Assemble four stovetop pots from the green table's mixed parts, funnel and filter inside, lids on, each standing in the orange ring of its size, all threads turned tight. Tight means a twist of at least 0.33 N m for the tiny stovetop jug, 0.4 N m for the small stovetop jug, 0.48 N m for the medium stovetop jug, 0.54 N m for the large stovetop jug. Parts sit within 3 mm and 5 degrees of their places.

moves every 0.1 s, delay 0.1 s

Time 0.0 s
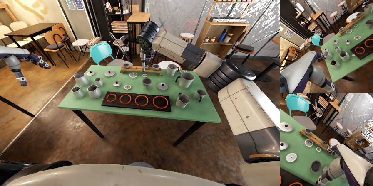C549 R507579384500600500511500599096t515488623i521606624m504606625r487607622l472604602e574550317 L390560335500600500489500401096t515512623i521394624m504394625r487393622l472396602e362569258

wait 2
Ri501500500r500489501l500498501
Ri502500500m501500500r500458494l502476507
Rm502500500r502436467l506446496
Rm502500500r503448447l507438468
Ri501500500r502475456l504461454
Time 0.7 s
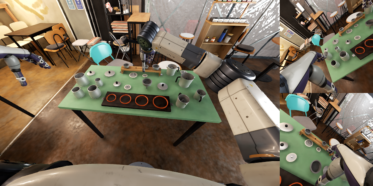C549 R507579384500600500511500599096t515488623i523605624m505606625r488551604l476564606e574550317 L390560335500600500489500401096t515512623i521394624m504394625r487393622l472396602e362569258

Rl501487464
Rl500500483
Rr500501495l501501494
hold
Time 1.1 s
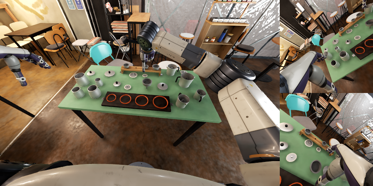C549 R507579384500600500511500599096t515488623i524605624m506606625r490539571l478538563e574550317 L390560335500600500489500401096t515512623i521394624m504394625r487393622l472396602e362569258

R498501499499500502500r500500498
R495502498499501505500r500500499
R493502497498501508500e504501500
R490502495497501511500e507499499
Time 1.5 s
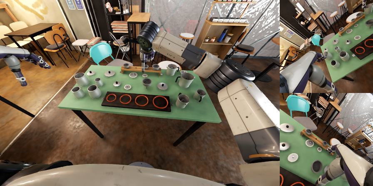C549 R506580383497600499511501599096t515488623i524605624m506606625r490540567l479539560e575551317 L390560335500600500489500401096t515512623i521394624m504394625r487393622l472396602e362569258

R488503493495502515500e508500499
R485503491494503518500e510502498
R482500490492505521500e510502498
R480497488490506524500e512502497
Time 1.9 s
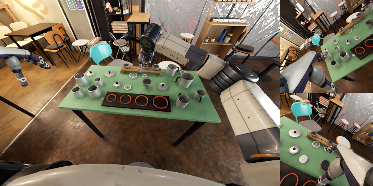C549 R499581380472596492513512598096t515488623i524605624m506606625r490540567l479539560e579552316 L390560335500600500489500401096t515512623i521394624m504394625r487393622l472396602e362570258

R478494486488507527500e514502496
R478490484486508530500e516503495
R479485483483510532500e516504495
R481479484479512535500e517505494
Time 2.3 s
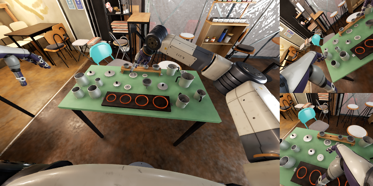C549 R489578374440578482515532594096t515488623i524605624m506606625r490540567l479539560e583552314 L390560335500600500489500401096t515512623i521394624m504394625r487393622l472396602e363569258

R483474485475513536500e518504493
R487468487472514538500e519505492
R492463489468516539500e520506491
R499459494464517539500e519506491
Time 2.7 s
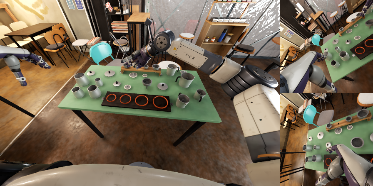C549 R481565367407529479504568574096t515488623i524605624m506606625r490540567l479539560e590554312 L390560335500600500489500401096t515512623i521394624m504394625r487393622l472396602e362569258

R507458499461517539500e521506489
R515458505458517540500e520506489
R523461512455517541500e520506488
R530467517453516542500e520507487
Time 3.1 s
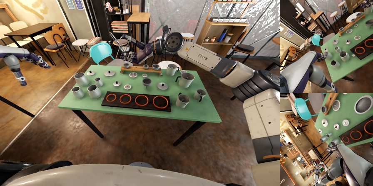C549 R483544368406467507470591529096t515488623i524605624m506606625r490540567l479539560e599555307 L390560335500600500489500401096t515512623i521394624m504394625r487393622l472396602e362569258

R536473520451516542500e519505487
R540481522451515541500e520502486
R541488522452515541500
R542495520455515538500
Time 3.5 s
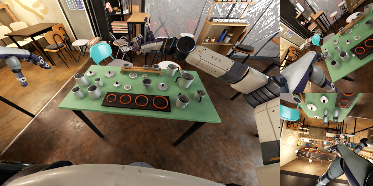C549 R499531378445444561421560484096t515488623i524605624m506606625r490540567l479539560e608556302 L390560335500600500489500401096t515512623i521394624m504394625r487393622l472396602e363570258

R546500518457516536500
R552508516459518535500
R556514512463519532500e520496481
R558521508464519530500e520499480
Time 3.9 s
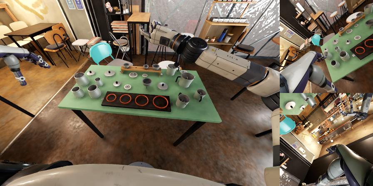C549 R521532388488479597401497487096t515488623i524605624m506606625r490540567l479539560e615553295 L390559335500600500489500401096t515512623i521394624m504394625r487393622l472396602e362569258

R558527502464520529500
R553531495465520528500
R547532488467519526500
R542535481469518524500
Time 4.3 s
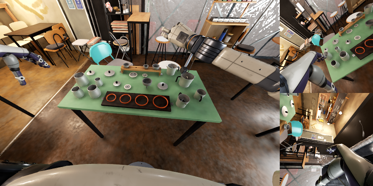C549 R546545389515533593414458528096t515488623i524605624m506606625r490540567l479539560e624552286 L390559335500600500489500401096t515512623i521394624m504394625r487393622l472396602e362568258

R537535476470518521500
R532534472471518519500e511494480
R527531469472517517500
R522528467474515515500
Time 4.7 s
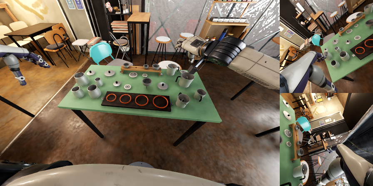C549 R562562378518575564442456568096t515488623i524605624m506606625r490540567l479539560e630551277 L390559335500600500489500401096t515512623i521394624m504394625r487393622l472396602e362569258

R518525466476514513500
R515521467478513512500
R512518468480511510500
R509515470483510508500
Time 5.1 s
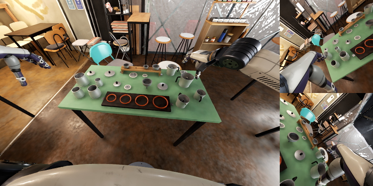C549 R571574362510595530466474591096t515488623i524605624m506606625r490540567l479539560e634551270 L390560335500600500489500401096t515512623i521394624m504394625r487393622l472396602e363569258

R507512474485508506500
R506510478487507505500
R504507482490505504500e502496493
R502505487493504503500
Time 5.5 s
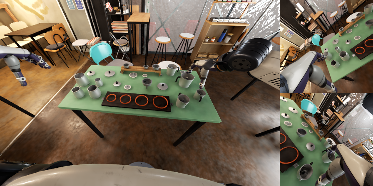C549 R574580348502600506481495598096t515488623i524605624m506606625r490540567l479539560e636550264 L390560335500600500489500401096t515512623i521394624m504394625r487393622l472396602e363569258

R501503492495502501500
hold
R500500500
hold
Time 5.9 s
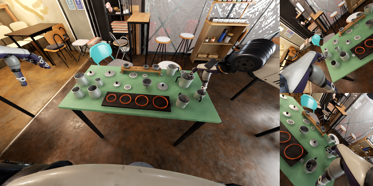C549 R574582345500600500484500599096t515488623i524605624m506606625r490540567l479539560e636550264 L390560335500600500489500401096t515512623i521394624m504394625r487393622l472396602e363569258

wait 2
Lr500503501
R500500500 Li501500500m501500500r500525500l501510505
Li502500500m502500500r501555484l504540505
Lr502560458l507562484
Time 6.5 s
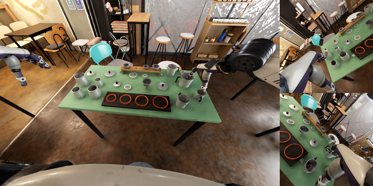C549 R574582345500600500484500599096t515488623i524605624m506606625r490540567l479539560e636550264 L390560335500600500489500401096t515512623i521394624m504394625r487400623l472397603e363569258

Li502500500r502539446l506553457
Lr502514464l503526456
Lr501502487l500503472
Lr500500498l500500493
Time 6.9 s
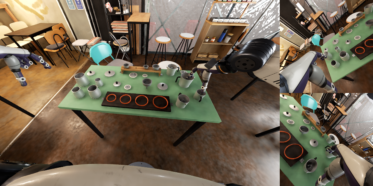C549 R574581345500600500484500599096t515488623i524605624m506606625r490540567l479539560e636550264 L390560335500600500489500401096t515512623i524395624m506394625r490460571l479462570e363569258

Lr500499496l501499496
L500500501
L500502503500500499500r500500498l501500498
L499503505500499498500r500500499l500500499
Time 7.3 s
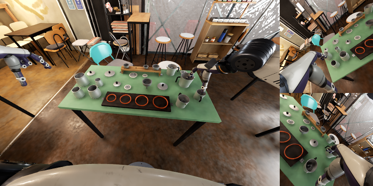C549 R574582345500600500484500599096t515488623i524605624m506606625r490540567l479539560e636550264 L390560335500600500489500401096t515512623i524395624m506394625r490460567l479461561e363569258

L499505508499498497500e501503504
L499507511499498496500e502504506
L499508514499498495500e502505506
L498510516499497494500e503505508
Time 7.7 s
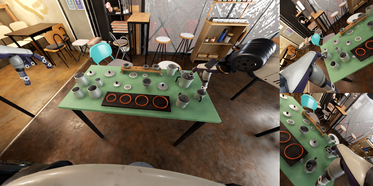C549 R574581345500600500484500599096t515488623i524605624m506606625r490540567l479539560e636550264 L390562338504600499491499400096t515512623i524395624m506394625r490460566l479461560e363570260

L499512518499496494500e503506509
L500513521499496494500e504506511
L500515524498496494500e504505513
L501517526498496494500e505505514
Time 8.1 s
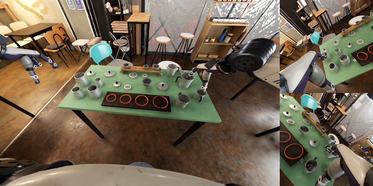C549 R574581345500600500484500599096t515488623i524605624m506606625r490540567l479539560e636550264 L390567346513599497496498400096t515512623i524395624m506394625r490460566l479461560e364572264

L502518527498496494500e505505514
L503519529498496494500e506504516
L504520530498495495500e506503517
L505520531498495496500e507501519
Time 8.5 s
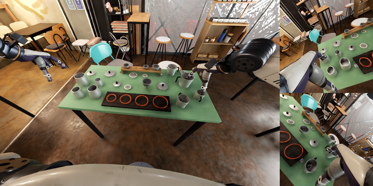C549 R574581345500600500484500599096t515488623i524605624m506606625r490540567l479539560e636550264 L391575357522597494502494400096t515512623i524395624m506394625r490460566l479461560e366574270

L505520532498495497500e507499519
L505520532498495498500e507497519
L505520531498494499500e507496519
L504519530498494500500e507493519
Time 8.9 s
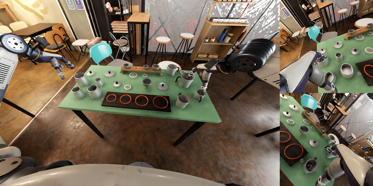C549 R574582345500600500484500599096t515488623i524605624m506606625r490540567l479539560e636550263 L393583371528596492509490401096t515512623i524395624m506394625r490460566l479461560e370574279

L503516529498495502500e507490519
L501514528499495503500e507489518
L499513527500494504500e507489517
L497511525500494505500e507487516
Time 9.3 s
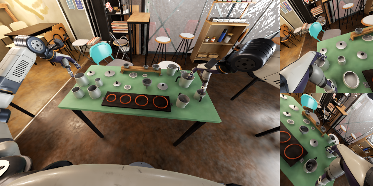C549 R574581345500600500484500599096t515488623i524605624m506606625r490540567l479539560e636550263 L395590384527596491517487402096t515512623i524395624m506394625r490460566l479461560e373570287

L494508523500494506500e507486515
L491504522501494506500e506484513
L489502520501494507500e506485511
L487499517502495507500e505486510
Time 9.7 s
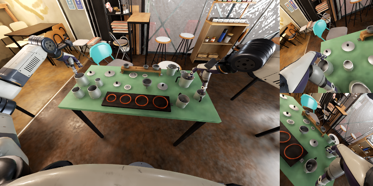C549 R574582345500600500484500599096t515488623i524605624m506606625r490540567l479539560e636550263 L392594394520598493526488404096t515512623i524395624m506394625r490460566l479461560e376564294

L486497515502495507500e505485510
L485496514502495507500e505486508
L485495512502496507500e504486506
L486494509502496506500e503489505
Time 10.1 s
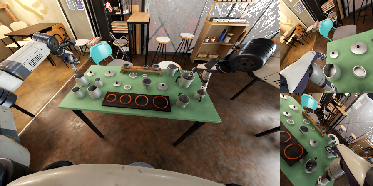C549 R574582345500600500484500599096t515488623i524605624m506606625r490540567l479539560e636550264 L385594401510599496534493406096t515512623i524395624m506394625r490460566l479461560e379558299

L487493507502496505500e502491503
L489494506502497504500e502493503
L491495505501498503500e502493503
L494496503501499503500e501495502
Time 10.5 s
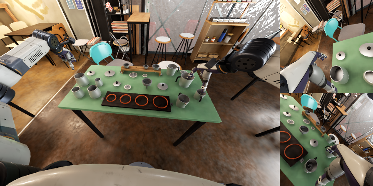C549 R574581345500600500484500599096t515488623i524605624m506606625r490540567l479539560e636550264 L379591405503600499540498408096t515512623i524395624m506394625r490460566l479461560e380553300

L497498502501499502500e500497500
hold
hold
hold
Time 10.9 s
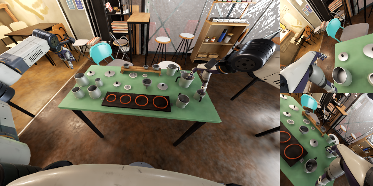C549 R574582345500600500484500599096t515488623i524605624m506606625r490540567l479539560e636550263 L378590406500600500541500409096t515512623i524395624m506394625r490460566l479461560e380552301

hold
L499510499t500495501i500508501m500505500
L499521499
L499532500m500505500
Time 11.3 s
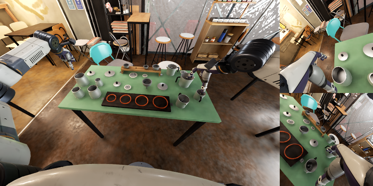C549 R574582345500600500484500599096t515488623i524605624m506606625r490540567l479539560e636550264 L378594405500600500541500409094t515508624i524401625m506398625r490460566l479461560e380553301

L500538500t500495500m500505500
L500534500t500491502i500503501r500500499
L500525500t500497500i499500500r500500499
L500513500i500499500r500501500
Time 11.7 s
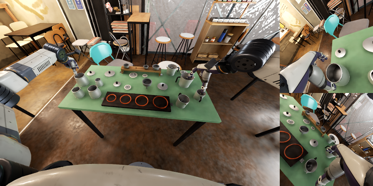C549 R574582345500600500484500599096t515488623i524605624m506606625r490540567l479539560e636550263 L377607405500600500541500409084t515502625i524404626m506402625r490460566l479461560e380558300

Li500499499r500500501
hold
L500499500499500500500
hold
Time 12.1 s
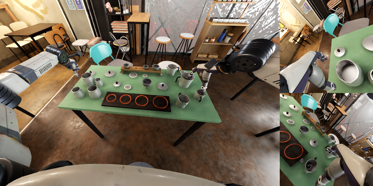C549 R574582345500600500484500599096t515488623i524605624m506606625r490540567l479539560e636550263 L377609405500600500541500409086t515503624i524403625m506402625r490460567l479461560e380559300

L501500500r500500499
L502500500
L508500500500503500500
L516500500500506500500
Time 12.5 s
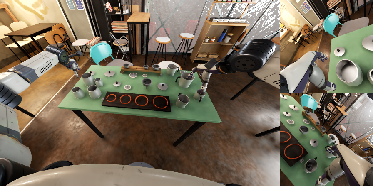C549 R574582345500600500484500599096t515488623i524605624m506606625r490540567l479539560e636550263 L378609405500600499541499409086t515503624i524403625m506402625r490460566l479461560e380559300

L524500501500508500500
L529500501500509500500
L526500501500509499500
L519500501500507499500e501498501
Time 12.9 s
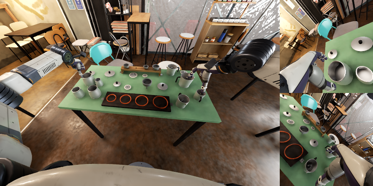C549 R574582345500600500484500599096t515488623i524605624m506606625r490540567l479539560e636550263 L389609406500600499529500404086t515503624i524403625m506402625r490460566l479461560e380559301

L510500500
L504499500501501500500
L500499500
L499500500500500500500
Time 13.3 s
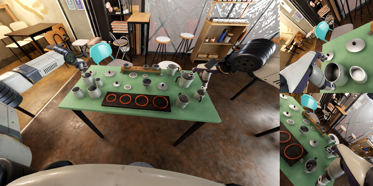C549 R574582345500600500484500599096t515488623i524605624m506606625r490540567l479539560e636550263 L393609406500600500524500403086t515503624i524403625m506402625r490460566l479461560e381559301

hold
L500501500
L500507500
L500513500
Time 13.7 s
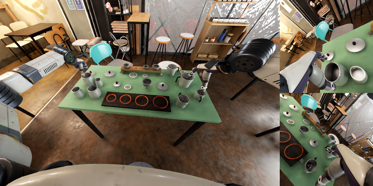C549 R574582345500600500484500599096t515488623i524605624m506606625r490540567l479539560e636550263 L392609406500600500524500403086t515503624i524403625m506402625r490460566l479461560e381559301

L500517500
L500517500
L500515500
L500513500
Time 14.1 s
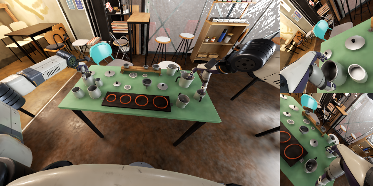C549 R574582345500600500484500599096t515488623i524605624m506606625r490540567l479539560e636550263 L392616406500600500525500403086t515503624i524403625m506402625r490460566l479461560e381561301

L500508500
hold
hold
Lt500494500i500507500m500505500
hold
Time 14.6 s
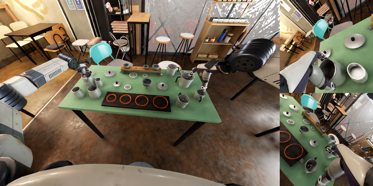C549 R574582345500600500484500599096t515488623i524605624m506606625r490540567l479539560e636550263 L392619406500600500524500403085t515503624i524403625m506402625r490460566l479461560e381563301

Lt500494500i500507500m500505500
Lt500494500i500502500m501505500
Lt500499500m501505500
Lm500501500
Lt500487501i500508501m500505500r500500499l500500499
Lt501474499i499514501m500511499r500500497l500500497
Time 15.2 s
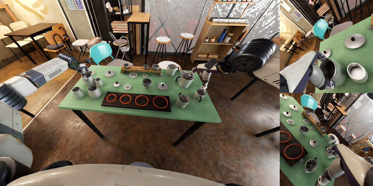C549 R574582345500600500484500599096t515488623i524605624m506606625r490540567l479539560e636550263 L392619406500600500525500403074t515498624i524409625m506409625r490460566l479461559e381563301

L501498500t502464496i499519500m500516498l501500497
L501487500r500500497
L503472500500501500500r500500497l501499498
L510458497500503500500l501500498
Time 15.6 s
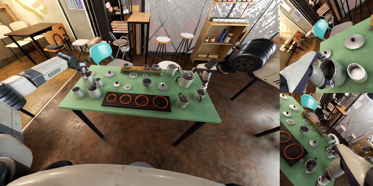C549 R574582345500600500484500599096t515488623i524605624m506606625r490540567l479539560e637550263 L393616406500600500524500403070t515495625i524410626m506410625r490460563l479461556e381562301

L519454492500505500500r500500497l500500498e495482496
L533467487500509500500r500500497l500500498
L545485482500512500500
L552496481500513500500m499516498r500499497l500499498
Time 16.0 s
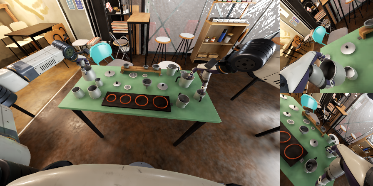C549 R574582345500600500484500599096t515488623i524605624m506606625r490540567l479539560e636550264 L403601402500600500514500401070t515495625i525410626m506410625r490460559l479460554e379556300

L551498481500513500500
L551499480499513499500
L552499480499514499500r499499499l500499499e503497504
L553501480500514500500
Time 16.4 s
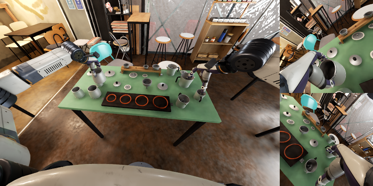C549 R574582345500600500484500599096t515488623i524605624m506606625r490540567l479539560e636550263 L425600393500600500495500400070t515495625i524410626m506410625r490459557l479460552e379557299

L552502480500514500500
L552504480500514499500r500498499l500499499
L551504481500513499500
L551504481500513500500
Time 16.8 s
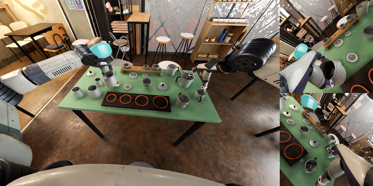C549 R574581345500600500484500599096t515488623i524605624m506606625r490540567l479539560e636550263 L451602384500600500472500404069t515495625i524410626m506410625r490457556l478458551e383558303

L551503480500513500500e515500515
L551503480500514500500
L551503481500514500500
L552503481499513500500
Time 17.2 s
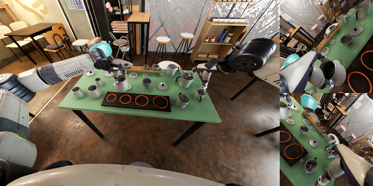C549 R574581345500600500484500599096t515488623i524605624m506606625r490540567l479539560e636550263 L470603376500600500455500411069t515495625i524410626m506410625r490457556l478458551e388558308

L551503481499513499500
L551503480500514499500e527504518
L551503480500513500500e528500518
L552503480500513500500
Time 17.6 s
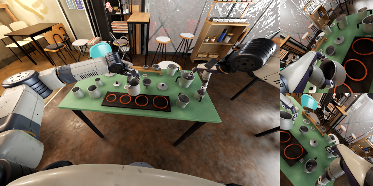C549 R574581345500600500484500599096t515488623i524605624m506606625r490540567l479539560e636550263 L492605368500600500438500421069t515495625i524410626m505410625r490457556l478458551e399561316

L551504480500513500500
L551504480500514499500
L550503481500514499500
L551503480500513499500e539501513
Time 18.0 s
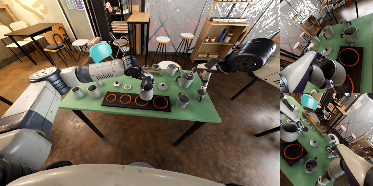C549 R574581345500600500484500599096t515488623i524605624m506606625r490540567l479539560e636550263 L514607360500600499424500435069t515495625i524410626m505410625r490457556l478458551e413562324

L550503481500513500500t503467495i497519499m501515498
L542502484501511500500
L530502488501508499500
L515501494500504499500
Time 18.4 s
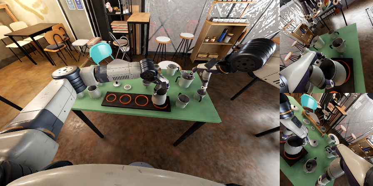C549 R574582345500600500484500599096t515488623i524605624m506606625r490540567l479539560e636550263 L535609352500600500413500450069t516495625i524410626m506410625r490457556l478458551e431563329

L504499498
hold
hold
L499505500500500499500
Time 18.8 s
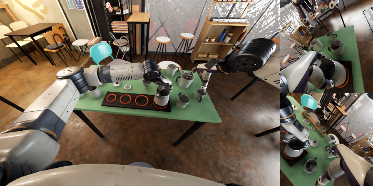C549 R574581345500600500484500599096t515488623i524605624m506606625r490540567l479539560e636550263 L536609351500600500413500451069t516495625i524410626m506410625r490457556l478458551e433564329

L499511500500500498500
L498511500t501467496
L499507500
L500506499
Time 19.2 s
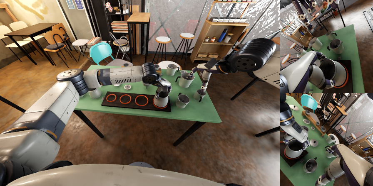C549 R574581345500600500484500599096t515488623i524605624m506606625r490540567l479539560e636550263 L536613351502600500413502451069t516495625i524410626m506410625r490457556l478458551e431566328

L500506499
L500503500
hold
hold
Rt500505501i500493501m500494500 Lt500475498i499514500m501512499
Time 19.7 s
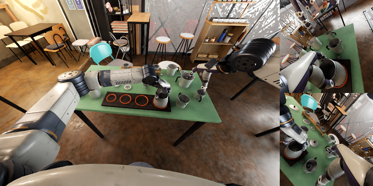C549 R574581345500600500484500599096t515488623i524605624m506606625r490540567l479539560e636550264 L536615351502600500413502451069t516495625i524410626m506410625r490457556l478458551e431568328

Rt500510501i500492501m500490500 Lt500492500i500505500m500504500
Rt500508501i500493501m500495500 L500499500t500501500i500499500m500499500
R498501501t500505500i500497500m500495500 L500497500t500503500i499497500m500497500
R491504507500499500500t500504501i500497500r500500499 L500487500t500504500i499495500m500495500
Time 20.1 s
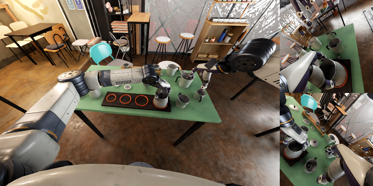C549 R574581345500600500484500599086t515497624i524597626m506599625r490540567l479539560e636550263 L536615351502600500413501451073t516497625i524409625m506409626r490457556l478458551e431568328

R481509514500498500500t500511501i500494500m500494500r500500497l500500498 L497476500t500509500i500491500m500492500r500502504l500502504
R471514522501497500500t499500500i501500500m500499500r500500499l500499500 L486472501501497500500t500506500i500495500m500495500r500501504l500501503e486483500
R463517527501496500500t500497499i500502500 L472476502500494500500i500499500m500498500r500502507l501502506e474483497
R459519529501495500500i500503500l500500501 L458485503500491500500t499500500r500500504
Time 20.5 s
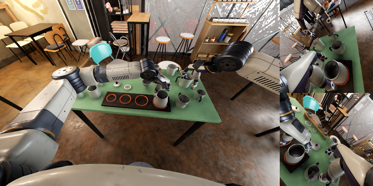C549 R565586352500600501480499598077t515502625i524594626m506595625r490540565l479539559e632551272 L532605352502600501414502449088t516505625i524401626m506402626r490458559l478459554e429563328

R459519529501495500500 L448493504500489501500r500500504l500500503
R460519529501495501500e472506536 L445496504499488501500r500500502l500500502
R461519528501495501500 L446497503499488501500t500499500r500500502l500500502
R461519529501495500500 L446497503500488501500l501501502
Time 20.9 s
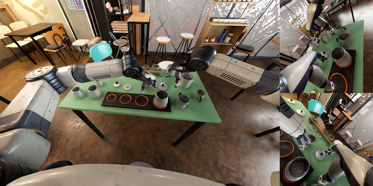C549 R548595365500600501473499596083t515497624i524596626m506596625r490540566l478539560e622555288 L510602353501600500424501435087t515504625i523403626m506402626r490459564l478460558e412561323

R461519529501495500500 L446497503500488501500r500501501
R461518529502495501500 L446497504499489501500r500501501
R461518529502495501500 L448497503499489501500e464493473
R461518528501496500500 L457497503499491500500
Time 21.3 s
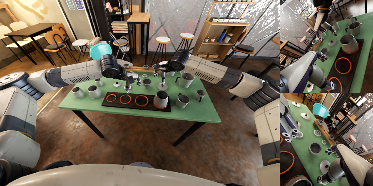C549 R531603377499600502466498594083t515497624i524596626m506596625r490540566l478539560e608560301 L487601354500600500436500423086t515503625i523403626m506402626r490460566l479461559e394560313

R463518527501496500500e461507522 L468498502500493500500
R469515523501496501500e468505516 L483499501500496501500
R478510517501497501500 L495499501
R489505510
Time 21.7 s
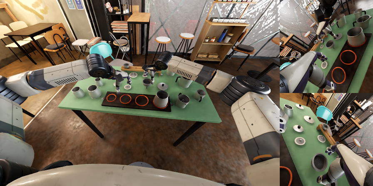C549 R516609388498600502460497592083t515497624i524596626m506596625r490540566l478539560e592562310 L476600355500600500443500418086t515503625i523403626m506402626r490460566l479461559e384558304

R498502503501500500500
hold
hold
R500508500
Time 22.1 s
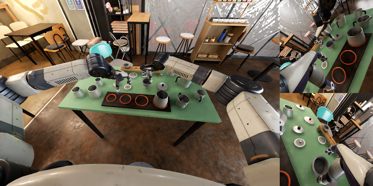C549 R514610389498600503459497591083t515497624i524596626m506596625r490540566l478539560e588563312 L475600355500600500443500418086t515503625i523403626m506402626r490460566l479461559e384558305

R500517501
R501520500
R501516500
R500509500
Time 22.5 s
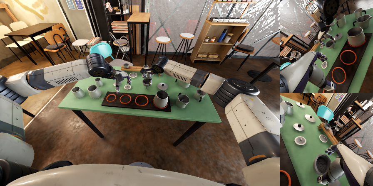C549 R514617389498600503459497591083t515497624i524596626m506596625r490540566l478539560e588566311 L475600355500600500443500418086t515503625i523403626m506402626r490460566l479461559e384558305

hold
R500500500
hold
Rt500507500i500496500m500495500
hold
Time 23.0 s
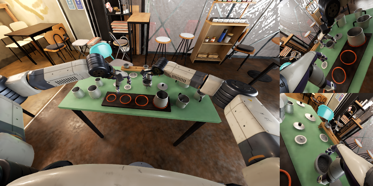C549 R514618389498600503460497591083t515498624i524596626m506596625r490540566l478539560e588567311 L475600355500600500443500418086t515503625i523403626m506402626r490460566l479461559e384558305

Rt500507500i500496500m500495500
Rt500506500i500496500m500495500
Rt500506500i500496500m500495500
Rt500501500i500501500m501500500
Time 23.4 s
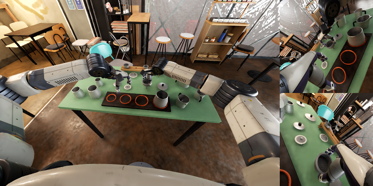C549 R514618389498600503460497591071t515505624i524591625m506590625r490540566l478539560e588567311 L475600355500600500443500418086t515503625i523403626m506402626r490460566l479461559e384558305

Rt500505501i500499500m500499500l501500499
Rr500501498l501500498
R500497500l500500497
R501487498500499500500m500497500r500500497
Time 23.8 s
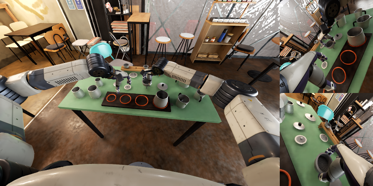C549 R514618389498600503460497591070t515506625i524591625m506591625r490541564l479539558e588567311 L475600355500600500443500418086t515503625i523403626m506402626r490460566l479461559e384558305

R503475493500498500500
R511468481500495500500e522484493
R518466469500492500500e534482486
R523467462500490500500e538484481
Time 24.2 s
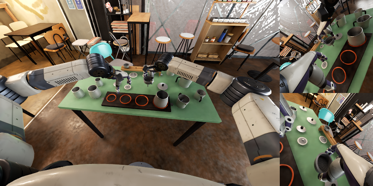C549 R518607384498600503455496589070t515506625i524591625m506590625r490540562l478539556e593563310 L475600355500600500443500418086t515503625i523403626m506402626r490460566l479461559e384558305

R524467460500489500500e539485477
R524469459499489500500i499497501m500499500r500501499l501501499
R524470458499489500500
R525480457499488500500
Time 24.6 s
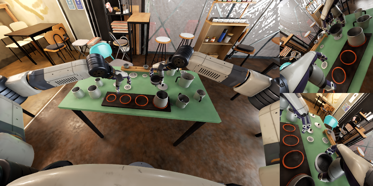C549 R527594367498600504441496581069t515506625i524592626m506589626r490541562l479540556e609557300 L475600355500600500443500418086t515503625i523403626m506402626r490460566l479461559e384558305

R526493457499488500500
R518512470499492500500
R509527486499496500500
R502533496
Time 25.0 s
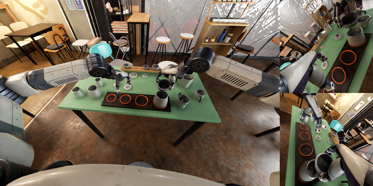C549 R536594352497600503431496572069t515506625i523592626m506589626r490541562l479540556e621557289 L475600355500600500443500418086t515503625i523403626m506402626r490460566l479461559e384558305

R500527500e503508496
R500516500
hold
hold
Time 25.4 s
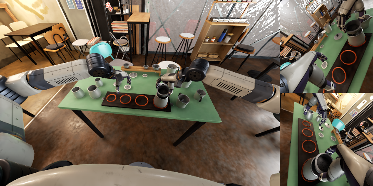C549 R537603352497600502431496572069t515506625i523592626m506589626r490541562l479540556e623560286 L475599355500600500443500418086t515503625i523403626m506402626r490460566l479461559e384558305

hold
R500502500496500501500
R501503501491500502500
R501504502489501502500
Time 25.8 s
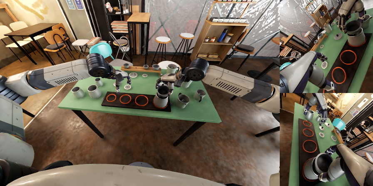C549 R537603351496600498431499572069t515506625i523592626m506589626r490541562l479540556e623560287 L475599355500600500443500418086t515503625i523403626m506402626r490460566l479461559e384558305

R501504501488502502500
R501504501488501502500
R502504501490501502500
R501505501494501501500
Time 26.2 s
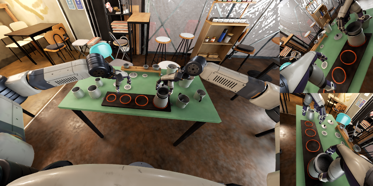C549 R537605351493598481432509572069t515506625i523592626m506589626r490541562l479540556e620561290 L475599355500600500443500418086t515503625i523403626m506402626r490460566l479461559e384558305

R499505501497501500500
R497504503
R497502504
R499502502503500502500
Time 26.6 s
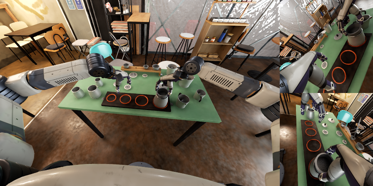C549 R536607352493597477432512573069t515506625i523592626m506589626r490541562l479540556e618562291 L475599355500600500443500418086t515503625i523403626m506402626r490460566l479461559e384558305

R501503499506499505500
R503504497508499507500
R503504497508499507500
R502504498505499505500
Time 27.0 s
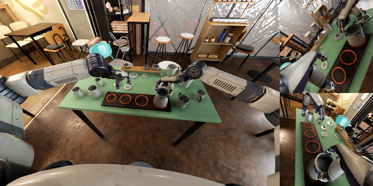C549 R537608352486598485431501573069t515506625i523591626m506589626r490541562l479540556e621564288 L475599355500600500443500418086t515503625i523403626m506402626r490460566l479461559e384558305

R501504500
R500504500
R500503500
hold
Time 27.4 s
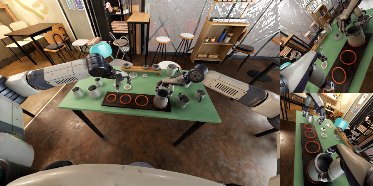C549 R537610352483598488431496572069t515506625i523591626m506589626r490541562l479540556e623567285 L475600355500600500443500418086t515503625i523403626m506402626r490460566l479461559e384558305

R500501500
hold
hold
Rt500503500i500498500 L494501503500496500500t500495500i500505500m500505500
R500499500t500501500i500499500 L488502506500491499500t500489500i500511500m500511500
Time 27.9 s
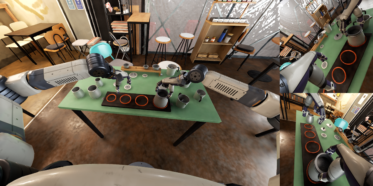C549 R537610352483598488431496572069t515506625i523591626m506589626r490541562l479540556e623567285 L475599355500600500443500418086t515503625i523403626m506402626r490460566l479461559e384558305

Rt500499500i500501500m500501500 L481502508499486499500i500511500m500511500
R500497499t500497500i500503500m500503500 L477502510499483499500t500490500i500511500m500511500
R500488498t500495500i500505500m500506500 L475503512500481499500t500490500i500511500m500512500
R502479494501502499500 L475503512500481499500t500491500i500511500m500512500
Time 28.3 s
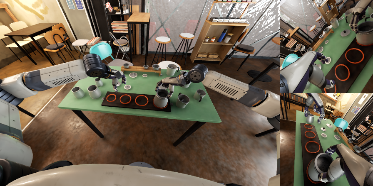C549 R537609351483598488431497572074t515504625i524593626m506591626r490541562l479540556e623566285 L467600359501600499463500407060t515491625i523417626m506416626r490460566l479461559e381558301

R509480480502506495500t500496500i500501500m500505500 L475503511500481499500t500491500i500512500m500513500e495497494
R515485464504509492500t500496500r500500502l500500502 L474503511500481500500t500491500i500513500m500513500
R518490456505511491500l500499503 L475502510500481500500t500490500i500508500m500508500
R518493457505511491500i500501500r500499503 L475503511500481499500t500489499i500507499m500506499
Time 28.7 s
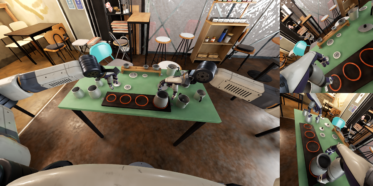C549 R541602343488599493436498577082t515499625i524596626m506597626r490541562l479540556e628562279 L457602364503600500487500401036t515481625i523430626m506430626r490460566l479461559e379558299

R514495465504509492500r500500502e512489478 L475504512500481499500t500496499i500504499m500504499
R510497475503507494500r500500502l500500501 L474504512500481499500t501488497i499509498m500509497r500500498l500500498
R505499487l500500501 L475503512500481500500t500498500i500501500m500501500r500500501l500500501
R502500496 L475503512500481500500t501488497i499505499m500505498r500500499l500500499
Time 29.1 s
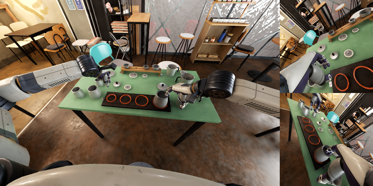C549 R547600329499600501448499585085t515497625i524597626m506597626r490541565l479539559e634558269 L446603369505600501516500401019t515472624i523438625m506438625r490460565l479461559e378558297

L476503512500481499500t499502501i501496501m500497501r500500501l500500501
L475503512501480499500t500496499i500501500m500502500l500500499
L475503511501481500500t499505502i501496501m500496502r500500501l500500501
L474503511501481500500
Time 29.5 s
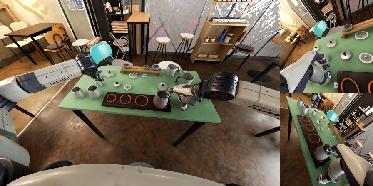C549 R548600327499600501448499586085t515497625i524597626m506597626r490541566l478539559e634558268 L435605373506600502543500410012t516466623i523439625m506439624r490460565l478461559e378559297

L475503511500481499500e502498503
L475503512500481499500
L475503512501481500500
L475503511501481500500
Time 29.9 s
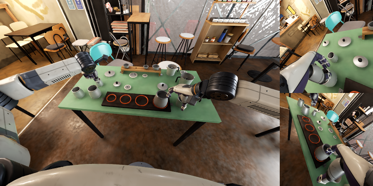C549 R548600327499600500448499585085t515497625i524597626m506597626r490541566l478539559e634558268 L423606379506600505569499428017t515469624i524437625m506436626r490460566l478461560e379559299

L475503511501481500500
L475503511501481500500
L475503511501481500500
L475503512501481499500
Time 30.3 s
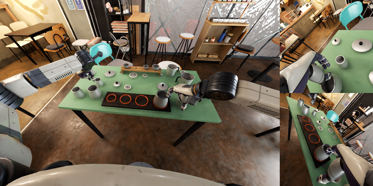C549 R548600328499600500448499585085t515497625i524597626m506597626r490541566l478539559e634558268 L413607383505600507585500447018t515469624i524437625m506436626r490460566l478461560e381560301

L476503512501481500500
L475503511501481500500
L475503511501481500500e510498511
L475503511501481500500
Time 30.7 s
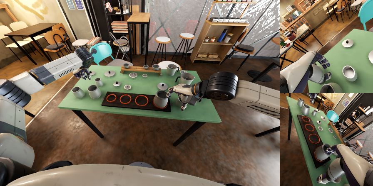C549 R548600327499600500448499585085t515497625i524597626m506597626r490541566l478539559e634558268 L403608388503599510596500473018t515469624i524437625m506436626r490460566l478461560e384561304

L476502512501480500500
L476503511501481500500
L475503511501481501500
L475503511501481501500
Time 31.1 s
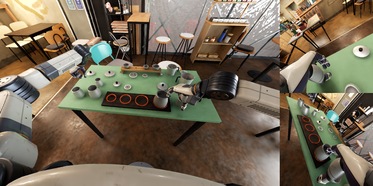C549 R548600327499600500448499585085t515497625i524597626m506597626r490541566l478539559e634557268 L392609393501599511600499502018t515469624i524437625m506436626r490460566l478461560e390561310

L476503512502481501500
L477503512502482501500
L481502510501486501500
L487501506500490501500
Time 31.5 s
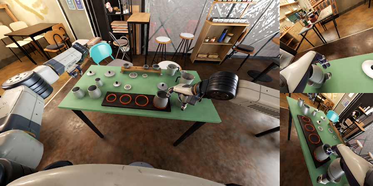C549 R548600327500600500448499585085t515497625i524597626m506597626r490541566l478539559e634557268 L380611399496599513595500532018t515469624i524437625m506436626r490460566l478461560e402561319

L493500503500494501500
L498500501501498500500
hold
hold
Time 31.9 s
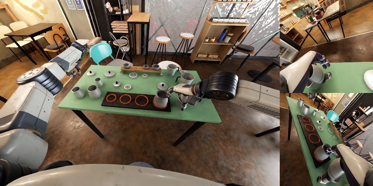C549 R548600327499600500448499585085t515497625i524597626m506597626r490541566l478539559e634557268 L377611400495599513592500539018t515469624i524437625m506436626r490460566l478461560e406561321

B500500499
B500497491
L500500500 B500491477
B500484461
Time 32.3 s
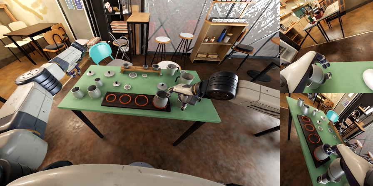C549 R548600327500600500448499585085t515497625i524597626m506597626r490541566l478539559e635557268 L378611400495599513592499539018t515469624i524437625m506436626r490460566l478461560e406561320

R504500500500500500500 B501478448
B502474438
B503472432
B505472431
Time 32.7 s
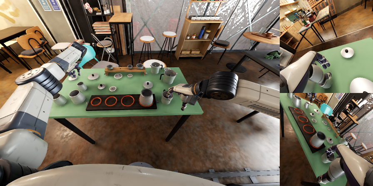C549 R548600328500600500448500585085t515497625i524597626m506597626r490541566l478539559e637557264 L378611400495599513592500539018t515469624i524437625m506436626r490460566l478461560e410561323

R499500499 B506474434
B506477442
B506482453
B505488466
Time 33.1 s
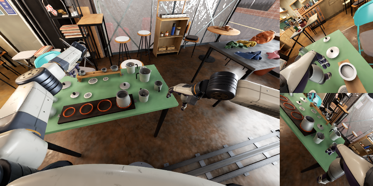C549 R547600327500600500448499585085t515497625i524597626m506597626r490541566l478539559e634557268 L377611400495599513592500539018t515469624i524437625m506436626r490460566l478461560e405561320

B502494482
hold
hold
hold
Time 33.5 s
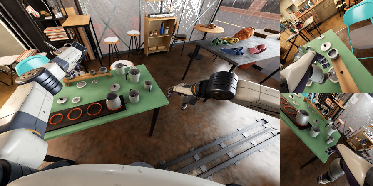C549 R547600327500600500448499585085t515497625i524597626m506597626r490541566l478539559e634557268 L377611400494599513592500539018t515469624i524437625m506436626r490460566l478461560e405561320

hold
hold
hold
hold
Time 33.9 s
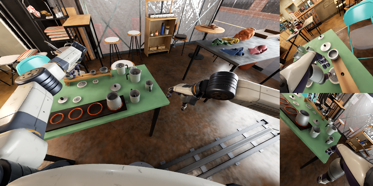C549 R548600327500600500448500585085t515497625i524597626m506597626r490541566l478539559e634557268 L377611400495599513592500539018t515469624i524437625m506436626r490460566l478461560e405561320

hold
hold
hold
L500509500
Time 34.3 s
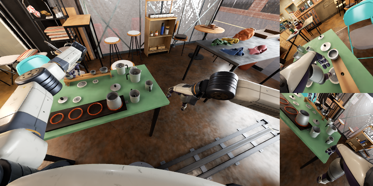C549 R548600327500600500448500585085t515497625i524597626m506597626r490541566l478539559e634557268 L378611400495599513592500539018t515469624i524437625m506436626r490460566l478461560e406561320

L499520499
L499527499
L499527500
L500527499
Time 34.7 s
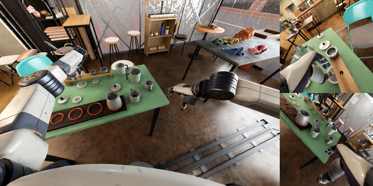C549 R548600327500600500448500585085t515497625i524597626m506597626r490541566l478539559e634557268 L377620400495599513592500539018t515469624i524437625m506436626r490460566l478461560e407565321

L499525499
L499522500
L500518500
L500510500500499501500
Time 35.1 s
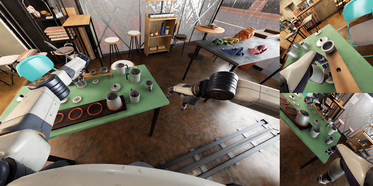C549 R548600327500600500448500585085t515497625i524597626m506597626r490541566l478539559e634557268 L377629400495599513592500539018t515469624i524437625m506436626r490460566l478461560e410569321

hold
L501499500500500500500
L500500500
hold
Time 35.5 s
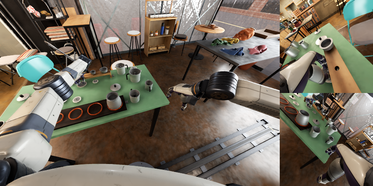C549 R548600327500600500448500585085t515497625i524597626m506597626r490541566l478539559e634557268 L377631400494599513592500540018t515469624i524437625m506436626r490460566l478461560e412570322

hold
Lt500495500i500505500m500506500
hold
Lt500495500i500505500m500506500
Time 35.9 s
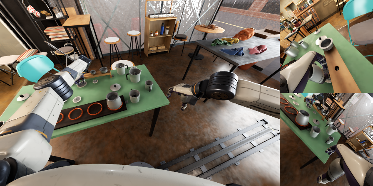C549 R548600327500600500448500585085t515497625i524597626m506597626r490541566l478539559e634557268 L377631400494599513592500540013t515467624i524439626m506439626r490460566l478461560e412570322

Lt500495500i500505500m500506500
Lt500496500i500505500m500506500
Li500506500m500506500
Lt500499500m500502499
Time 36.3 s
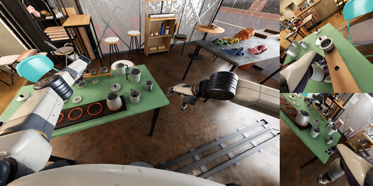C549 R548600327500600500448500585085t515497625i524597626m506597626r490541566l478539559e634557268 L377631400494599513592500540003t515463625i524445626m506445626r490460566l478461560e412570322

Lt500494498i499502499m500503498r500500499l501500499
Lt501489496i499502498m500504497r500500497l501500497
hold
L500499499t501490497i499504499m500506498r500500497l501500497
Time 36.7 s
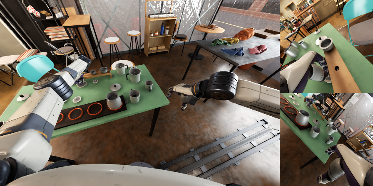C549 R548600327500600500448500585085t515497625i524597626m506597626r490541566l478539559e634557268 L377631400494599513592500540001t515462624i524446625m506445626r490460564l479461558e412570322

L502496495r500500497l501500497
L503494491m500507497
L504493486t500493498m499505497r500500497l500500498
L504490485t499494498i499504498r500500497l500500498
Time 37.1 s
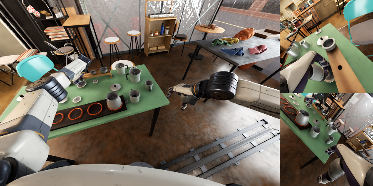C549 R548600327500600500448500585085t515497625i524597626m506597626r490541566l478539559e634557268 L378630397494599513592500540001t516461624i524446626m507446626r490460561l480461555e407570319

L503479490t499493498r500499498l500499498
L503467496500501500500t500492497m500504498e487484496
L507465496500506500500t500493498i499503499r499499499e483483492
L512470492499511500500r499498499l500499500e479488486
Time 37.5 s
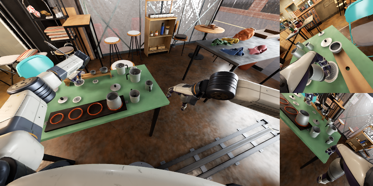C549 R548600327500600500448500585085t515497625i524597626m506597626r490541566l478539559e634557268 L380619393494599513592500538000t515461624i524446625m506447625r491459559l479460553e398567315

L517481488499515499500e477493483
L520491487500518499500t500492498
L521496487500519500500t500491497i499505498l500500499
L522496487500519500500m500505498r500499499l500499499
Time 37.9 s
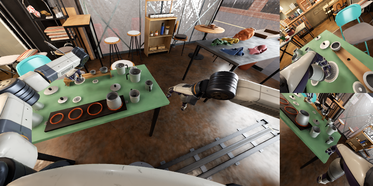C549 R548599327500600500448500585085t515497625i524597626m506597626r490541566l478539559e634557268 L387612388498599514599500515000t516461624i524445626m506447625r490458558l479459553e388563308

L522495487500520500500r500499498
L522496487499520500500l500499499
L522496487499519499500
L522496487500519499500
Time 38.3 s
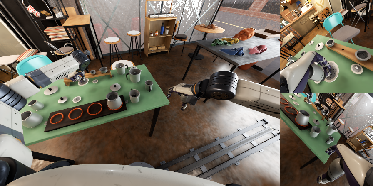C549 R548599327500600500448500585085t515497625i524597626m506597626r490541566l478539559e634557268 L397610383501599514599501486000t516461624i524446625m506447626r490457556l478458551e381563301

L521496487500519500500
L522495487500520500500
L522495487500520499500e490494487
L522496487500519499500e491493488
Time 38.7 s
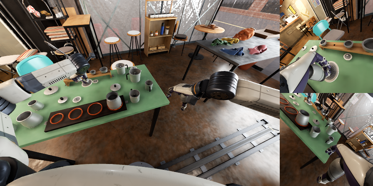C549 R548599327500600500448500585085t515497625i524597626m506597626r490541566l478539559e634557268 L407608377505599513591501458000t516461624i524446625m506447626r490457556l478458551e376562295

L521496487500519500500
L521496487499519500500
L521496487499519500500
L522495487500520499500
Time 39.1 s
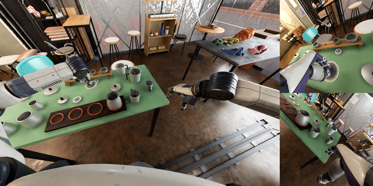C549 R548600327500600500448500585085t515497625i524597626m506597626r490541566l478539559e634557268 L416607371509599510575500434000t516461624i524446625m506447626r490457556l478458551e373560290

L522495487500520499500
L522495487500520500500
L522496488500519500500
L522496488500519499500
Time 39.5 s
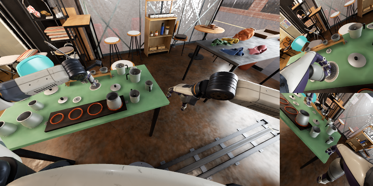C549 R548600327500600500448500585085t515497625i524597626m506597626r490541566l478539559e634557268 L426605366511599507552500415000t516461624i524446625m506447626r490457556l478458551e370559286

L522496487500519499500
L522495487500519500500
L522496487500520500500
L522496487500520500500
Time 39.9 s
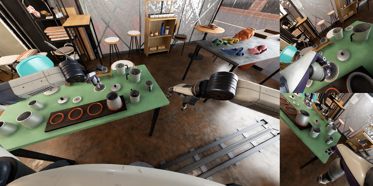C549 R548600327500600500448500585085t515497625i524597626m506597626r490541566l478539559e634557268 L435603360513599504526500403000t516461624i524446625m506447626r490457556l478458551e369559283

L522497487500519499500
L522498487500519499500
L522500487500519500500
L522500488500520500500e501498502
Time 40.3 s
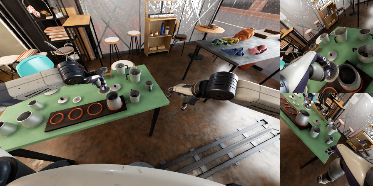C549 R548600327500600500448500585085t515497625i524597626m506597626r490541566l478539559e634557268 L445602354514599500497500400000t516461624i524446625m506447626r490457556l478458551e368558282

L522501488499520500500e502497504
L521501488500518500500
L518501490500515499500
L512500493500511499500
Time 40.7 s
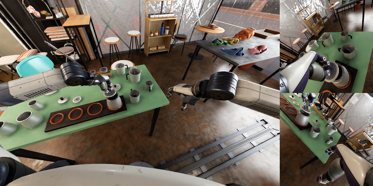C549 R548600327500600500448500585085t515497625i524597626m506597626r490541566l478539559e634557268 L454603349513599496470500405000t516461624i524446625m506447626r490457556l478458551e369558284

L506500496
hold
L500500500
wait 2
L499505500504500502500
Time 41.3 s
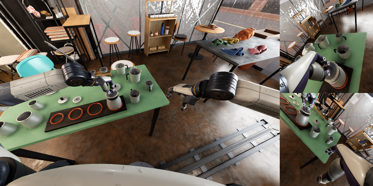C549 R548600327500600500448500585085t515497625i524597626m506597626r490541566l478539559e634557268 L456603347513599495463500407000t516461624i524446625m506447626r490457556l478458551e369558284

L499509500507500503500
L500510499506500502500
L500509499503500501500
L500508499
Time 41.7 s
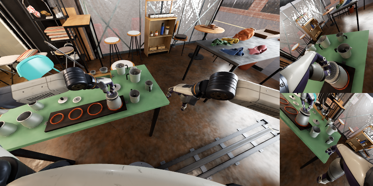C549 R548600327500600500448500585085t515497625i524597626m506597626r490541566l478539559e634557268 L456606348510599502463506407000t516461624i524446625m506447626r490457556l478458551e369559283

L500506500
hold
L500501500
L500501500
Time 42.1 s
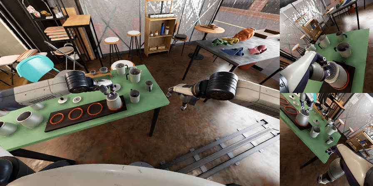C549 R548600327500600500448500585085t515497625i524597626m506597626r490541566l478539559e634557268 L456608348510599503463506407000t516461624i524446625m506447626r490457556l478458551e369560283

hold
R500500502500501500500t500492499i500506499m500507500 Lm500504498
R501500512500504500500t500490498i500509498m500509499 L500500500t500495498i499501499m500501498r500501502l500501501
R502501525500508500500 Lt499503500i500496500m500494500r500504504l501503503
R504502538500513500500i500504499m500504500 L500499501t499508500i501492500m500491500r500502508l501502505
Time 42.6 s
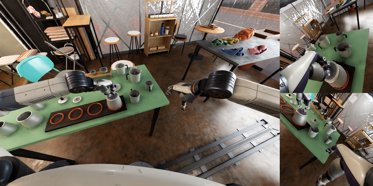C549 R548600331500600500452500587096t515490623i524604625m506604625r490541566l478539559e634558269 L456608348510599503463506407001t516461624i524445625m506446625r490458557l478459552e369560283

R504501548500516500500 L500497501t499509500i500492500m500491500r500501507
R505501551500517500500 L500488501i499494500m500493500l500500503
R505501551500517500500 L500480502500501501500t500503500i499498500m500497500r500500502
R505501551501517500500e480499528 L500480512499505504500r500500502l500500502
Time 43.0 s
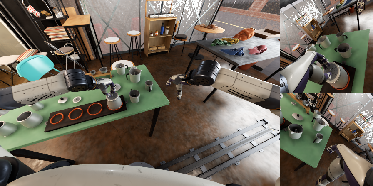C549 R550601351500600500473500596096t515487623i524606624m506607626r490541566l478539559e628559280 L456605348510599503463506407018t515470624i524436625m506436625r490460565l478460557e369559283

R505501552501518499500 L500485522498508506500m500501500e511494520
R505502553500518499500 L499493524498509506500l500500502
R505501553501518500500 L499499519499507505500
R505501551501518500500 L499502509499504503500l501500501
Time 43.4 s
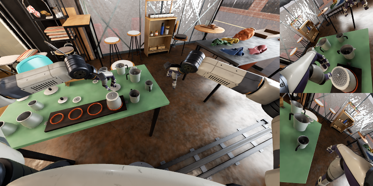C549 R552601373500600499499501600096t515487623i524606624m506607626r490541566l478539559e617559293 L456599356502600500453501412018t515470624i524437625m506437625r490460566l478460559e372557289

R505501551501518499500
R505501552501518499500
R504501552501517500500e458495527
R505501552501517500500e453493526
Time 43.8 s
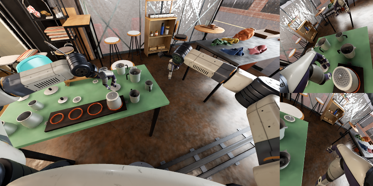C549 R554602395500600499525501597096t515487623i524606624m506607626r490541566l478539559e602559305 L455600357500600499451499413018t515470624i524437625m506437625r490460566l479460559e373557292

R505500550501517499500
R504500541501514499500
R502499530501510500500
R502500516502506500500
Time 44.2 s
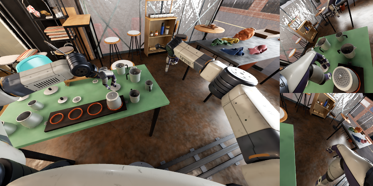C549 R556602414499600499546501589096t515487623i524606624m506607626r490541566l478539559e581557315 L455600357500600499451499413018t515470624i524437625m506437625r490460566l479460559e374557291

hold
R501500501501500499500
hold
hold
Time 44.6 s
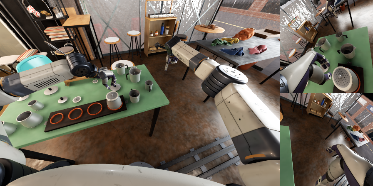C549 R556602417500600500549500587096t515487623i524606624m506607626r490541566l478539559e574556317 L455599357500600500451500413018t515470624i524437625m506437625r490460566l479460559e373557292

hold
hold
hold
B498504506
B494514520
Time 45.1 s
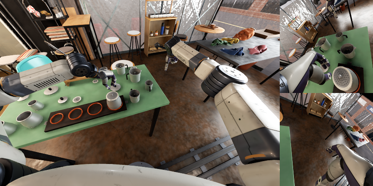C549 R556602417500600500549500587096t515487623i524606624m506607626r490541566l478539559e574556317 L455599357500600499451500413018t515470624i524437625m506437625r490460566l479460559e373557291

L498500500 B488527538
B484537551
B484541556
B487539553
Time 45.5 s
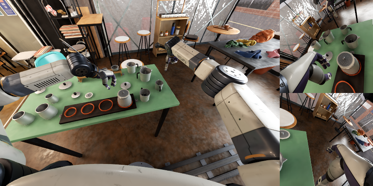C549 R556602417499600500548500587096t515487623i524606624m506607626r490541566l478539559e573556317 L455599357500600499451499413018t515470624i524437625m506437625r490460566l479460559e373557291

B492529539
L506499501500500501500 B496515521
hold
L506499500
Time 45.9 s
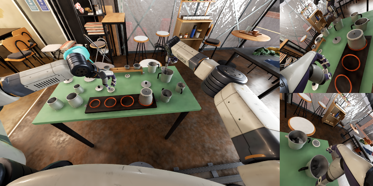C549 R557602417501600500549500587096t515487623i524606624m506607626r490541566l478539559e575556317 L456600357501600500451500413018t515470624i524437625m506437625r490460566l479460559e375557292

R503501500
hold
hold
hold
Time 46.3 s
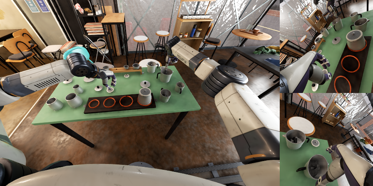C549 R556602417500600500549500587096t515487623i524606624m506607626r490541566l478539559e573556317 L455599357500600500451500413018t515470624i524437625m506437625r490460566l479460559e373557292

hold
hold
hold
hold
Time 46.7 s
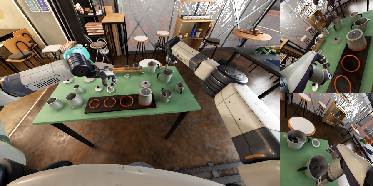C549 R556602417500600500549500587096t515487623i524606624m506607626r490541566l478539559e574556317 L455599357500600500451500413018t515470624i524437625m506437625r490460566l479460559e373557292

hold
hold
hold
R501512500
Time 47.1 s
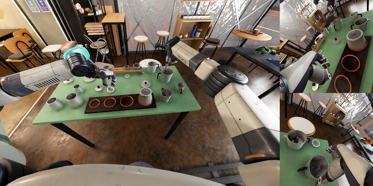C549 R556602417500600500549500587096t515487623i524606624m506607626r490541566l478539559e574556317 L456599357500600500451500413018t515470624i524437625m506437625r490460566l479460559e374557292

R502524500
R502528500
R501526500
R500523499
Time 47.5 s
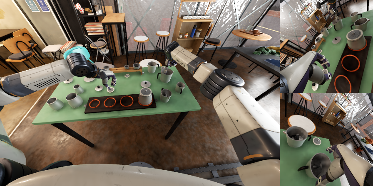C549 R557610417500600500549500587096t515487623i524606624m506607626r490541566l478539559e574560316 L456599357500600500451500413018t515470624i524437625m506437625r490460566l479460559e374557292

R500520499
R500511500
R500504500500501500500
R500501500
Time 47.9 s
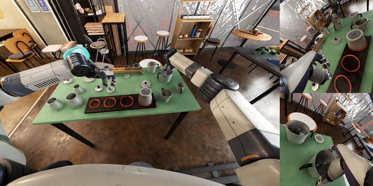C549 R557618417500600500549500587096t515487623i524607624m506607626r490541566l478539559e573564316 L456599357500600500451500413018t515470624i524437625m506437625r490460566l479460559e374557292

hold
Ri500498501
hold
Rt500510502i500495502m500495500
Ri500498501
Rt500504502
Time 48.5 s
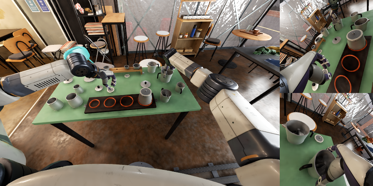C549 R557618417500600500549500587096t515489623i524607624m506606626r490541566l478539559e572564316 L455599357500600500451500413018t515470624i524437625m506437625r490460566l479460559e373557292

Rm500496500
Rm500496500
Rm501500500
Rt501521503i499490503m500493500r500500499l501500499
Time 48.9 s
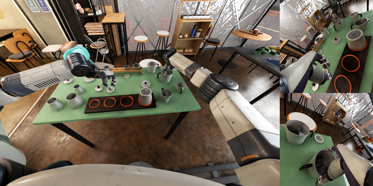C549 R557618417500600500549500587096t515489623i524608624m506601625r490541566l478539559e573564316 L456599357500600500451500413018t515470624i524437625m506437625r490460566l479460559e374557292

Rt501541503i499481505m500483500r500500497l501500497
R500499500t502555498i498473505m499475498
R499489498500499500500i498472506r500500497
R496478495500497500500r500500497l501500498
R488474484500491500500i498475504m501475498l501501498
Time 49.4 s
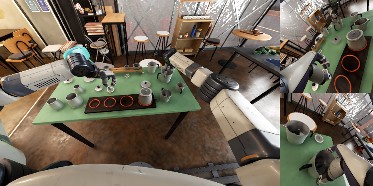C549 R557616416500600500549500587093t515495625i524605625m505600625r490540563l479539557e574564316 L456599357500600500451500413018t515470624i524437625m506437625r490460566l479460559e374557291

R479474474500485500500i498476504m502474498r500500497l500501498e535489492
R475476468500482500500r500500497l500500498
R474478466499482500500
R474480467499482500500m501473498r500501497l500501498
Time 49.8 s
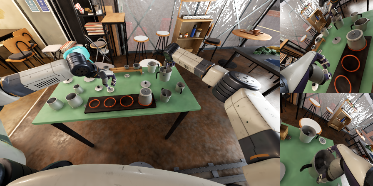C549 R548605405501600501529499596092t515496625i525604625m505601625r490540559l479540554e589559312 L455599357500600500451500413018t515470624i524437625m506437625r490460566l479460559e373557292

R474480468499482500500
R474480468499482501500
R474480467500482501500t502549497m501472498r499501499l500501499
R474480467500482501500e512493494
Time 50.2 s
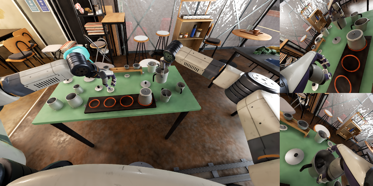C549 R538598393501600500506500600092t515496625i525604625m505601626r490541557l479541552e595558309 L455599357500600500451500413018t515470624i524437625m506437625r490460566l479460559e373557291

R474481467499481500500e510490495
R474481467499481500500
R474482468499482500500
R474482468500482501500
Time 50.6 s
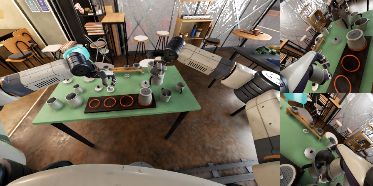C549 R526589377501600500475500597092t515496625i525604625m505601626r490542556l478542551e600554307 L455599357500600500451500413018t515470624i524437625m506437625r490460566l479460559e373557292

R474484468500482501500
R474490468500482500500
R475497469499483500500
R479502474499486500500
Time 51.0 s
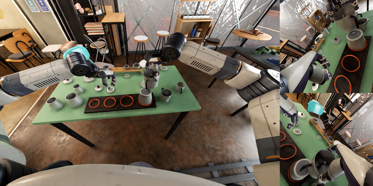C549 R516585365500600501454500589092t515496625i525604625m505601626r490542556l478542551e600554306 L455599357500600500451500413018t515470624i524437625m506437625r490460566l479460559e373557292

R485504482500487500500e500501500
R493503490500475500500
R499500497499462500500
R501499501499456501500
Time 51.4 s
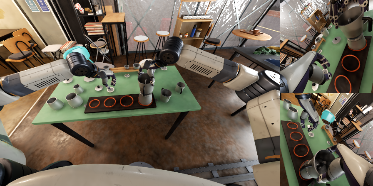C549 R510586357501600501431500572092t515496625i525604625m505601626r490542556l478542551e601555306 L456599357500600500451500413018t515470624i524437625m506437625r490460566l479460559e374557292

R500499501499454501500
R499499500500453500500
R499499500500453500500
R500499500500453501500
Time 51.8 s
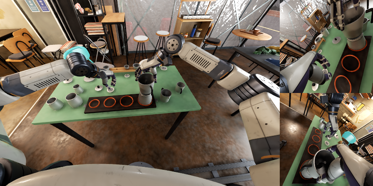C549 R510586357501600500401501514092t515496625i525604625m505601626r490542556l478542551e596560308 L455599357500600500451500413018t515470624i524437625m506437625r490460566l479460559e373557291

R500499500500453501500
R500499500500453500500t502548497i496476504m501472498r500501499e459490514
R499499500500457499500e460482512
R499499500500473499500
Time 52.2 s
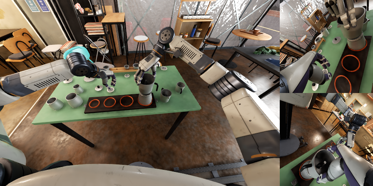C549 R510587357499600500415499448092t515496625i525604625m505601626r490542556l478542551e580559315 L455599357500600500451500413018t515470624i524437625m506437625r490460566l479460559e373557291

R500499500500490499500
hold
hold
hold
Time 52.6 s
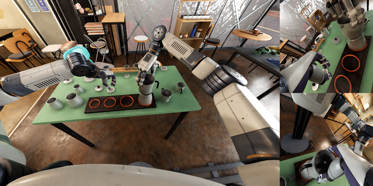C549 R510586357500600499430499429092t515496625i524604625m505601626r490543556l478542551e574556317 L456599357500600500451500413018t515470624i524437625m506437625r490460566l479460559e374557292

hold
R501507500497500499500
R503514501494500499500
R502514501495500500500
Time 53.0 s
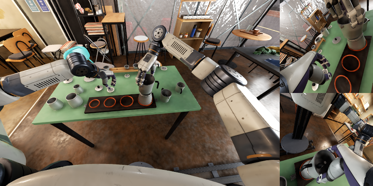C549 R510588357501600498430499429092t515496625i524604625m505601626r490543556l478542551e573557317 L456599357500600500451500413018t515470624i524437625m506437625r490460566l479460559e374557292

R501510500
R500508499
R500506499t501548497m502471498
R500503500
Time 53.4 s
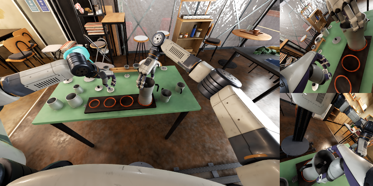C549 R510593357500600493430496429092t515496625i524604625m505602626r490543556l478542551e572560317 L455599357500600500451500413018t515470624i524437625m506437625r490460566l479460559e374557291

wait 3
Rt501536501i498482504m501478500
Rt500512502i499494502m501492501
R500501500t500499500i500501500m500501500
Rt500497500i500502499m500503500
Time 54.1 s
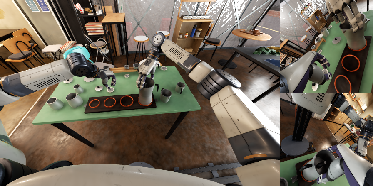C549 R510593357500600493430495429093t514495625i524605624m505602626r490543556l478542551e572560317 L456599357500600500451500413018t515470624i524437625m506437625r490460566l479460559e374557292

R500502499502499500500t500498500
R500502498504500500500
R499503499505500500500
R499504499504500500500
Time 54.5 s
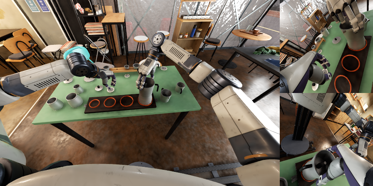C549 R510593357500600496430497429096t513490624i523606624m505605626r490543556l478542551e573560317 L456599357500600500451500413018t515470624i524437625m506437625r490460566l479460559e374557292

Rt501503501
hold
Rt501505501
Rt501506502
Rt502501501i500498501m501496500r500498510l501497508
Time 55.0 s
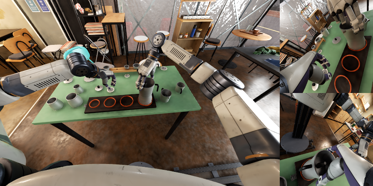C549 R510593356500600500430499429096t514488623i524607624m505605626r490543556l478542551e574560316 L456599357500600500451500413018t515470624i524437625m506437625r490460566l479460559e374557292

Rt501499500m501490499
R500502500501501499500m501490499
R500502500501502500500t501503501i500499500m500501499e505498499
R501502500500502500500t501522505i500491503m500495501r500500499l500501500
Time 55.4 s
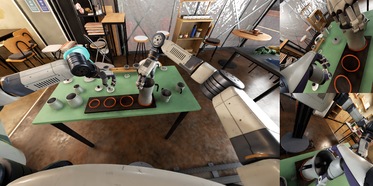C549 R510594356500600500430500429096t514486622i524606624m506599625r490541565l479539559e575560316 L456599357500600500451500413018t515470624i524437625m506437625r490460566l479460559e374557292

R502502501500502500500t502541505i499482505m500486501r500500497l500500498
R501503501500503500500t503555501i499474505m500476499l501500497
R500506500500507500500t504552500r500500497l501500497
R500509500500514500500t505553499i498473504m500473497r500500497
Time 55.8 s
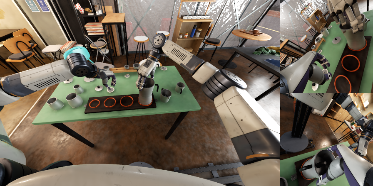C549 R510594357500600501427501431095t513491624i524604625m506599626r490541563l479539557e576560316 L456599357500600500451500413018t515470624i524437625m506437625r490460566l479460559e374557292

R500509500500530500500l501500498
R500509500499546500500r500500497l500500498e543510484
R501509500499554500500
R501509500500555500500t506552499i497475504r500501497l500500498
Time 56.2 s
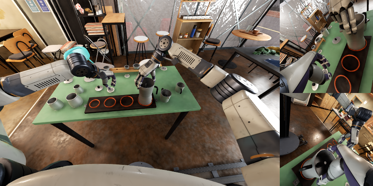C549 R510594357500600501406501467094t513492624i525602625m506599625r490540560l479539555e587562313 L455599357500600500451500413018t515470624i524437625m506437625r490460566l479460559e373557292

R500509500500552501500
R500509500500549501500m499473498r500501498l500501498
R500509500499546500500
R500509500499546500500e504498498
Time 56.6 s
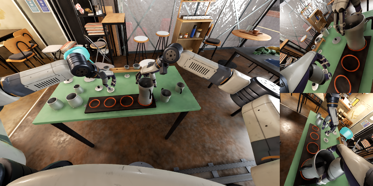C549 R510594357500600501409500541094t514493624i524604625m506599625r490541558l479539553e601560306 L455599358500600500451500413018t515470624i524437625m506437625r490460566l479460559e373557292

R500509500500548500500t504551499i498472504r500501499l500501499
R500509500500550500500
R500509500500552500500
R500509500500554500500
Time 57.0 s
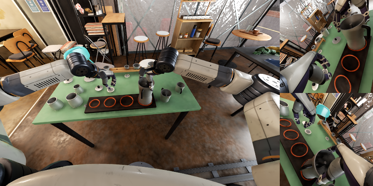C549 R510594357500600500456500590093t515493624i524603625m505599625r490542556l478541551e599558308 L456599358500600500451500413018t515470624i524437625m506437625r490460566l479460559e373557292

R500509500500556500500e459500518
R500509500500556499500e453489518
R500509500499556499500e452474515 Le500500500
R500509500499556499500e453464511
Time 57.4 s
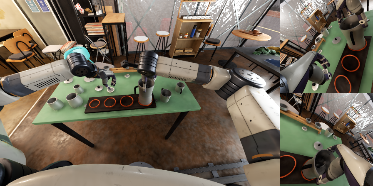C549 R510594357499600500534500594093t515493624i524603625m505599625r490542556l478541551e583555315 L456599358500600500451500413018t515470624i524437625m506437625r490460566l479460559e374557292

R501509500500551499500t502552498i499474504m501475498r499501499l500501500e455466507
R501509500500531498500e471481503
R501509500499512499500
hold
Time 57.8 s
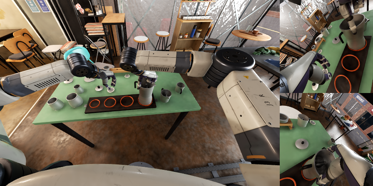C549 R510595357500600501585499552093t514493624i525603625m506599625r490543556l478542551e567542318 L456600358500600500451500413018t515470624i524437625m506437625r490460566l479460559e374557292

hold
R501505500t502537502i498482504m499482500e498498500
R501502500t500511502i499495501m500495500e499492499
R501501501499499499500t500499500i500501500m500501500e498491499
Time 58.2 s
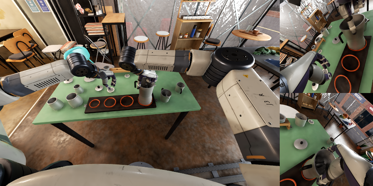C549 R510594357500600501586500551093t514493624i526604625m507600625r489543556l478542551e566541318 L456599357500600500451500413018t515470624i524437625m506437625r490460566l479460559e374557292

R501499500500498500500t500497499i500502499m500503500e501489498
R501493500500494500500t500498499m500505500e502483497
R500487500500489500500m500504500e505477495
R499483499500485500500e510479494
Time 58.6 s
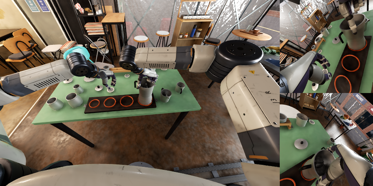C549 R510593356500600500584500554096t514489623i525606624m506603625r489543556l478542551e567535316 L455599357500600500451500413018t515470624i524437625m506437625r490460566l479460559e373557292

R500483499500480500500e516486494
R500489500500467500500t501499500i500504499m500501500r500499502l500499501e527490492
R501496501500455500500i499504499r500498506l501498505e540498490
R501500500500450500500i499503499m500501500r500499504l501499503e546509489
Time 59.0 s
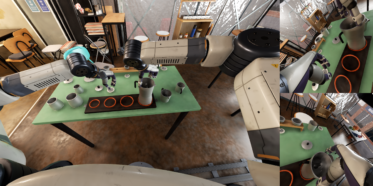C549 R510587356500600500561500579096t514488623i525603625m506605625r489543556l478542551e574528314 L456599357500600500451500413018t515470624i524437625m506437625r490460566l479460559e374557292

R501501500500448500500r501497505l501499506
R500501500500447500500r501498504l501499504
R500500500500448501500e539515485
R500500500500451501500r500500502l500500502
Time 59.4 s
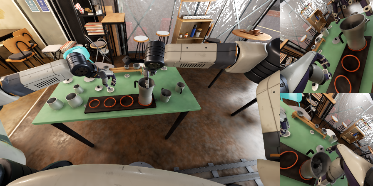C549 R510587356501600500489500599096t514488623i524606624m506606625r490539562l479540557e592533308 L455599357500600500451500413018t515470624i524437625m506437625r490460566l479460559e373557292

R500500500500453501500r500500502l500500501
R500501500500455501500l500500501
R500501501500457501500r500501501
R500500501499457501500e497515504
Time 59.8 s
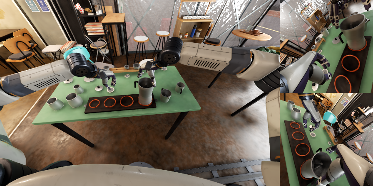C549 R510587356501600501427501569096t515488623i524606624m506606625r491539565l479539559e602540305 L455599357500600500451500413018t515470624i524437625m506437625r490460566l479460559e373557292

R500500501499456501500
R500500501500456500500
R500501500500453500500e473516516 Le500501500
R500501501500450500500
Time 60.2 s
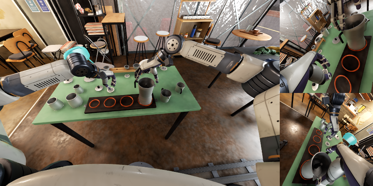C549 R510587356501600500401501511096t515488623i524606624m506606625r491540565l479539559e598548308 L455599357500600500451500413018t515470624i524437625m506437625r490460566l479460559e373557292

R499501501500448500500
R499501500500449500500e450500518 Le500499500
R499508499500459499500
R500516500500472499500
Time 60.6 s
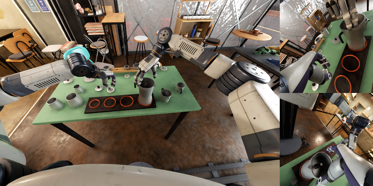C549 R510587356499600500419499441096t515488623i524606624m506606625r491540565l479539559e581551315 L456599357500600500451500413018t515470624i524437625m506437625r490460566l479460559e374557292

R501519500500482499500
R501516500500488499500
R500510500501493499500
hold
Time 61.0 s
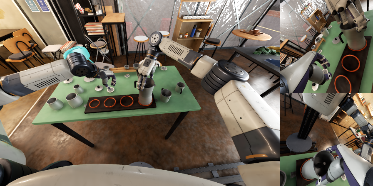C549 R510594356500600500442500419096t515488623i524606624m506606625r491540565l479539559e572553317 L455599357500600500451500413018t515470624i524437625m506437625r490460566l479460559e373557292

hold
hold
Ri499498501
Rt501501501
Rt500511502m500490500
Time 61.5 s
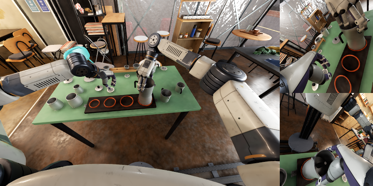C549 R510594356500600500444500417096t515487623i524607624m506606625r491540565l479539559e571553317 L456599357500600500451500413018t515470624i524437625m506437625r490460566l479460559e373557292

R501500501500501500500t500506502i500499500m500488500
Rt500501501m500489500
R500501500499502500500t501511504i500495502m500497500
R500501500t501530505i500487504m500488500r499500498l500500498
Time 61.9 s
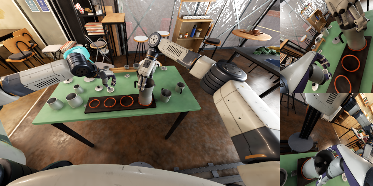C549 R510594357500600501443501418096t514487622i523606624m507601625r491540565l479539559e571553317 L455599357500600500451500413018t515470624i524437625m506437625r490460566l479460559e373557292

R500502500500502500500t502549503i499478504m499479499r500500497
R500504500500504500500t503554500i498473505m499474498l501500497
R500507499500509500500r500500497
R499509499500520500500m500473498r500500497l501501498e522506495
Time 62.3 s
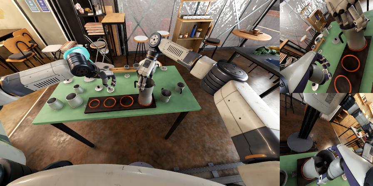C549 R510594357501600500440501420094t514493624i524604625m506601625r490540563l479539557e572554317 L455599357500600500451500413018t515470624i524437625m506437625r490460566l479460559e373557292

R499509500500536500500i498473504l500500498e539505490 Le501503500
R500509500500548500500t504550499r500500497l500500498e550503484
R500509500500553500500l500500498 Le501502501
R500509500500551500500t503552498i498476504m499475498r500501497l500501498
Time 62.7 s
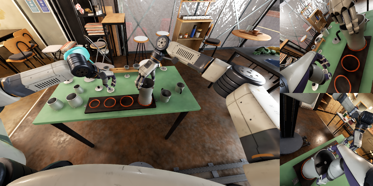C549 R510594357500600500410501456094t513493624i524603625m506600625r490540560l479540555e586554314 L455599357500600500451500413018t515470624i524437625m506437625r490460566l479460559e373558292

R500509500500549500500
R500509501500546500500l500501498e524480486
R499509501500543500500t503551499r499501499e516474489
R500508501500541500500
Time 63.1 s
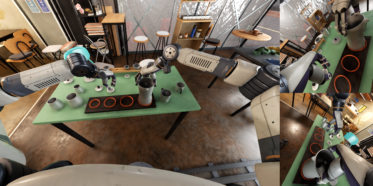C549 R510595357500600500403500526093t514494624i524604625m506600625r491541557l479541553e600548307 L455599358500600500451500413018t515470624i524437625m506437625r490460566l479460559e373557292

R500509501500539500500e500486498
R500509501500541500500r500501499l500501499e496497502
R500509501500542500500e488499507
R500509502499547500500
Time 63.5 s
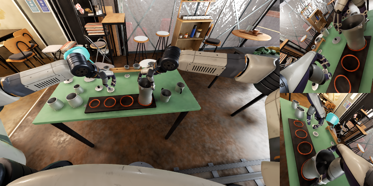C549 R510595357500600501435500576094t513494624i524604625m506600625r490542557l478541551e602541305 L455599358500600500451500413018t515470624i524437625m506437625r490460566l479460559e374557292

R501509502499550499500
R501509502500552499500
R501509502500553499500e456496518
R501509502500554499500e452498517
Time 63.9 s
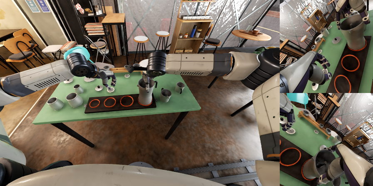C549 R510595357499600500500500600094t513494624i524604625m506600625r490542556l478542551e591539311 L456599358500600500451500413018t515470624i524437625m506437625r490460566l479460559e374557292

R502509501499553499500e451505515
R502509501499553499500e452496510
R502509501499551499500e451483505
R502508500499534499500e467484501
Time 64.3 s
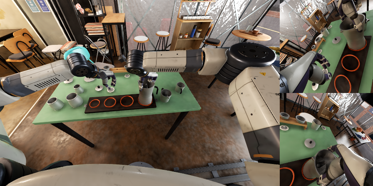C549 R510595357499600501570500571094t513494624i524604625m506600625r490542556l478542551e572536316 L456599357500600500451500413018t515470624i524437625m506437625r490460566l479460559e374557292

R502508500
hold
hold
R502505500t502541501i499480504m500480499r500501500
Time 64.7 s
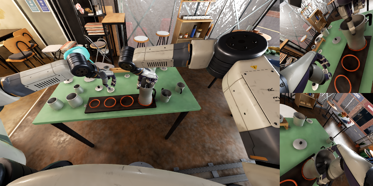C549 R510595357500600501588500548094t513494624i524604625m506600625r490542556l478542551e564531316 L456599357500600500451500413018t515470624i524437625m506437625r490460566l479460559e374557292

R502501500t500516502i499493502m500492500
R502500500t500499500i500501500m500501500r500499500
R502499500500499500500t500497499i500503499m500503500r500499500
R501493500500494500500t500497499i500502499m500505500
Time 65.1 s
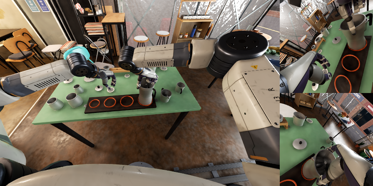C549 R510595356500600500588500548096t514492624i524605624m506601625r490543556l478542551e564531316 L456599357500600500451500413018t515470624i524437625m506437625r490460566l479460559e374557292

R500487500500489500500
R500483500500485500500
R500483500500480500500m500501500r500500501l500499501
R500489500500467500500t501499500i500503499m500501500r500499504e527488492
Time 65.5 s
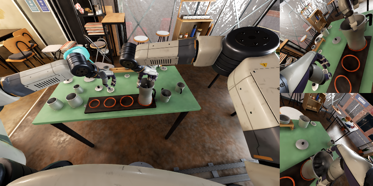C549 R510590356500600500580500560096t514489623i524603625m506605625r490542556l478542551e567528315 L455599357500600500451500413018t515470624i524437625m506437625r490460566l479460559e374557292

R500496500500454500500l501498505e539492489
R501500499500447500500r500499507l501499504e547501487
R501500500500446500500l501499506
R500500500500446500500i500501500r500500504e547512485
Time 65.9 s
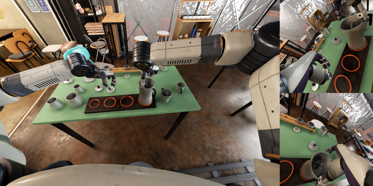C549 R510587356501600500520500598096t514488623i524605624m506606625r490540562l479540555e587526309 L455599357500600500451500413018t515470624i524437625m506437625r490460566l479460559e374557292

R500501500500447501500r500500502l500499504
R500501500500450501500r500500502l500500502e531511487
R500500501500456501500l500500501
R500500501500459501500
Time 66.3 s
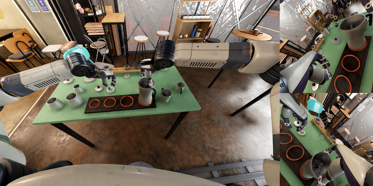C549 R510587356501600500448500585096t514488623i524606624m506606625r490540565l479539559e600531304 L455599357500600500451500413018t515470624i524437625m506437625r490460566l479460559e373557292

R500501501499459501500
R501501501499459501500e502519503
R501501501500459500500
R500500500500456500500
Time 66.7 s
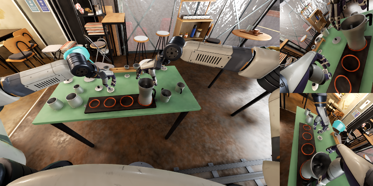C549 R510587356501600500409501541096t514488623i524606624m506606625r490540566l479539560e601540305 L455599357500600500451500413018t515470624i524437625m506437625r490460566l479460559e373557292

R499500500500453500500e478523515
R499501500500450500500
R499501500500447500500
R500501500500446500500e449504520
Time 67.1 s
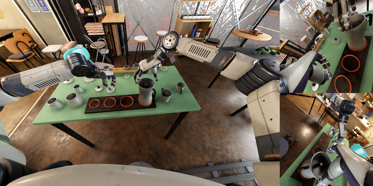C549 R510587356500600500402500481096t514488623i524606624m506606625r490540566l479539560e593547310 L455600357500600500451500413018t515470624i524437625m506437625r490460566l479460559e373557292

R500503500500451499500
R499511500500464499500
R500517500500476499500
R501519500500484499500
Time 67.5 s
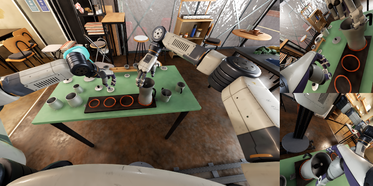C549 R510588356499600500436499423096t514488623i524606624m506606625r490540566l479539560e574549317 L456599357500600500451500413018t515470624i524437625m506437625r490460566l479460559e374557292

R501514501500490499500
R500507500500495499500
hold
Rt501501500
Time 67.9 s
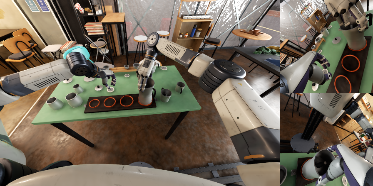C549 R510594356500600500450500413096t515487623i524607624m506606625r490540566l479539560e569551318 L456599357500600500451500413018t515470624i524437625m506437625r490460566l479460559e374557292

hold
Ri500496501m500490500
R500501500500501500500t500502501m500488500
R500501500500502500500m500488500
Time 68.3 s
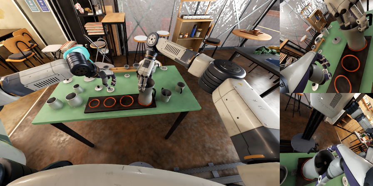C549 R510594356500600500450500413096t515486622i524606624m506604625r490540566l479539560e569551318 L456599357500600500451500413018t515470624i524437625m506437625r490460566l479460559e374557292

Rt500511504i499495502m500500501
R500501501500502500500t501530505i499486503m500491500r500500498l500500498
R500501501500502500500t502547504i498476504m500482500r500500497
R500503500500504500500t502553500i498470503m500475498l501500497e506499499
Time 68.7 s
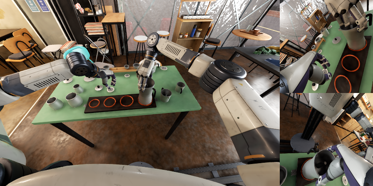C549 R510594356500600500448500415096t515490624i524604625m506599626r490540566l479539559e569551318 L456599357500600500451500413018t515470624i524437625m506437625r490460566l479460559e374557292

R500506500500508500500i498472503r500500497e509500499
R500508500500518500500m500475498r500500497l501501498e521503496
R500508500500535500500t503551500i497475503l501500498e538506491
R500508501500548500500t504551500r500500497l500500498e550506485
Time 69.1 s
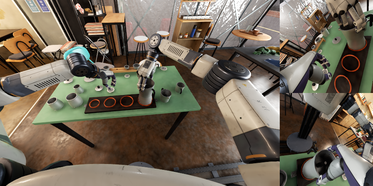C549 R510595357500600500432500427092t514492624i525600625m506599625r490540561l479540556e579551316 L455599357500600500451500413018t515470624i524437625m506437625r490460566l479460559e374557292

R500508501500554500500e552500482
R500508501500554500500t504550500r500501497l500500498e547494480
R500508501500550500500e538488481
R500508501500547500500i497474503r499501498l500501498e527477484
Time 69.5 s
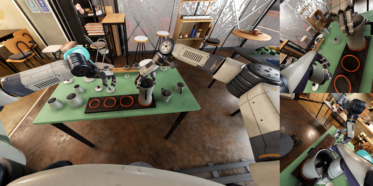C549 R510595357500600501401500485092t515493624i525601625m506599625r491540559l479540554e594550311 L455599358500600500451500413018t515470624i524437625m506437625r490460566l479460559e373557292

R500508501500543500500e517470487
R500508501500539500500e508471491
R500508501499537500500r500501499l500501499e500472495
R501508501499536500500e493469497
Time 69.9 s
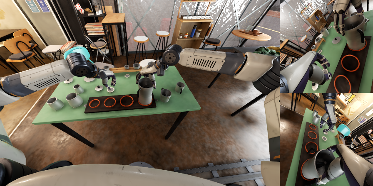C549 R510595357500600501412500547092t516493624i524601625m506599625r490541557l478541552e602539305 L455599358500600500451500413018t515470624i524437625m506437625r490460566l479460559e373557292

R501508501500536500500e488473500
R501508500500538500500
R501508500499542500500
R501508501499547500500e469490512
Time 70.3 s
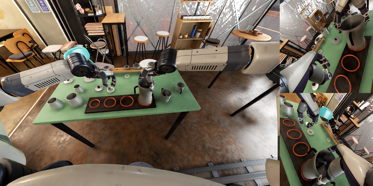C549 R510595357500600501448499586092t515493624i524601625m506599625r490542556l478541551e598528305 L456599358500600500451500413018t515470624i524437625m506437625r490460566l479460559e374557292

R501508501500551499500
R501508501500553499500
R501508501499554499500e452501516
R501508500499554499500e450503514
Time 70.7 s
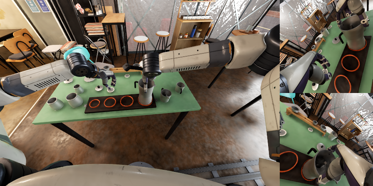C549 R510595357499600501518499598092t515493624i524601625m506599625r490542556l478541551e583524310 L456599358500600500451500413018t515470624i524437625m506437625r490460566l479460559e374557292

R501508500499554499500t502548500m500474498r500501499e452507512
R501508500499552499500e457513510
R501508499499534499500e473511506
R501508499499514500500
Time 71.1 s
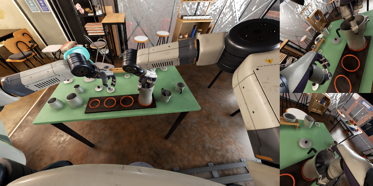C549 R510596357500600501582500557092t515493624i524601625m506599625r490543556l478541551e564526315 L456599357500600500451500413018t515470624i524437625m506437625r490460566l479460559e374557292

hold
hold
R501504499t501538502i498479503m500479499
R501501500t500514503i499492502m500492501
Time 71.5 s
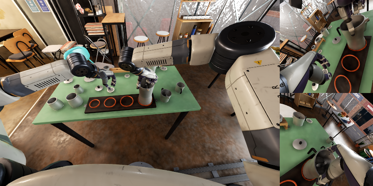C549 R510595357500600501588500547092t516493624i524601625m506599625r490543556l478541551e561526315 L456599357500600500451500413018t515470624i524437625m506437625r490460566l479460559e374557292

R501500500499499500500t500499500i500501500m500501500
R501498499500498500500t500498500i500503500m500503500
R500493499500494500500t500499500i500504499m500505500
R500487500500490500500m500504500
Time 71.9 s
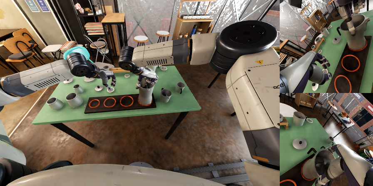C549 R510595356500600500588500548096t517488623i525604625m506600626r490543556l478541551e562526314 L455599357500600500451500413018t515470624i524437625m506437625r490460566l479460559e374557292

R500483500500485500500
R500483500500479500500m500503500r500499502l500499503
R501489500500466500500r500498506e528488491
R501497500500454500500i499500500r500499504l501497504e540493489
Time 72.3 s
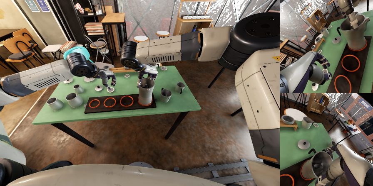C549 R510589356500600500575500567096t516488623i524606624m506604626r490543556l478541552e567522313 L456599357500600500451500413018t515470624i524437625m506437625r490460566l479460559e374557292

R501500499500448500500r500499507l501499504
R500500500500446500500e551507487
R500501500500445501500r500499505l500500503
R500501500500447501500t499500500m501500499e544516486
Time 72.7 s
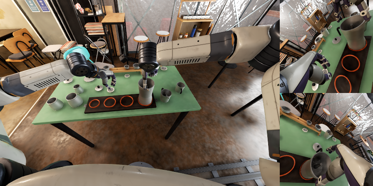C549 R510587356501600500511500599096t516488623i524606624m506606626r490541564l479539557e585521308 L455599357500600500451500413018t515470624i524437625m506437625r490460566l479460559e373557292

R500501500500452501500l500500502e531511488
R500500501500457501500
R500500501500460501500
R500500501500461501500e510521500
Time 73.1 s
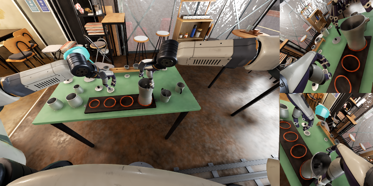C549 R510588356501600500442500582096t515488623i523606624m507606625r490540566l478539559e599527303 L455599357500600500451500413018t515470624i524437625m506437625r490460566l479460559e373557292

R500500501500461501500e504520503
R500501500500460500500
R500501500500457500500
R500501500499454500500
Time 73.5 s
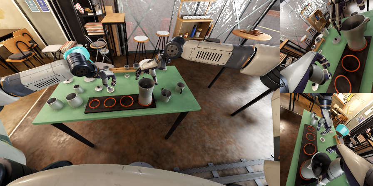C549 R510588356501600501407500537096t515488623i523606624m507606625r490540566l478539559e601536304 L455599357500600500451500413018t515470624i524437625m506437625r490460566l479460559e373557292

R500500501500451500500e468520520
R499501501500447500500
R499500500500446499500
R499502499500449499500e447502518
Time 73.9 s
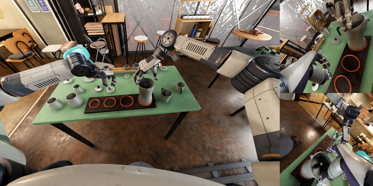C549 R510587357500600500406500466096t515488623i523606624m507606625r490540566l478539559e589546312 L455599357500600500451500413018t515470624i524437625m506437625r490460566l479460559e373557292

R500510500500461499500
R501517500500474499500
R501518500500483499500
R501515500500489499500
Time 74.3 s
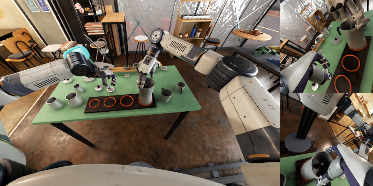C549 R510591356499600500441499419096t515488623i523606624m507606625r490540566l478539559e573548317 L456599357500600500451500413018t515470624i524437625m506437625r490460566l479460559e374557292

R500508500500494499500
hold
Rt500501500
R500501500
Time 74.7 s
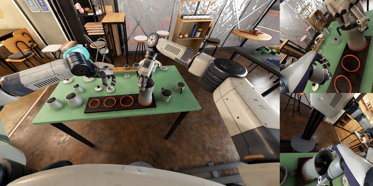C549 R510594356500600500450500413096t515487623i524606624m507606625r490540566l478539559e569550318 L456599357500600500451500413018t515470624i524437625m506437625r490460566l479460559e374557292

hold
hold
Ri500499500
hold
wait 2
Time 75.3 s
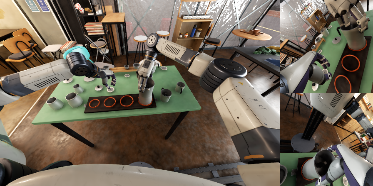C549 R510595356500600500450500413096t515488623i523606624m507606625r490540566l478539559e569550318 L456599357500600500451500413018t515470624i524437625m506437625r490460566l479460559e374557292

R500500500500501500500t500511502i500485502m500487501 L504501500498499497500t500512500i500488500m500487500
L509503501496497493500t500524500i500476500m500475500
R500500500500501500500t500505501i500497501m500488500 L514505502495495489500t500534500i500466500m500467500
R500500501501502500500t500515503i500497501m500499500 L517507502494493487500t500531499i500469499m500468500
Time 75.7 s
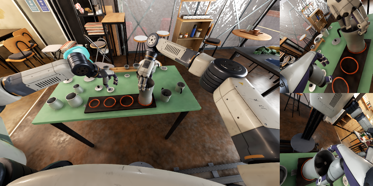C549 R510595356500600500449500414093t515491623i524598625m507599626r490540566l478539559e569550318 L458599358507600496454500411050t515485625i524420626m506420626r490460566l479460559e374558292

Rt501534502i499486502m499490500r500500498l501500498 L519507502493493485500t500521498
R500502500500503500500t503551498i498474502m499480499r500500497 L519507501493493484500i500492498
R500505500500507500500t504554496i498471502m499475498l501500497 L518508501494493484500e501505500
R500507500500514500500t504552496r500500497 L518508501494493484500
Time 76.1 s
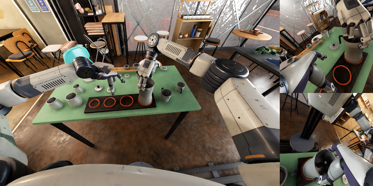C549 R510595356500600500446500416090t514495624i524600625m506600625r490540564l479539558e570550318 L467602358529595488463500407096t515511623i524396625m506394626r490460566l479460559e375561293

R500507500500530500500r500500497l500500498e533502493 L519508501494493484500i500497499
R500508500500546500500r500500497l500500498e549502487 L520509501495493484500
R500508500500554500500e554499482 L520509501496493483500
R500507500500555500500i497471502r500500497l501501498e550494479 L519509501496493483500
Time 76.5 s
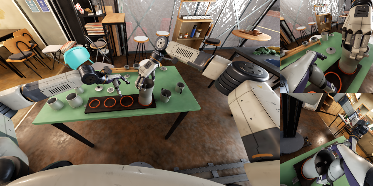C549 R510596357500600500412500453090t515495624i525600625m506600625r490540561l479539555e583551315 L476606358552584485473500404096t515512623i524396625m506394625r490460566l479460559e376565294

R499507500500551500500e539488481 L517508502496493484500
R499507501500547500500r500501497l500501498e528475483 L516509502497493486500
R499507501500543500500e516466487 L515508502498494487500
R500507501500539500500e509466489 L515509501498495488500
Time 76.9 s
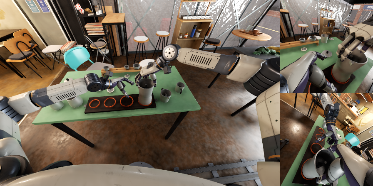C549 R510596357500600500403500523090t515495624i524600625m506600625r491540558l479541553e599544308 L485609358571569488483500402096t515512623i524395625m506394625r490460566l479460559e377571294

R500507501500537500500t503551496r499501499l500501499 L515509501498496489500
R500507501500528500500 L519512501498496491500
R500507501500514500500 L524517500499497493500
Rr500502499 L527520499
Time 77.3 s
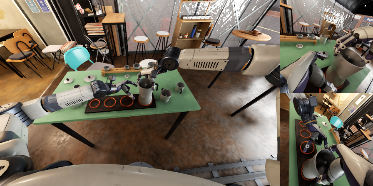C549 R510596357500600501423500564090t515495624i524600625m506599625r490541557l478541552e600531304 L493613358581558491489500401096t515512623i524395625m506394625r490460566l479460559e381579294

L527521499500499499500
L525520499
L522518498
L516513500
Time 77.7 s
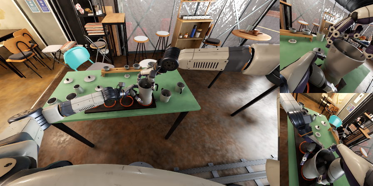C549 R510596357500600501424500565090t515495624i524600625m506599625r490543556l478542551e600530304 L504621357582556491489500401096t515512623i524395625m506394625r490460566l479460559e389591296

L507506501
L501502501
hold
hold
hold
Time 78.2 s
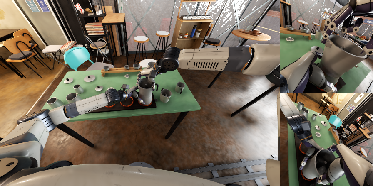C549 R510596357500600501424500565090t515495624i524600625m506599625r490543556l478542551e600530304 L507623357582556492490500401096t515512623i524395625m506394625r490460566l479460559e392596297

hold
L501501502
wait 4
R500507501500507500500t502551496m501475498 Lt500483502i500512501m500512500
R500507501500513500500
R500507501499516500500e493490501 L500501501t500485501i500511500m500511500
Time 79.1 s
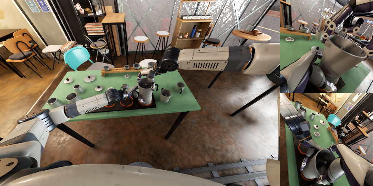C549 R510596357500600501428499569090t514495624i524600625m506600625r490543556l478542551e600529304 L507623357582556492490500401089t515504624i524402626m506400626r490460566l479460559e393596297

R501507502499516500500 Lt500493501i500501500m500502500
R501507502500516500500 Lt501474501i499510502m500512500r500500498l500500498
R501507501500518499500 Lt502456497i498520503m500521499r500500497
R501507501499527499500t505550497i496471502 Lt503450494i498525502m500525498l500500497
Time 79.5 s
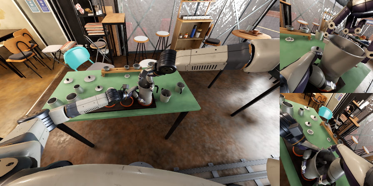C549 R510596357500600501446499584090t513495624i525600625m507600625r490543556l478542551e597525304 L507623357582556491489500401084t515501625i524403626m506401625r490460565l479460558e393596297

R500507501499536500500e476493509 L500502502t503450492i498526500m500526497r500500497
R501507501500541500500e471491510 Lr500500497l501499498
R501507501500539499500e468494511 Lm499525497l501499498
R501507501500525499500t507550497 Lr500500497l500499498
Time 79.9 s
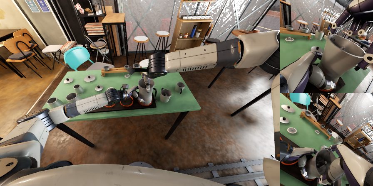C549 R510596357499600501494499600090t511495624i525600625m507600625r490543556l478542551e589522307 L507623357582556491489500401082t515500625i525404626m507402625r490460561l479460555e393595297

hold
R503506501499504499500t515550497m498473499 Lr500499497l500500498
hold
Rt517550497i494470502 Lt505451492r500499498l500499498
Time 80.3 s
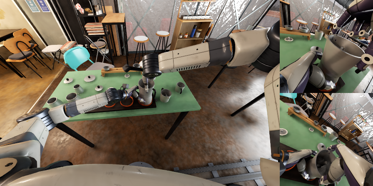C549 R509596357500600501507499600090t508496623i526600625m508601625r490543556l478542551e584521308 L508623357582556490488500401082t514500625i525404626m507402625r490459559l479459553e392595298

R503507501500504500500
R503506501499508500500 Lr500499498
R503506501498512500500
hold
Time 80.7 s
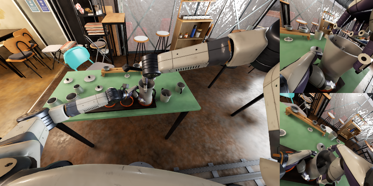C549 R509596357500600501511499599089t515495624i525599625m508600626r490543556l478542551e583521309 L508623357582556490488500401082t514500624i525404626m507402625r490458557l478458552e393594298

R503506500499506499500 Li497525500r499499499l500500499
hold
hold
R503503500t508538500i496479502m499480499 Lt505462497i497519501m499519499
R503499500t503513502i498493502m499493501 L499502501t501487501i499506501m500507500
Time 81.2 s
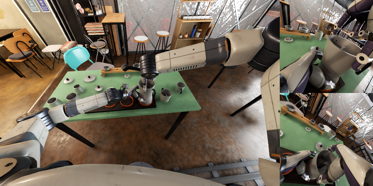C549 R509596357500600502515498599089t515495624i525598625m508600626r490543556l478542551e582521309 L508623357582556490488500401082t514500624i525404626m507402625r490458555l478458551e393594297

R503498500t500499500i500501500m500501500 Lt500501500i500499500m500499500
R502496500t500497500i500503500m500503500 L497501501t500503500i500497500m500497500
R501487500t500496500m500504500 L488494502t500504500i500495500m499495500
R502477500499501500500t500495499i499503500m499505500r500499502l500499502e504486493 L478485503t500510499i499492499m499492500r501503503l501502503
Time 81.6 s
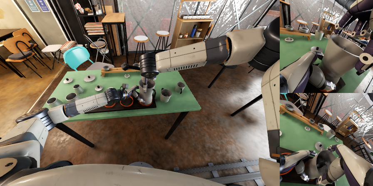C549 R510594356501600501517499599096t515491624i525602625m508602626r490543556l478542551e581519308 L506623357582556491489500401087t514504624i525402626m507400626r490457555l478458551e391593296

R511474502499498500500t500495499i499504499r500498506l501498506 L470477504m499494500r500502506l501502505
R518477504500495500500t500498499i499503499r500499504 L468477504t501505499r500501505l500501504
R515487504r500499503l500499502 L479485503r500500507l501502503
R507496502500498500500r500500502l500500502 Lt501500500i500498499l501501504
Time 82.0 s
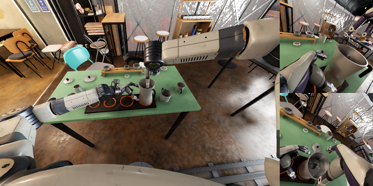C549 R514585357501600500514500599096t515486622i524604625m507606626r490541561l479540556e587516305 L496615359582556492490500401096t514512623i524397625m506394626r490460560l478460555e383585294

Rt500501501 Lr500500504l501501504
Ri500503499r500500502 Lr500500502
Rr500500502l500500502
Rr500500502
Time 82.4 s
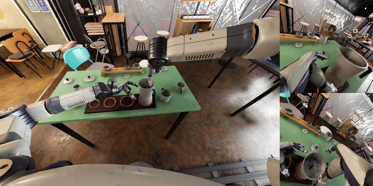C549 R515584358500600500512500599096t515488623i524603625m507606626r490541563l479540558e588515304 L494614359582556491490500401096t515512623i524399626m506394626r490460566l479461559e382583293

Rr500500502 L500499499
hold
Rr500499501
Rr500499501
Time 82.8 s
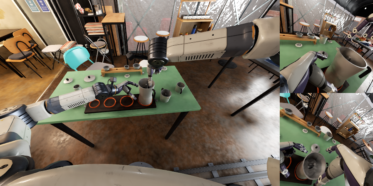C549 R515584358501600500512500599096t515488623i524604625m507606626r490540566l478539559e588516304 L493613358582556491490500401096t515512623i524399626m506394626r490460566l479461559e382583293

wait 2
R520507505500494500500 L481498509500498505500t500496501i500499500m500502500e492486498
R541513510500488500500 L462497518501496509500t500483502i500509500m500512500e485474495
R551518512500486501500 L455498524501495511500
R550521512500485501500e544520479 L455501526501494512500t500486500i500509499m500511499
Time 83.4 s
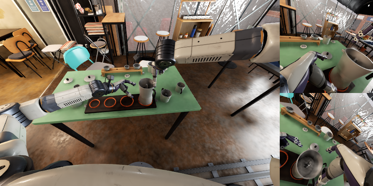C549 R524587360501600500504500600096t515488623i524604625m507606626r490540566l478539559e597518301 L486613362579561494493500400093t515507624i524401626m506397626r490460566l479461559e379577292

R548522512500485500500 L453503527500494513500t500490500i500508499m500511500
R545521512500487500500 L452504527500494513500t500488500i500510500m500512500
R537517510500489500500 L453504526500494513500t500486500i500512500m500512500
R529513507500492500500 L454503527500494513500t500488500i500512500m500512500
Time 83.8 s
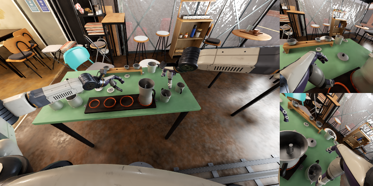C549 R544596365500600500483500598096t515488623i524604625m507606626r490540566l478539559e613528292 L465615374567574501501500400062t515490625i524414625m506413625r490460566l479461559e375570290

R516507504501496500500 L454503527499494513500t500491500i500512500m500512500
L454504527499494513500t500492500i500512500m500512500
L455504527499494512500t500498499i500502499m500502499
L455504527499494512500t501482495i499509498m500509497r500500498l500499499e504492509
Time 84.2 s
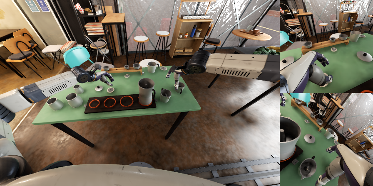C549 R552600367500600501475499597096t515488623i524604625m507606626r490540566l478539559e618531289 L444616385551586505510500400034t515477625i524429626m506428625r490460566l479461559e374568291

L454504528498493513500t500495498i500504499m500503499r500500499l500499500e506493511
L455504528498493513500t502481494i499512497m500511497r500500498l500500499
L456504527498494513500t499507503i501499501m500500502r500500501l500500501
L454504527497494513500t500496500i500502500m500502500r500499500l501500500
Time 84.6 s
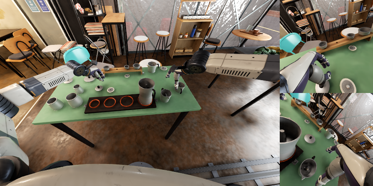C549 R552599367500600501475499597096t515488623i524604625m507606626r490540566l478539559e618531289 L422619399532594506520500402010t516462621i523439623m506436623r490460564l479461559e378565297

L455505527497494513500t499509503i501495502m500497502r500500502l500500501
L455505528497494513500t500507501i500497501m500498501r500500501
L455505528497494513500
L457504527497494512500
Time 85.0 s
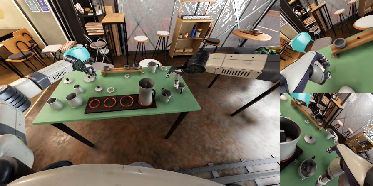C549 R552599367500600501475499597096t515488623i524604625m507606626r490540566l478539559e618531289 L404620409516599504528499404019t515469623i524435625m506435625r490460566l479461559e383565303

L465504522497495510500
L473503517498496508500
L486502509
L495501503
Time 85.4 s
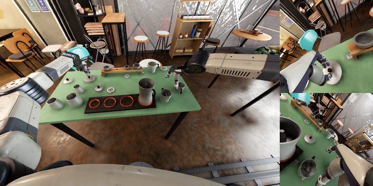C549 R552599367500600501475499597096t515488623i524604625m507606626r490540566l478539559e618531289 L388622418502600500535499406024t515473624i523434625m506434625r490460566l478461560e394565313

hold
L500500500500500501500
hold
L501501501
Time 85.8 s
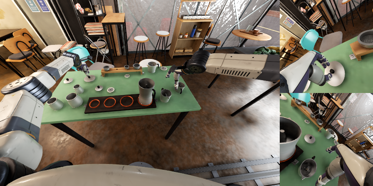C549 R552599367500600501475499597096t515488623i524604625m507606626r490540566l478539559e618531289 L386622419500600500535500406024t515473624i523434625m506434625r490460566l478461560e396565314

L501509501
L500517500e504504503
L500520500
L500517500
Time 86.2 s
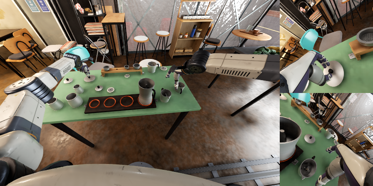C549 R552599367500600501475499597096t515488623i524604625m507606626r490540566l478539559e618531289 L387626419500600500535500406024t515473624i523434625m506434625r490460566l478461560e397566314

L500510500
hold
hold
L500500500
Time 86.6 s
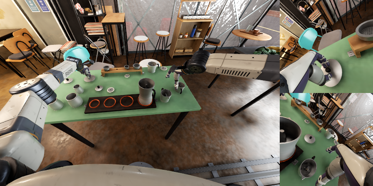C549 R552599367500600501475499597096t515488623i524604625m507606626r490540566l478539559e618531289 L387630419500600500535500406024t515473624i523434625m506434625r490460566l478461560e398568315

Lt500496500i500505500m500505500
hold
Li500505500m500505500
Lt500497500i500505500m500505500
Lt500497500i500505500m500505500
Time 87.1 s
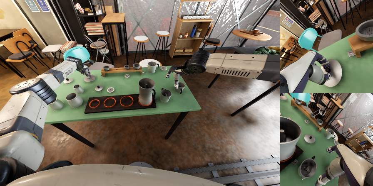C549 R552599367500600501475499597096t515488623i524604625m507606626r490540566l478539559e618531289 L387630419500600500535500406016t515470624i524438625m506438625r490460566l478461560e398568315

Li500505500m500505500
Lt499499501i500506500m500501500
Lt500498499i500502499m500502499
Lt500491497i499503498m500504498r500500498l501500498
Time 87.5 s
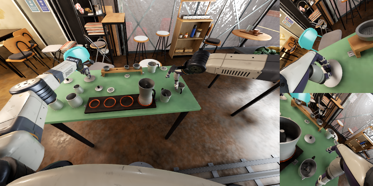C549 R552599367500600501475499597096t515488623i524604625m507606626r490540566l478539559e618531289 L387630419500600500535500406011t515469624i524443626m506442626r490460566l478461560e398568315

Lt501487495i499503497m500506497r500500497
L501498500t501490497i499503499m500504498l501500497
L503487499i499505499m500505498r500500497
L508476496500502500500r500500497l501500497
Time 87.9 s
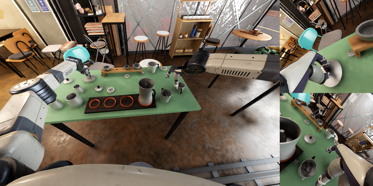C549 R552599367500600501475499597096t515488623i524604625m507606626r490540566l478539559e618531289 L387630419500600500535500406009t516466623i524443625m507442625r490460564l479461557e398568314

L521473489500507500500m499506498r500500497
L535477481500512500500t501490497r500500497l500500498
L543479478500514500500m499506497r500500497l500500498
L545480477500515500500t501488497i499506498m500507497l500500498e482489486
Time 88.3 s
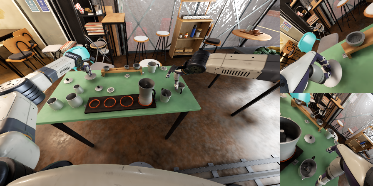C549 R552599367500600501475499597096t515488623i524604625m507606626r490540566l478539559e618531289 L395620415500600500526500403008t516467624i524444625m506443625r491460560l479461555e390564309

L546481477500515499500r500499498l500499498
L546482477499515499500t501487496
L546481477499515500500r499499499l500499499
L546481477500515500500r499499499l500499499
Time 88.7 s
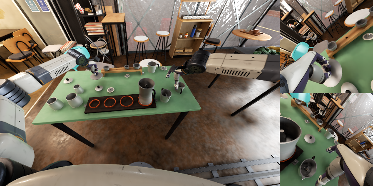C549 R552599367500600501475499597096t515488623i524604625m507606626r490540566l478539559e618531289 L415612405499600500504500400008t516466624i524444625m506443625r491460558l479460552e383561304

L545481477500515499500
L545481478499515499500
L545481478499515500500t501488496r500498499l500499499e502492503
L546482478499515500500e503491504
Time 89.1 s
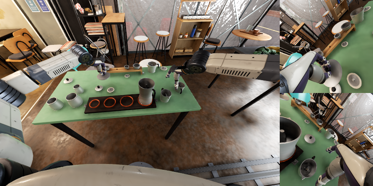C549 R552599367500600501475499597096t515488623i524604625m507606626r490540566l478539559e618531289 L434604395500600501483501402008t516466624i524444625m506443626r490459557l478459551e382559303

L545482477499514499500
L545481477499514499500
L545481478500515500500
L545481478500515500500
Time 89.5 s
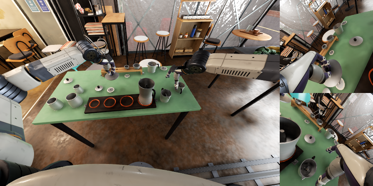C549 R552599367500600501475499597096t515488623i524604625m507606626r490540566l478539559e618531289 L453596385500600500462500408008t516466624i524444625m506443626r490457556l478458551e385556305

L545481477500515500500
L545481477499515500500e515490514
Re499497500 L545482478499514500500
L545483478500514500500
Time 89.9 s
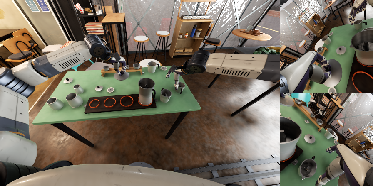C549 R552599367500600501475499597096t515488623i524604625m507606626r490540566l478539559e618531289 L473588375499600500442500418008t516466624i524444625m506443626r490457556l478458551e390553311

L545486477500515499500
L545490477500515499500
L546495477500515500500
L546500477499515500500
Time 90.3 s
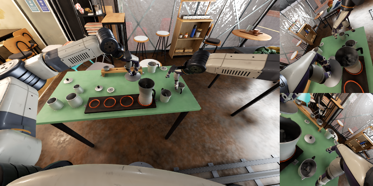C549 R552599367500600501475499597096t515488623i524604625m507606626r490540566l478539559e618530289 L492582366500600501426500433008t516466624i524444625m506443626r490457556l478458551e400551318

L538501480499512500500
L528501486500509500500
L514500493500505499500
L504500497
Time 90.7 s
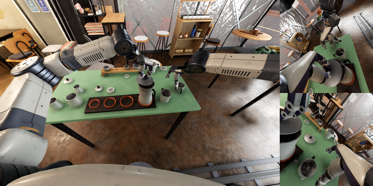C549 R552599367500600501475499597096t515488623i524604625m507606626r490540566l478539559e618530289 L509582357499600500415499448008t516466624i524444625m506443626r490457556l478458551e410551323

hold
L500500500i498507497
hold
hold
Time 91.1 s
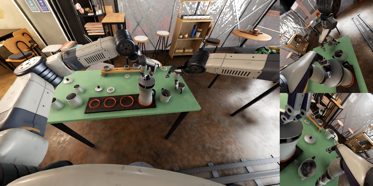C549 R552599367500600501475499597096t515488623i524604625m507606626r490540566l478539559e618530289 L510582357500600500414500449008t516466624i524444625m506443626r490457556l478458551e411552324

L500502500499500503500
L499504499498500505500
L500506500498500504500
Re500500500 L501506501499500503500e504497502
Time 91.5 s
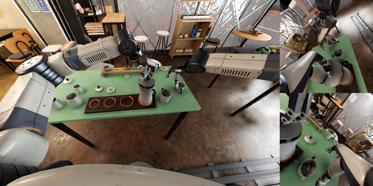C549 R552599367500600501475499597096t515488623i524604625m507606626r490540566l478539559e618530289 L510583356496600498414496449008t516466624i524444625m506443626r490457556l478458551e413551324

L503504502e505498502
L504502503500500500500e505499502
L502503501501500497500
L499503499503500494500
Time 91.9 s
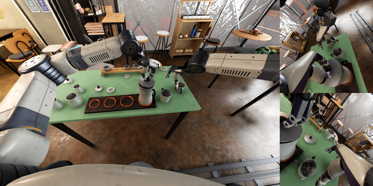C549 R552600367500600501475499597096t515488623i524604625m507606626r490540566l478539559e618531289 L511585357494600497414493449008t516466624i524444625m506443626r490457556l478458551e415551325

L496504498505500492500
L496505498505500492500
L498505499503500495500
L499504499501500498500
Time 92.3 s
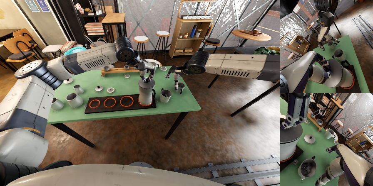C549 R552600367500600501475499597096t515488623i524604625m507606626r490540566l478539559e618531289 L510587357504600503414505449008t516467624i524444625m506443625r490457556l478458551e409555322

hold
hold
L500500500
hold
R502499500t500502501i500499500m500498500 Lt500490497i499504498m500505497
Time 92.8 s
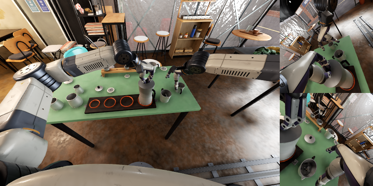C549 R552600367500600501475499597096t515488623i524604625m507606626r490540566l478539559e618531289 L510588357506600504414507449008t516467624i524444625m506443625r490457556l478458551e407556322

R511494499499501500500i500499500 Lt500497499i500501499m500502499
R522487498499502500500i500501500 L500499500t500501500i500499500m500499500
R534479497500504500500 Lt500503500i500497500m500497500
R539476496500504500500 L500496500t500505500i500495500m500495500
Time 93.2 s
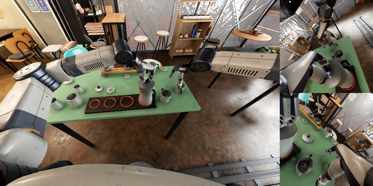C549 R558596366500600500478500597096t515490624i524601626m507605626r490540566l478539559e620530286 L510588357506600504414507449011t516468624i524443625m506442626r490457556l478458551e408556322

R535478497500504500500 L500487500t500518500i501481500m500480499r500502504l500502504
R526485498500503500500 L499479503500499500500t499528501i500473501m500474500r500501503l500501503
R514492499 L495485516500494500500t499526500i499471500m500473500r500502507l501502506
L491497531499489501500m500483500l500501503
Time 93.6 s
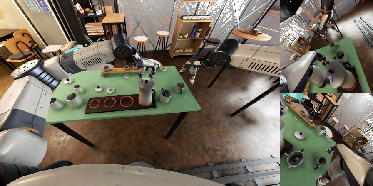C549 R571588365500600500483500598096t515490624i524603625m507605626r490540566l478539559e627530277 L510582358506600504415507448053t515489625i525420626m506420626r490458559l478459554e408554322

R500500501 L489511541499486501500r500500504l500500503e506499503
Re498496500 L488519544499485501500r500500502l500500502
L487522545499485501500r500500502
L487522545499485501500
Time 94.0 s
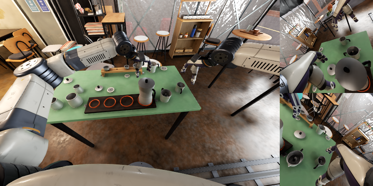C549 R572587365500600500483500598096t515490624i524603625m507605626r490540566l478539559e627529276 L505586375503600503427505431076t515499624i523408625m506408625r490459564l478460557e410553323

L487523545500484501500r500500502l501500501
L487524546500484501500
L487524545499484501500
L487523545499484501500l500501501e523506507
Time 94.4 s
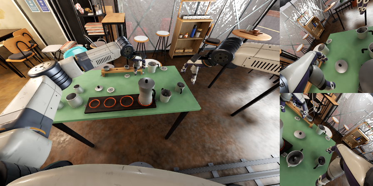C549 R572587365500600500483500598096t515490624i524603625m507605626r490540566l478539559e627529276 L498598397501600501448502415077t515500624i523408625m506408625r490459566l479460559e418557326

L488523544500485501500e525503507
L488522543500485501500
L490518536500487500500
L493514526500491500500
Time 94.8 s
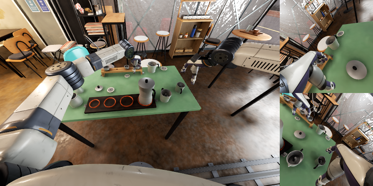C549 R572587365500600500483500598096t515490624i524603625m507605626r490540566l478539559e627529276 L493605413500600500465500406077t515500624i523408625m506408625r490459566l479461560e427558328

L496507514
L499502505501498501500
hold
L500500500500500500500
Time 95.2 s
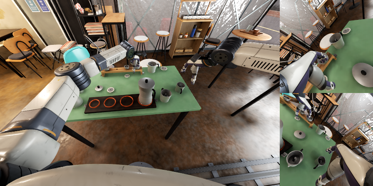C549 R572587365500600500483500598096t515490624i524603625m507605626r490540566l478539559e627528276 L492608418500600500471500404077t515500624i523408625m506408625r490459566l479461560e434560329

L500500500
hold
hold
B501498506
B501495515
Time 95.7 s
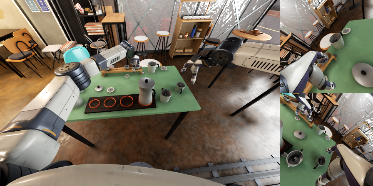C549 R572587365500600500483500598096t515490624i524603625m507605626r490540566l478539559e627529276 L492608418500600500471500404077t515500624i523408625m506408625r490459566l479461560e434560329

B501492527
B502490537
L500500500 B502486547
B502483555
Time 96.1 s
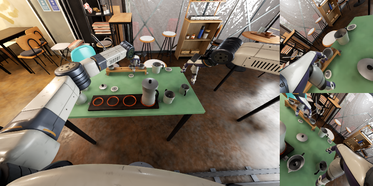C549 R572587365500600500483500598096t515490624i524603625m507605626r490540566l478539559e627529276 L492608418500600500471500404077t515500624i523408625m506408625r490459566l479461560e433560330

B502481563
B501479569
B500477574
B499476576
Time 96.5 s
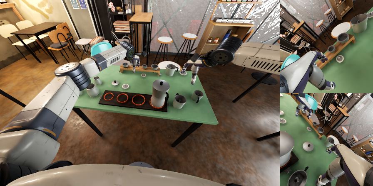C549 R572587365500600500483500598096t515490624i524603625m507605626r490540566l478539559e627528276 L492608418500600500471500404077t515500624i523408625m506408625r490459566l479461560e433560329

B497476578
B495475579
B495476577
B494478573
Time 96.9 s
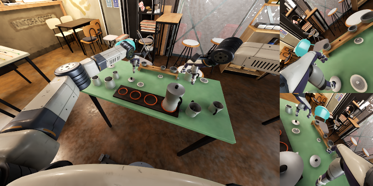C549 R572587365500600500483500598096t515490624i524603625m507605626r490540566l478539559e627528276 L492608418500600500471500404077t515500624i523408625m506408625r490459566l479461560e433560329

B492481568
B492483562
B493485554
B494488545
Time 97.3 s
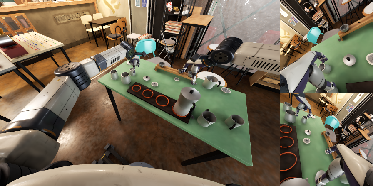C549 R572587365500600500483500598096t515490624i524603625m507605626r490540566l478539559e627528276 L492608418500600500471500404077t515500624i523408625m506408625r490459566l479461560e434560329

B495491536
B496494526
B497497514
hold
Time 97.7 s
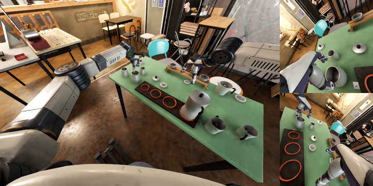C549 R572587365500600500483500598096t515490624i524603625m507605626r490540566l478539559e627528276 L492608418500600500471500404077t515500624i523408625m506408625r490459566l479461560e433560329

hold
hold
hold
hold
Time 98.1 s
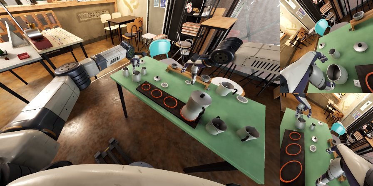C549 R572587365500600500483500598096t515490624i524603625m507605626r490540566l478539559e627528276 L492608418500600500471500404077t515500624i523408625m506408625r490459566l479461560e433560329

hold
hold
hold
L501510499
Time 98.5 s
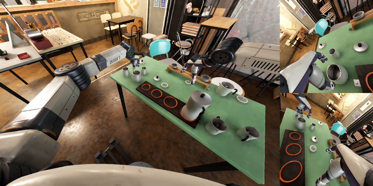C549 R572587365500600500483500598096t515490624i524603625m507605626r490540566l478539559e627529276 L492608418500600500471500404077t515500624i523408625m506408625r490459566l479461560e434560329

L502519498
L502522498
L501520499
L500519500
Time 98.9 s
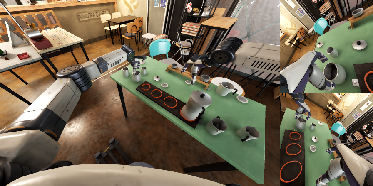C549 R572587365500600500483500598096t515490624i524603625m507605626r490540566l478539559e627529276 L493614417500600500471500404077t515500624i523408625m506408625r490459566l479461560e434563329

L500516500
L500509500
hold
hold
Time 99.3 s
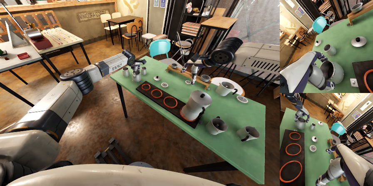C549 R572587365500600500483500598096t515490624i524603625m507605626r490540566l478539559e627529276 L493621417500600500471500404077t515500624i523408625m506408625r490459566l479461560e435566329

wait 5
Rt500513500i500489500m500489499 Lt500493500i500506500m500505500
Rt500513500 L500500501
Rt500506500i500490499m500489499 Lt500493500i500506500m500505500
Rt500503500i500497499m500495500 Lt500494500i500506500m500505500
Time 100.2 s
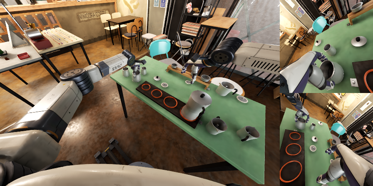C549 R572587365500600500483500598080t515500624i524594626m507596625r490540566l478539559e627529276 L492621417500600500471500404068t515495624i523412625m506411625r490459566l479461560e435566329

Ri500499500 Lt500499500i500506500m500505500
Li500501500m500505500
Lt501492500i500503500m500502499r500500499
Lt501478499i500508500m500507499r500500497l501499498
Lt502466495i499515499m500512497
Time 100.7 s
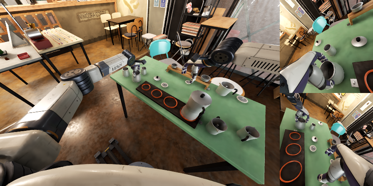C549 R572587365500600500483500598074t515502624i524591625m507591625r490540566l478539559e627529276 L493621418500600500471500404063t515493624i524415625m506415625r490459566l479461560e435566329

Lt502466494i499517499m500515497r500500497l501500497
R506502503500502500500 L501493498500501500500t503466494i498518498m499516497r500500497l500500497
R516506509500504500500 L504482496500502500500i498519498m499517497r500500497
R527510515501507500500 L513475487500505500500r500500497l500500498
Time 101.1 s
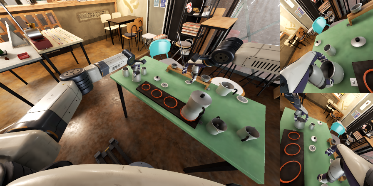C549 R574588366500600500485500599074t515502624i524591625m507591625r490540566l478539559e627529276 L493619417500600500470500405060t515490624i524415625m506415625r490459562l479461556e435566329

R536513520501510500500 L526477473500509500500m500516497r500500497l501499498e490488500
R542514523501512500500 L533485464500512500500
R544516524501513500500e498506506 L536491460500513500500i499518498r500499497l500499498
R543516525502513500500 L537494460500514500500
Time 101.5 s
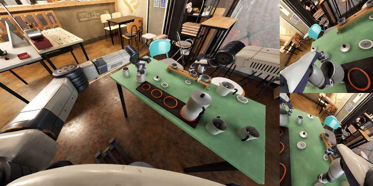C549 R589593375500600501500499600074t515502624i524591625m507591625r490540566l478539559e627532277 L504611405500600500457500410060t515491624i523416625m506416625r490459559l479460553e431562329

R543515525502512500500 L537495460500514500500
R543515524502512499500 L537497460499514499500t502466493r499499498l500499499
R544515524502512499500 L537498459499514499500
R543515524501512499500e490509517 L537500459499514500500e512500502
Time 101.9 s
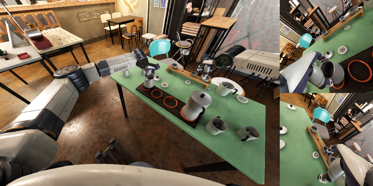C549 R608600386500600503518497598074t515502624i524591625m507591625r490540566l478539559e626536281 L520610388500600500439500421060t515491624i524416625m506416625r490458557l478459552e431563329

R543515524501513499500e487510520 L538501460500513500500e515499502
R538513522502511499500e487511519 L538501460500513500500e517501502
R530511517502509500500 L537501459500514500500e518504501
R519506511501506500500 L537501459499514500500e521502501
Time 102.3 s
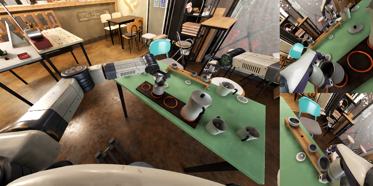C549 R625606395501600504534496594074t515502624i524591625m507591625r490540566l478539559e621541288 L536610370500600500425500434060t515490624i524416625m506416625r490458556l478458551e437563329

R508502505 L536501460499514500500e522502500
L533501464500512500500e523501500
L526501471500509499500
L516501482500506500500
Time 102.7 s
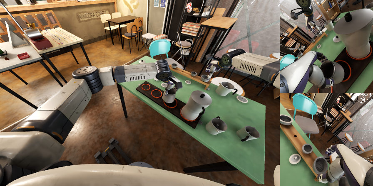C549 R629607397501600505538495593074t515502624i524591625m507591625r490540566l478539559e618543291 L551611354500600500414500450059t515490624i524416625m506416625r490458556l478458551e447564330

L507500492
hold
hold
R500508500 L500504500501500500500
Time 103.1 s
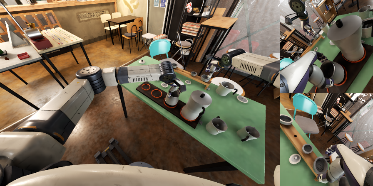C549 R629607397501600505538495593074t515502624i524591625m507591625r490540566l478539559e619543291 L554611351499600500412500453059t515490624i524416625m506416625r490458556l478458551e450564329

R500516500500500499500 L500510500502500501500
R500519501 L500511500
R500516501 L500508501
R500509500 L500505500
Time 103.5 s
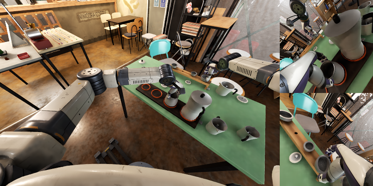C549 R629613398502600505538495593074t515502624i524591625m507591625r490540566l478539559e618545292 L554615351498600502412500453059t515490624i524416625m506416625r490458556l478458551e450566329

L500505499
hold
hold
hold
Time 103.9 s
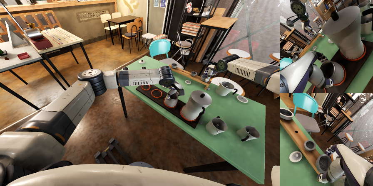C549 R629615398502600505538495593074t515502624i524591625m507591625r490540566l478539559e618547292 L554617351499600502412500453059t515490624i524416625m506416625r490458556l478458551e450567329

Rt500505500i500495500m500495500 L500500501t502475496i498514499m501512498r500499500
Lt500491500i499505500m500504500
Rt500505500i500495500m500495500 Lt500501500i500499500m500499500r500501500
Rt500505500i500495500m500495500 Lt500503500i500497500m500497500r500501500
Ri500495500m500495500 Lt500504500i500495500m500495500
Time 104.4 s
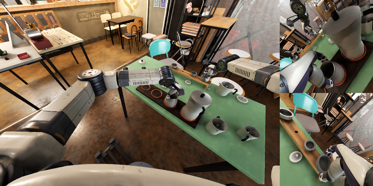C549 R629615398502600505538495593064t515507624i523586625m506586625r490540566l478539559e618547292 L554617351499600502412500453063t515493624i524414625m506415626r490458556l478458551e451567329

Rt499500500i500495500m500495500 Lt500510500i500489500m500489500r500500503l500501501
Rt500503500i500499500m500499500 Lt500508500i500494500m500494500r500501504l501502505
Rt500505500r500501498l501500498 Lt500504500i500498500r500501507
R500498500r500500497 L500498499t500499500l500501503
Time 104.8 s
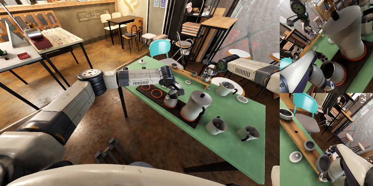C549 R629615398502600505538495593061t515507624i524583625m506584625r490540566l478539559e618547292 L554617351499600502412500453080t515501625i524406626m506406626r490459560l479460554e450567329

R500489500i500499500m500499500l500500497 L499489499m500501500r500500504l500500502
R500478500i500498500m500498500r500500498 L498478500r500500502l500500502
R499471499 L490471501500499500500t500499500r500500502
R498469499 L479472501500497500500l500500502
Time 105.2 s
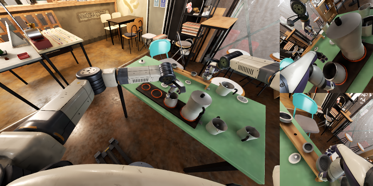C549 R629609398502600505538495592061t515509624i524584625m506585625r490540563l478539556e618545292 L553611351499600502412500453078t515500625i524407626m506407626r490460565l478461558e450565329

R493469496500497500500e504483493 L464481502500494500500r500500501e467486502
R485473491500494500500 L453491503499492500500
R473482482500489500500 L448496503499491500500
R461492475500484500500 L447497502499490500500
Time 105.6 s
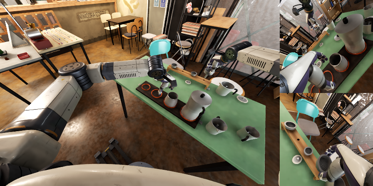C549 R624597395502600505532494595060t515509624i524584625m506584625r490540562l478539556e620538288 L537604352499600502417500445077t515499625i524407626m506407626r490460566l478461559e437560330

R455497472500482500500 L448497502499491500500
R454499471499482501500e513495480 L448497503499491500500e453496487
R454499471499481501500e510495483 L448496504499491500500
R454498471499481501500 L448496503499491500500
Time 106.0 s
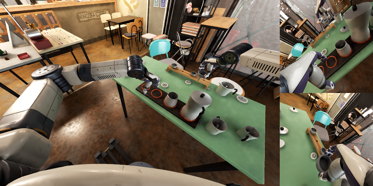C549 R606596383501600505506495600060t515509624i524584625m506584625r490540562l478539556e627536279 L514602353499600501425500434077t515499625i524407626m506407626r490460566l478461559e416560325

R453498471500481501500 L448496503499491500500
R454498472500481501500 L448497503500491500500
R454499472499482500500 L448497503500491500500
R453499472499481500500e501498497 L449497503499491500500
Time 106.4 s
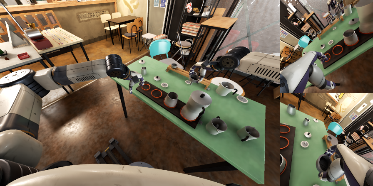C549 R586595371499600506479494598060t515509624i524584625m506584625r490540562l478539556e631536273 L492601355500600501435501424077t515499625i524407626m506407626r490460566l478461559e397559316

R454498472500481500500e500496498 L458497502499493500500
R454499471500481501500e499497500 L470498501500495500500
R455499472499482501500 L485498501500497500500
R457502473499483501500
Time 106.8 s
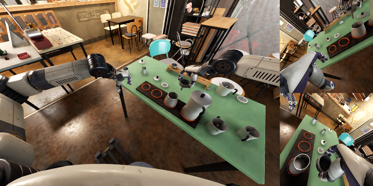C549 R564594357498600505450495586060t515509624i524584625m506584625r490540562l478539556e631534272 L475599355501600500443501418077t515499625i524407626m506407626r490460566l478461559e384558305

R469513481499487500500 L500500501
R481524489500492500500t501504500i499498500r500501499
R492527495500497501500
R498524498e499506504
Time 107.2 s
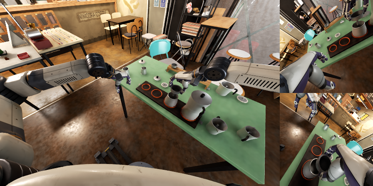C549 R554600351498600505439495579060t515509624i524584625m506584625r490541562l478539556e630536275 L475599355501600500443500418077t515499625i524407626m506407626r490460566l478461559e384558304

R501515500
hold
hold
hold
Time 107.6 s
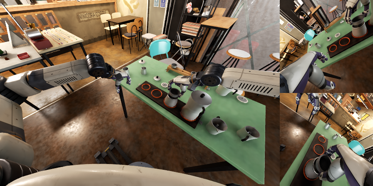C549 R554606351497600504439495579060t516509624i523584625m506584625r490541562l478539556e629538276 L475599355501600500443500418077t515499625i524407626m506407626r490460566l478461559e384558304

R499502499497499496500
R499504499495499492500
R498504500494500490500
R498504501495500491500
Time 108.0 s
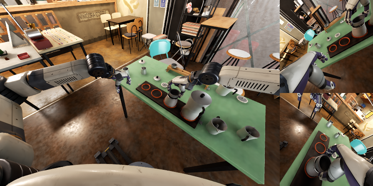C549 R554607350504600499438503579060t516509624i523584625m506584625r490541562l478539556e627536278 L475599355500600500443500418077t515499625i524407626m506407626r490460566l478461559e384558304

R499506501496500494500
R499507501498500497500
R498505502499500499500
R498502503500500500500
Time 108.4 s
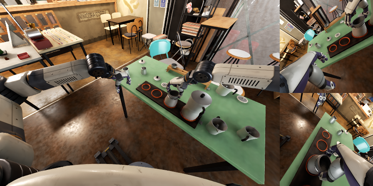C549 R553610351512599494439512578060t516509624i523584625m506584625r490541562l478539556e623535284 L475599355500600500443500418077t515499625i524407626m506407626r490460566l478461559e384558304

R498501502503500502500
R500502499506500505500
R502503497508500507500
R504504497509500507500
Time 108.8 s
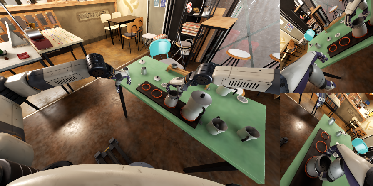C549 R553610351507600500439504579060t516509624i523584625m506584625r490541562l478539556e625536282 L475599355501600500443500418077t515499625i524407626m506407626r490460566l478461559e384558304

R502504497
R501504498
Rt499503500i500497500m500498500
R500501501
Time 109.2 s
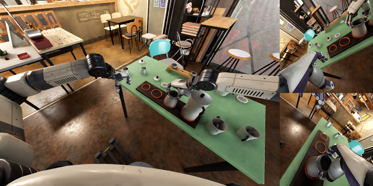C549 R554612351502600506438496579058t516510624i523583625m506583625r490541562l478539556e628540278 L475599355501600500443500418077t515499625i524407626m506407626r490460566l478461559e384558304

Rm500498500
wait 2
Rt500501500i500499500m500499500
R500499500t500499500i500501500m500501500
R500498500t500497500i500504500m500504500
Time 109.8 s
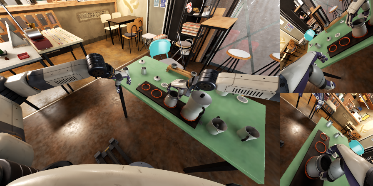C549 R554612351502600506438497579057t515510624i523582625m506583626r490541562l478539556e628540278 L475599355501600500443500418077t515499625i524407626m506407626r490460566l478461559e384558304

R500496500t500495500i500506500m500506500
R501485500t500491500i500509500m500509500r500500502l500500502
R502475500500501500500m500506500r500499503e501486494
R501481499t500496500i500504500e501489495
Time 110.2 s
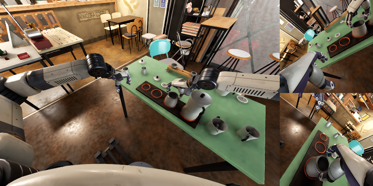C549 R554607351502600507439496579072t515503625i523590626m506590626r490541563l478539557e628537277 L475599355501600500443500418077t515499625i524407626m506407626r490460566l478461559e384558304

R500493499r500500502l501500502
Rt500501500r500500502
hold
hold
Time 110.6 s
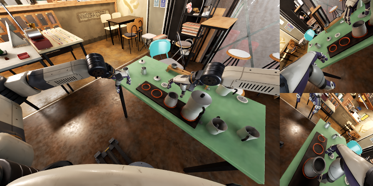C549 R554604351503600506439497579076t515501624i523592625m507592626r490541565l479539559e629536276 L475599355501600500443500418077t515499625i524407626m506407626r490460566l478461559e384558304

hold
R510479501500503500500t500512500i500489500m500488500
R521459502500506500500
R530453502500509501500t500511500i500489500m500488500
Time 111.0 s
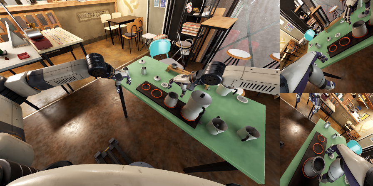C549 R556601351503600506441497580072t515503625i523590626m506590626r490540566l479539560e629535275 L475599355501600500443500418077t515499625i524407626m506407626r490460566l478461559e384558304

R536461501499512500500t500510500i500489500m500488500e510492476
R545476503499515500500t500510500i500488500m500487500e510498476
R552492505499516500500t500509500i500488500m500487500e511504475
R556505505499517500500t500510500i500489500m500494500e510510478
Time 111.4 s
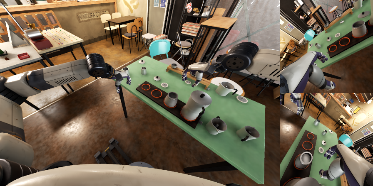C549 R571585352503600505455497589041t515518625i523574626m506573626r490540566l479539560e634533264 L475599355501600500443500418077t515499625i524407626m506407626r490460566l478461559e384558305

R555512504499518500500t500509500i500494500m500495500e509511480
R554516503500518500500t500504500i500496500e508512481
R554516503500517500500t500502500m500499500e506511484
R555516504499517500500t500503499i500497499m500497499r500500499l500500499e505510487
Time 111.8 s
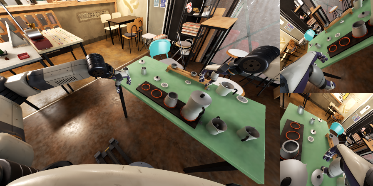C549 R595589353503600503480497598021t515528625i523565626m506565626r490540566l479539560e638537255 L475600355501600500443500418077t515499625i524407626m506407626r490460566l478461559e384558304

R555516504499517500500t500501500i500499500m500499500r499500500l500499500e504509489
R553516504500517500500t500502500m500499500e503508492
R553516504500517500500l500500501e502506494
R553516504500517500500e501505497
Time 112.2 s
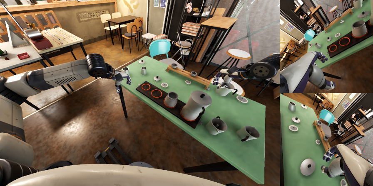C549 R619596355503600502505498600019t515529624i523563626m506563626r490540566l479539559e639541250 L475600355501600500443500418077t515499625i524407626m506407626r490460566l478461559e384558304

R554516504500517500500e500503501
R554516504500517500500e499501505
R554516504500517500500
R554517503500517501500
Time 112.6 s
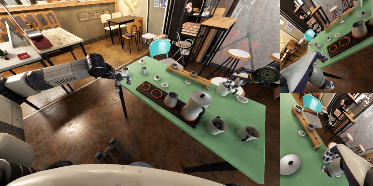C549 R642603357502600501530499595018t515530625i523563626m506563626r490540566l479539560e639542251 L475599355501600500443500418077t515499625i524407626m506407626r490460566l478461559e384558304

R554516504500517501500
R553517504500517500500
R552519504500517500500
R550524504500516500500
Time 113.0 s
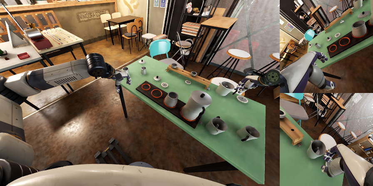C549 R665610358501600500553500585018t515530625i523563626m506563626r490540566l479539560e638544257 L475599355500600500443500418077t515499625i524407626m506407626r490460566l478461559e384558305

R547528504501515500500
R538526504501512499500
R527520503500509499500
R514511502
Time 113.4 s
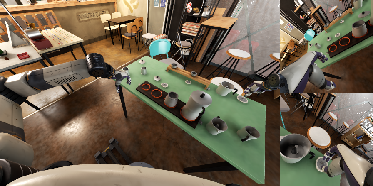C549 R685621359500600500570500571018t515530625i523563626m506563626r490540566l479539560e634550269 L475599355500600500443500418077t515499625i524407626m506407626r490460566l478461559e384558304

hold
hold
hold
R501509500
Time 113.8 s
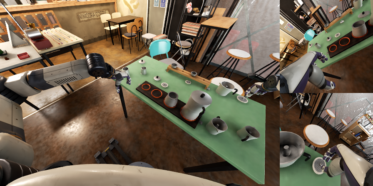C549 R688623359500600500573500568018t515530625i523563626m506563626r490540566l479539560e632553273 L475599355501600500443500418077t515499625i524407626m506407626r490460566l478461559e384558305

R501517500500501500500
R500520501
R500516501
R500510499
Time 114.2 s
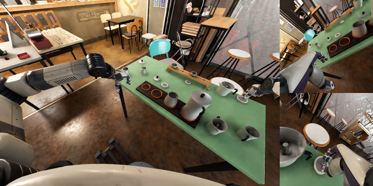C549 R689629360500600500574500568018t515530625i523563626m506563626r490540566l479539560e631556274 L475599355501600500443500418077t515499625i524407626m506407626r490460566l478461559e384558304

hold
R500500500
hold
Rt500505500i500494500m500494500
hold
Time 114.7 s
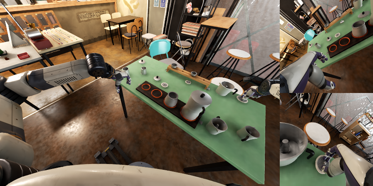C549 R689631359500600500574500568018t515530625i523563626m506563626r490540566l479539560e631557275 L475599355501600500443500418077t515499625i524407626m506407626r490460566l478461559e384558304

Rt500505500i500494500m500494500
Rt500505500i500493500m500494500
Rt500505500i500494500m500494500
Rt500505499i500494499m500494499
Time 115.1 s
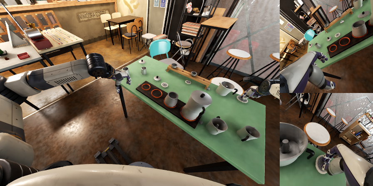C549 R689631359500600500574500568006t515536625i524556626m507556626r490540566l479539560e631557275 L475599355501600500443500418077t515499625i524407626m506407626r490460566l478461559e384558304

Ri500498498m500498498l500500499
Rt500509496i499497498m499497497r500500497l500500497
R500498500t501510496m499497497l501500497
R498486500500499500500i499495499m499495498
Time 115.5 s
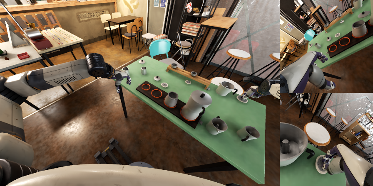C549 R689631359500600500574500568002t515537625i524553625m507554626r490540566l478539559e631557275 L475599355501600500443500418077t515499625i524407626m506407626r490460566l478461559e384558304

R495472500500498500500t500508498r500500497l501501497
R487460498500496500500t500505499i499496499m500496499
R477456498500493500500r500500497e511473474
R465462497500489500500t500506498r500501497l500500498e511477470
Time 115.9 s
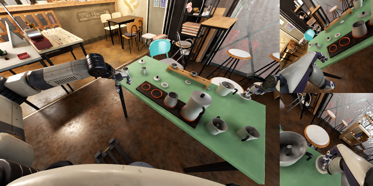C549 R686621359500600500571500570000t516538624i524552626m506554626r490540562l479540555e634551270 L475599355501600500443500418077t515499625i524407626m506407626r490460566l478461559e384558304

R455471497500486501500t500508498m500496498e510485471
R450480496500484501500t500508497i499496498r500501498l500501498
R447484497500482501500t500509497r500501498l500501498
R445486497499482501500r500501498
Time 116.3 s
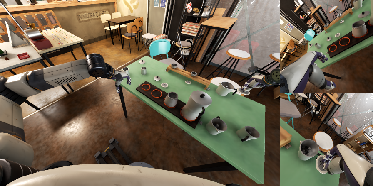C549 R668608358501600501557499582000t516538624i524553626m506554626r490541559l478540553e638545258 L475600355501600500443500418077t515499625i524407626m506407626r490460566l478461559e384558304

R445486497499483500500m500495498r500501498
R445486497500482500500l500501499
R446486496500482501500e501496493
R446486496499483501500e500494497
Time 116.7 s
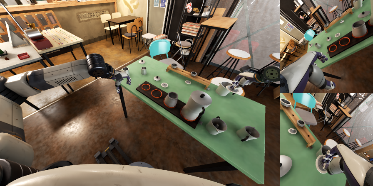C549 R645602357501600500533499594000t516539624i524552625m506554626r490542557l478541552e640545251 L475600355501600500443500418077t515499625i524407626m506407626r490460566l478461559e384558304

R445486497499483501500e499494501
R445486497500482501500
R446486497500482501500
R446486497500483501500
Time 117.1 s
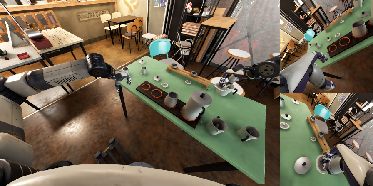C549 R621595355501600500508500600000t516539624i524552625m506554626r490542556l478542551e640542250 L475599355501600500443500418077t515499625i524407626m506407626r490460566l478461559e384558304

R445486497499483501500
R446486496499483500500e495489514
R446486496500482500500e494488516
R446488497500482501500e493489518
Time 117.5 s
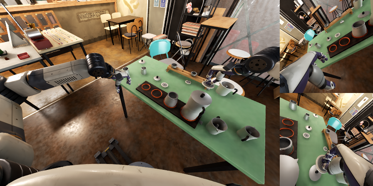C549 R598589354501600500482500598000t516539624i524552625m506554626r490542556l478542551e638539255 L475599355500600500443500418077t515499625i524407626m506407626r490460566l478461559e384558304

R446494497500483501500e491490521
R450509497500484500500
R454525497500485500500
R457535497500486501500
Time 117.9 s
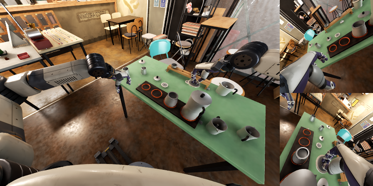C549 R575587352501600500458500591000t516539624i524552625m506554626r490542556l478542551e635535264 L475599355501600500443500418077t515499625i524407626m506407626r490460566l478461559e384558305

R460536498500487501500
R466530498500489501500
R474522498500492500500e490503519
R486511499t501509497i499497499m500494497r500501499e494498510
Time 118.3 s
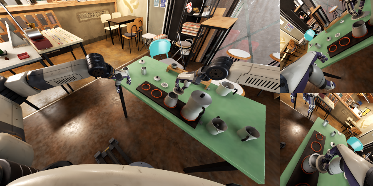C549 R558602351500600500441500581000t516539624i524553625m506554626r490542556l478542551e630538274 L475599355500600500443500418077t515499625i524407626m506407626r490460566l478461559e384558304

hold
R500500500
hold
R500501500t500508498i498495499m499495498
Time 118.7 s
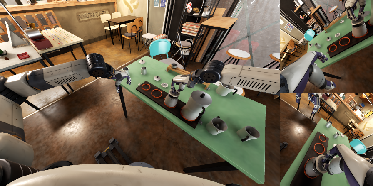C549 R554605351500600500439500579000t516539624i524553625m507554626r490543556l478542551e628538277 L475599355501600500443500418077t515499625i524407626m506407626r490460566l478461559e384558304

R500507500498500501500
R500514500496500501500
R500514500496500500500t499505498i499496498m500497498r500500501
R500511500l501499501
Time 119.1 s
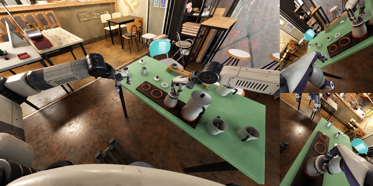C549 R554608351500600497439502579000t516538624i524553626m506554626r490543556l478542551e628539278 L475599355501600500443500418077t515499625i524407626m506407626r490460566l478461559e384558305

Rr500499502
R500502500t500506498i499497499l501499502
hold
hold
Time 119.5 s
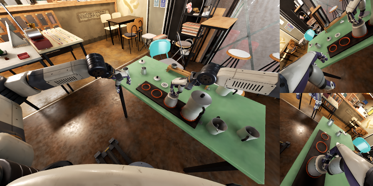C549 R554610351500600496439503579000t516538624i524552625m506554625r490542558l479541553e627540279 L475599355501600500443500418077t515499625i524407626m506407626r490460566l478461559e384558305

Rt500503499i500499499m500498499
R500500500t499500500i500500499m500499500l500500499
Rt500498500i500502500m500502500
R500497500t500496500i500504500m500505500
R501486500t500490500i501512500m500512500r500499502l500500502
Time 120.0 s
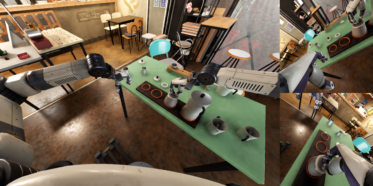C549 R554610351500600495439504579003t515536625i524554625m506555625r490542558l478541552e627540279 L475599355501600500443500418077t515499625i524407626m506407626r490460566l478461559e384558304

R502474500t500478499i500525499m500524499r500498503l501498503
R508463502500501500500t500469500i499528501m500527501r500497504l501498505
R515457504500503500500t500468500i499536500m500535500r500498503e505485487
R526458507501506500500t500477500r500500502l500500503e507487483
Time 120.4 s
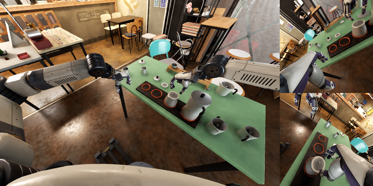C549 R557598351500600496440503580055t515511625i524580626m506581626r490539561l479539556e629537277 L475599355501600500443500418077t515499625i524407626m506407626r490460566l478461559e384558304

R535466509500507500500t500487499i500515499r500500502l500500502e508492482
R544482511500509500500r500500502
R551495513500511500500r500500502l500500502
R552507513500511500500
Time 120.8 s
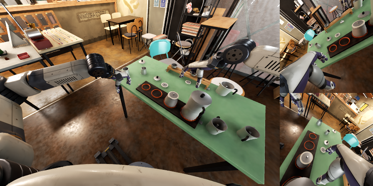C549 R576586356499600497452502588093t515493624i524601625m506601625r490539564l479539559e633535268 L475599355501600500443500418077t515499625i524407626m506407626r490460566l478461559e384558304

R552512513501511499500r500501501
R552515513501511499500r500501501e505505490
R551515513501511499500
R551514513501511499500
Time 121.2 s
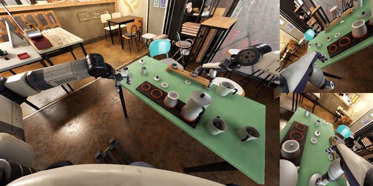C549 R595591361499600497465502594093t515493624i524601625m506601625r490540566l479539560e635538264 L475599355501600500443500418077t515499625i524407626m506407626r490460566l478461559e384558304

R551515513501511500500
R552514513501511500500
R552514513500511499500
R551514513500511499500e498504506
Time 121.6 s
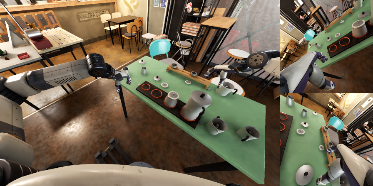C549 R617597367498600498481501598093t515493624i524601625m506601625r490540566l479539560e636542263 L475599355501600500443500418077t515499625i524407626m506407626r490460566l478461559e384558304

R550515513501510499500e497504508
R550515513501510499500e495504512
R551515513501511499500
R551513514501511499500
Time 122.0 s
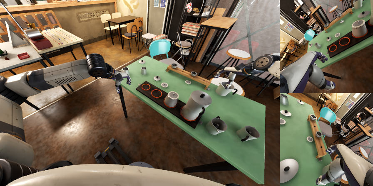C549 R640604372499600499496501600093t515493624i524601625m506601625r490540566l479539560e634544267 L475599355501600500443500418077t515499625i524407626m506407626r490460566l478461559e384558305

R549514513501511499500
R540512510501509499500
R530508508500507499500
R516504505
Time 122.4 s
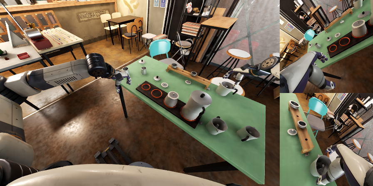C549 R659609377499600500511500599093t515493624i524601625m506601625r490540566l479539560e630549276 L475599355500600500443500418077t515499625i524407626m506407626r490460566l478461559e384558304

hold
hold
hold
R501507499
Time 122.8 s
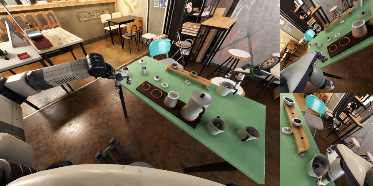C549 R661610378500600500512500599093t515493624i524601625m506601625r490540566l479539560e628551280 L475599355501600500443500418077t515499625i524407626m506407626r490460566l478461559e384558304

R501515500
R500518500
R500517500501500500500
R500515500
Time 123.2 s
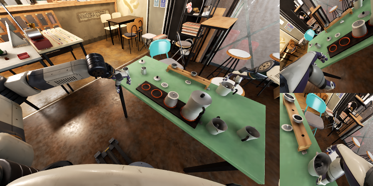C549 R661615378500600500512500599093t515493624i524601625m506601625r490540566l479539560e628553280 L475599355501600500443500418077t515499625i524407626m506407626r490460566l478461559e384558304

R500513500
R500509500
R500503500
hold
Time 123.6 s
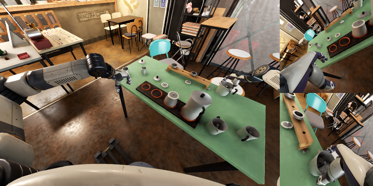C549 R661620378500600501512499599093t515493624i524601625m506601625r490540566l479539560e628556280 L475599355501600500443500418077t515499625i524407626m506407626r490460566l478461559e384558304

hold
Rt500507500i500494500m500494500 Lt500501500i500499500m500499500
hold
Ri500495500
Rt499503500i500495500m500495500
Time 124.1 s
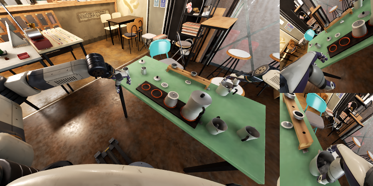C549 R661620378500600501512500599082t516498624i524595625m506595625r490540566l479539560e628556280 L475599355501600500443500418079t515500625i524406626m506406626r490460566l478461559e384558304

Rt499501500i500495500m500495500
Rt500503500i500499500m500499500
Rt501522501i499493501m500493500r500500499l500500499
Rt502541497i499484501m500484499r500500497l501500497
R499498500t503553490i498475499m500476496 L498500500
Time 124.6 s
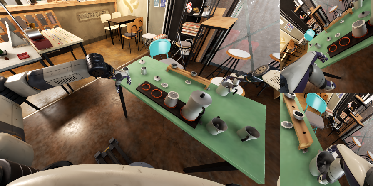C549 R661620378500600501512500599077t515502624i524594625m506594625r490540565l479539559e628556280 L475599355501600500443500418079t515500625i524406626m506406626r490460566l478461559e384558304

R496487500500499500500t503550490i498474499m500475496r500500497e503488498 L489500501500499500500
R491474499500497500500i498473499m500474496r500500497l501500497 L479500502500497500500e488494487
R475467496500491500500 L467499503500495500500
R459469493500486500500r500500497 L459499503500494500500
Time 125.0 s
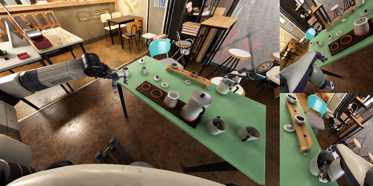C549 R658613377500600500509500600076t515503625i524594625m506594625r490540561l479539556e629552278 L469599356500600500445500416079t515500625i524406626m506406626r490460566l478461559e381557301

R451472493500483500500r500500497l500500498 L464500503500495500500
R449475493500482500500 L474501503500497500500
R448481493500481500500 L487501502500498501500
R446486492500481500500t504549490r499501498l500501498e503492494 L495500501
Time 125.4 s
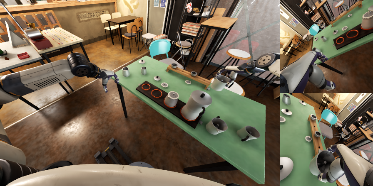C549 R638602374500600501484500599076t515503625i524594625m506594625r491540558l479539553e633546271 L456599357501600500451500413079t515500625i524406626m506406626r490460566l478461559e374556292

R445489492500481500500
R444489492500481501500
R445490493499481501500
R445491493499480500500r500502499l500501499e496496507
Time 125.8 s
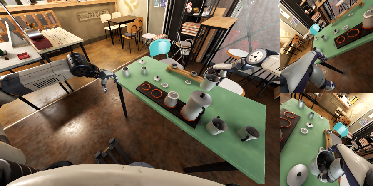C549 R614598371500600501457500590076t515503625i524594625m506594625r490541557l479540552e634544269 L455599358500600500451500413079t515500625i524406626m506406626r490460566l478461559e373556291

R444491492500480500500e495494509
R445491492500481501500e494495511
R445491492500481501500e492498515
R445490492500481501500e490495517
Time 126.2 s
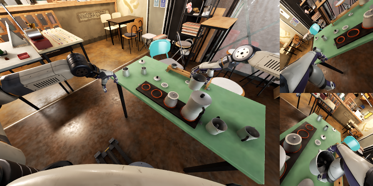C549 R591595368500600501433500574076t516503625i524594625m506594625r490542556l478541551e632542272 L455600358500600500451500413079t515500625i524406626m506406626r490460566l478461559e373556292

R445491492499481500500
R444490493500480500500
R445491492500481500500
R445493492500481501500e481496525
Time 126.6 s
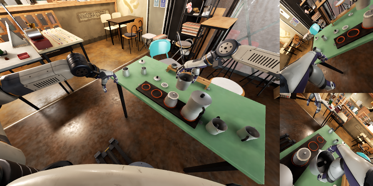C549 R567591364501600501414500552076t516503625i524594625m506594625r490542556l478541551e627540280 L455599357500600500451500413079t515500625i524406626m506406626r490460566l478461559e373556291

R445496492499481501500e479496525
R445497492500481500500e476498527
R445499492500481500500e473501528
R446500492500481500500e470501528
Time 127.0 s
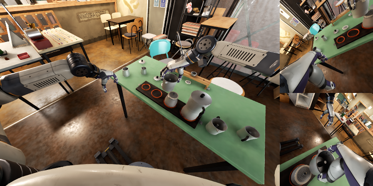C549 R543589361501600500403500525076t516503625i524594625m506594625r490542556l478541551e618539291 L455599358500600500451500413079t515500625i524406626m506406626r490460566l478461559e373556291

R446502493500481500500e467502528
R447501493500481501500e465503527
R456501494500485501500
R467501495500489500500
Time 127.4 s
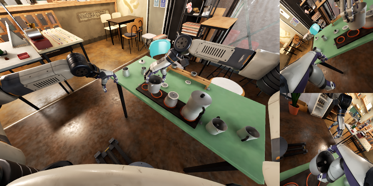C549 R520590358500600500400500497076t516503625i524594625m506594625r490542556l478541551e604540303 L455599357500600500451500413079t515500625i524406626m506406626r490460566l478461559e373556291

R482500497500494500500
hold
hold
hold
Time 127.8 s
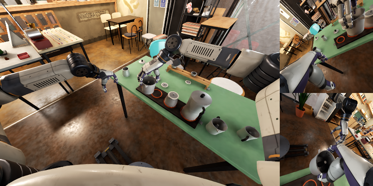C549 R514591357500600500401500490076t516503625i524594625m506594625r490542556l478541551e597541308 L455599358500600500451500413079t515500625i524406626m506406626r490460566l478461559e373556291

hold
B501501497
B504505490
B507510479
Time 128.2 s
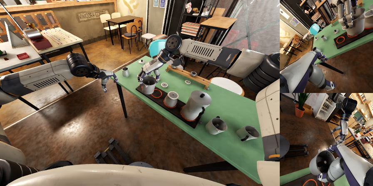C549 R514590357500600500401500490076t516503625i524594625m506594625r490542556l478541551e597541308 L455599358500600500451500413079t515500625i524406626m506406626r490460566l478461559e373556291

B511516468
B514521458
B517526448
B519531441
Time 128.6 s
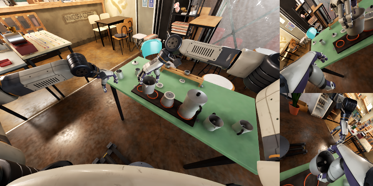C549 R514590357500600500401500490076t516503625i524594625m506594625r490542556l478541551e597541309 L455599358500600500451500413079t515500625i524406626m506406626r490460566l478461559e373556288

B520537434
B520541428
B518544425
B516547421
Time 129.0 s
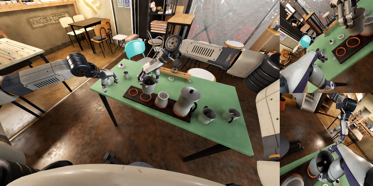C549 R514591357500600500401500490076t516503625i524594625m506594625r490542556l478541551e597541309 L455600358500600500451500413079t515500625i524406626m506406626r490460566l478461559e374556287

B514547422
B511547422
Rt504548490i497472499r500501500l500501500 B507546426
B504544430
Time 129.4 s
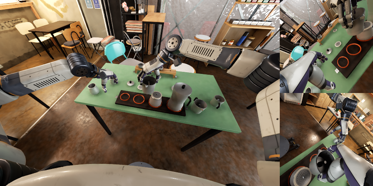C549 R514591357500600500401500490076t516503625i524594625m506594625r490542556l478541551e597541310 L455600357500600500451500413079t515500625i524406626m506406626r490460566l478461559e374556287

B502540435
B500535442
L501500500 B498530451
B498524460
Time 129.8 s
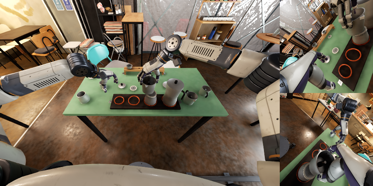C549 R514591357500600500401500490076t516503625i524594625m506593625r490543556l478542551e598541309 L455600357500600500451500413079t515500625i524406626m506406626r490460566l478461559e374556289

B498517470
B498510481
B499504492
hold
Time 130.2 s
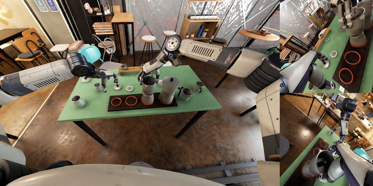C549 R514591357500600500401500490076t516503625i524594625m506593625r490543556l478542551e597541308 L455600358500600500451500413079t515500625i524406626m506406626r490460566l478461559e374556291

hold
Rt502548490
hold
hold
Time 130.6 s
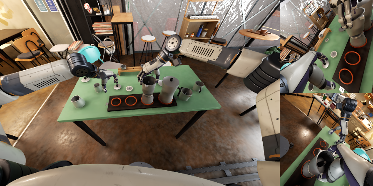C549 R514591357500600500401500490076t516503625i524594625m506593625r490543556l478542551e597541308 L455600357500600500451500413079t515500625i524406626m506406626r490460566l478461559e373556291

hold
hold
R501509500
R502517500
R503518500
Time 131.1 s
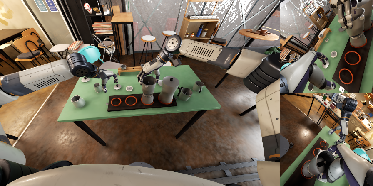C549 R514592357500600500401500490076t516503624i524594625m506593625r490543556l478542551e597542308 L455599357500600500451500413079t515500625i524406626m506406626r490460566l478461559e373556292

R502513500
R500509499t501548490
R500507499
R500504500
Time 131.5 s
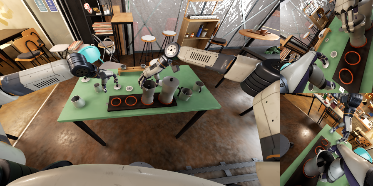C549 R514598357500600500401500490076t516503624i524594625m506594625r490543556l478542551e598545308 L455599357500600500451500413079t515500625i524406626m506406626r490460566l478461559e373556291

R500503500
hold
hold
R499505499500507500500
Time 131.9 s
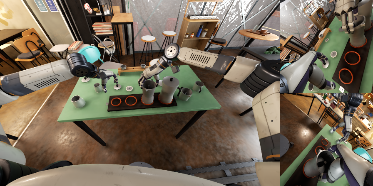C549 R514599357500600500400500490076t515503624i524594625m506593625r490543556l478542551e598546308 L455599358500600500451500413079t515500625i524406626m506406626r490460566l478461559e373556292

R499506499500517500500e509490494
R499506499500528499500e511480491
R499506500499536499500e509468489
R500506500499537500500e503462490
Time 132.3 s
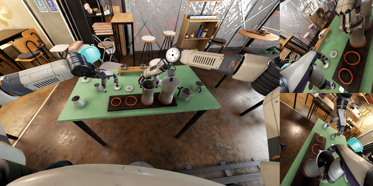C549 R514599357500600501404500527076t513502624i524593625m506593625r490543556l478542551e602537305 L455599358500600500451500413079t515500625i524406626m506406626r490460566l478461559e373556292

R500506500500535500500t506549490e495459492
R500506500500531500500e488460494
R500506500499530500500e482464497
R500506500499531500500e486482501
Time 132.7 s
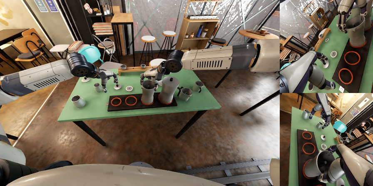C549 R514599357500600501423499564076t513502624i524593625m506593625r490543556l478542551e600524302 L455599358500600500451500413079t515500625i524406626m506406626r490460566l478461559e373556292

R500507500499531499500e494504505
R500506501499532500500e496514508
R501506501499538500500
R500506501500546499500
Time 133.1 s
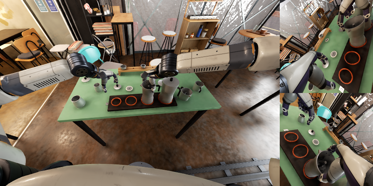C549 R514599357499600500460500592076t514502624i524593625m506593625r490543556l478542551e597522303 L455599358500600500451500413079t515500625i524406626m506406626r490460566l478461559e373556292

R500506500500551499500e461496517
R500506501500552500500e456498517
R501506501499551500500t506549490e454500515
R501506501499550499500e454504514
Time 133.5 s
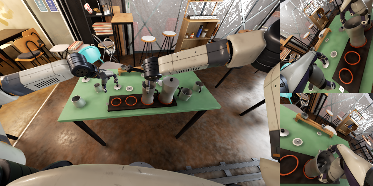C549 R514599357499600501531500595076t514502624i524593625m506593625r490543556l478542551e583521309 L455599358500600500451500413079t515500625i524406626m506406626r490460566l478461559e374556292

R501506501499535499500e468506510
R500506500500515499500
R501506500
hold
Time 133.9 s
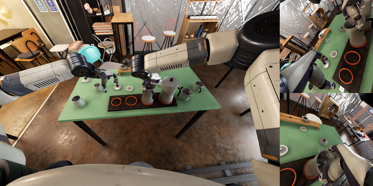C549 R514599357500600501566499575076t516502624i523593625m506593625r490543556l478542551e571521312 L455600358500600500451500413079t515500625i524406626m506406626r490460566l478461559e374556292

R501506500499501500500t503543494i498477500m500479498
R501504500t501518500i499490501m500491500
R501500501t500499500i500501500m500501500
R501499500t500497500i500503500m500503500
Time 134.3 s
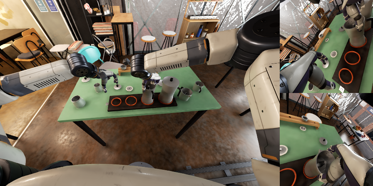C549 R514599357500600500566500575077t516501624i524594625m506593625r490543556l478542551e571521312 L455600358500600500451500413079t515500625i524406626m506406626r490460566l478461559e374556292

R500498500500499500500t500496500i500505500m500505500
R500493500500495500500t499489499i500508500m500512500r500498503l501498502
R500487500500490500500i500504500m500508500r500497504l500499503
R500483500500485500500t499495500i500503500m500503500r500498507l501498506
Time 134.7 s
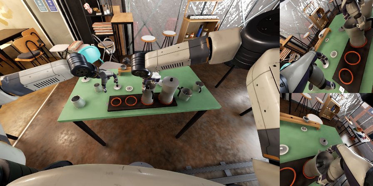C549 R514597356500600500563500578095t516492624i524602625m506602625r490542557l478541552e572521311 L455600357500600500451500413079t515500625i524406626m506406626r490460566l478461559e373556292

R500483500500481500500l500500504
R500488500500469500500t500503501i500501500r500499503l500500502e528493489
R500495500500455500500r500500502l500500502e541500486
R501500500500448500500r500500502e547509485
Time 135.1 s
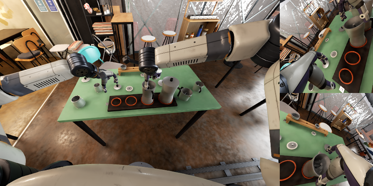C549 R514591357500600500528500596096t515491624i524603625m506602625r490540563l478540556e580517308 L455600358500600500451500413079t515500625i524406626m506406626r490460566l478461559e374556291

R501501500500447501500r500500502
R501501500500451501500r500500502l500500501e534509486
R500501500500458501500
R499499500500462501500
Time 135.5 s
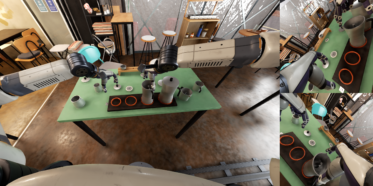C549 R514591356501600500456501590096t515491624i524603625m506602625r490540566l478540558e597521302 L455599357500600500451500413079t515500625i524406626m506406626r490460566l478461559e373556291

R500500500500463501500l501499501
R501501501500464501500e512532503
R501501501500464500500e509545507
R500501501500461500500e500556512
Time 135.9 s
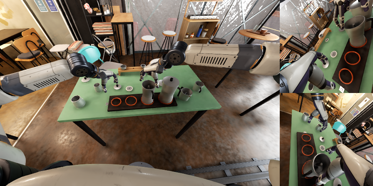C549 R514591356500600500413500549096t515491624i524603625m506602625r490540566l479539559e604535302 L455599358500600500451500413079t515500625i524406626m506406626r490460566l478461559e373556292

R500501500500456500500e489560515
R500501500500451500500
R500501500500447500500
R499503500500450500500
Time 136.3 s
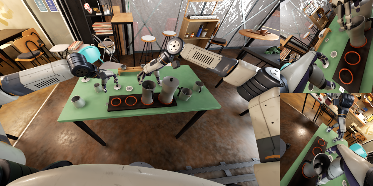C549 R514591356500600500402500481096t515491624i524603625m506602625r490540566l479539559e595553309 L455600357500600500451500413079t515500625i524406626m506406626r490460566l478461559e373556291

R499511500500463500500
R499517500500476499500
R500518500500485499500
R500514500501490499500
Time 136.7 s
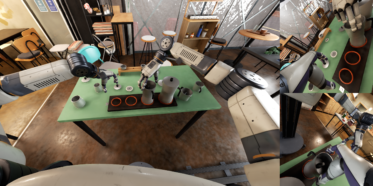C549 R514596356499600500417499445096t515491624i524603625m506602625r490540566l479539559e587557313 L455600357500600500451500413079t515500625i524406626m506406626r490460566l478461559e373556292

hold
R500502500500498500500
hold
hold
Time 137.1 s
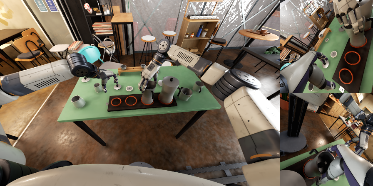C549 R514599356500600500421500439096t515491624i524603625m506602625r490540566l479539559e584558314 L455600358500600500451500413079t515500625i524406626m506406626r490460566l478461559e373556292

R500500500500501499500t500510500i500492500m501490500
R500500500500502499500t500512500i500490500m501488500
R500500500500502500500t500511500i500490499m500488500
Rt500497500i500494500m500499500
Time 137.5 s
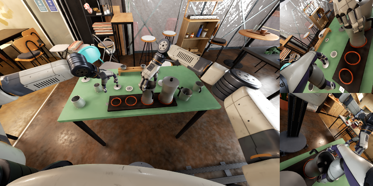C549 R514599356500600500420500440080t515499624i524594626m507594625r490540566l479539559e584558314 L455600357500600500451500413079t515500625i524406626m506406626r490460566l478461559e373556292

R500500500500501500500t500517501i499495501m500491500r500500498l500500499
R500501500500503500500t502537498i499487501m500483498r500500497l500500497
R500504500500507500500t503552491i498479500m499476496
R500507500500514500500t503549492i498478500m499475496r500500497l501500497
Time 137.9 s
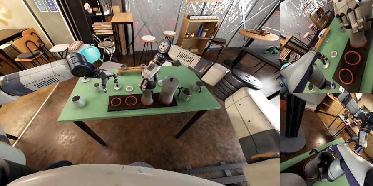C549 R514599356500600500418500443077t515502625i524593626m507593625r490540564l479539558e585559314 L455600358500600500451500413079t515500625i524406626m506406626r490460566l478461559e373556292

R500507501500531500500t503549490i498476499m499473495r500500497l501501498e529501488
R500507501500545499500l501501498
R501507501500550500500r500500497l500500498
R501506501500549500500
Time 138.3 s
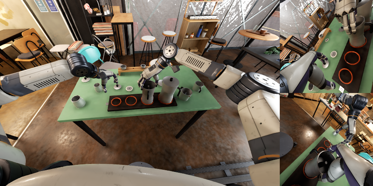C549 R514600357500600500401500489075t516503625i524592625m506593625r490540561l479540555e595558310 L455599358500600500451500413079t515500625i524406626m506406626r490460566l478461559e373556292

R501506501500546500500t503548491m500473496r500500497l500500498e522484487
R501506502500544500500e516481491
R501506501500542500500e508488495
R501506501499541500500r499501498l500501499e500495500
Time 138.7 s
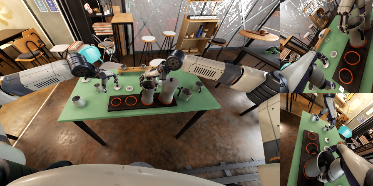C549 R514600357500600501415499553075t516503625i524592625m507593625r491540558l479540553e606552304 L455600358500600500451500413079t515500625i524406626m506406626r490460566l478461559e373556292

R502506501499541500500e494495504
R502506501500545499500
R502507501499550499500r500502499l500501499
R501506500499553500500
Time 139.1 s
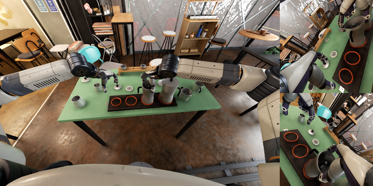C549 R514600357500600500463499593075t515503625i524593625m507593625r490541557l478541552e604549305 L455599358500600500451500413079t515500625i524406626m506406626r490460566l478461559e373556292

R501506500499555499500e459498521
R501506500499555499500e453500521
R501506500499555499500e452498518
R501506499499545499500e459494513
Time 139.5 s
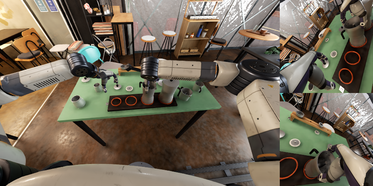C549 R514600357499600501540500592075t516503625i524593625m507593625r490542556l478542551e588548313 L455599358500600500451500413079t515500625i524406626m506406626r490460566l478461559e374556292

R502506499499524498500e478492506
R502506499499507499500e492497502
hold
hold
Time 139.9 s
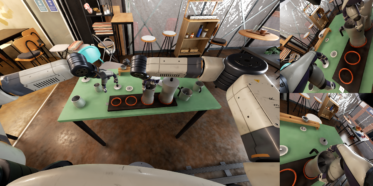C549 R514600357500600501566499575075t516503625i524593625m507593625r490542556l478542551e578545316 L455599358500600500451500413079t515500625i524406626m506406626r490460566l478461559e374556292

R501505499t502546492i497477499m499474496
R501502499t500523499i499489500m500487499
R501499499t500499500i501500500m500500501e500491499
R501498499t500498500i500502500m500502500e499488499
R501497499500499500500t500496500i500504500m500504500e500490499
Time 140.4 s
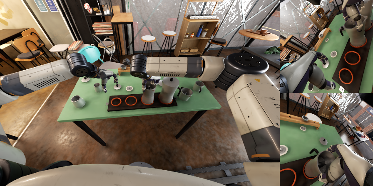C549 R514599357500600500566500575079t517500624i525594625m507594625r490542556l478542551e577542315 L455599357500600500451500413079t515500625i524406626m506406626r490460566l478461559e373556291

R500491499500494500500t499490499i499511499m500510499r500499502l500499502e504491498
R500486500500489500500t499490499i499510499m500510500r500499504l500499503e509489496
R500483500500485500500t499494499i499505500m500504500l501497504
R500483500500479500500t499499500i500498501r500499506l501499505
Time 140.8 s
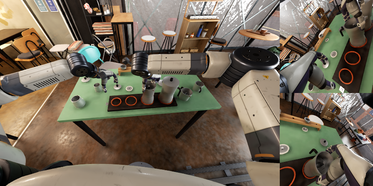C549 R514596356500600500560500580096t516492624i524604624m507603625r490541558l478541553e579539315 L455599358500600500451500413079t515500625i524406626m506406626r490460566l478461559e373556292

R500490500500466500500t499501501i500497501
R501496500500452500500r500499505l500500503
R501500500499445501500r500500502
R501500500500445501500r500500502l500500502
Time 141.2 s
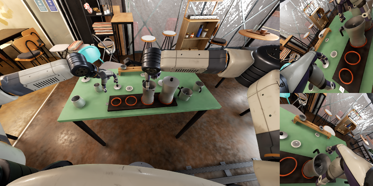C549 R514591356501600500515500599096t515490624i524602625m506603625r490540564l479539558e591538310 L455599358500600500451500413079t515500625i524406626m506406626r490460566l478461559e374556292

R500501500500449501500
R500500500500453501500
R500500500500455501500
R500500501500456501500
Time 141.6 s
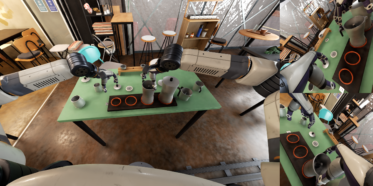C549 R514591356501600500443501582096t515491624i524602625m506603625r490540566l479539559e604544304 L455599358500600500451500413079t515500625i524406626m506406626r490460566l478461559e373556292

R500501501500457501500
R500501501500456501500
R499501500500454500500e479530513
R499501500500452500500
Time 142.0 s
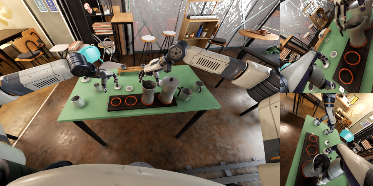C549 R514591356500600500405500530096t515491624i524602625m506603625r490540566l479539559e604551304 L455599358500600500451500413079t515500625i524406626m506406626r490460566l478461559e373556292

R500502500499448500500
R500505501500453500500
R499513500500465500500
R500518500500478499500
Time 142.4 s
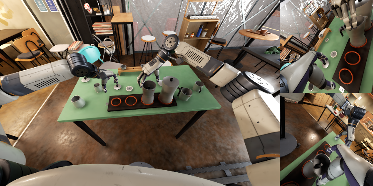C549 R514592356499600500408499460096t515491624i524602625m506603625r490540566l479539559e590559312 L455600357500600500451500413079t515500625i524406626m506406626r490460566l478461559e373556291

R501517499500485499500e487500505
R501512500500491499500e493495503
R500505500
hold
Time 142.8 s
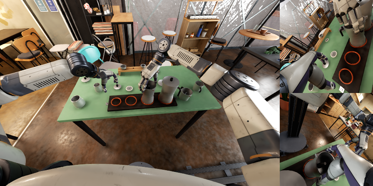C549 R514599356500600500421500438096t515491624i524602625m506603625r490540566l479539559e583559314 L455599357500600500451500413079t515500625i524406626m506406626r490460566l478461559e373556292

hold
hold
Rt500513500i500488500m500487500
R500501501500501500500
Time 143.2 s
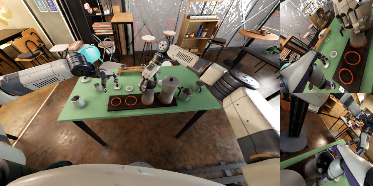C549 R514599356500600500421500438096t515491624i524602625m506602625r490540566l479539559e583559314 L455599358500600500451500413079t515500625i524406626m506406626r490460566l478461559e373556292

Rt500509500i500489499m500488500
R500500500500502500500t500506501i500499500m500497500
Rt501525501i499491501m500488499r500500498l500500498
R500501500500503500500t503545496i498482501m499480497r500500497
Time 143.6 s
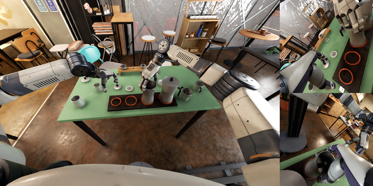C549 R514599356500600500420500440080t514498624i524593625m506593625r490540566l479539559e583559314 L455599357500600500451500413079t515500625i524406626m506406626r490460566l478461559e373556292

R499504500500507500500t504550493i498477500m499476496l501500497
R499506500500514500500t503549491i498474499m499474495r500500497
R500506500500530500500m500474496r500500497l501501498
R501506500500546500500l501500498
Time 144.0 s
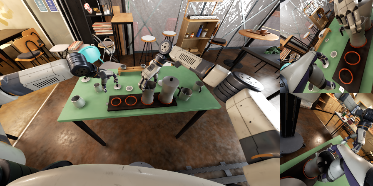C549 R514600357500600500411500454076t515502625i524593625m506593625r490540562l479540556e586560313 L455599358500600500451500413079t515500625i524406626m506406626r490460566l478461559e373556292

R501506500500551500500r500500497l500500498e540496480
R501506500500551500500e535489481
R500506501500548500500r500501497l500500498e526486485
R500506501500545500500
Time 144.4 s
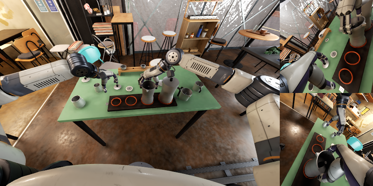C549 R514600357500600500403500524076t515502624i524593625m506593625r490540559l479540554e602558306 L455599358500600500451500413079t515500625i524406626m506406626r490460566l478461559e373556292

R501506501500543500500r500501498l500501498e507494495
R501506501499543500500e500497500
R501506501499544500500r499501499
R501506501500548499500
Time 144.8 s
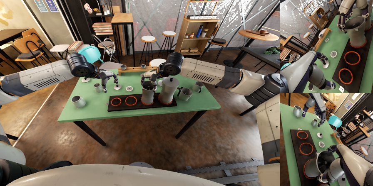C549 R514600357499600500437500577076t515502624i525593625m506593625r490541557l479541552e606554303 L455600358500600500451500413079t515500625i524406626m506406626r490460566l478461559e373556292

R500506501500552499500r499501499l500501499
R501506501499554499500
R501506501499556499500e456499522
R501506501499556499500e454501520
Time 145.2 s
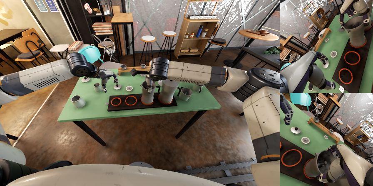C549 R514600357499600500507500600076t515502624i525592625m506593625r490542556l478542551e596553309 L455599358500600500451500413079t515500625i524406626m506406626r490460566l478461559e373556292

R501506500499554499500e452490517 Le500498500
R501506500499540499500e465486511
R501506500499518499500e482492505
Le499502499
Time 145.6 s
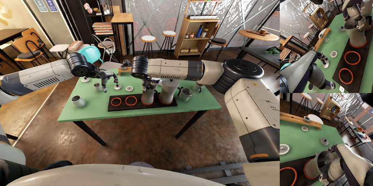C549 R514600357499600501566500576076t514502624i524593625m506593625r490542556l478542551e579550316 L455600358500600500451500413079t515500625i524406626m506406626r490460566l478461559e374556292

hold
R502506500499500499500t505548492i497474499r500501499
Rt504544494i497477500m500476497
R502503500t502520500i499490501m500489500r500501500e499495500
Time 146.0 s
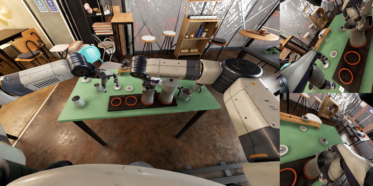C549 R514600357500600501566499575076t515502624i524592625m506593625r490542556l478542551e578549316 L455599358500600500451500413079t515500625i524406626m506406626r490460566l478461559e374556292

R502500500t500499500i501500500m500501500r500499500e499492500
R501498501t499497500i500502500m500502500e501489499
R501498500500499500500t499496500i500504500m500504500e501490499
R500493500500496500500t499492500i499510500m500510500r500499503l500499501e504489498
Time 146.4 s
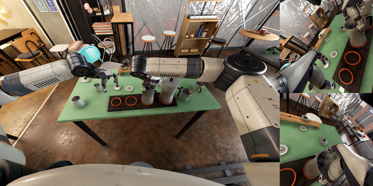C549 R514600356500600500566500575082t515497624i525594625m506595625r490542556l478542551e577546316 L455599357500600500451500413079t515500625i524406626m506406626r490460566l478461559e373556291

R500487500500491500500t500492499i499506500m500508500l501498505
R501484500500486500500t500495500i499504500r500499507l500499504
R500483500500482500500t501500500l500499503
R500487500500470500500l500500502
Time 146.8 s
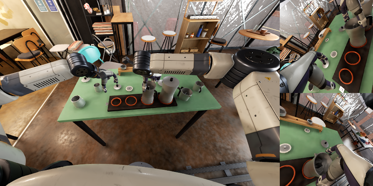C549 R514594357500600500553500585096t515490624i524600626m506603625r490540561l478540555e581541315 L455599358500600500451500413079t515500625i524406626m506406626r490460566l478461559e373556292

R500495500499456500500m500499500r500500502
R501499500500447500500r500500502l501500502
R501500500500444501500r500500502
R501500500500447501500r500500502l500500502
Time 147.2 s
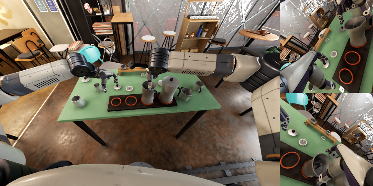C549 R514592357501600500491500600095t515492624i523601626m506602625r490540564l478540557e594542309 L455599358500600500451500413079t515500625i524406626m506406626r490460566l478461559e373556292

R500500500500450501500l500500502
R499501500500454501500
R500501501500456501500
R500501501500457501500l501499501
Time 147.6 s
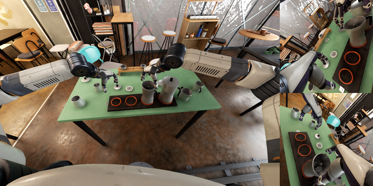C549 R514592356501600500427501568095t515492624i523601626m506602625r490540566l478540559e605547303 L455599358500600500451500413079t515500625i524406626m506406626r490460566l478461559e373556292

R500500501500456501500
R500500500500454500500e482525511
R500501500500452500500
R499501500499449500500
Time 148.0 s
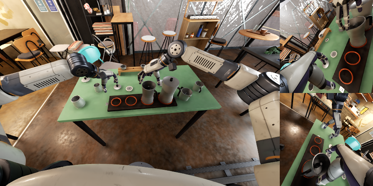C549 R514592356500600500400500509095t515492624i523601626m506602625r490540566l479539560e602555306 L455599358500600500451500413079t515500625i524406626m506406626r490460566l478461559e373556292

R499503500500451500500
R499511500500463500500
R500518500500476499500
R501519500500484499500e485504505
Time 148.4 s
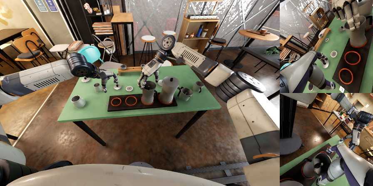C549 R514595356499600500414499449095t515492624i523601626m506602625r490540566l479539560e588560312 L455600357500600500451500413079t515500625i524406626m506406626r490460566l478461559e374556292

R501514500500490500500e491503503
R500506500500495500500e496501501
hold
hold
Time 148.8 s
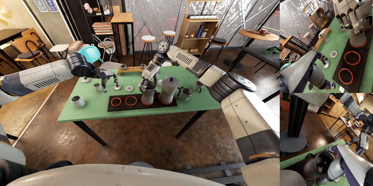C549 R514600356499600500421499438095t515492624i524602626m506602625r490540566l479539560e583561314 L455600357500600500451500413079t515500625i524406626m506406626r490460566l478461559e373556292

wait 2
R500501501500501500500t500503501i500503499m500496500
R500501501500502500500t500514500i500502499m500487500
hold
R501500500500501500500m500488500
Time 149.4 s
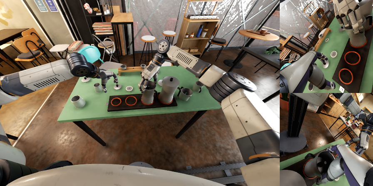C549 R514600357500600500420500440085t515499625i524603625m506595625r490540566l479539560e583561314 L455599358500600500451500413079t515500625i524406626m506406626r490460566l478461559e373556292

R500500500500502500500t500505501i500495501m500497500l500500499
R500501500500503500500t500523501i499486503m500488499r500500497l500500498
R500504500500507499500t502543497i499478504m499479498l500500497
R501507500500514499500t503550494i498478503m499478497r500500497l501500497
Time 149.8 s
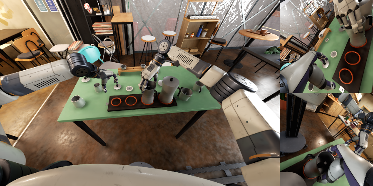C549 R514600356499600500418499443082t515499624i524599626m506592625r490540565l479539559e585562313 L455599358500600500451500413079t515500625i524406626m506406626r490460566l478461559e373556292

R501507501500530500500t504552492i498478502m500477496r500500497
R501507501500545500500t505551492m500477496r500500497l501501497e540501482
R501507501500552500500m500476496
R501507500500551500500i498482501r500500497l500500498
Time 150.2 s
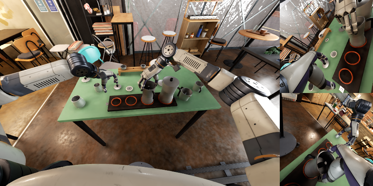C549 R514600357500600500402500479077t514501625i524595627m506592625r490540561l479539556e594562310 L455599358500600500451500413079t515500625i524406626m506406626r490460566l478461559e373556292

R501507500500548500500t505549492l500500498
R500507500500546500500
R500507500499545501500m499474496r500501498l500501498e508494495
R501507500499544501500
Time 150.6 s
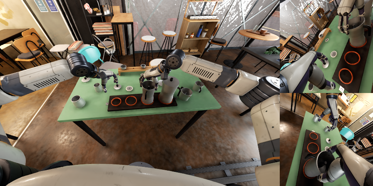C549 R514600357501600501412500548077t515502625i524594627m506593625r490540559l479540553e605557304 L455599358500600500451500413079t515500625i524406626m506406626r490460566l478461559e373556292

R501507500500544500500
R500507500500548500500r500501499l500501499
R500507500500552500500
R500507500500554500500
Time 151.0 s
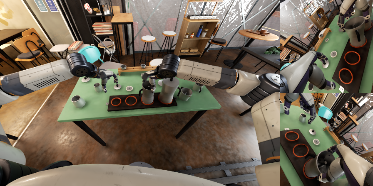C549 R514600357500600500461500592077t516502625i523594627m506593625r490541557l479541552e603556306 L455599358500600500451500413079t515500625i524406626m506406626r490460566l478461559e373556292

R501507500500555500500i499483501r499501499
R501507500499556499500e453498520
R500507499499554499500e452482518
R500507499500537499500t502549491m500474496r500501499l500501500e467482511
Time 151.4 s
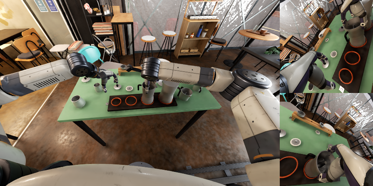C549 R514600357499600500539501592077t516502625i523594627m506593625r490542556l478541551e586556314 L455599358500600500451500413079t515500625i524406626m506406626r490460566l478461559e373556292

R501506499500516499500e484492504
hold
hold
R501502500t501541494i499486501m500477497e499495500
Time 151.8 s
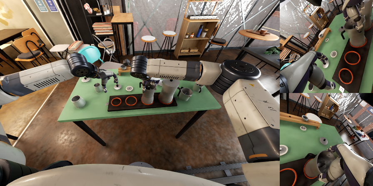C549 R514600357499600501567500575076t516502625i524594626m506593625r490543556l478542551e578551316 L455600358500600500451500413079t515500625i524406626m506406626r490460566l478461559e373556292

R501499500t500518500i499494501m500490500e499491500
R501498500t500499500i500501500m500501500e499491500
R501497500500498500500t500498500i500503500m500503500e502490499
R500492499501494500500t500496500m500505500e505489498
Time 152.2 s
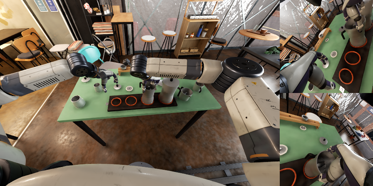C549 R514600356500600500567500575079t516500625i524595626m506594625r490543556l478542551e578548316 L455600357500600500451500413079t515500625i524406626m506406626r490460566l478461559e373556291

R500485499501489500500t499492500i500506499m500509500r500499504l501498502
R500482500500485500500t499492499i500507498m500507500l500499502
R500483500499480500500t499495499i500505499m500504500r500498507l500499504
R500490500500469500500i500501500l500499503
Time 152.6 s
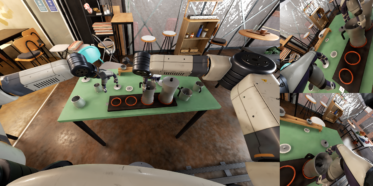C549 R514595356500600500555500584095t516492624i524601625m506602625r490542558l478541552e581543315 L455600358500600500451500413079t515500625i524406626m506406626r490460566l478461559e373556292

R500497500500458500500t500501500r500500504l501498504
R501500500500453500500r500500502l501498503
R501500500500452501500r500500502l501499504
R500500500500452501500l500500502
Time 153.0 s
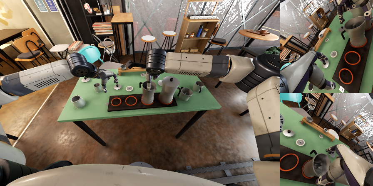C549 R514592356501600500501500600096t515492624i524603625m506603625r490541564l479539557e594544309 L455600358500600500451500413079t515500625i524406626m506406626r490460566l478461559e373556292

R500501500500452500500r500500502
R500501500500454501500l500500501
R500501501500456501500
R501500501500457501500
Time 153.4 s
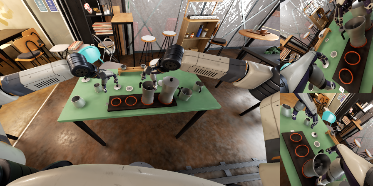C549 R514592356501600500430501572096t515492624i524602625m506603625r490541566l478539559e606550303 L455600358500600500451500413079t515500625i524406626m506406626r490460566l478461559e373556292

R500500501500456501500
R500501500500455501500
R499501500500454500500
R499501500500452500500e470507517
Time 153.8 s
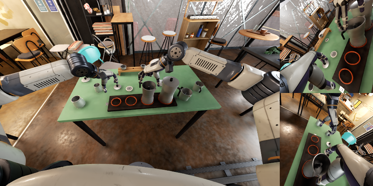C549 R514592356500600500403500523096t515492624i524602625m506603625r490541566l479539560e603555305 L455600358500600500451500413079t515500625i524406626m506406626r490460566l478461559e373556292

R499500500500451500500
R500505501500459500500
R500514500500471500500
R501518500500480499500
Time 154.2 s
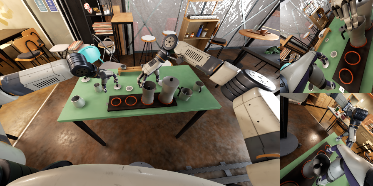C549 R514593356499600500410499457096t515492624i524602625m506603625r490541566l479539560e589557312 L455599357500600500451500413079t515500625i524406626m506406626r490460566l478461559e374556291

R501518500500486499500
R500512500500491499500
hold
hold
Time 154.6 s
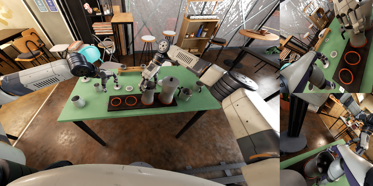C549 R514600356500600500422500438096t515492624i524602625m506603625r490541566l479539560e583560314 L455599357500600500451500413079t515500625i524406626m506406626r490460566l478461559e373556292

hold
R500500500500501500500t500509501i500495500m500493500 L507499500498498497500t500507500i500493500m500493500
Rt500515501i500490500m500488500 L514498501496496493500
R500501501500502500500i500490499m500488500 L520496502494494488500
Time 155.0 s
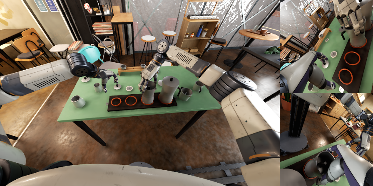C549 R514600356500600500422500437093t515493624i524601626m506601625r490541566l479539560e583560314 L456599357501600499452500412082t514502625i524404626m506405626r490460566l478461559e374556292

Rt500498500i500490499m500488500 L525496502493492485500
R500500500500502500500t500516501i499495501m500493500r500500499l500501499 L528496501493492484500
R500501500500503500500t501537498i499488502m500485499r500500497l501500497 L528496501494492484500
R501504500500507500500t503555491i498482502m500480497 L528495501494492484500
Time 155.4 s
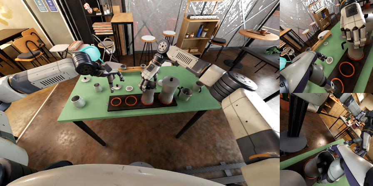C549 R514600357500600500420500440079t515499625i524593625m506592625r490541566l478539559e584561314 L469597358525596490463500407093t514507624i524399626m506400626r490460566l478461559e377559297

R500506500500513500500t503550491i498479501m500478497r500500497l501501497e513502495 L528496501494492484500
R500507500500526500500t504549490i498476500m500475496r500500497l501501497e525502490 L528496501495491483500
R499507500500538500500e534503485 L528497501496491483500
R500507500500543500500r500500497l500500498e537499482 L528497500496492483500
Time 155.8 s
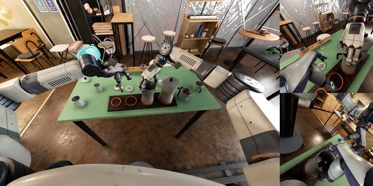C549 R514601357500600500409500458076t515503625i524594626m506594625r490541562l479540556e589561312 L480595358546588487473500404093t514507624i524399626m506399626r490460566l478461559e379562299

R500507500500544500500 L528498501496492483500
R500506500500545500500r500500497l500500498 L527505501497492483500e508515505
R499506501500541500500 L525515501498493485500
R499506501500526500500 L517532501499495490500
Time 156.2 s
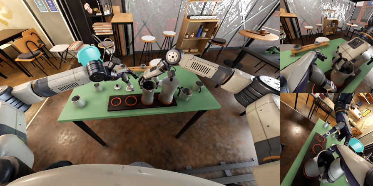C549 R514600357500600500402500521076t515502624i524593626m506593625r490541559l479540554e603558305 L493594358567573490485500401093t515507624i524399626m506399626r490460566l478461559e383567302

Rr500501498l500501499 L509545502
L511546501
L517538499
Rt505549490r499501499l500501499 L522531498
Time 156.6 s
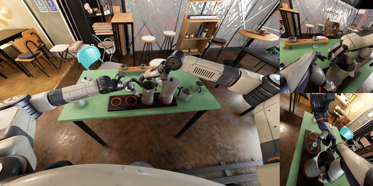C549 R514601357500600501409499542076t515502624i524593626m506593625r490541557l479541552e606556304 L500610358574567492490500401093t515507624i524399626m506399626r490460566l478461559e387579302

L523525499
L522522499
L519519499e516514505
L511512500
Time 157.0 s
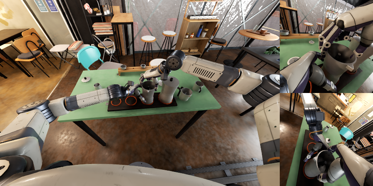C549 R514601357500600501409499542076t516502624i524593626m506593625r490542556l478542551e605556304 L510621357574567492489500401093t515507624i524399626m506399626r490460566l478461559e395589304

L504504501
hold
hold
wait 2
L499501501
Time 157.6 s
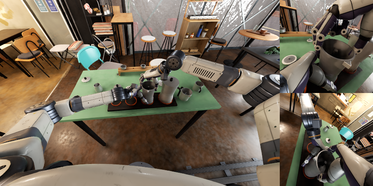C549 R514601357500600501409499542076t516502624i524593626m506593625r490542556l478542551e605556304 L513624357574567492490500401093t515507624i524399626m506399626r490460566l478461559e397591305

L499502502
hold
hold
hold
R500506500499507500500 Lt500489500i500511500m500511500
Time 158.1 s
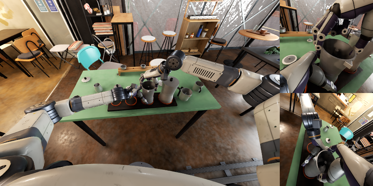C549 R514601357500600501409499542076t516502624i524593626m506593625r490542556l478542551e605556304 L512625357574567492490500401093t515507624i524399626m506399626r490460566l478461559e397591305

R500506500499513500500
R500506500499516500500 L500500501t500490500i500510500m500511500
R500506501499516499500 Lt500504500i500509500m500499500
R500506501500516499500 Lt501492501i500502500m500504500l501500500
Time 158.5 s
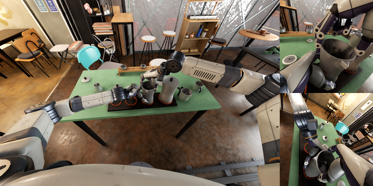C549 R514601357499600500418499558076t516502624i524593626m506593625r490542556l478542551e606555303 L512624357574567492490500401075t515499624i524410626m506408626r490460566l478461559e397591305

R500506501500518500500 Lt502472499i499510500m500513498r500500498l501500498
R500506500499527500500 Lt503454493i498519499m500522496r500500497
R500506500499536499500 Lt503452491i498523498m500524495l501500497
R500506501499540499500e484495512 Li498524498m500525495r500500497
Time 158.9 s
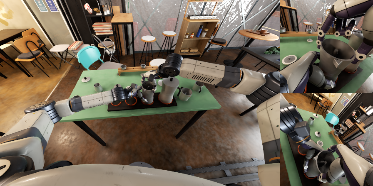C549 R514601357499600500442499582076t516502624i524593626m506593625r490542556l478542551e606553304 L512624357574567492489500401072t515497625i524411626m506408625r490460564l479460557e397591305

R500506501500539500500 Li498525498m500526495r500500497l501500498
R500506501500525499500 Ll500500498
R501505501499510499500 Lr500500497l500500498
hold
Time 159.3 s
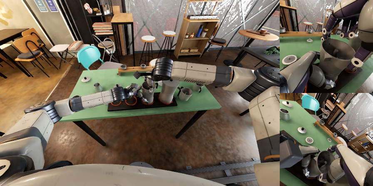C549 R514601357500600501482499598076t514502624i525593626m506593625r490542556l478542551e599551308 L512624357574567492489500401071t515497625i524412626m506409625r490460561l479460555e397590305

Lt503453490r500499497l500499498
R501505501500504499500
R501506501499519499500
R501506501499531500500 Lt503453491i498524498r500499498l500499498
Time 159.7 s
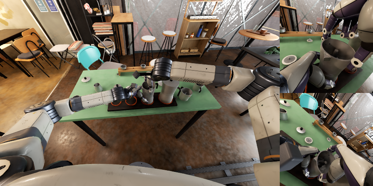C549 R514601357500600501492499600076t514502624i525593626m507593625r490542556l478542551e597551309 L512624357574567492489500401071t514497625i524412626m506409625r490459558l479459552e397590305

R501505501499525500500
Rt509549491i496476500r500501499
Lt504453491r499498499
Rt513549491m498474496
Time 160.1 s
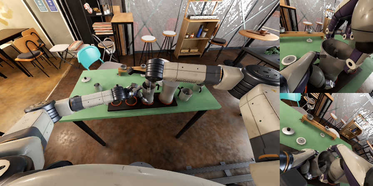C549 R514601357499600501512499599076t510503624i526593626m507594625r490542556l478542551e593552311 L513624357574567491489500401071t513496625i525412626m507408625r490458556l478459551e398590305

R502505501499504499500
R502505500499513499500e490498505
R502505500499520500500t513549490i495476499e484499507 Lt506453491
R502505501499516500500
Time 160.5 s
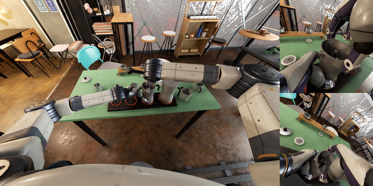C549 R514601356500600501522499598076t512503624i526593626m507594625r490543556l478542551e591552312 L513624357574567491488500401070t513496625i526412626m507409625r490457556l478459551e397590305

R502505501499508499500t514549490
Lt508454491m498526495
R502505501t516550490
R502504501t512538496i496482501m499480498 Lt506464496i497517499m498520497
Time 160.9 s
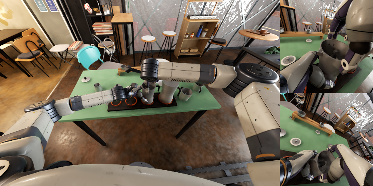C549 R514601356500600501529500596075t512503624i526593626m507593625r490543556l478542551e588551313 L513624357574567490487500401070t513496625i526412626m507409625r490457556l478459551e397589305

R502501501t504513501i498494501m499493500 Lt502488500i499506500m500507500
R502498501t499499500i500501500m500501500 Lt499501500i500499500m500499500
R501497501500504500500t499497500i500503500m500503500 L497502501t499503500i500497500m500497500
R500495501t499496500i500505500m500506500 Lt499504500i500495500m500495500
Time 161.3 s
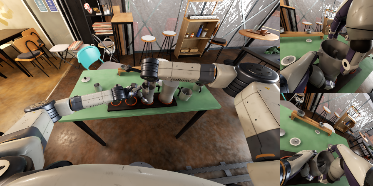C549 R514600356500600500530500595080t512500624i526594626m507594625r490543556l478542551e588551313 L513624357574567491488500401074t514498625i526411626m508408625r490457556l478459551e397590305

R500486500t501489499i499509499m500512500r500498504l500498504 L498500500t500510500i499490500m500489500r500502504l500501504
R501477501500500500500t503489499i498506500m500507500r500499504l500499503 L497498500t501510499i498489499m499493500l500501503
R506471508500497500500t503495500i498502500m500502500r500498507l501498506 L490491501t501505500i498493500m499497500r500502507l501502506
R511472514500495500500t502501501l501499504 L484484502t501500500r500500504l500500503
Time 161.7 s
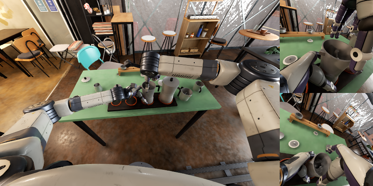C549 R514593357500600500531500595096t514488623i525603625m507604625r490541559l478540554e588548313 L511624357574567492489500401094t514508624i525400626m507398626r490459559l478460554e397590304

R509482511t501504501r500500504l500500503 L488487502i499501500r500500504l500500503
Rr500500502l500500502 Ll500500502
Rr500500502 Lr500500502
Lr500500502
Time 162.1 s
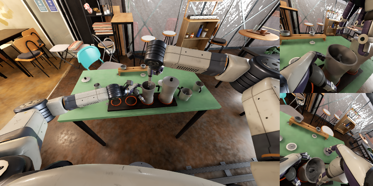C549 R517587361500600500527500596096t515491624i524602625m507602625r490541564l478539558e590545311 L507620357574567492490500401093t515507624i524400626m506399626r490459564l478460558e393586303

Rr500500502l501500501 Ll501500501
Lr500501501
L500500499l501500501
L501500499
hold
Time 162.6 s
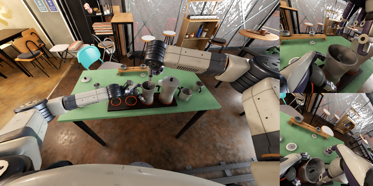C549 R517587361500600500527500596094t515493624i524602626m507602625r490541566l479539559e591545311 L507620357574567492490500401093t515507624i523400625m506399626r490460566l479460559e393586303

hold
hold
R513498518500493500500t500513500i500489500m500488500e510496495 L486487501
R527496536500487500500 L472476502500500501500
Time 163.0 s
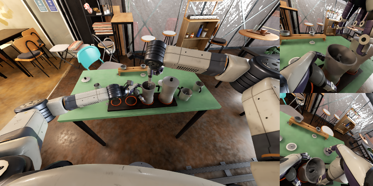C549 R517587361500600500527500596095t515492624i524602626m507602625r490541566l479539559e591545311 L508620357574567492490500401093t515507624i523400625m506399626r490460566l479460559e393586303

R534495543500484500500t500512500i500490499m500488500 L461478501501500504500
R534496543500484500500t500511500i500491500m500488500 L456486498501501507500
R533499543501484500500t500514500i500489500m500488500 L451493497501501510500
R531505541501485500500t500513500i500488500m500488500 L449498496501501511500e474470477
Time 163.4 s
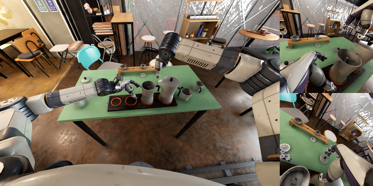C549 R530586377500600499507501600066t515507624i524588625m507587625r490541566l479539559e598546308 L492611357570571493490501401093t515507624i523400625m506399626r490460566l479460559e382576298

R526522534501488500500t500511500i500489500m500488500 L449501496501501512500e476473475
R520537526501491500500t500509500i500488500m500488500 L449500496501502512500
R517547522500492500500t500502500i500495500m500499500e501521499 L449500495501502512500
R516548520500492500500t501510498i499494499m499495498r500500499l500500499 L450501496501501512500
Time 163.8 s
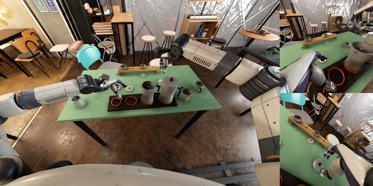C549 R541594391500600500488500599036t515521625i524574626m507572625r490541566l479539559e601552306 L470611356557582493488500401093t515507624i523400625m506399626r490460566l479460559e371564287

R515548520501493500500t500503500i500496500m500497500r500499500l500500501 L450501496501501512500
R514546519501493500500t500503500 L449500496501501512500
R512538515501494500500t500509498i500494499m500496499r500500499l500500499 L449500496501501512500
R509528511501496500500t502527491i498486496m499487495r500500497l500500497 L449501495502501513500
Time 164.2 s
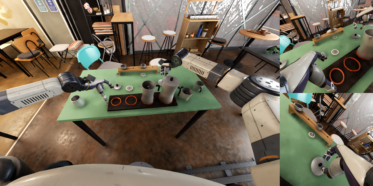C549 R547613400500600499477501597026t515527624i524567626m506568625r490540566l479539560e598561307 L447611354542591494486500401093t515507624i523400625m506399626r490460566l479460559e365558274

R505515506t500499500i500501500m500500501r500501500l501500500 L449501495502501513500
Ri501505501m500503502r500500501l500500501 L449501495502501512500
L449501496502501512500
Rt499493502 L449501495502501512500
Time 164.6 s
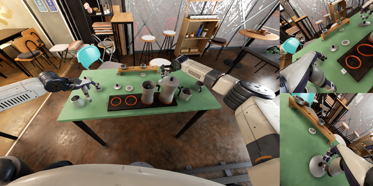C549 R550621403500600500474500596015t516534623i523564625m506564625r490540565l479539559e596565307 L425612352524597497485500401093t515507624i523400625m506399626r490460566l479460559e361554262

L450501495501501512500
L452501496501500512500
L460501497501500510500
L471501497501501507500
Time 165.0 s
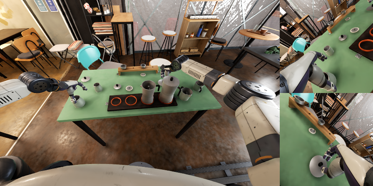C549 R550621403500600500474500597025t515527624i524567625m506566625r490540566l478539559e597565307 L402612350507600499484500401093t515507624i523400625m506399626r490460566l479460559e360550253

L484500499501501504500
hold
L500500500
hold
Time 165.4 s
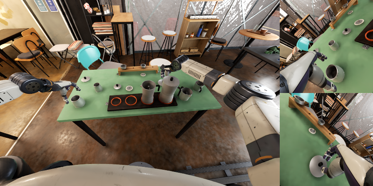C549 R550621403500600500474500597025t515527625i524567625m506566625r490540566l478539559e597565308 L394612349500600500483500401093t515507624i523400625m506399626r490460566l479460559e360549250

R500502500
R500509501
R500517501
R500520501e495506501
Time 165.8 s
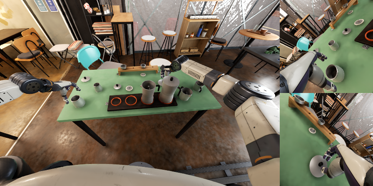C549 R550622403500600500474500597025t515527625i524567625m506566625r490540566l478539559e596566308 L394612349500600500483500401093t515507624i523400625m506399626r490460566l479460559e360549250

R500517501
R500510500
hold
hold
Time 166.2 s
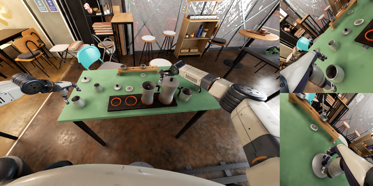C549 R550630403500600500474500597025t515527625i524567625m506566625r490540566l478539559e594570308 L394613349500600500483500401093t515507624i523400625m506399626r490460566l479460559e360549250

hold
R500500500
Rt500507500i500496500m500495500
hold
Ri500496500m500495500
Rt500505500i500496500m500495500
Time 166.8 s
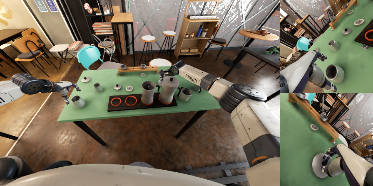C549 R550630403500600500474500597017t515532625i524564625m506563625r490540566l478539559e595570308 L394613349500600500483500401093t515507624i523400625m506399626r490460566l479460559e360549250

Rt500505500i500496500m500495500
Rt500501500i500496500m500497500
Rt500500499i500495500m500500499
Rt500505499i499499500m500497499
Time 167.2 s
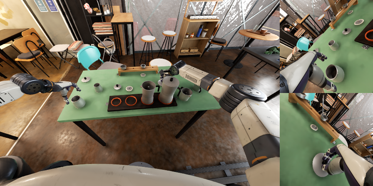C549 R550630403500600500474500597011t515534625i524560625m506560626r490540566l478539559e595570308 L394613349500600500483500401093t515507624i523400625m506399626r490460566l479460559e360549250

Rt501512497i499498499m500495498r500500499l501500499
Rt501514496i499498498m500494498r500500497l501500497
R500494499500499501500i499496498m500494497
R499482499i499495498m500493497r500500497
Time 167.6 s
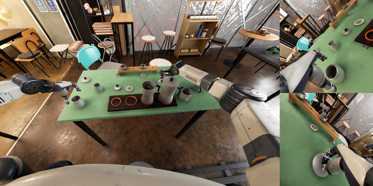C549 R550630403500600500474500597009t515536625i524560625m506559626r490540565l479539558e595570308 L394613349500600500483500401093t515507624i523400625m506399626r490460566l479460559e360549250

R496469495500498500500r500500497l501500498
R490460487500496500500l501501498
R486456481500494500500r500500497l500500498
R485455479500494500500r500500497l500500498e512477497
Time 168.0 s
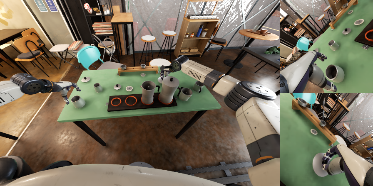C549 R547619400500600500470499596009t515536624i524560625m507559626r490540561l479540555e598565307 L394613349500600500483500401093t515507624i523400625m506399626r490460566l479460559e360549250

R484455479499493500500t501513496i499494499m499492497l500500498
R483456479499493500500t501515495i499493498m499491496r500501498l500501498
R483457478499493500500r500501498l500501498
R483456478500493500500
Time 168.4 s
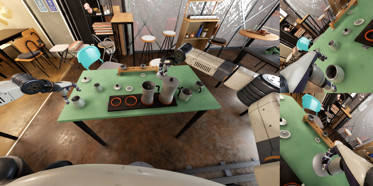C549 R541600391500600500461500592008t515536624i524560625m506559626r490540558l479540553e603556305 L394613349500600500483500401093t515507624i523400625m506399626r490460566l479460559e360549250

R482460476500492500500r500501499l500501499e503480498
R479466472499491500500e502481498
R475479467499489500500t501514496i499494498m500492497r499502499
R471495463499488500500t501515495
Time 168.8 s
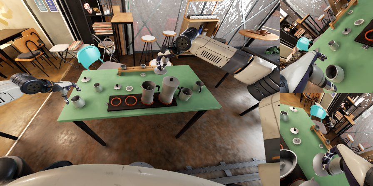C549 R533582381500600500451500587008t515536625i524559625m506559626r490541557l478541551e604547304 L394612349500600500483500401093t515507624i523400625m506399626r490460566l479460559e360549250

R470507462500487500500t501513496i499495498
R470513461500487501500t501515495i498494498
R474512465499489501500m499491496
R479509473499491500500
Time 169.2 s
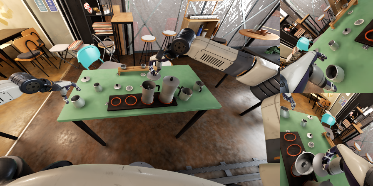C549 R520583364500600501435499576008t515536625i524559625m507559626r490542556l478541551e606548303 L394612349500600500483500401093t515507624i523400625m506399626r490460566l479460559e360549250

R486505483500494500500t501513495i499494498m499492496e497499502
R494502492t500511496i499495498m500493497
hold
R501501500t500511497
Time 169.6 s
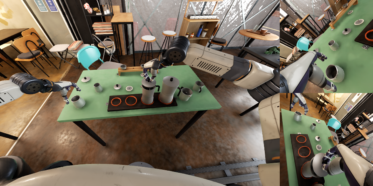C549 R514586356500600501429500570008t515536624i524560625m506559626r490542556l478541551e605550303 L394613349500600500483500401093t515507624i523400625m506399626r490460566l479460559e360549250

R500500501499500500500
hold
hold
R500502500498500497500 L500507500t500488500i500512500m500511500
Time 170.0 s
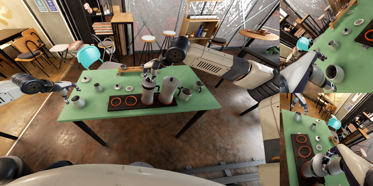C549 R514586356500600500429500570009t515535625i523559625m507559626r490542556l478541551e605550304 L394613349500600500483500401093t515507624i523400625m506399626r490460566l479460559e360549250

R500503500496500493500 L500514500
R499504500496500492500 L499518500t500489500m500511500
R499504501496499493500 L499517501t500491500i500503500r500500499
R499505501497499495500i500496499 L500515500t500499500r500500501
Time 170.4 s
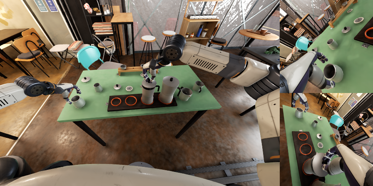C549 R514588356509599495429510570009t515535625i523559625m507559626r490542556l478541551e601548306 L394619349500600500483500401069t515495625i523412625m506411626r490460566l479460559e360549251

R499506501498500497500 L501512500t501487499i500507500m500506499r500500499l500500499
R498504502 L500508499t500502500i501500500m500500499r500500501l500501500
R497502503 Li500499500m500499500
R498502502503500503500 Lt500507500l500500501
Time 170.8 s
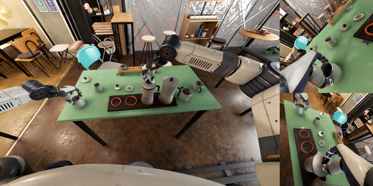C549 R514590357513599492429515569009t515535625i524559625m507559626r490542556l478541551e599548307 L394623349500600500483500401057t515487624i524416626m506415625r490460566l479461559e360550252

R501503499505500505500 L500500500
R503504497506500507500
R503504497507500507500
R502504498
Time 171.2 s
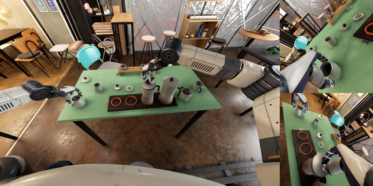C549 R514591357506600498429506570009t515535625i524559625m507559626r490542556l478541551e602550306 L394623349500600500483500401067t515494624i523413626m506412625r490460567l478461560e360550252

R501503499
R500502500
hold
hold
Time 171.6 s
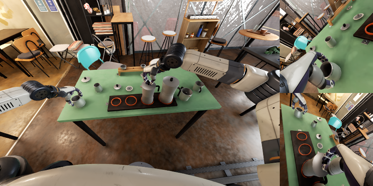C549 R514592356503600502429501570009t515535625i524559625m507559626r490542556l478541551e605552304 L394623349500600500483500401067t515494624i523413626m506412625r490460567l478461560e360550252

Rt500509497i499497499m499495498 Lt500495500i500504500m500505500
Rt500503499i500499499m500498499
Rt500499500i500501500m500501500 Lt500495500m500505500
Rt500497500i500503500m500503500 Lt500496500i500504500m500502500
Rt500495500i500505500m500505500 Lt500496500i500504500m500500499
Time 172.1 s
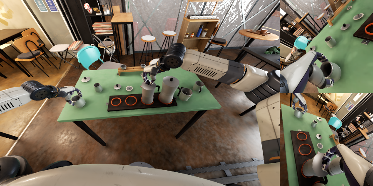C549 R514592356503600502429501570010t515534625i524560625m507560626r490542556l478541551e605552304 L394623349500600500483500401059t515490624i523416626m506416626r490460567l478461560e360550252

Rt500491499i500509500m500508499r500500503l500499501 Lt500496500i500504500m500499500
Rt500494499i500506500m500506499r500499504l501498505 Lt500501500i500499500m500501500
Rt500497500i499502501m500503500r500498507l500499504 Lt500489499i500505499m500506499r500500498l501500499
Rr500500504l500499503 Lt501477496i499511498m500512497r500500497l501500497
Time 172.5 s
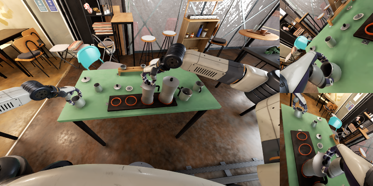C549 R514592356503600502429501570025t515527624i524568625m507567625r490542558l478540553e605552304 L394623349500600500483500401055t515488625i524418626m506416625r490460567l478461560e360550252

Rm500499500r500500503l500500502 Lt502468493i499516498m500516497
R500498500r500500502 L501498500r500500497l501500497
R500488500r500500502l501500502 L504487501t502468492i499517497m499517496r500500497l501500498
R502477499500501501500r500500502 L511477501500503500500l500500498
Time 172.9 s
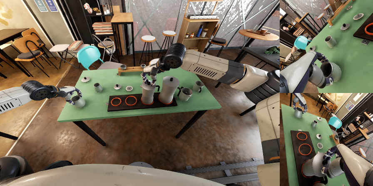C549 R514592356503600502429501570025t515527625i523567626m507567625r490541563l478540557e605552304 L394623349500600500483500401051t515485624i524420625m507419625r490460563l479461557e360550252

R515473496500505501500r500500502l500500502e512484491 L528479501500508500500i498517497r500500497l500500498
R530476492500509501500l500500502 L545487502500512500500t503468492l500500498
R542483490500513501500r500499501 L555492503500515500500
R549491489499516501500 L556494503500515500500r500499497l500499498
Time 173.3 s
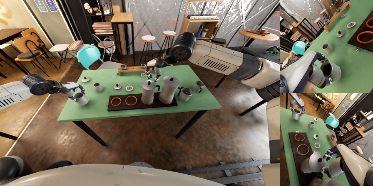C549 R520581355502600502434500575025t515527625i523567626m507567625r490541566l478540559e610546300 L405615350500600500473500404050t515485624i524421625m506419625r490460560l479461554e361551255

R552494488499517501500 L555495503500515500500e505509531
R550494487499516501500 L555495503500515499500e508508534
R541495489499513501500 L555494503500515499500r500499499l500499499e511509536
R531497492499509500500 L554496502500515500500e514510538
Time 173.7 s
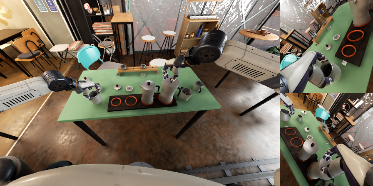C549 R541579350500600501453499589025t515527625i523567626m507567625r490540566l478540559e623546286 L429614351500600500452500412050t515485624i524421625m506419625r490459558l478460552e363556268

R517498497500505500500 L554498503500515500500e517511539
L555500503500515500500r500499499l500499499e519509540
L554501503500515499500
L555501503500516499500
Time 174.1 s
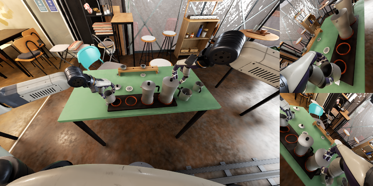C549 R550578347499600501462499592025t515527625i523567626m507567625r490540566l478540559e628546280 L453613352500600500434500425050t515485624i524421625m506419625r490459557l478459551e370560285

L554501503500515500500r499499499
R500500499 L553501502501514500500
L544501502501512500500
L533501501500509499500
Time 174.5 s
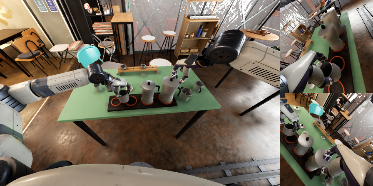C549 R550578347500600500462500592025t515527625i523567626m507567625r490540566l478540559e628546280 L476613353500600500419500442050t515485624i524421625m506419625r490457556l478458551e383564302

L517500500500505499500
L505499500
L500499500
hold
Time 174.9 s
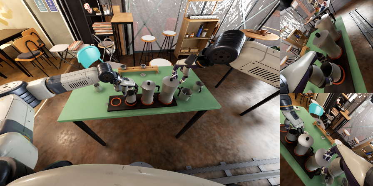C549 R550578347500600500462499592025t515527625i523567626m507567625r490540566l478540559e628546280 L485614354500600500414500449050t515485624i524421625m506419625r490457556l478458551e389566308

L500501500
L499506499500500499500
L498511499500500498500
L498511499
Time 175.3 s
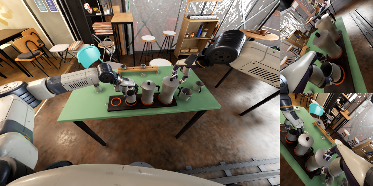C549 R550578347500600500462499592025t515527625i523567626m507567625r490540566l478540559e628546280 L485615354501600500414501449050t515485624i524421625m506419625r490457556l478458551e388566307

L499509499
L500507500
L500506500
L500503500
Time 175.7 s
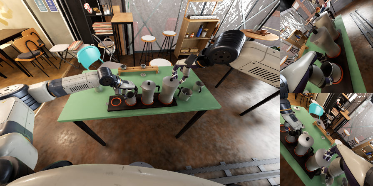C549 R550578347500600500462499592025t515527625i523567626m507567625r490540566l478540559e628546280 L484619353502600500414502449050t515485624i524421625m506419625r490457556l478458551e388569306

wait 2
Lt501483497i499508499m500508498
Lt500501500i500501500m500501500
L500500500t500502500i500498500m500498500
L500497500t500504500i500496500m500496500
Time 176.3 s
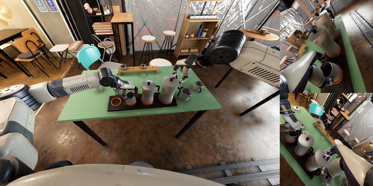C549 R550578347500600500462499592025t515527625i523567626m507567625r490540566l478540559e628546280 L484620354502600500414502449052t515486624i524420625m506419625r490457556l478458551e388569306

L500486500t500510500i500491500m500491500r500501502l500501501e498491501
L499475502501499499500t500509500r501503503l501503503
L497473513501495499500t500505500i500497500m501497500r500502506l500501504
L493477527500491500500r500501504l501502506
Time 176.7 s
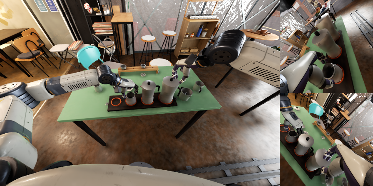C549 R550577347500600500462499592025t515527625i523567626m507567625r490540566l478540559e628546280 L484614354503600501414502449068t515495625i524412625m506411625r490459557l478459552e387566307

L489487541500487500500t500498500i500501500r500500503
L487495551501484499500m500501500r500500502l501501504
L486500554502482499500r500500502e513498511
L486500555502482499500r500500502e515499512
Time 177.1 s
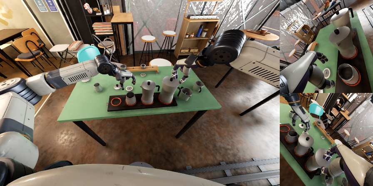C549 R550577347500600500462499592025t515527625i523567626m507567625r490540566l478540559e628546280 L480608370503600501425503434068t515495624i524412625m507411625r490460562l479461558e390564310

L486500554502482499500r500500502l500500501e517499513
L487501554502482499500r500500502e520501514
L487501555502482500500r500500502e523500515
L486501555502481500500e527498517
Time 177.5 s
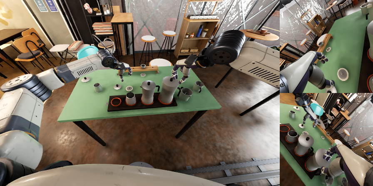C549 R550578347500600501462499592025t515527625i523567626m507567625r490540566l478540559e628546280 L474608393504600504445506417067t515494624i524412625m506412625r490460565l478461559e398564315

L486500554503482500500
L486500554503482500500
L487500555502481500500
L487501554502482500500
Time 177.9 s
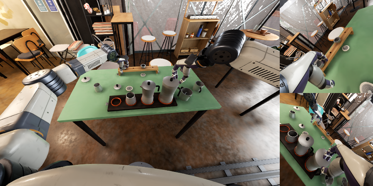C549 R550577347500600501462499592025t515527625i523567626m507567625r490540566l478540559e628546280 L468608416503600507469508405067t515494624i524412625m506412625r490460566l478461559e411563323

L490501545503485501500
L492500533503489501500
L496499518502494501500
L498500506
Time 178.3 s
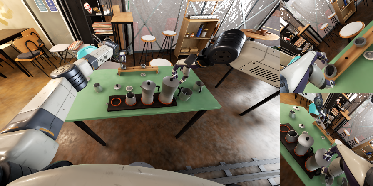C549 R550577347500600500462500592025t515527625i523567626m507567625r490540566l478540559e628546280 L463608435502600509490510401067t515494624i524412625m506412625r490460566l478461559e431561329

hold
hold
hold
hold
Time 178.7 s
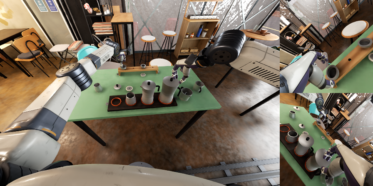C549 R550577347500600500461499592025t515527625i523567626m507567625r490540566l478540559e628546280 L463608437501599510492510401067t515494624i524412625m506412625r490460566l478461559e435561329

L501507500t500497500i500502500m500502500
L500514500t501490500i500506500m500505500r500500498l501500499
L500517500t500496500i500503500m500502500r500499500l501500500
L500515500t500501500i500499500r500500501
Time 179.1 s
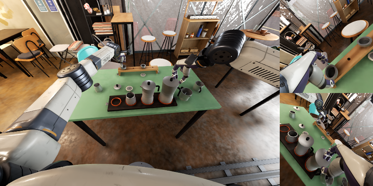C549 R550577347500600501462499592025t515527625i523567626m507567625r490540566l478540559e628546280 L463611437501599510492510401062t515491625i524414625m506414625r490460566l479461559e435562329

L501509500r500500501l500500501
L500503500i500498500m500499500
hold
Lt500501500
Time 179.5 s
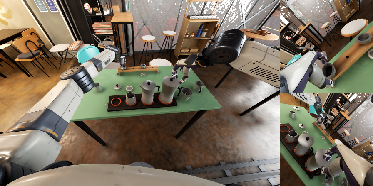C549 R550577347500600500462499592025t515527625i523567626m507567625r490540566l478540559e628546280 L463615437501599510492510401063t515492625i524414625m506414625r490460566l479461560e436564329

Lt500495500i500505500m500505500
hold
Li500505500m500505500
Lt500496500i500505500m500505500
Lt500496500i500505500m500505500
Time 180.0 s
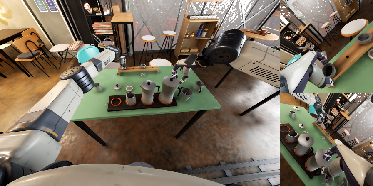C549 R550577347500600500462499592025t515527625i523567626m507567625r490540566l478540559e628546280 L463615437501599510492510401054t515488625i524418625m506418625r490460566l479461560e436564329

Lt500501500i500505500m500499500
Lt500498500i500501500m500501500
Lt500496500r500500498l500500498
L500498500m500503500r500500497
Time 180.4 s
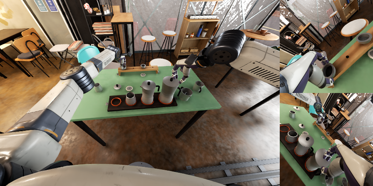C549 R550577347500600500462499592025t515527625i523567626m507567625r490540566l478540559e628546280 L463615437501599510492510401052t515488625i524421625m506420625r490460566l479461560e436564329

L500488500l500500497
L500477500i500502500r500499498l500499498
L500471500r500499498
L501470497500501500500e491483501
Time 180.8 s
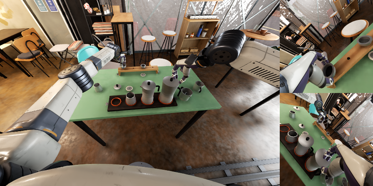C549 R550577347500600500462499592025t515527625i523567626m507567625r490540566l478540559e628546280 L463610437501599511492511401051t515487625i524421625m506420626r490460563l478461557e435562329

L504473486500505500500
L507480471500509500500
L510489457500514500500
L512496449499517499500
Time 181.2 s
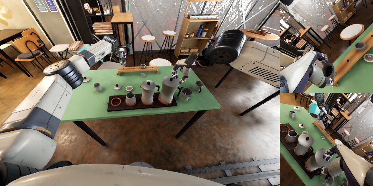C549 R550577347499600500462499592025t515527625i523567626m507567625r490540566l478540559e628546280 L465599431501599511485511402051t515487625i524421625m506421626r490459562l478460556e423557328

L513500446499518499500
L514500445499519500500e461502481
L515501446499518500500
L515500445499518499500
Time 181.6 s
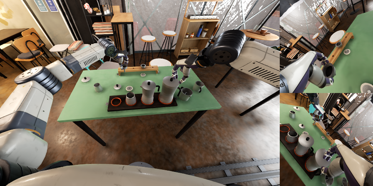C549 R550577347500600500461499592025t515527625i523567626m507567625r490540566l478540559e628546280 L470598409504599510461511409051t515487625i524421625m506421626r490459562l478460556e404559320

L514500445499519499500
L514500446499519500500
L514501446499518500500e481501485
L514500446499518500500e483499486
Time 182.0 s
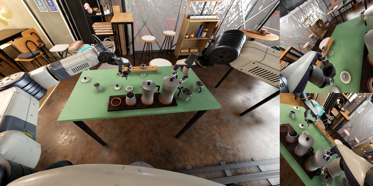C549 R550577347500600500461499592025t515527625i523567626m507567625r490540566l478540559e628546280 L476598386506599509438511422051t515487625i524421625m506421626r490459562l478460556e393561312

L514500447499518500500e486499488
L514502448499518500500e488501489
L512509457499515499500e491504491
L509518468499511499500
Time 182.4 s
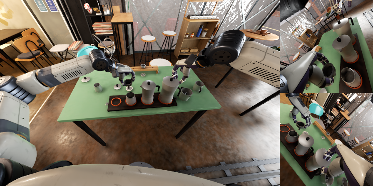C549 R550577347500600500462499592025t515527625i523567626m507567625r490540566l478540559e628546280 L482598363508599507420510441051t515487625i524421625m506421626r490459562l478460556e387561307

L505525482499507500500
L502523494
L501515499
hold
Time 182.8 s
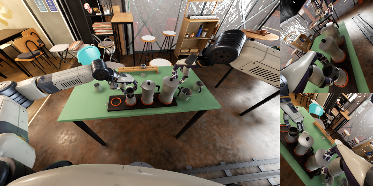C549 R550577347500600500462499592025t515527625i523567626m507567625r490540566l478540559e628546280 L485607354509599506414510450051t515487625i524421625m506421626r490459562l478460556e385564305

L500500500
Lt501496499m500502499l501500499
hold
L500502501499500503500
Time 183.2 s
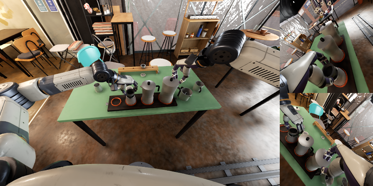C549 R550577347500600500462499592025t515527625i523567626m507567625r490540566l478540559e628546280 L485608354509599505414510450051t515486624i524421625m506421625r490459562l479460556e385565305

L500504500498500506500i499503500m500503500
L500505500497500507500
L500505500497500506500
L501506500498500504500
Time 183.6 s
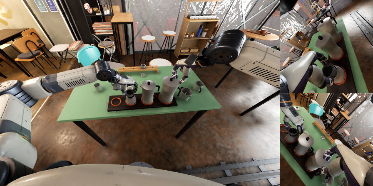C549 R550577347500600500462499592025t515527625i523567626m507567625r490540566l478540559e628546280 L484610354501600502414502450050t516486624i524422626m506421626r490459562l479460556e387564307

L501507501499500503500
L503505502
L504502503500500500500
L502502501502500497500
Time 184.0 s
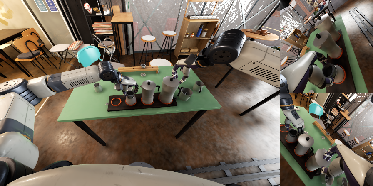C549 R550577347500600500462499592025t515527625i523567626m507567625r490540566l478540559e628546280 L485612354498600500414498450050t516486624i524422626m506422626r490459562l479460556e390565309

L499502499504500493500
L497503498505500491500
L496503498505500491500
L497503498504500494500
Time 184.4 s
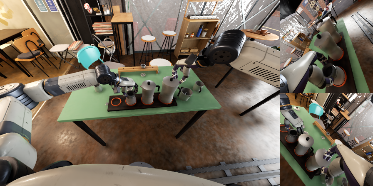C549 R550577347500600501462499592025t515527625i523567626m507567625r490540566l478540559e628546280 L485613354507600506414509450050t516487624i523422626m506422626r490459562l479460556e387567306

L499503499
hold
hold
Lt499496500i500501499m500501499
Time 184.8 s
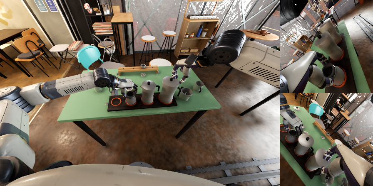C549 R550577347500600501462499592025t515527625i523567626m507567625r490540566l478540559e628546280 L485614354511599509414514450050t516487624i523422626m506422626r490459562l479460556e384568303

hold
Lt499497500i500501500
Lt500499500m500501500
Lt501501500i500499501m500499501
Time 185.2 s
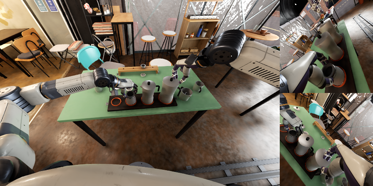C549 R550577347500600501462499592025t515527625i523567626m507567625r490540566l478540559e628546280 L485614354511599508414514450050t515487624i524422625m506421625r490459562l479460556e384568303

Lt501503500i500497500m500497501
Lt500505500i500495500m500495500
Lt500508500i500492500m500492500r500500502l500500502
Lt499507500
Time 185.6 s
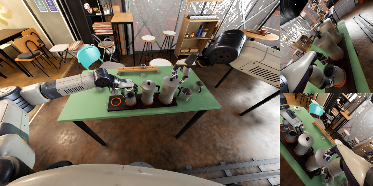C549 R550577347500600500462499592025t515527625i523567626m507567625r490540566l478540559e628546280 L485614354511599508414514450058t516490624i524418626m506417626r490459562l479460556e384568303

Lt500503500l500501502
Lt500499500r500500502l500500502
L500499500
L500498500r500500502l500500502
L500495500r500501501
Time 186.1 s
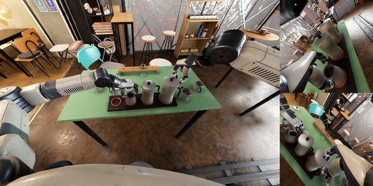C549 R550577347500600500462499592025t515527625i523567626m507567625r490540566l478540559e628546280 L485614354511599509414514450067t515494624i524413626m506412626r490459565l479460559e384568303

L500491500
L500488500
L500488500
L500492500
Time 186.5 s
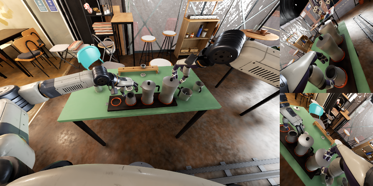C549 R550577347500600500462499592025t515527625i523567626m507567625r490540566l478540559e628546280 L485610354511599509414514450066t515494624i524413626m506412626r490460566l479461560e384566303

hold
hold
hold
R506501503500495500500t500489499i500511499m500511500 L497500515498496501500t500487500i500510499m500512499
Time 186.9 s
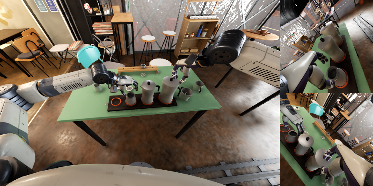C549 R550577347500600500462499592025t515527625i523567626m507567625r490540566l478540559e628546280 L485609354511599509414514450066t515494624i524413626m506412626r490460566l479461560e384566303

R513502507500490500500t500477499i500523499m500523500 L495502530497493503500e510497511
R520503510499486500500t500474500i500526500m500526500 L494510542497491504500t500488500i500511500m500512500e515498515
R523505512499483500500t500481500 L493520546497490504500t500490500i500512500m500512500
R523506512500482500500 L492527547496489504500t500491500i500511500m500512500
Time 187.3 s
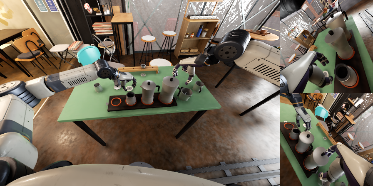C549 R556578350500600500447500585071t515504625i523591626m507590625r490540566l478540559e629548278 L482612367506600505420508441042t515481624i524424625m506425625r490460566l479461560e388565307

R522507512500482500500 L492529545496489504500t500491500i500511500m500505500
R522508511500481500500 L493525537497491503500t500498500i500505500m500505500
R523510511501482500500 L495518527498494502500t500497500i500504500
R523514511501482500500 L497510515t500501500i500501500m500501500
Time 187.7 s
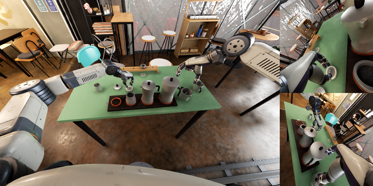C549 R565582355500600499426500567081t515499624i523594626m507594625r490540566l478540559e631551276 L479622384501600500428500430023t515473624i524435625m506434625r490460566l479461560e398569314

R522519511500482500500 L499503505501499501500t500497499i500502499m500501499r500500499l500500498
R522529511500482500500 L500500500t500497500i500501500m500501500r500500501l501500500
R522539511500483500500e495512507 Lt500497500i500501500m500502500r500500499l500500499
R520545510500484499500 Lt500498500m500502500r500499498l500500499
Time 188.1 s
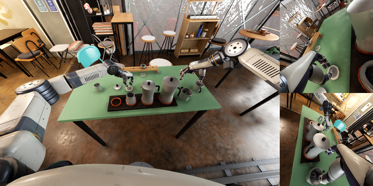C549 R575592360499600500411500546081t515499624i523594626m507594625r490540566l478540559e629556278 L479624387500600500430500429019t515471624i524437625m506436625r490460566l479461559e400570316

R517545509501486499500 Lt500501500i500499500m501500500r500500501l500500501
R514539507500488500500 Lt499500500i500499500m500499500r500500501l500500501
R511528505500492500500 Lm500499500
R505515502500496500500
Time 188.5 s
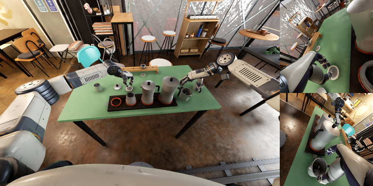C549 R582610364500600499404500527081t515499624i523594626m507594625r490540566l478540559e626563282 L479624387500600500430500429018t515470624i524437625m507437625r490460566l479461560e400570315

hold
R500500500
R500499500501500499500
hold
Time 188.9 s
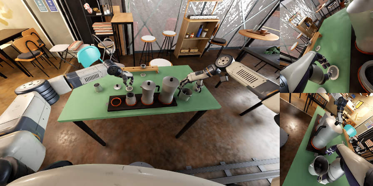C549 R583612364500600500403500525081t515499624i523594626m507594625r490540566l478540559e625565283 L479624387500600500430500429018t515470624i524437625m506436625r490460566l478461560e400570315

R500500500500500500500
L500502500
L500508500
L500515500
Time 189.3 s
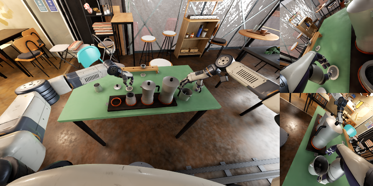C549 R583612364500600500403500525081t515499624i523594626m507594625r490540566l478540559e625565282 L479625387500600500430500429018t515470624i524437625m506436625r490460566l478461560e400570315

L500518500
L500516500
L500509500
hold
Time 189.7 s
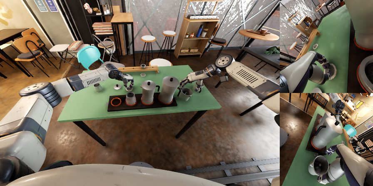C549 R583612364500600500403500525081t515499624i523594626m507594625r490540566l478540559e625565282 L479631387500600500430500429018t515470624i524437625m506436625r490460566l478461560e401573315

hold
L500500500
Lt500496500i500504500m500505500
hold
Lt500496500i500504500m500505500
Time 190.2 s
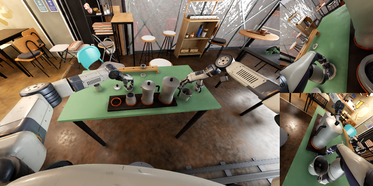C549 R583612364500600500403500525081t515499624i523594626m507594625r490540566l478540559e625565282 L479632387500600500430500429015t515468624i524438625m506439625r490460566l478461560e401574315

Lt500496500i500505500m500505500
Lt500496500m500505500
Lt500496500i500505500m500505500
Lt500496500i500505500m500505500
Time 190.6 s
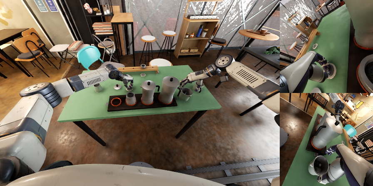C549 R583612364500600500403500525081t515499624i523594626m507594625r490540566l478540559e625565282 L479632387500600500430500429004t515464624i524444625m506445626r490460566l478461560e401574315

Lt500501500i500504500m500500499
Lt501496499i499501499m500502499
Lt501491497i499502498m499503498r500500497l501500497
L500499499t501491497i499501499
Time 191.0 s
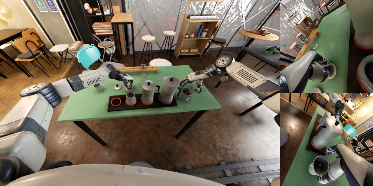C549 R583612364500600500403500525081t515499624i523594626m507594625r490540566l478540559e625565282 L479632387500600500430500429003t515464625i524446626m507446625r490460566l478461560e401574315

L500488498t500493498i499503499e497491501
L501474495500501500500t500495499i499504499r500500497l500500498
L502465484500504500500t500496499i499506498l500500498
L504462471500506500500i499505498r500500497l500500498
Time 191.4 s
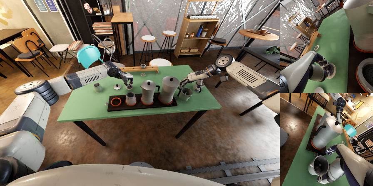C549 R583612364500600500403500525081t515499624i523594626m507594625r490540566l478540559e625565282 L479624385500600500429500430001t515461624i524444626m506447625r491460562l479461556e400570315

R500500500 L506461464500508500500
L506464461499509500500t500494498r499499498l500499498
L507474458499510500500t500493497
L507485455499510500500t501492497i499505498m500503499r500499498l500499498e486491490
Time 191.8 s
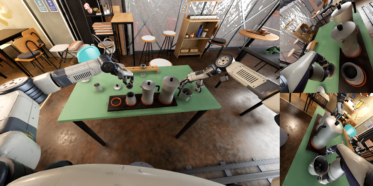C549 R583612364500600500403500525081t515499624i523594626m507594625r490540566l478540559e625565283 L481609369500600500421500439000t515461624i524445625m506447625r490460559l479460554e393565312

L506495460499509500500t501493498r500499498l500499498
L505500469499507500500
L503502483499504500500
Lt500496499i499504499m501501500r500498499
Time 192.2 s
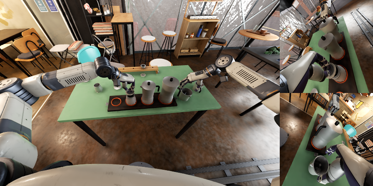C549 R583612364500600500403500525081t515499624i523594626m507594625r490540566l478540559e625565283 L484607354500600500414500448000t515461624i524445625m506448625r490459557l478459552e388563308

Lr500499500
Li499503499m500502499l501500501
R500501500 L500502500500500499500t501495499r500500501
R500507500 L500508500502500498500
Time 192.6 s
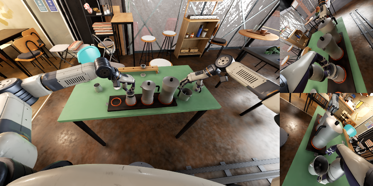C549 R583612364500600500403500525081t515499624i523594626m507594625r490540566l478540559e625565282 L484607354500600500414500449000t515461624i525445625m506448625r490458557l478459552e388563308

R500514501 L499513501504500497500
R500517501 L499514501
R500517500 L500511500
R500516500 L501505500
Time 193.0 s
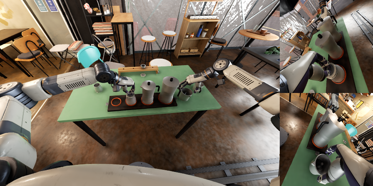C549 R583618364500600500403500525081t515499624i523594626m507594625r490540566l478540559e625567283 L484612354503600503414504449000t515461624i525445625m506448625r490458558l479459553e387566306

R501514500
R500509500
R500503500 L500501500
Lt500494498i498505499
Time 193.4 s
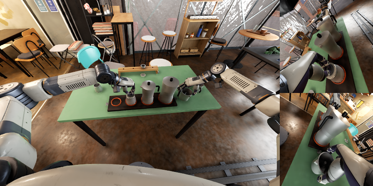C549 R583623364500600500403500525081t515499624i523594626m507594625r490540566l478540559e624569283 L484613354503600503414504449000t515461624i525445625m506448625r490458558l479459553e387566306

Lt500495498
Rt500505500i500497500m500495500 Li499504499
Lt500499500i500501499m500501500
Rt500505500i500497500m500495500 Lt500501500i501499499m500499500
Rt500505500i500497500m500495500 Lt500503500i500496500m500496500
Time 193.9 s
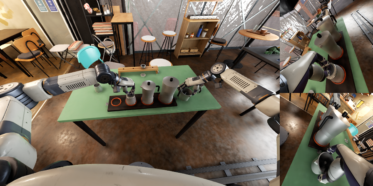C549 R583623364500600500403500525073t515503624i523592626m507590625r490540566l478540559e624569283 L484613354503600503414504449000t515461624i524444626m506448625r490458558l479459553e387566306

Rt500505500i500497500m500495500 Lt500506500i500495500m500494500
Rt500505500i500497500m499500500 Lt500519500i500483500m500481500r500502503l500502502
Rt500499500i500497500 Lt500534499i500473499m500474500r500501505l500501504
Rt500499500i500496500 Lt501549497i500466500m500465501l500501503
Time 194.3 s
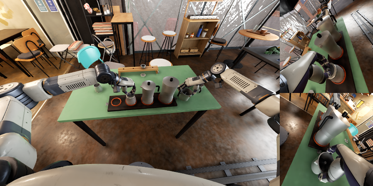C549 R583623364500600500403500525069t515505624i523589626m506589625r490540566l478540559e624569283 L484613354503600503414504449020t515470624i525433626m506436625r490459559l479460554e387566306

Rt500510500i500497500m500494500 Lt501545494i499477500m500474500r500500504
Rt502530497i499489500m500486498r500500497l501500498 Lt500515499l500500502
Rt503546490i499481499m500479496 Lt499494502
Rt504548488i498477498m500476495r500500497l501500497 Lt500487504r500500502
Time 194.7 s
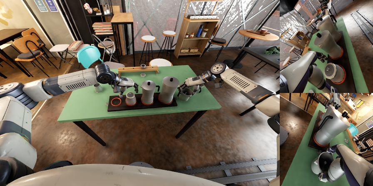C549 R583623364500600500403500525065t515508624i524588626m506588625r490540564l479540558e624569283 L484613354503600503414504449090t515510623i524405626m506405625r490459564l478460557e387566306

R500497500t503548487i498475497m500474494r500500497 L500497500t500492502l500500502
R499487500r500500497l501500498 L499487500r500501501
R497473500t503548486r500500497l500500498e503486501 L496476499500499500500r500501501
R492460499r500500497l500500498 L482475494500495500500l501501501
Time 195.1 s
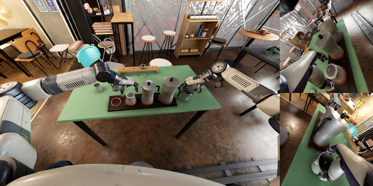C549 R583617364500600500403500525064t515509625i524588626m506588625r490540561l479540555e624566282 L483608354503600503414504449082t515502625i524405626m506405625r490460566l478460559e386564305

R487452498500501500500 L465480489499490500500
R483449498i498475497r500501497l500501498 L453488487499486501500e467486464
R482449498500501500500 L447494486499484501500
R482450498500501500500 L446496485498483501500
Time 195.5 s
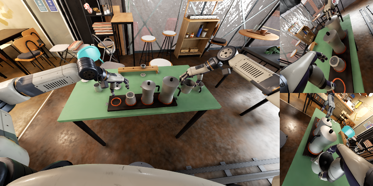C549 R577599364500600500404500526064t515509625i524588626m506588625r490540558l478540553e625561283 L468602350502600503424503436082t515502625i524405626m506405625r490460566l479461560e377560296

R482451498500502500500r500501499l500501498e496478508 L447496485498483501500
R480451498500502500500 L447497485498484501500
R476453497499502500500 L448497485498484501500
R467460497500502500500r500501499 L457497487499487500500
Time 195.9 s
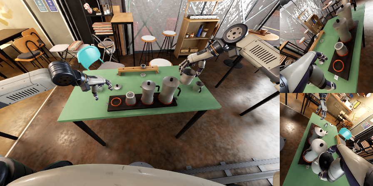C549 R569578363500600500404500529064t515509625i524588626m506588625r490541557l478541551e623552286 L445600343501600501442501419082t515502625i524405626m506405625r490460566l479461560e365555276

R459470496500503500500 L469498491499490500500
R453482496500504500500e488489512 L483499496
R450492496500504501500e486491514
R449498495500504501500e486493513
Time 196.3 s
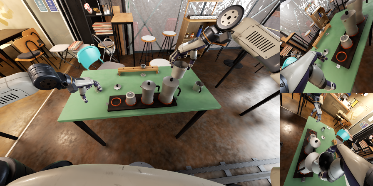C549 R551567361501600500406500534064t515509625i524588626m506588625r490542556l478541551e618546292 L433600340501600500452500412082t515502625i524405626m506405625r490460566l479461560e361552262

R448502494500504500500e483493515
R447504494500504500500
R447506494500504500500
R448508494500504501500
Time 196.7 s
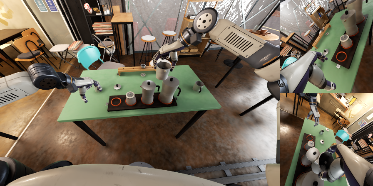C549 R528568359500600500408501539064t515509625i524588626m506588625r490542556l478541551e611543299 L433599340500600500452500412082t515502625i524405626m506405625r490460566l479461560e361552262

R449509495500504501500
R449511494500503500500e472494517
R450513494501503500500
R453519495501504500500
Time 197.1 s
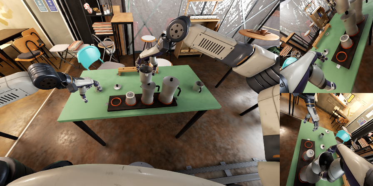C549 R506573356500600499410501544064t515509625i524588626m506588625r490542556l478541551e599542306 L433599340500600500452500412082t515502625i524405626m506405625r490460566l479461560e361552262

R457527496500504500500
R465536496500503501500
R474541497e483514508
R482537498501501500500e489515505
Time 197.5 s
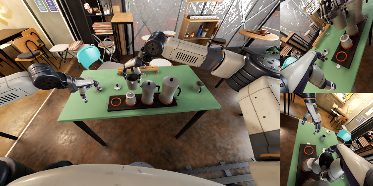C549 R489586354500600499412500548064t515509625i524588626m506588625r490542556l478541551e588544312 L434600340500600500452500412082t515502625i524405626m506405625r490460566l479461560e361552262

R488527498501501500500e491513504
R494514498e495508502
R498504499e500502500
Re500500500
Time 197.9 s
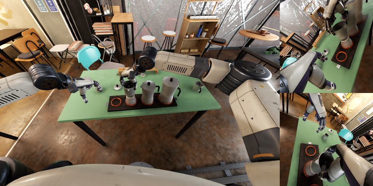C549 R485596354500600500413500549064t515509625i524588626m506588625r490542556l478541551e583550314 L434600340500600500452500412082t515502625i524405626m506405625r490460566l479461560e361552262

hold
R501501500
R502508499
R503515498
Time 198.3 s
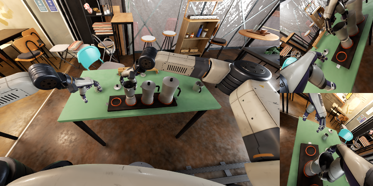C549 R485597354500600500413500549064t515509625i524588626m506588625r490542556l478541551e583550314 L434600340500600500452500412082t515502625i524405626m506405625r490460566l479461560e361552262

R502515498
R500511499
R499508500
R500507500t505547486r499501499
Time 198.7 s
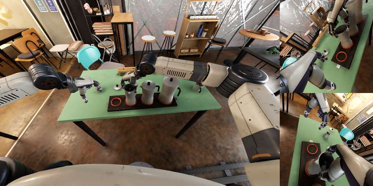C549 R485603353500600500413500549064t515509625i524588626m506588625r490542556l478541551e584553314 L433600340500600500452500412082t515502625i524405626m506405625r490460566l479461560e361552262

R500504500
hold
hold
R500504501500508500500
R499506502500518500500
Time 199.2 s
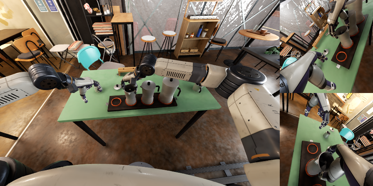C549 R485604354500600500413500549064t516509624i524588626m506588625r490543556l478542551e584554314 L434600340500600500452500412082t515502625i524405626m506405625r490460566l479461560e361552262

R499506501499530500500
R500506501499541500500
R500506501500548499500
R500506501500553499500
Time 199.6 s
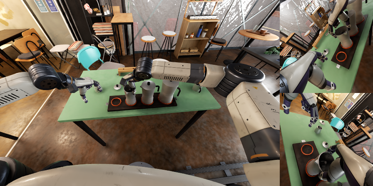C549 R485604354499600499439500579064t516508624i524587625m506587625r490543556l478542551e581553315 L433600340500600500452500412082t515502625i524405626m506405625r490460566l479461560e361552262

R500506502500556499500
R500506502500557499500
R500506502500557499500e448505504
R500506502500557499500e447504501
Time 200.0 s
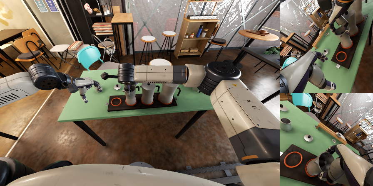C549 R485604354499600500514500599064t516508624i524587625m506587625r490543556l478542551e565553319 L434600340500600500452500412082t515502625i524405626m506405625r490460566l479461560e361552262

R500506501500542499500e461502499 Le500500500
R501505501499520499500
hold
hold
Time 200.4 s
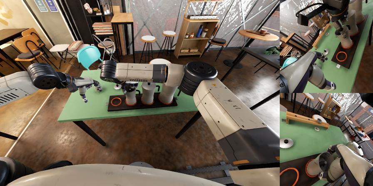C549 R485604354500600500567500574064t515508624i524587625m506587625r490543556l478542551e549554319 L434600340500600500452500412082t515502625i524405626m506405625r490460566l479461560e361552262

Rt504547488i497477498m500477495
R501502501t501524498i499489500m500489499
R501499501500500500500t500499500i501500500m500500501
R501498501t500498500i500502500m500502500
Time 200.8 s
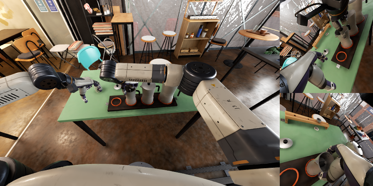C549 R485604354500600500567500574064t516508624i524587625m506587625r490543556l478542551e549553319 L434600340500600500452500412082t515502625i524405626m506405625r490460566l479461560e361552262

R501497501500498500500t500496500i500504500m500504500 L500500500
R500491500500494500500t500488499i499512500m500512500r500498502l500499502
R500486500500490500500t499487499i500512500m500512500r500499504l500499503
R500483500500485500500t499492500i500505500m500505500r501497505l501497504
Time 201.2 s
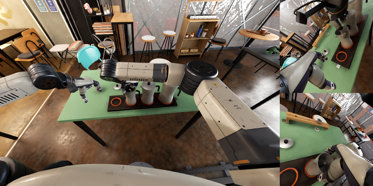C549 R485601354500600500562500578082t516498624i524596626m506595626r490542557l478541552e551551318 L433600340500600500452500412082t515502625i524405626m506405625r490460566l479461560e361552262

R500484501500479500500t499500501i500498500m500499500r500499506l501499505
R500489500500467500500t500504501m500497500r500500504e529490500
R501496500500456500500r500500504l500500503e541493498
R501500500500450501500t500503500e545499496
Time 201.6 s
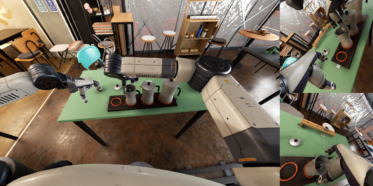C549 R485596354500600500535500594087t515495624i524597626m506597626r490540563l478539557e559548319 L433600340501600500452500412082t515502625i524405626m506405625r490460566l479461560e361552262

R501501500499449501500r500500502l500500502
R500500500499448501500l501500502
R500501500500449501500r500500501e534509492 Le500501500
R500501500500452501500e525504493 Le500502500
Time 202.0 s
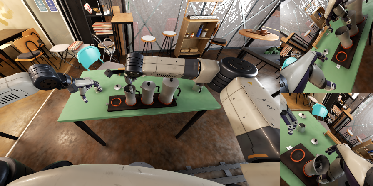C549 R485596354501600499462501593084t515497625i524596626m506597625r490540565l478539559e576549316 L433600340500600500452500412082t515502625i524405626m506405625r490460566l479461560e361552262

R500500500500455501500
R500500501500457501500
R500500501500458501500
R500501501499457501500
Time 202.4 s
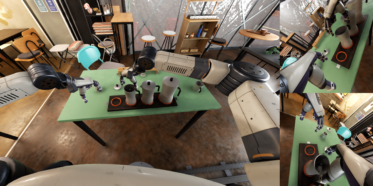C549 R485595354501600500412501548084t515498625i524596626m506597625r490540566l479539560e583552314 L433599340500600500452500412082t515502625i524405626m506405625r490460566l479461560e361552262

R500501500499454500500e479513505
R500500500500452500500e470505507
R499500500500450501500
R499502500500452501500
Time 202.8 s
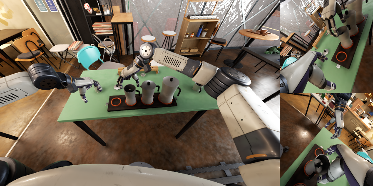C549 R485596354500600500404500474084t515498625i524596626m506597625r490540566l479539560e570558317 L433600340500600500452500412082t515502625i524405626m506405625r490460566l479461560e361552262

R499510500500463500500e460501504
R500517500500475499500e471498502
R501518500500483499500e481497500
R501515500501489500500e488498501
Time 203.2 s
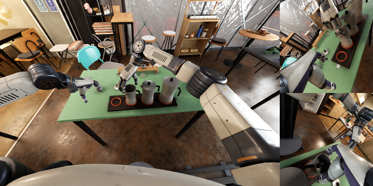C549 R485599354500600499426499433084t515498625i524596626m506597625r490540566l479539560e559558318 L434600340500600500452500412082t515502625i524405626m506405625r490460566l479461560e361552262

R500508500501494500500
hold
hold
Rm500499500
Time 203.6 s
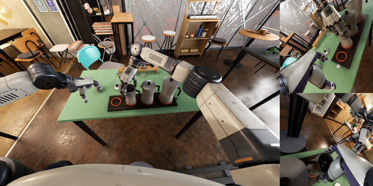C549 R485603354500600500434500425084t515498625i524596626m506597625r490540566l479539560e555557318 L433599340500600500452500412082t515502625i524405626m506405625r490460566l479461560e361552262

R500500500500501500500t500511500i500489500m500488500
hold
R500501500500502500500t500511500i500490500m500488500
Rt500499500i500502500m500500499
R501501501500502500500t501517500i499494500m500492499r500500499l500500499
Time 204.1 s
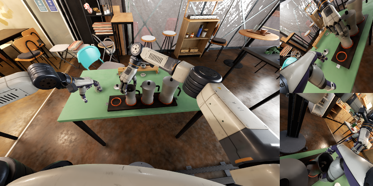C549 R485603354500600500432500426068t515505624i524588626m506588626r490540566l479539560e556558318 L433599340500600500452500412082t515502625i524405626m506405625r490460566l479461560e361552262

R501502501500503500500t502535495i498485499m500484497r500500497l500500497
R500504500500507500500t504548489i498476498m499476495
R500506500500514500500t504546489r500500497l501500497
R500506500500529499500t504547488i498475497m499473494r500500497l501501497
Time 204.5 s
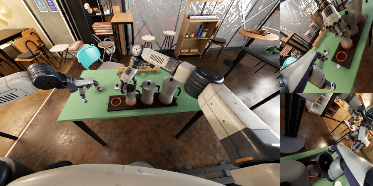C549 R485604354500600500428500430064t514508625i524587626m506588625r490540564l479539557e558558318 L433599340500600500452500412082t515502625i524405626m506405625r490460566l479461560e361552262

R500506501500542499500t504547487e546501494
R500507501500549500500r500500497l500500498e547495493
R500506501500549501500m500474494r500500497l500500498e541488492
R500506501499545501500e530476494
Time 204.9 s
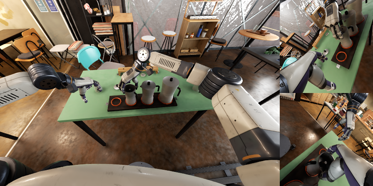C549 R485604354501600500403501478064t515508625i524586626m506587625r490540560l479540555e574558317 L433599340500600500452500412082t515502625i524405626m506405625r490460566l479461560e361552262

R500506501499540500500
R500506501500538499500r500501498l500501498
R501506500500537500500e502478498
R501506500500537500500e500499500
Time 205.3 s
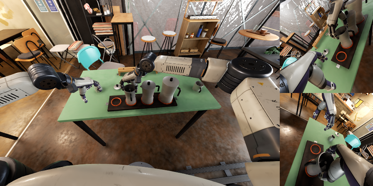C549 R485604354500600500408500538064t515508625i525586626m507587625r490540558l479540553e582546315 L433600340500600500452500412082t515502625i524405626m506405625r490460566l479461560e361552262

R501507501499539500500t505547487r499501499l500501499e494517503
R501507501499545500500e486516505
R501506501500550499500 Le500499500
R500506501500552499500t505546488r500502499
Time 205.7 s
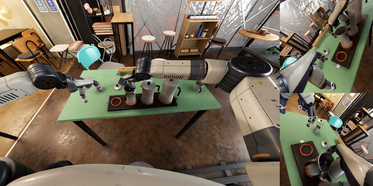C549 R485603354499600500444500583064t515508624i525586625m507587625r490541556l478541551e580547316 L433599340500600500452500412082t515502625i524405626m506405625r490460566l479461560e361552262

R501506501500552499500
R501506500499552499500t504545489i497477497m499476495
R501506501499552499500
R501506501499552499500e452509501
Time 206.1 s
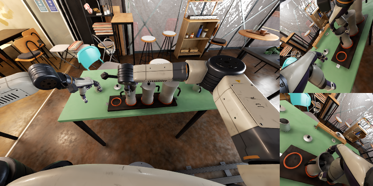C549 R485604354499600500516500599064t516508624i524586625m506587625r490543556l478542551e564548319 L433600340500600500452500412082t515502625i524405626m506405625r490460566l479461560e361552262

R501506500499541499500e462507499
R501506500500522499500
hold
R501506500499501499500
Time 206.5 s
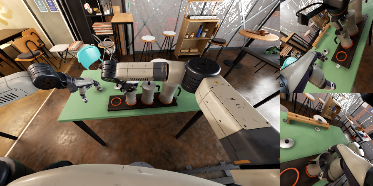C549 R485604354499600501566500575064t516507624i524586625m506586625r490543555l478542551e550550319 L434599340500600500452500412082t515502625i524405626m506405625r490460566l479461560e362552262

hold
hold
R501502500t501526497i499488499m500487498
R501499500t500502500i500499500m500499500
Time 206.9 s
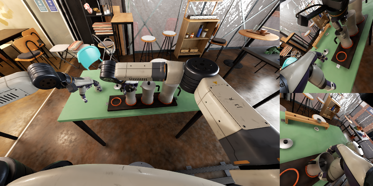C549 R485604354500600500567500575064t516508624i524586625m506586625r490543555l478542551e549550319 L433599340500600500452500412082t515502625i524405626m506405625r490460566l479461560e361552262

R501498500t500498500i500502500m500502500
R501496500500499500500t500496500i500504500m500504500
R501491500500494500500t500490499i500509500m500509500r500499502l500499501
R500486500500489500500t499488499i500513500m500512500r500498504l500499504
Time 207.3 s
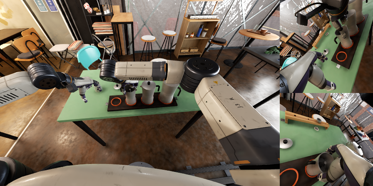C549 R485603354500600500566500575070t516504624i524589625m506589625r490543555l478542551e549549318 L433599340500600500452500412082t515502625i524405626m506405625r490460566l479461560e361552261

R500484500500485500500t499493499i500506500m500506500r500498507l501498506
R500484500500480500500t499499500i500500499m500501500r500500505
R500490500500468500500t500503501i500497500r500500503l500500502
R500496500500456501500i500499500r500500502l500500502e541494498
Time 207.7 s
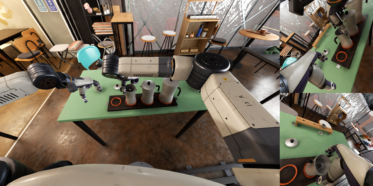C549 R485596354500600500543500590087t515495624i524597625m506597625r490541562l479539556e558545318 L433599340501600500452500412082t515502625i524405626m506405625r490460566l479461560e361552262

R501499500500450501500r500500502e546499496
R501500500500449500500t500501500r500500502
R500501500499450500500r500500502l500500502e539507493
R500501500499449501500
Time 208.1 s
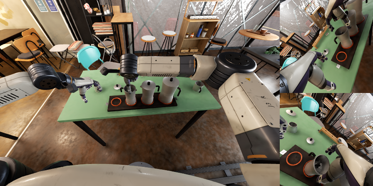C549 R485596354501600500481500598085t515497625i524597625m506597625r490541564l478539558e572545317 L433600340500600500452500412082t515502625i524405626m506405625r490460566l479461560e361552262

R500500500500452501500r500499501e527507493
R500500500500456501500r500499501e517506495
R500500501500458501500l501500500
R500501501499458501500
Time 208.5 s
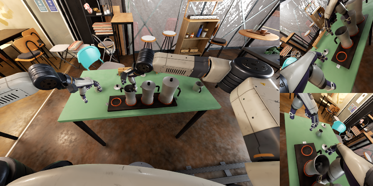C549 R485596354501600500421501562085t515497624i524596625m506597625r490540566l478539559e583548314 L433600340500600500452500412082t515502625i524405626m506405625r490460566l479461560e361552262

R500501501499457501500
R500501501500454501500
R500501500500452501500e470510508
R499500500500451500500
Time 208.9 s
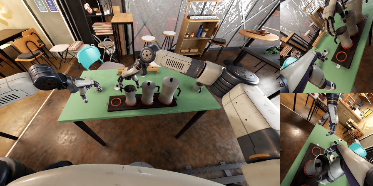C549 R485597354500600500400500503085t515497624i524596625m506597625r490540566l479540559e579556315 L433600340500600500452500412082t515502625i524405626m506405625r490460566l479461560e361552262

R499501500500452500500
R499510499500463500500
R500517499500475500500e472503502
R501518500500483500500e482498500
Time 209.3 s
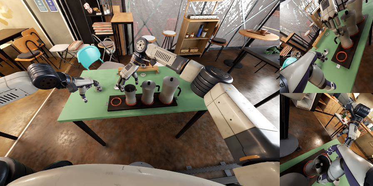C549 R485597354500600499419499441085t515497624i524596625m506597625r490540566l479539559e563558318 L434599340500600500452500412082t515502625i524405626m506405625r490460566l479461560e361552262

R501515500500488500500e487496500
R500509500501494499500
hold
hold
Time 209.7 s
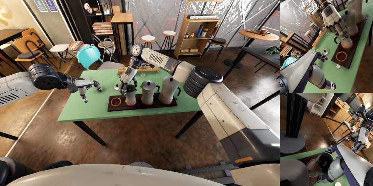C549 R485604354500600500432499427085t515497624i524596625m506597625r490540566l479539559e556558318 L433600340500600500452500412082t515502625i524405626m506405625r490460566l479461560e361552262

hold
R500500501500501500500t500507500i500493500m501492500
R500500501t500512500i500488500m501488500
R500500500500502500500t500512500i500488500m500488500
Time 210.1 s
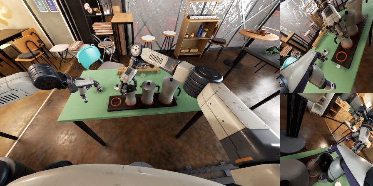C549 R485604354500600500431500427072t515503624i524590626m507590625r490540566l479539559e556557318 L433600340500600500452500412082t515502625i524405626m506405625r490460566l479461560e361552262

Rt500512500i500489500m500489500
R501500500500502500500t500508500i499497500m500496500
R500501500500503500500t501527497i499489499m500489498r500500497l500500498
R500504500500507500500t503545491i498481499m499481496
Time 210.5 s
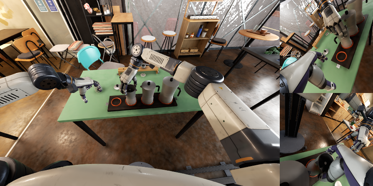C549 R485604354500600500429500429067t515505624i524587625m507587626r490540566l479539559e557558318 L433600340500600500452500412082t515502625i524405626m506405625r490460566l479461560e361552262

R500506500500514500500t504548489i498477498m499477495r500500497l501500497
R500506501500528500500t505549487i498475497m499474494r500500497
R500507501500542500500r500500497l501500498e543499496
R501507501500548500500i498475496r500500497l500500498e546492493
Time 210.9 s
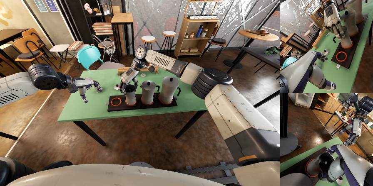C549 R485604354500600500411500454064t515508624i524586626m506587625r490540562l479540556e565559318 L433600340500600500452500412082t515502625i524405626m506405625r490460566l479461560e361552262

R501506501500548500500r500500497l500500498e538482493
R500506501499544500500e526474494
R501506501499539500500r500501497l500501498e515469495
R501506501500537500500
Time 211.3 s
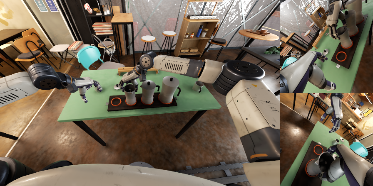C549 R485605354500600500402500519064t515508625i524586625m506587625r490540559l479540554e580551316 L433600340500600500452500412082t515502625i524405626m506405625r490460566l479461560e361553262

R501506500500536500500t504547487i497476497m500475494l500501498
R501507500500536500500e497492500
R501507500499537500500t504545488m500476495r499501499l500501499e497518503
R501507500499543500500e490519505
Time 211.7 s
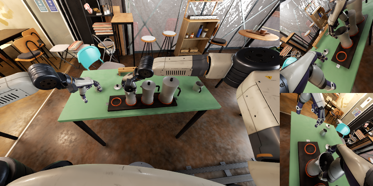C549 R485604354500600500425500566064t515508624i524586625m507587625r491541557l479541552e582540315 L434600340501600500452500412082t515502625i524405626m506405625r490460566l479461560e361552262

R501507500500549499500t504544489i498477497m499477495l500501499
R501506500500551499500t503543490r500502499
R501506500500551499500t503542490
R501506500499551499500i498478497m500478495e456502506
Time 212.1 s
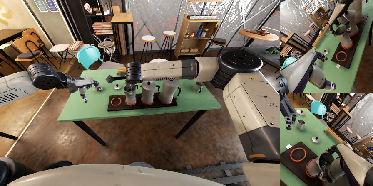C549 R485604354499600500485500599064t516508624i524586625m506587625r490542556l478542551e573544317 L434599340500600500452500412082t515502625i524405626m506405625r490460566l479461560e361552262

R501506500499551499500e453515505
R501506500500552499500e454523502 Le500499500
R501506499500545499500
R501506499499526499500
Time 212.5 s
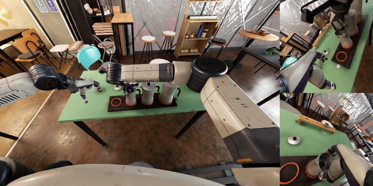C549 R485605354499600501556500583064t516507624i524586625m507586625r490543556l478542551e555549319 L433600340500600500452500412082t515502625i524405626m506405625r490460566l479461560e361552262

hold
R501506499499502499500
hold
hold
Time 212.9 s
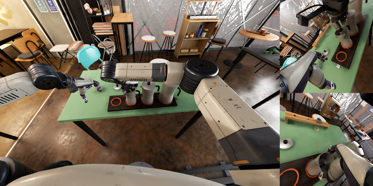C549 R485605354499600500567500574064t516507624i524586625m507586625r490543556l478542551e549551319 L433600340500600500452500412082t515502625i524405626m506405625r490460566l479461560e361552262

R501502499t501528496i498486499m499486498
R501499499t500507500i500497500m500497500
R501498499500499500500t500498500i500501500m500501500
R500497499500498500500t500497500i500503500m500503500
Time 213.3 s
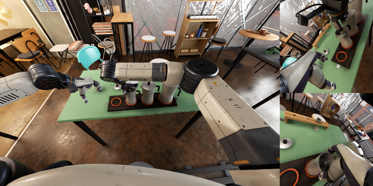C549 R485604354500600500567500574066t516506624i524587625m506587625r490543556l478542551e549551318 L433600340500600500452500412082t515502625i524405626m506405625r490460566l479461560e361552261

R500491500500494500500t500493499i500506500m500506500r500499501l500500501
R500486500500489500500t500488499i499514500m500514500r500498504l500498504
R500483500500485500500t499492500i499511500m500511500l500499503
R500484500500480500500t499497501i499503500m500503500r500499507l501498505
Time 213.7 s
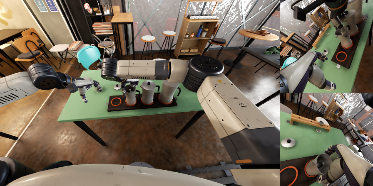C549 R485600354500600500558500582086t516496624i524598625m507597625r490541558l478541553e551549318 L433600340500600500452500412082t515502625i524405626m506405625r490460566l479461560e361552262

R500489500500467500500t499502501m500497500r500499505l500500503e531487499
R501497500500455500500i500497500r500500504l500500503e540494498
R501500500500449500500t500502500r500500502l500500502
R501500500500449501500r500500502e544505494
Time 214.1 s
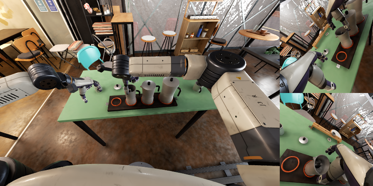C549 R485596354501600500508500600086t515496624i523597625m507597625r490541564l478540557e563544318 L433600340501600500452500412082t515502625i524405626m506405625r490460566l479461560e361552262

R500500500500448501500
R500501500500449501500l501500501
R500501500499452501500e525503493
R500500501499457501500
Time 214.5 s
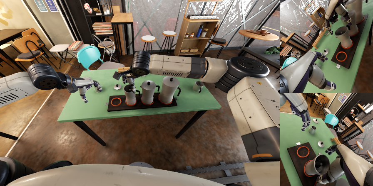C549 R485597354501600500437501578084t515497624i524597625m507597625r490540566l479540559e580547315 L433600340500600500452500412082t515502625i524405626m506405625r490460566l479461560e361552262

R500499501500458501500l500499501
R500501500500458501500
R500501501500459501500e491517503
R500501501500457500500
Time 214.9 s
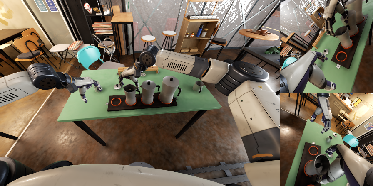C549 R485596354500600500404500527084t515497624i524597625m507597625r490540566l479539560e583551314 L433599340500600500452500412082t515502625i524405626m506405625r490460566l479461560e361552262

R500500501500455500500e472512507
R499501500500453500500
R499500500500450500500
R499507499500458500500
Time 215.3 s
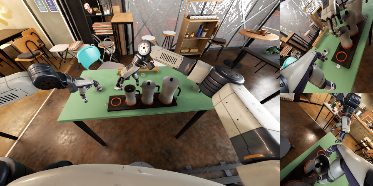C549 R485596354500600500408500461084t515497624i524597625m507597625r490540566l479539560e572557317 L433600340500600500452500412082t515502625i524405626m506405625r490460566l479461560e361552262

R500515499500470500500e468500502
R501518500500480499500e476497501
R501516501500486499500e481498500
R500511500500492500500e490499500
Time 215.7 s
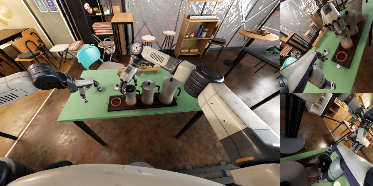C549 R485602354500600499432500427084t515497624i524597625m507597625r490540566l479539560e557557318 L433600340500600500452500412082t515502625i524405626m506405625r490460566l479461560e361552262

hold
hold
R500500500
Rt500502500i500497500m500497500
Rt500512500i500487500m500488500
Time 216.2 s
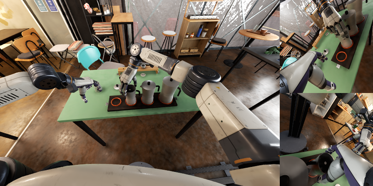C549 R485604354500600500435499424084t515497624i524597625m507597625r490540566l479539560e554557318 L433599340500600500452500412082t515502625i524405626m506405625r490460566l479461560e361552262

R500500500500501500500t500512500m500488500
Rt500511500i500488500m500488500
R500500500500502500500t500502500i500499500m500499500
Rt501521499i499491500m500492499r500500498l500500498
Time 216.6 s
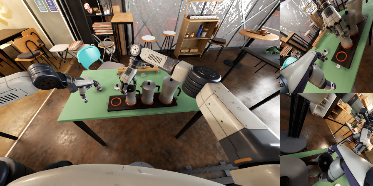C549 R485604354500600500435499424067t515505624i524587625m507587625r490540566l479539560e555557318 L433600340500600500452500412082t515502625i524405626m506405625r490460566l479461560e361552262

R501501501500502500500t503540494i499482499m499484497r500500497l501500497
R500503500500505500500t504549489i498477498m499478495
R500506500500511500500t504546489i498476497r500500497l501501497
R500507500500525499500t505548487i498474496m499475494r500500497
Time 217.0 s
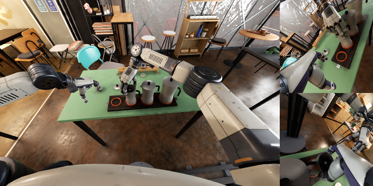C549 R485604354500600500431499427064t514507625i524586625m506587625r490540563l479539557e556558318 L433600340500600500452500412082t515502625i524405626m506405625r490460566l479461560e361552262

R500507501500540499500l500500498
R501507501500548500500r500500497l500500498e551497493
R501507501500551500500e546487492
R501506501500547500500r500501497l500501498e534476493
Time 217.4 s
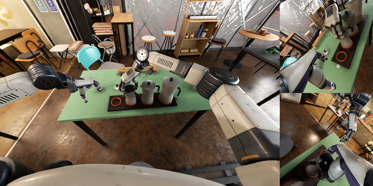C549 R485605354500600500404500470064t515507624i525586625m506587625r490540560l479540554e572558317 L433599340500600500452500412082t515502625i524405626m506405625r490460566l479461560e361552262

R501506501500542500500e522470494
R501507501500538500500t504546489i497476497m500477495l500501498e512468495
R501506501500537500500t504545489r499501498
R501507500499536500500e498484499
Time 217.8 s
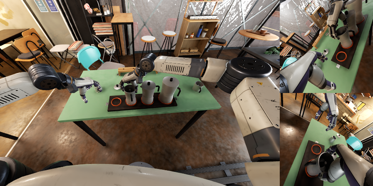C549 R485605354500600500406500533064t515507624i525586625m506586625r490541558l479541552e582546315 L433600340500600500452500412082t515502625i524405626m506405625r490460566l479461560e361552262

R501507500499536499500e496507502
R502507500499540499500t505544489m499478495r500502499l500501499e493518504
R502507501500546499500e483513506
R501507500500551499500e469505508
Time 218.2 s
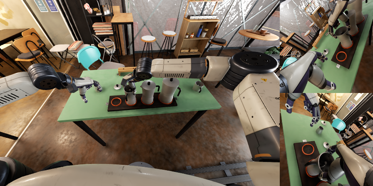C549 R485605354500600500436500577064t515507624i524586625m506587625r490542556l478541551e581544315 L433600340500600500452500412082t515502625i524405626m506405625r490460566l479461560e361552262

R500507500500552499500e461501508
R501507500500553499500t503543490i498477497m500478496e455502507
R501506500499553499500e454508505
R500506500499553499500e453522503
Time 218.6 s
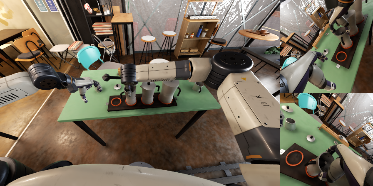C549 R485605354499600500515500599064t516507624i524586625m506586625r490543555l478542550e561546319 L433600340500600500452500412082t515502625i524405626m506405625r490460566l479461560e361552262

R501507500499552499500m500479496e453523501
R501506499499537499500e466509499 Le500498500
R500506499499516499500
R500506499499504499500
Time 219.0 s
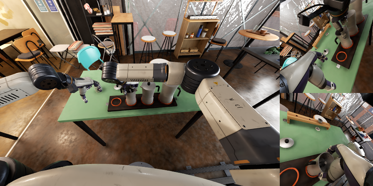C549 R485605354499600500568500574064t515507624i524586625m507586625r490543555l478542550e549551319 L434600340500600500452500412082t515502625i524405626m506405625r490460566l479461560e361552262

hold
Rt503538493i497480498m499481497
R501503500t501518499i499491500m500491499
R501500500t500499500i500501500m500501500
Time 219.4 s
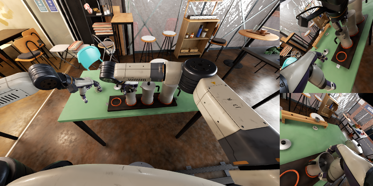C549 R485605354500600500570500571064t515507624i524586625m507587625r490543555l478542550e548550318 L433600340500600500452500412082t515502625i524405626m506405625r490460566l479461560e361552262

R500499500t500498500i500503500m500502500
R500498499500499500500t500496500i500504500m500504500
R500493499500495500500t500488499i500512500m500513500r500499502l500499501
R500488500500491500500i500511500m500514500r500498506l501498505
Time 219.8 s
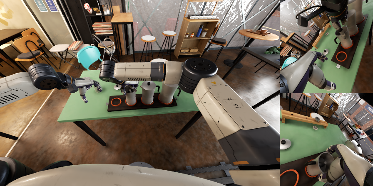C549 R485605354500600500570500572070t515504624i524589625m507589625r490543555l478542550e548550318 L433600340500600500452500412082t515502625i524405626m506405625r490460566l479461560e361552261

R500484500500486500500t500494500i499506500m500507500r500498504l500498504
R501482500500482500500t500501500i499499500m499498500r500497504l501498506
R501487500500471500500t500503501r500498504e526488500
R500495500500458501500l501500504e538492499
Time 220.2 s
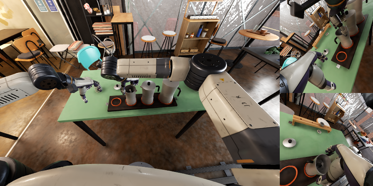C549 R485598354500600500554500584089t515494624i524598625m507600625r490541560l478540555e553546318 L433600340500600500452500412082t515502625i524405626m506405625r490460566l479461560e361552262

R500499500500450501500t500501500l500500502e546498497
R501501500500447500500r500500502l500500502
R501501500500447500500e543506493
R500501500499447501500
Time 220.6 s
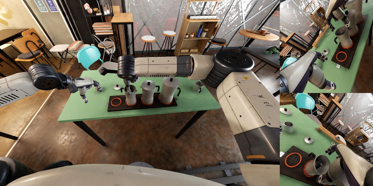C549 R485597354501600500488500599085t515497624i524596626m506597625r490539564l478539559e570544317 L433600340500600500452500412082t515502625i524405626m506405625r490460566l479461560e361552262

R500500500499450501500r500501501e531505492
R500500501500454501500
R500500501500457501500
R500500501499459501500
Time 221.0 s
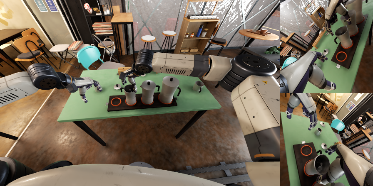C549 R485596354501600500419501559085t515497624i524596626m506597625r490540566l478539560e583548314 L433599340500600500452500412082t515502625i524405626m506405625r490460566l479461560e361552262

R500500501499459501500
R500501500500458501500e487514504
R500501500500455501500
R499500501500453500500
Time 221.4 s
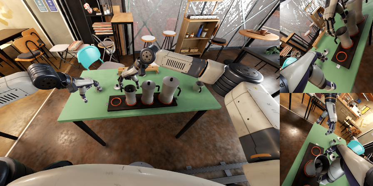C549 R485597354500600500400501510085t515497624i524596626m506597625r490540566l478539560e580553315 L433599340500600500452500412082t515502625i524405626m506405625r490460566l479461560e361552262

R499501500500450500500e455505508
R499504500500454500500
R500511500500465500500
R500517499500477500500e472501502
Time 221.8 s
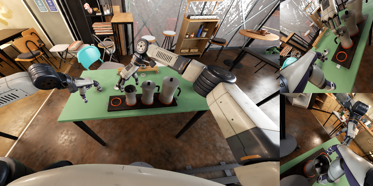C549 R485597354500600500418499443085t515497624i524596626m506597625r490540566l478539560e563557318 L433600340500600500452500412082t515502625i524405626m506405625r490460566l479461560e361552262

R501518500501484499500e482497500
R501513500501490499500e488499500
R500507500500495500500e493501500
hold
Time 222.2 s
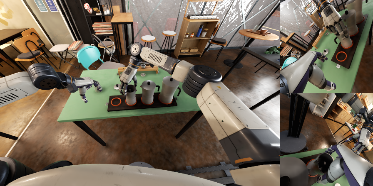C549 R485604354500600500435500424085t515497624i524596626m506597625r490540566l478539560e555557318 L433600340500600500452500412082t515502625i524405626m506405625r490460566l479461560e361552262

hold
hold
Rt500511500i500491500m500490500
R500500500500501499500t500514500i500489500m500488500
R500500500500502500500t500513500i500489500m500488500
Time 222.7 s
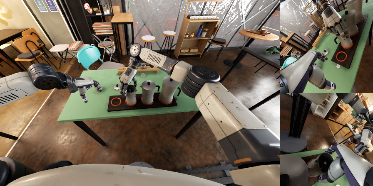C549 R485605354500600500436499423075t515502624i524592626m506592625r490540566l478539560e554557318 L433600340500600500452500412082t515502625i524405626m506405625r490460566l479461560e361552262

R500500500500502500500t500499500i500490500m500490500
R500501500t500518499i499494500m500493499r500500499l501500499
R500502500500503500500t502537494i499486499m500486497r500500497l501500497
R500504501500507500500t504553487i498481498m500480495
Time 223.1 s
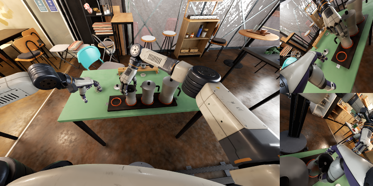C549 R485605354500600500434500425066t515505624i524586626m506586625r490540565l479539559e555557319 L433600340500600500452500412082t515502625i524405626m506405625r490460566l479461560e361552262

R500506501500513500500t504550488i498479498r500500497l501500497
R500506500500527500500t504550486i498475497m500475494r500500497l501500497
R500506501500539500500e545503496
R501506501500544500500r500500497l500500498e546497494
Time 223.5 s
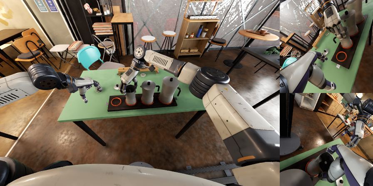C549 R485605354500600500415500447064t515508624i524586625m506587625r490540561l479539555e563559319 L433600340501600500452500412082t515502625i524405626m506405625r490460566l479461560e361552262

R501506501500546500500m499474494r500500497l500500498e541490493
R500506501500545500500e534481493
R500506501500542500500t505547488i497476497m499475495r500501498l500501498
R500506501500528500500t505546488i497477497m499476495 L503502504498498498500
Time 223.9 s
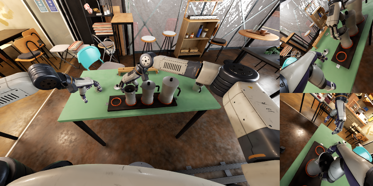C549 R485605354500600500400500509064t515508624i525586625m507587625r491540558l479539553e579553316 L433599340500600500452500412082t515502625i524405626m506405625r490460566l479461560e361552262

R500506501500512500500t505544489i497478497m499477495 L508503507497496494500
Rt504543490i497479498r499501499l500501499 L515507510495495490500
Rm500478496 L519509511494494487500
Rt504542491m500479496l500501499 L521509512493492485500
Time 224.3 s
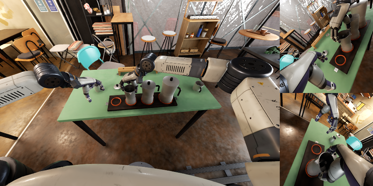C549 R485604354499600500404499527064t516507624i524586625m506587625r490541557l479541552e582547315 L439601342511599495457500410082t515502625i524405626m506405625r490460566l479461560e362553265

R501506501r500501499l500501499 L522509513493492485500
L522510512494492485500e504503514
R501506501499500500500 L522510512495492484500
Rt503543490r500501499 L521509512495492484500
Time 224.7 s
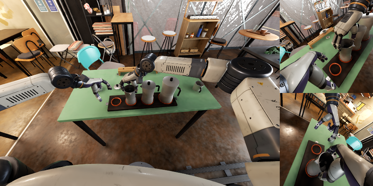C549 R485605354499600500404499527064t516507624i524586625m506587625r490542556l478542551e582548315 L450605347537592488470500405082t515502625i524405626m506405625r490460566l479461560e364557273

Rt503546488i498477497m500477495 L521510512495492484500
L522511512496492483500
Rt504547487i498476497m500476494 L522511511497492484500
L524512511498492484500
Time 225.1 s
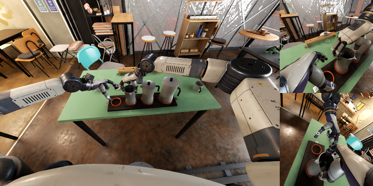C549 R485605354499600500404499527064t516508624i524586625m506587625r490543556l478542551e582548315 L459609352557581488479500402082t515502625i524405626m506405625r490460566l479461560e366560277

L526513511498492484500
L526517507498494488500
Rt503546488i498477497m499477495 L526521503499497493500
L525523500
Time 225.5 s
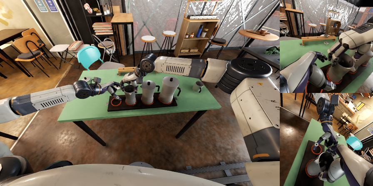C549 R485605354499600500404499527064t516508624i524586625m506587625r490543556l478542551e582548315 L471615355573568491489500401082t515502625i524405626m506405625r490460566l479461560e370566283

Rt503545489 L524523499500499499500
L521521499
Rt503544490i498478498m500478496 L519519499
L512512500
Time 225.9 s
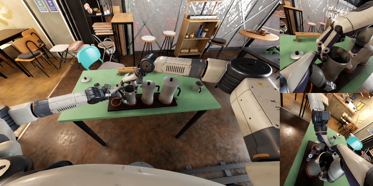C549 R485605354499600500404499527064t516508624i524586625m506587625r490543556l478542551e582548315 L481624354574567492489500401082t515502625i524405626m506405625r490460566l479461560e375576288

hold
hold
Rt503545488i497477497m500477495
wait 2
L500501501
L500502502
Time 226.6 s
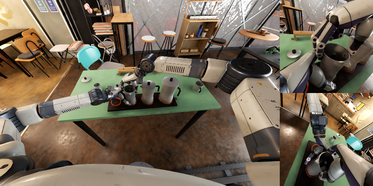C549 R485605354499600500404499527064t516508624i524586625m506587625r490543556l478542551e582548315 L483626354574567492490500401082t515502625i524405626m506405625r490460566l479461560e377580289

hold
hold
hold
R501506501500507499500 Lt500491500i500509500m500510500
R501506501500513499500t502544489 Lt500489500i500511500m500512500
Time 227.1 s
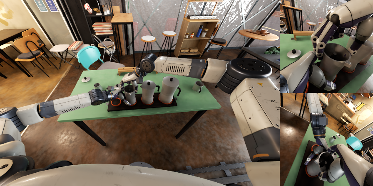C549 R485605354499600500404499527064t516508624i524586625m506587625r490543556l478542551e582548315 L483626354574567492490500401082t515502625i524405626m506405625r490460566l479461560e377580289

R501506501500516499500 Lt500489500i500511500m500512500
R501506501499516500500 Lt500490500i500511500m500508501
R501506501499516500500 Lt500494500i500502500m500504500
R501506501500518499500 Lt501475497i499510499m500512497r500500498l500500498
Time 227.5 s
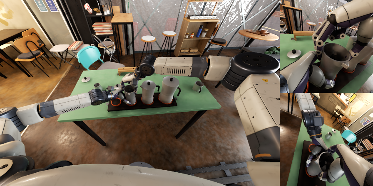C549 R485605354499600500411499546064t515508624i524586625m506587625r490543556l478542551e583543315 L483626355574567492490500401063t515493625i524416626m506414626r490460566l479461560e377580289

R501506501500526499500e496499501 Lt503458491i498518498m500520495r500500497
R501506501499535499500i498478498e491503503 Lt503453488i498522497m500524494l501500497
R501506501499540499500 Lt503452486i498525495m500527493r500500497
R501506501500539499500 L499501501r500500497l501499497
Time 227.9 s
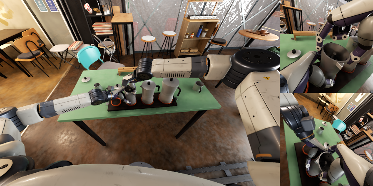C549 R485605354499600500434500575064t515508624i524586625m506587625r490543555l478542551e580541315 L483626354574567492490500401060t516490625i524417626m506414625r491460564l479461558e377580289

R501505501500527499500
Rt505543490 Lr500500497l500500498
Lr499500497l500500498
hold
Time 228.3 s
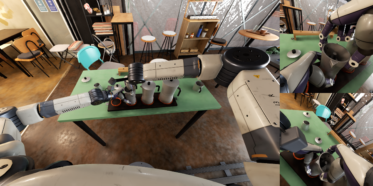C549 R484605354499600500466499594064t512508624i525586625m507587625r490543555l478542551e575541316 L484626354574567492489499401059t516490625i525417625m507414625r491460561l479460555e377579289

R503505501499503499500t508542491i497480498m499478496 Lt504453486r500499498l500499498
R502505501499514499500
R502506501499525499500
R502505501500521499500t508542491e482500503 Lt504454487i496524496r499499499l500499499
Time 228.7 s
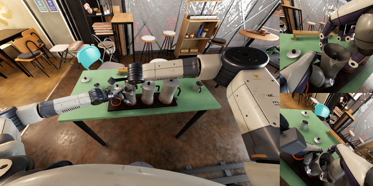C549 R484605354499600500472500596064t513508624i525586625m507587625r490543555l478542551e573541317 L483626354574567492489499401059t516490625i525417625m507414625r491460558l479460553e377579289

Re492498501
Rt513542491
Lt504455487r500499499l500499499
R503505501499503499500t514542491i496480498m497478496
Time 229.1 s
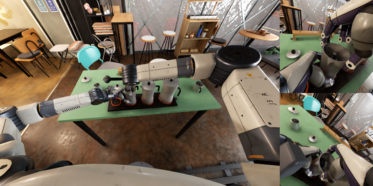C549 R484605354499600501488499599064t510508624i526585625m508587625r490543555l478542551e569540317 L484626354574567491488499401059t515490625i525417626m507414625r490459557l478459552e377579290

R502505501499508499500 Lt505454486i497525495r500499499
R502505501499512500500t514542491
R502505501499510500500
Rt514542490
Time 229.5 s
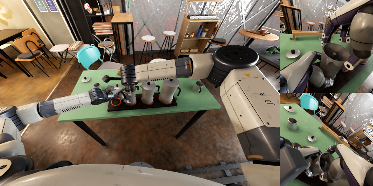C549 R484605354499600501495499600064t512508624i526585625m507587625r490543555l478542551e567540317 L484626354574567491488499401059t515489625i525417626m507414626r490458556l478458551e377579290

hold
hold
R502501501t509524497i497489499m499487498 Lt503474496i498514499m499516497
R502497501t500502500i500499500m500499500 L497500501t500498500i500501500m500502500
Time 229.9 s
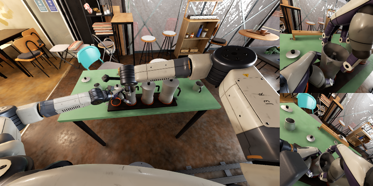C549 R484605354499600501497499600064t513508624i526585625m507587625r490543555l478542551e567540317 L484626354574567490488499401059t515489624i525417626m507414626r490458556l478458551e377579290

R502497501t499498500i500502500m500502500 Lt500502500i500498500m500498500
R502495501t499496500i500504500m500504500 L497500501t500503500i500496500m500496500
R501485500t500490499i499509500m500509500r500499502l500499501 Lt500511499i499491500m500491500r500501502l500501501
R501475499t501488499i498513500m500512500r500499504l500499504 L498498501t500515499i499485499m499486499r500501504l501502503
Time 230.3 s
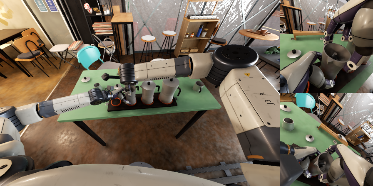C549 R485604354500600500499500600072t513503624i526589625m507590625r490543556l478542551e567540317 L483626354574567492489499401067t515493624i526413626m507410626r490458556l478458551e377579289

R508469496500498500500t502493500i498509500m500506500r500498507l500499503e510481495 L491490501t500510499i499492499m499492499l501502506
R519468492500496500500t502499501i499501500m499499500l501498505e523480492 L482482502t500502500i499498499m499501499r500501507l500501504
R533473486500492500500t501503501l500500503e540482487 L473475503t500497501i499503500m500505500
R540481483499490500500i500497500r500500502l500500503 L472474504l500500502
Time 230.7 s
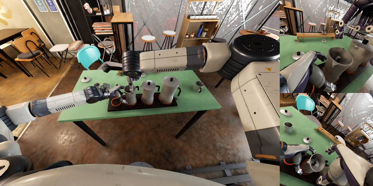C549 R491591352500600500495500600088t515495624i524598626m506597625r490540562l478540555e573533315 L478621355574567492490500401086t515504624i524404625m506403625r490460562l478460556e374575287

R528490488499493500500t500502500r500500502l500500502 L481482503r500500502
R509498496r500500502 Lt500499500
Rr500500502l501500501 L498501501500500500500r500500501l500500502
R498501501r500500502l501500501
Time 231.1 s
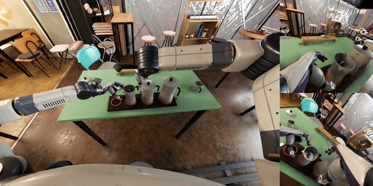C549 R500587348499600500487500599083t515497624i524596626m506596625r490540565l478540558e586530311 L471615356574567492490500401082t515502625i524405625m506405625r490460565l478460558e370567283

hold
Ll501501501
Rl500499501
L501500500
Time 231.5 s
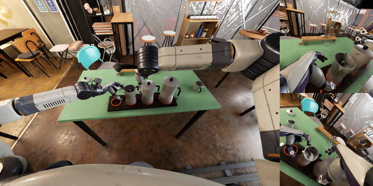C549 R500587348500600500487500599083t515497624i524596626m506596625r490540566l479540559e586530311 L471615356574567493490500401082t515502624i524405625m506405625r490460566l479461560e370567283

R500501501
hold
R501500500
hold
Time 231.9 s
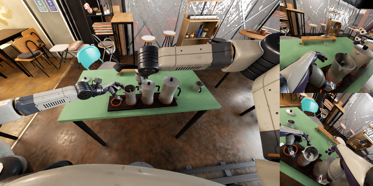C549 R500587348500600500487500599083t515497624i524596626m506596625r490540566l479539560e586530310 L471615356574567492490500401082t515502624i524405625m506405625r490460566l479461560e370567283

L500500500
R511496495500497500500 L490498505500499502500t500488500i500513500m500512500
R530490487500493500500 L473495514500497506500e495486495
R545489481500489500500 L461494522501495510500t500489500i500512500m500512500
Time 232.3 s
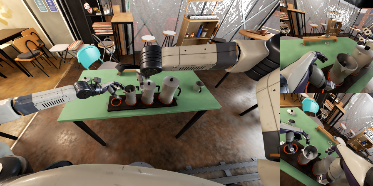C549 R504586346500600500484500599083t515497624i524596626m506596625r490540566l479539560e589530309 L468614357572569493491500400070t515496625i524412625m506411625r490460566l479461560e370567283

R551494479500488500500 L458496526501494512500t500490500i500512500m500512500
R550501479500488500500 L458500528500494512500t500490500i500512500m500512500
R549506480500488500500e553512456 L456501530500493512500t500490500i500512500m500512500
R549507480499487500500e550512450 L455501530500493512500t500490500i500505500m500505500
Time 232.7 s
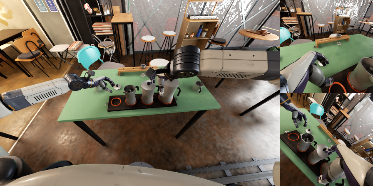C549 R524584337500600500467500594083t515497624i524596626m506596626r490540566l479539560e611532296 L449614369560580500500500400042t515483625i524427625m506426625r490460566l479461560e368562281

R550507479499487500500 L456500529500493512500t500491500i500505500m500505500
R545506481500489500500 L457501529499493512500t500496499m500503499
R536505485500492500500 L457501530499493513500t501483495i499512497m499512496r500499498l500499498
R522504491500495499500 L457502530499493513500t500493498i499503499m500503499r500499500l500500499e506497512
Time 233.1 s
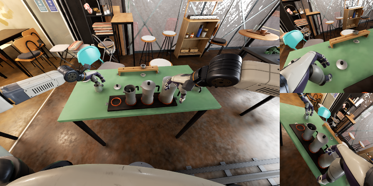C549 R544587329499600500451499587083t515497624i524596626m506596626r490540566l479539560e630539274 L429614382545589504510499401026t515474624i524433625m506433625r490460566l479461560e369561283

R509502497499497499500 L456502530499493512500t501483495i499507498m500507498r500500498l500500498e507495514
R501501499499499500500 L456503530498494512500t499507503i501494502m500495503r500500501l500500501
L457505530498494512500m500496502l500500501
L458506530498493512500
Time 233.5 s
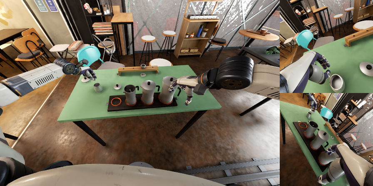C549 R548588327500600500448500585083t515497624i524596626m506596626r490540566l479539560e634541267 L410615395528596505519499402013t515465622i523437625m506437624r490460565l479461559e372560289

L458508529497493512500t500505501i500498500
L458510529497493512500
L458511530497493512500
L463510527498494511500
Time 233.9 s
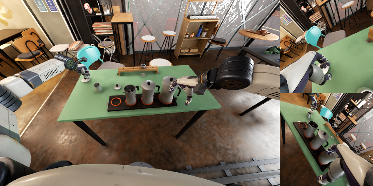C549 R548588327500600500448500586083t515497624i524596626m506596626r490540566l479539560e634541267 L391619407511599502529499404024t515473624i524433625m506434625r490459566l479461559e379561299

L471508522498495509500
L481505514499497506500
hold
R500499500
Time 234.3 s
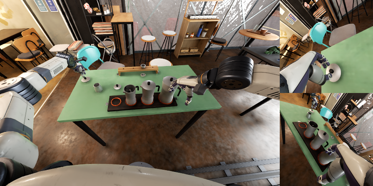C549 R548588327500600500448500586083t515497624i524596626m506596626r490540566l479539560e634541267 L380622414501600500535499406024t515473624i524433625m506434625r490459566l479461559e390563309

hold
hold
hold
L500509501
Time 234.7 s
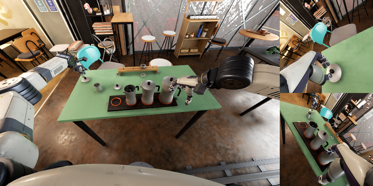C549 R548587327500600500448500586083t515497624i524596626m506596626r490540566l479539560e634541267 L380622415500600500535500406024t515473624i524433625m506434625r490459566l479461559e390563309

L500517501
L500520501
L500517500500500501500
L500510500
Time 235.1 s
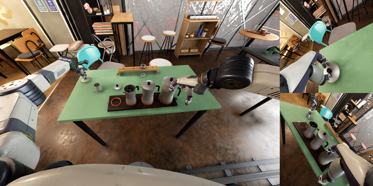C549 R548587327500600500448500586083t515497624i524596626m506596626r490540566l479539560e634541267 L380628415500600500535500406024t515473624i524433625m506434625r490459566l479461559e392566310

hold
L500500500
hold
Lt500494500i500504500m500505500
hold
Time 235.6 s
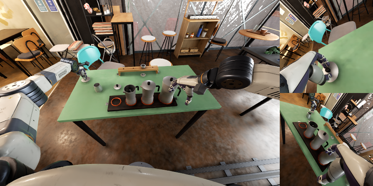C549 R548587327500600500448500586083t515497624i524596626m506596626r490540566l479539560e634541267 L380630415500600500535500406024t515473624i524433625m506434625r490459566l479461559e392567311

Lt500494500i500504500m500505500
Lt500495500i500504500m500505500
Lt500495500i500504500m500505500
Lt500500499i500505500m500501500
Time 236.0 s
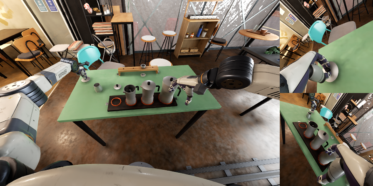C549 R548587327500600500448500586083t515497624i524596626m506596626r490540566l479539560e634541267 L380630415500600500535500406012t515466625i524439625m506439626r490459566l479461559e392567311

Lt500500499i500505500
Li500505500
Lt500496499i499500500m500503499
Lt501490498i499502499m500505498r500500499l500500499
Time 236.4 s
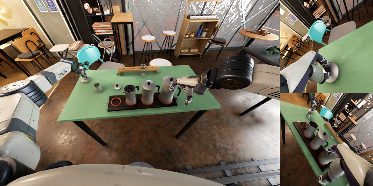C549 R548587327500600500448500586083t515497624i524596626m506596626r490540566l479539560e634541267 L380630415500600500535500406011t515468624i524443626m506440626r490459566l479461559e392567310

L500498500t501487497i499502498m500506498r500500497l501500497
L503487498500501500500t501489497i499504498e494490499
L508476495500503500500i499505498r500500497
L522473487500508500500t501490497m500507497r500500497l501500498
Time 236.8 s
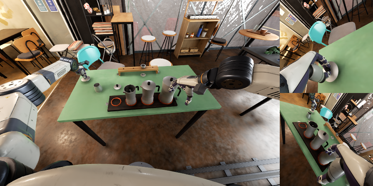C549 R548588327500600500448500586083t515497624i524596626m506596626r490540566l479539560e634541266 L381627414499600500534500406009t515465624i524442625m506440626r490460563l479461557e391566310

L537477479500514499500l501500498
L543480474500517499500t501489496i499506498r500500497l500500498
L545482474499517500500t501487496m499508496r500500497l500500498
L546482474499517500500l500500498
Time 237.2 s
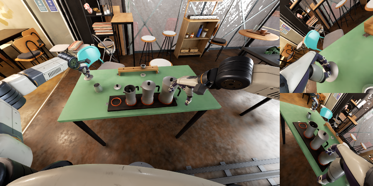C549 R548588327500600500448500586083t515497624i524596626m506596626r490540566l479539560e634541267 L396617405499600501514501401008t515465624i524442625m507440626r490460560l479461554e382561302

L546482474499518499500i499506498r500499497l500499498e489492487
L546483473499518499500e491492489
L546483473500518499500e494494493
L545484474500518500500r499499499l500499499e496495495
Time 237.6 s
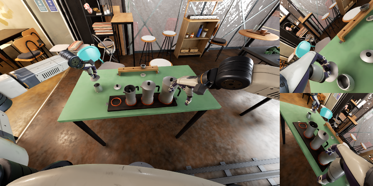C549 R548588327500600500448500586083t515497624i524596626m506596626r490540566l479539560e634541267 L415610394499600500489500401008t515465624i524443625m506441625r491459557l479460552e377558296

L546484474499518500500e498493498
L546484474499518499500
L547484473499518499500r500498499l500499499
R500500500 L546483474499517500500
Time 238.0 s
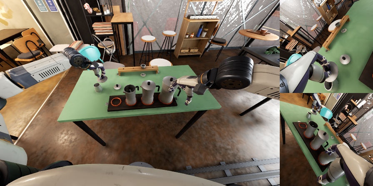C549 R548588327500600500448500586083t515497624i524596626m506596626r490540566l479539560e634541267 L435603383500600500463500407008t515465624i524443625m506441625r490458556l478459551e375555295

L546484474500518500500
L546484474500518499500
L546483474499518499500
L546484474499517500500e512494515
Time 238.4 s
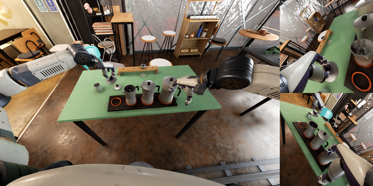C549 R548588327500600500448500586083t515497624i524596626m506596626r490540566l479539560e634541267 L455596371500600500440500420008t515465624i524443625m506441625r490457556l478458551e377554297

L546486473500517500500e513492516
L546492473500518500500
L545497474499517499500
L539500478499515499500
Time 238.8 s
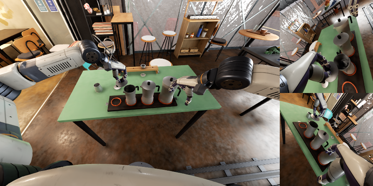C549 R548588327500600500448500586083t515497624i524596626m506596626r490540566l479539560e634541267 L477591359500600500420500441008t515465624i524443625m506441625r490457556l478458551e385552306

L528501484500511500500
L515501491500506500500
Lt500487495
hold
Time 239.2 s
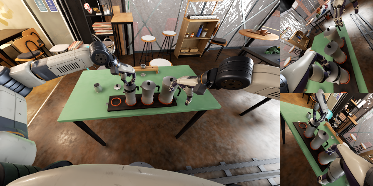C549 R548588327500600500448500586083t515497624i524596626m506596626r490540566l479539560e634541267 L485591354499600500414499450008t515465624i524443625m506441625r490457556l478458551e389553310

hold
hold
hold
L499503499499500503500
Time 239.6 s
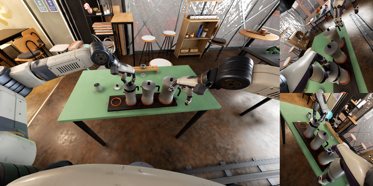C549 R548588327500600500448500586083t515497624i524596626m506596626r490540566l479539560e634541267 L485591354500600500414500449008t515464624i524443625m506441625r490457556l478458551e389553310

L499506499498500506500
L500507500498500506500
L501507501
L503504502
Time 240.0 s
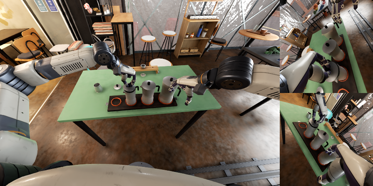C549 R548588327500600500448500586083t515497624i524596626m506596626r490540566l479539560e634541267 L484594354493600497414493450008t515464624i524443625m506441625r490457556l478458551e391552311

L504502502
L502502501502500498500
L499503499504500494500
L497504498505500492500
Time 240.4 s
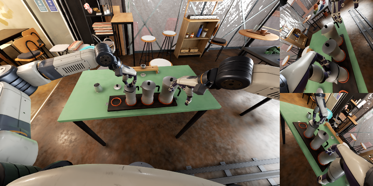C549 R548588327500600500448500586083t515497624i524596626m506596626r490540566l479539560e634541267 L485595354495600499414495450008t515465624i524443625m506441625r490457556l478458551e392553312

L496504498504500492500
L497504499503500495500
L499504499501500498500
L500503500
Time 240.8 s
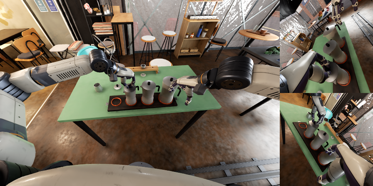C549 R548588327500600500448500586083t515497624i524596626m506596626r490540566l479539560e635541267 L485596354504600505414506450008t515465624i524443625m506441625r490457556l478458551e387556307

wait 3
Lt500493498i499502499m500504499
L500502501t500501500i500501500m500501500
L500501501t500502500i500498500m500498500
L500499501t500504500i500496500m500496500
L500489501t500510500i501488500m500489500r500501502l500501501e500491501
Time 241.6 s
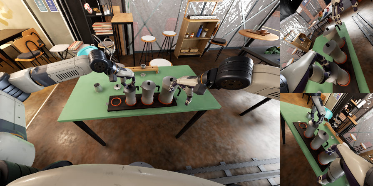C549 R548588327500600500448500586083t515497624i524596626m506596626r490540566l479539560e634541267 L484596354504600505414506450011t515467624i524443625m506441625r490457556l478458551e386556307

L501479503500499500500t500523500i501474500m500477500r500504504l501503503
L505481514500495500500t500519500i500478500m500481500r500501505l500501504
L511490528499490501500i499487500r500501503l500501503
L515504539499487501500r500499505l501500506
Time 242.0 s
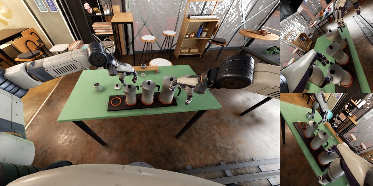C549 R548587327500600500448500586083t515497624i524596626m506596626r490540566l479539560e634541267 L485589356504600505416506447050t515485624i525420625m506421625r490459559l478460553e388552309

L517515543499486501500
L516524542499485501500
L515528539499486501500r500500502
L514530538499487501500r500501501e530508516
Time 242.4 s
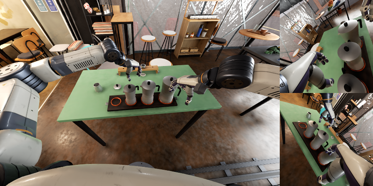C549 R548587327500600500448500586083t515497624i524596626m506596626r490540566l479539560e634541267 L492594373502600503428503431057t515489624i524417625m506418625r490458564l479461559e400554317

L514531538499487501500r500501501
L515531538499486500500r500501501
L514531536500487500500
L511524529500490501500
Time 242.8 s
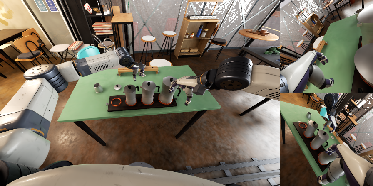C549 R548588327500600500448500586083t515497624i524596626m506596626r490540566l479539560e634541267 L498608390501600500443500418057t515489624i524417625m506418625r490459565l479460559e414559324

L508518521500492501500
L504510512
hold
hold
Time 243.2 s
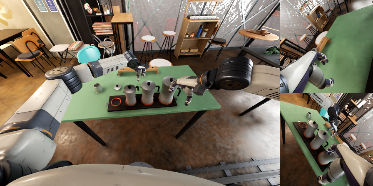C549 R548588327500600500448500586083t515497624i524596626m506596626r490540566l479539560e634541267 L501616399500600499453499412057t515489624i524417625m506418625r490460566l479460559e424563327

hold
L500500500
hold
B500501504
B500503515
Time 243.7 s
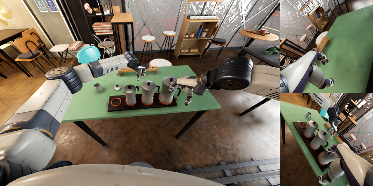C549 R548588327500600500448500586083t515497624i524596626m506596626r490540566l479539560e634541267 L501616399500600500453500412057t515489624i524417625m506418625r490460566l479460559e424563327

B499507531
B498510547
B497513558
B498515566
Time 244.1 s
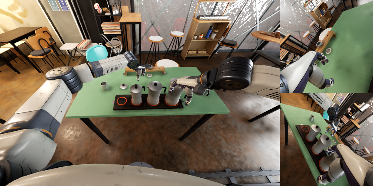C549 R548588327499600500448500586083t515497624i524596626m506596626r490540566l479539560e634541267 L501616399499600500453500412057t515489624i524417625m506418625r490460566l479460559e424563327

B500516569
B500516567
B500514560
B501512551
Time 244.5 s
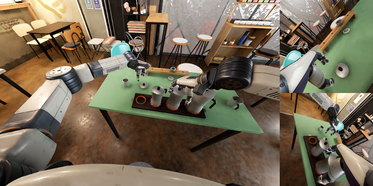C549 R548588327500600499448500586083t515497624i524596626m506596626r490540566l479539560e634541266 L501616399500600500453500412057t515489624i524417625m506418625r490460566l479460559e424563327

B501508538
B501505522
hold
hold
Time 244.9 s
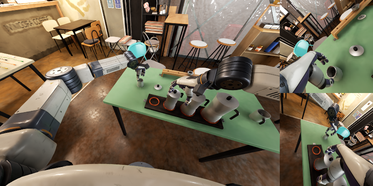C549 R548588327500600500448500586083t515497624i524596626m506596626r490540566l479539560e635541267 L502616399500600500453500412057t515489624i524417625m506418625r490460566l479460559e425563327

hold
hold
hold
hold
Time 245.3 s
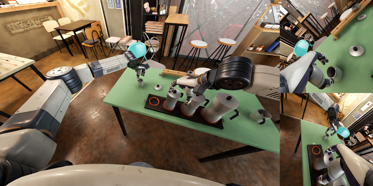C549 R548588327500600500448500586083t515497624i524596626m506596626r490540566l479539560e634541267 L501616399500600500453500412057t515489624i524417625m506418625r490460566l479460559e424563327

hold
hold
L500507500
L499514500
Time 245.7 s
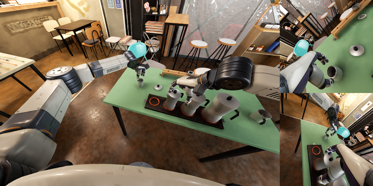C549 R548588327500600500448500586083t515497624i524596626m506596626r490540566l479539560e634541267 L501616399500600500453500412057t515489624i524417625m506418625r490460566l479460559e424563327

L500517499
L500515500
L500514500
L500513500
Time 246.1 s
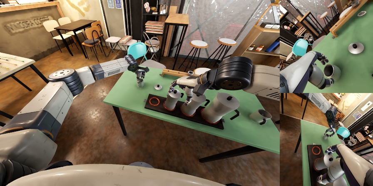C549 R548588327500600500448500586083t515497624i524596626m506596626r490540566l479539560e634541267 L501623399500600500453500412057t515489624i524417625m506418625r490460566l479460559e425567327

L500508500
L500503500
hold
hold
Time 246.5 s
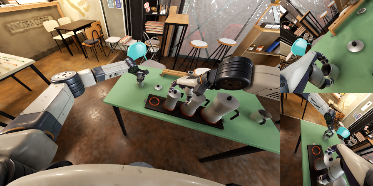C549 R548588327500600500448500586083t515497624i524596626m506596626r490540566l479539560e634541267 L501626399500600500453500412057t515489624i524417625m506418625r490460566l479460559e425568327

Rt500513500i500489500m500488500 Lt500494500i500505500m500505500
hold
Rt500512500i500490500m500488500 Li500505500
Rt500503500i499500500m500498500 Lt500496500i500505500m500505500
Rt501513500i499494500m500493499r500500498l500501498 Lt500496500i500505500m500505500
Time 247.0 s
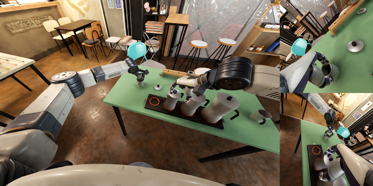C549 R548588327500600500448500586059t515510624i524585626m506583626r490540566l479539560e634541267 L501626399500600500453500412046t515484624i524423625m506422625r490460566l479460559e425568327

Rt500504500i500498500m500497499r500500499l500501500 Li500505500
Rt501515498i500492499m500492498r500500498l500501498 Lt500495500i500502500m500502500
Rt500495500i501499500m500502501r500500501l500500501 Lt501482497i499507499m500507498r500500498l500500498
Lt502471492i498512497m500512496r500500497
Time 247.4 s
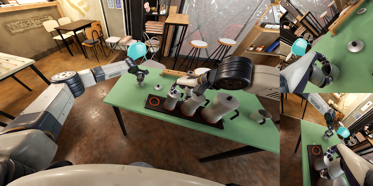C549 R548588327500600500448500586043t516520624i523580625m506577624r490540565l478540558e634541267 L501626399500600500453500412043t515483624i524425625m506425625r490460566l479460559e425568327

Ri500502500 Lt503469491i498514497m500514495l500500497
Rm500501500 Lt503468491i498517496m500516495r500500497
Lt502469491m500517495r500500497l501500498
R504500506500502500500 L501494498l501499498
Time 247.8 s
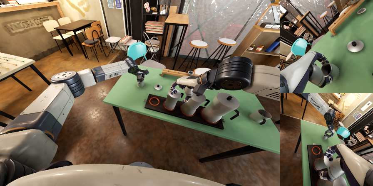C549 R548588327500600500448500586054t515512624i524581625m506581626r490540566l478539559e634541267 L501626399500600500453500412040t516481624i524426625m506425625r490460562l479460556e425568327

R511501517500505500500 L502483495500501500500r500500497l501499498
R520501529501509500500 L508477485500506499500
R526501538501512500500 L517482469500512500500r500499497l500500498e489491498
R530501544501514501500 L523490457500516500500e490494498
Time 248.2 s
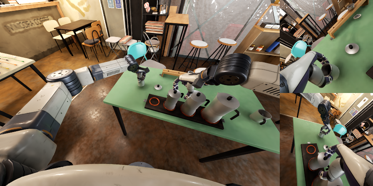C549 R554589336500600500457500590054t515512624i523581625m506581625r490540566l478539559e634542267 L504619394500600500448500415040t515481624i524426625m506425625r490460559l479460554e423566326

R531502546501514500500 L525493454500517500500l499500498e494496499
R531504546501514500500 L525494454499518500500r499499498l500499498e496498499
R530507545501514500500 L524495454499518500500e499499500
R530510544501514500500 L524497453500518500500e500500500
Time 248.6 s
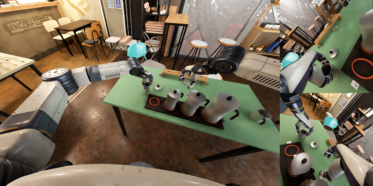C549 R569590358499600501479499598054t515512624i523581625m506581625r490540566l478539559e632543273 L515616372500600500425500433040t515481624i524426625m506426625r490458556l479459551e420564326

R530513544502514499500 L525498453500518500500r500498499l500499500
R530515544502514499500 L522500458499515500500
R529516544502514500500e487504521 L517502468499512500500
R529516545501514500500e485503522 L512502479499508500500
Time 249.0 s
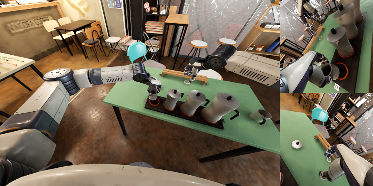C549 R580595375499600503496497600054t515512624i523581625m506581625r490540566l478539559e628544279 L524616356500600500413500450040t515481624i524426625m506426625r490457556l478458551e422564326

R529515545501514499500e482504524 L505501491
R529515544502514499500 L501500498500501499500
R528515544502514499500
R529515545502514499500
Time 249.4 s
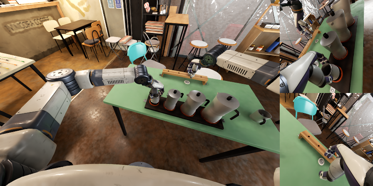C549 R593602394500600504517496598054t515512624i523581625m506581625r490540566l478539559e621546289 L526617352500600500411500455040t515481624i524426625m506426625r490457556l478458551e423565327

R529515545502514499500
R526514540501513500500
R520511532501510500500
R513507521502506499500
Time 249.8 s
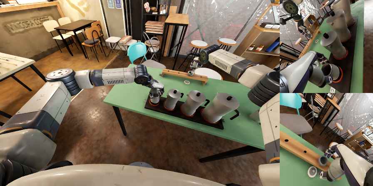C549 R605608411501600504535496593054t515512624i523581625m506581625r490540566l478539559e606552302 L526617352500600500411500455040t515481624i524426625m506426625r490457556l478458551e423565326

R505502509501503499500
hold
hold
hold
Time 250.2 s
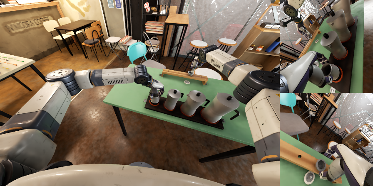C549 R607609415502600505539495592054t515512624i523581625m506581625r490540566l478539559e598555308 L526616352500600500411500455040t515481624i524426625m506426625r490457556l478458551e423565327

hold
hold
R499500500 L499499500
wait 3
R500508500 L499506500501500500500
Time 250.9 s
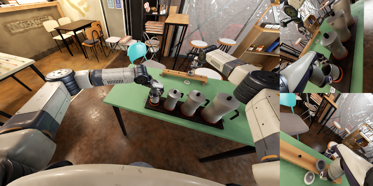C549 R607609415502600505539495592054t515512624i523581625m506581625r490540566l478539559e598555308 L526616352500600500411500455040t515481624i524426625m506426625r490457556l478458551e423565326

R501515500 L499511499503500499500
R501517500 L499512499
R500514500 L500509500
R500509500 L500507500
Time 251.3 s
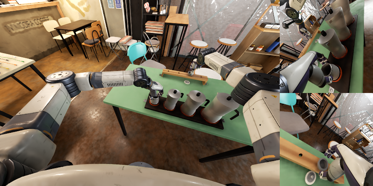C549 R607614415502600505539495592054t515512624i523581625m506581625r490540566l478539559e598557308 L526620352501600503411502455040t515481624i524426625m506426625r490457556l478458551e422568326

R500503500501500500500 L501506499
hold
L500501500
hold
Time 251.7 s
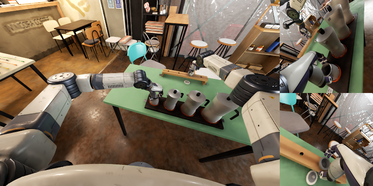C549 R607616415502600506539494592054t515512624i523581625m506581625r490540566l478539559e598559308 L526622352501600503411502455040t515481624i524426625m506426625r490457556l478458551e422569326

hold
Lt504469490
Rt500506500i500495500m500495500 Lt503476494i498512498m500513496
Lt501492499i499504500m500504499
Ri500495500m500495500 Lt500501500i500499500m500499500
Rt500504500i500495500m500495500 L500501500t500503500i500497500m500497500
Rt500504500i500495500m500495500 Lt500505500i500496500m500495500
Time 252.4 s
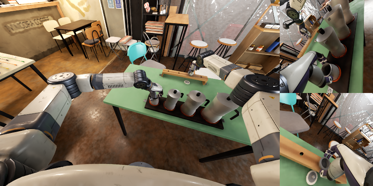C549 R607617415502600506539494592044t515517625i523576625m506576626r490540566l478539559e598559308 L526622352501600503411502455042t515482624i524425626m506424626r490457556l478458551e422569326

Rt500499500i500495500m501500500 Lt500509500i500491500m500491500r500502504l501502503
Rt500503499i500499500m500499499 Lt500507500i500493500m500494500r500501503l500501503
Rt500504499m500498499r500500498l501500498 Lt500504500i500497500m500497500r500502507l500501504
R500498500t500506499m500497499r500500497 L500498500t500500501m500501500r500501504l500501502
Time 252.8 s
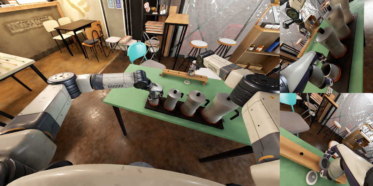C549 R607616415502600506539494592043t515517625i524573626m506575626r490540566l478539559e598559308 L526623352501600503411502455058t515490624i524417626m506416626r490458558l479459553e422569326

R500488500i500499500l501500497e502490499 L500489500t500499500l501503504
R500477500t500504500i500498500r500501498 L499478500r500500502l501501504
R500470499r500501498 L493471500500498500500r500500502e492481501
R496469496500498500500 L484470501500495500500r500500502l500500502
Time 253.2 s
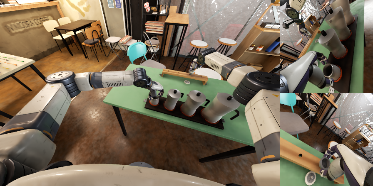C549 R607612415502600506539494592040t515519624i524574626m506575625r490540563l479539557e599555307 L525618352501600503411502455057t515489625i524417626m506417626r490459563l479461557e422567326

R483475487500493500500 L470477502499491500500r500500502l500500501
R470484477499487500500 L458485503499488500500
R461492469500483500500 L452489503499487500500r500501501
R457497466500481500500e528494477 L451490502499487501500
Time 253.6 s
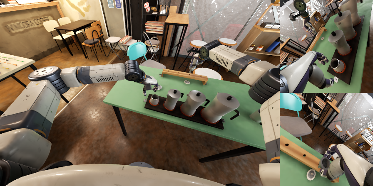C549 R600601410502600506530494595040t515519624i524573626m506574625r490541562l479539556e607549302 L513608353501600502417502444057t515489624i524417626m506417626r490459565l479461559e411561323

R456499465500481500500e522495481 L452490503499487501500
R456499466499481501500e516496485 L453490503499486501500
R455500466499480501500e513499487 L452490503499486500500
R456499466499481501500e511498488 L454490503499487500500
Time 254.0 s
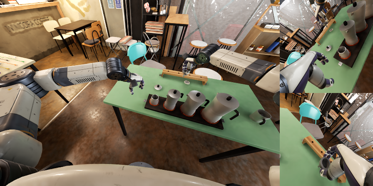C549 R582601396501600506502493600040t515519624i524573626m506574625r490541562l479539556e617547293 L493604354500600501430501428057t515489624i524417626m506417626r490460566l479461560e395558314

R456499465499481500500 L462492502499490501500
R456499466499480500500 L473494502499493501500
R456500467499480501500 L487497501499496500500
R456500466500481501500 L496500501
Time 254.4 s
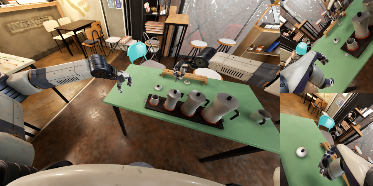C549 R563600381499600506474494596040t515519624i524573626m506574625r490541562l479539556e621546290 L476600355500600500442500419057t515489624i524417626m506417626r490460566l479461560e385556305

R456499466500481501500e500498500
R456500466499481500500e497495503
R456502467499481500500
R457507467499481500500
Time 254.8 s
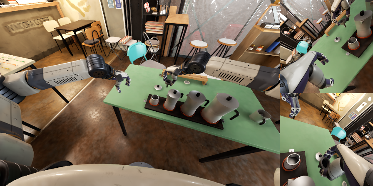C549 R544600366497600506448494585040t515519624i524573626m506574625r490541562l479539556e621546289 L475600355500600500443500418057t515489624i524417626m506417626r490460566l479461560e384556305

R462514471500483501500
R469522476500486501500
R482525486500492500500
R493524495 L500500500
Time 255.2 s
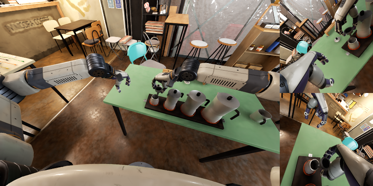C549 R528605354496600505429494570040t515519624i524573626m506574625r490541562l479539556e618549293 L475600355500600500443500418057t515489624i524417626m506417626r490460566l479461560e384556305

R500516499
R501506500
hold
hold
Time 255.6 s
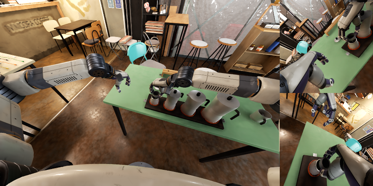C549 R526612352496600505427494568040t515519624i524573626m506574625r490541562l479539556e617552294 L475600355500600500443500418057t515489624i524417626m506417626r490460566l479461560e384556304

R499503499499500497500
R499506499500499494500
R499506499500499493500e491494508
R500506499500500493500
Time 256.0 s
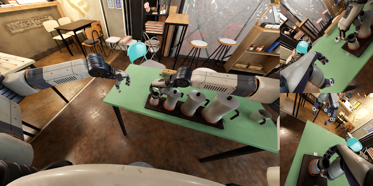C549 R526613352500600504427497568040t515519624i524573626m506574625r490541562l479539556e616552295 L475600355500600500443500418057t515489624i524417626m506417626r490460566l479461560e384556305

R500506500500500495500
R499507500
R497505502499500499500
R496502503500500500500
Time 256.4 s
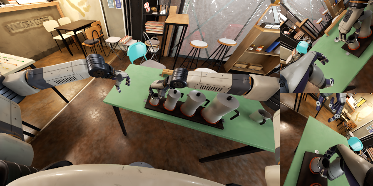C549 R526616352507600504426503567040t515519624i524573626m506574625r490541562l479539556e613551297 L475600355500600500443500418057t515489624i524417626m506417626r490460566l479461560e384556305

R498501502503500503500
R500502500505500506500
R503503498507500507500
R503503497507500508500
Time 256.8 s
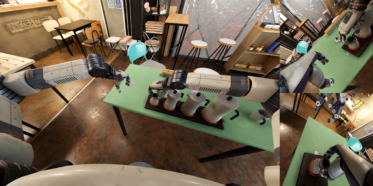C549 R525617353504600507426498568040t515519624i524573626m506574625r490541562l479539556e614553296 L475600355500600500443500418057t515489624i524417626m506417626r490460566l479461560e384556304

R502503498504501505500
hold
Rm500498500
hold
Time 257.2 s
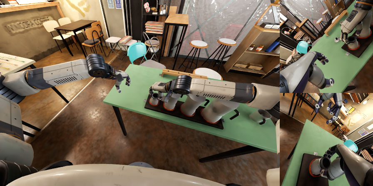C549 R525618352497599514427488568038t515519624i524572626m506573625r490541562l479539556e617557293 L475600355500600500443500418057t515489624i524417626m506417626r490460566l479461560e384556305

R500502501
hold
hold
Rt500501500m500499500
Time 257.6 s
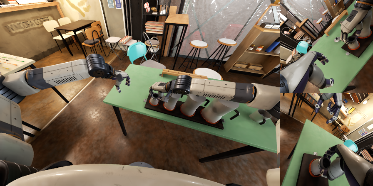C549 R526618352497599514427488568038t515519624i524572626m506572625r490541562l479539556e618557293 L475600355500600500443500418057t515489624i524417626m506417626r490460566l479461560e384556305

R500501500t500499500i500501500m500501500
R500500500t500497500i500504500m500504500
R500499501t500495500i500506500m500506500
R499495501t500491500i500509500m500509500r500500502l500500502
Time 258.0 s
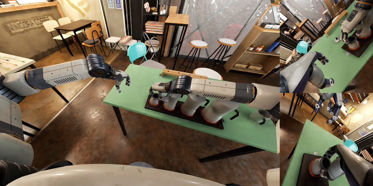C549 R526618352497599514427488568041t515518624i524574626m506573625r490541562l479539556e618557293 L475600355500600500443500418057t515489624i524417626m506417626r490460566l479461560e384556305

R499491500t500493500
R500488499t500497500
R501488500r500500502l500500502
R500492500t500501500
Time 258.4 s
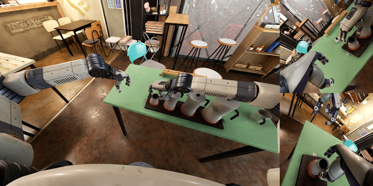C549 R526614352497599514427488568057t515510624i524582626m506582625r490541564l479539558e618555293 L475600355500600500443500418057t515489624i524417626m506417626r490460566l479461560e384556305

hold
Rr500499501
hold
Rt500506500i500494500m500494500
R500500500499503500500t500512500i500488500m500488500
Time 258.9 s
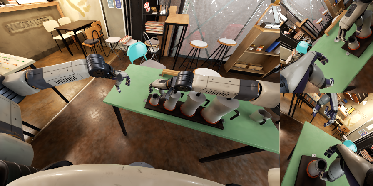C549 R526612352497599514427488568056t515511624i524582626m506582625r490540566l479539559e618554292 L475600355500600500443500418057t515489624i524417626m506417626r490460566l479461560e384556305

R500499501498507500500t500512500i500488500m500488500e497498503
R500498501497512500500t500511500i500487500m500488500
R500498501496516499500t500510500i500494500
R500498501495518499500t500508500i500494500m500495500
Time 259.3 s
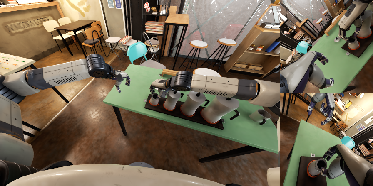C549 R526612352499600509439492579026t515526625i524566626m506566625r490540566l479539559e616554294 L475600355500600500443500418057t515489624i524417626m506417626r490460566l479461560e384556305

R500498501495518500500t500504500i500496500m500496500
R500498501495518500500t500501499i500497499m500499499
R500498501496517500500t500503499i500497499m500497499r500500498l500500499e490496509
R500498501497513500500m500499500r499500500l500499500
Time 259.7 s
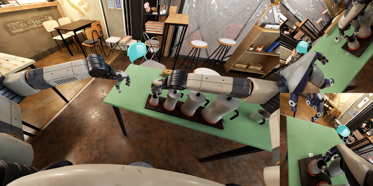C549 R526611352500600503460497592018t515530624i524562625m506563625r490540566l479539559e613555297 L475600355500600500443500418057t515489624i524417626m506417626r490460566l479461560e384556305

R500499501498509500500t500503500i500498500r500500498l500500499
Rr500501498l500500498
R500500500499501500500t500501500
R501503500t500498500i500502500r500500502l500500501
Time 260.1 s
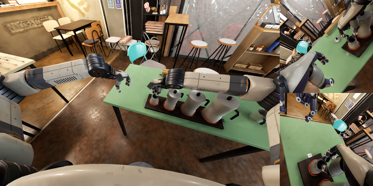C549 R526611352500600500470500595013t515533624i524560625m506562625r490541564l478539558e611553299 L475600355500600500443500418057t515489624i524417626m506417626r490460566l479461560e384556305

R500505500r500500502
R500507500
R500507500r500500501
R500507500
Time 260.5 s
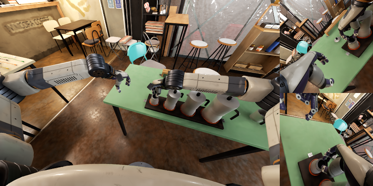C549 R526613353500600500470500595016t515531624i524562625m506562625r490541565l478539559e611554299 L475600355500600500443500418057t515489624i524417626m506417626r490460566l479461560e384556305

R500506500
R500504500
R500501500
R500492500
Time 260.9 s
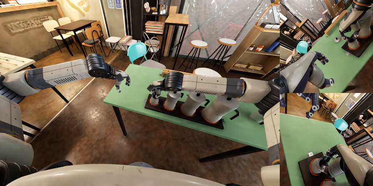C549 R526615353500600500470500595016t515531624i524563625m506562625r490540566l478539559e611556299 L475600355500600500443500418057t515489624i524417626m506417626r490460566l479461560e384556305

R500484500
R500487500
hold
hold
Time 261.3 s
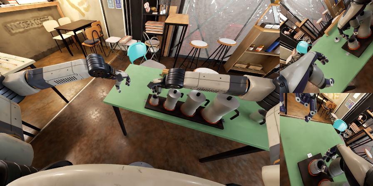C549 R526610353500600500470500595016t515531624i524563625m506562625r490540566l478539559e611554299 L475600355500600500443500418057t515489624i524417626m506417626r490460566l479461560e384556305

R500500500
hold
Rt500495502i500506502m500497498
Rt499483503i498518503m499486486
Rt500468502i495531502m499482468
Rt500465498i494532498m499486458
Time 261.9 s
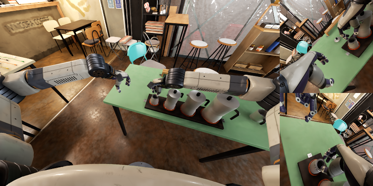C549 R526610352500600500470500595023t515526626i524569627m506557621r490540566l478539559e611553299 L475600355500600500443500418057t515489624i524417626m506417626r490460566l479461560e384556305

Rt501474496i494520497
Rt500485496i495513496m501499484
Ri497509497m501499494
Rt500497499m501500495
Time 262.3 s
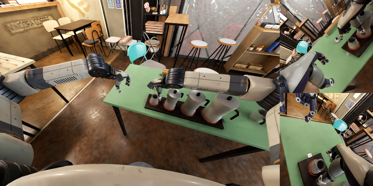C549 R526610352500600500470500595065t515491624i516598626m505543580r490540566l478539559e611553299 L475600355500600500443500418057t515489624i524417626m506417626r490460566l479461560e384556305

hold
hold
R506493504500504501500t500517502i500489502
R512485508500509502500
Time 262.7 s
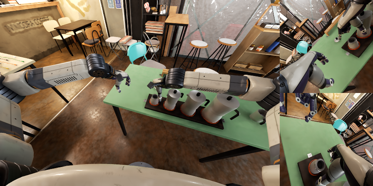C549 R526610352500600500470500595071t515488623i515605624m506543575r490540566l478539559e611553299 L475600355500600500443500418057t515489624i524417626m506417626r490460566l479461560e384556305

R518478511500514503500t500515501i500487501
R522475513500517503500t500511500i500490500e505487495
R524477515500518503500t500504500i500490500e505487495
R524480515500518503500t500503500i500501500
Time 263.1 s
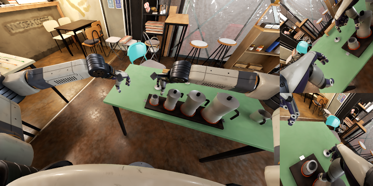C549 R533602357496600500489499599046t515506625i515590626m506543575r490540566l478539559e613550297 L475600355500600500443500418057t515489624i524417626m506417626r490460566l479461560e384556305

R524486515500518503500t500505500i500499500m500500498r500500499l501500499
R524490515500518503500t500503500i500498500m500500499r499500500l501500500
R524495515500518503500i500498500
R523499515501518503500i500497500m500500501r500500501l500500501
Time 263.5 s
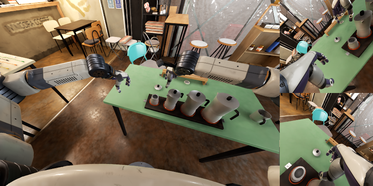C549 R543596363491600502516500599038t515512625i515586626m506543573r490540565l479539559e615548295 L475600355500600500443500418057t515489624i524417626m506417626r490460566l479461560e384556305

R523505515501518503500t500499500i500501500
R524509515501518502500t500502500i500498500m500500499r500500499l500500499e500502500
R524512515502518502500t500500499i500498500m499500500r500500499l501500500
R523513515502519502500t500502500m500500499l500500499
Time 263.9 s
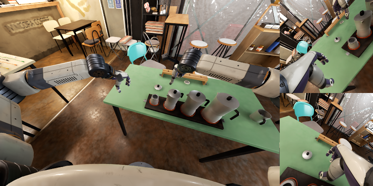C549 R553597370488599506541500591038t515511625i515585626m506543574r490540566l479539559e616549294 L475600355500600500443500418057t515489624i524417626m506417626r490460566l479461560e384556305

R523514514502518502500t500499500m500500501r500500501l500500501
R523513514502518502500t500503500i500498500m501500500r500500499l500500499
R524513514503518502500t500499500i500501500m500500501r500500501l500500501
R523514514503518502500i500500499
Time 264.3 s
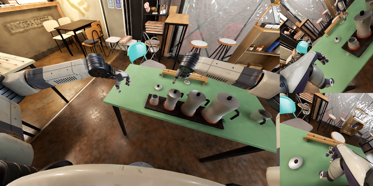C549 R563602377487598512565499576036t515512625i515583626m506543574r490540566l478539559e615552295 L475600355500600500443500418057t515489624i524417626m506417626r490460566l479461560e384556305

R523514514503518502500r500500501
R523513515503518502500e494505505
R523513515503518502500e493504506
R522513514503518501500
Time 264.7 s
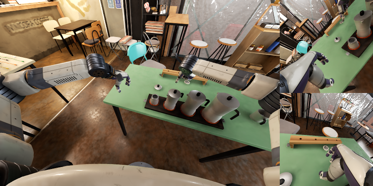C549 R573608383488597520583499556036t515512624i515582625m506543574r490540566l478539560e614556297 L475600355500600500443500418057t515489624i524417626m506417626r490460566l479461560e384556305

R522514514503518501500
R523513515503519501500
R523514515503519501500
R522514514503518500500
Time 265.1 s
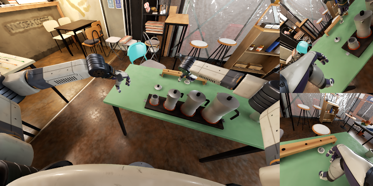C549 R583614390492596526595499531036t515512624i515583625m506543574r490540566l478539560e609559300 L475600355500600500443500418057t515489624i524417626m506417626r490460566l479461560e384556305

R522513514503518500500
R522513514503518500500
R522513515504518500500
R521513514504517499500
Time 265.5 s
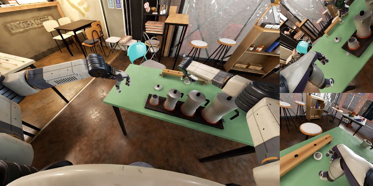C549 R593620396499595532600499505036t515512624i515583625m506543574r490540566l478539560e602563304 L475600355500600500443500418057t515489624i524417626m506417626r490460566l479461560e384556305

R517510511503514499500
R512507508502510499500
R506504504501505500500
hold
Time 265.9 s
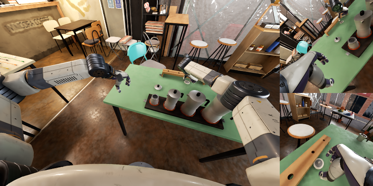C549 R601624401507593535599499484036t515512624i515583625m506543574r490540566l478539560e593567309 L475600355500600500443500418057t515489624i524417626m506417626r490460566l479461560e384556304

hold
hold
R502507504500500499500
R503515507
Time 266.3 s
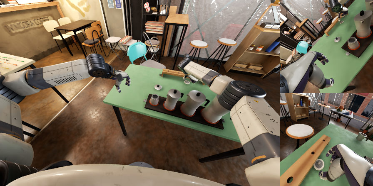C549 R602625402507593535598499483036t515512624i515583625m506543574r490540566l478539560e593567309 L475600355500600500443500418057t515489624i524417626m506417626r490460566l479461560e384556305

R502519508
R502518508
R502515507
R501511505
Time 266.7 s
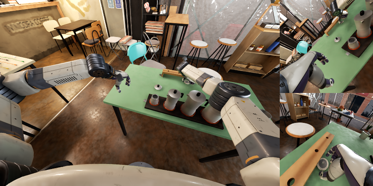C549 R603633405508593535598499483036t515512624i515583625m506543574r490540566l478539560e585571311 L475600355500600500443500418057t515489624i524417626m506417626r490460566l479461560e384556304

hold
R500502501
hold
hold
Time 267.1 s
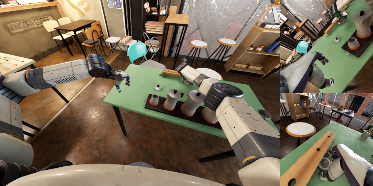C549 R603634406508593535598499483037t515511624i515583625m506543574r490540566l478539560e581572313 L475600355500600500443500418057t515489624i524417626m506417626r490460566l479461560e384556305

Rt500506500i500494500
Rt500512500i500488500
Ri500488500
Rt500511500i500491501
Rt499501499i500498500m500500499r500500499l501500499
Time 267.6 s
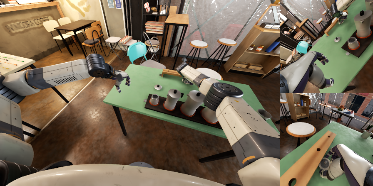C549 R603634406507593535598499483027t516517625i515575625m506543574r490540566l478539560e581572313 L475600355500600500443500418057t515489624i524417626m506417626r490460566l479461560e384556305

Rt500503499i501496499m500500497r500500497l501500497
hold
Rt500509499i501492499m500500497r500500497
R500501499m500500497r500500497l500500498
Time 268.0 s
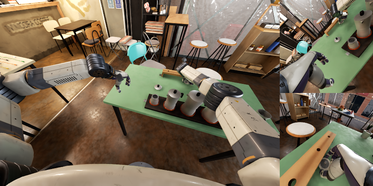C549 R603634406508593535598499483027t516517624i515574625m506543572r490540564l479539557e581572313 L475600355500600500443500418057t515489624i524417626m506417626r490460566l479461560e384556305

R498501494e512497497
R496501487m500500497r500500497l500501498e523496494
R495501482
R495501480
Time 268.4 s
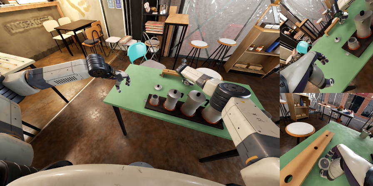C549 R602634403508593535598498482026t516518624i515574626m506544568r490540561l479540555e586571311 L475600355500600500443500418057t515489624i524417626m506417626r490460566l479461560e384556305

R494501480i500492499m500501498r500501499l500501499
R494501481
R496501488
hold
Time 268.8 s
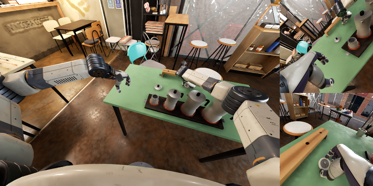C549 R599634395508593536598498483027t516518624i515574626m506544566r490541559l478541554e596571306 L475600355500600500443500418057t515489624i524417626m506417626r490460566l479461560e384556305

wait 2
Rt500504500i501496500
R500500500t500499500i500499500
Rt500498500i500502500
R500498499t500496500i500504500
R499493497t500493500i500509500m500500502r500500502l500500501
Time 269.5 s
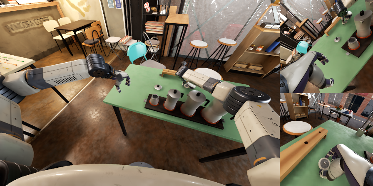C549 R599634394508593535598498483030t516515625i515576626m506545566r490541559l478541554e598571306 L475600355500600500443500418057t515489624i524417626m506417626r490460566l479461560e384556304

R499487495t499495500i500507500m500499505r500499503l500500502
R498485494t499498500i500504500m500500505r500498503
R498486494m500499505r500499503l500500502
R499492496i500499500m500500504
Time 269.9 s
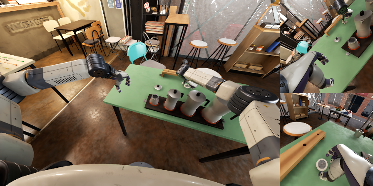C549 R598628392508593535598498483038t515511625i515583626m506544571r490539563l478541556e601568304 L475600355500600500443500418057t515489624i524417626m506417626r490460566l479461560e384556305

Rr500500502l500500502
Rr500500502
Rr500501502l501498503
hold
Rt500498500i501504500m500500504l500499501
Rt500491501i503512501m499503522
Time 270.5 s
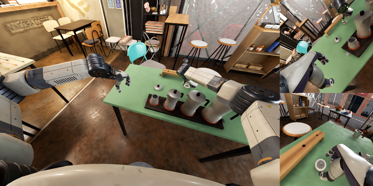C549 R598628391508593535598498483037t515511625i515582626m506544574r490540566l479539559e602568304 L475600355500600500443500418057t515489624i524417626m506417626r490460566l479461560e384556305

Rt500482500i505519500m499524543
Rt500480498i506518498m500549544l501500500
Rt500485497i506512497m501558528
Rm501537508
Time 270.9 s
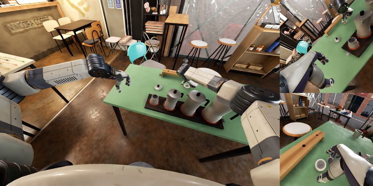C549 R598628391508593535598498483072t515495625i520600626m505564616r490540566l478539559e602568304 L475600355500600500443500418057t515489624i524417626m506417626r490460566l479461560e384556305

Rt500497499m501520500
Ri501500500m500507500
hold
hold
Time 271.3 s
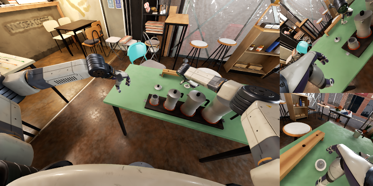C549 R598628391508593535598498483096t515488623i524606624m506605625r490540566l479539559e602568304 L475600355500600500443500418057t515489624i524417626m506417626r490460566l479461560e384556305

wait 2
R501497501498496501500t500514502i500488502m500492500
R501495503495491501500t500518502i500483502m500488500
R501493503493487501500t500516501i500485501m500488500e506490498
R501493503492484500500t500511500i500490500m500488500e507490497
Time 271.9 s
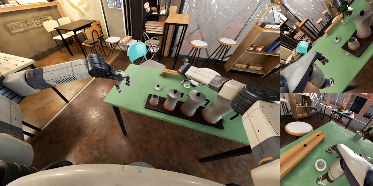C549 R598627392505594532599499489084t515498625i524595626m506599625r490540566l479539559e602567304 L475600355500600500443500418057t515489624i524417626m506417626r490460566l479461560e384556305

R501493504492484500500t500512500i500491500m500488500e505492498
R501494504492484500500t500514500i500489500m500488500e505492497
R501494504492484499500t500513500i500490500m500488500
R501494503492484499500t500510500i500488500m500488500
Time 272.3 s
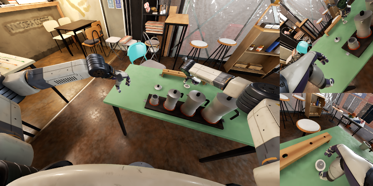C549 R598624393498598521599499513054t515514625i524582626m506584625r490540566l479539559e605563303 L475600355500600500443500418057t515489624i524417626m506417626r490460566l479461560e384556305

R501494504492484499500t500509500i500487500m500488500
R500494504493484498500t500509500i500488500m500488500
R499496504493484497500t500503500m500495500
R500498503493485497500t500504500m500494500
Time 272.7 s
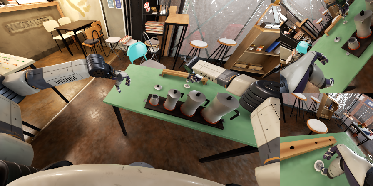C549 R599622394497600509593500536027t515526625i524567626m506570626r490540566l479539559e605561303 L475600355500600500443500418057t515489624i524417626m506417626r490460566l479461560e384556305

R500505503495488498500t500503499i500498499m500498499
R500511502497492498500t501506499i499497499m500497499r500500497l500500498
R500510500t500501500i500500499m500498500r499500500l500500501
Ri500501500r500500501l500500501
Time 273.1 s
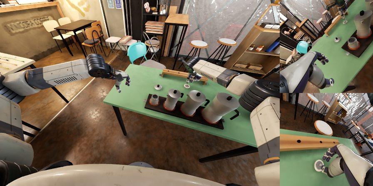C549 R599623395500600500585500552018t515531624i524562625m506565625r490540565l479539559e605561303 L475600355500600500443500418057t515489624i524417626m506417626r490460566l479461560e384556305

R500500500500500500500
R500500500
hold
R500502500
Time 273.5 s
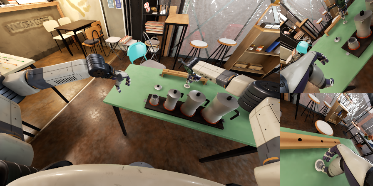C549 R599624395500600500585500553018t515530625i524563625m506563625r490540566l479539560e605562303 L475600355500600500443500418057t515489624i524417626m506417626r490460566l479461560e384556305

R500508500
R500515500
R500518500
R500516500e497505501
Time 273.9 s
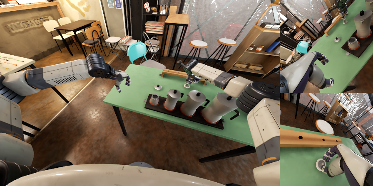C549 R599629395500600500585500553018t515530625i524563625m506563625r490540566l479539560e604563303 L475600355500600500443500418057t515489624i524417626m506417626r490460566l479461560e384556305

R500509500e498501501
R500502500
hold
hold
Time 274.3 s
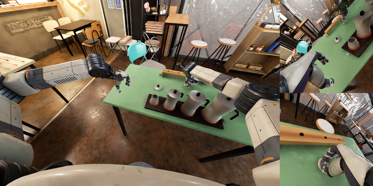C549 R599632395500600500585500553018t515530625i524563625m506563625r490540566l479539560e603565304 L475600355500600500443500418057t515489624i524417626m506417626r490460566l479461560e384556305

Rt500505500i500496500m500495500
hold
Rt500506500i500496500m500495500
Rt500505500i500496500m500495500
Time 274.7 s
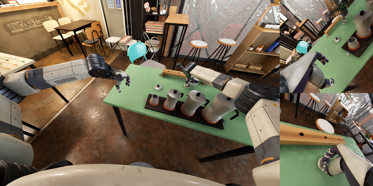C549 R599632394500600500585500553010t515534625i524560625m506559625r490540566l479539560e603565304 L475600355500600500443500418057t515489624i524417626m506417626r490460566l479461560e384556305

Rt500505500i500496500m500495500
Rt500505500i500495500m500495500
Rt500502500i500495500m500499500
Rt500504499i499499500m500498499
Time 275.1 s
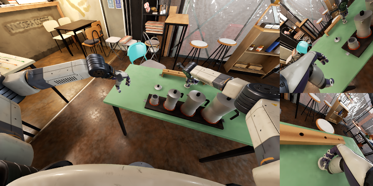C549 R599632395500600500585500553003t515538625i524556626m506555626r490540566l479539560e603565304 L475600355500600500443500418057t515489624i524417626m506417626r490460566l479461560e384556305

Rt500508497i499498499m500497498r500500498l500500498
Rt501509497m500496498r500500497
R499498500t501506497m500497498l501500497
R497488499500499500500t500505498r500500497
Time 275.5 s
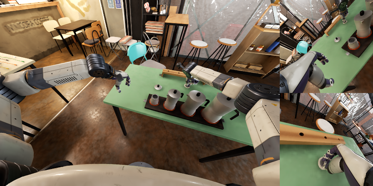C549 R599632394500600500585500553001t515540624i524556626m506555626r490540564l479539558e603565303 L475600355500600500443500418057t515489624i524417626m506417626r490460566l479461560e384556305

R492477496500497500500t500505498i499496498r500500497l501500498
R479475487500491500500l500500498
R465480479500486500500t500506498r500500497l500500498
R458483475500483500500t500507498m500497499l500500498e516488489
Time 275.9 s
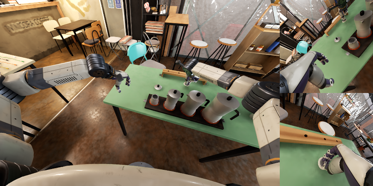C549 R592624391500600500580500560001t516539624i524556625m506554625r491540561l479539555e607561301 L475600355500600500443500418057t515489624i524417626m506417626r490460566l479461560e384556304

R455485474499482500500r499501497l500501498e513489490
R456485474499481501500t500508498l500501498e510491492
R455485474499481501500l500501498e507493494
R455485474500482500500m500496498r500501498e503493498
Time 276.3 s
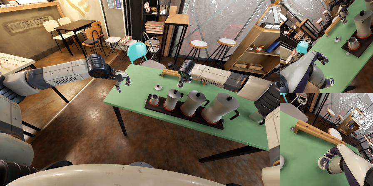C549 R573618380500600500561500580001t516540624i524556625m506554625r490541558l479540553e613558297 L475601355500600500443500418057t515489624i524417626m506417626r490460566l479461560e384557304

R455485474500482500500l500501498e501492500
R455485475499481501500e498492502
R456485475499481501500e497492503
R455489474499481500500i499495498r500501499
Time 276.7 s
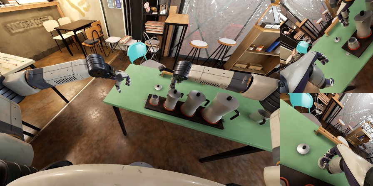C549 R552610367500600500533500594001t516540624i524556625m506554625r490542557l478541551e613553297 L475600355500600500443500418057t515489624i524417626m506417626r490460566l479461560e384556304

R456493474500482500500
R456498475500482501500
R457504475499482501500t500508497i499497499
R465505480499486500500e489499509
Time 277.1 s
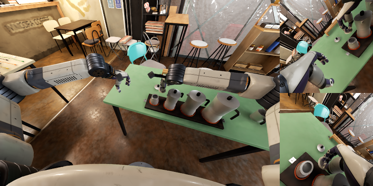C549 R535608357500600500510500599000t516540624i524556625m506554625r490542556l478541551e610552300 L475600355500600500443500418057t515489624i524417626m506417626r490460566l479461560e384556305

R474504485500490500500
R485502492500494500500
hold
R500500500
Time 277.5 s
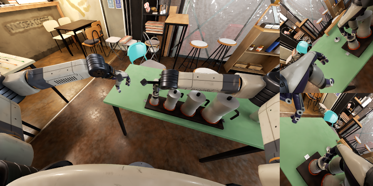C549 R526610352501600500497500600000t516540624i524556625m506554625r490542556l478541551e606553303 L475600355500600500443500418057t515489624i524417626m506417626r490460566l479461560e384556305

R501500500500500501500
hold
hold
R500505501496500500500
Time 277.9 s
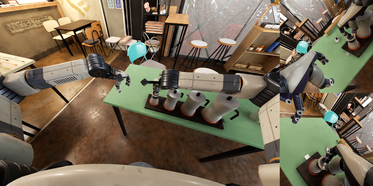C549 R526610352500600500497500600000t516540624i524556625m506554625r490542556l478541551e607553303 L475600355500600500443500418057t515489624i524417626m506417626r490460566l479461560e384556305

R501510501492500500500
R501511501494500500500
R500509501497500500500
R500508500
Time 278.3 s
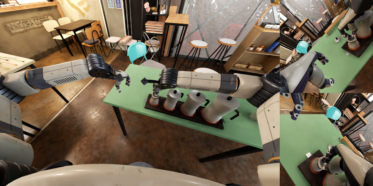C549 R526613352500600492497508600000t516540624i524556625m506554625r490542556l478541551e606554303 L475600355500600500443500418057t515489624i524417626m506417626r490460566l479461560e384556304

R500506500
R500504500
hold
hold
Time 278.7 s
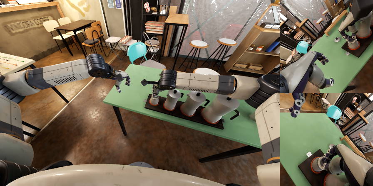C549 R526615352500600492497508600000t516540624i524556625m506554625r490542556l478541551e605556303 L475600355500600500443500418057t515489624i524417626m506417626r490460566l479461560e384556305

hold
R500500500t500504498i500500499m500500499r500500501l500500501 L504502501498499497500t500506500i500494500m500494500
Rt499489501i501513502m501514502r500500503l501499503 L508504503495498493500
R500499500t499472501i501525501m500524501r500498508l501498507 L513507504493497489500
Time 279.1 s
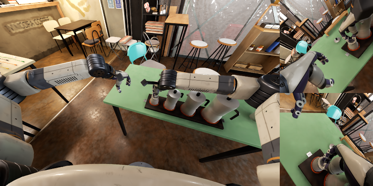C549 R526615352500600492497508600001t516539624i524557625m506555625r490542556l478541551e605556303 L476600355503600498444500417062t515492624i524414626m506414626r490460566l479461560e384556305

R500496500t500466501i502527501m500528501l500498504 L516509504491496486500
R501487500i501525499m499524499r500499503 L518510504490495484500e503508502
R503475500i498516498m500515499r500500502l500500502 L519509505490495484500e503510502
R514466497500498500500t500496499i498506499m500506499r500500502 L519509505491495483500e503513501
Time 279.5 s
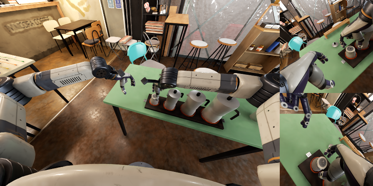C549 R526611352500600492497508600064t515507625i526587626m506586626r490541563l478539556e606554303 L484604357524596485449500414069t515495624i524411626m506411626r490460566l479461560e385560305

R528463495501497500500i499500500 L518510504491495483500e503516500
R539464493501496500500r500500502l500500502 L518510503492496483500
R545466492500495500500 L519510503492496483500
R548472491500494500500i500499500e535488460 L519511504492495483500
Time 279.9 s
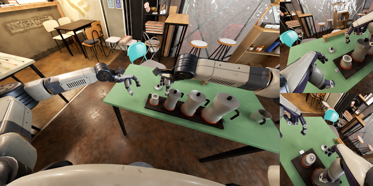C549 R539596350500600493492507599069t515505624i524589625m506589625r490540566l478539559e615547295 L493608358548584476455500411069t515495624i524411626m506411626r490460566l479461560e387566306

R550478490500494500500 L518511504492495483500
R552484490501494500500l501500500 L518511504492495483500
R554488490501494500500 L517511503493495484500
R555491490500494500500 L514509502495496487500
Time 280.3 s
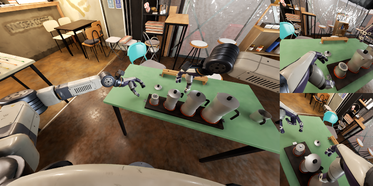C549 R561587345501600494483506598069t515505624i524589625m506589625r490541566l479539559e630545277 L502612360569566471461499408069t515495624i524411626m506411626r490460566l479461560e390575306

R555491489500494500500 L510506501497498490500
R554491489501494500500 L505503501498499495500
R554490490501494500500
R554491490500494500500 L500500500
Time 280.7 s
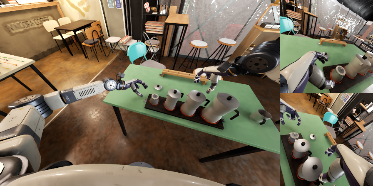C549 R584583341501600495474505597069t515505624i524589625m506589625r490541566l479539559e639547256 L506614360577556470464500407069t515495624i524411626m506411626r490460566l479461560e392581305

R555491490500494500500
R555496490501494500500
R555501490501494500500
R553510490501494500500
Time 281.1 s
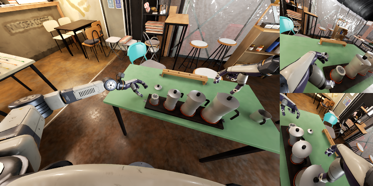C549 R608580336501600496466504594069t515505624i524589625m506589625r490541566l479539559e641549241 L506614360577556470464500407069t515495624i524411626m506411626r490460566l479461560e392581305

R552516490501494500500
R551522490500494500500
R551524491500495500500
R550524491501495500500
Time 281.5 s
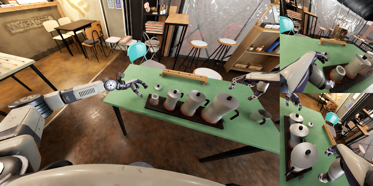C549 R630588332500600497458503591069t515505624i524589625m506589625r490541566l479539559e642551233 L506614360577556470464500407069t515495624i524411626m506411626r490460566l479461560e392581305

R550525490501494499500
R550526490501494499500
R550526490501495500500
R550525491500495500500
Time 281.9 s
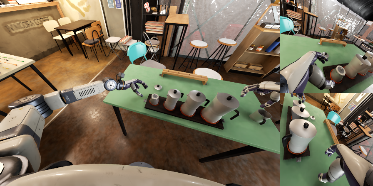C549 R652598328500600499450501587069t515505624i524589625m506589625r490541566l479539559e642552232 L506614360577556470464500407069t515495624i524411626m506411626r490460566l479461560e392581305

R549525491500494500500e500501522 Le500500500
R548525491501494500500
R548522492501495499500
R540521492500496499500
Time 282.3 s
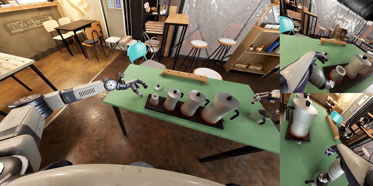C549 R673609324499600500443500582069t515505624i524589625m506589625r490541566l479539559e642553240 L506614360577556470464500407069t515495624i524411626m506411626r490460566l479461560e392581305

R531516495500497499500
R518509497500498500500
R506503499
hold
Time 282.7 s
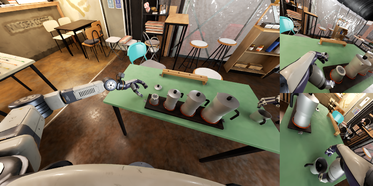C549 R684615322499600500440499580069t515505624i524589625m506589625r490541566l479539559e639557256 L506614360577556470464499407069t515495624i524411626m506411626r490460566l479461560e392581305

hold
hold
hold
R501507500500500499500
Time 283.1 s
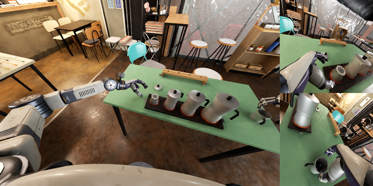C549 R684615322500600500440500580069t515505624i524589625m506589625r490541566l479539559e638557257 L506614360577556470464500407069t515495624i524411626m506411626r490460566l479461560e392581305

R501515500
R501518501
R501517501
R500516500
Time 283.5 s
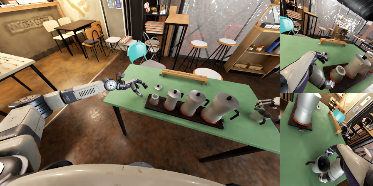C549 R684621322500600500440500580069t515505624i524589625m506589625r490541566l479539559e638559258 L506614360577556470464500407069t515495624i524411626m506411626r490460566l479461560e392581305

R500514499
R500508500
hold
R500500500
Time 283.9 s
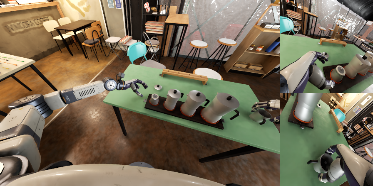C549 R684625322500600500440500580069t515505624i524589625m506589625r490541566l479539559e637562261 L506614360577556470464500407069t515495624i524411626m506411626r490460566l479461560e392581305

hold
Rt500506500i500494500m500495500
hold
Ri500494500m500495500
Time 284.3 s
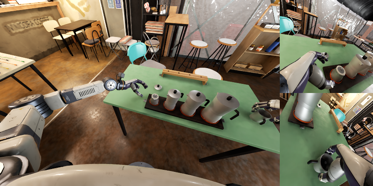C549 R684625322500600500440500580064t515507624i524586625m506587625r490541566l479539559e637562260 L506614360577556470464500407069t515495624i524411626m506411626r490460566l479461560e392581305

Rt500505500i500495500m500495500
Rt500504500i500495500m500495500
Rt500499500i499500500m500499500
Rt501517499i499492500m500493499r500500499l500500499
Rt502535493i498484498m500485497r500500497l500500497
R499498500t504548485i498476496m500478494 L499500501
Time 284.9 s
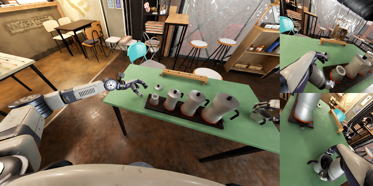C549 R684625322500600500440500580055t515512625i524581625m506582625r490541566l479539559e637562260 L506614360577556470464500407069t515495624i524411626m506411626r490460566l479461560e392581305

R497486501500499500500t504546485r500500497 L493497503502500504500
R492473502500497500500t504546484i498474495m499475493r500500497l501501498 L485495505504500508500
R478465504500492500500i498474494l501501498 L477491507505500512500
R464463506500488500500r500500497l501501498 L472490509506500516500
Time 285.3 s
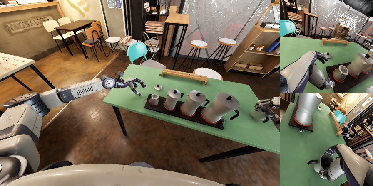C549 R682618323500600500437500578052t515514625i524581626m506582625r490540562l479540556e638559256 L501613362572563472464500407069t515495624i524411626m506411626r490460566l479461560e390579305

R457463508500486500500r500500497l500500498e505483478 L470488511507500517500e495487500
R456465508500485501500 L470490511506500517500e492476500
R455465509500484501500r499501497l500500498 L470490511507500518500
R456465509500484501500 L470488511507501518500
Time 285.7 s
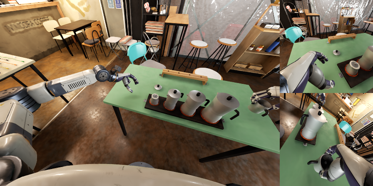C549 R664602326501600500422501563052t515514625i524580625m506581625r491540559l479540553e641552247 L488609367554581479464500407069t515495624i524411626m506411626r490460566l479461560e386570305

R456465508500485501500 L470490510506501517500
R455464509500485501500r500501499l500501499 L470490511507500517500
R456465509499485500500 L470491511507500518500
R455465509499484500500 L470490511507500518500
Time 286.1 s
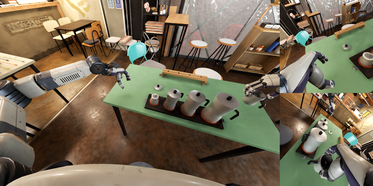C549 R645587330501600500410500544052t515514625i524580625m506581625r490542557l479541552e641550247 L474605371531594488464500407069t515495624i524411626m506411626r490460566l479461560e384562304

R454468509500484501500r500501499 L471490510507500518500
R452472509500483501500e495489520 L472491509507501517500
R450478510500483501500e494489523 L478493508505501513500
R447483511500482500500e492491525 L484495506504500510500
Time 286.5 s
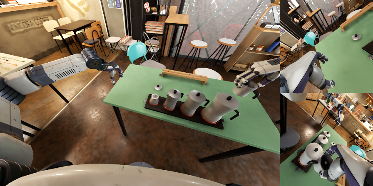C549 R624575334501600500402501520052t515514625i524580625m506581625r490542556l478541551e639546254 L461601376507600498463500407069t515495624i524411626m506411626r490460566l479461560e383557304

R446493511499481500500e490495527 L491498503
R445499511499481501500e489496528 Le500497500
R445503510500481501500
R444506510500481501500
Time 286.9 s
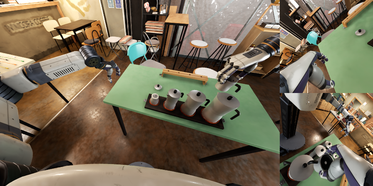C549 R601572338500600500400500492052t515514625i524580625m506581625r490542556l478541551e635543265 L457600377500600500463500407069t515495624i524411626m506411626r490460566l479461560e383556303

R445507510500481500500
R445506511500481500500e478498537
R444507511500481500500e475495536
R444508511500481501500
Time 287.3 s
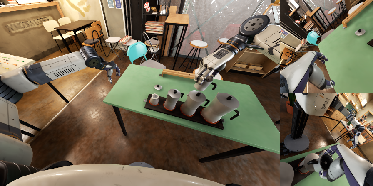C549 R577575343501600500407501464052t515514625i524580625m506581625r490542556l478541551e627543280 L457600377500600500463500407069t515495624i524411626m506411626r490460566l479461560e382555303

R445508510500481501500
R446509510500481500500
R446510511500481500500e461500534
R445512511500481501500e456500534
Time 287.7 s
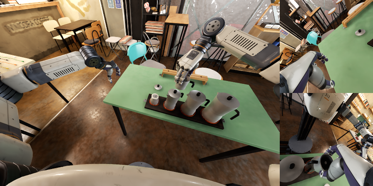C549 R553578347501600500421500439052t515514625i524580625m506581625r490542556l478541551e614543296 L457600377500600500463500407069t515495624i524411626m506411626r490460566l479461560e382555303

R447515510501482501500e454503532
R450522509501483500500e454508527
R459530507500486500500e460513521
R471536505500490500500e471517514
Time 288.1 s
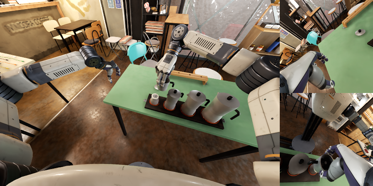C549 R531586352500600500440500420052t515514625i524580625m506581625r490542556l478541551e594544310 L458599377500600500463500407069t515495624i524411626m506411626r490460566l479461560e383555303

R485535503501494500500t505547484m500476493e485518507
R496530501e496515502
R500517500e500508500
Re501501500
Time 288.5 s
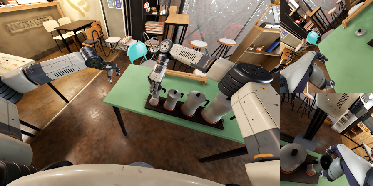C549 R526601353501600500446500416052t515514625i524580625m506581625r490542556l478541551e586552314 L458600377500600500463500407069t515495624i524411626m506411626r490460566l479461560e382555303

R500499500
hold
hold
hold
hold
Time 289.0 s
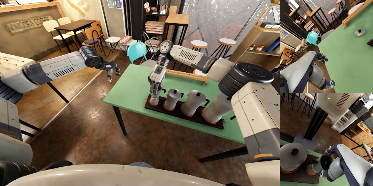C549 R526601353500600500446500416052t515514625i525580625m506581625r490542556l478541551e586552313 L458600377500600500463500407069t515495624i524411626m506411626r490460566l479461560e382555303

hold
L500500500
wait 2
R501508500
R502516500499500500500
R502516500
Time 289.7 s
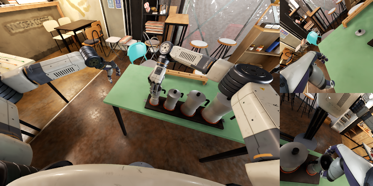C549 R526603353500600500446500416052t515514625i525580625m506581625r490542556l478541551e586553313 L458600377500600500463500407069t515495624i524411626m506411626r490460566l479461560e383555303

R501511500
R500509500
R500507500t506547483i497474494
R500504500
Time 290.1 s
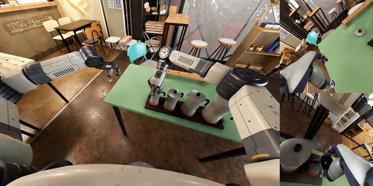C549 R526608353500600499446500416052t515514625i525580625m506581625r490542556l478541551e586556313 L458600377500600500463500407069t515495624i524411626m506411626r490460566l479461560e383555303

hold
hold
R500505500500508500500
R499506499500518500500
R500507499500532500500e529503487
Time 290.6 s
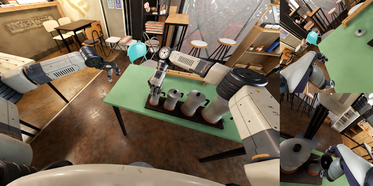C549 R526608353500600500442500418052t516514625i524580625m506581625r490542556l478541551e587556313 L458600377500600500463500407069t515495624i524411626m506411626r490460566l479461560e383555304

R500507500500544500500e539499481
R500507500500551500500e543498476
R501507500500552500500e540497475
R501507501500551501500e535489476
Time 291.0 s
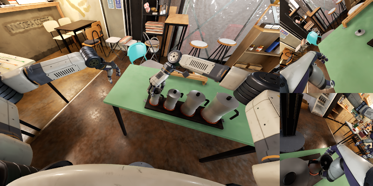C549 R526609353501600500407501463052t516513624i524580625m506580625r490542556l478541551e601556306 L458600377500600500463500407069t515495624i524411626m506411626r490460566l479461560e382555304

R501506501500549501500e525478481
R500506500499543500500e515464486
R500506500499536500500e502453493
R501506500500532500500e493453497
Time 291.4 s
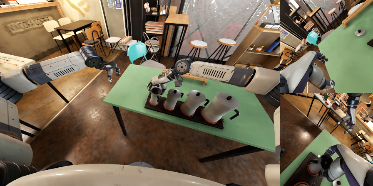C549 R526609353500600500405500532052t516513624i524580625m506580625r490542556l478541551e612546298 L458600377500600500463500407069t515495624i524411626m506411626r490460566l479461560e382555304

R501506500500530500500e491466499
R501506500499529500500e494482500
R501507500499529500500
R501507500499530499500
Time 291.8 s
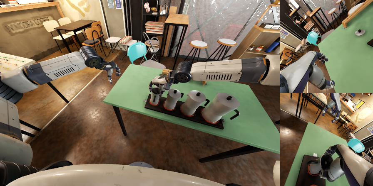C549 R526609353500600500428500570052t516513624i524580625m506580625r490542556l478541551e610531297 L458600377501600500463500407069t515495624i524411626m506411626r490460566l479461560e383555304

R501506500499536499500
R501506500500543499500
R501507500500548499500e473504520
R501506500499551500500t503547484i497475495m500477494e464501523
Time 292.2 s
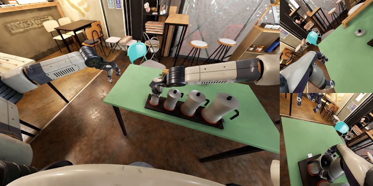C549 R526609353500600500473500596052t516513624i524580625m506580625r490542556l478541551e606531300 L458600377500600500463500407069t515495624i524411626m506411626r490460566l479461560e383555304

R501506500499551499500e459503524
R501506500499551499500e456505523
R501506500499552499500e456509521
R502506499499551499500e461512517
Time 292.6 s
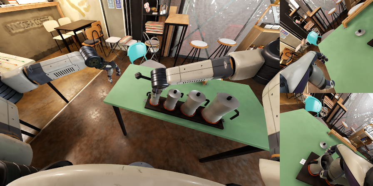C549 R526609353499600500545500589052t515513624i524580625m507581625r490542556l478541551e590532310 L458600377500600500463500407069t515495624i524411626m506411626r490460566l479461560e383555304

R501506499499535499500e474511511
R501506499499515499500e488506505
hold
hold
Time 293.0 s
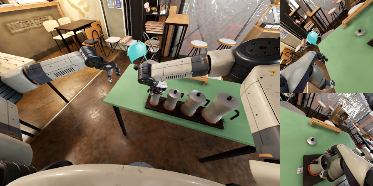C549 R526609353500600501582500557052t515513624i524580625m507581625r490542556l478541551e580534314 L458600377500600500463500407069t515495624i524411626m506411626r490460566l479461560e383555303

R501502499t504541488i497479496m499480495
R501500499t501518497i499491499m500491498
R501499499t500499500i500501500m500501500
R501497499500498500500t500497500i500503500m500503500
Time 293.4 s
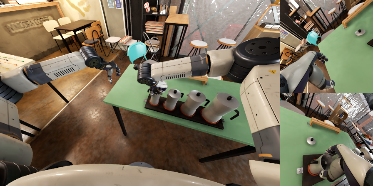C549 R526609353501600500582500557052t516513624i524580625m507581625r490542556l478541551e579534314 L458600377500600500463500407069t515495624i524411626m506411626r490460566l479461560e383555303

R500492499500494500500t500496500i500505500m500504500
R500486500500489501500t500487499i500513500m500513500r500500503l500499502
R500483501500485501500r500499504l500498505
R501483500500480500500t500494500i500505500m500506500r500497504
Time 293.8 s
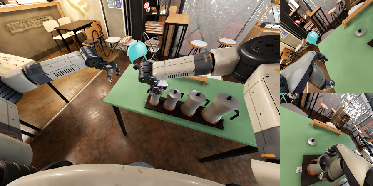C549 R526606352500600500577500564065t515507624i524587625m507587625r490542557l478541552e582532313 L458600377500600500463500407069t515495624i524411626m506411626r490460566l479461560e383555303

R501490500500468500500t500501500i499498500m500498500r500498505l500499502e525489487
R500497500500457500500t500504501r500500504l500500502e535494483
R500500500500451500500t500503500r500500504l500500503
R501500500500450501500e542504477
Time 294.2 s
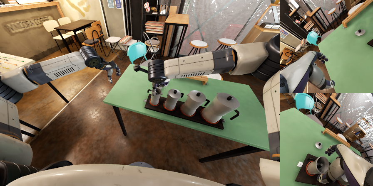C549 R526601353500600500541500591075t515501624i524591625m507592625r490540563l478539556e592528307 L458600377501600500463500407069t515495624i524411626m506411626r490460566l479461560e383555303

R501500500500450501500r500500502l501500502
R500500500500450501500
R500501500500455501500e522501483
R500501500500462501500
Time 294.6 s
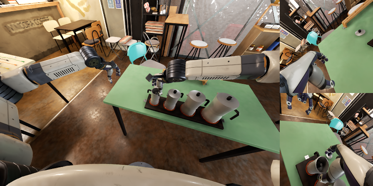C549 R526601352501600499460501592073t515503624i523591625m507591625r490540566l479539559e610530297 L458600377500600500463500407069t515495624i524411626m506411626r490460566l479461560e382555303

R500500500500465501500
R500500501500466501500
R500500502500467501500e507525501
R500501501500465500500e505542505
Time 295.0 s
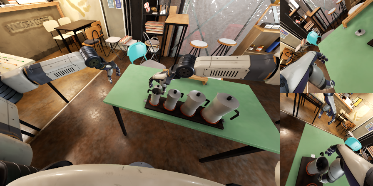C549 R526601352501600500424501565073t515503624i523591625m507591625r490540566l479539559e612532295 L458600377500600500463500407069t515495624i524411626m506411626r490460566l479461560e383555303

R501501500500461500500e499552509
R501501500500456500500
R500501500500453500500
R499500500500450500500
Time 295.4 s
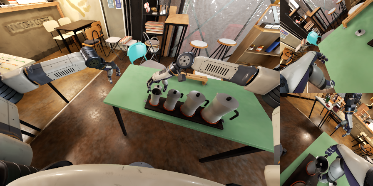C549 R526602352500600500401500513073t515503624i523591625m507591625r490540566l479539559e611551299 L458601377500600500463500407069t515495624i524411626m506411626r490460566l479461560e382555303

R499500500500449500500
R499501501500450500500e458504525
R500508501500460500500
R500516500500473499500
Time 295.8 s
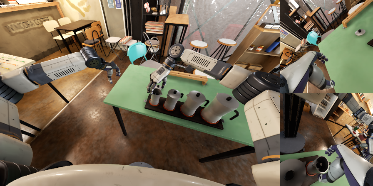C549 R526602352499600500418499443073t515503624i523591625m507591625r490540566l479539559e597556308 L458600377500600500463500407069t515495624i524411626m506411626r490460566l479461560e383555303

R500518500500483499500
R501516500500488499500
R501510500500493499500
hold
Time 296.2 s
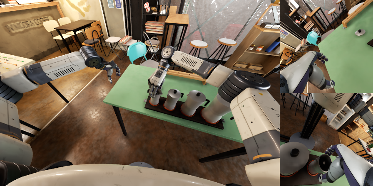C549 R526608352499600499439499421073t515503624i523591625m507591625r490540566l479539559e588558312 L458600377500600500463500407069t515495624i524411626m506411626r490460566l479461560e383555303

hold
hold
Rt500512500i500490500m500489500
R500500501501501500500t500513500i500488500m500488500
R500500501501502500500t500512500i500489500m500488500
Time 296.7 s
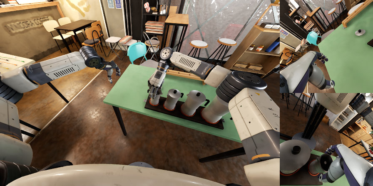C549 R526609352500600499441499420069t515505624i523589626m507589626r490540566l479539559e588559313 L458600377500600500463500407069t515495624i524411626m506411626r490460566l479461560e383555303

R500500500t500501500i500501500m500496500
R500500500500502500500t501517498i499493499m499493498r500500499l500500499
R500501500500503500500t502535493i499484498m499485496r500500497l500500497e503497499
R500504500500507500500t504547485i498477496m499479493
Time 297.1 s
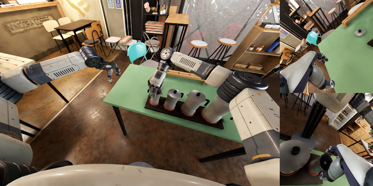C549 R526609353500600500438500422054t515512624i523582625m506581626r490540565l479539559e589558312 L458600377500600500463500407069t515495624i524411626m506411626r490460566l479461560e383555303

R500506500500513500500r500500497
R500506500500528500500t505547484i498475495m500476493r500500497l501501498
R500506500500543500500l501501498e537503481
R500506500499549500500r500500497l501501498e541498476
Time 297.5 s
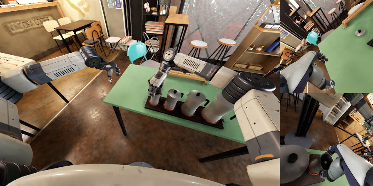C549 R526609353500600500422500437052t515514624i524581625m506581625r490540562l479540556e594559310 L458600377501600500463500407069t515495624i524411626m506411626r490460566l479461560e383555304

R500506500499551500500m499476493r500500497l500500498e537495476
R500506500500550500500e533490477
R500506500500548500500t506547484r500501497l500500498e526480481
R500506500500543501500e517477486
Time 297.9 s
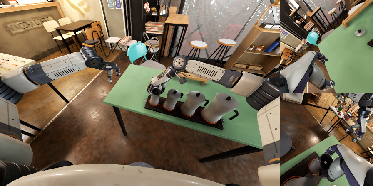C549 R526610353501600500400501504052t514514624i525581625m507581625r490540559l479540553e609556301 L458600378500600500463501407069t515495624i524411626m506411626r490460566l479461560e382555304

R500506500500538501500e508478492
R500506500500536500500t507546484i496476495r499501499l500501499e503480496
R500506500500535500500e498482500
R500506500500534500500e494489504
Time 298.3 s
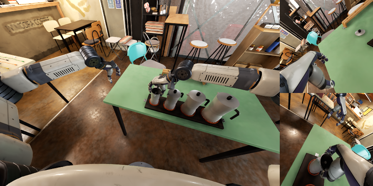C549 R526609353500600500419500559052t514514624i525581625m506581625r490541557l479541552e614545296 L458599377500600500463500407069t515495624i524411626m506411626r490460566l479461560e383555304

R500506500499535500500
R500506500499539500500
R500506500500545499500
R500506500500549499500e471503522
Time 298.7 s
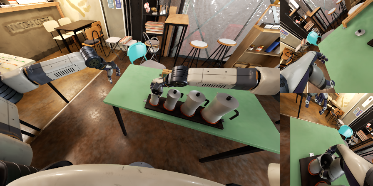C549 R526610353500600499460501592052t516514624i524581625m506580625r490542556l478541551e611543299 L458600377500600500463500407069t515495624i524411626m506411626r490460566l479461560e383555304

R499506501500550499500e464502525
R500506501500550499500e460505525
R500506501500550499500e459507523
R500506501499551499500e457511521
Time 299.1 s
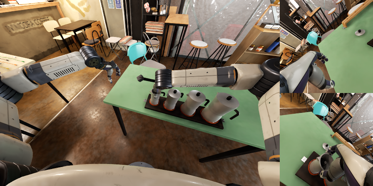C549 R526610353499600500531500595052t516514624i524581625m506580625r490542556l478541551e598544308 L458600377500600500463500407069t515495624i524411626m506411626r490460566l479461560e383555304

R500506501499549499500e458502517
R500506501500532499500e472497510
R500506501500513499500e487496504
Re497499501
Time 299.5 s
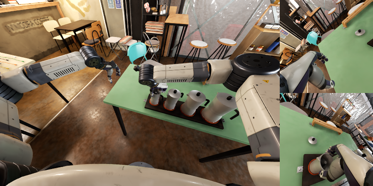C549 R526610353500600500581500559052t515514624i523581625m506580625r490542556l478541551e583544314 L458600377500600500463500407069t515495624i524411626m506411626r490460566l479461560e383555304

hold
R500505501t503538489i498480496m500482495r500501500
R500502501t501515498i499492499m500493499
R501499501t500499500i500501500m500501500r500499500e497493500
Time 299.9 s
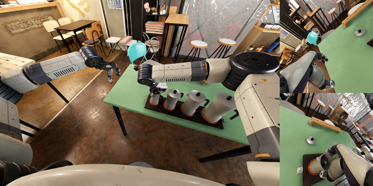C549 R526610353500600500582500557052t515513624i523581625m506580625r490542556l478541551e582543315 L458600377500600500463500407069t515495624i524411626m506411626r490460566l479461560e383555304

R500498501t500497500i500503500m500503500r500499500e499488499
R500497500500499500500t500496500i500505500m500505500e498488499
R500492500500494500500t500488499i500513500m500513500r500499502l501498502
R500487500500489500500i500510500m501511500r500499506l500498505
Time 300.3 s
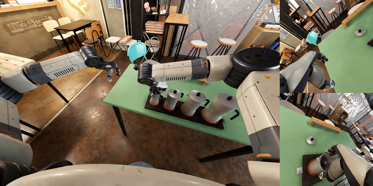C549 R526609352500600500582500557059t515509624i524584625m506583625r490541556l478541551e582540314 L458600377500600500463500407069t515495624i524411626m506411626r490460566l479461560e383555303

R500483500500485500500t500495500i500503500m501504500l501498505
R500483500500481500500t500501500i500498500l500499503
R500489500500469500500r500500502l500500502
R500496500500457500500t500502500r500500502l500500502
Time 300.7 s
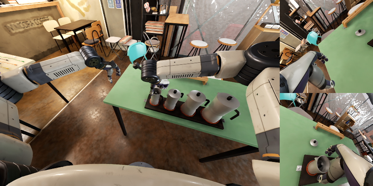C549 R526603352500600500568500573075t515501624i524591625m507591625r490540562l479539556e586535311 L458600377500600500463500407069t515495624i524411626m506411626r490460566l479461560e383555303

R501499500500451500500r500500502
R501500500500449501500r500500502l501500502
R501501500500449501500r500500502e540507475
R500501500500450501500r500500502
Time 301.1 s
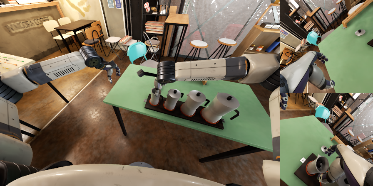C549 R526601353501600499506501600073t515503624i524591625m507591625r490540564l479539558e603536303 L458600377500600500463500407069t515495624i524411626m506411626r490460566l479461560e382555303

R500500500500454501500l500500501
R500500500500459501500
R500500501500462501500
R500500501500463501500
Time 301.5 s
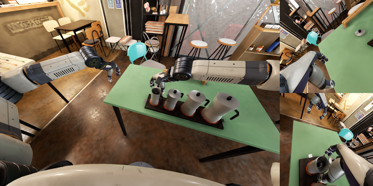C549 R526602352501600500442501581073t515503624i524591625m507591625r490540566l479539560e613538296 L458600377500600500463500407069t515495624i524411626m506411626r490460566l479461560e382555303

R500500501500464501500
R500500501500462501500e499535505
R500501500500458500500e489545512
R501502500499454500500
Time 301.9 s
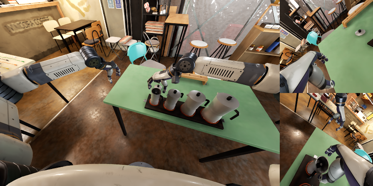C549 R526602353500600500405500532073t515503624i524591625m507591625r490540566l479539560e613552298 L458600377500600500463500407069t515495624i524411626m506411626r490460566l479461560e383555303

R500501500500451500500
R499500500500450500500
R499500500500449500500
R500503500500452500500e460498523
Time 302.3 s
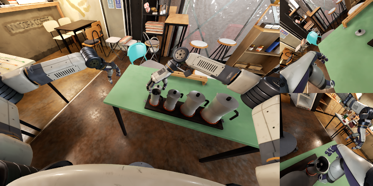C549 R526602352500600500408500461073t515503624i524591625m507591625r490540566l479539560e599559307 L458601377500600500463500407069t515495624i524411626m506411626r490460566l479461560e383555303

R500511501500465499500e469495516
R500517501500476499500e477498511
R501517500500484499500e484503507
R501514500501489499500
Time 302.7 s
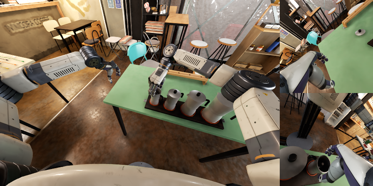C549 R526605352499600499434499425073t515503624i524591625m507591625r490540566l479539560e590557312 L458600377500600500463500407069t515495624i524411626m506411626r490460566l479461560e383555303

hold
R500503500500498500500
hold
hold
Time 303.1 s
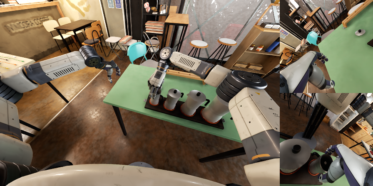C549 R526609352500600500442500418073t515503624i524591625m507591625r490540566l479539560e587558313 L458599377500600500463500407069t515495624i524411626m506411626r490460566l479461560e383555303

R500500500500501499500t500510500i500491500m500492500
R500500500500502499500t500514500i500488500m500488500
Rt500513500i500488500m500488500
R500500500500501500500t500506500i500493500m500492500
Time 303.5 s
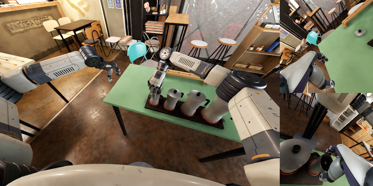C549 R526609352500600500441500419059t515510624i524583625m507584625r490540566l479539560e587558313 L458599377500600500463500407069t515495624i524411626m506411626r490460566l479461560e383555303

R500500500500502500500t501516498i499493499m500494498r500500499l500500499
R501501500500503500500t502534493i498486498m499486496r500500497l501500497
R501504500500507500500t504548485i498479496m499480493
R500506500500514500500t504546486i498478496r500500497
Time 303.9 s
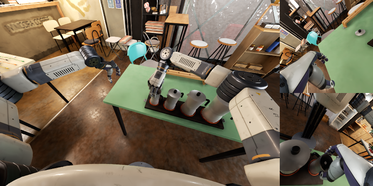C549 R526609352500600500439500421054t515512624i524581625m506581625r490540565l479539559e588559312 L458599377500600500463500407069t515495624i524411626m506411626r490460566l479461560e383555303

R500506500500529500500t505547484i498475495m500476493r500500497l501500497
R500506500500542500500e538502480
R500506500500549500500r500500497e542498476
R501506500500550500500t506547484r500500497l500500498e539496475
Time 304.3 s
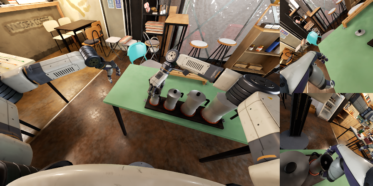C549 R526610353501600500413501450052t514514624i525580625m506581625r490540561l480539555e598560308 L458600377500600500463500407069t515495624i524411626m506411626r490460566l479461560e383555304

R501506501500549500500e534492476
R500506501500547501500
R501506500500544501500r500501498l500501498
R501506500500541500500
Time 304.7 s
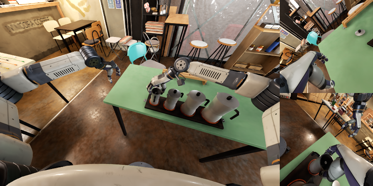C549 R526610353501600500402501519052t515514624i525580625m507581625r490540559l479539553e612555299 L458600377501600500463500407069t515495624i524411626m506411626r490460566l479461560e383555304

R500507500500538500500
R500506500500538500500r499501499l500501499e503509497 Le501500500
R501506500499540500500e499516501
R501507500499544500500e491512508 Le500497500
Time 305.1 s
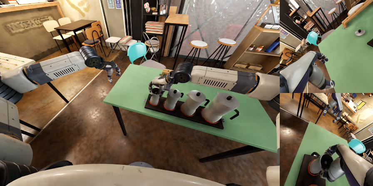C549 R526610353500600500428500570052t514514624i525580625m507581625r490541557l479540551e615553296 L458600378501600500463500407069t515495624i524411626m506411626r490460566l479461560e383556304

R501506500500548499500r500502499l500501500e482509515
R501506500500550499500e475508520
R501506501500551499500e468506524
R501506501500551499500e460506526
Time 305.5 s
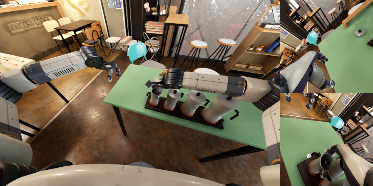C549 R526610353499600500497500600052t515514624i525580625m507581625r490543556l478542551e605556304 L458600377500600500463500407069t515495624i524411626m506411626r490460566l479461560e383555304

R501506500499551499500t507547483e458509524
R500507500499551499500e455498523
R500507500499550499500e455479521
R500506499499538498500e466478515
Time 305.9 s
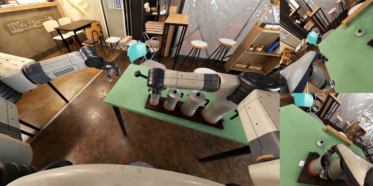C549 R526610353499600500559501581052t515514624i525580625m507581625r490543556l478542551e592557311 L458600377500600500463500407069t515495624i524411626m506411626r490460566l479461560e383554304

R500506500499518498500e483489506
R501506500499505499500
hold
Rt505545485i496476495m499478494
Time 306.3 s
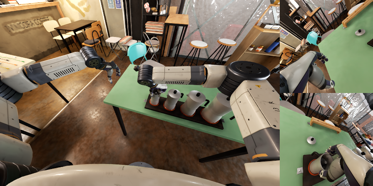C549 R526611353500600500582500557052t516514624i525580625m506581625r490543556l478542551e583550315 L458600377500600500463500407069t515495624i524411626m506411626r490460566l479461560e383555304

R500503500t502523496i498488499m500489498
R500500500t499500500i501500500m501500500e499492500
R500498500t500498500i501502500m501502500e499489500
R500498500500499500500t500496500i501504500m500504500e498489500
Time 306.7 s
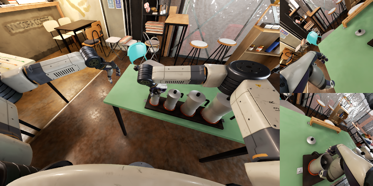C549 R526610353500600500583500556054t517513624i524581625m506581625r490543556l478542551e583549314 L458600377500600500463500407069t515495624i524411626m506411626r490460566l479461560e383554303

R500494500500496500500t499488499i499511500m500511500r500499502l500499502e503484498
R500488500500491500500t499487499i499512500m500514500r500497504l501497503e505476496
R500484500500486500500t499493500i499505500m500507500r500498506l501498505e509475494
R500483500500483500500t499500500i499499500m500499500r500499503l500499503e512482493
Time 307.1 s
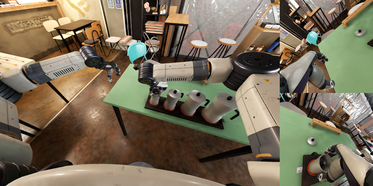C549 R526607353500600500579500562074t516502624i525591626m507592625r490542558l478540553e584542314 L458600377500600500463500407069t515495624i524411626m506411626r490460566l479461560e383554303

R500487500500473500500r500500502l500500502e523488489
R501493500500459500500t500503500m500497500r500500502l500500502e536499484
R501499500500451500500e544504479
R501500500500449501500r500500502
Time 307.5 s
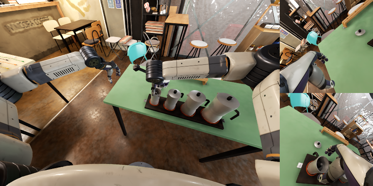C549 R526602353501600500547500588074t515502624i524591626m507591625r490541562l478539556e593537309 L458600377501600500463500407069t515495624i524411626m506411626r490460566l479461560e383554303

R500500500500448501500r500500502l501500502
R500500500500448501500r500500502e536506475
R500500500500452501500r500500502
R500500500500457501500l500500501
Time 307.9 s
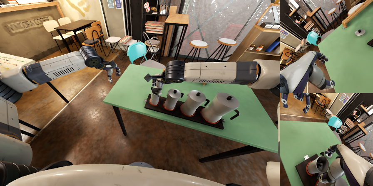C549 R526602352501600499473501596073t515503624i524591626m507591625r490541565l479539559e609539299 L458600377500600500463500407069t515495624i524411626m506411626r490460566l479461560e382554303

R500501500500461501500
R500500501500463501500
R500500501500463501500
R501500501500463501500
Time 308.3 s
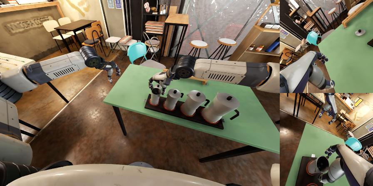C549 R526602352501600500423501564073t515503624i524591626m507591625r490541566l479539560e614542295 L458600377500600500463500407069t515495624i524411626m506411626r490460566l479461560e382554303

R501501501500460500500
R500501500500456500500
R499501500499453500500
R499500500500450500500
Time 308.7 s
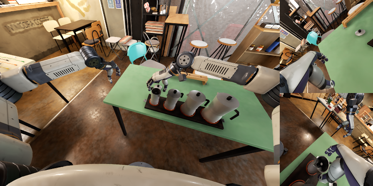C549 R526602352500600500400500501073t515503624i524591626m507591625r490541566l479539560e608552301 L458600377500600500463500407069t515495624i524411626m506411626r490460566l479461560e382554303

R499500500500448500500e461508525
R500501500500449500500
R500507500500459500500
R500516500500471499500e472505513
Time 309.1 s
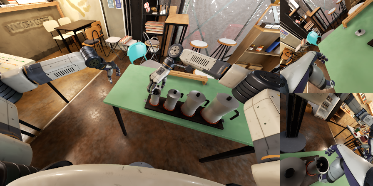C549 R526603352499600500425499434073t515503624i524591626m507591625r490541566l479539560e592556311 L458601377500600500463500407069t515495624i524411626m506411626r490460566l479461560e383555303

R500519500500481499500e481503508
R501516500500487499500
R500510500500493499500
R500504500500497499500
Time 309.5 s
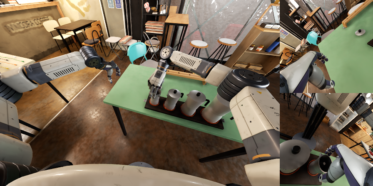C549 R526608352499600499444499417073t515503624i524591626m507591625r490541566l479539560e587557313 L458600377500600500463500407069t515495624i524411626m506411626r490460566l479461560e383554303

hold
hold
R500500501500501500500t500511500i500491500m500490500 L507501498498500497500
Rt500514500i500489500m500488500 L515502495496500492500
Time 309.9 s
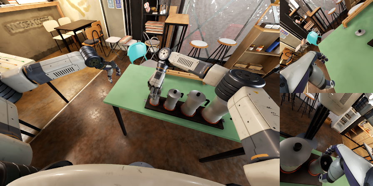C549 R526610352500600499446499416073t515503624i524591626m507591625r490541566l479539560e586558313 L458600377500600500463500407069t515495624i524411626m506411626r490460566l479461560e383554303

R500500500500502500500t500513500i500489500m500488500 L523504492495500487500
Rt500499500i500489500m500493500 L529504490494500484500
R500501500500502500500t501516498i499494499m500493498r500500499l500500499 L531504489494500483500
R500502500500503500500t503535493i498487498m499486496r500500497l501500497 L531505488493500483500
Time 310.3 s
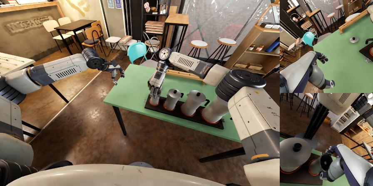C549 R526610352500600499444499417056t515510624i524581626m507581626r490541566l479539560e586558313 L467601374517598493463500407069t515495624i524411626m506411626r490460566l479461560e384557304

R500504500500507500500t505550485i498482496m499481494 L532505489493499483500
R500506500500513500500t505547485i498480496m499480494r500500497 L532506489493499483500
R501506500500528500500t505548484i498476495m500476493r500500497l501500497 L532506489493500482500
R501506500500542500500e538501482 L532506489493500482500
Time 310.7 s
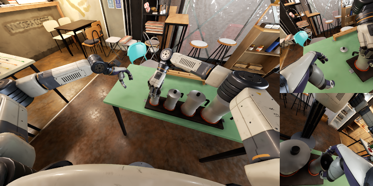C549 R526610353500600500436500423052t515514624i524581625m506581625r490540563l479539557e589558312 L482603369541590484464500407069t515495624i524411626m506411626r490460566l479461560e385563305

R501506500500547500500t504547484r500500497 L532506489493500483500e505513502
R501506500500549500500r500500497l500500498 L532506489493500483500
R501507500500549500500 L531507490493499482500
R501506500500548500500 L531509490494499483500
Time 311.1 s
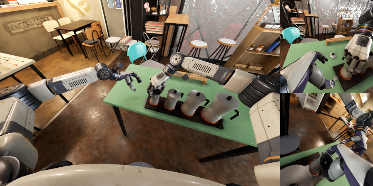C549 R526610353500600500402500478052t515514624i525580625m506581625r490540559l479539554e605557304 L497604364562574475464500407069t515495624i524411626m506411626r490460566l479461560e388569307

R501506501500543500500r500501498l500501499e519480485 L524516493495500487500
R501506501500538500500e510475491 L517525495497500491500
R501506500499536500500 L514528496498500494500
R501506500499536500500t506547483r499501499l500501499e504493496 L516525495
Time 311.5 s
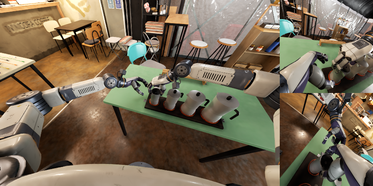C549 R526610353500600500409500541052t514514624i525580625m507580625r490541557l479540552e613548297 L508610360576558471464500407069t515495624i524411626m506411626r490460566l479461560e392579307

R501507500500535500500e502515499 L517522496
R501506501500528500500e501524501 L519520494
R501506501500516500500r500502499l500501499e499517501 L521520493
L522519492
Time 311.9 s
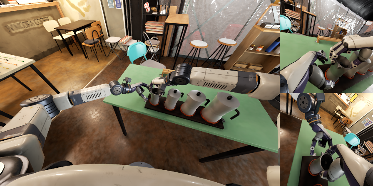C549 R526610353500600500438500578052t514514624i525580625m506581625r490542556l478541551e614550296 L515619357577556470464500407069t515495624i524411626m506411626r490460566l479461560e397584309

L521517493
Rt506546484m499477493 L517513494
L508507498
hold
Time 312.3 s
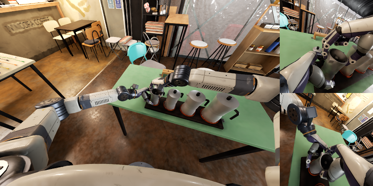C549 R526610353500600500441499581052t515514624i525580625m506580625r490543556l478542551e614552296 L524627353577556470464500407069t515495624i524411626m506411626r490460566l479461560e404591309

hold
L500500501
R501506501499503500500 Lt500488500i500509500m500511500
R501506501499509500500 Lt500487500i500511500m500512500
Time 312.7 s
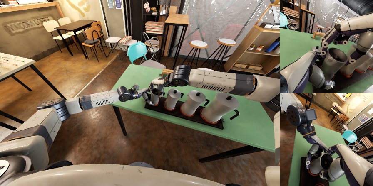C549 R526610353500600500442500581052t515514624i524580625m506580625r490543556l478542551e614552296 L524627353577556470464500407068t515495624i524411626m506411626r490460566l479461560e405592309

R501506500500514500500 Lt500488500i500510500m500512500
R501506500500516499500 Li500512499m500500499
R501506501499516499500 Lt501487498i499505499m500508497r500499499l500500499
R501506501499516500500 Lt502469493i498513498m500517495r500500497l500500497
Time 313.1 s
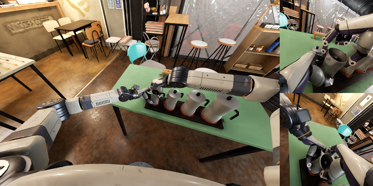C549 R526610353500600500459500591052t516514624i524580625m506580625r490543556l478542551e613553297 L525627353577556470464500407051t515486625i524422626m506418626r490460566l479461560e405592309

R501506500500521500500 Lt504455484i497520495m500525492l501500497
R501506500500531499500e480503515 Li498521495r500500497
R500506500499538499500e475502519 Lt504455483i498524494m499527492r500500497l501499498
R500506500499542499500e470505521 Ll501500498
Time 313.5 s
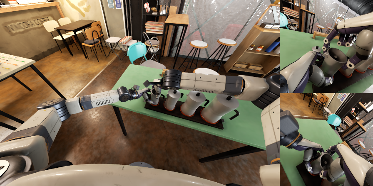C549 R526611353499600500501500600052t516514624i524580625m506580625r490543556l478542551e606554303 L525628353577556470464500407047t516483624i524422625m506419625r490460562l479461556e405592309

R501506500499535499500e471506518 Lr500500497l500500498
R501506500500518499500 Lr500500497l500500498
R502505500500506499500
Lr500499498l500499498
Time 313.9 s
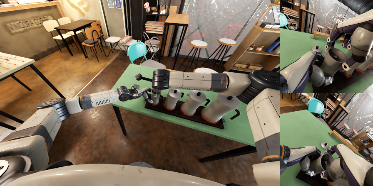C549 R526610353499600501531499595051t512514624i525580625m506581625r490543556l478542551e599554308 L525627353577556470463500407047t515483624i524422625m506419625r490460559l479460554e405592309

hold
R501506500499507499500t509545485i496477495
R502506500499521499500 Lr499499499l500499499
R502505500499525500500
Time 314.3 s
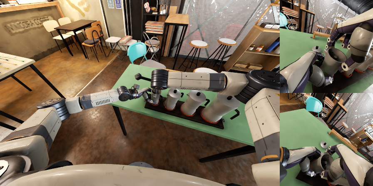C549 R526610353500600501538500592052t512514624i525580625m506581625r490543556l478542551e598555308 L525627353577556470463500407047t515483624i525422625m506419626r491459558l479460552e405591309

R501505500499516499500
Rt513544486m500477494 Lr500499499l500499499
L498501502500498500500
Rt515543487m499477494
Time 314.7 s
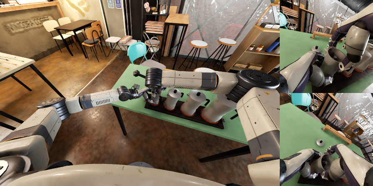C549 R526610353500600500554500584051t509514624i525580625m507581625r490543556l478542551e593556311 L525627353577556469463500407047t515482624i525422625m506419626r490458557l478458551e405591310

Rt515543487i495478496
R502505500499505500500t516542487
R502505500499511500500e494498503
R501505500499512500500e491496504
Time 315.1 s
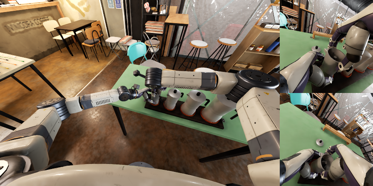C549 R526610353500600500557500582052t511514624i525580625m507581625r490543556l478542551e592556311 L525627353577556469463500407047t515482624i525422625m506418626r490458556l478458551e405591310

R500505500500508499500t515544486e494497503 Lm500529490r500499499
R501505500 L498502503
hold
hold
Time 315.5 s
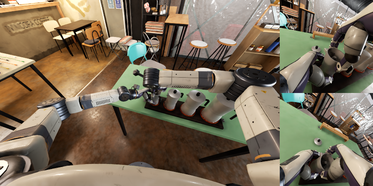C549 R526611353500600500562500578052t513514624i524580625m507580625r490543556l478542551e590555312 L525627353577556469463499407047t515482624i525423625m507418626r490457556l478458551e405591310

R501501501t509526495i498487498m499488497 Lt502474494i498513498m499517496
R501497501t501502500i500499500m500499500 L497501503t500497500i500501500m500502500
R501497501t500498500i500502500m500502500e498495501 Lt500502500i500498500m500498500
R500495501t500497500i500504500m500504500e499489501 L496499503t500503500i500496500m500496500
R499485500t501490499i500509500m500509500r500499502l500499501e498481501 L488493505t499510499i499491499m500491499r500501502l500501501
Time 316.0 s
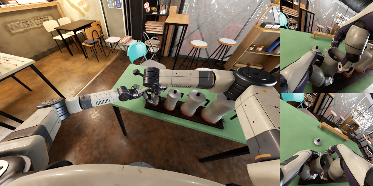C549 R526610352500600500563500577056t512511624i524582625m507582625r490543556l478542551e590553312 L524627353577556469463500407052t516485624i526421626m507417626r490457556l478458551e404591309

R500476501500500500500t502488499i500513500m500512500r500498504l500499504e501472499 L480486508t499515499i499486499m499488499r500502504l500502504
R502473508500496500500t502492500i500507500m499507500r500496505l501498506e502469497 L474480510t500511500i499492500m499495499r500502507l501503504
R505475515499493500500t501499501i499500500m499501500r500498506l500500504e506476495 L472479510t500504500i499498500m499501499l501502505
R504484512t501503501r500500504l500500502e506487496 L482485507t500498501m500504500l500500503
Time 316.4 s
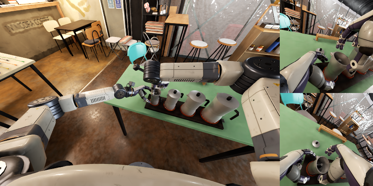C549 R526602354500600500562500579078t514500624i524593626m507592625r490541559l478540554e590544312 L517622356577556471464500407075t515498624i525409625m507407625r490459560l478460554e399586308

Rm500498500r500501503l500500502 L494495503r500500502l500500503
Ri500499500r500500502 Lr500500502
Rt500501500r500500502 L500500501500500501500r500500502l501501502
Rr500500502l500500501 Lr500500502l501500502
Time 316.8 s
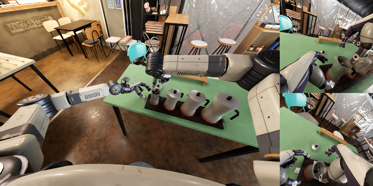C549 R527598357500600499559500581072t515503625i523590626m506590625r490541564l478540557e591540311 L512618358577556470464500407070t515496625i524411625m507410625r490459564l478461558e395583308

hold
R501501503501498500500t500505500i500495500m500494500l501499502 L498499500
R505502516500492500500t500511500i500489500m500488500 L485492505502500505500
R510503530500486500500t500511500i500489500m500488500 L470485511504500511500
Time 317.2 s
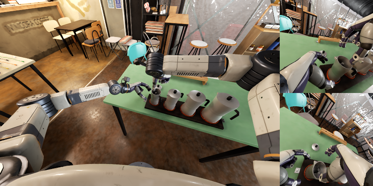C549 R527598357500600500558500582070t515504625i523589626m506589625r490541566l478540559e591541310 L512618358577557470464500407070t515496625i524411625m507410625r490459566l479461560e395582308

R512506537500482501500t500511500i500489500m500488500 L466484513506501515500
R513512538500482501500t500510500i500488500m500488500e512508495 L467486512506501516500
R512524537501483500500t500509500i500488500m500489500e508512497 L469488511506500517500
R511534535501483500500t500509500i500494500m500495500e503519500 L469489510507500517500
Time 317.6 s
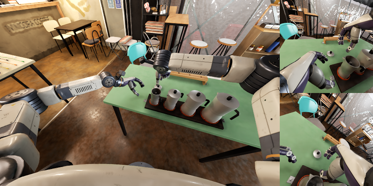C549 R532601371500600499537501593041t515518625i523574626m506573625r490541566l479539560e596543309 L498613363564573475464500407070t515496625i524411625m507410625r490459566l479461560e389573306

R510540533500484500500t500503499i500497499m500497499e502524500 L469489511507501517500
R510539531501485501500t501517496i499490498m499491497r500500498l500500498e500522501 L468488511506501517500
R508534526501487501500t500504499i500497499m500497499r500499500l500500499 L469488511506500517500e494481498
R506524519501491500500t501514496i499493498m500494498r500500498l500500498 L469489510506500517500e495482498
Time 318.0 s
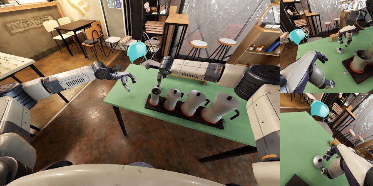C549 R536616386500600499514501599024t515527624i523566625m506566624r490541566l479539559e596551309 L484608368544588483463500407070t515496625i524411625m507410625r490459566l479461560e386565305

R503512510501495500500t499494502i501505501m500505502r500500501l500500501 L470488511507501516500e497483499
R501505503 L469489511507501517500
L469489510506500517500
L471490510506500516500
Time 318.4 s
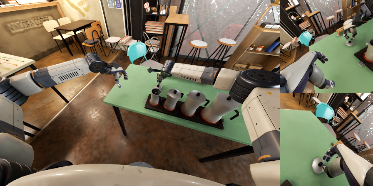C549 R538623391500600499505501600019t515531624i524565625m506565625r490540566l479539559e595555309 L469604373520598492463500407070t515496625i524411625m507410625r490459566l479461560e384558304

L477492508505500513500
L484495506504500509500
L491497503502500505500
hold
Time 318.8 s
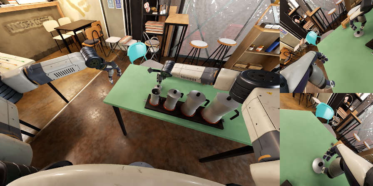C549 R538623391500600500505500600024t515527624i524566625m506567625r490540566l479539559e595555309 L458600377502600499463500407070t515496625i524411625m507410625r490459566l479461560e383555303

hold
hold
hold
R500509501
R500517501
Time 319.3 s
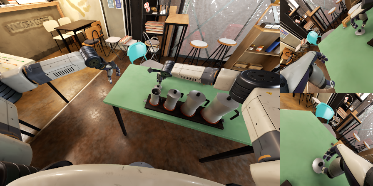C549 R538623391500600500505500600025t515527624i524566625m506567625r490540566l479539559e595555309 L457600377500600500463500407070t515496625i524411625m507410625r490459566l479461560e382554303

R500520500
R500517500
R500510500
hold
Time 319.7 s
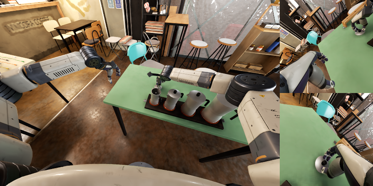C549 R538631391500600499505501600025t515527624i524566625m506567625r490540566l479539559e594559310 L457600377500600500463500407070t515496625i524411625m507410625r490459566l479461560e382554303

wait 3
Rt500506500i500496500m500495500
hold
Ri500495500m500495500
Rt500505500i500495500m500494500
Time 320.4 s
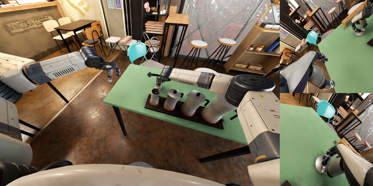C549 R538631391500600500505500600018t515531624i524564625m506563626r490540566l479539559e594560310 L458600377500600500463500407070t515496625i524411625m507410625r490459566l479461560e382554303

Rt500504500i500495500m500495500
Rt500505500i500495500m500494500
Rt501503499i499499500m500498499
Rt501509497i499497499m500496498r500500498l500500499
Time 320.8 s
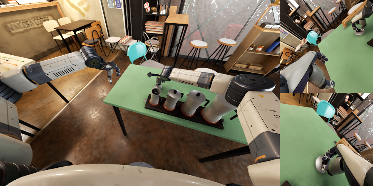C549 R538631391500600500505500600010t515534625i524559626m506558626r490540566l479539559e594560310 L458600377500600500463500407070t515496625i524411625m507410625r490459566l479461560e382554303

Rt502514495i498495498m500494497r500500497l501500497
Rt501515494i499493497m500493496
R500493499t501515495i499492497m500492496r500500497l501501497
R499481497r500500497l501501498
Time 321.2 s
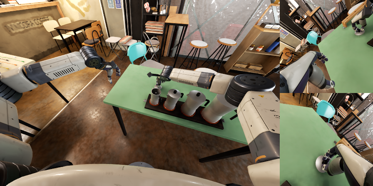C549 R538631391500600500505500600008t515536624i524560626m506558626r490540563l479539557e594560310 L457600377500600500463500407070t515496625i524411625m507410625r490459566l479461560e382554303

R497468490500497500500l500500498
R493461479500494500500r500500497l500500498
R491459471500493500500e518476490 Le500500500
R490459467500492500500r500501497l500501498e518475489
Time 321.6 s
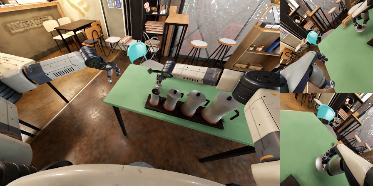C549 R537619386500600500501500600008t515536624i524559625m506558625r490540560l479540554e598554308 L458600377500600500463500407070t515496625i524411625m507410625r490459566l479461560e383554303

R489459466500491500500e517476488
R488459465499490500500e515477488
R488466462499490500500r499501498l500501498e514482488
R486478457499489500500e513489489
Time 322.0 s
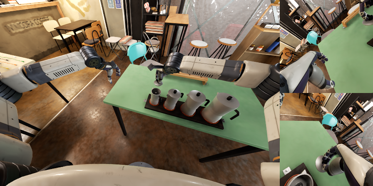C549 R531599370500600501486499599008t515536624i524559625m506558625r490541558l479541552e607542301 L458600377500600500463500407070t515496625i524411625m507410625r490459566l479461560e382554303

R487491458499489500500e512494490
R489498465499491500500r500502499e508496493
R493502476499494500500
R496502490
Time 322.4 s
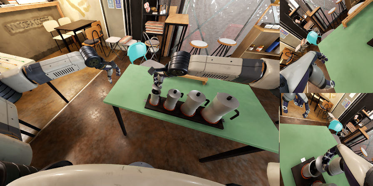C549 R527596355500600500474500596008t515536624i524559625m506558625r490542556l478541551e610540299 L457600377500600500463500407070t515496625i524411625m507410625r490459566l479461560e382554303

hold
hold
R500500500
R500501500498499500500
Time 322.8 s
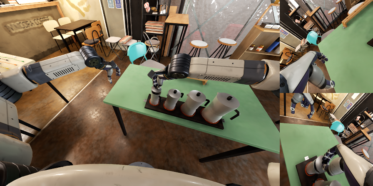C549 R526596352500600500471500596008t515536624i524559625m506558625r490543556l478541551e611540298 L457600377500600500463500407070t515496625i524411625m507410625r490459566l479461560e382554303

R500503499494499498500
R500504500492500496500
R500505500492500496500
R500505500494500497500
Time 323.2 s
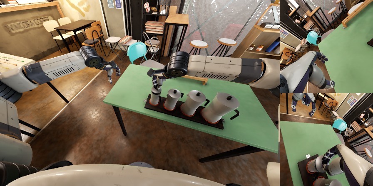C549 R526597352503600493471508595008t515536624i524559625m506558625r490543556l478541551e609540300 L457600377500600500463500407070t515496625i524411625m507410625r490459566l479461560e382554303

R500506501496500498500
R500505502
R499503504
R499502504502500501500
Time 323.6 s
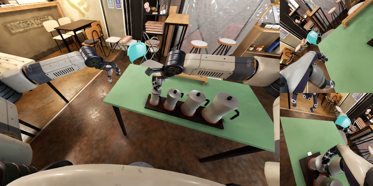C549 R526599352506599486471515595008t515536624i524559625m506558625r490543556l478541551e606540302 L458600377500600500463500407070t515496625i524411625m507410625r490459566l479461560e382554303

R500503501505500502500
R501503497507500502500
R501503495509500503500
R501503496508500502500
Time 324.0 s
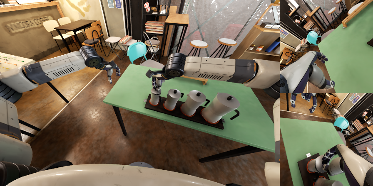C549 R526601353504600492471509595008t515536624i524559625m506558625r490543556l478541551e608542301 L458600377500600500463500407070t515496625i524411625m507410625r490459566l479461560e382554303

R501504498504500501500
hold
hold
hold
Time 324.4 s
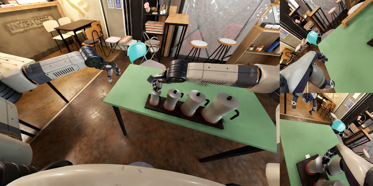C549 R526602352502600500471501596008t515536624i524559625m506558625r490543556l478541551e610543299 L457600377500600500463500407070t515496625i524411625m507410625r490459566l479461560e382554303

Rt501511497i498494498m500495498
R500499500t500504499i499498499m500498499
Rt500499500i500501500m500501500
R500497500t500497500i500503500m500503500
R500487499t500495500i500505500m500505500e499490499
R502476498t500483500i501517500m500518500r500498504l500500503e502485496
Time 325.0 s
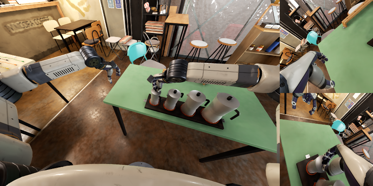C549 R526601352502600500471501596012t515534624i524561625m506559625r490543556l478541551e610543299 L457600377500600500463500407070t515496625i524411625m507410625r490459566l479461560e383554303

R509469492t500473500i500527500m500526500l500499503e509483489
R519467485t500465500i500534500m500533500r500498507l501498506e518483480
R529469478i499522500m500524500r500500504l500499503
R533474474t500486499i499511499r500500504
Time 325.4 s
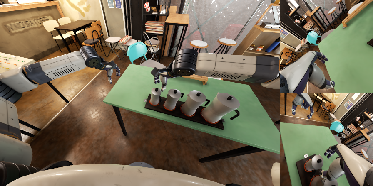C549 R530589349502600500471501596063t515508625i525588626m506585626r490541560l478540554e614536294 L458600377500600500463500407070t515496625i524411625m507410625r490459566l479461560e383554303

R529480477r500500502l500500502
R521485483r500500502
R511492492r500500502
R503498498l500500502
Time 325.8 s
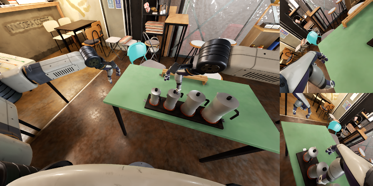C549 R542580339502600500471500596089t515495624i524599625m507599626r490541564l478540557e625534282 L457600377500600500463500407070t515496625i524411625m507410625r490459566l479461560e382554304

Rr500499501
Rr500499501l501500501
hold
hold
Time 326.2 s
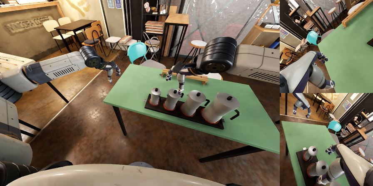C549 R543579339502600500471501596089t515494624i524599625m507599626r490540566l478540559e625534281 L457600377500600500463500407070t515496625i524411625m507410625r490459566l479461560e383554303

hold
hold
hold
hold
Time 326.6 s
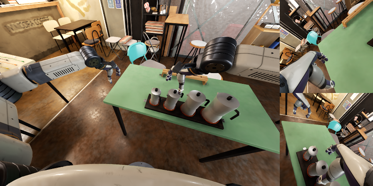C549 R543580339502600500471501596089t515494624i524599625m507599626r490540566l479540559e625534281 L457600377500600500463500407070t515496625i524411625m507410625r490459566l479461560e383554303

hold
hold
hold
hold
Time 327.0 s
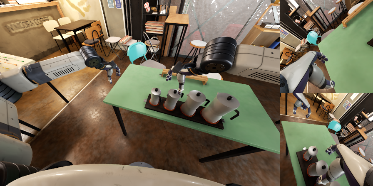C549 R543580339502600500471501596089t515494624i524599625m507599626r490540566l479540559e625534281 L458600377500600500463500407070t515496625i524411625m507410625r490459566l479461560e383554303

done
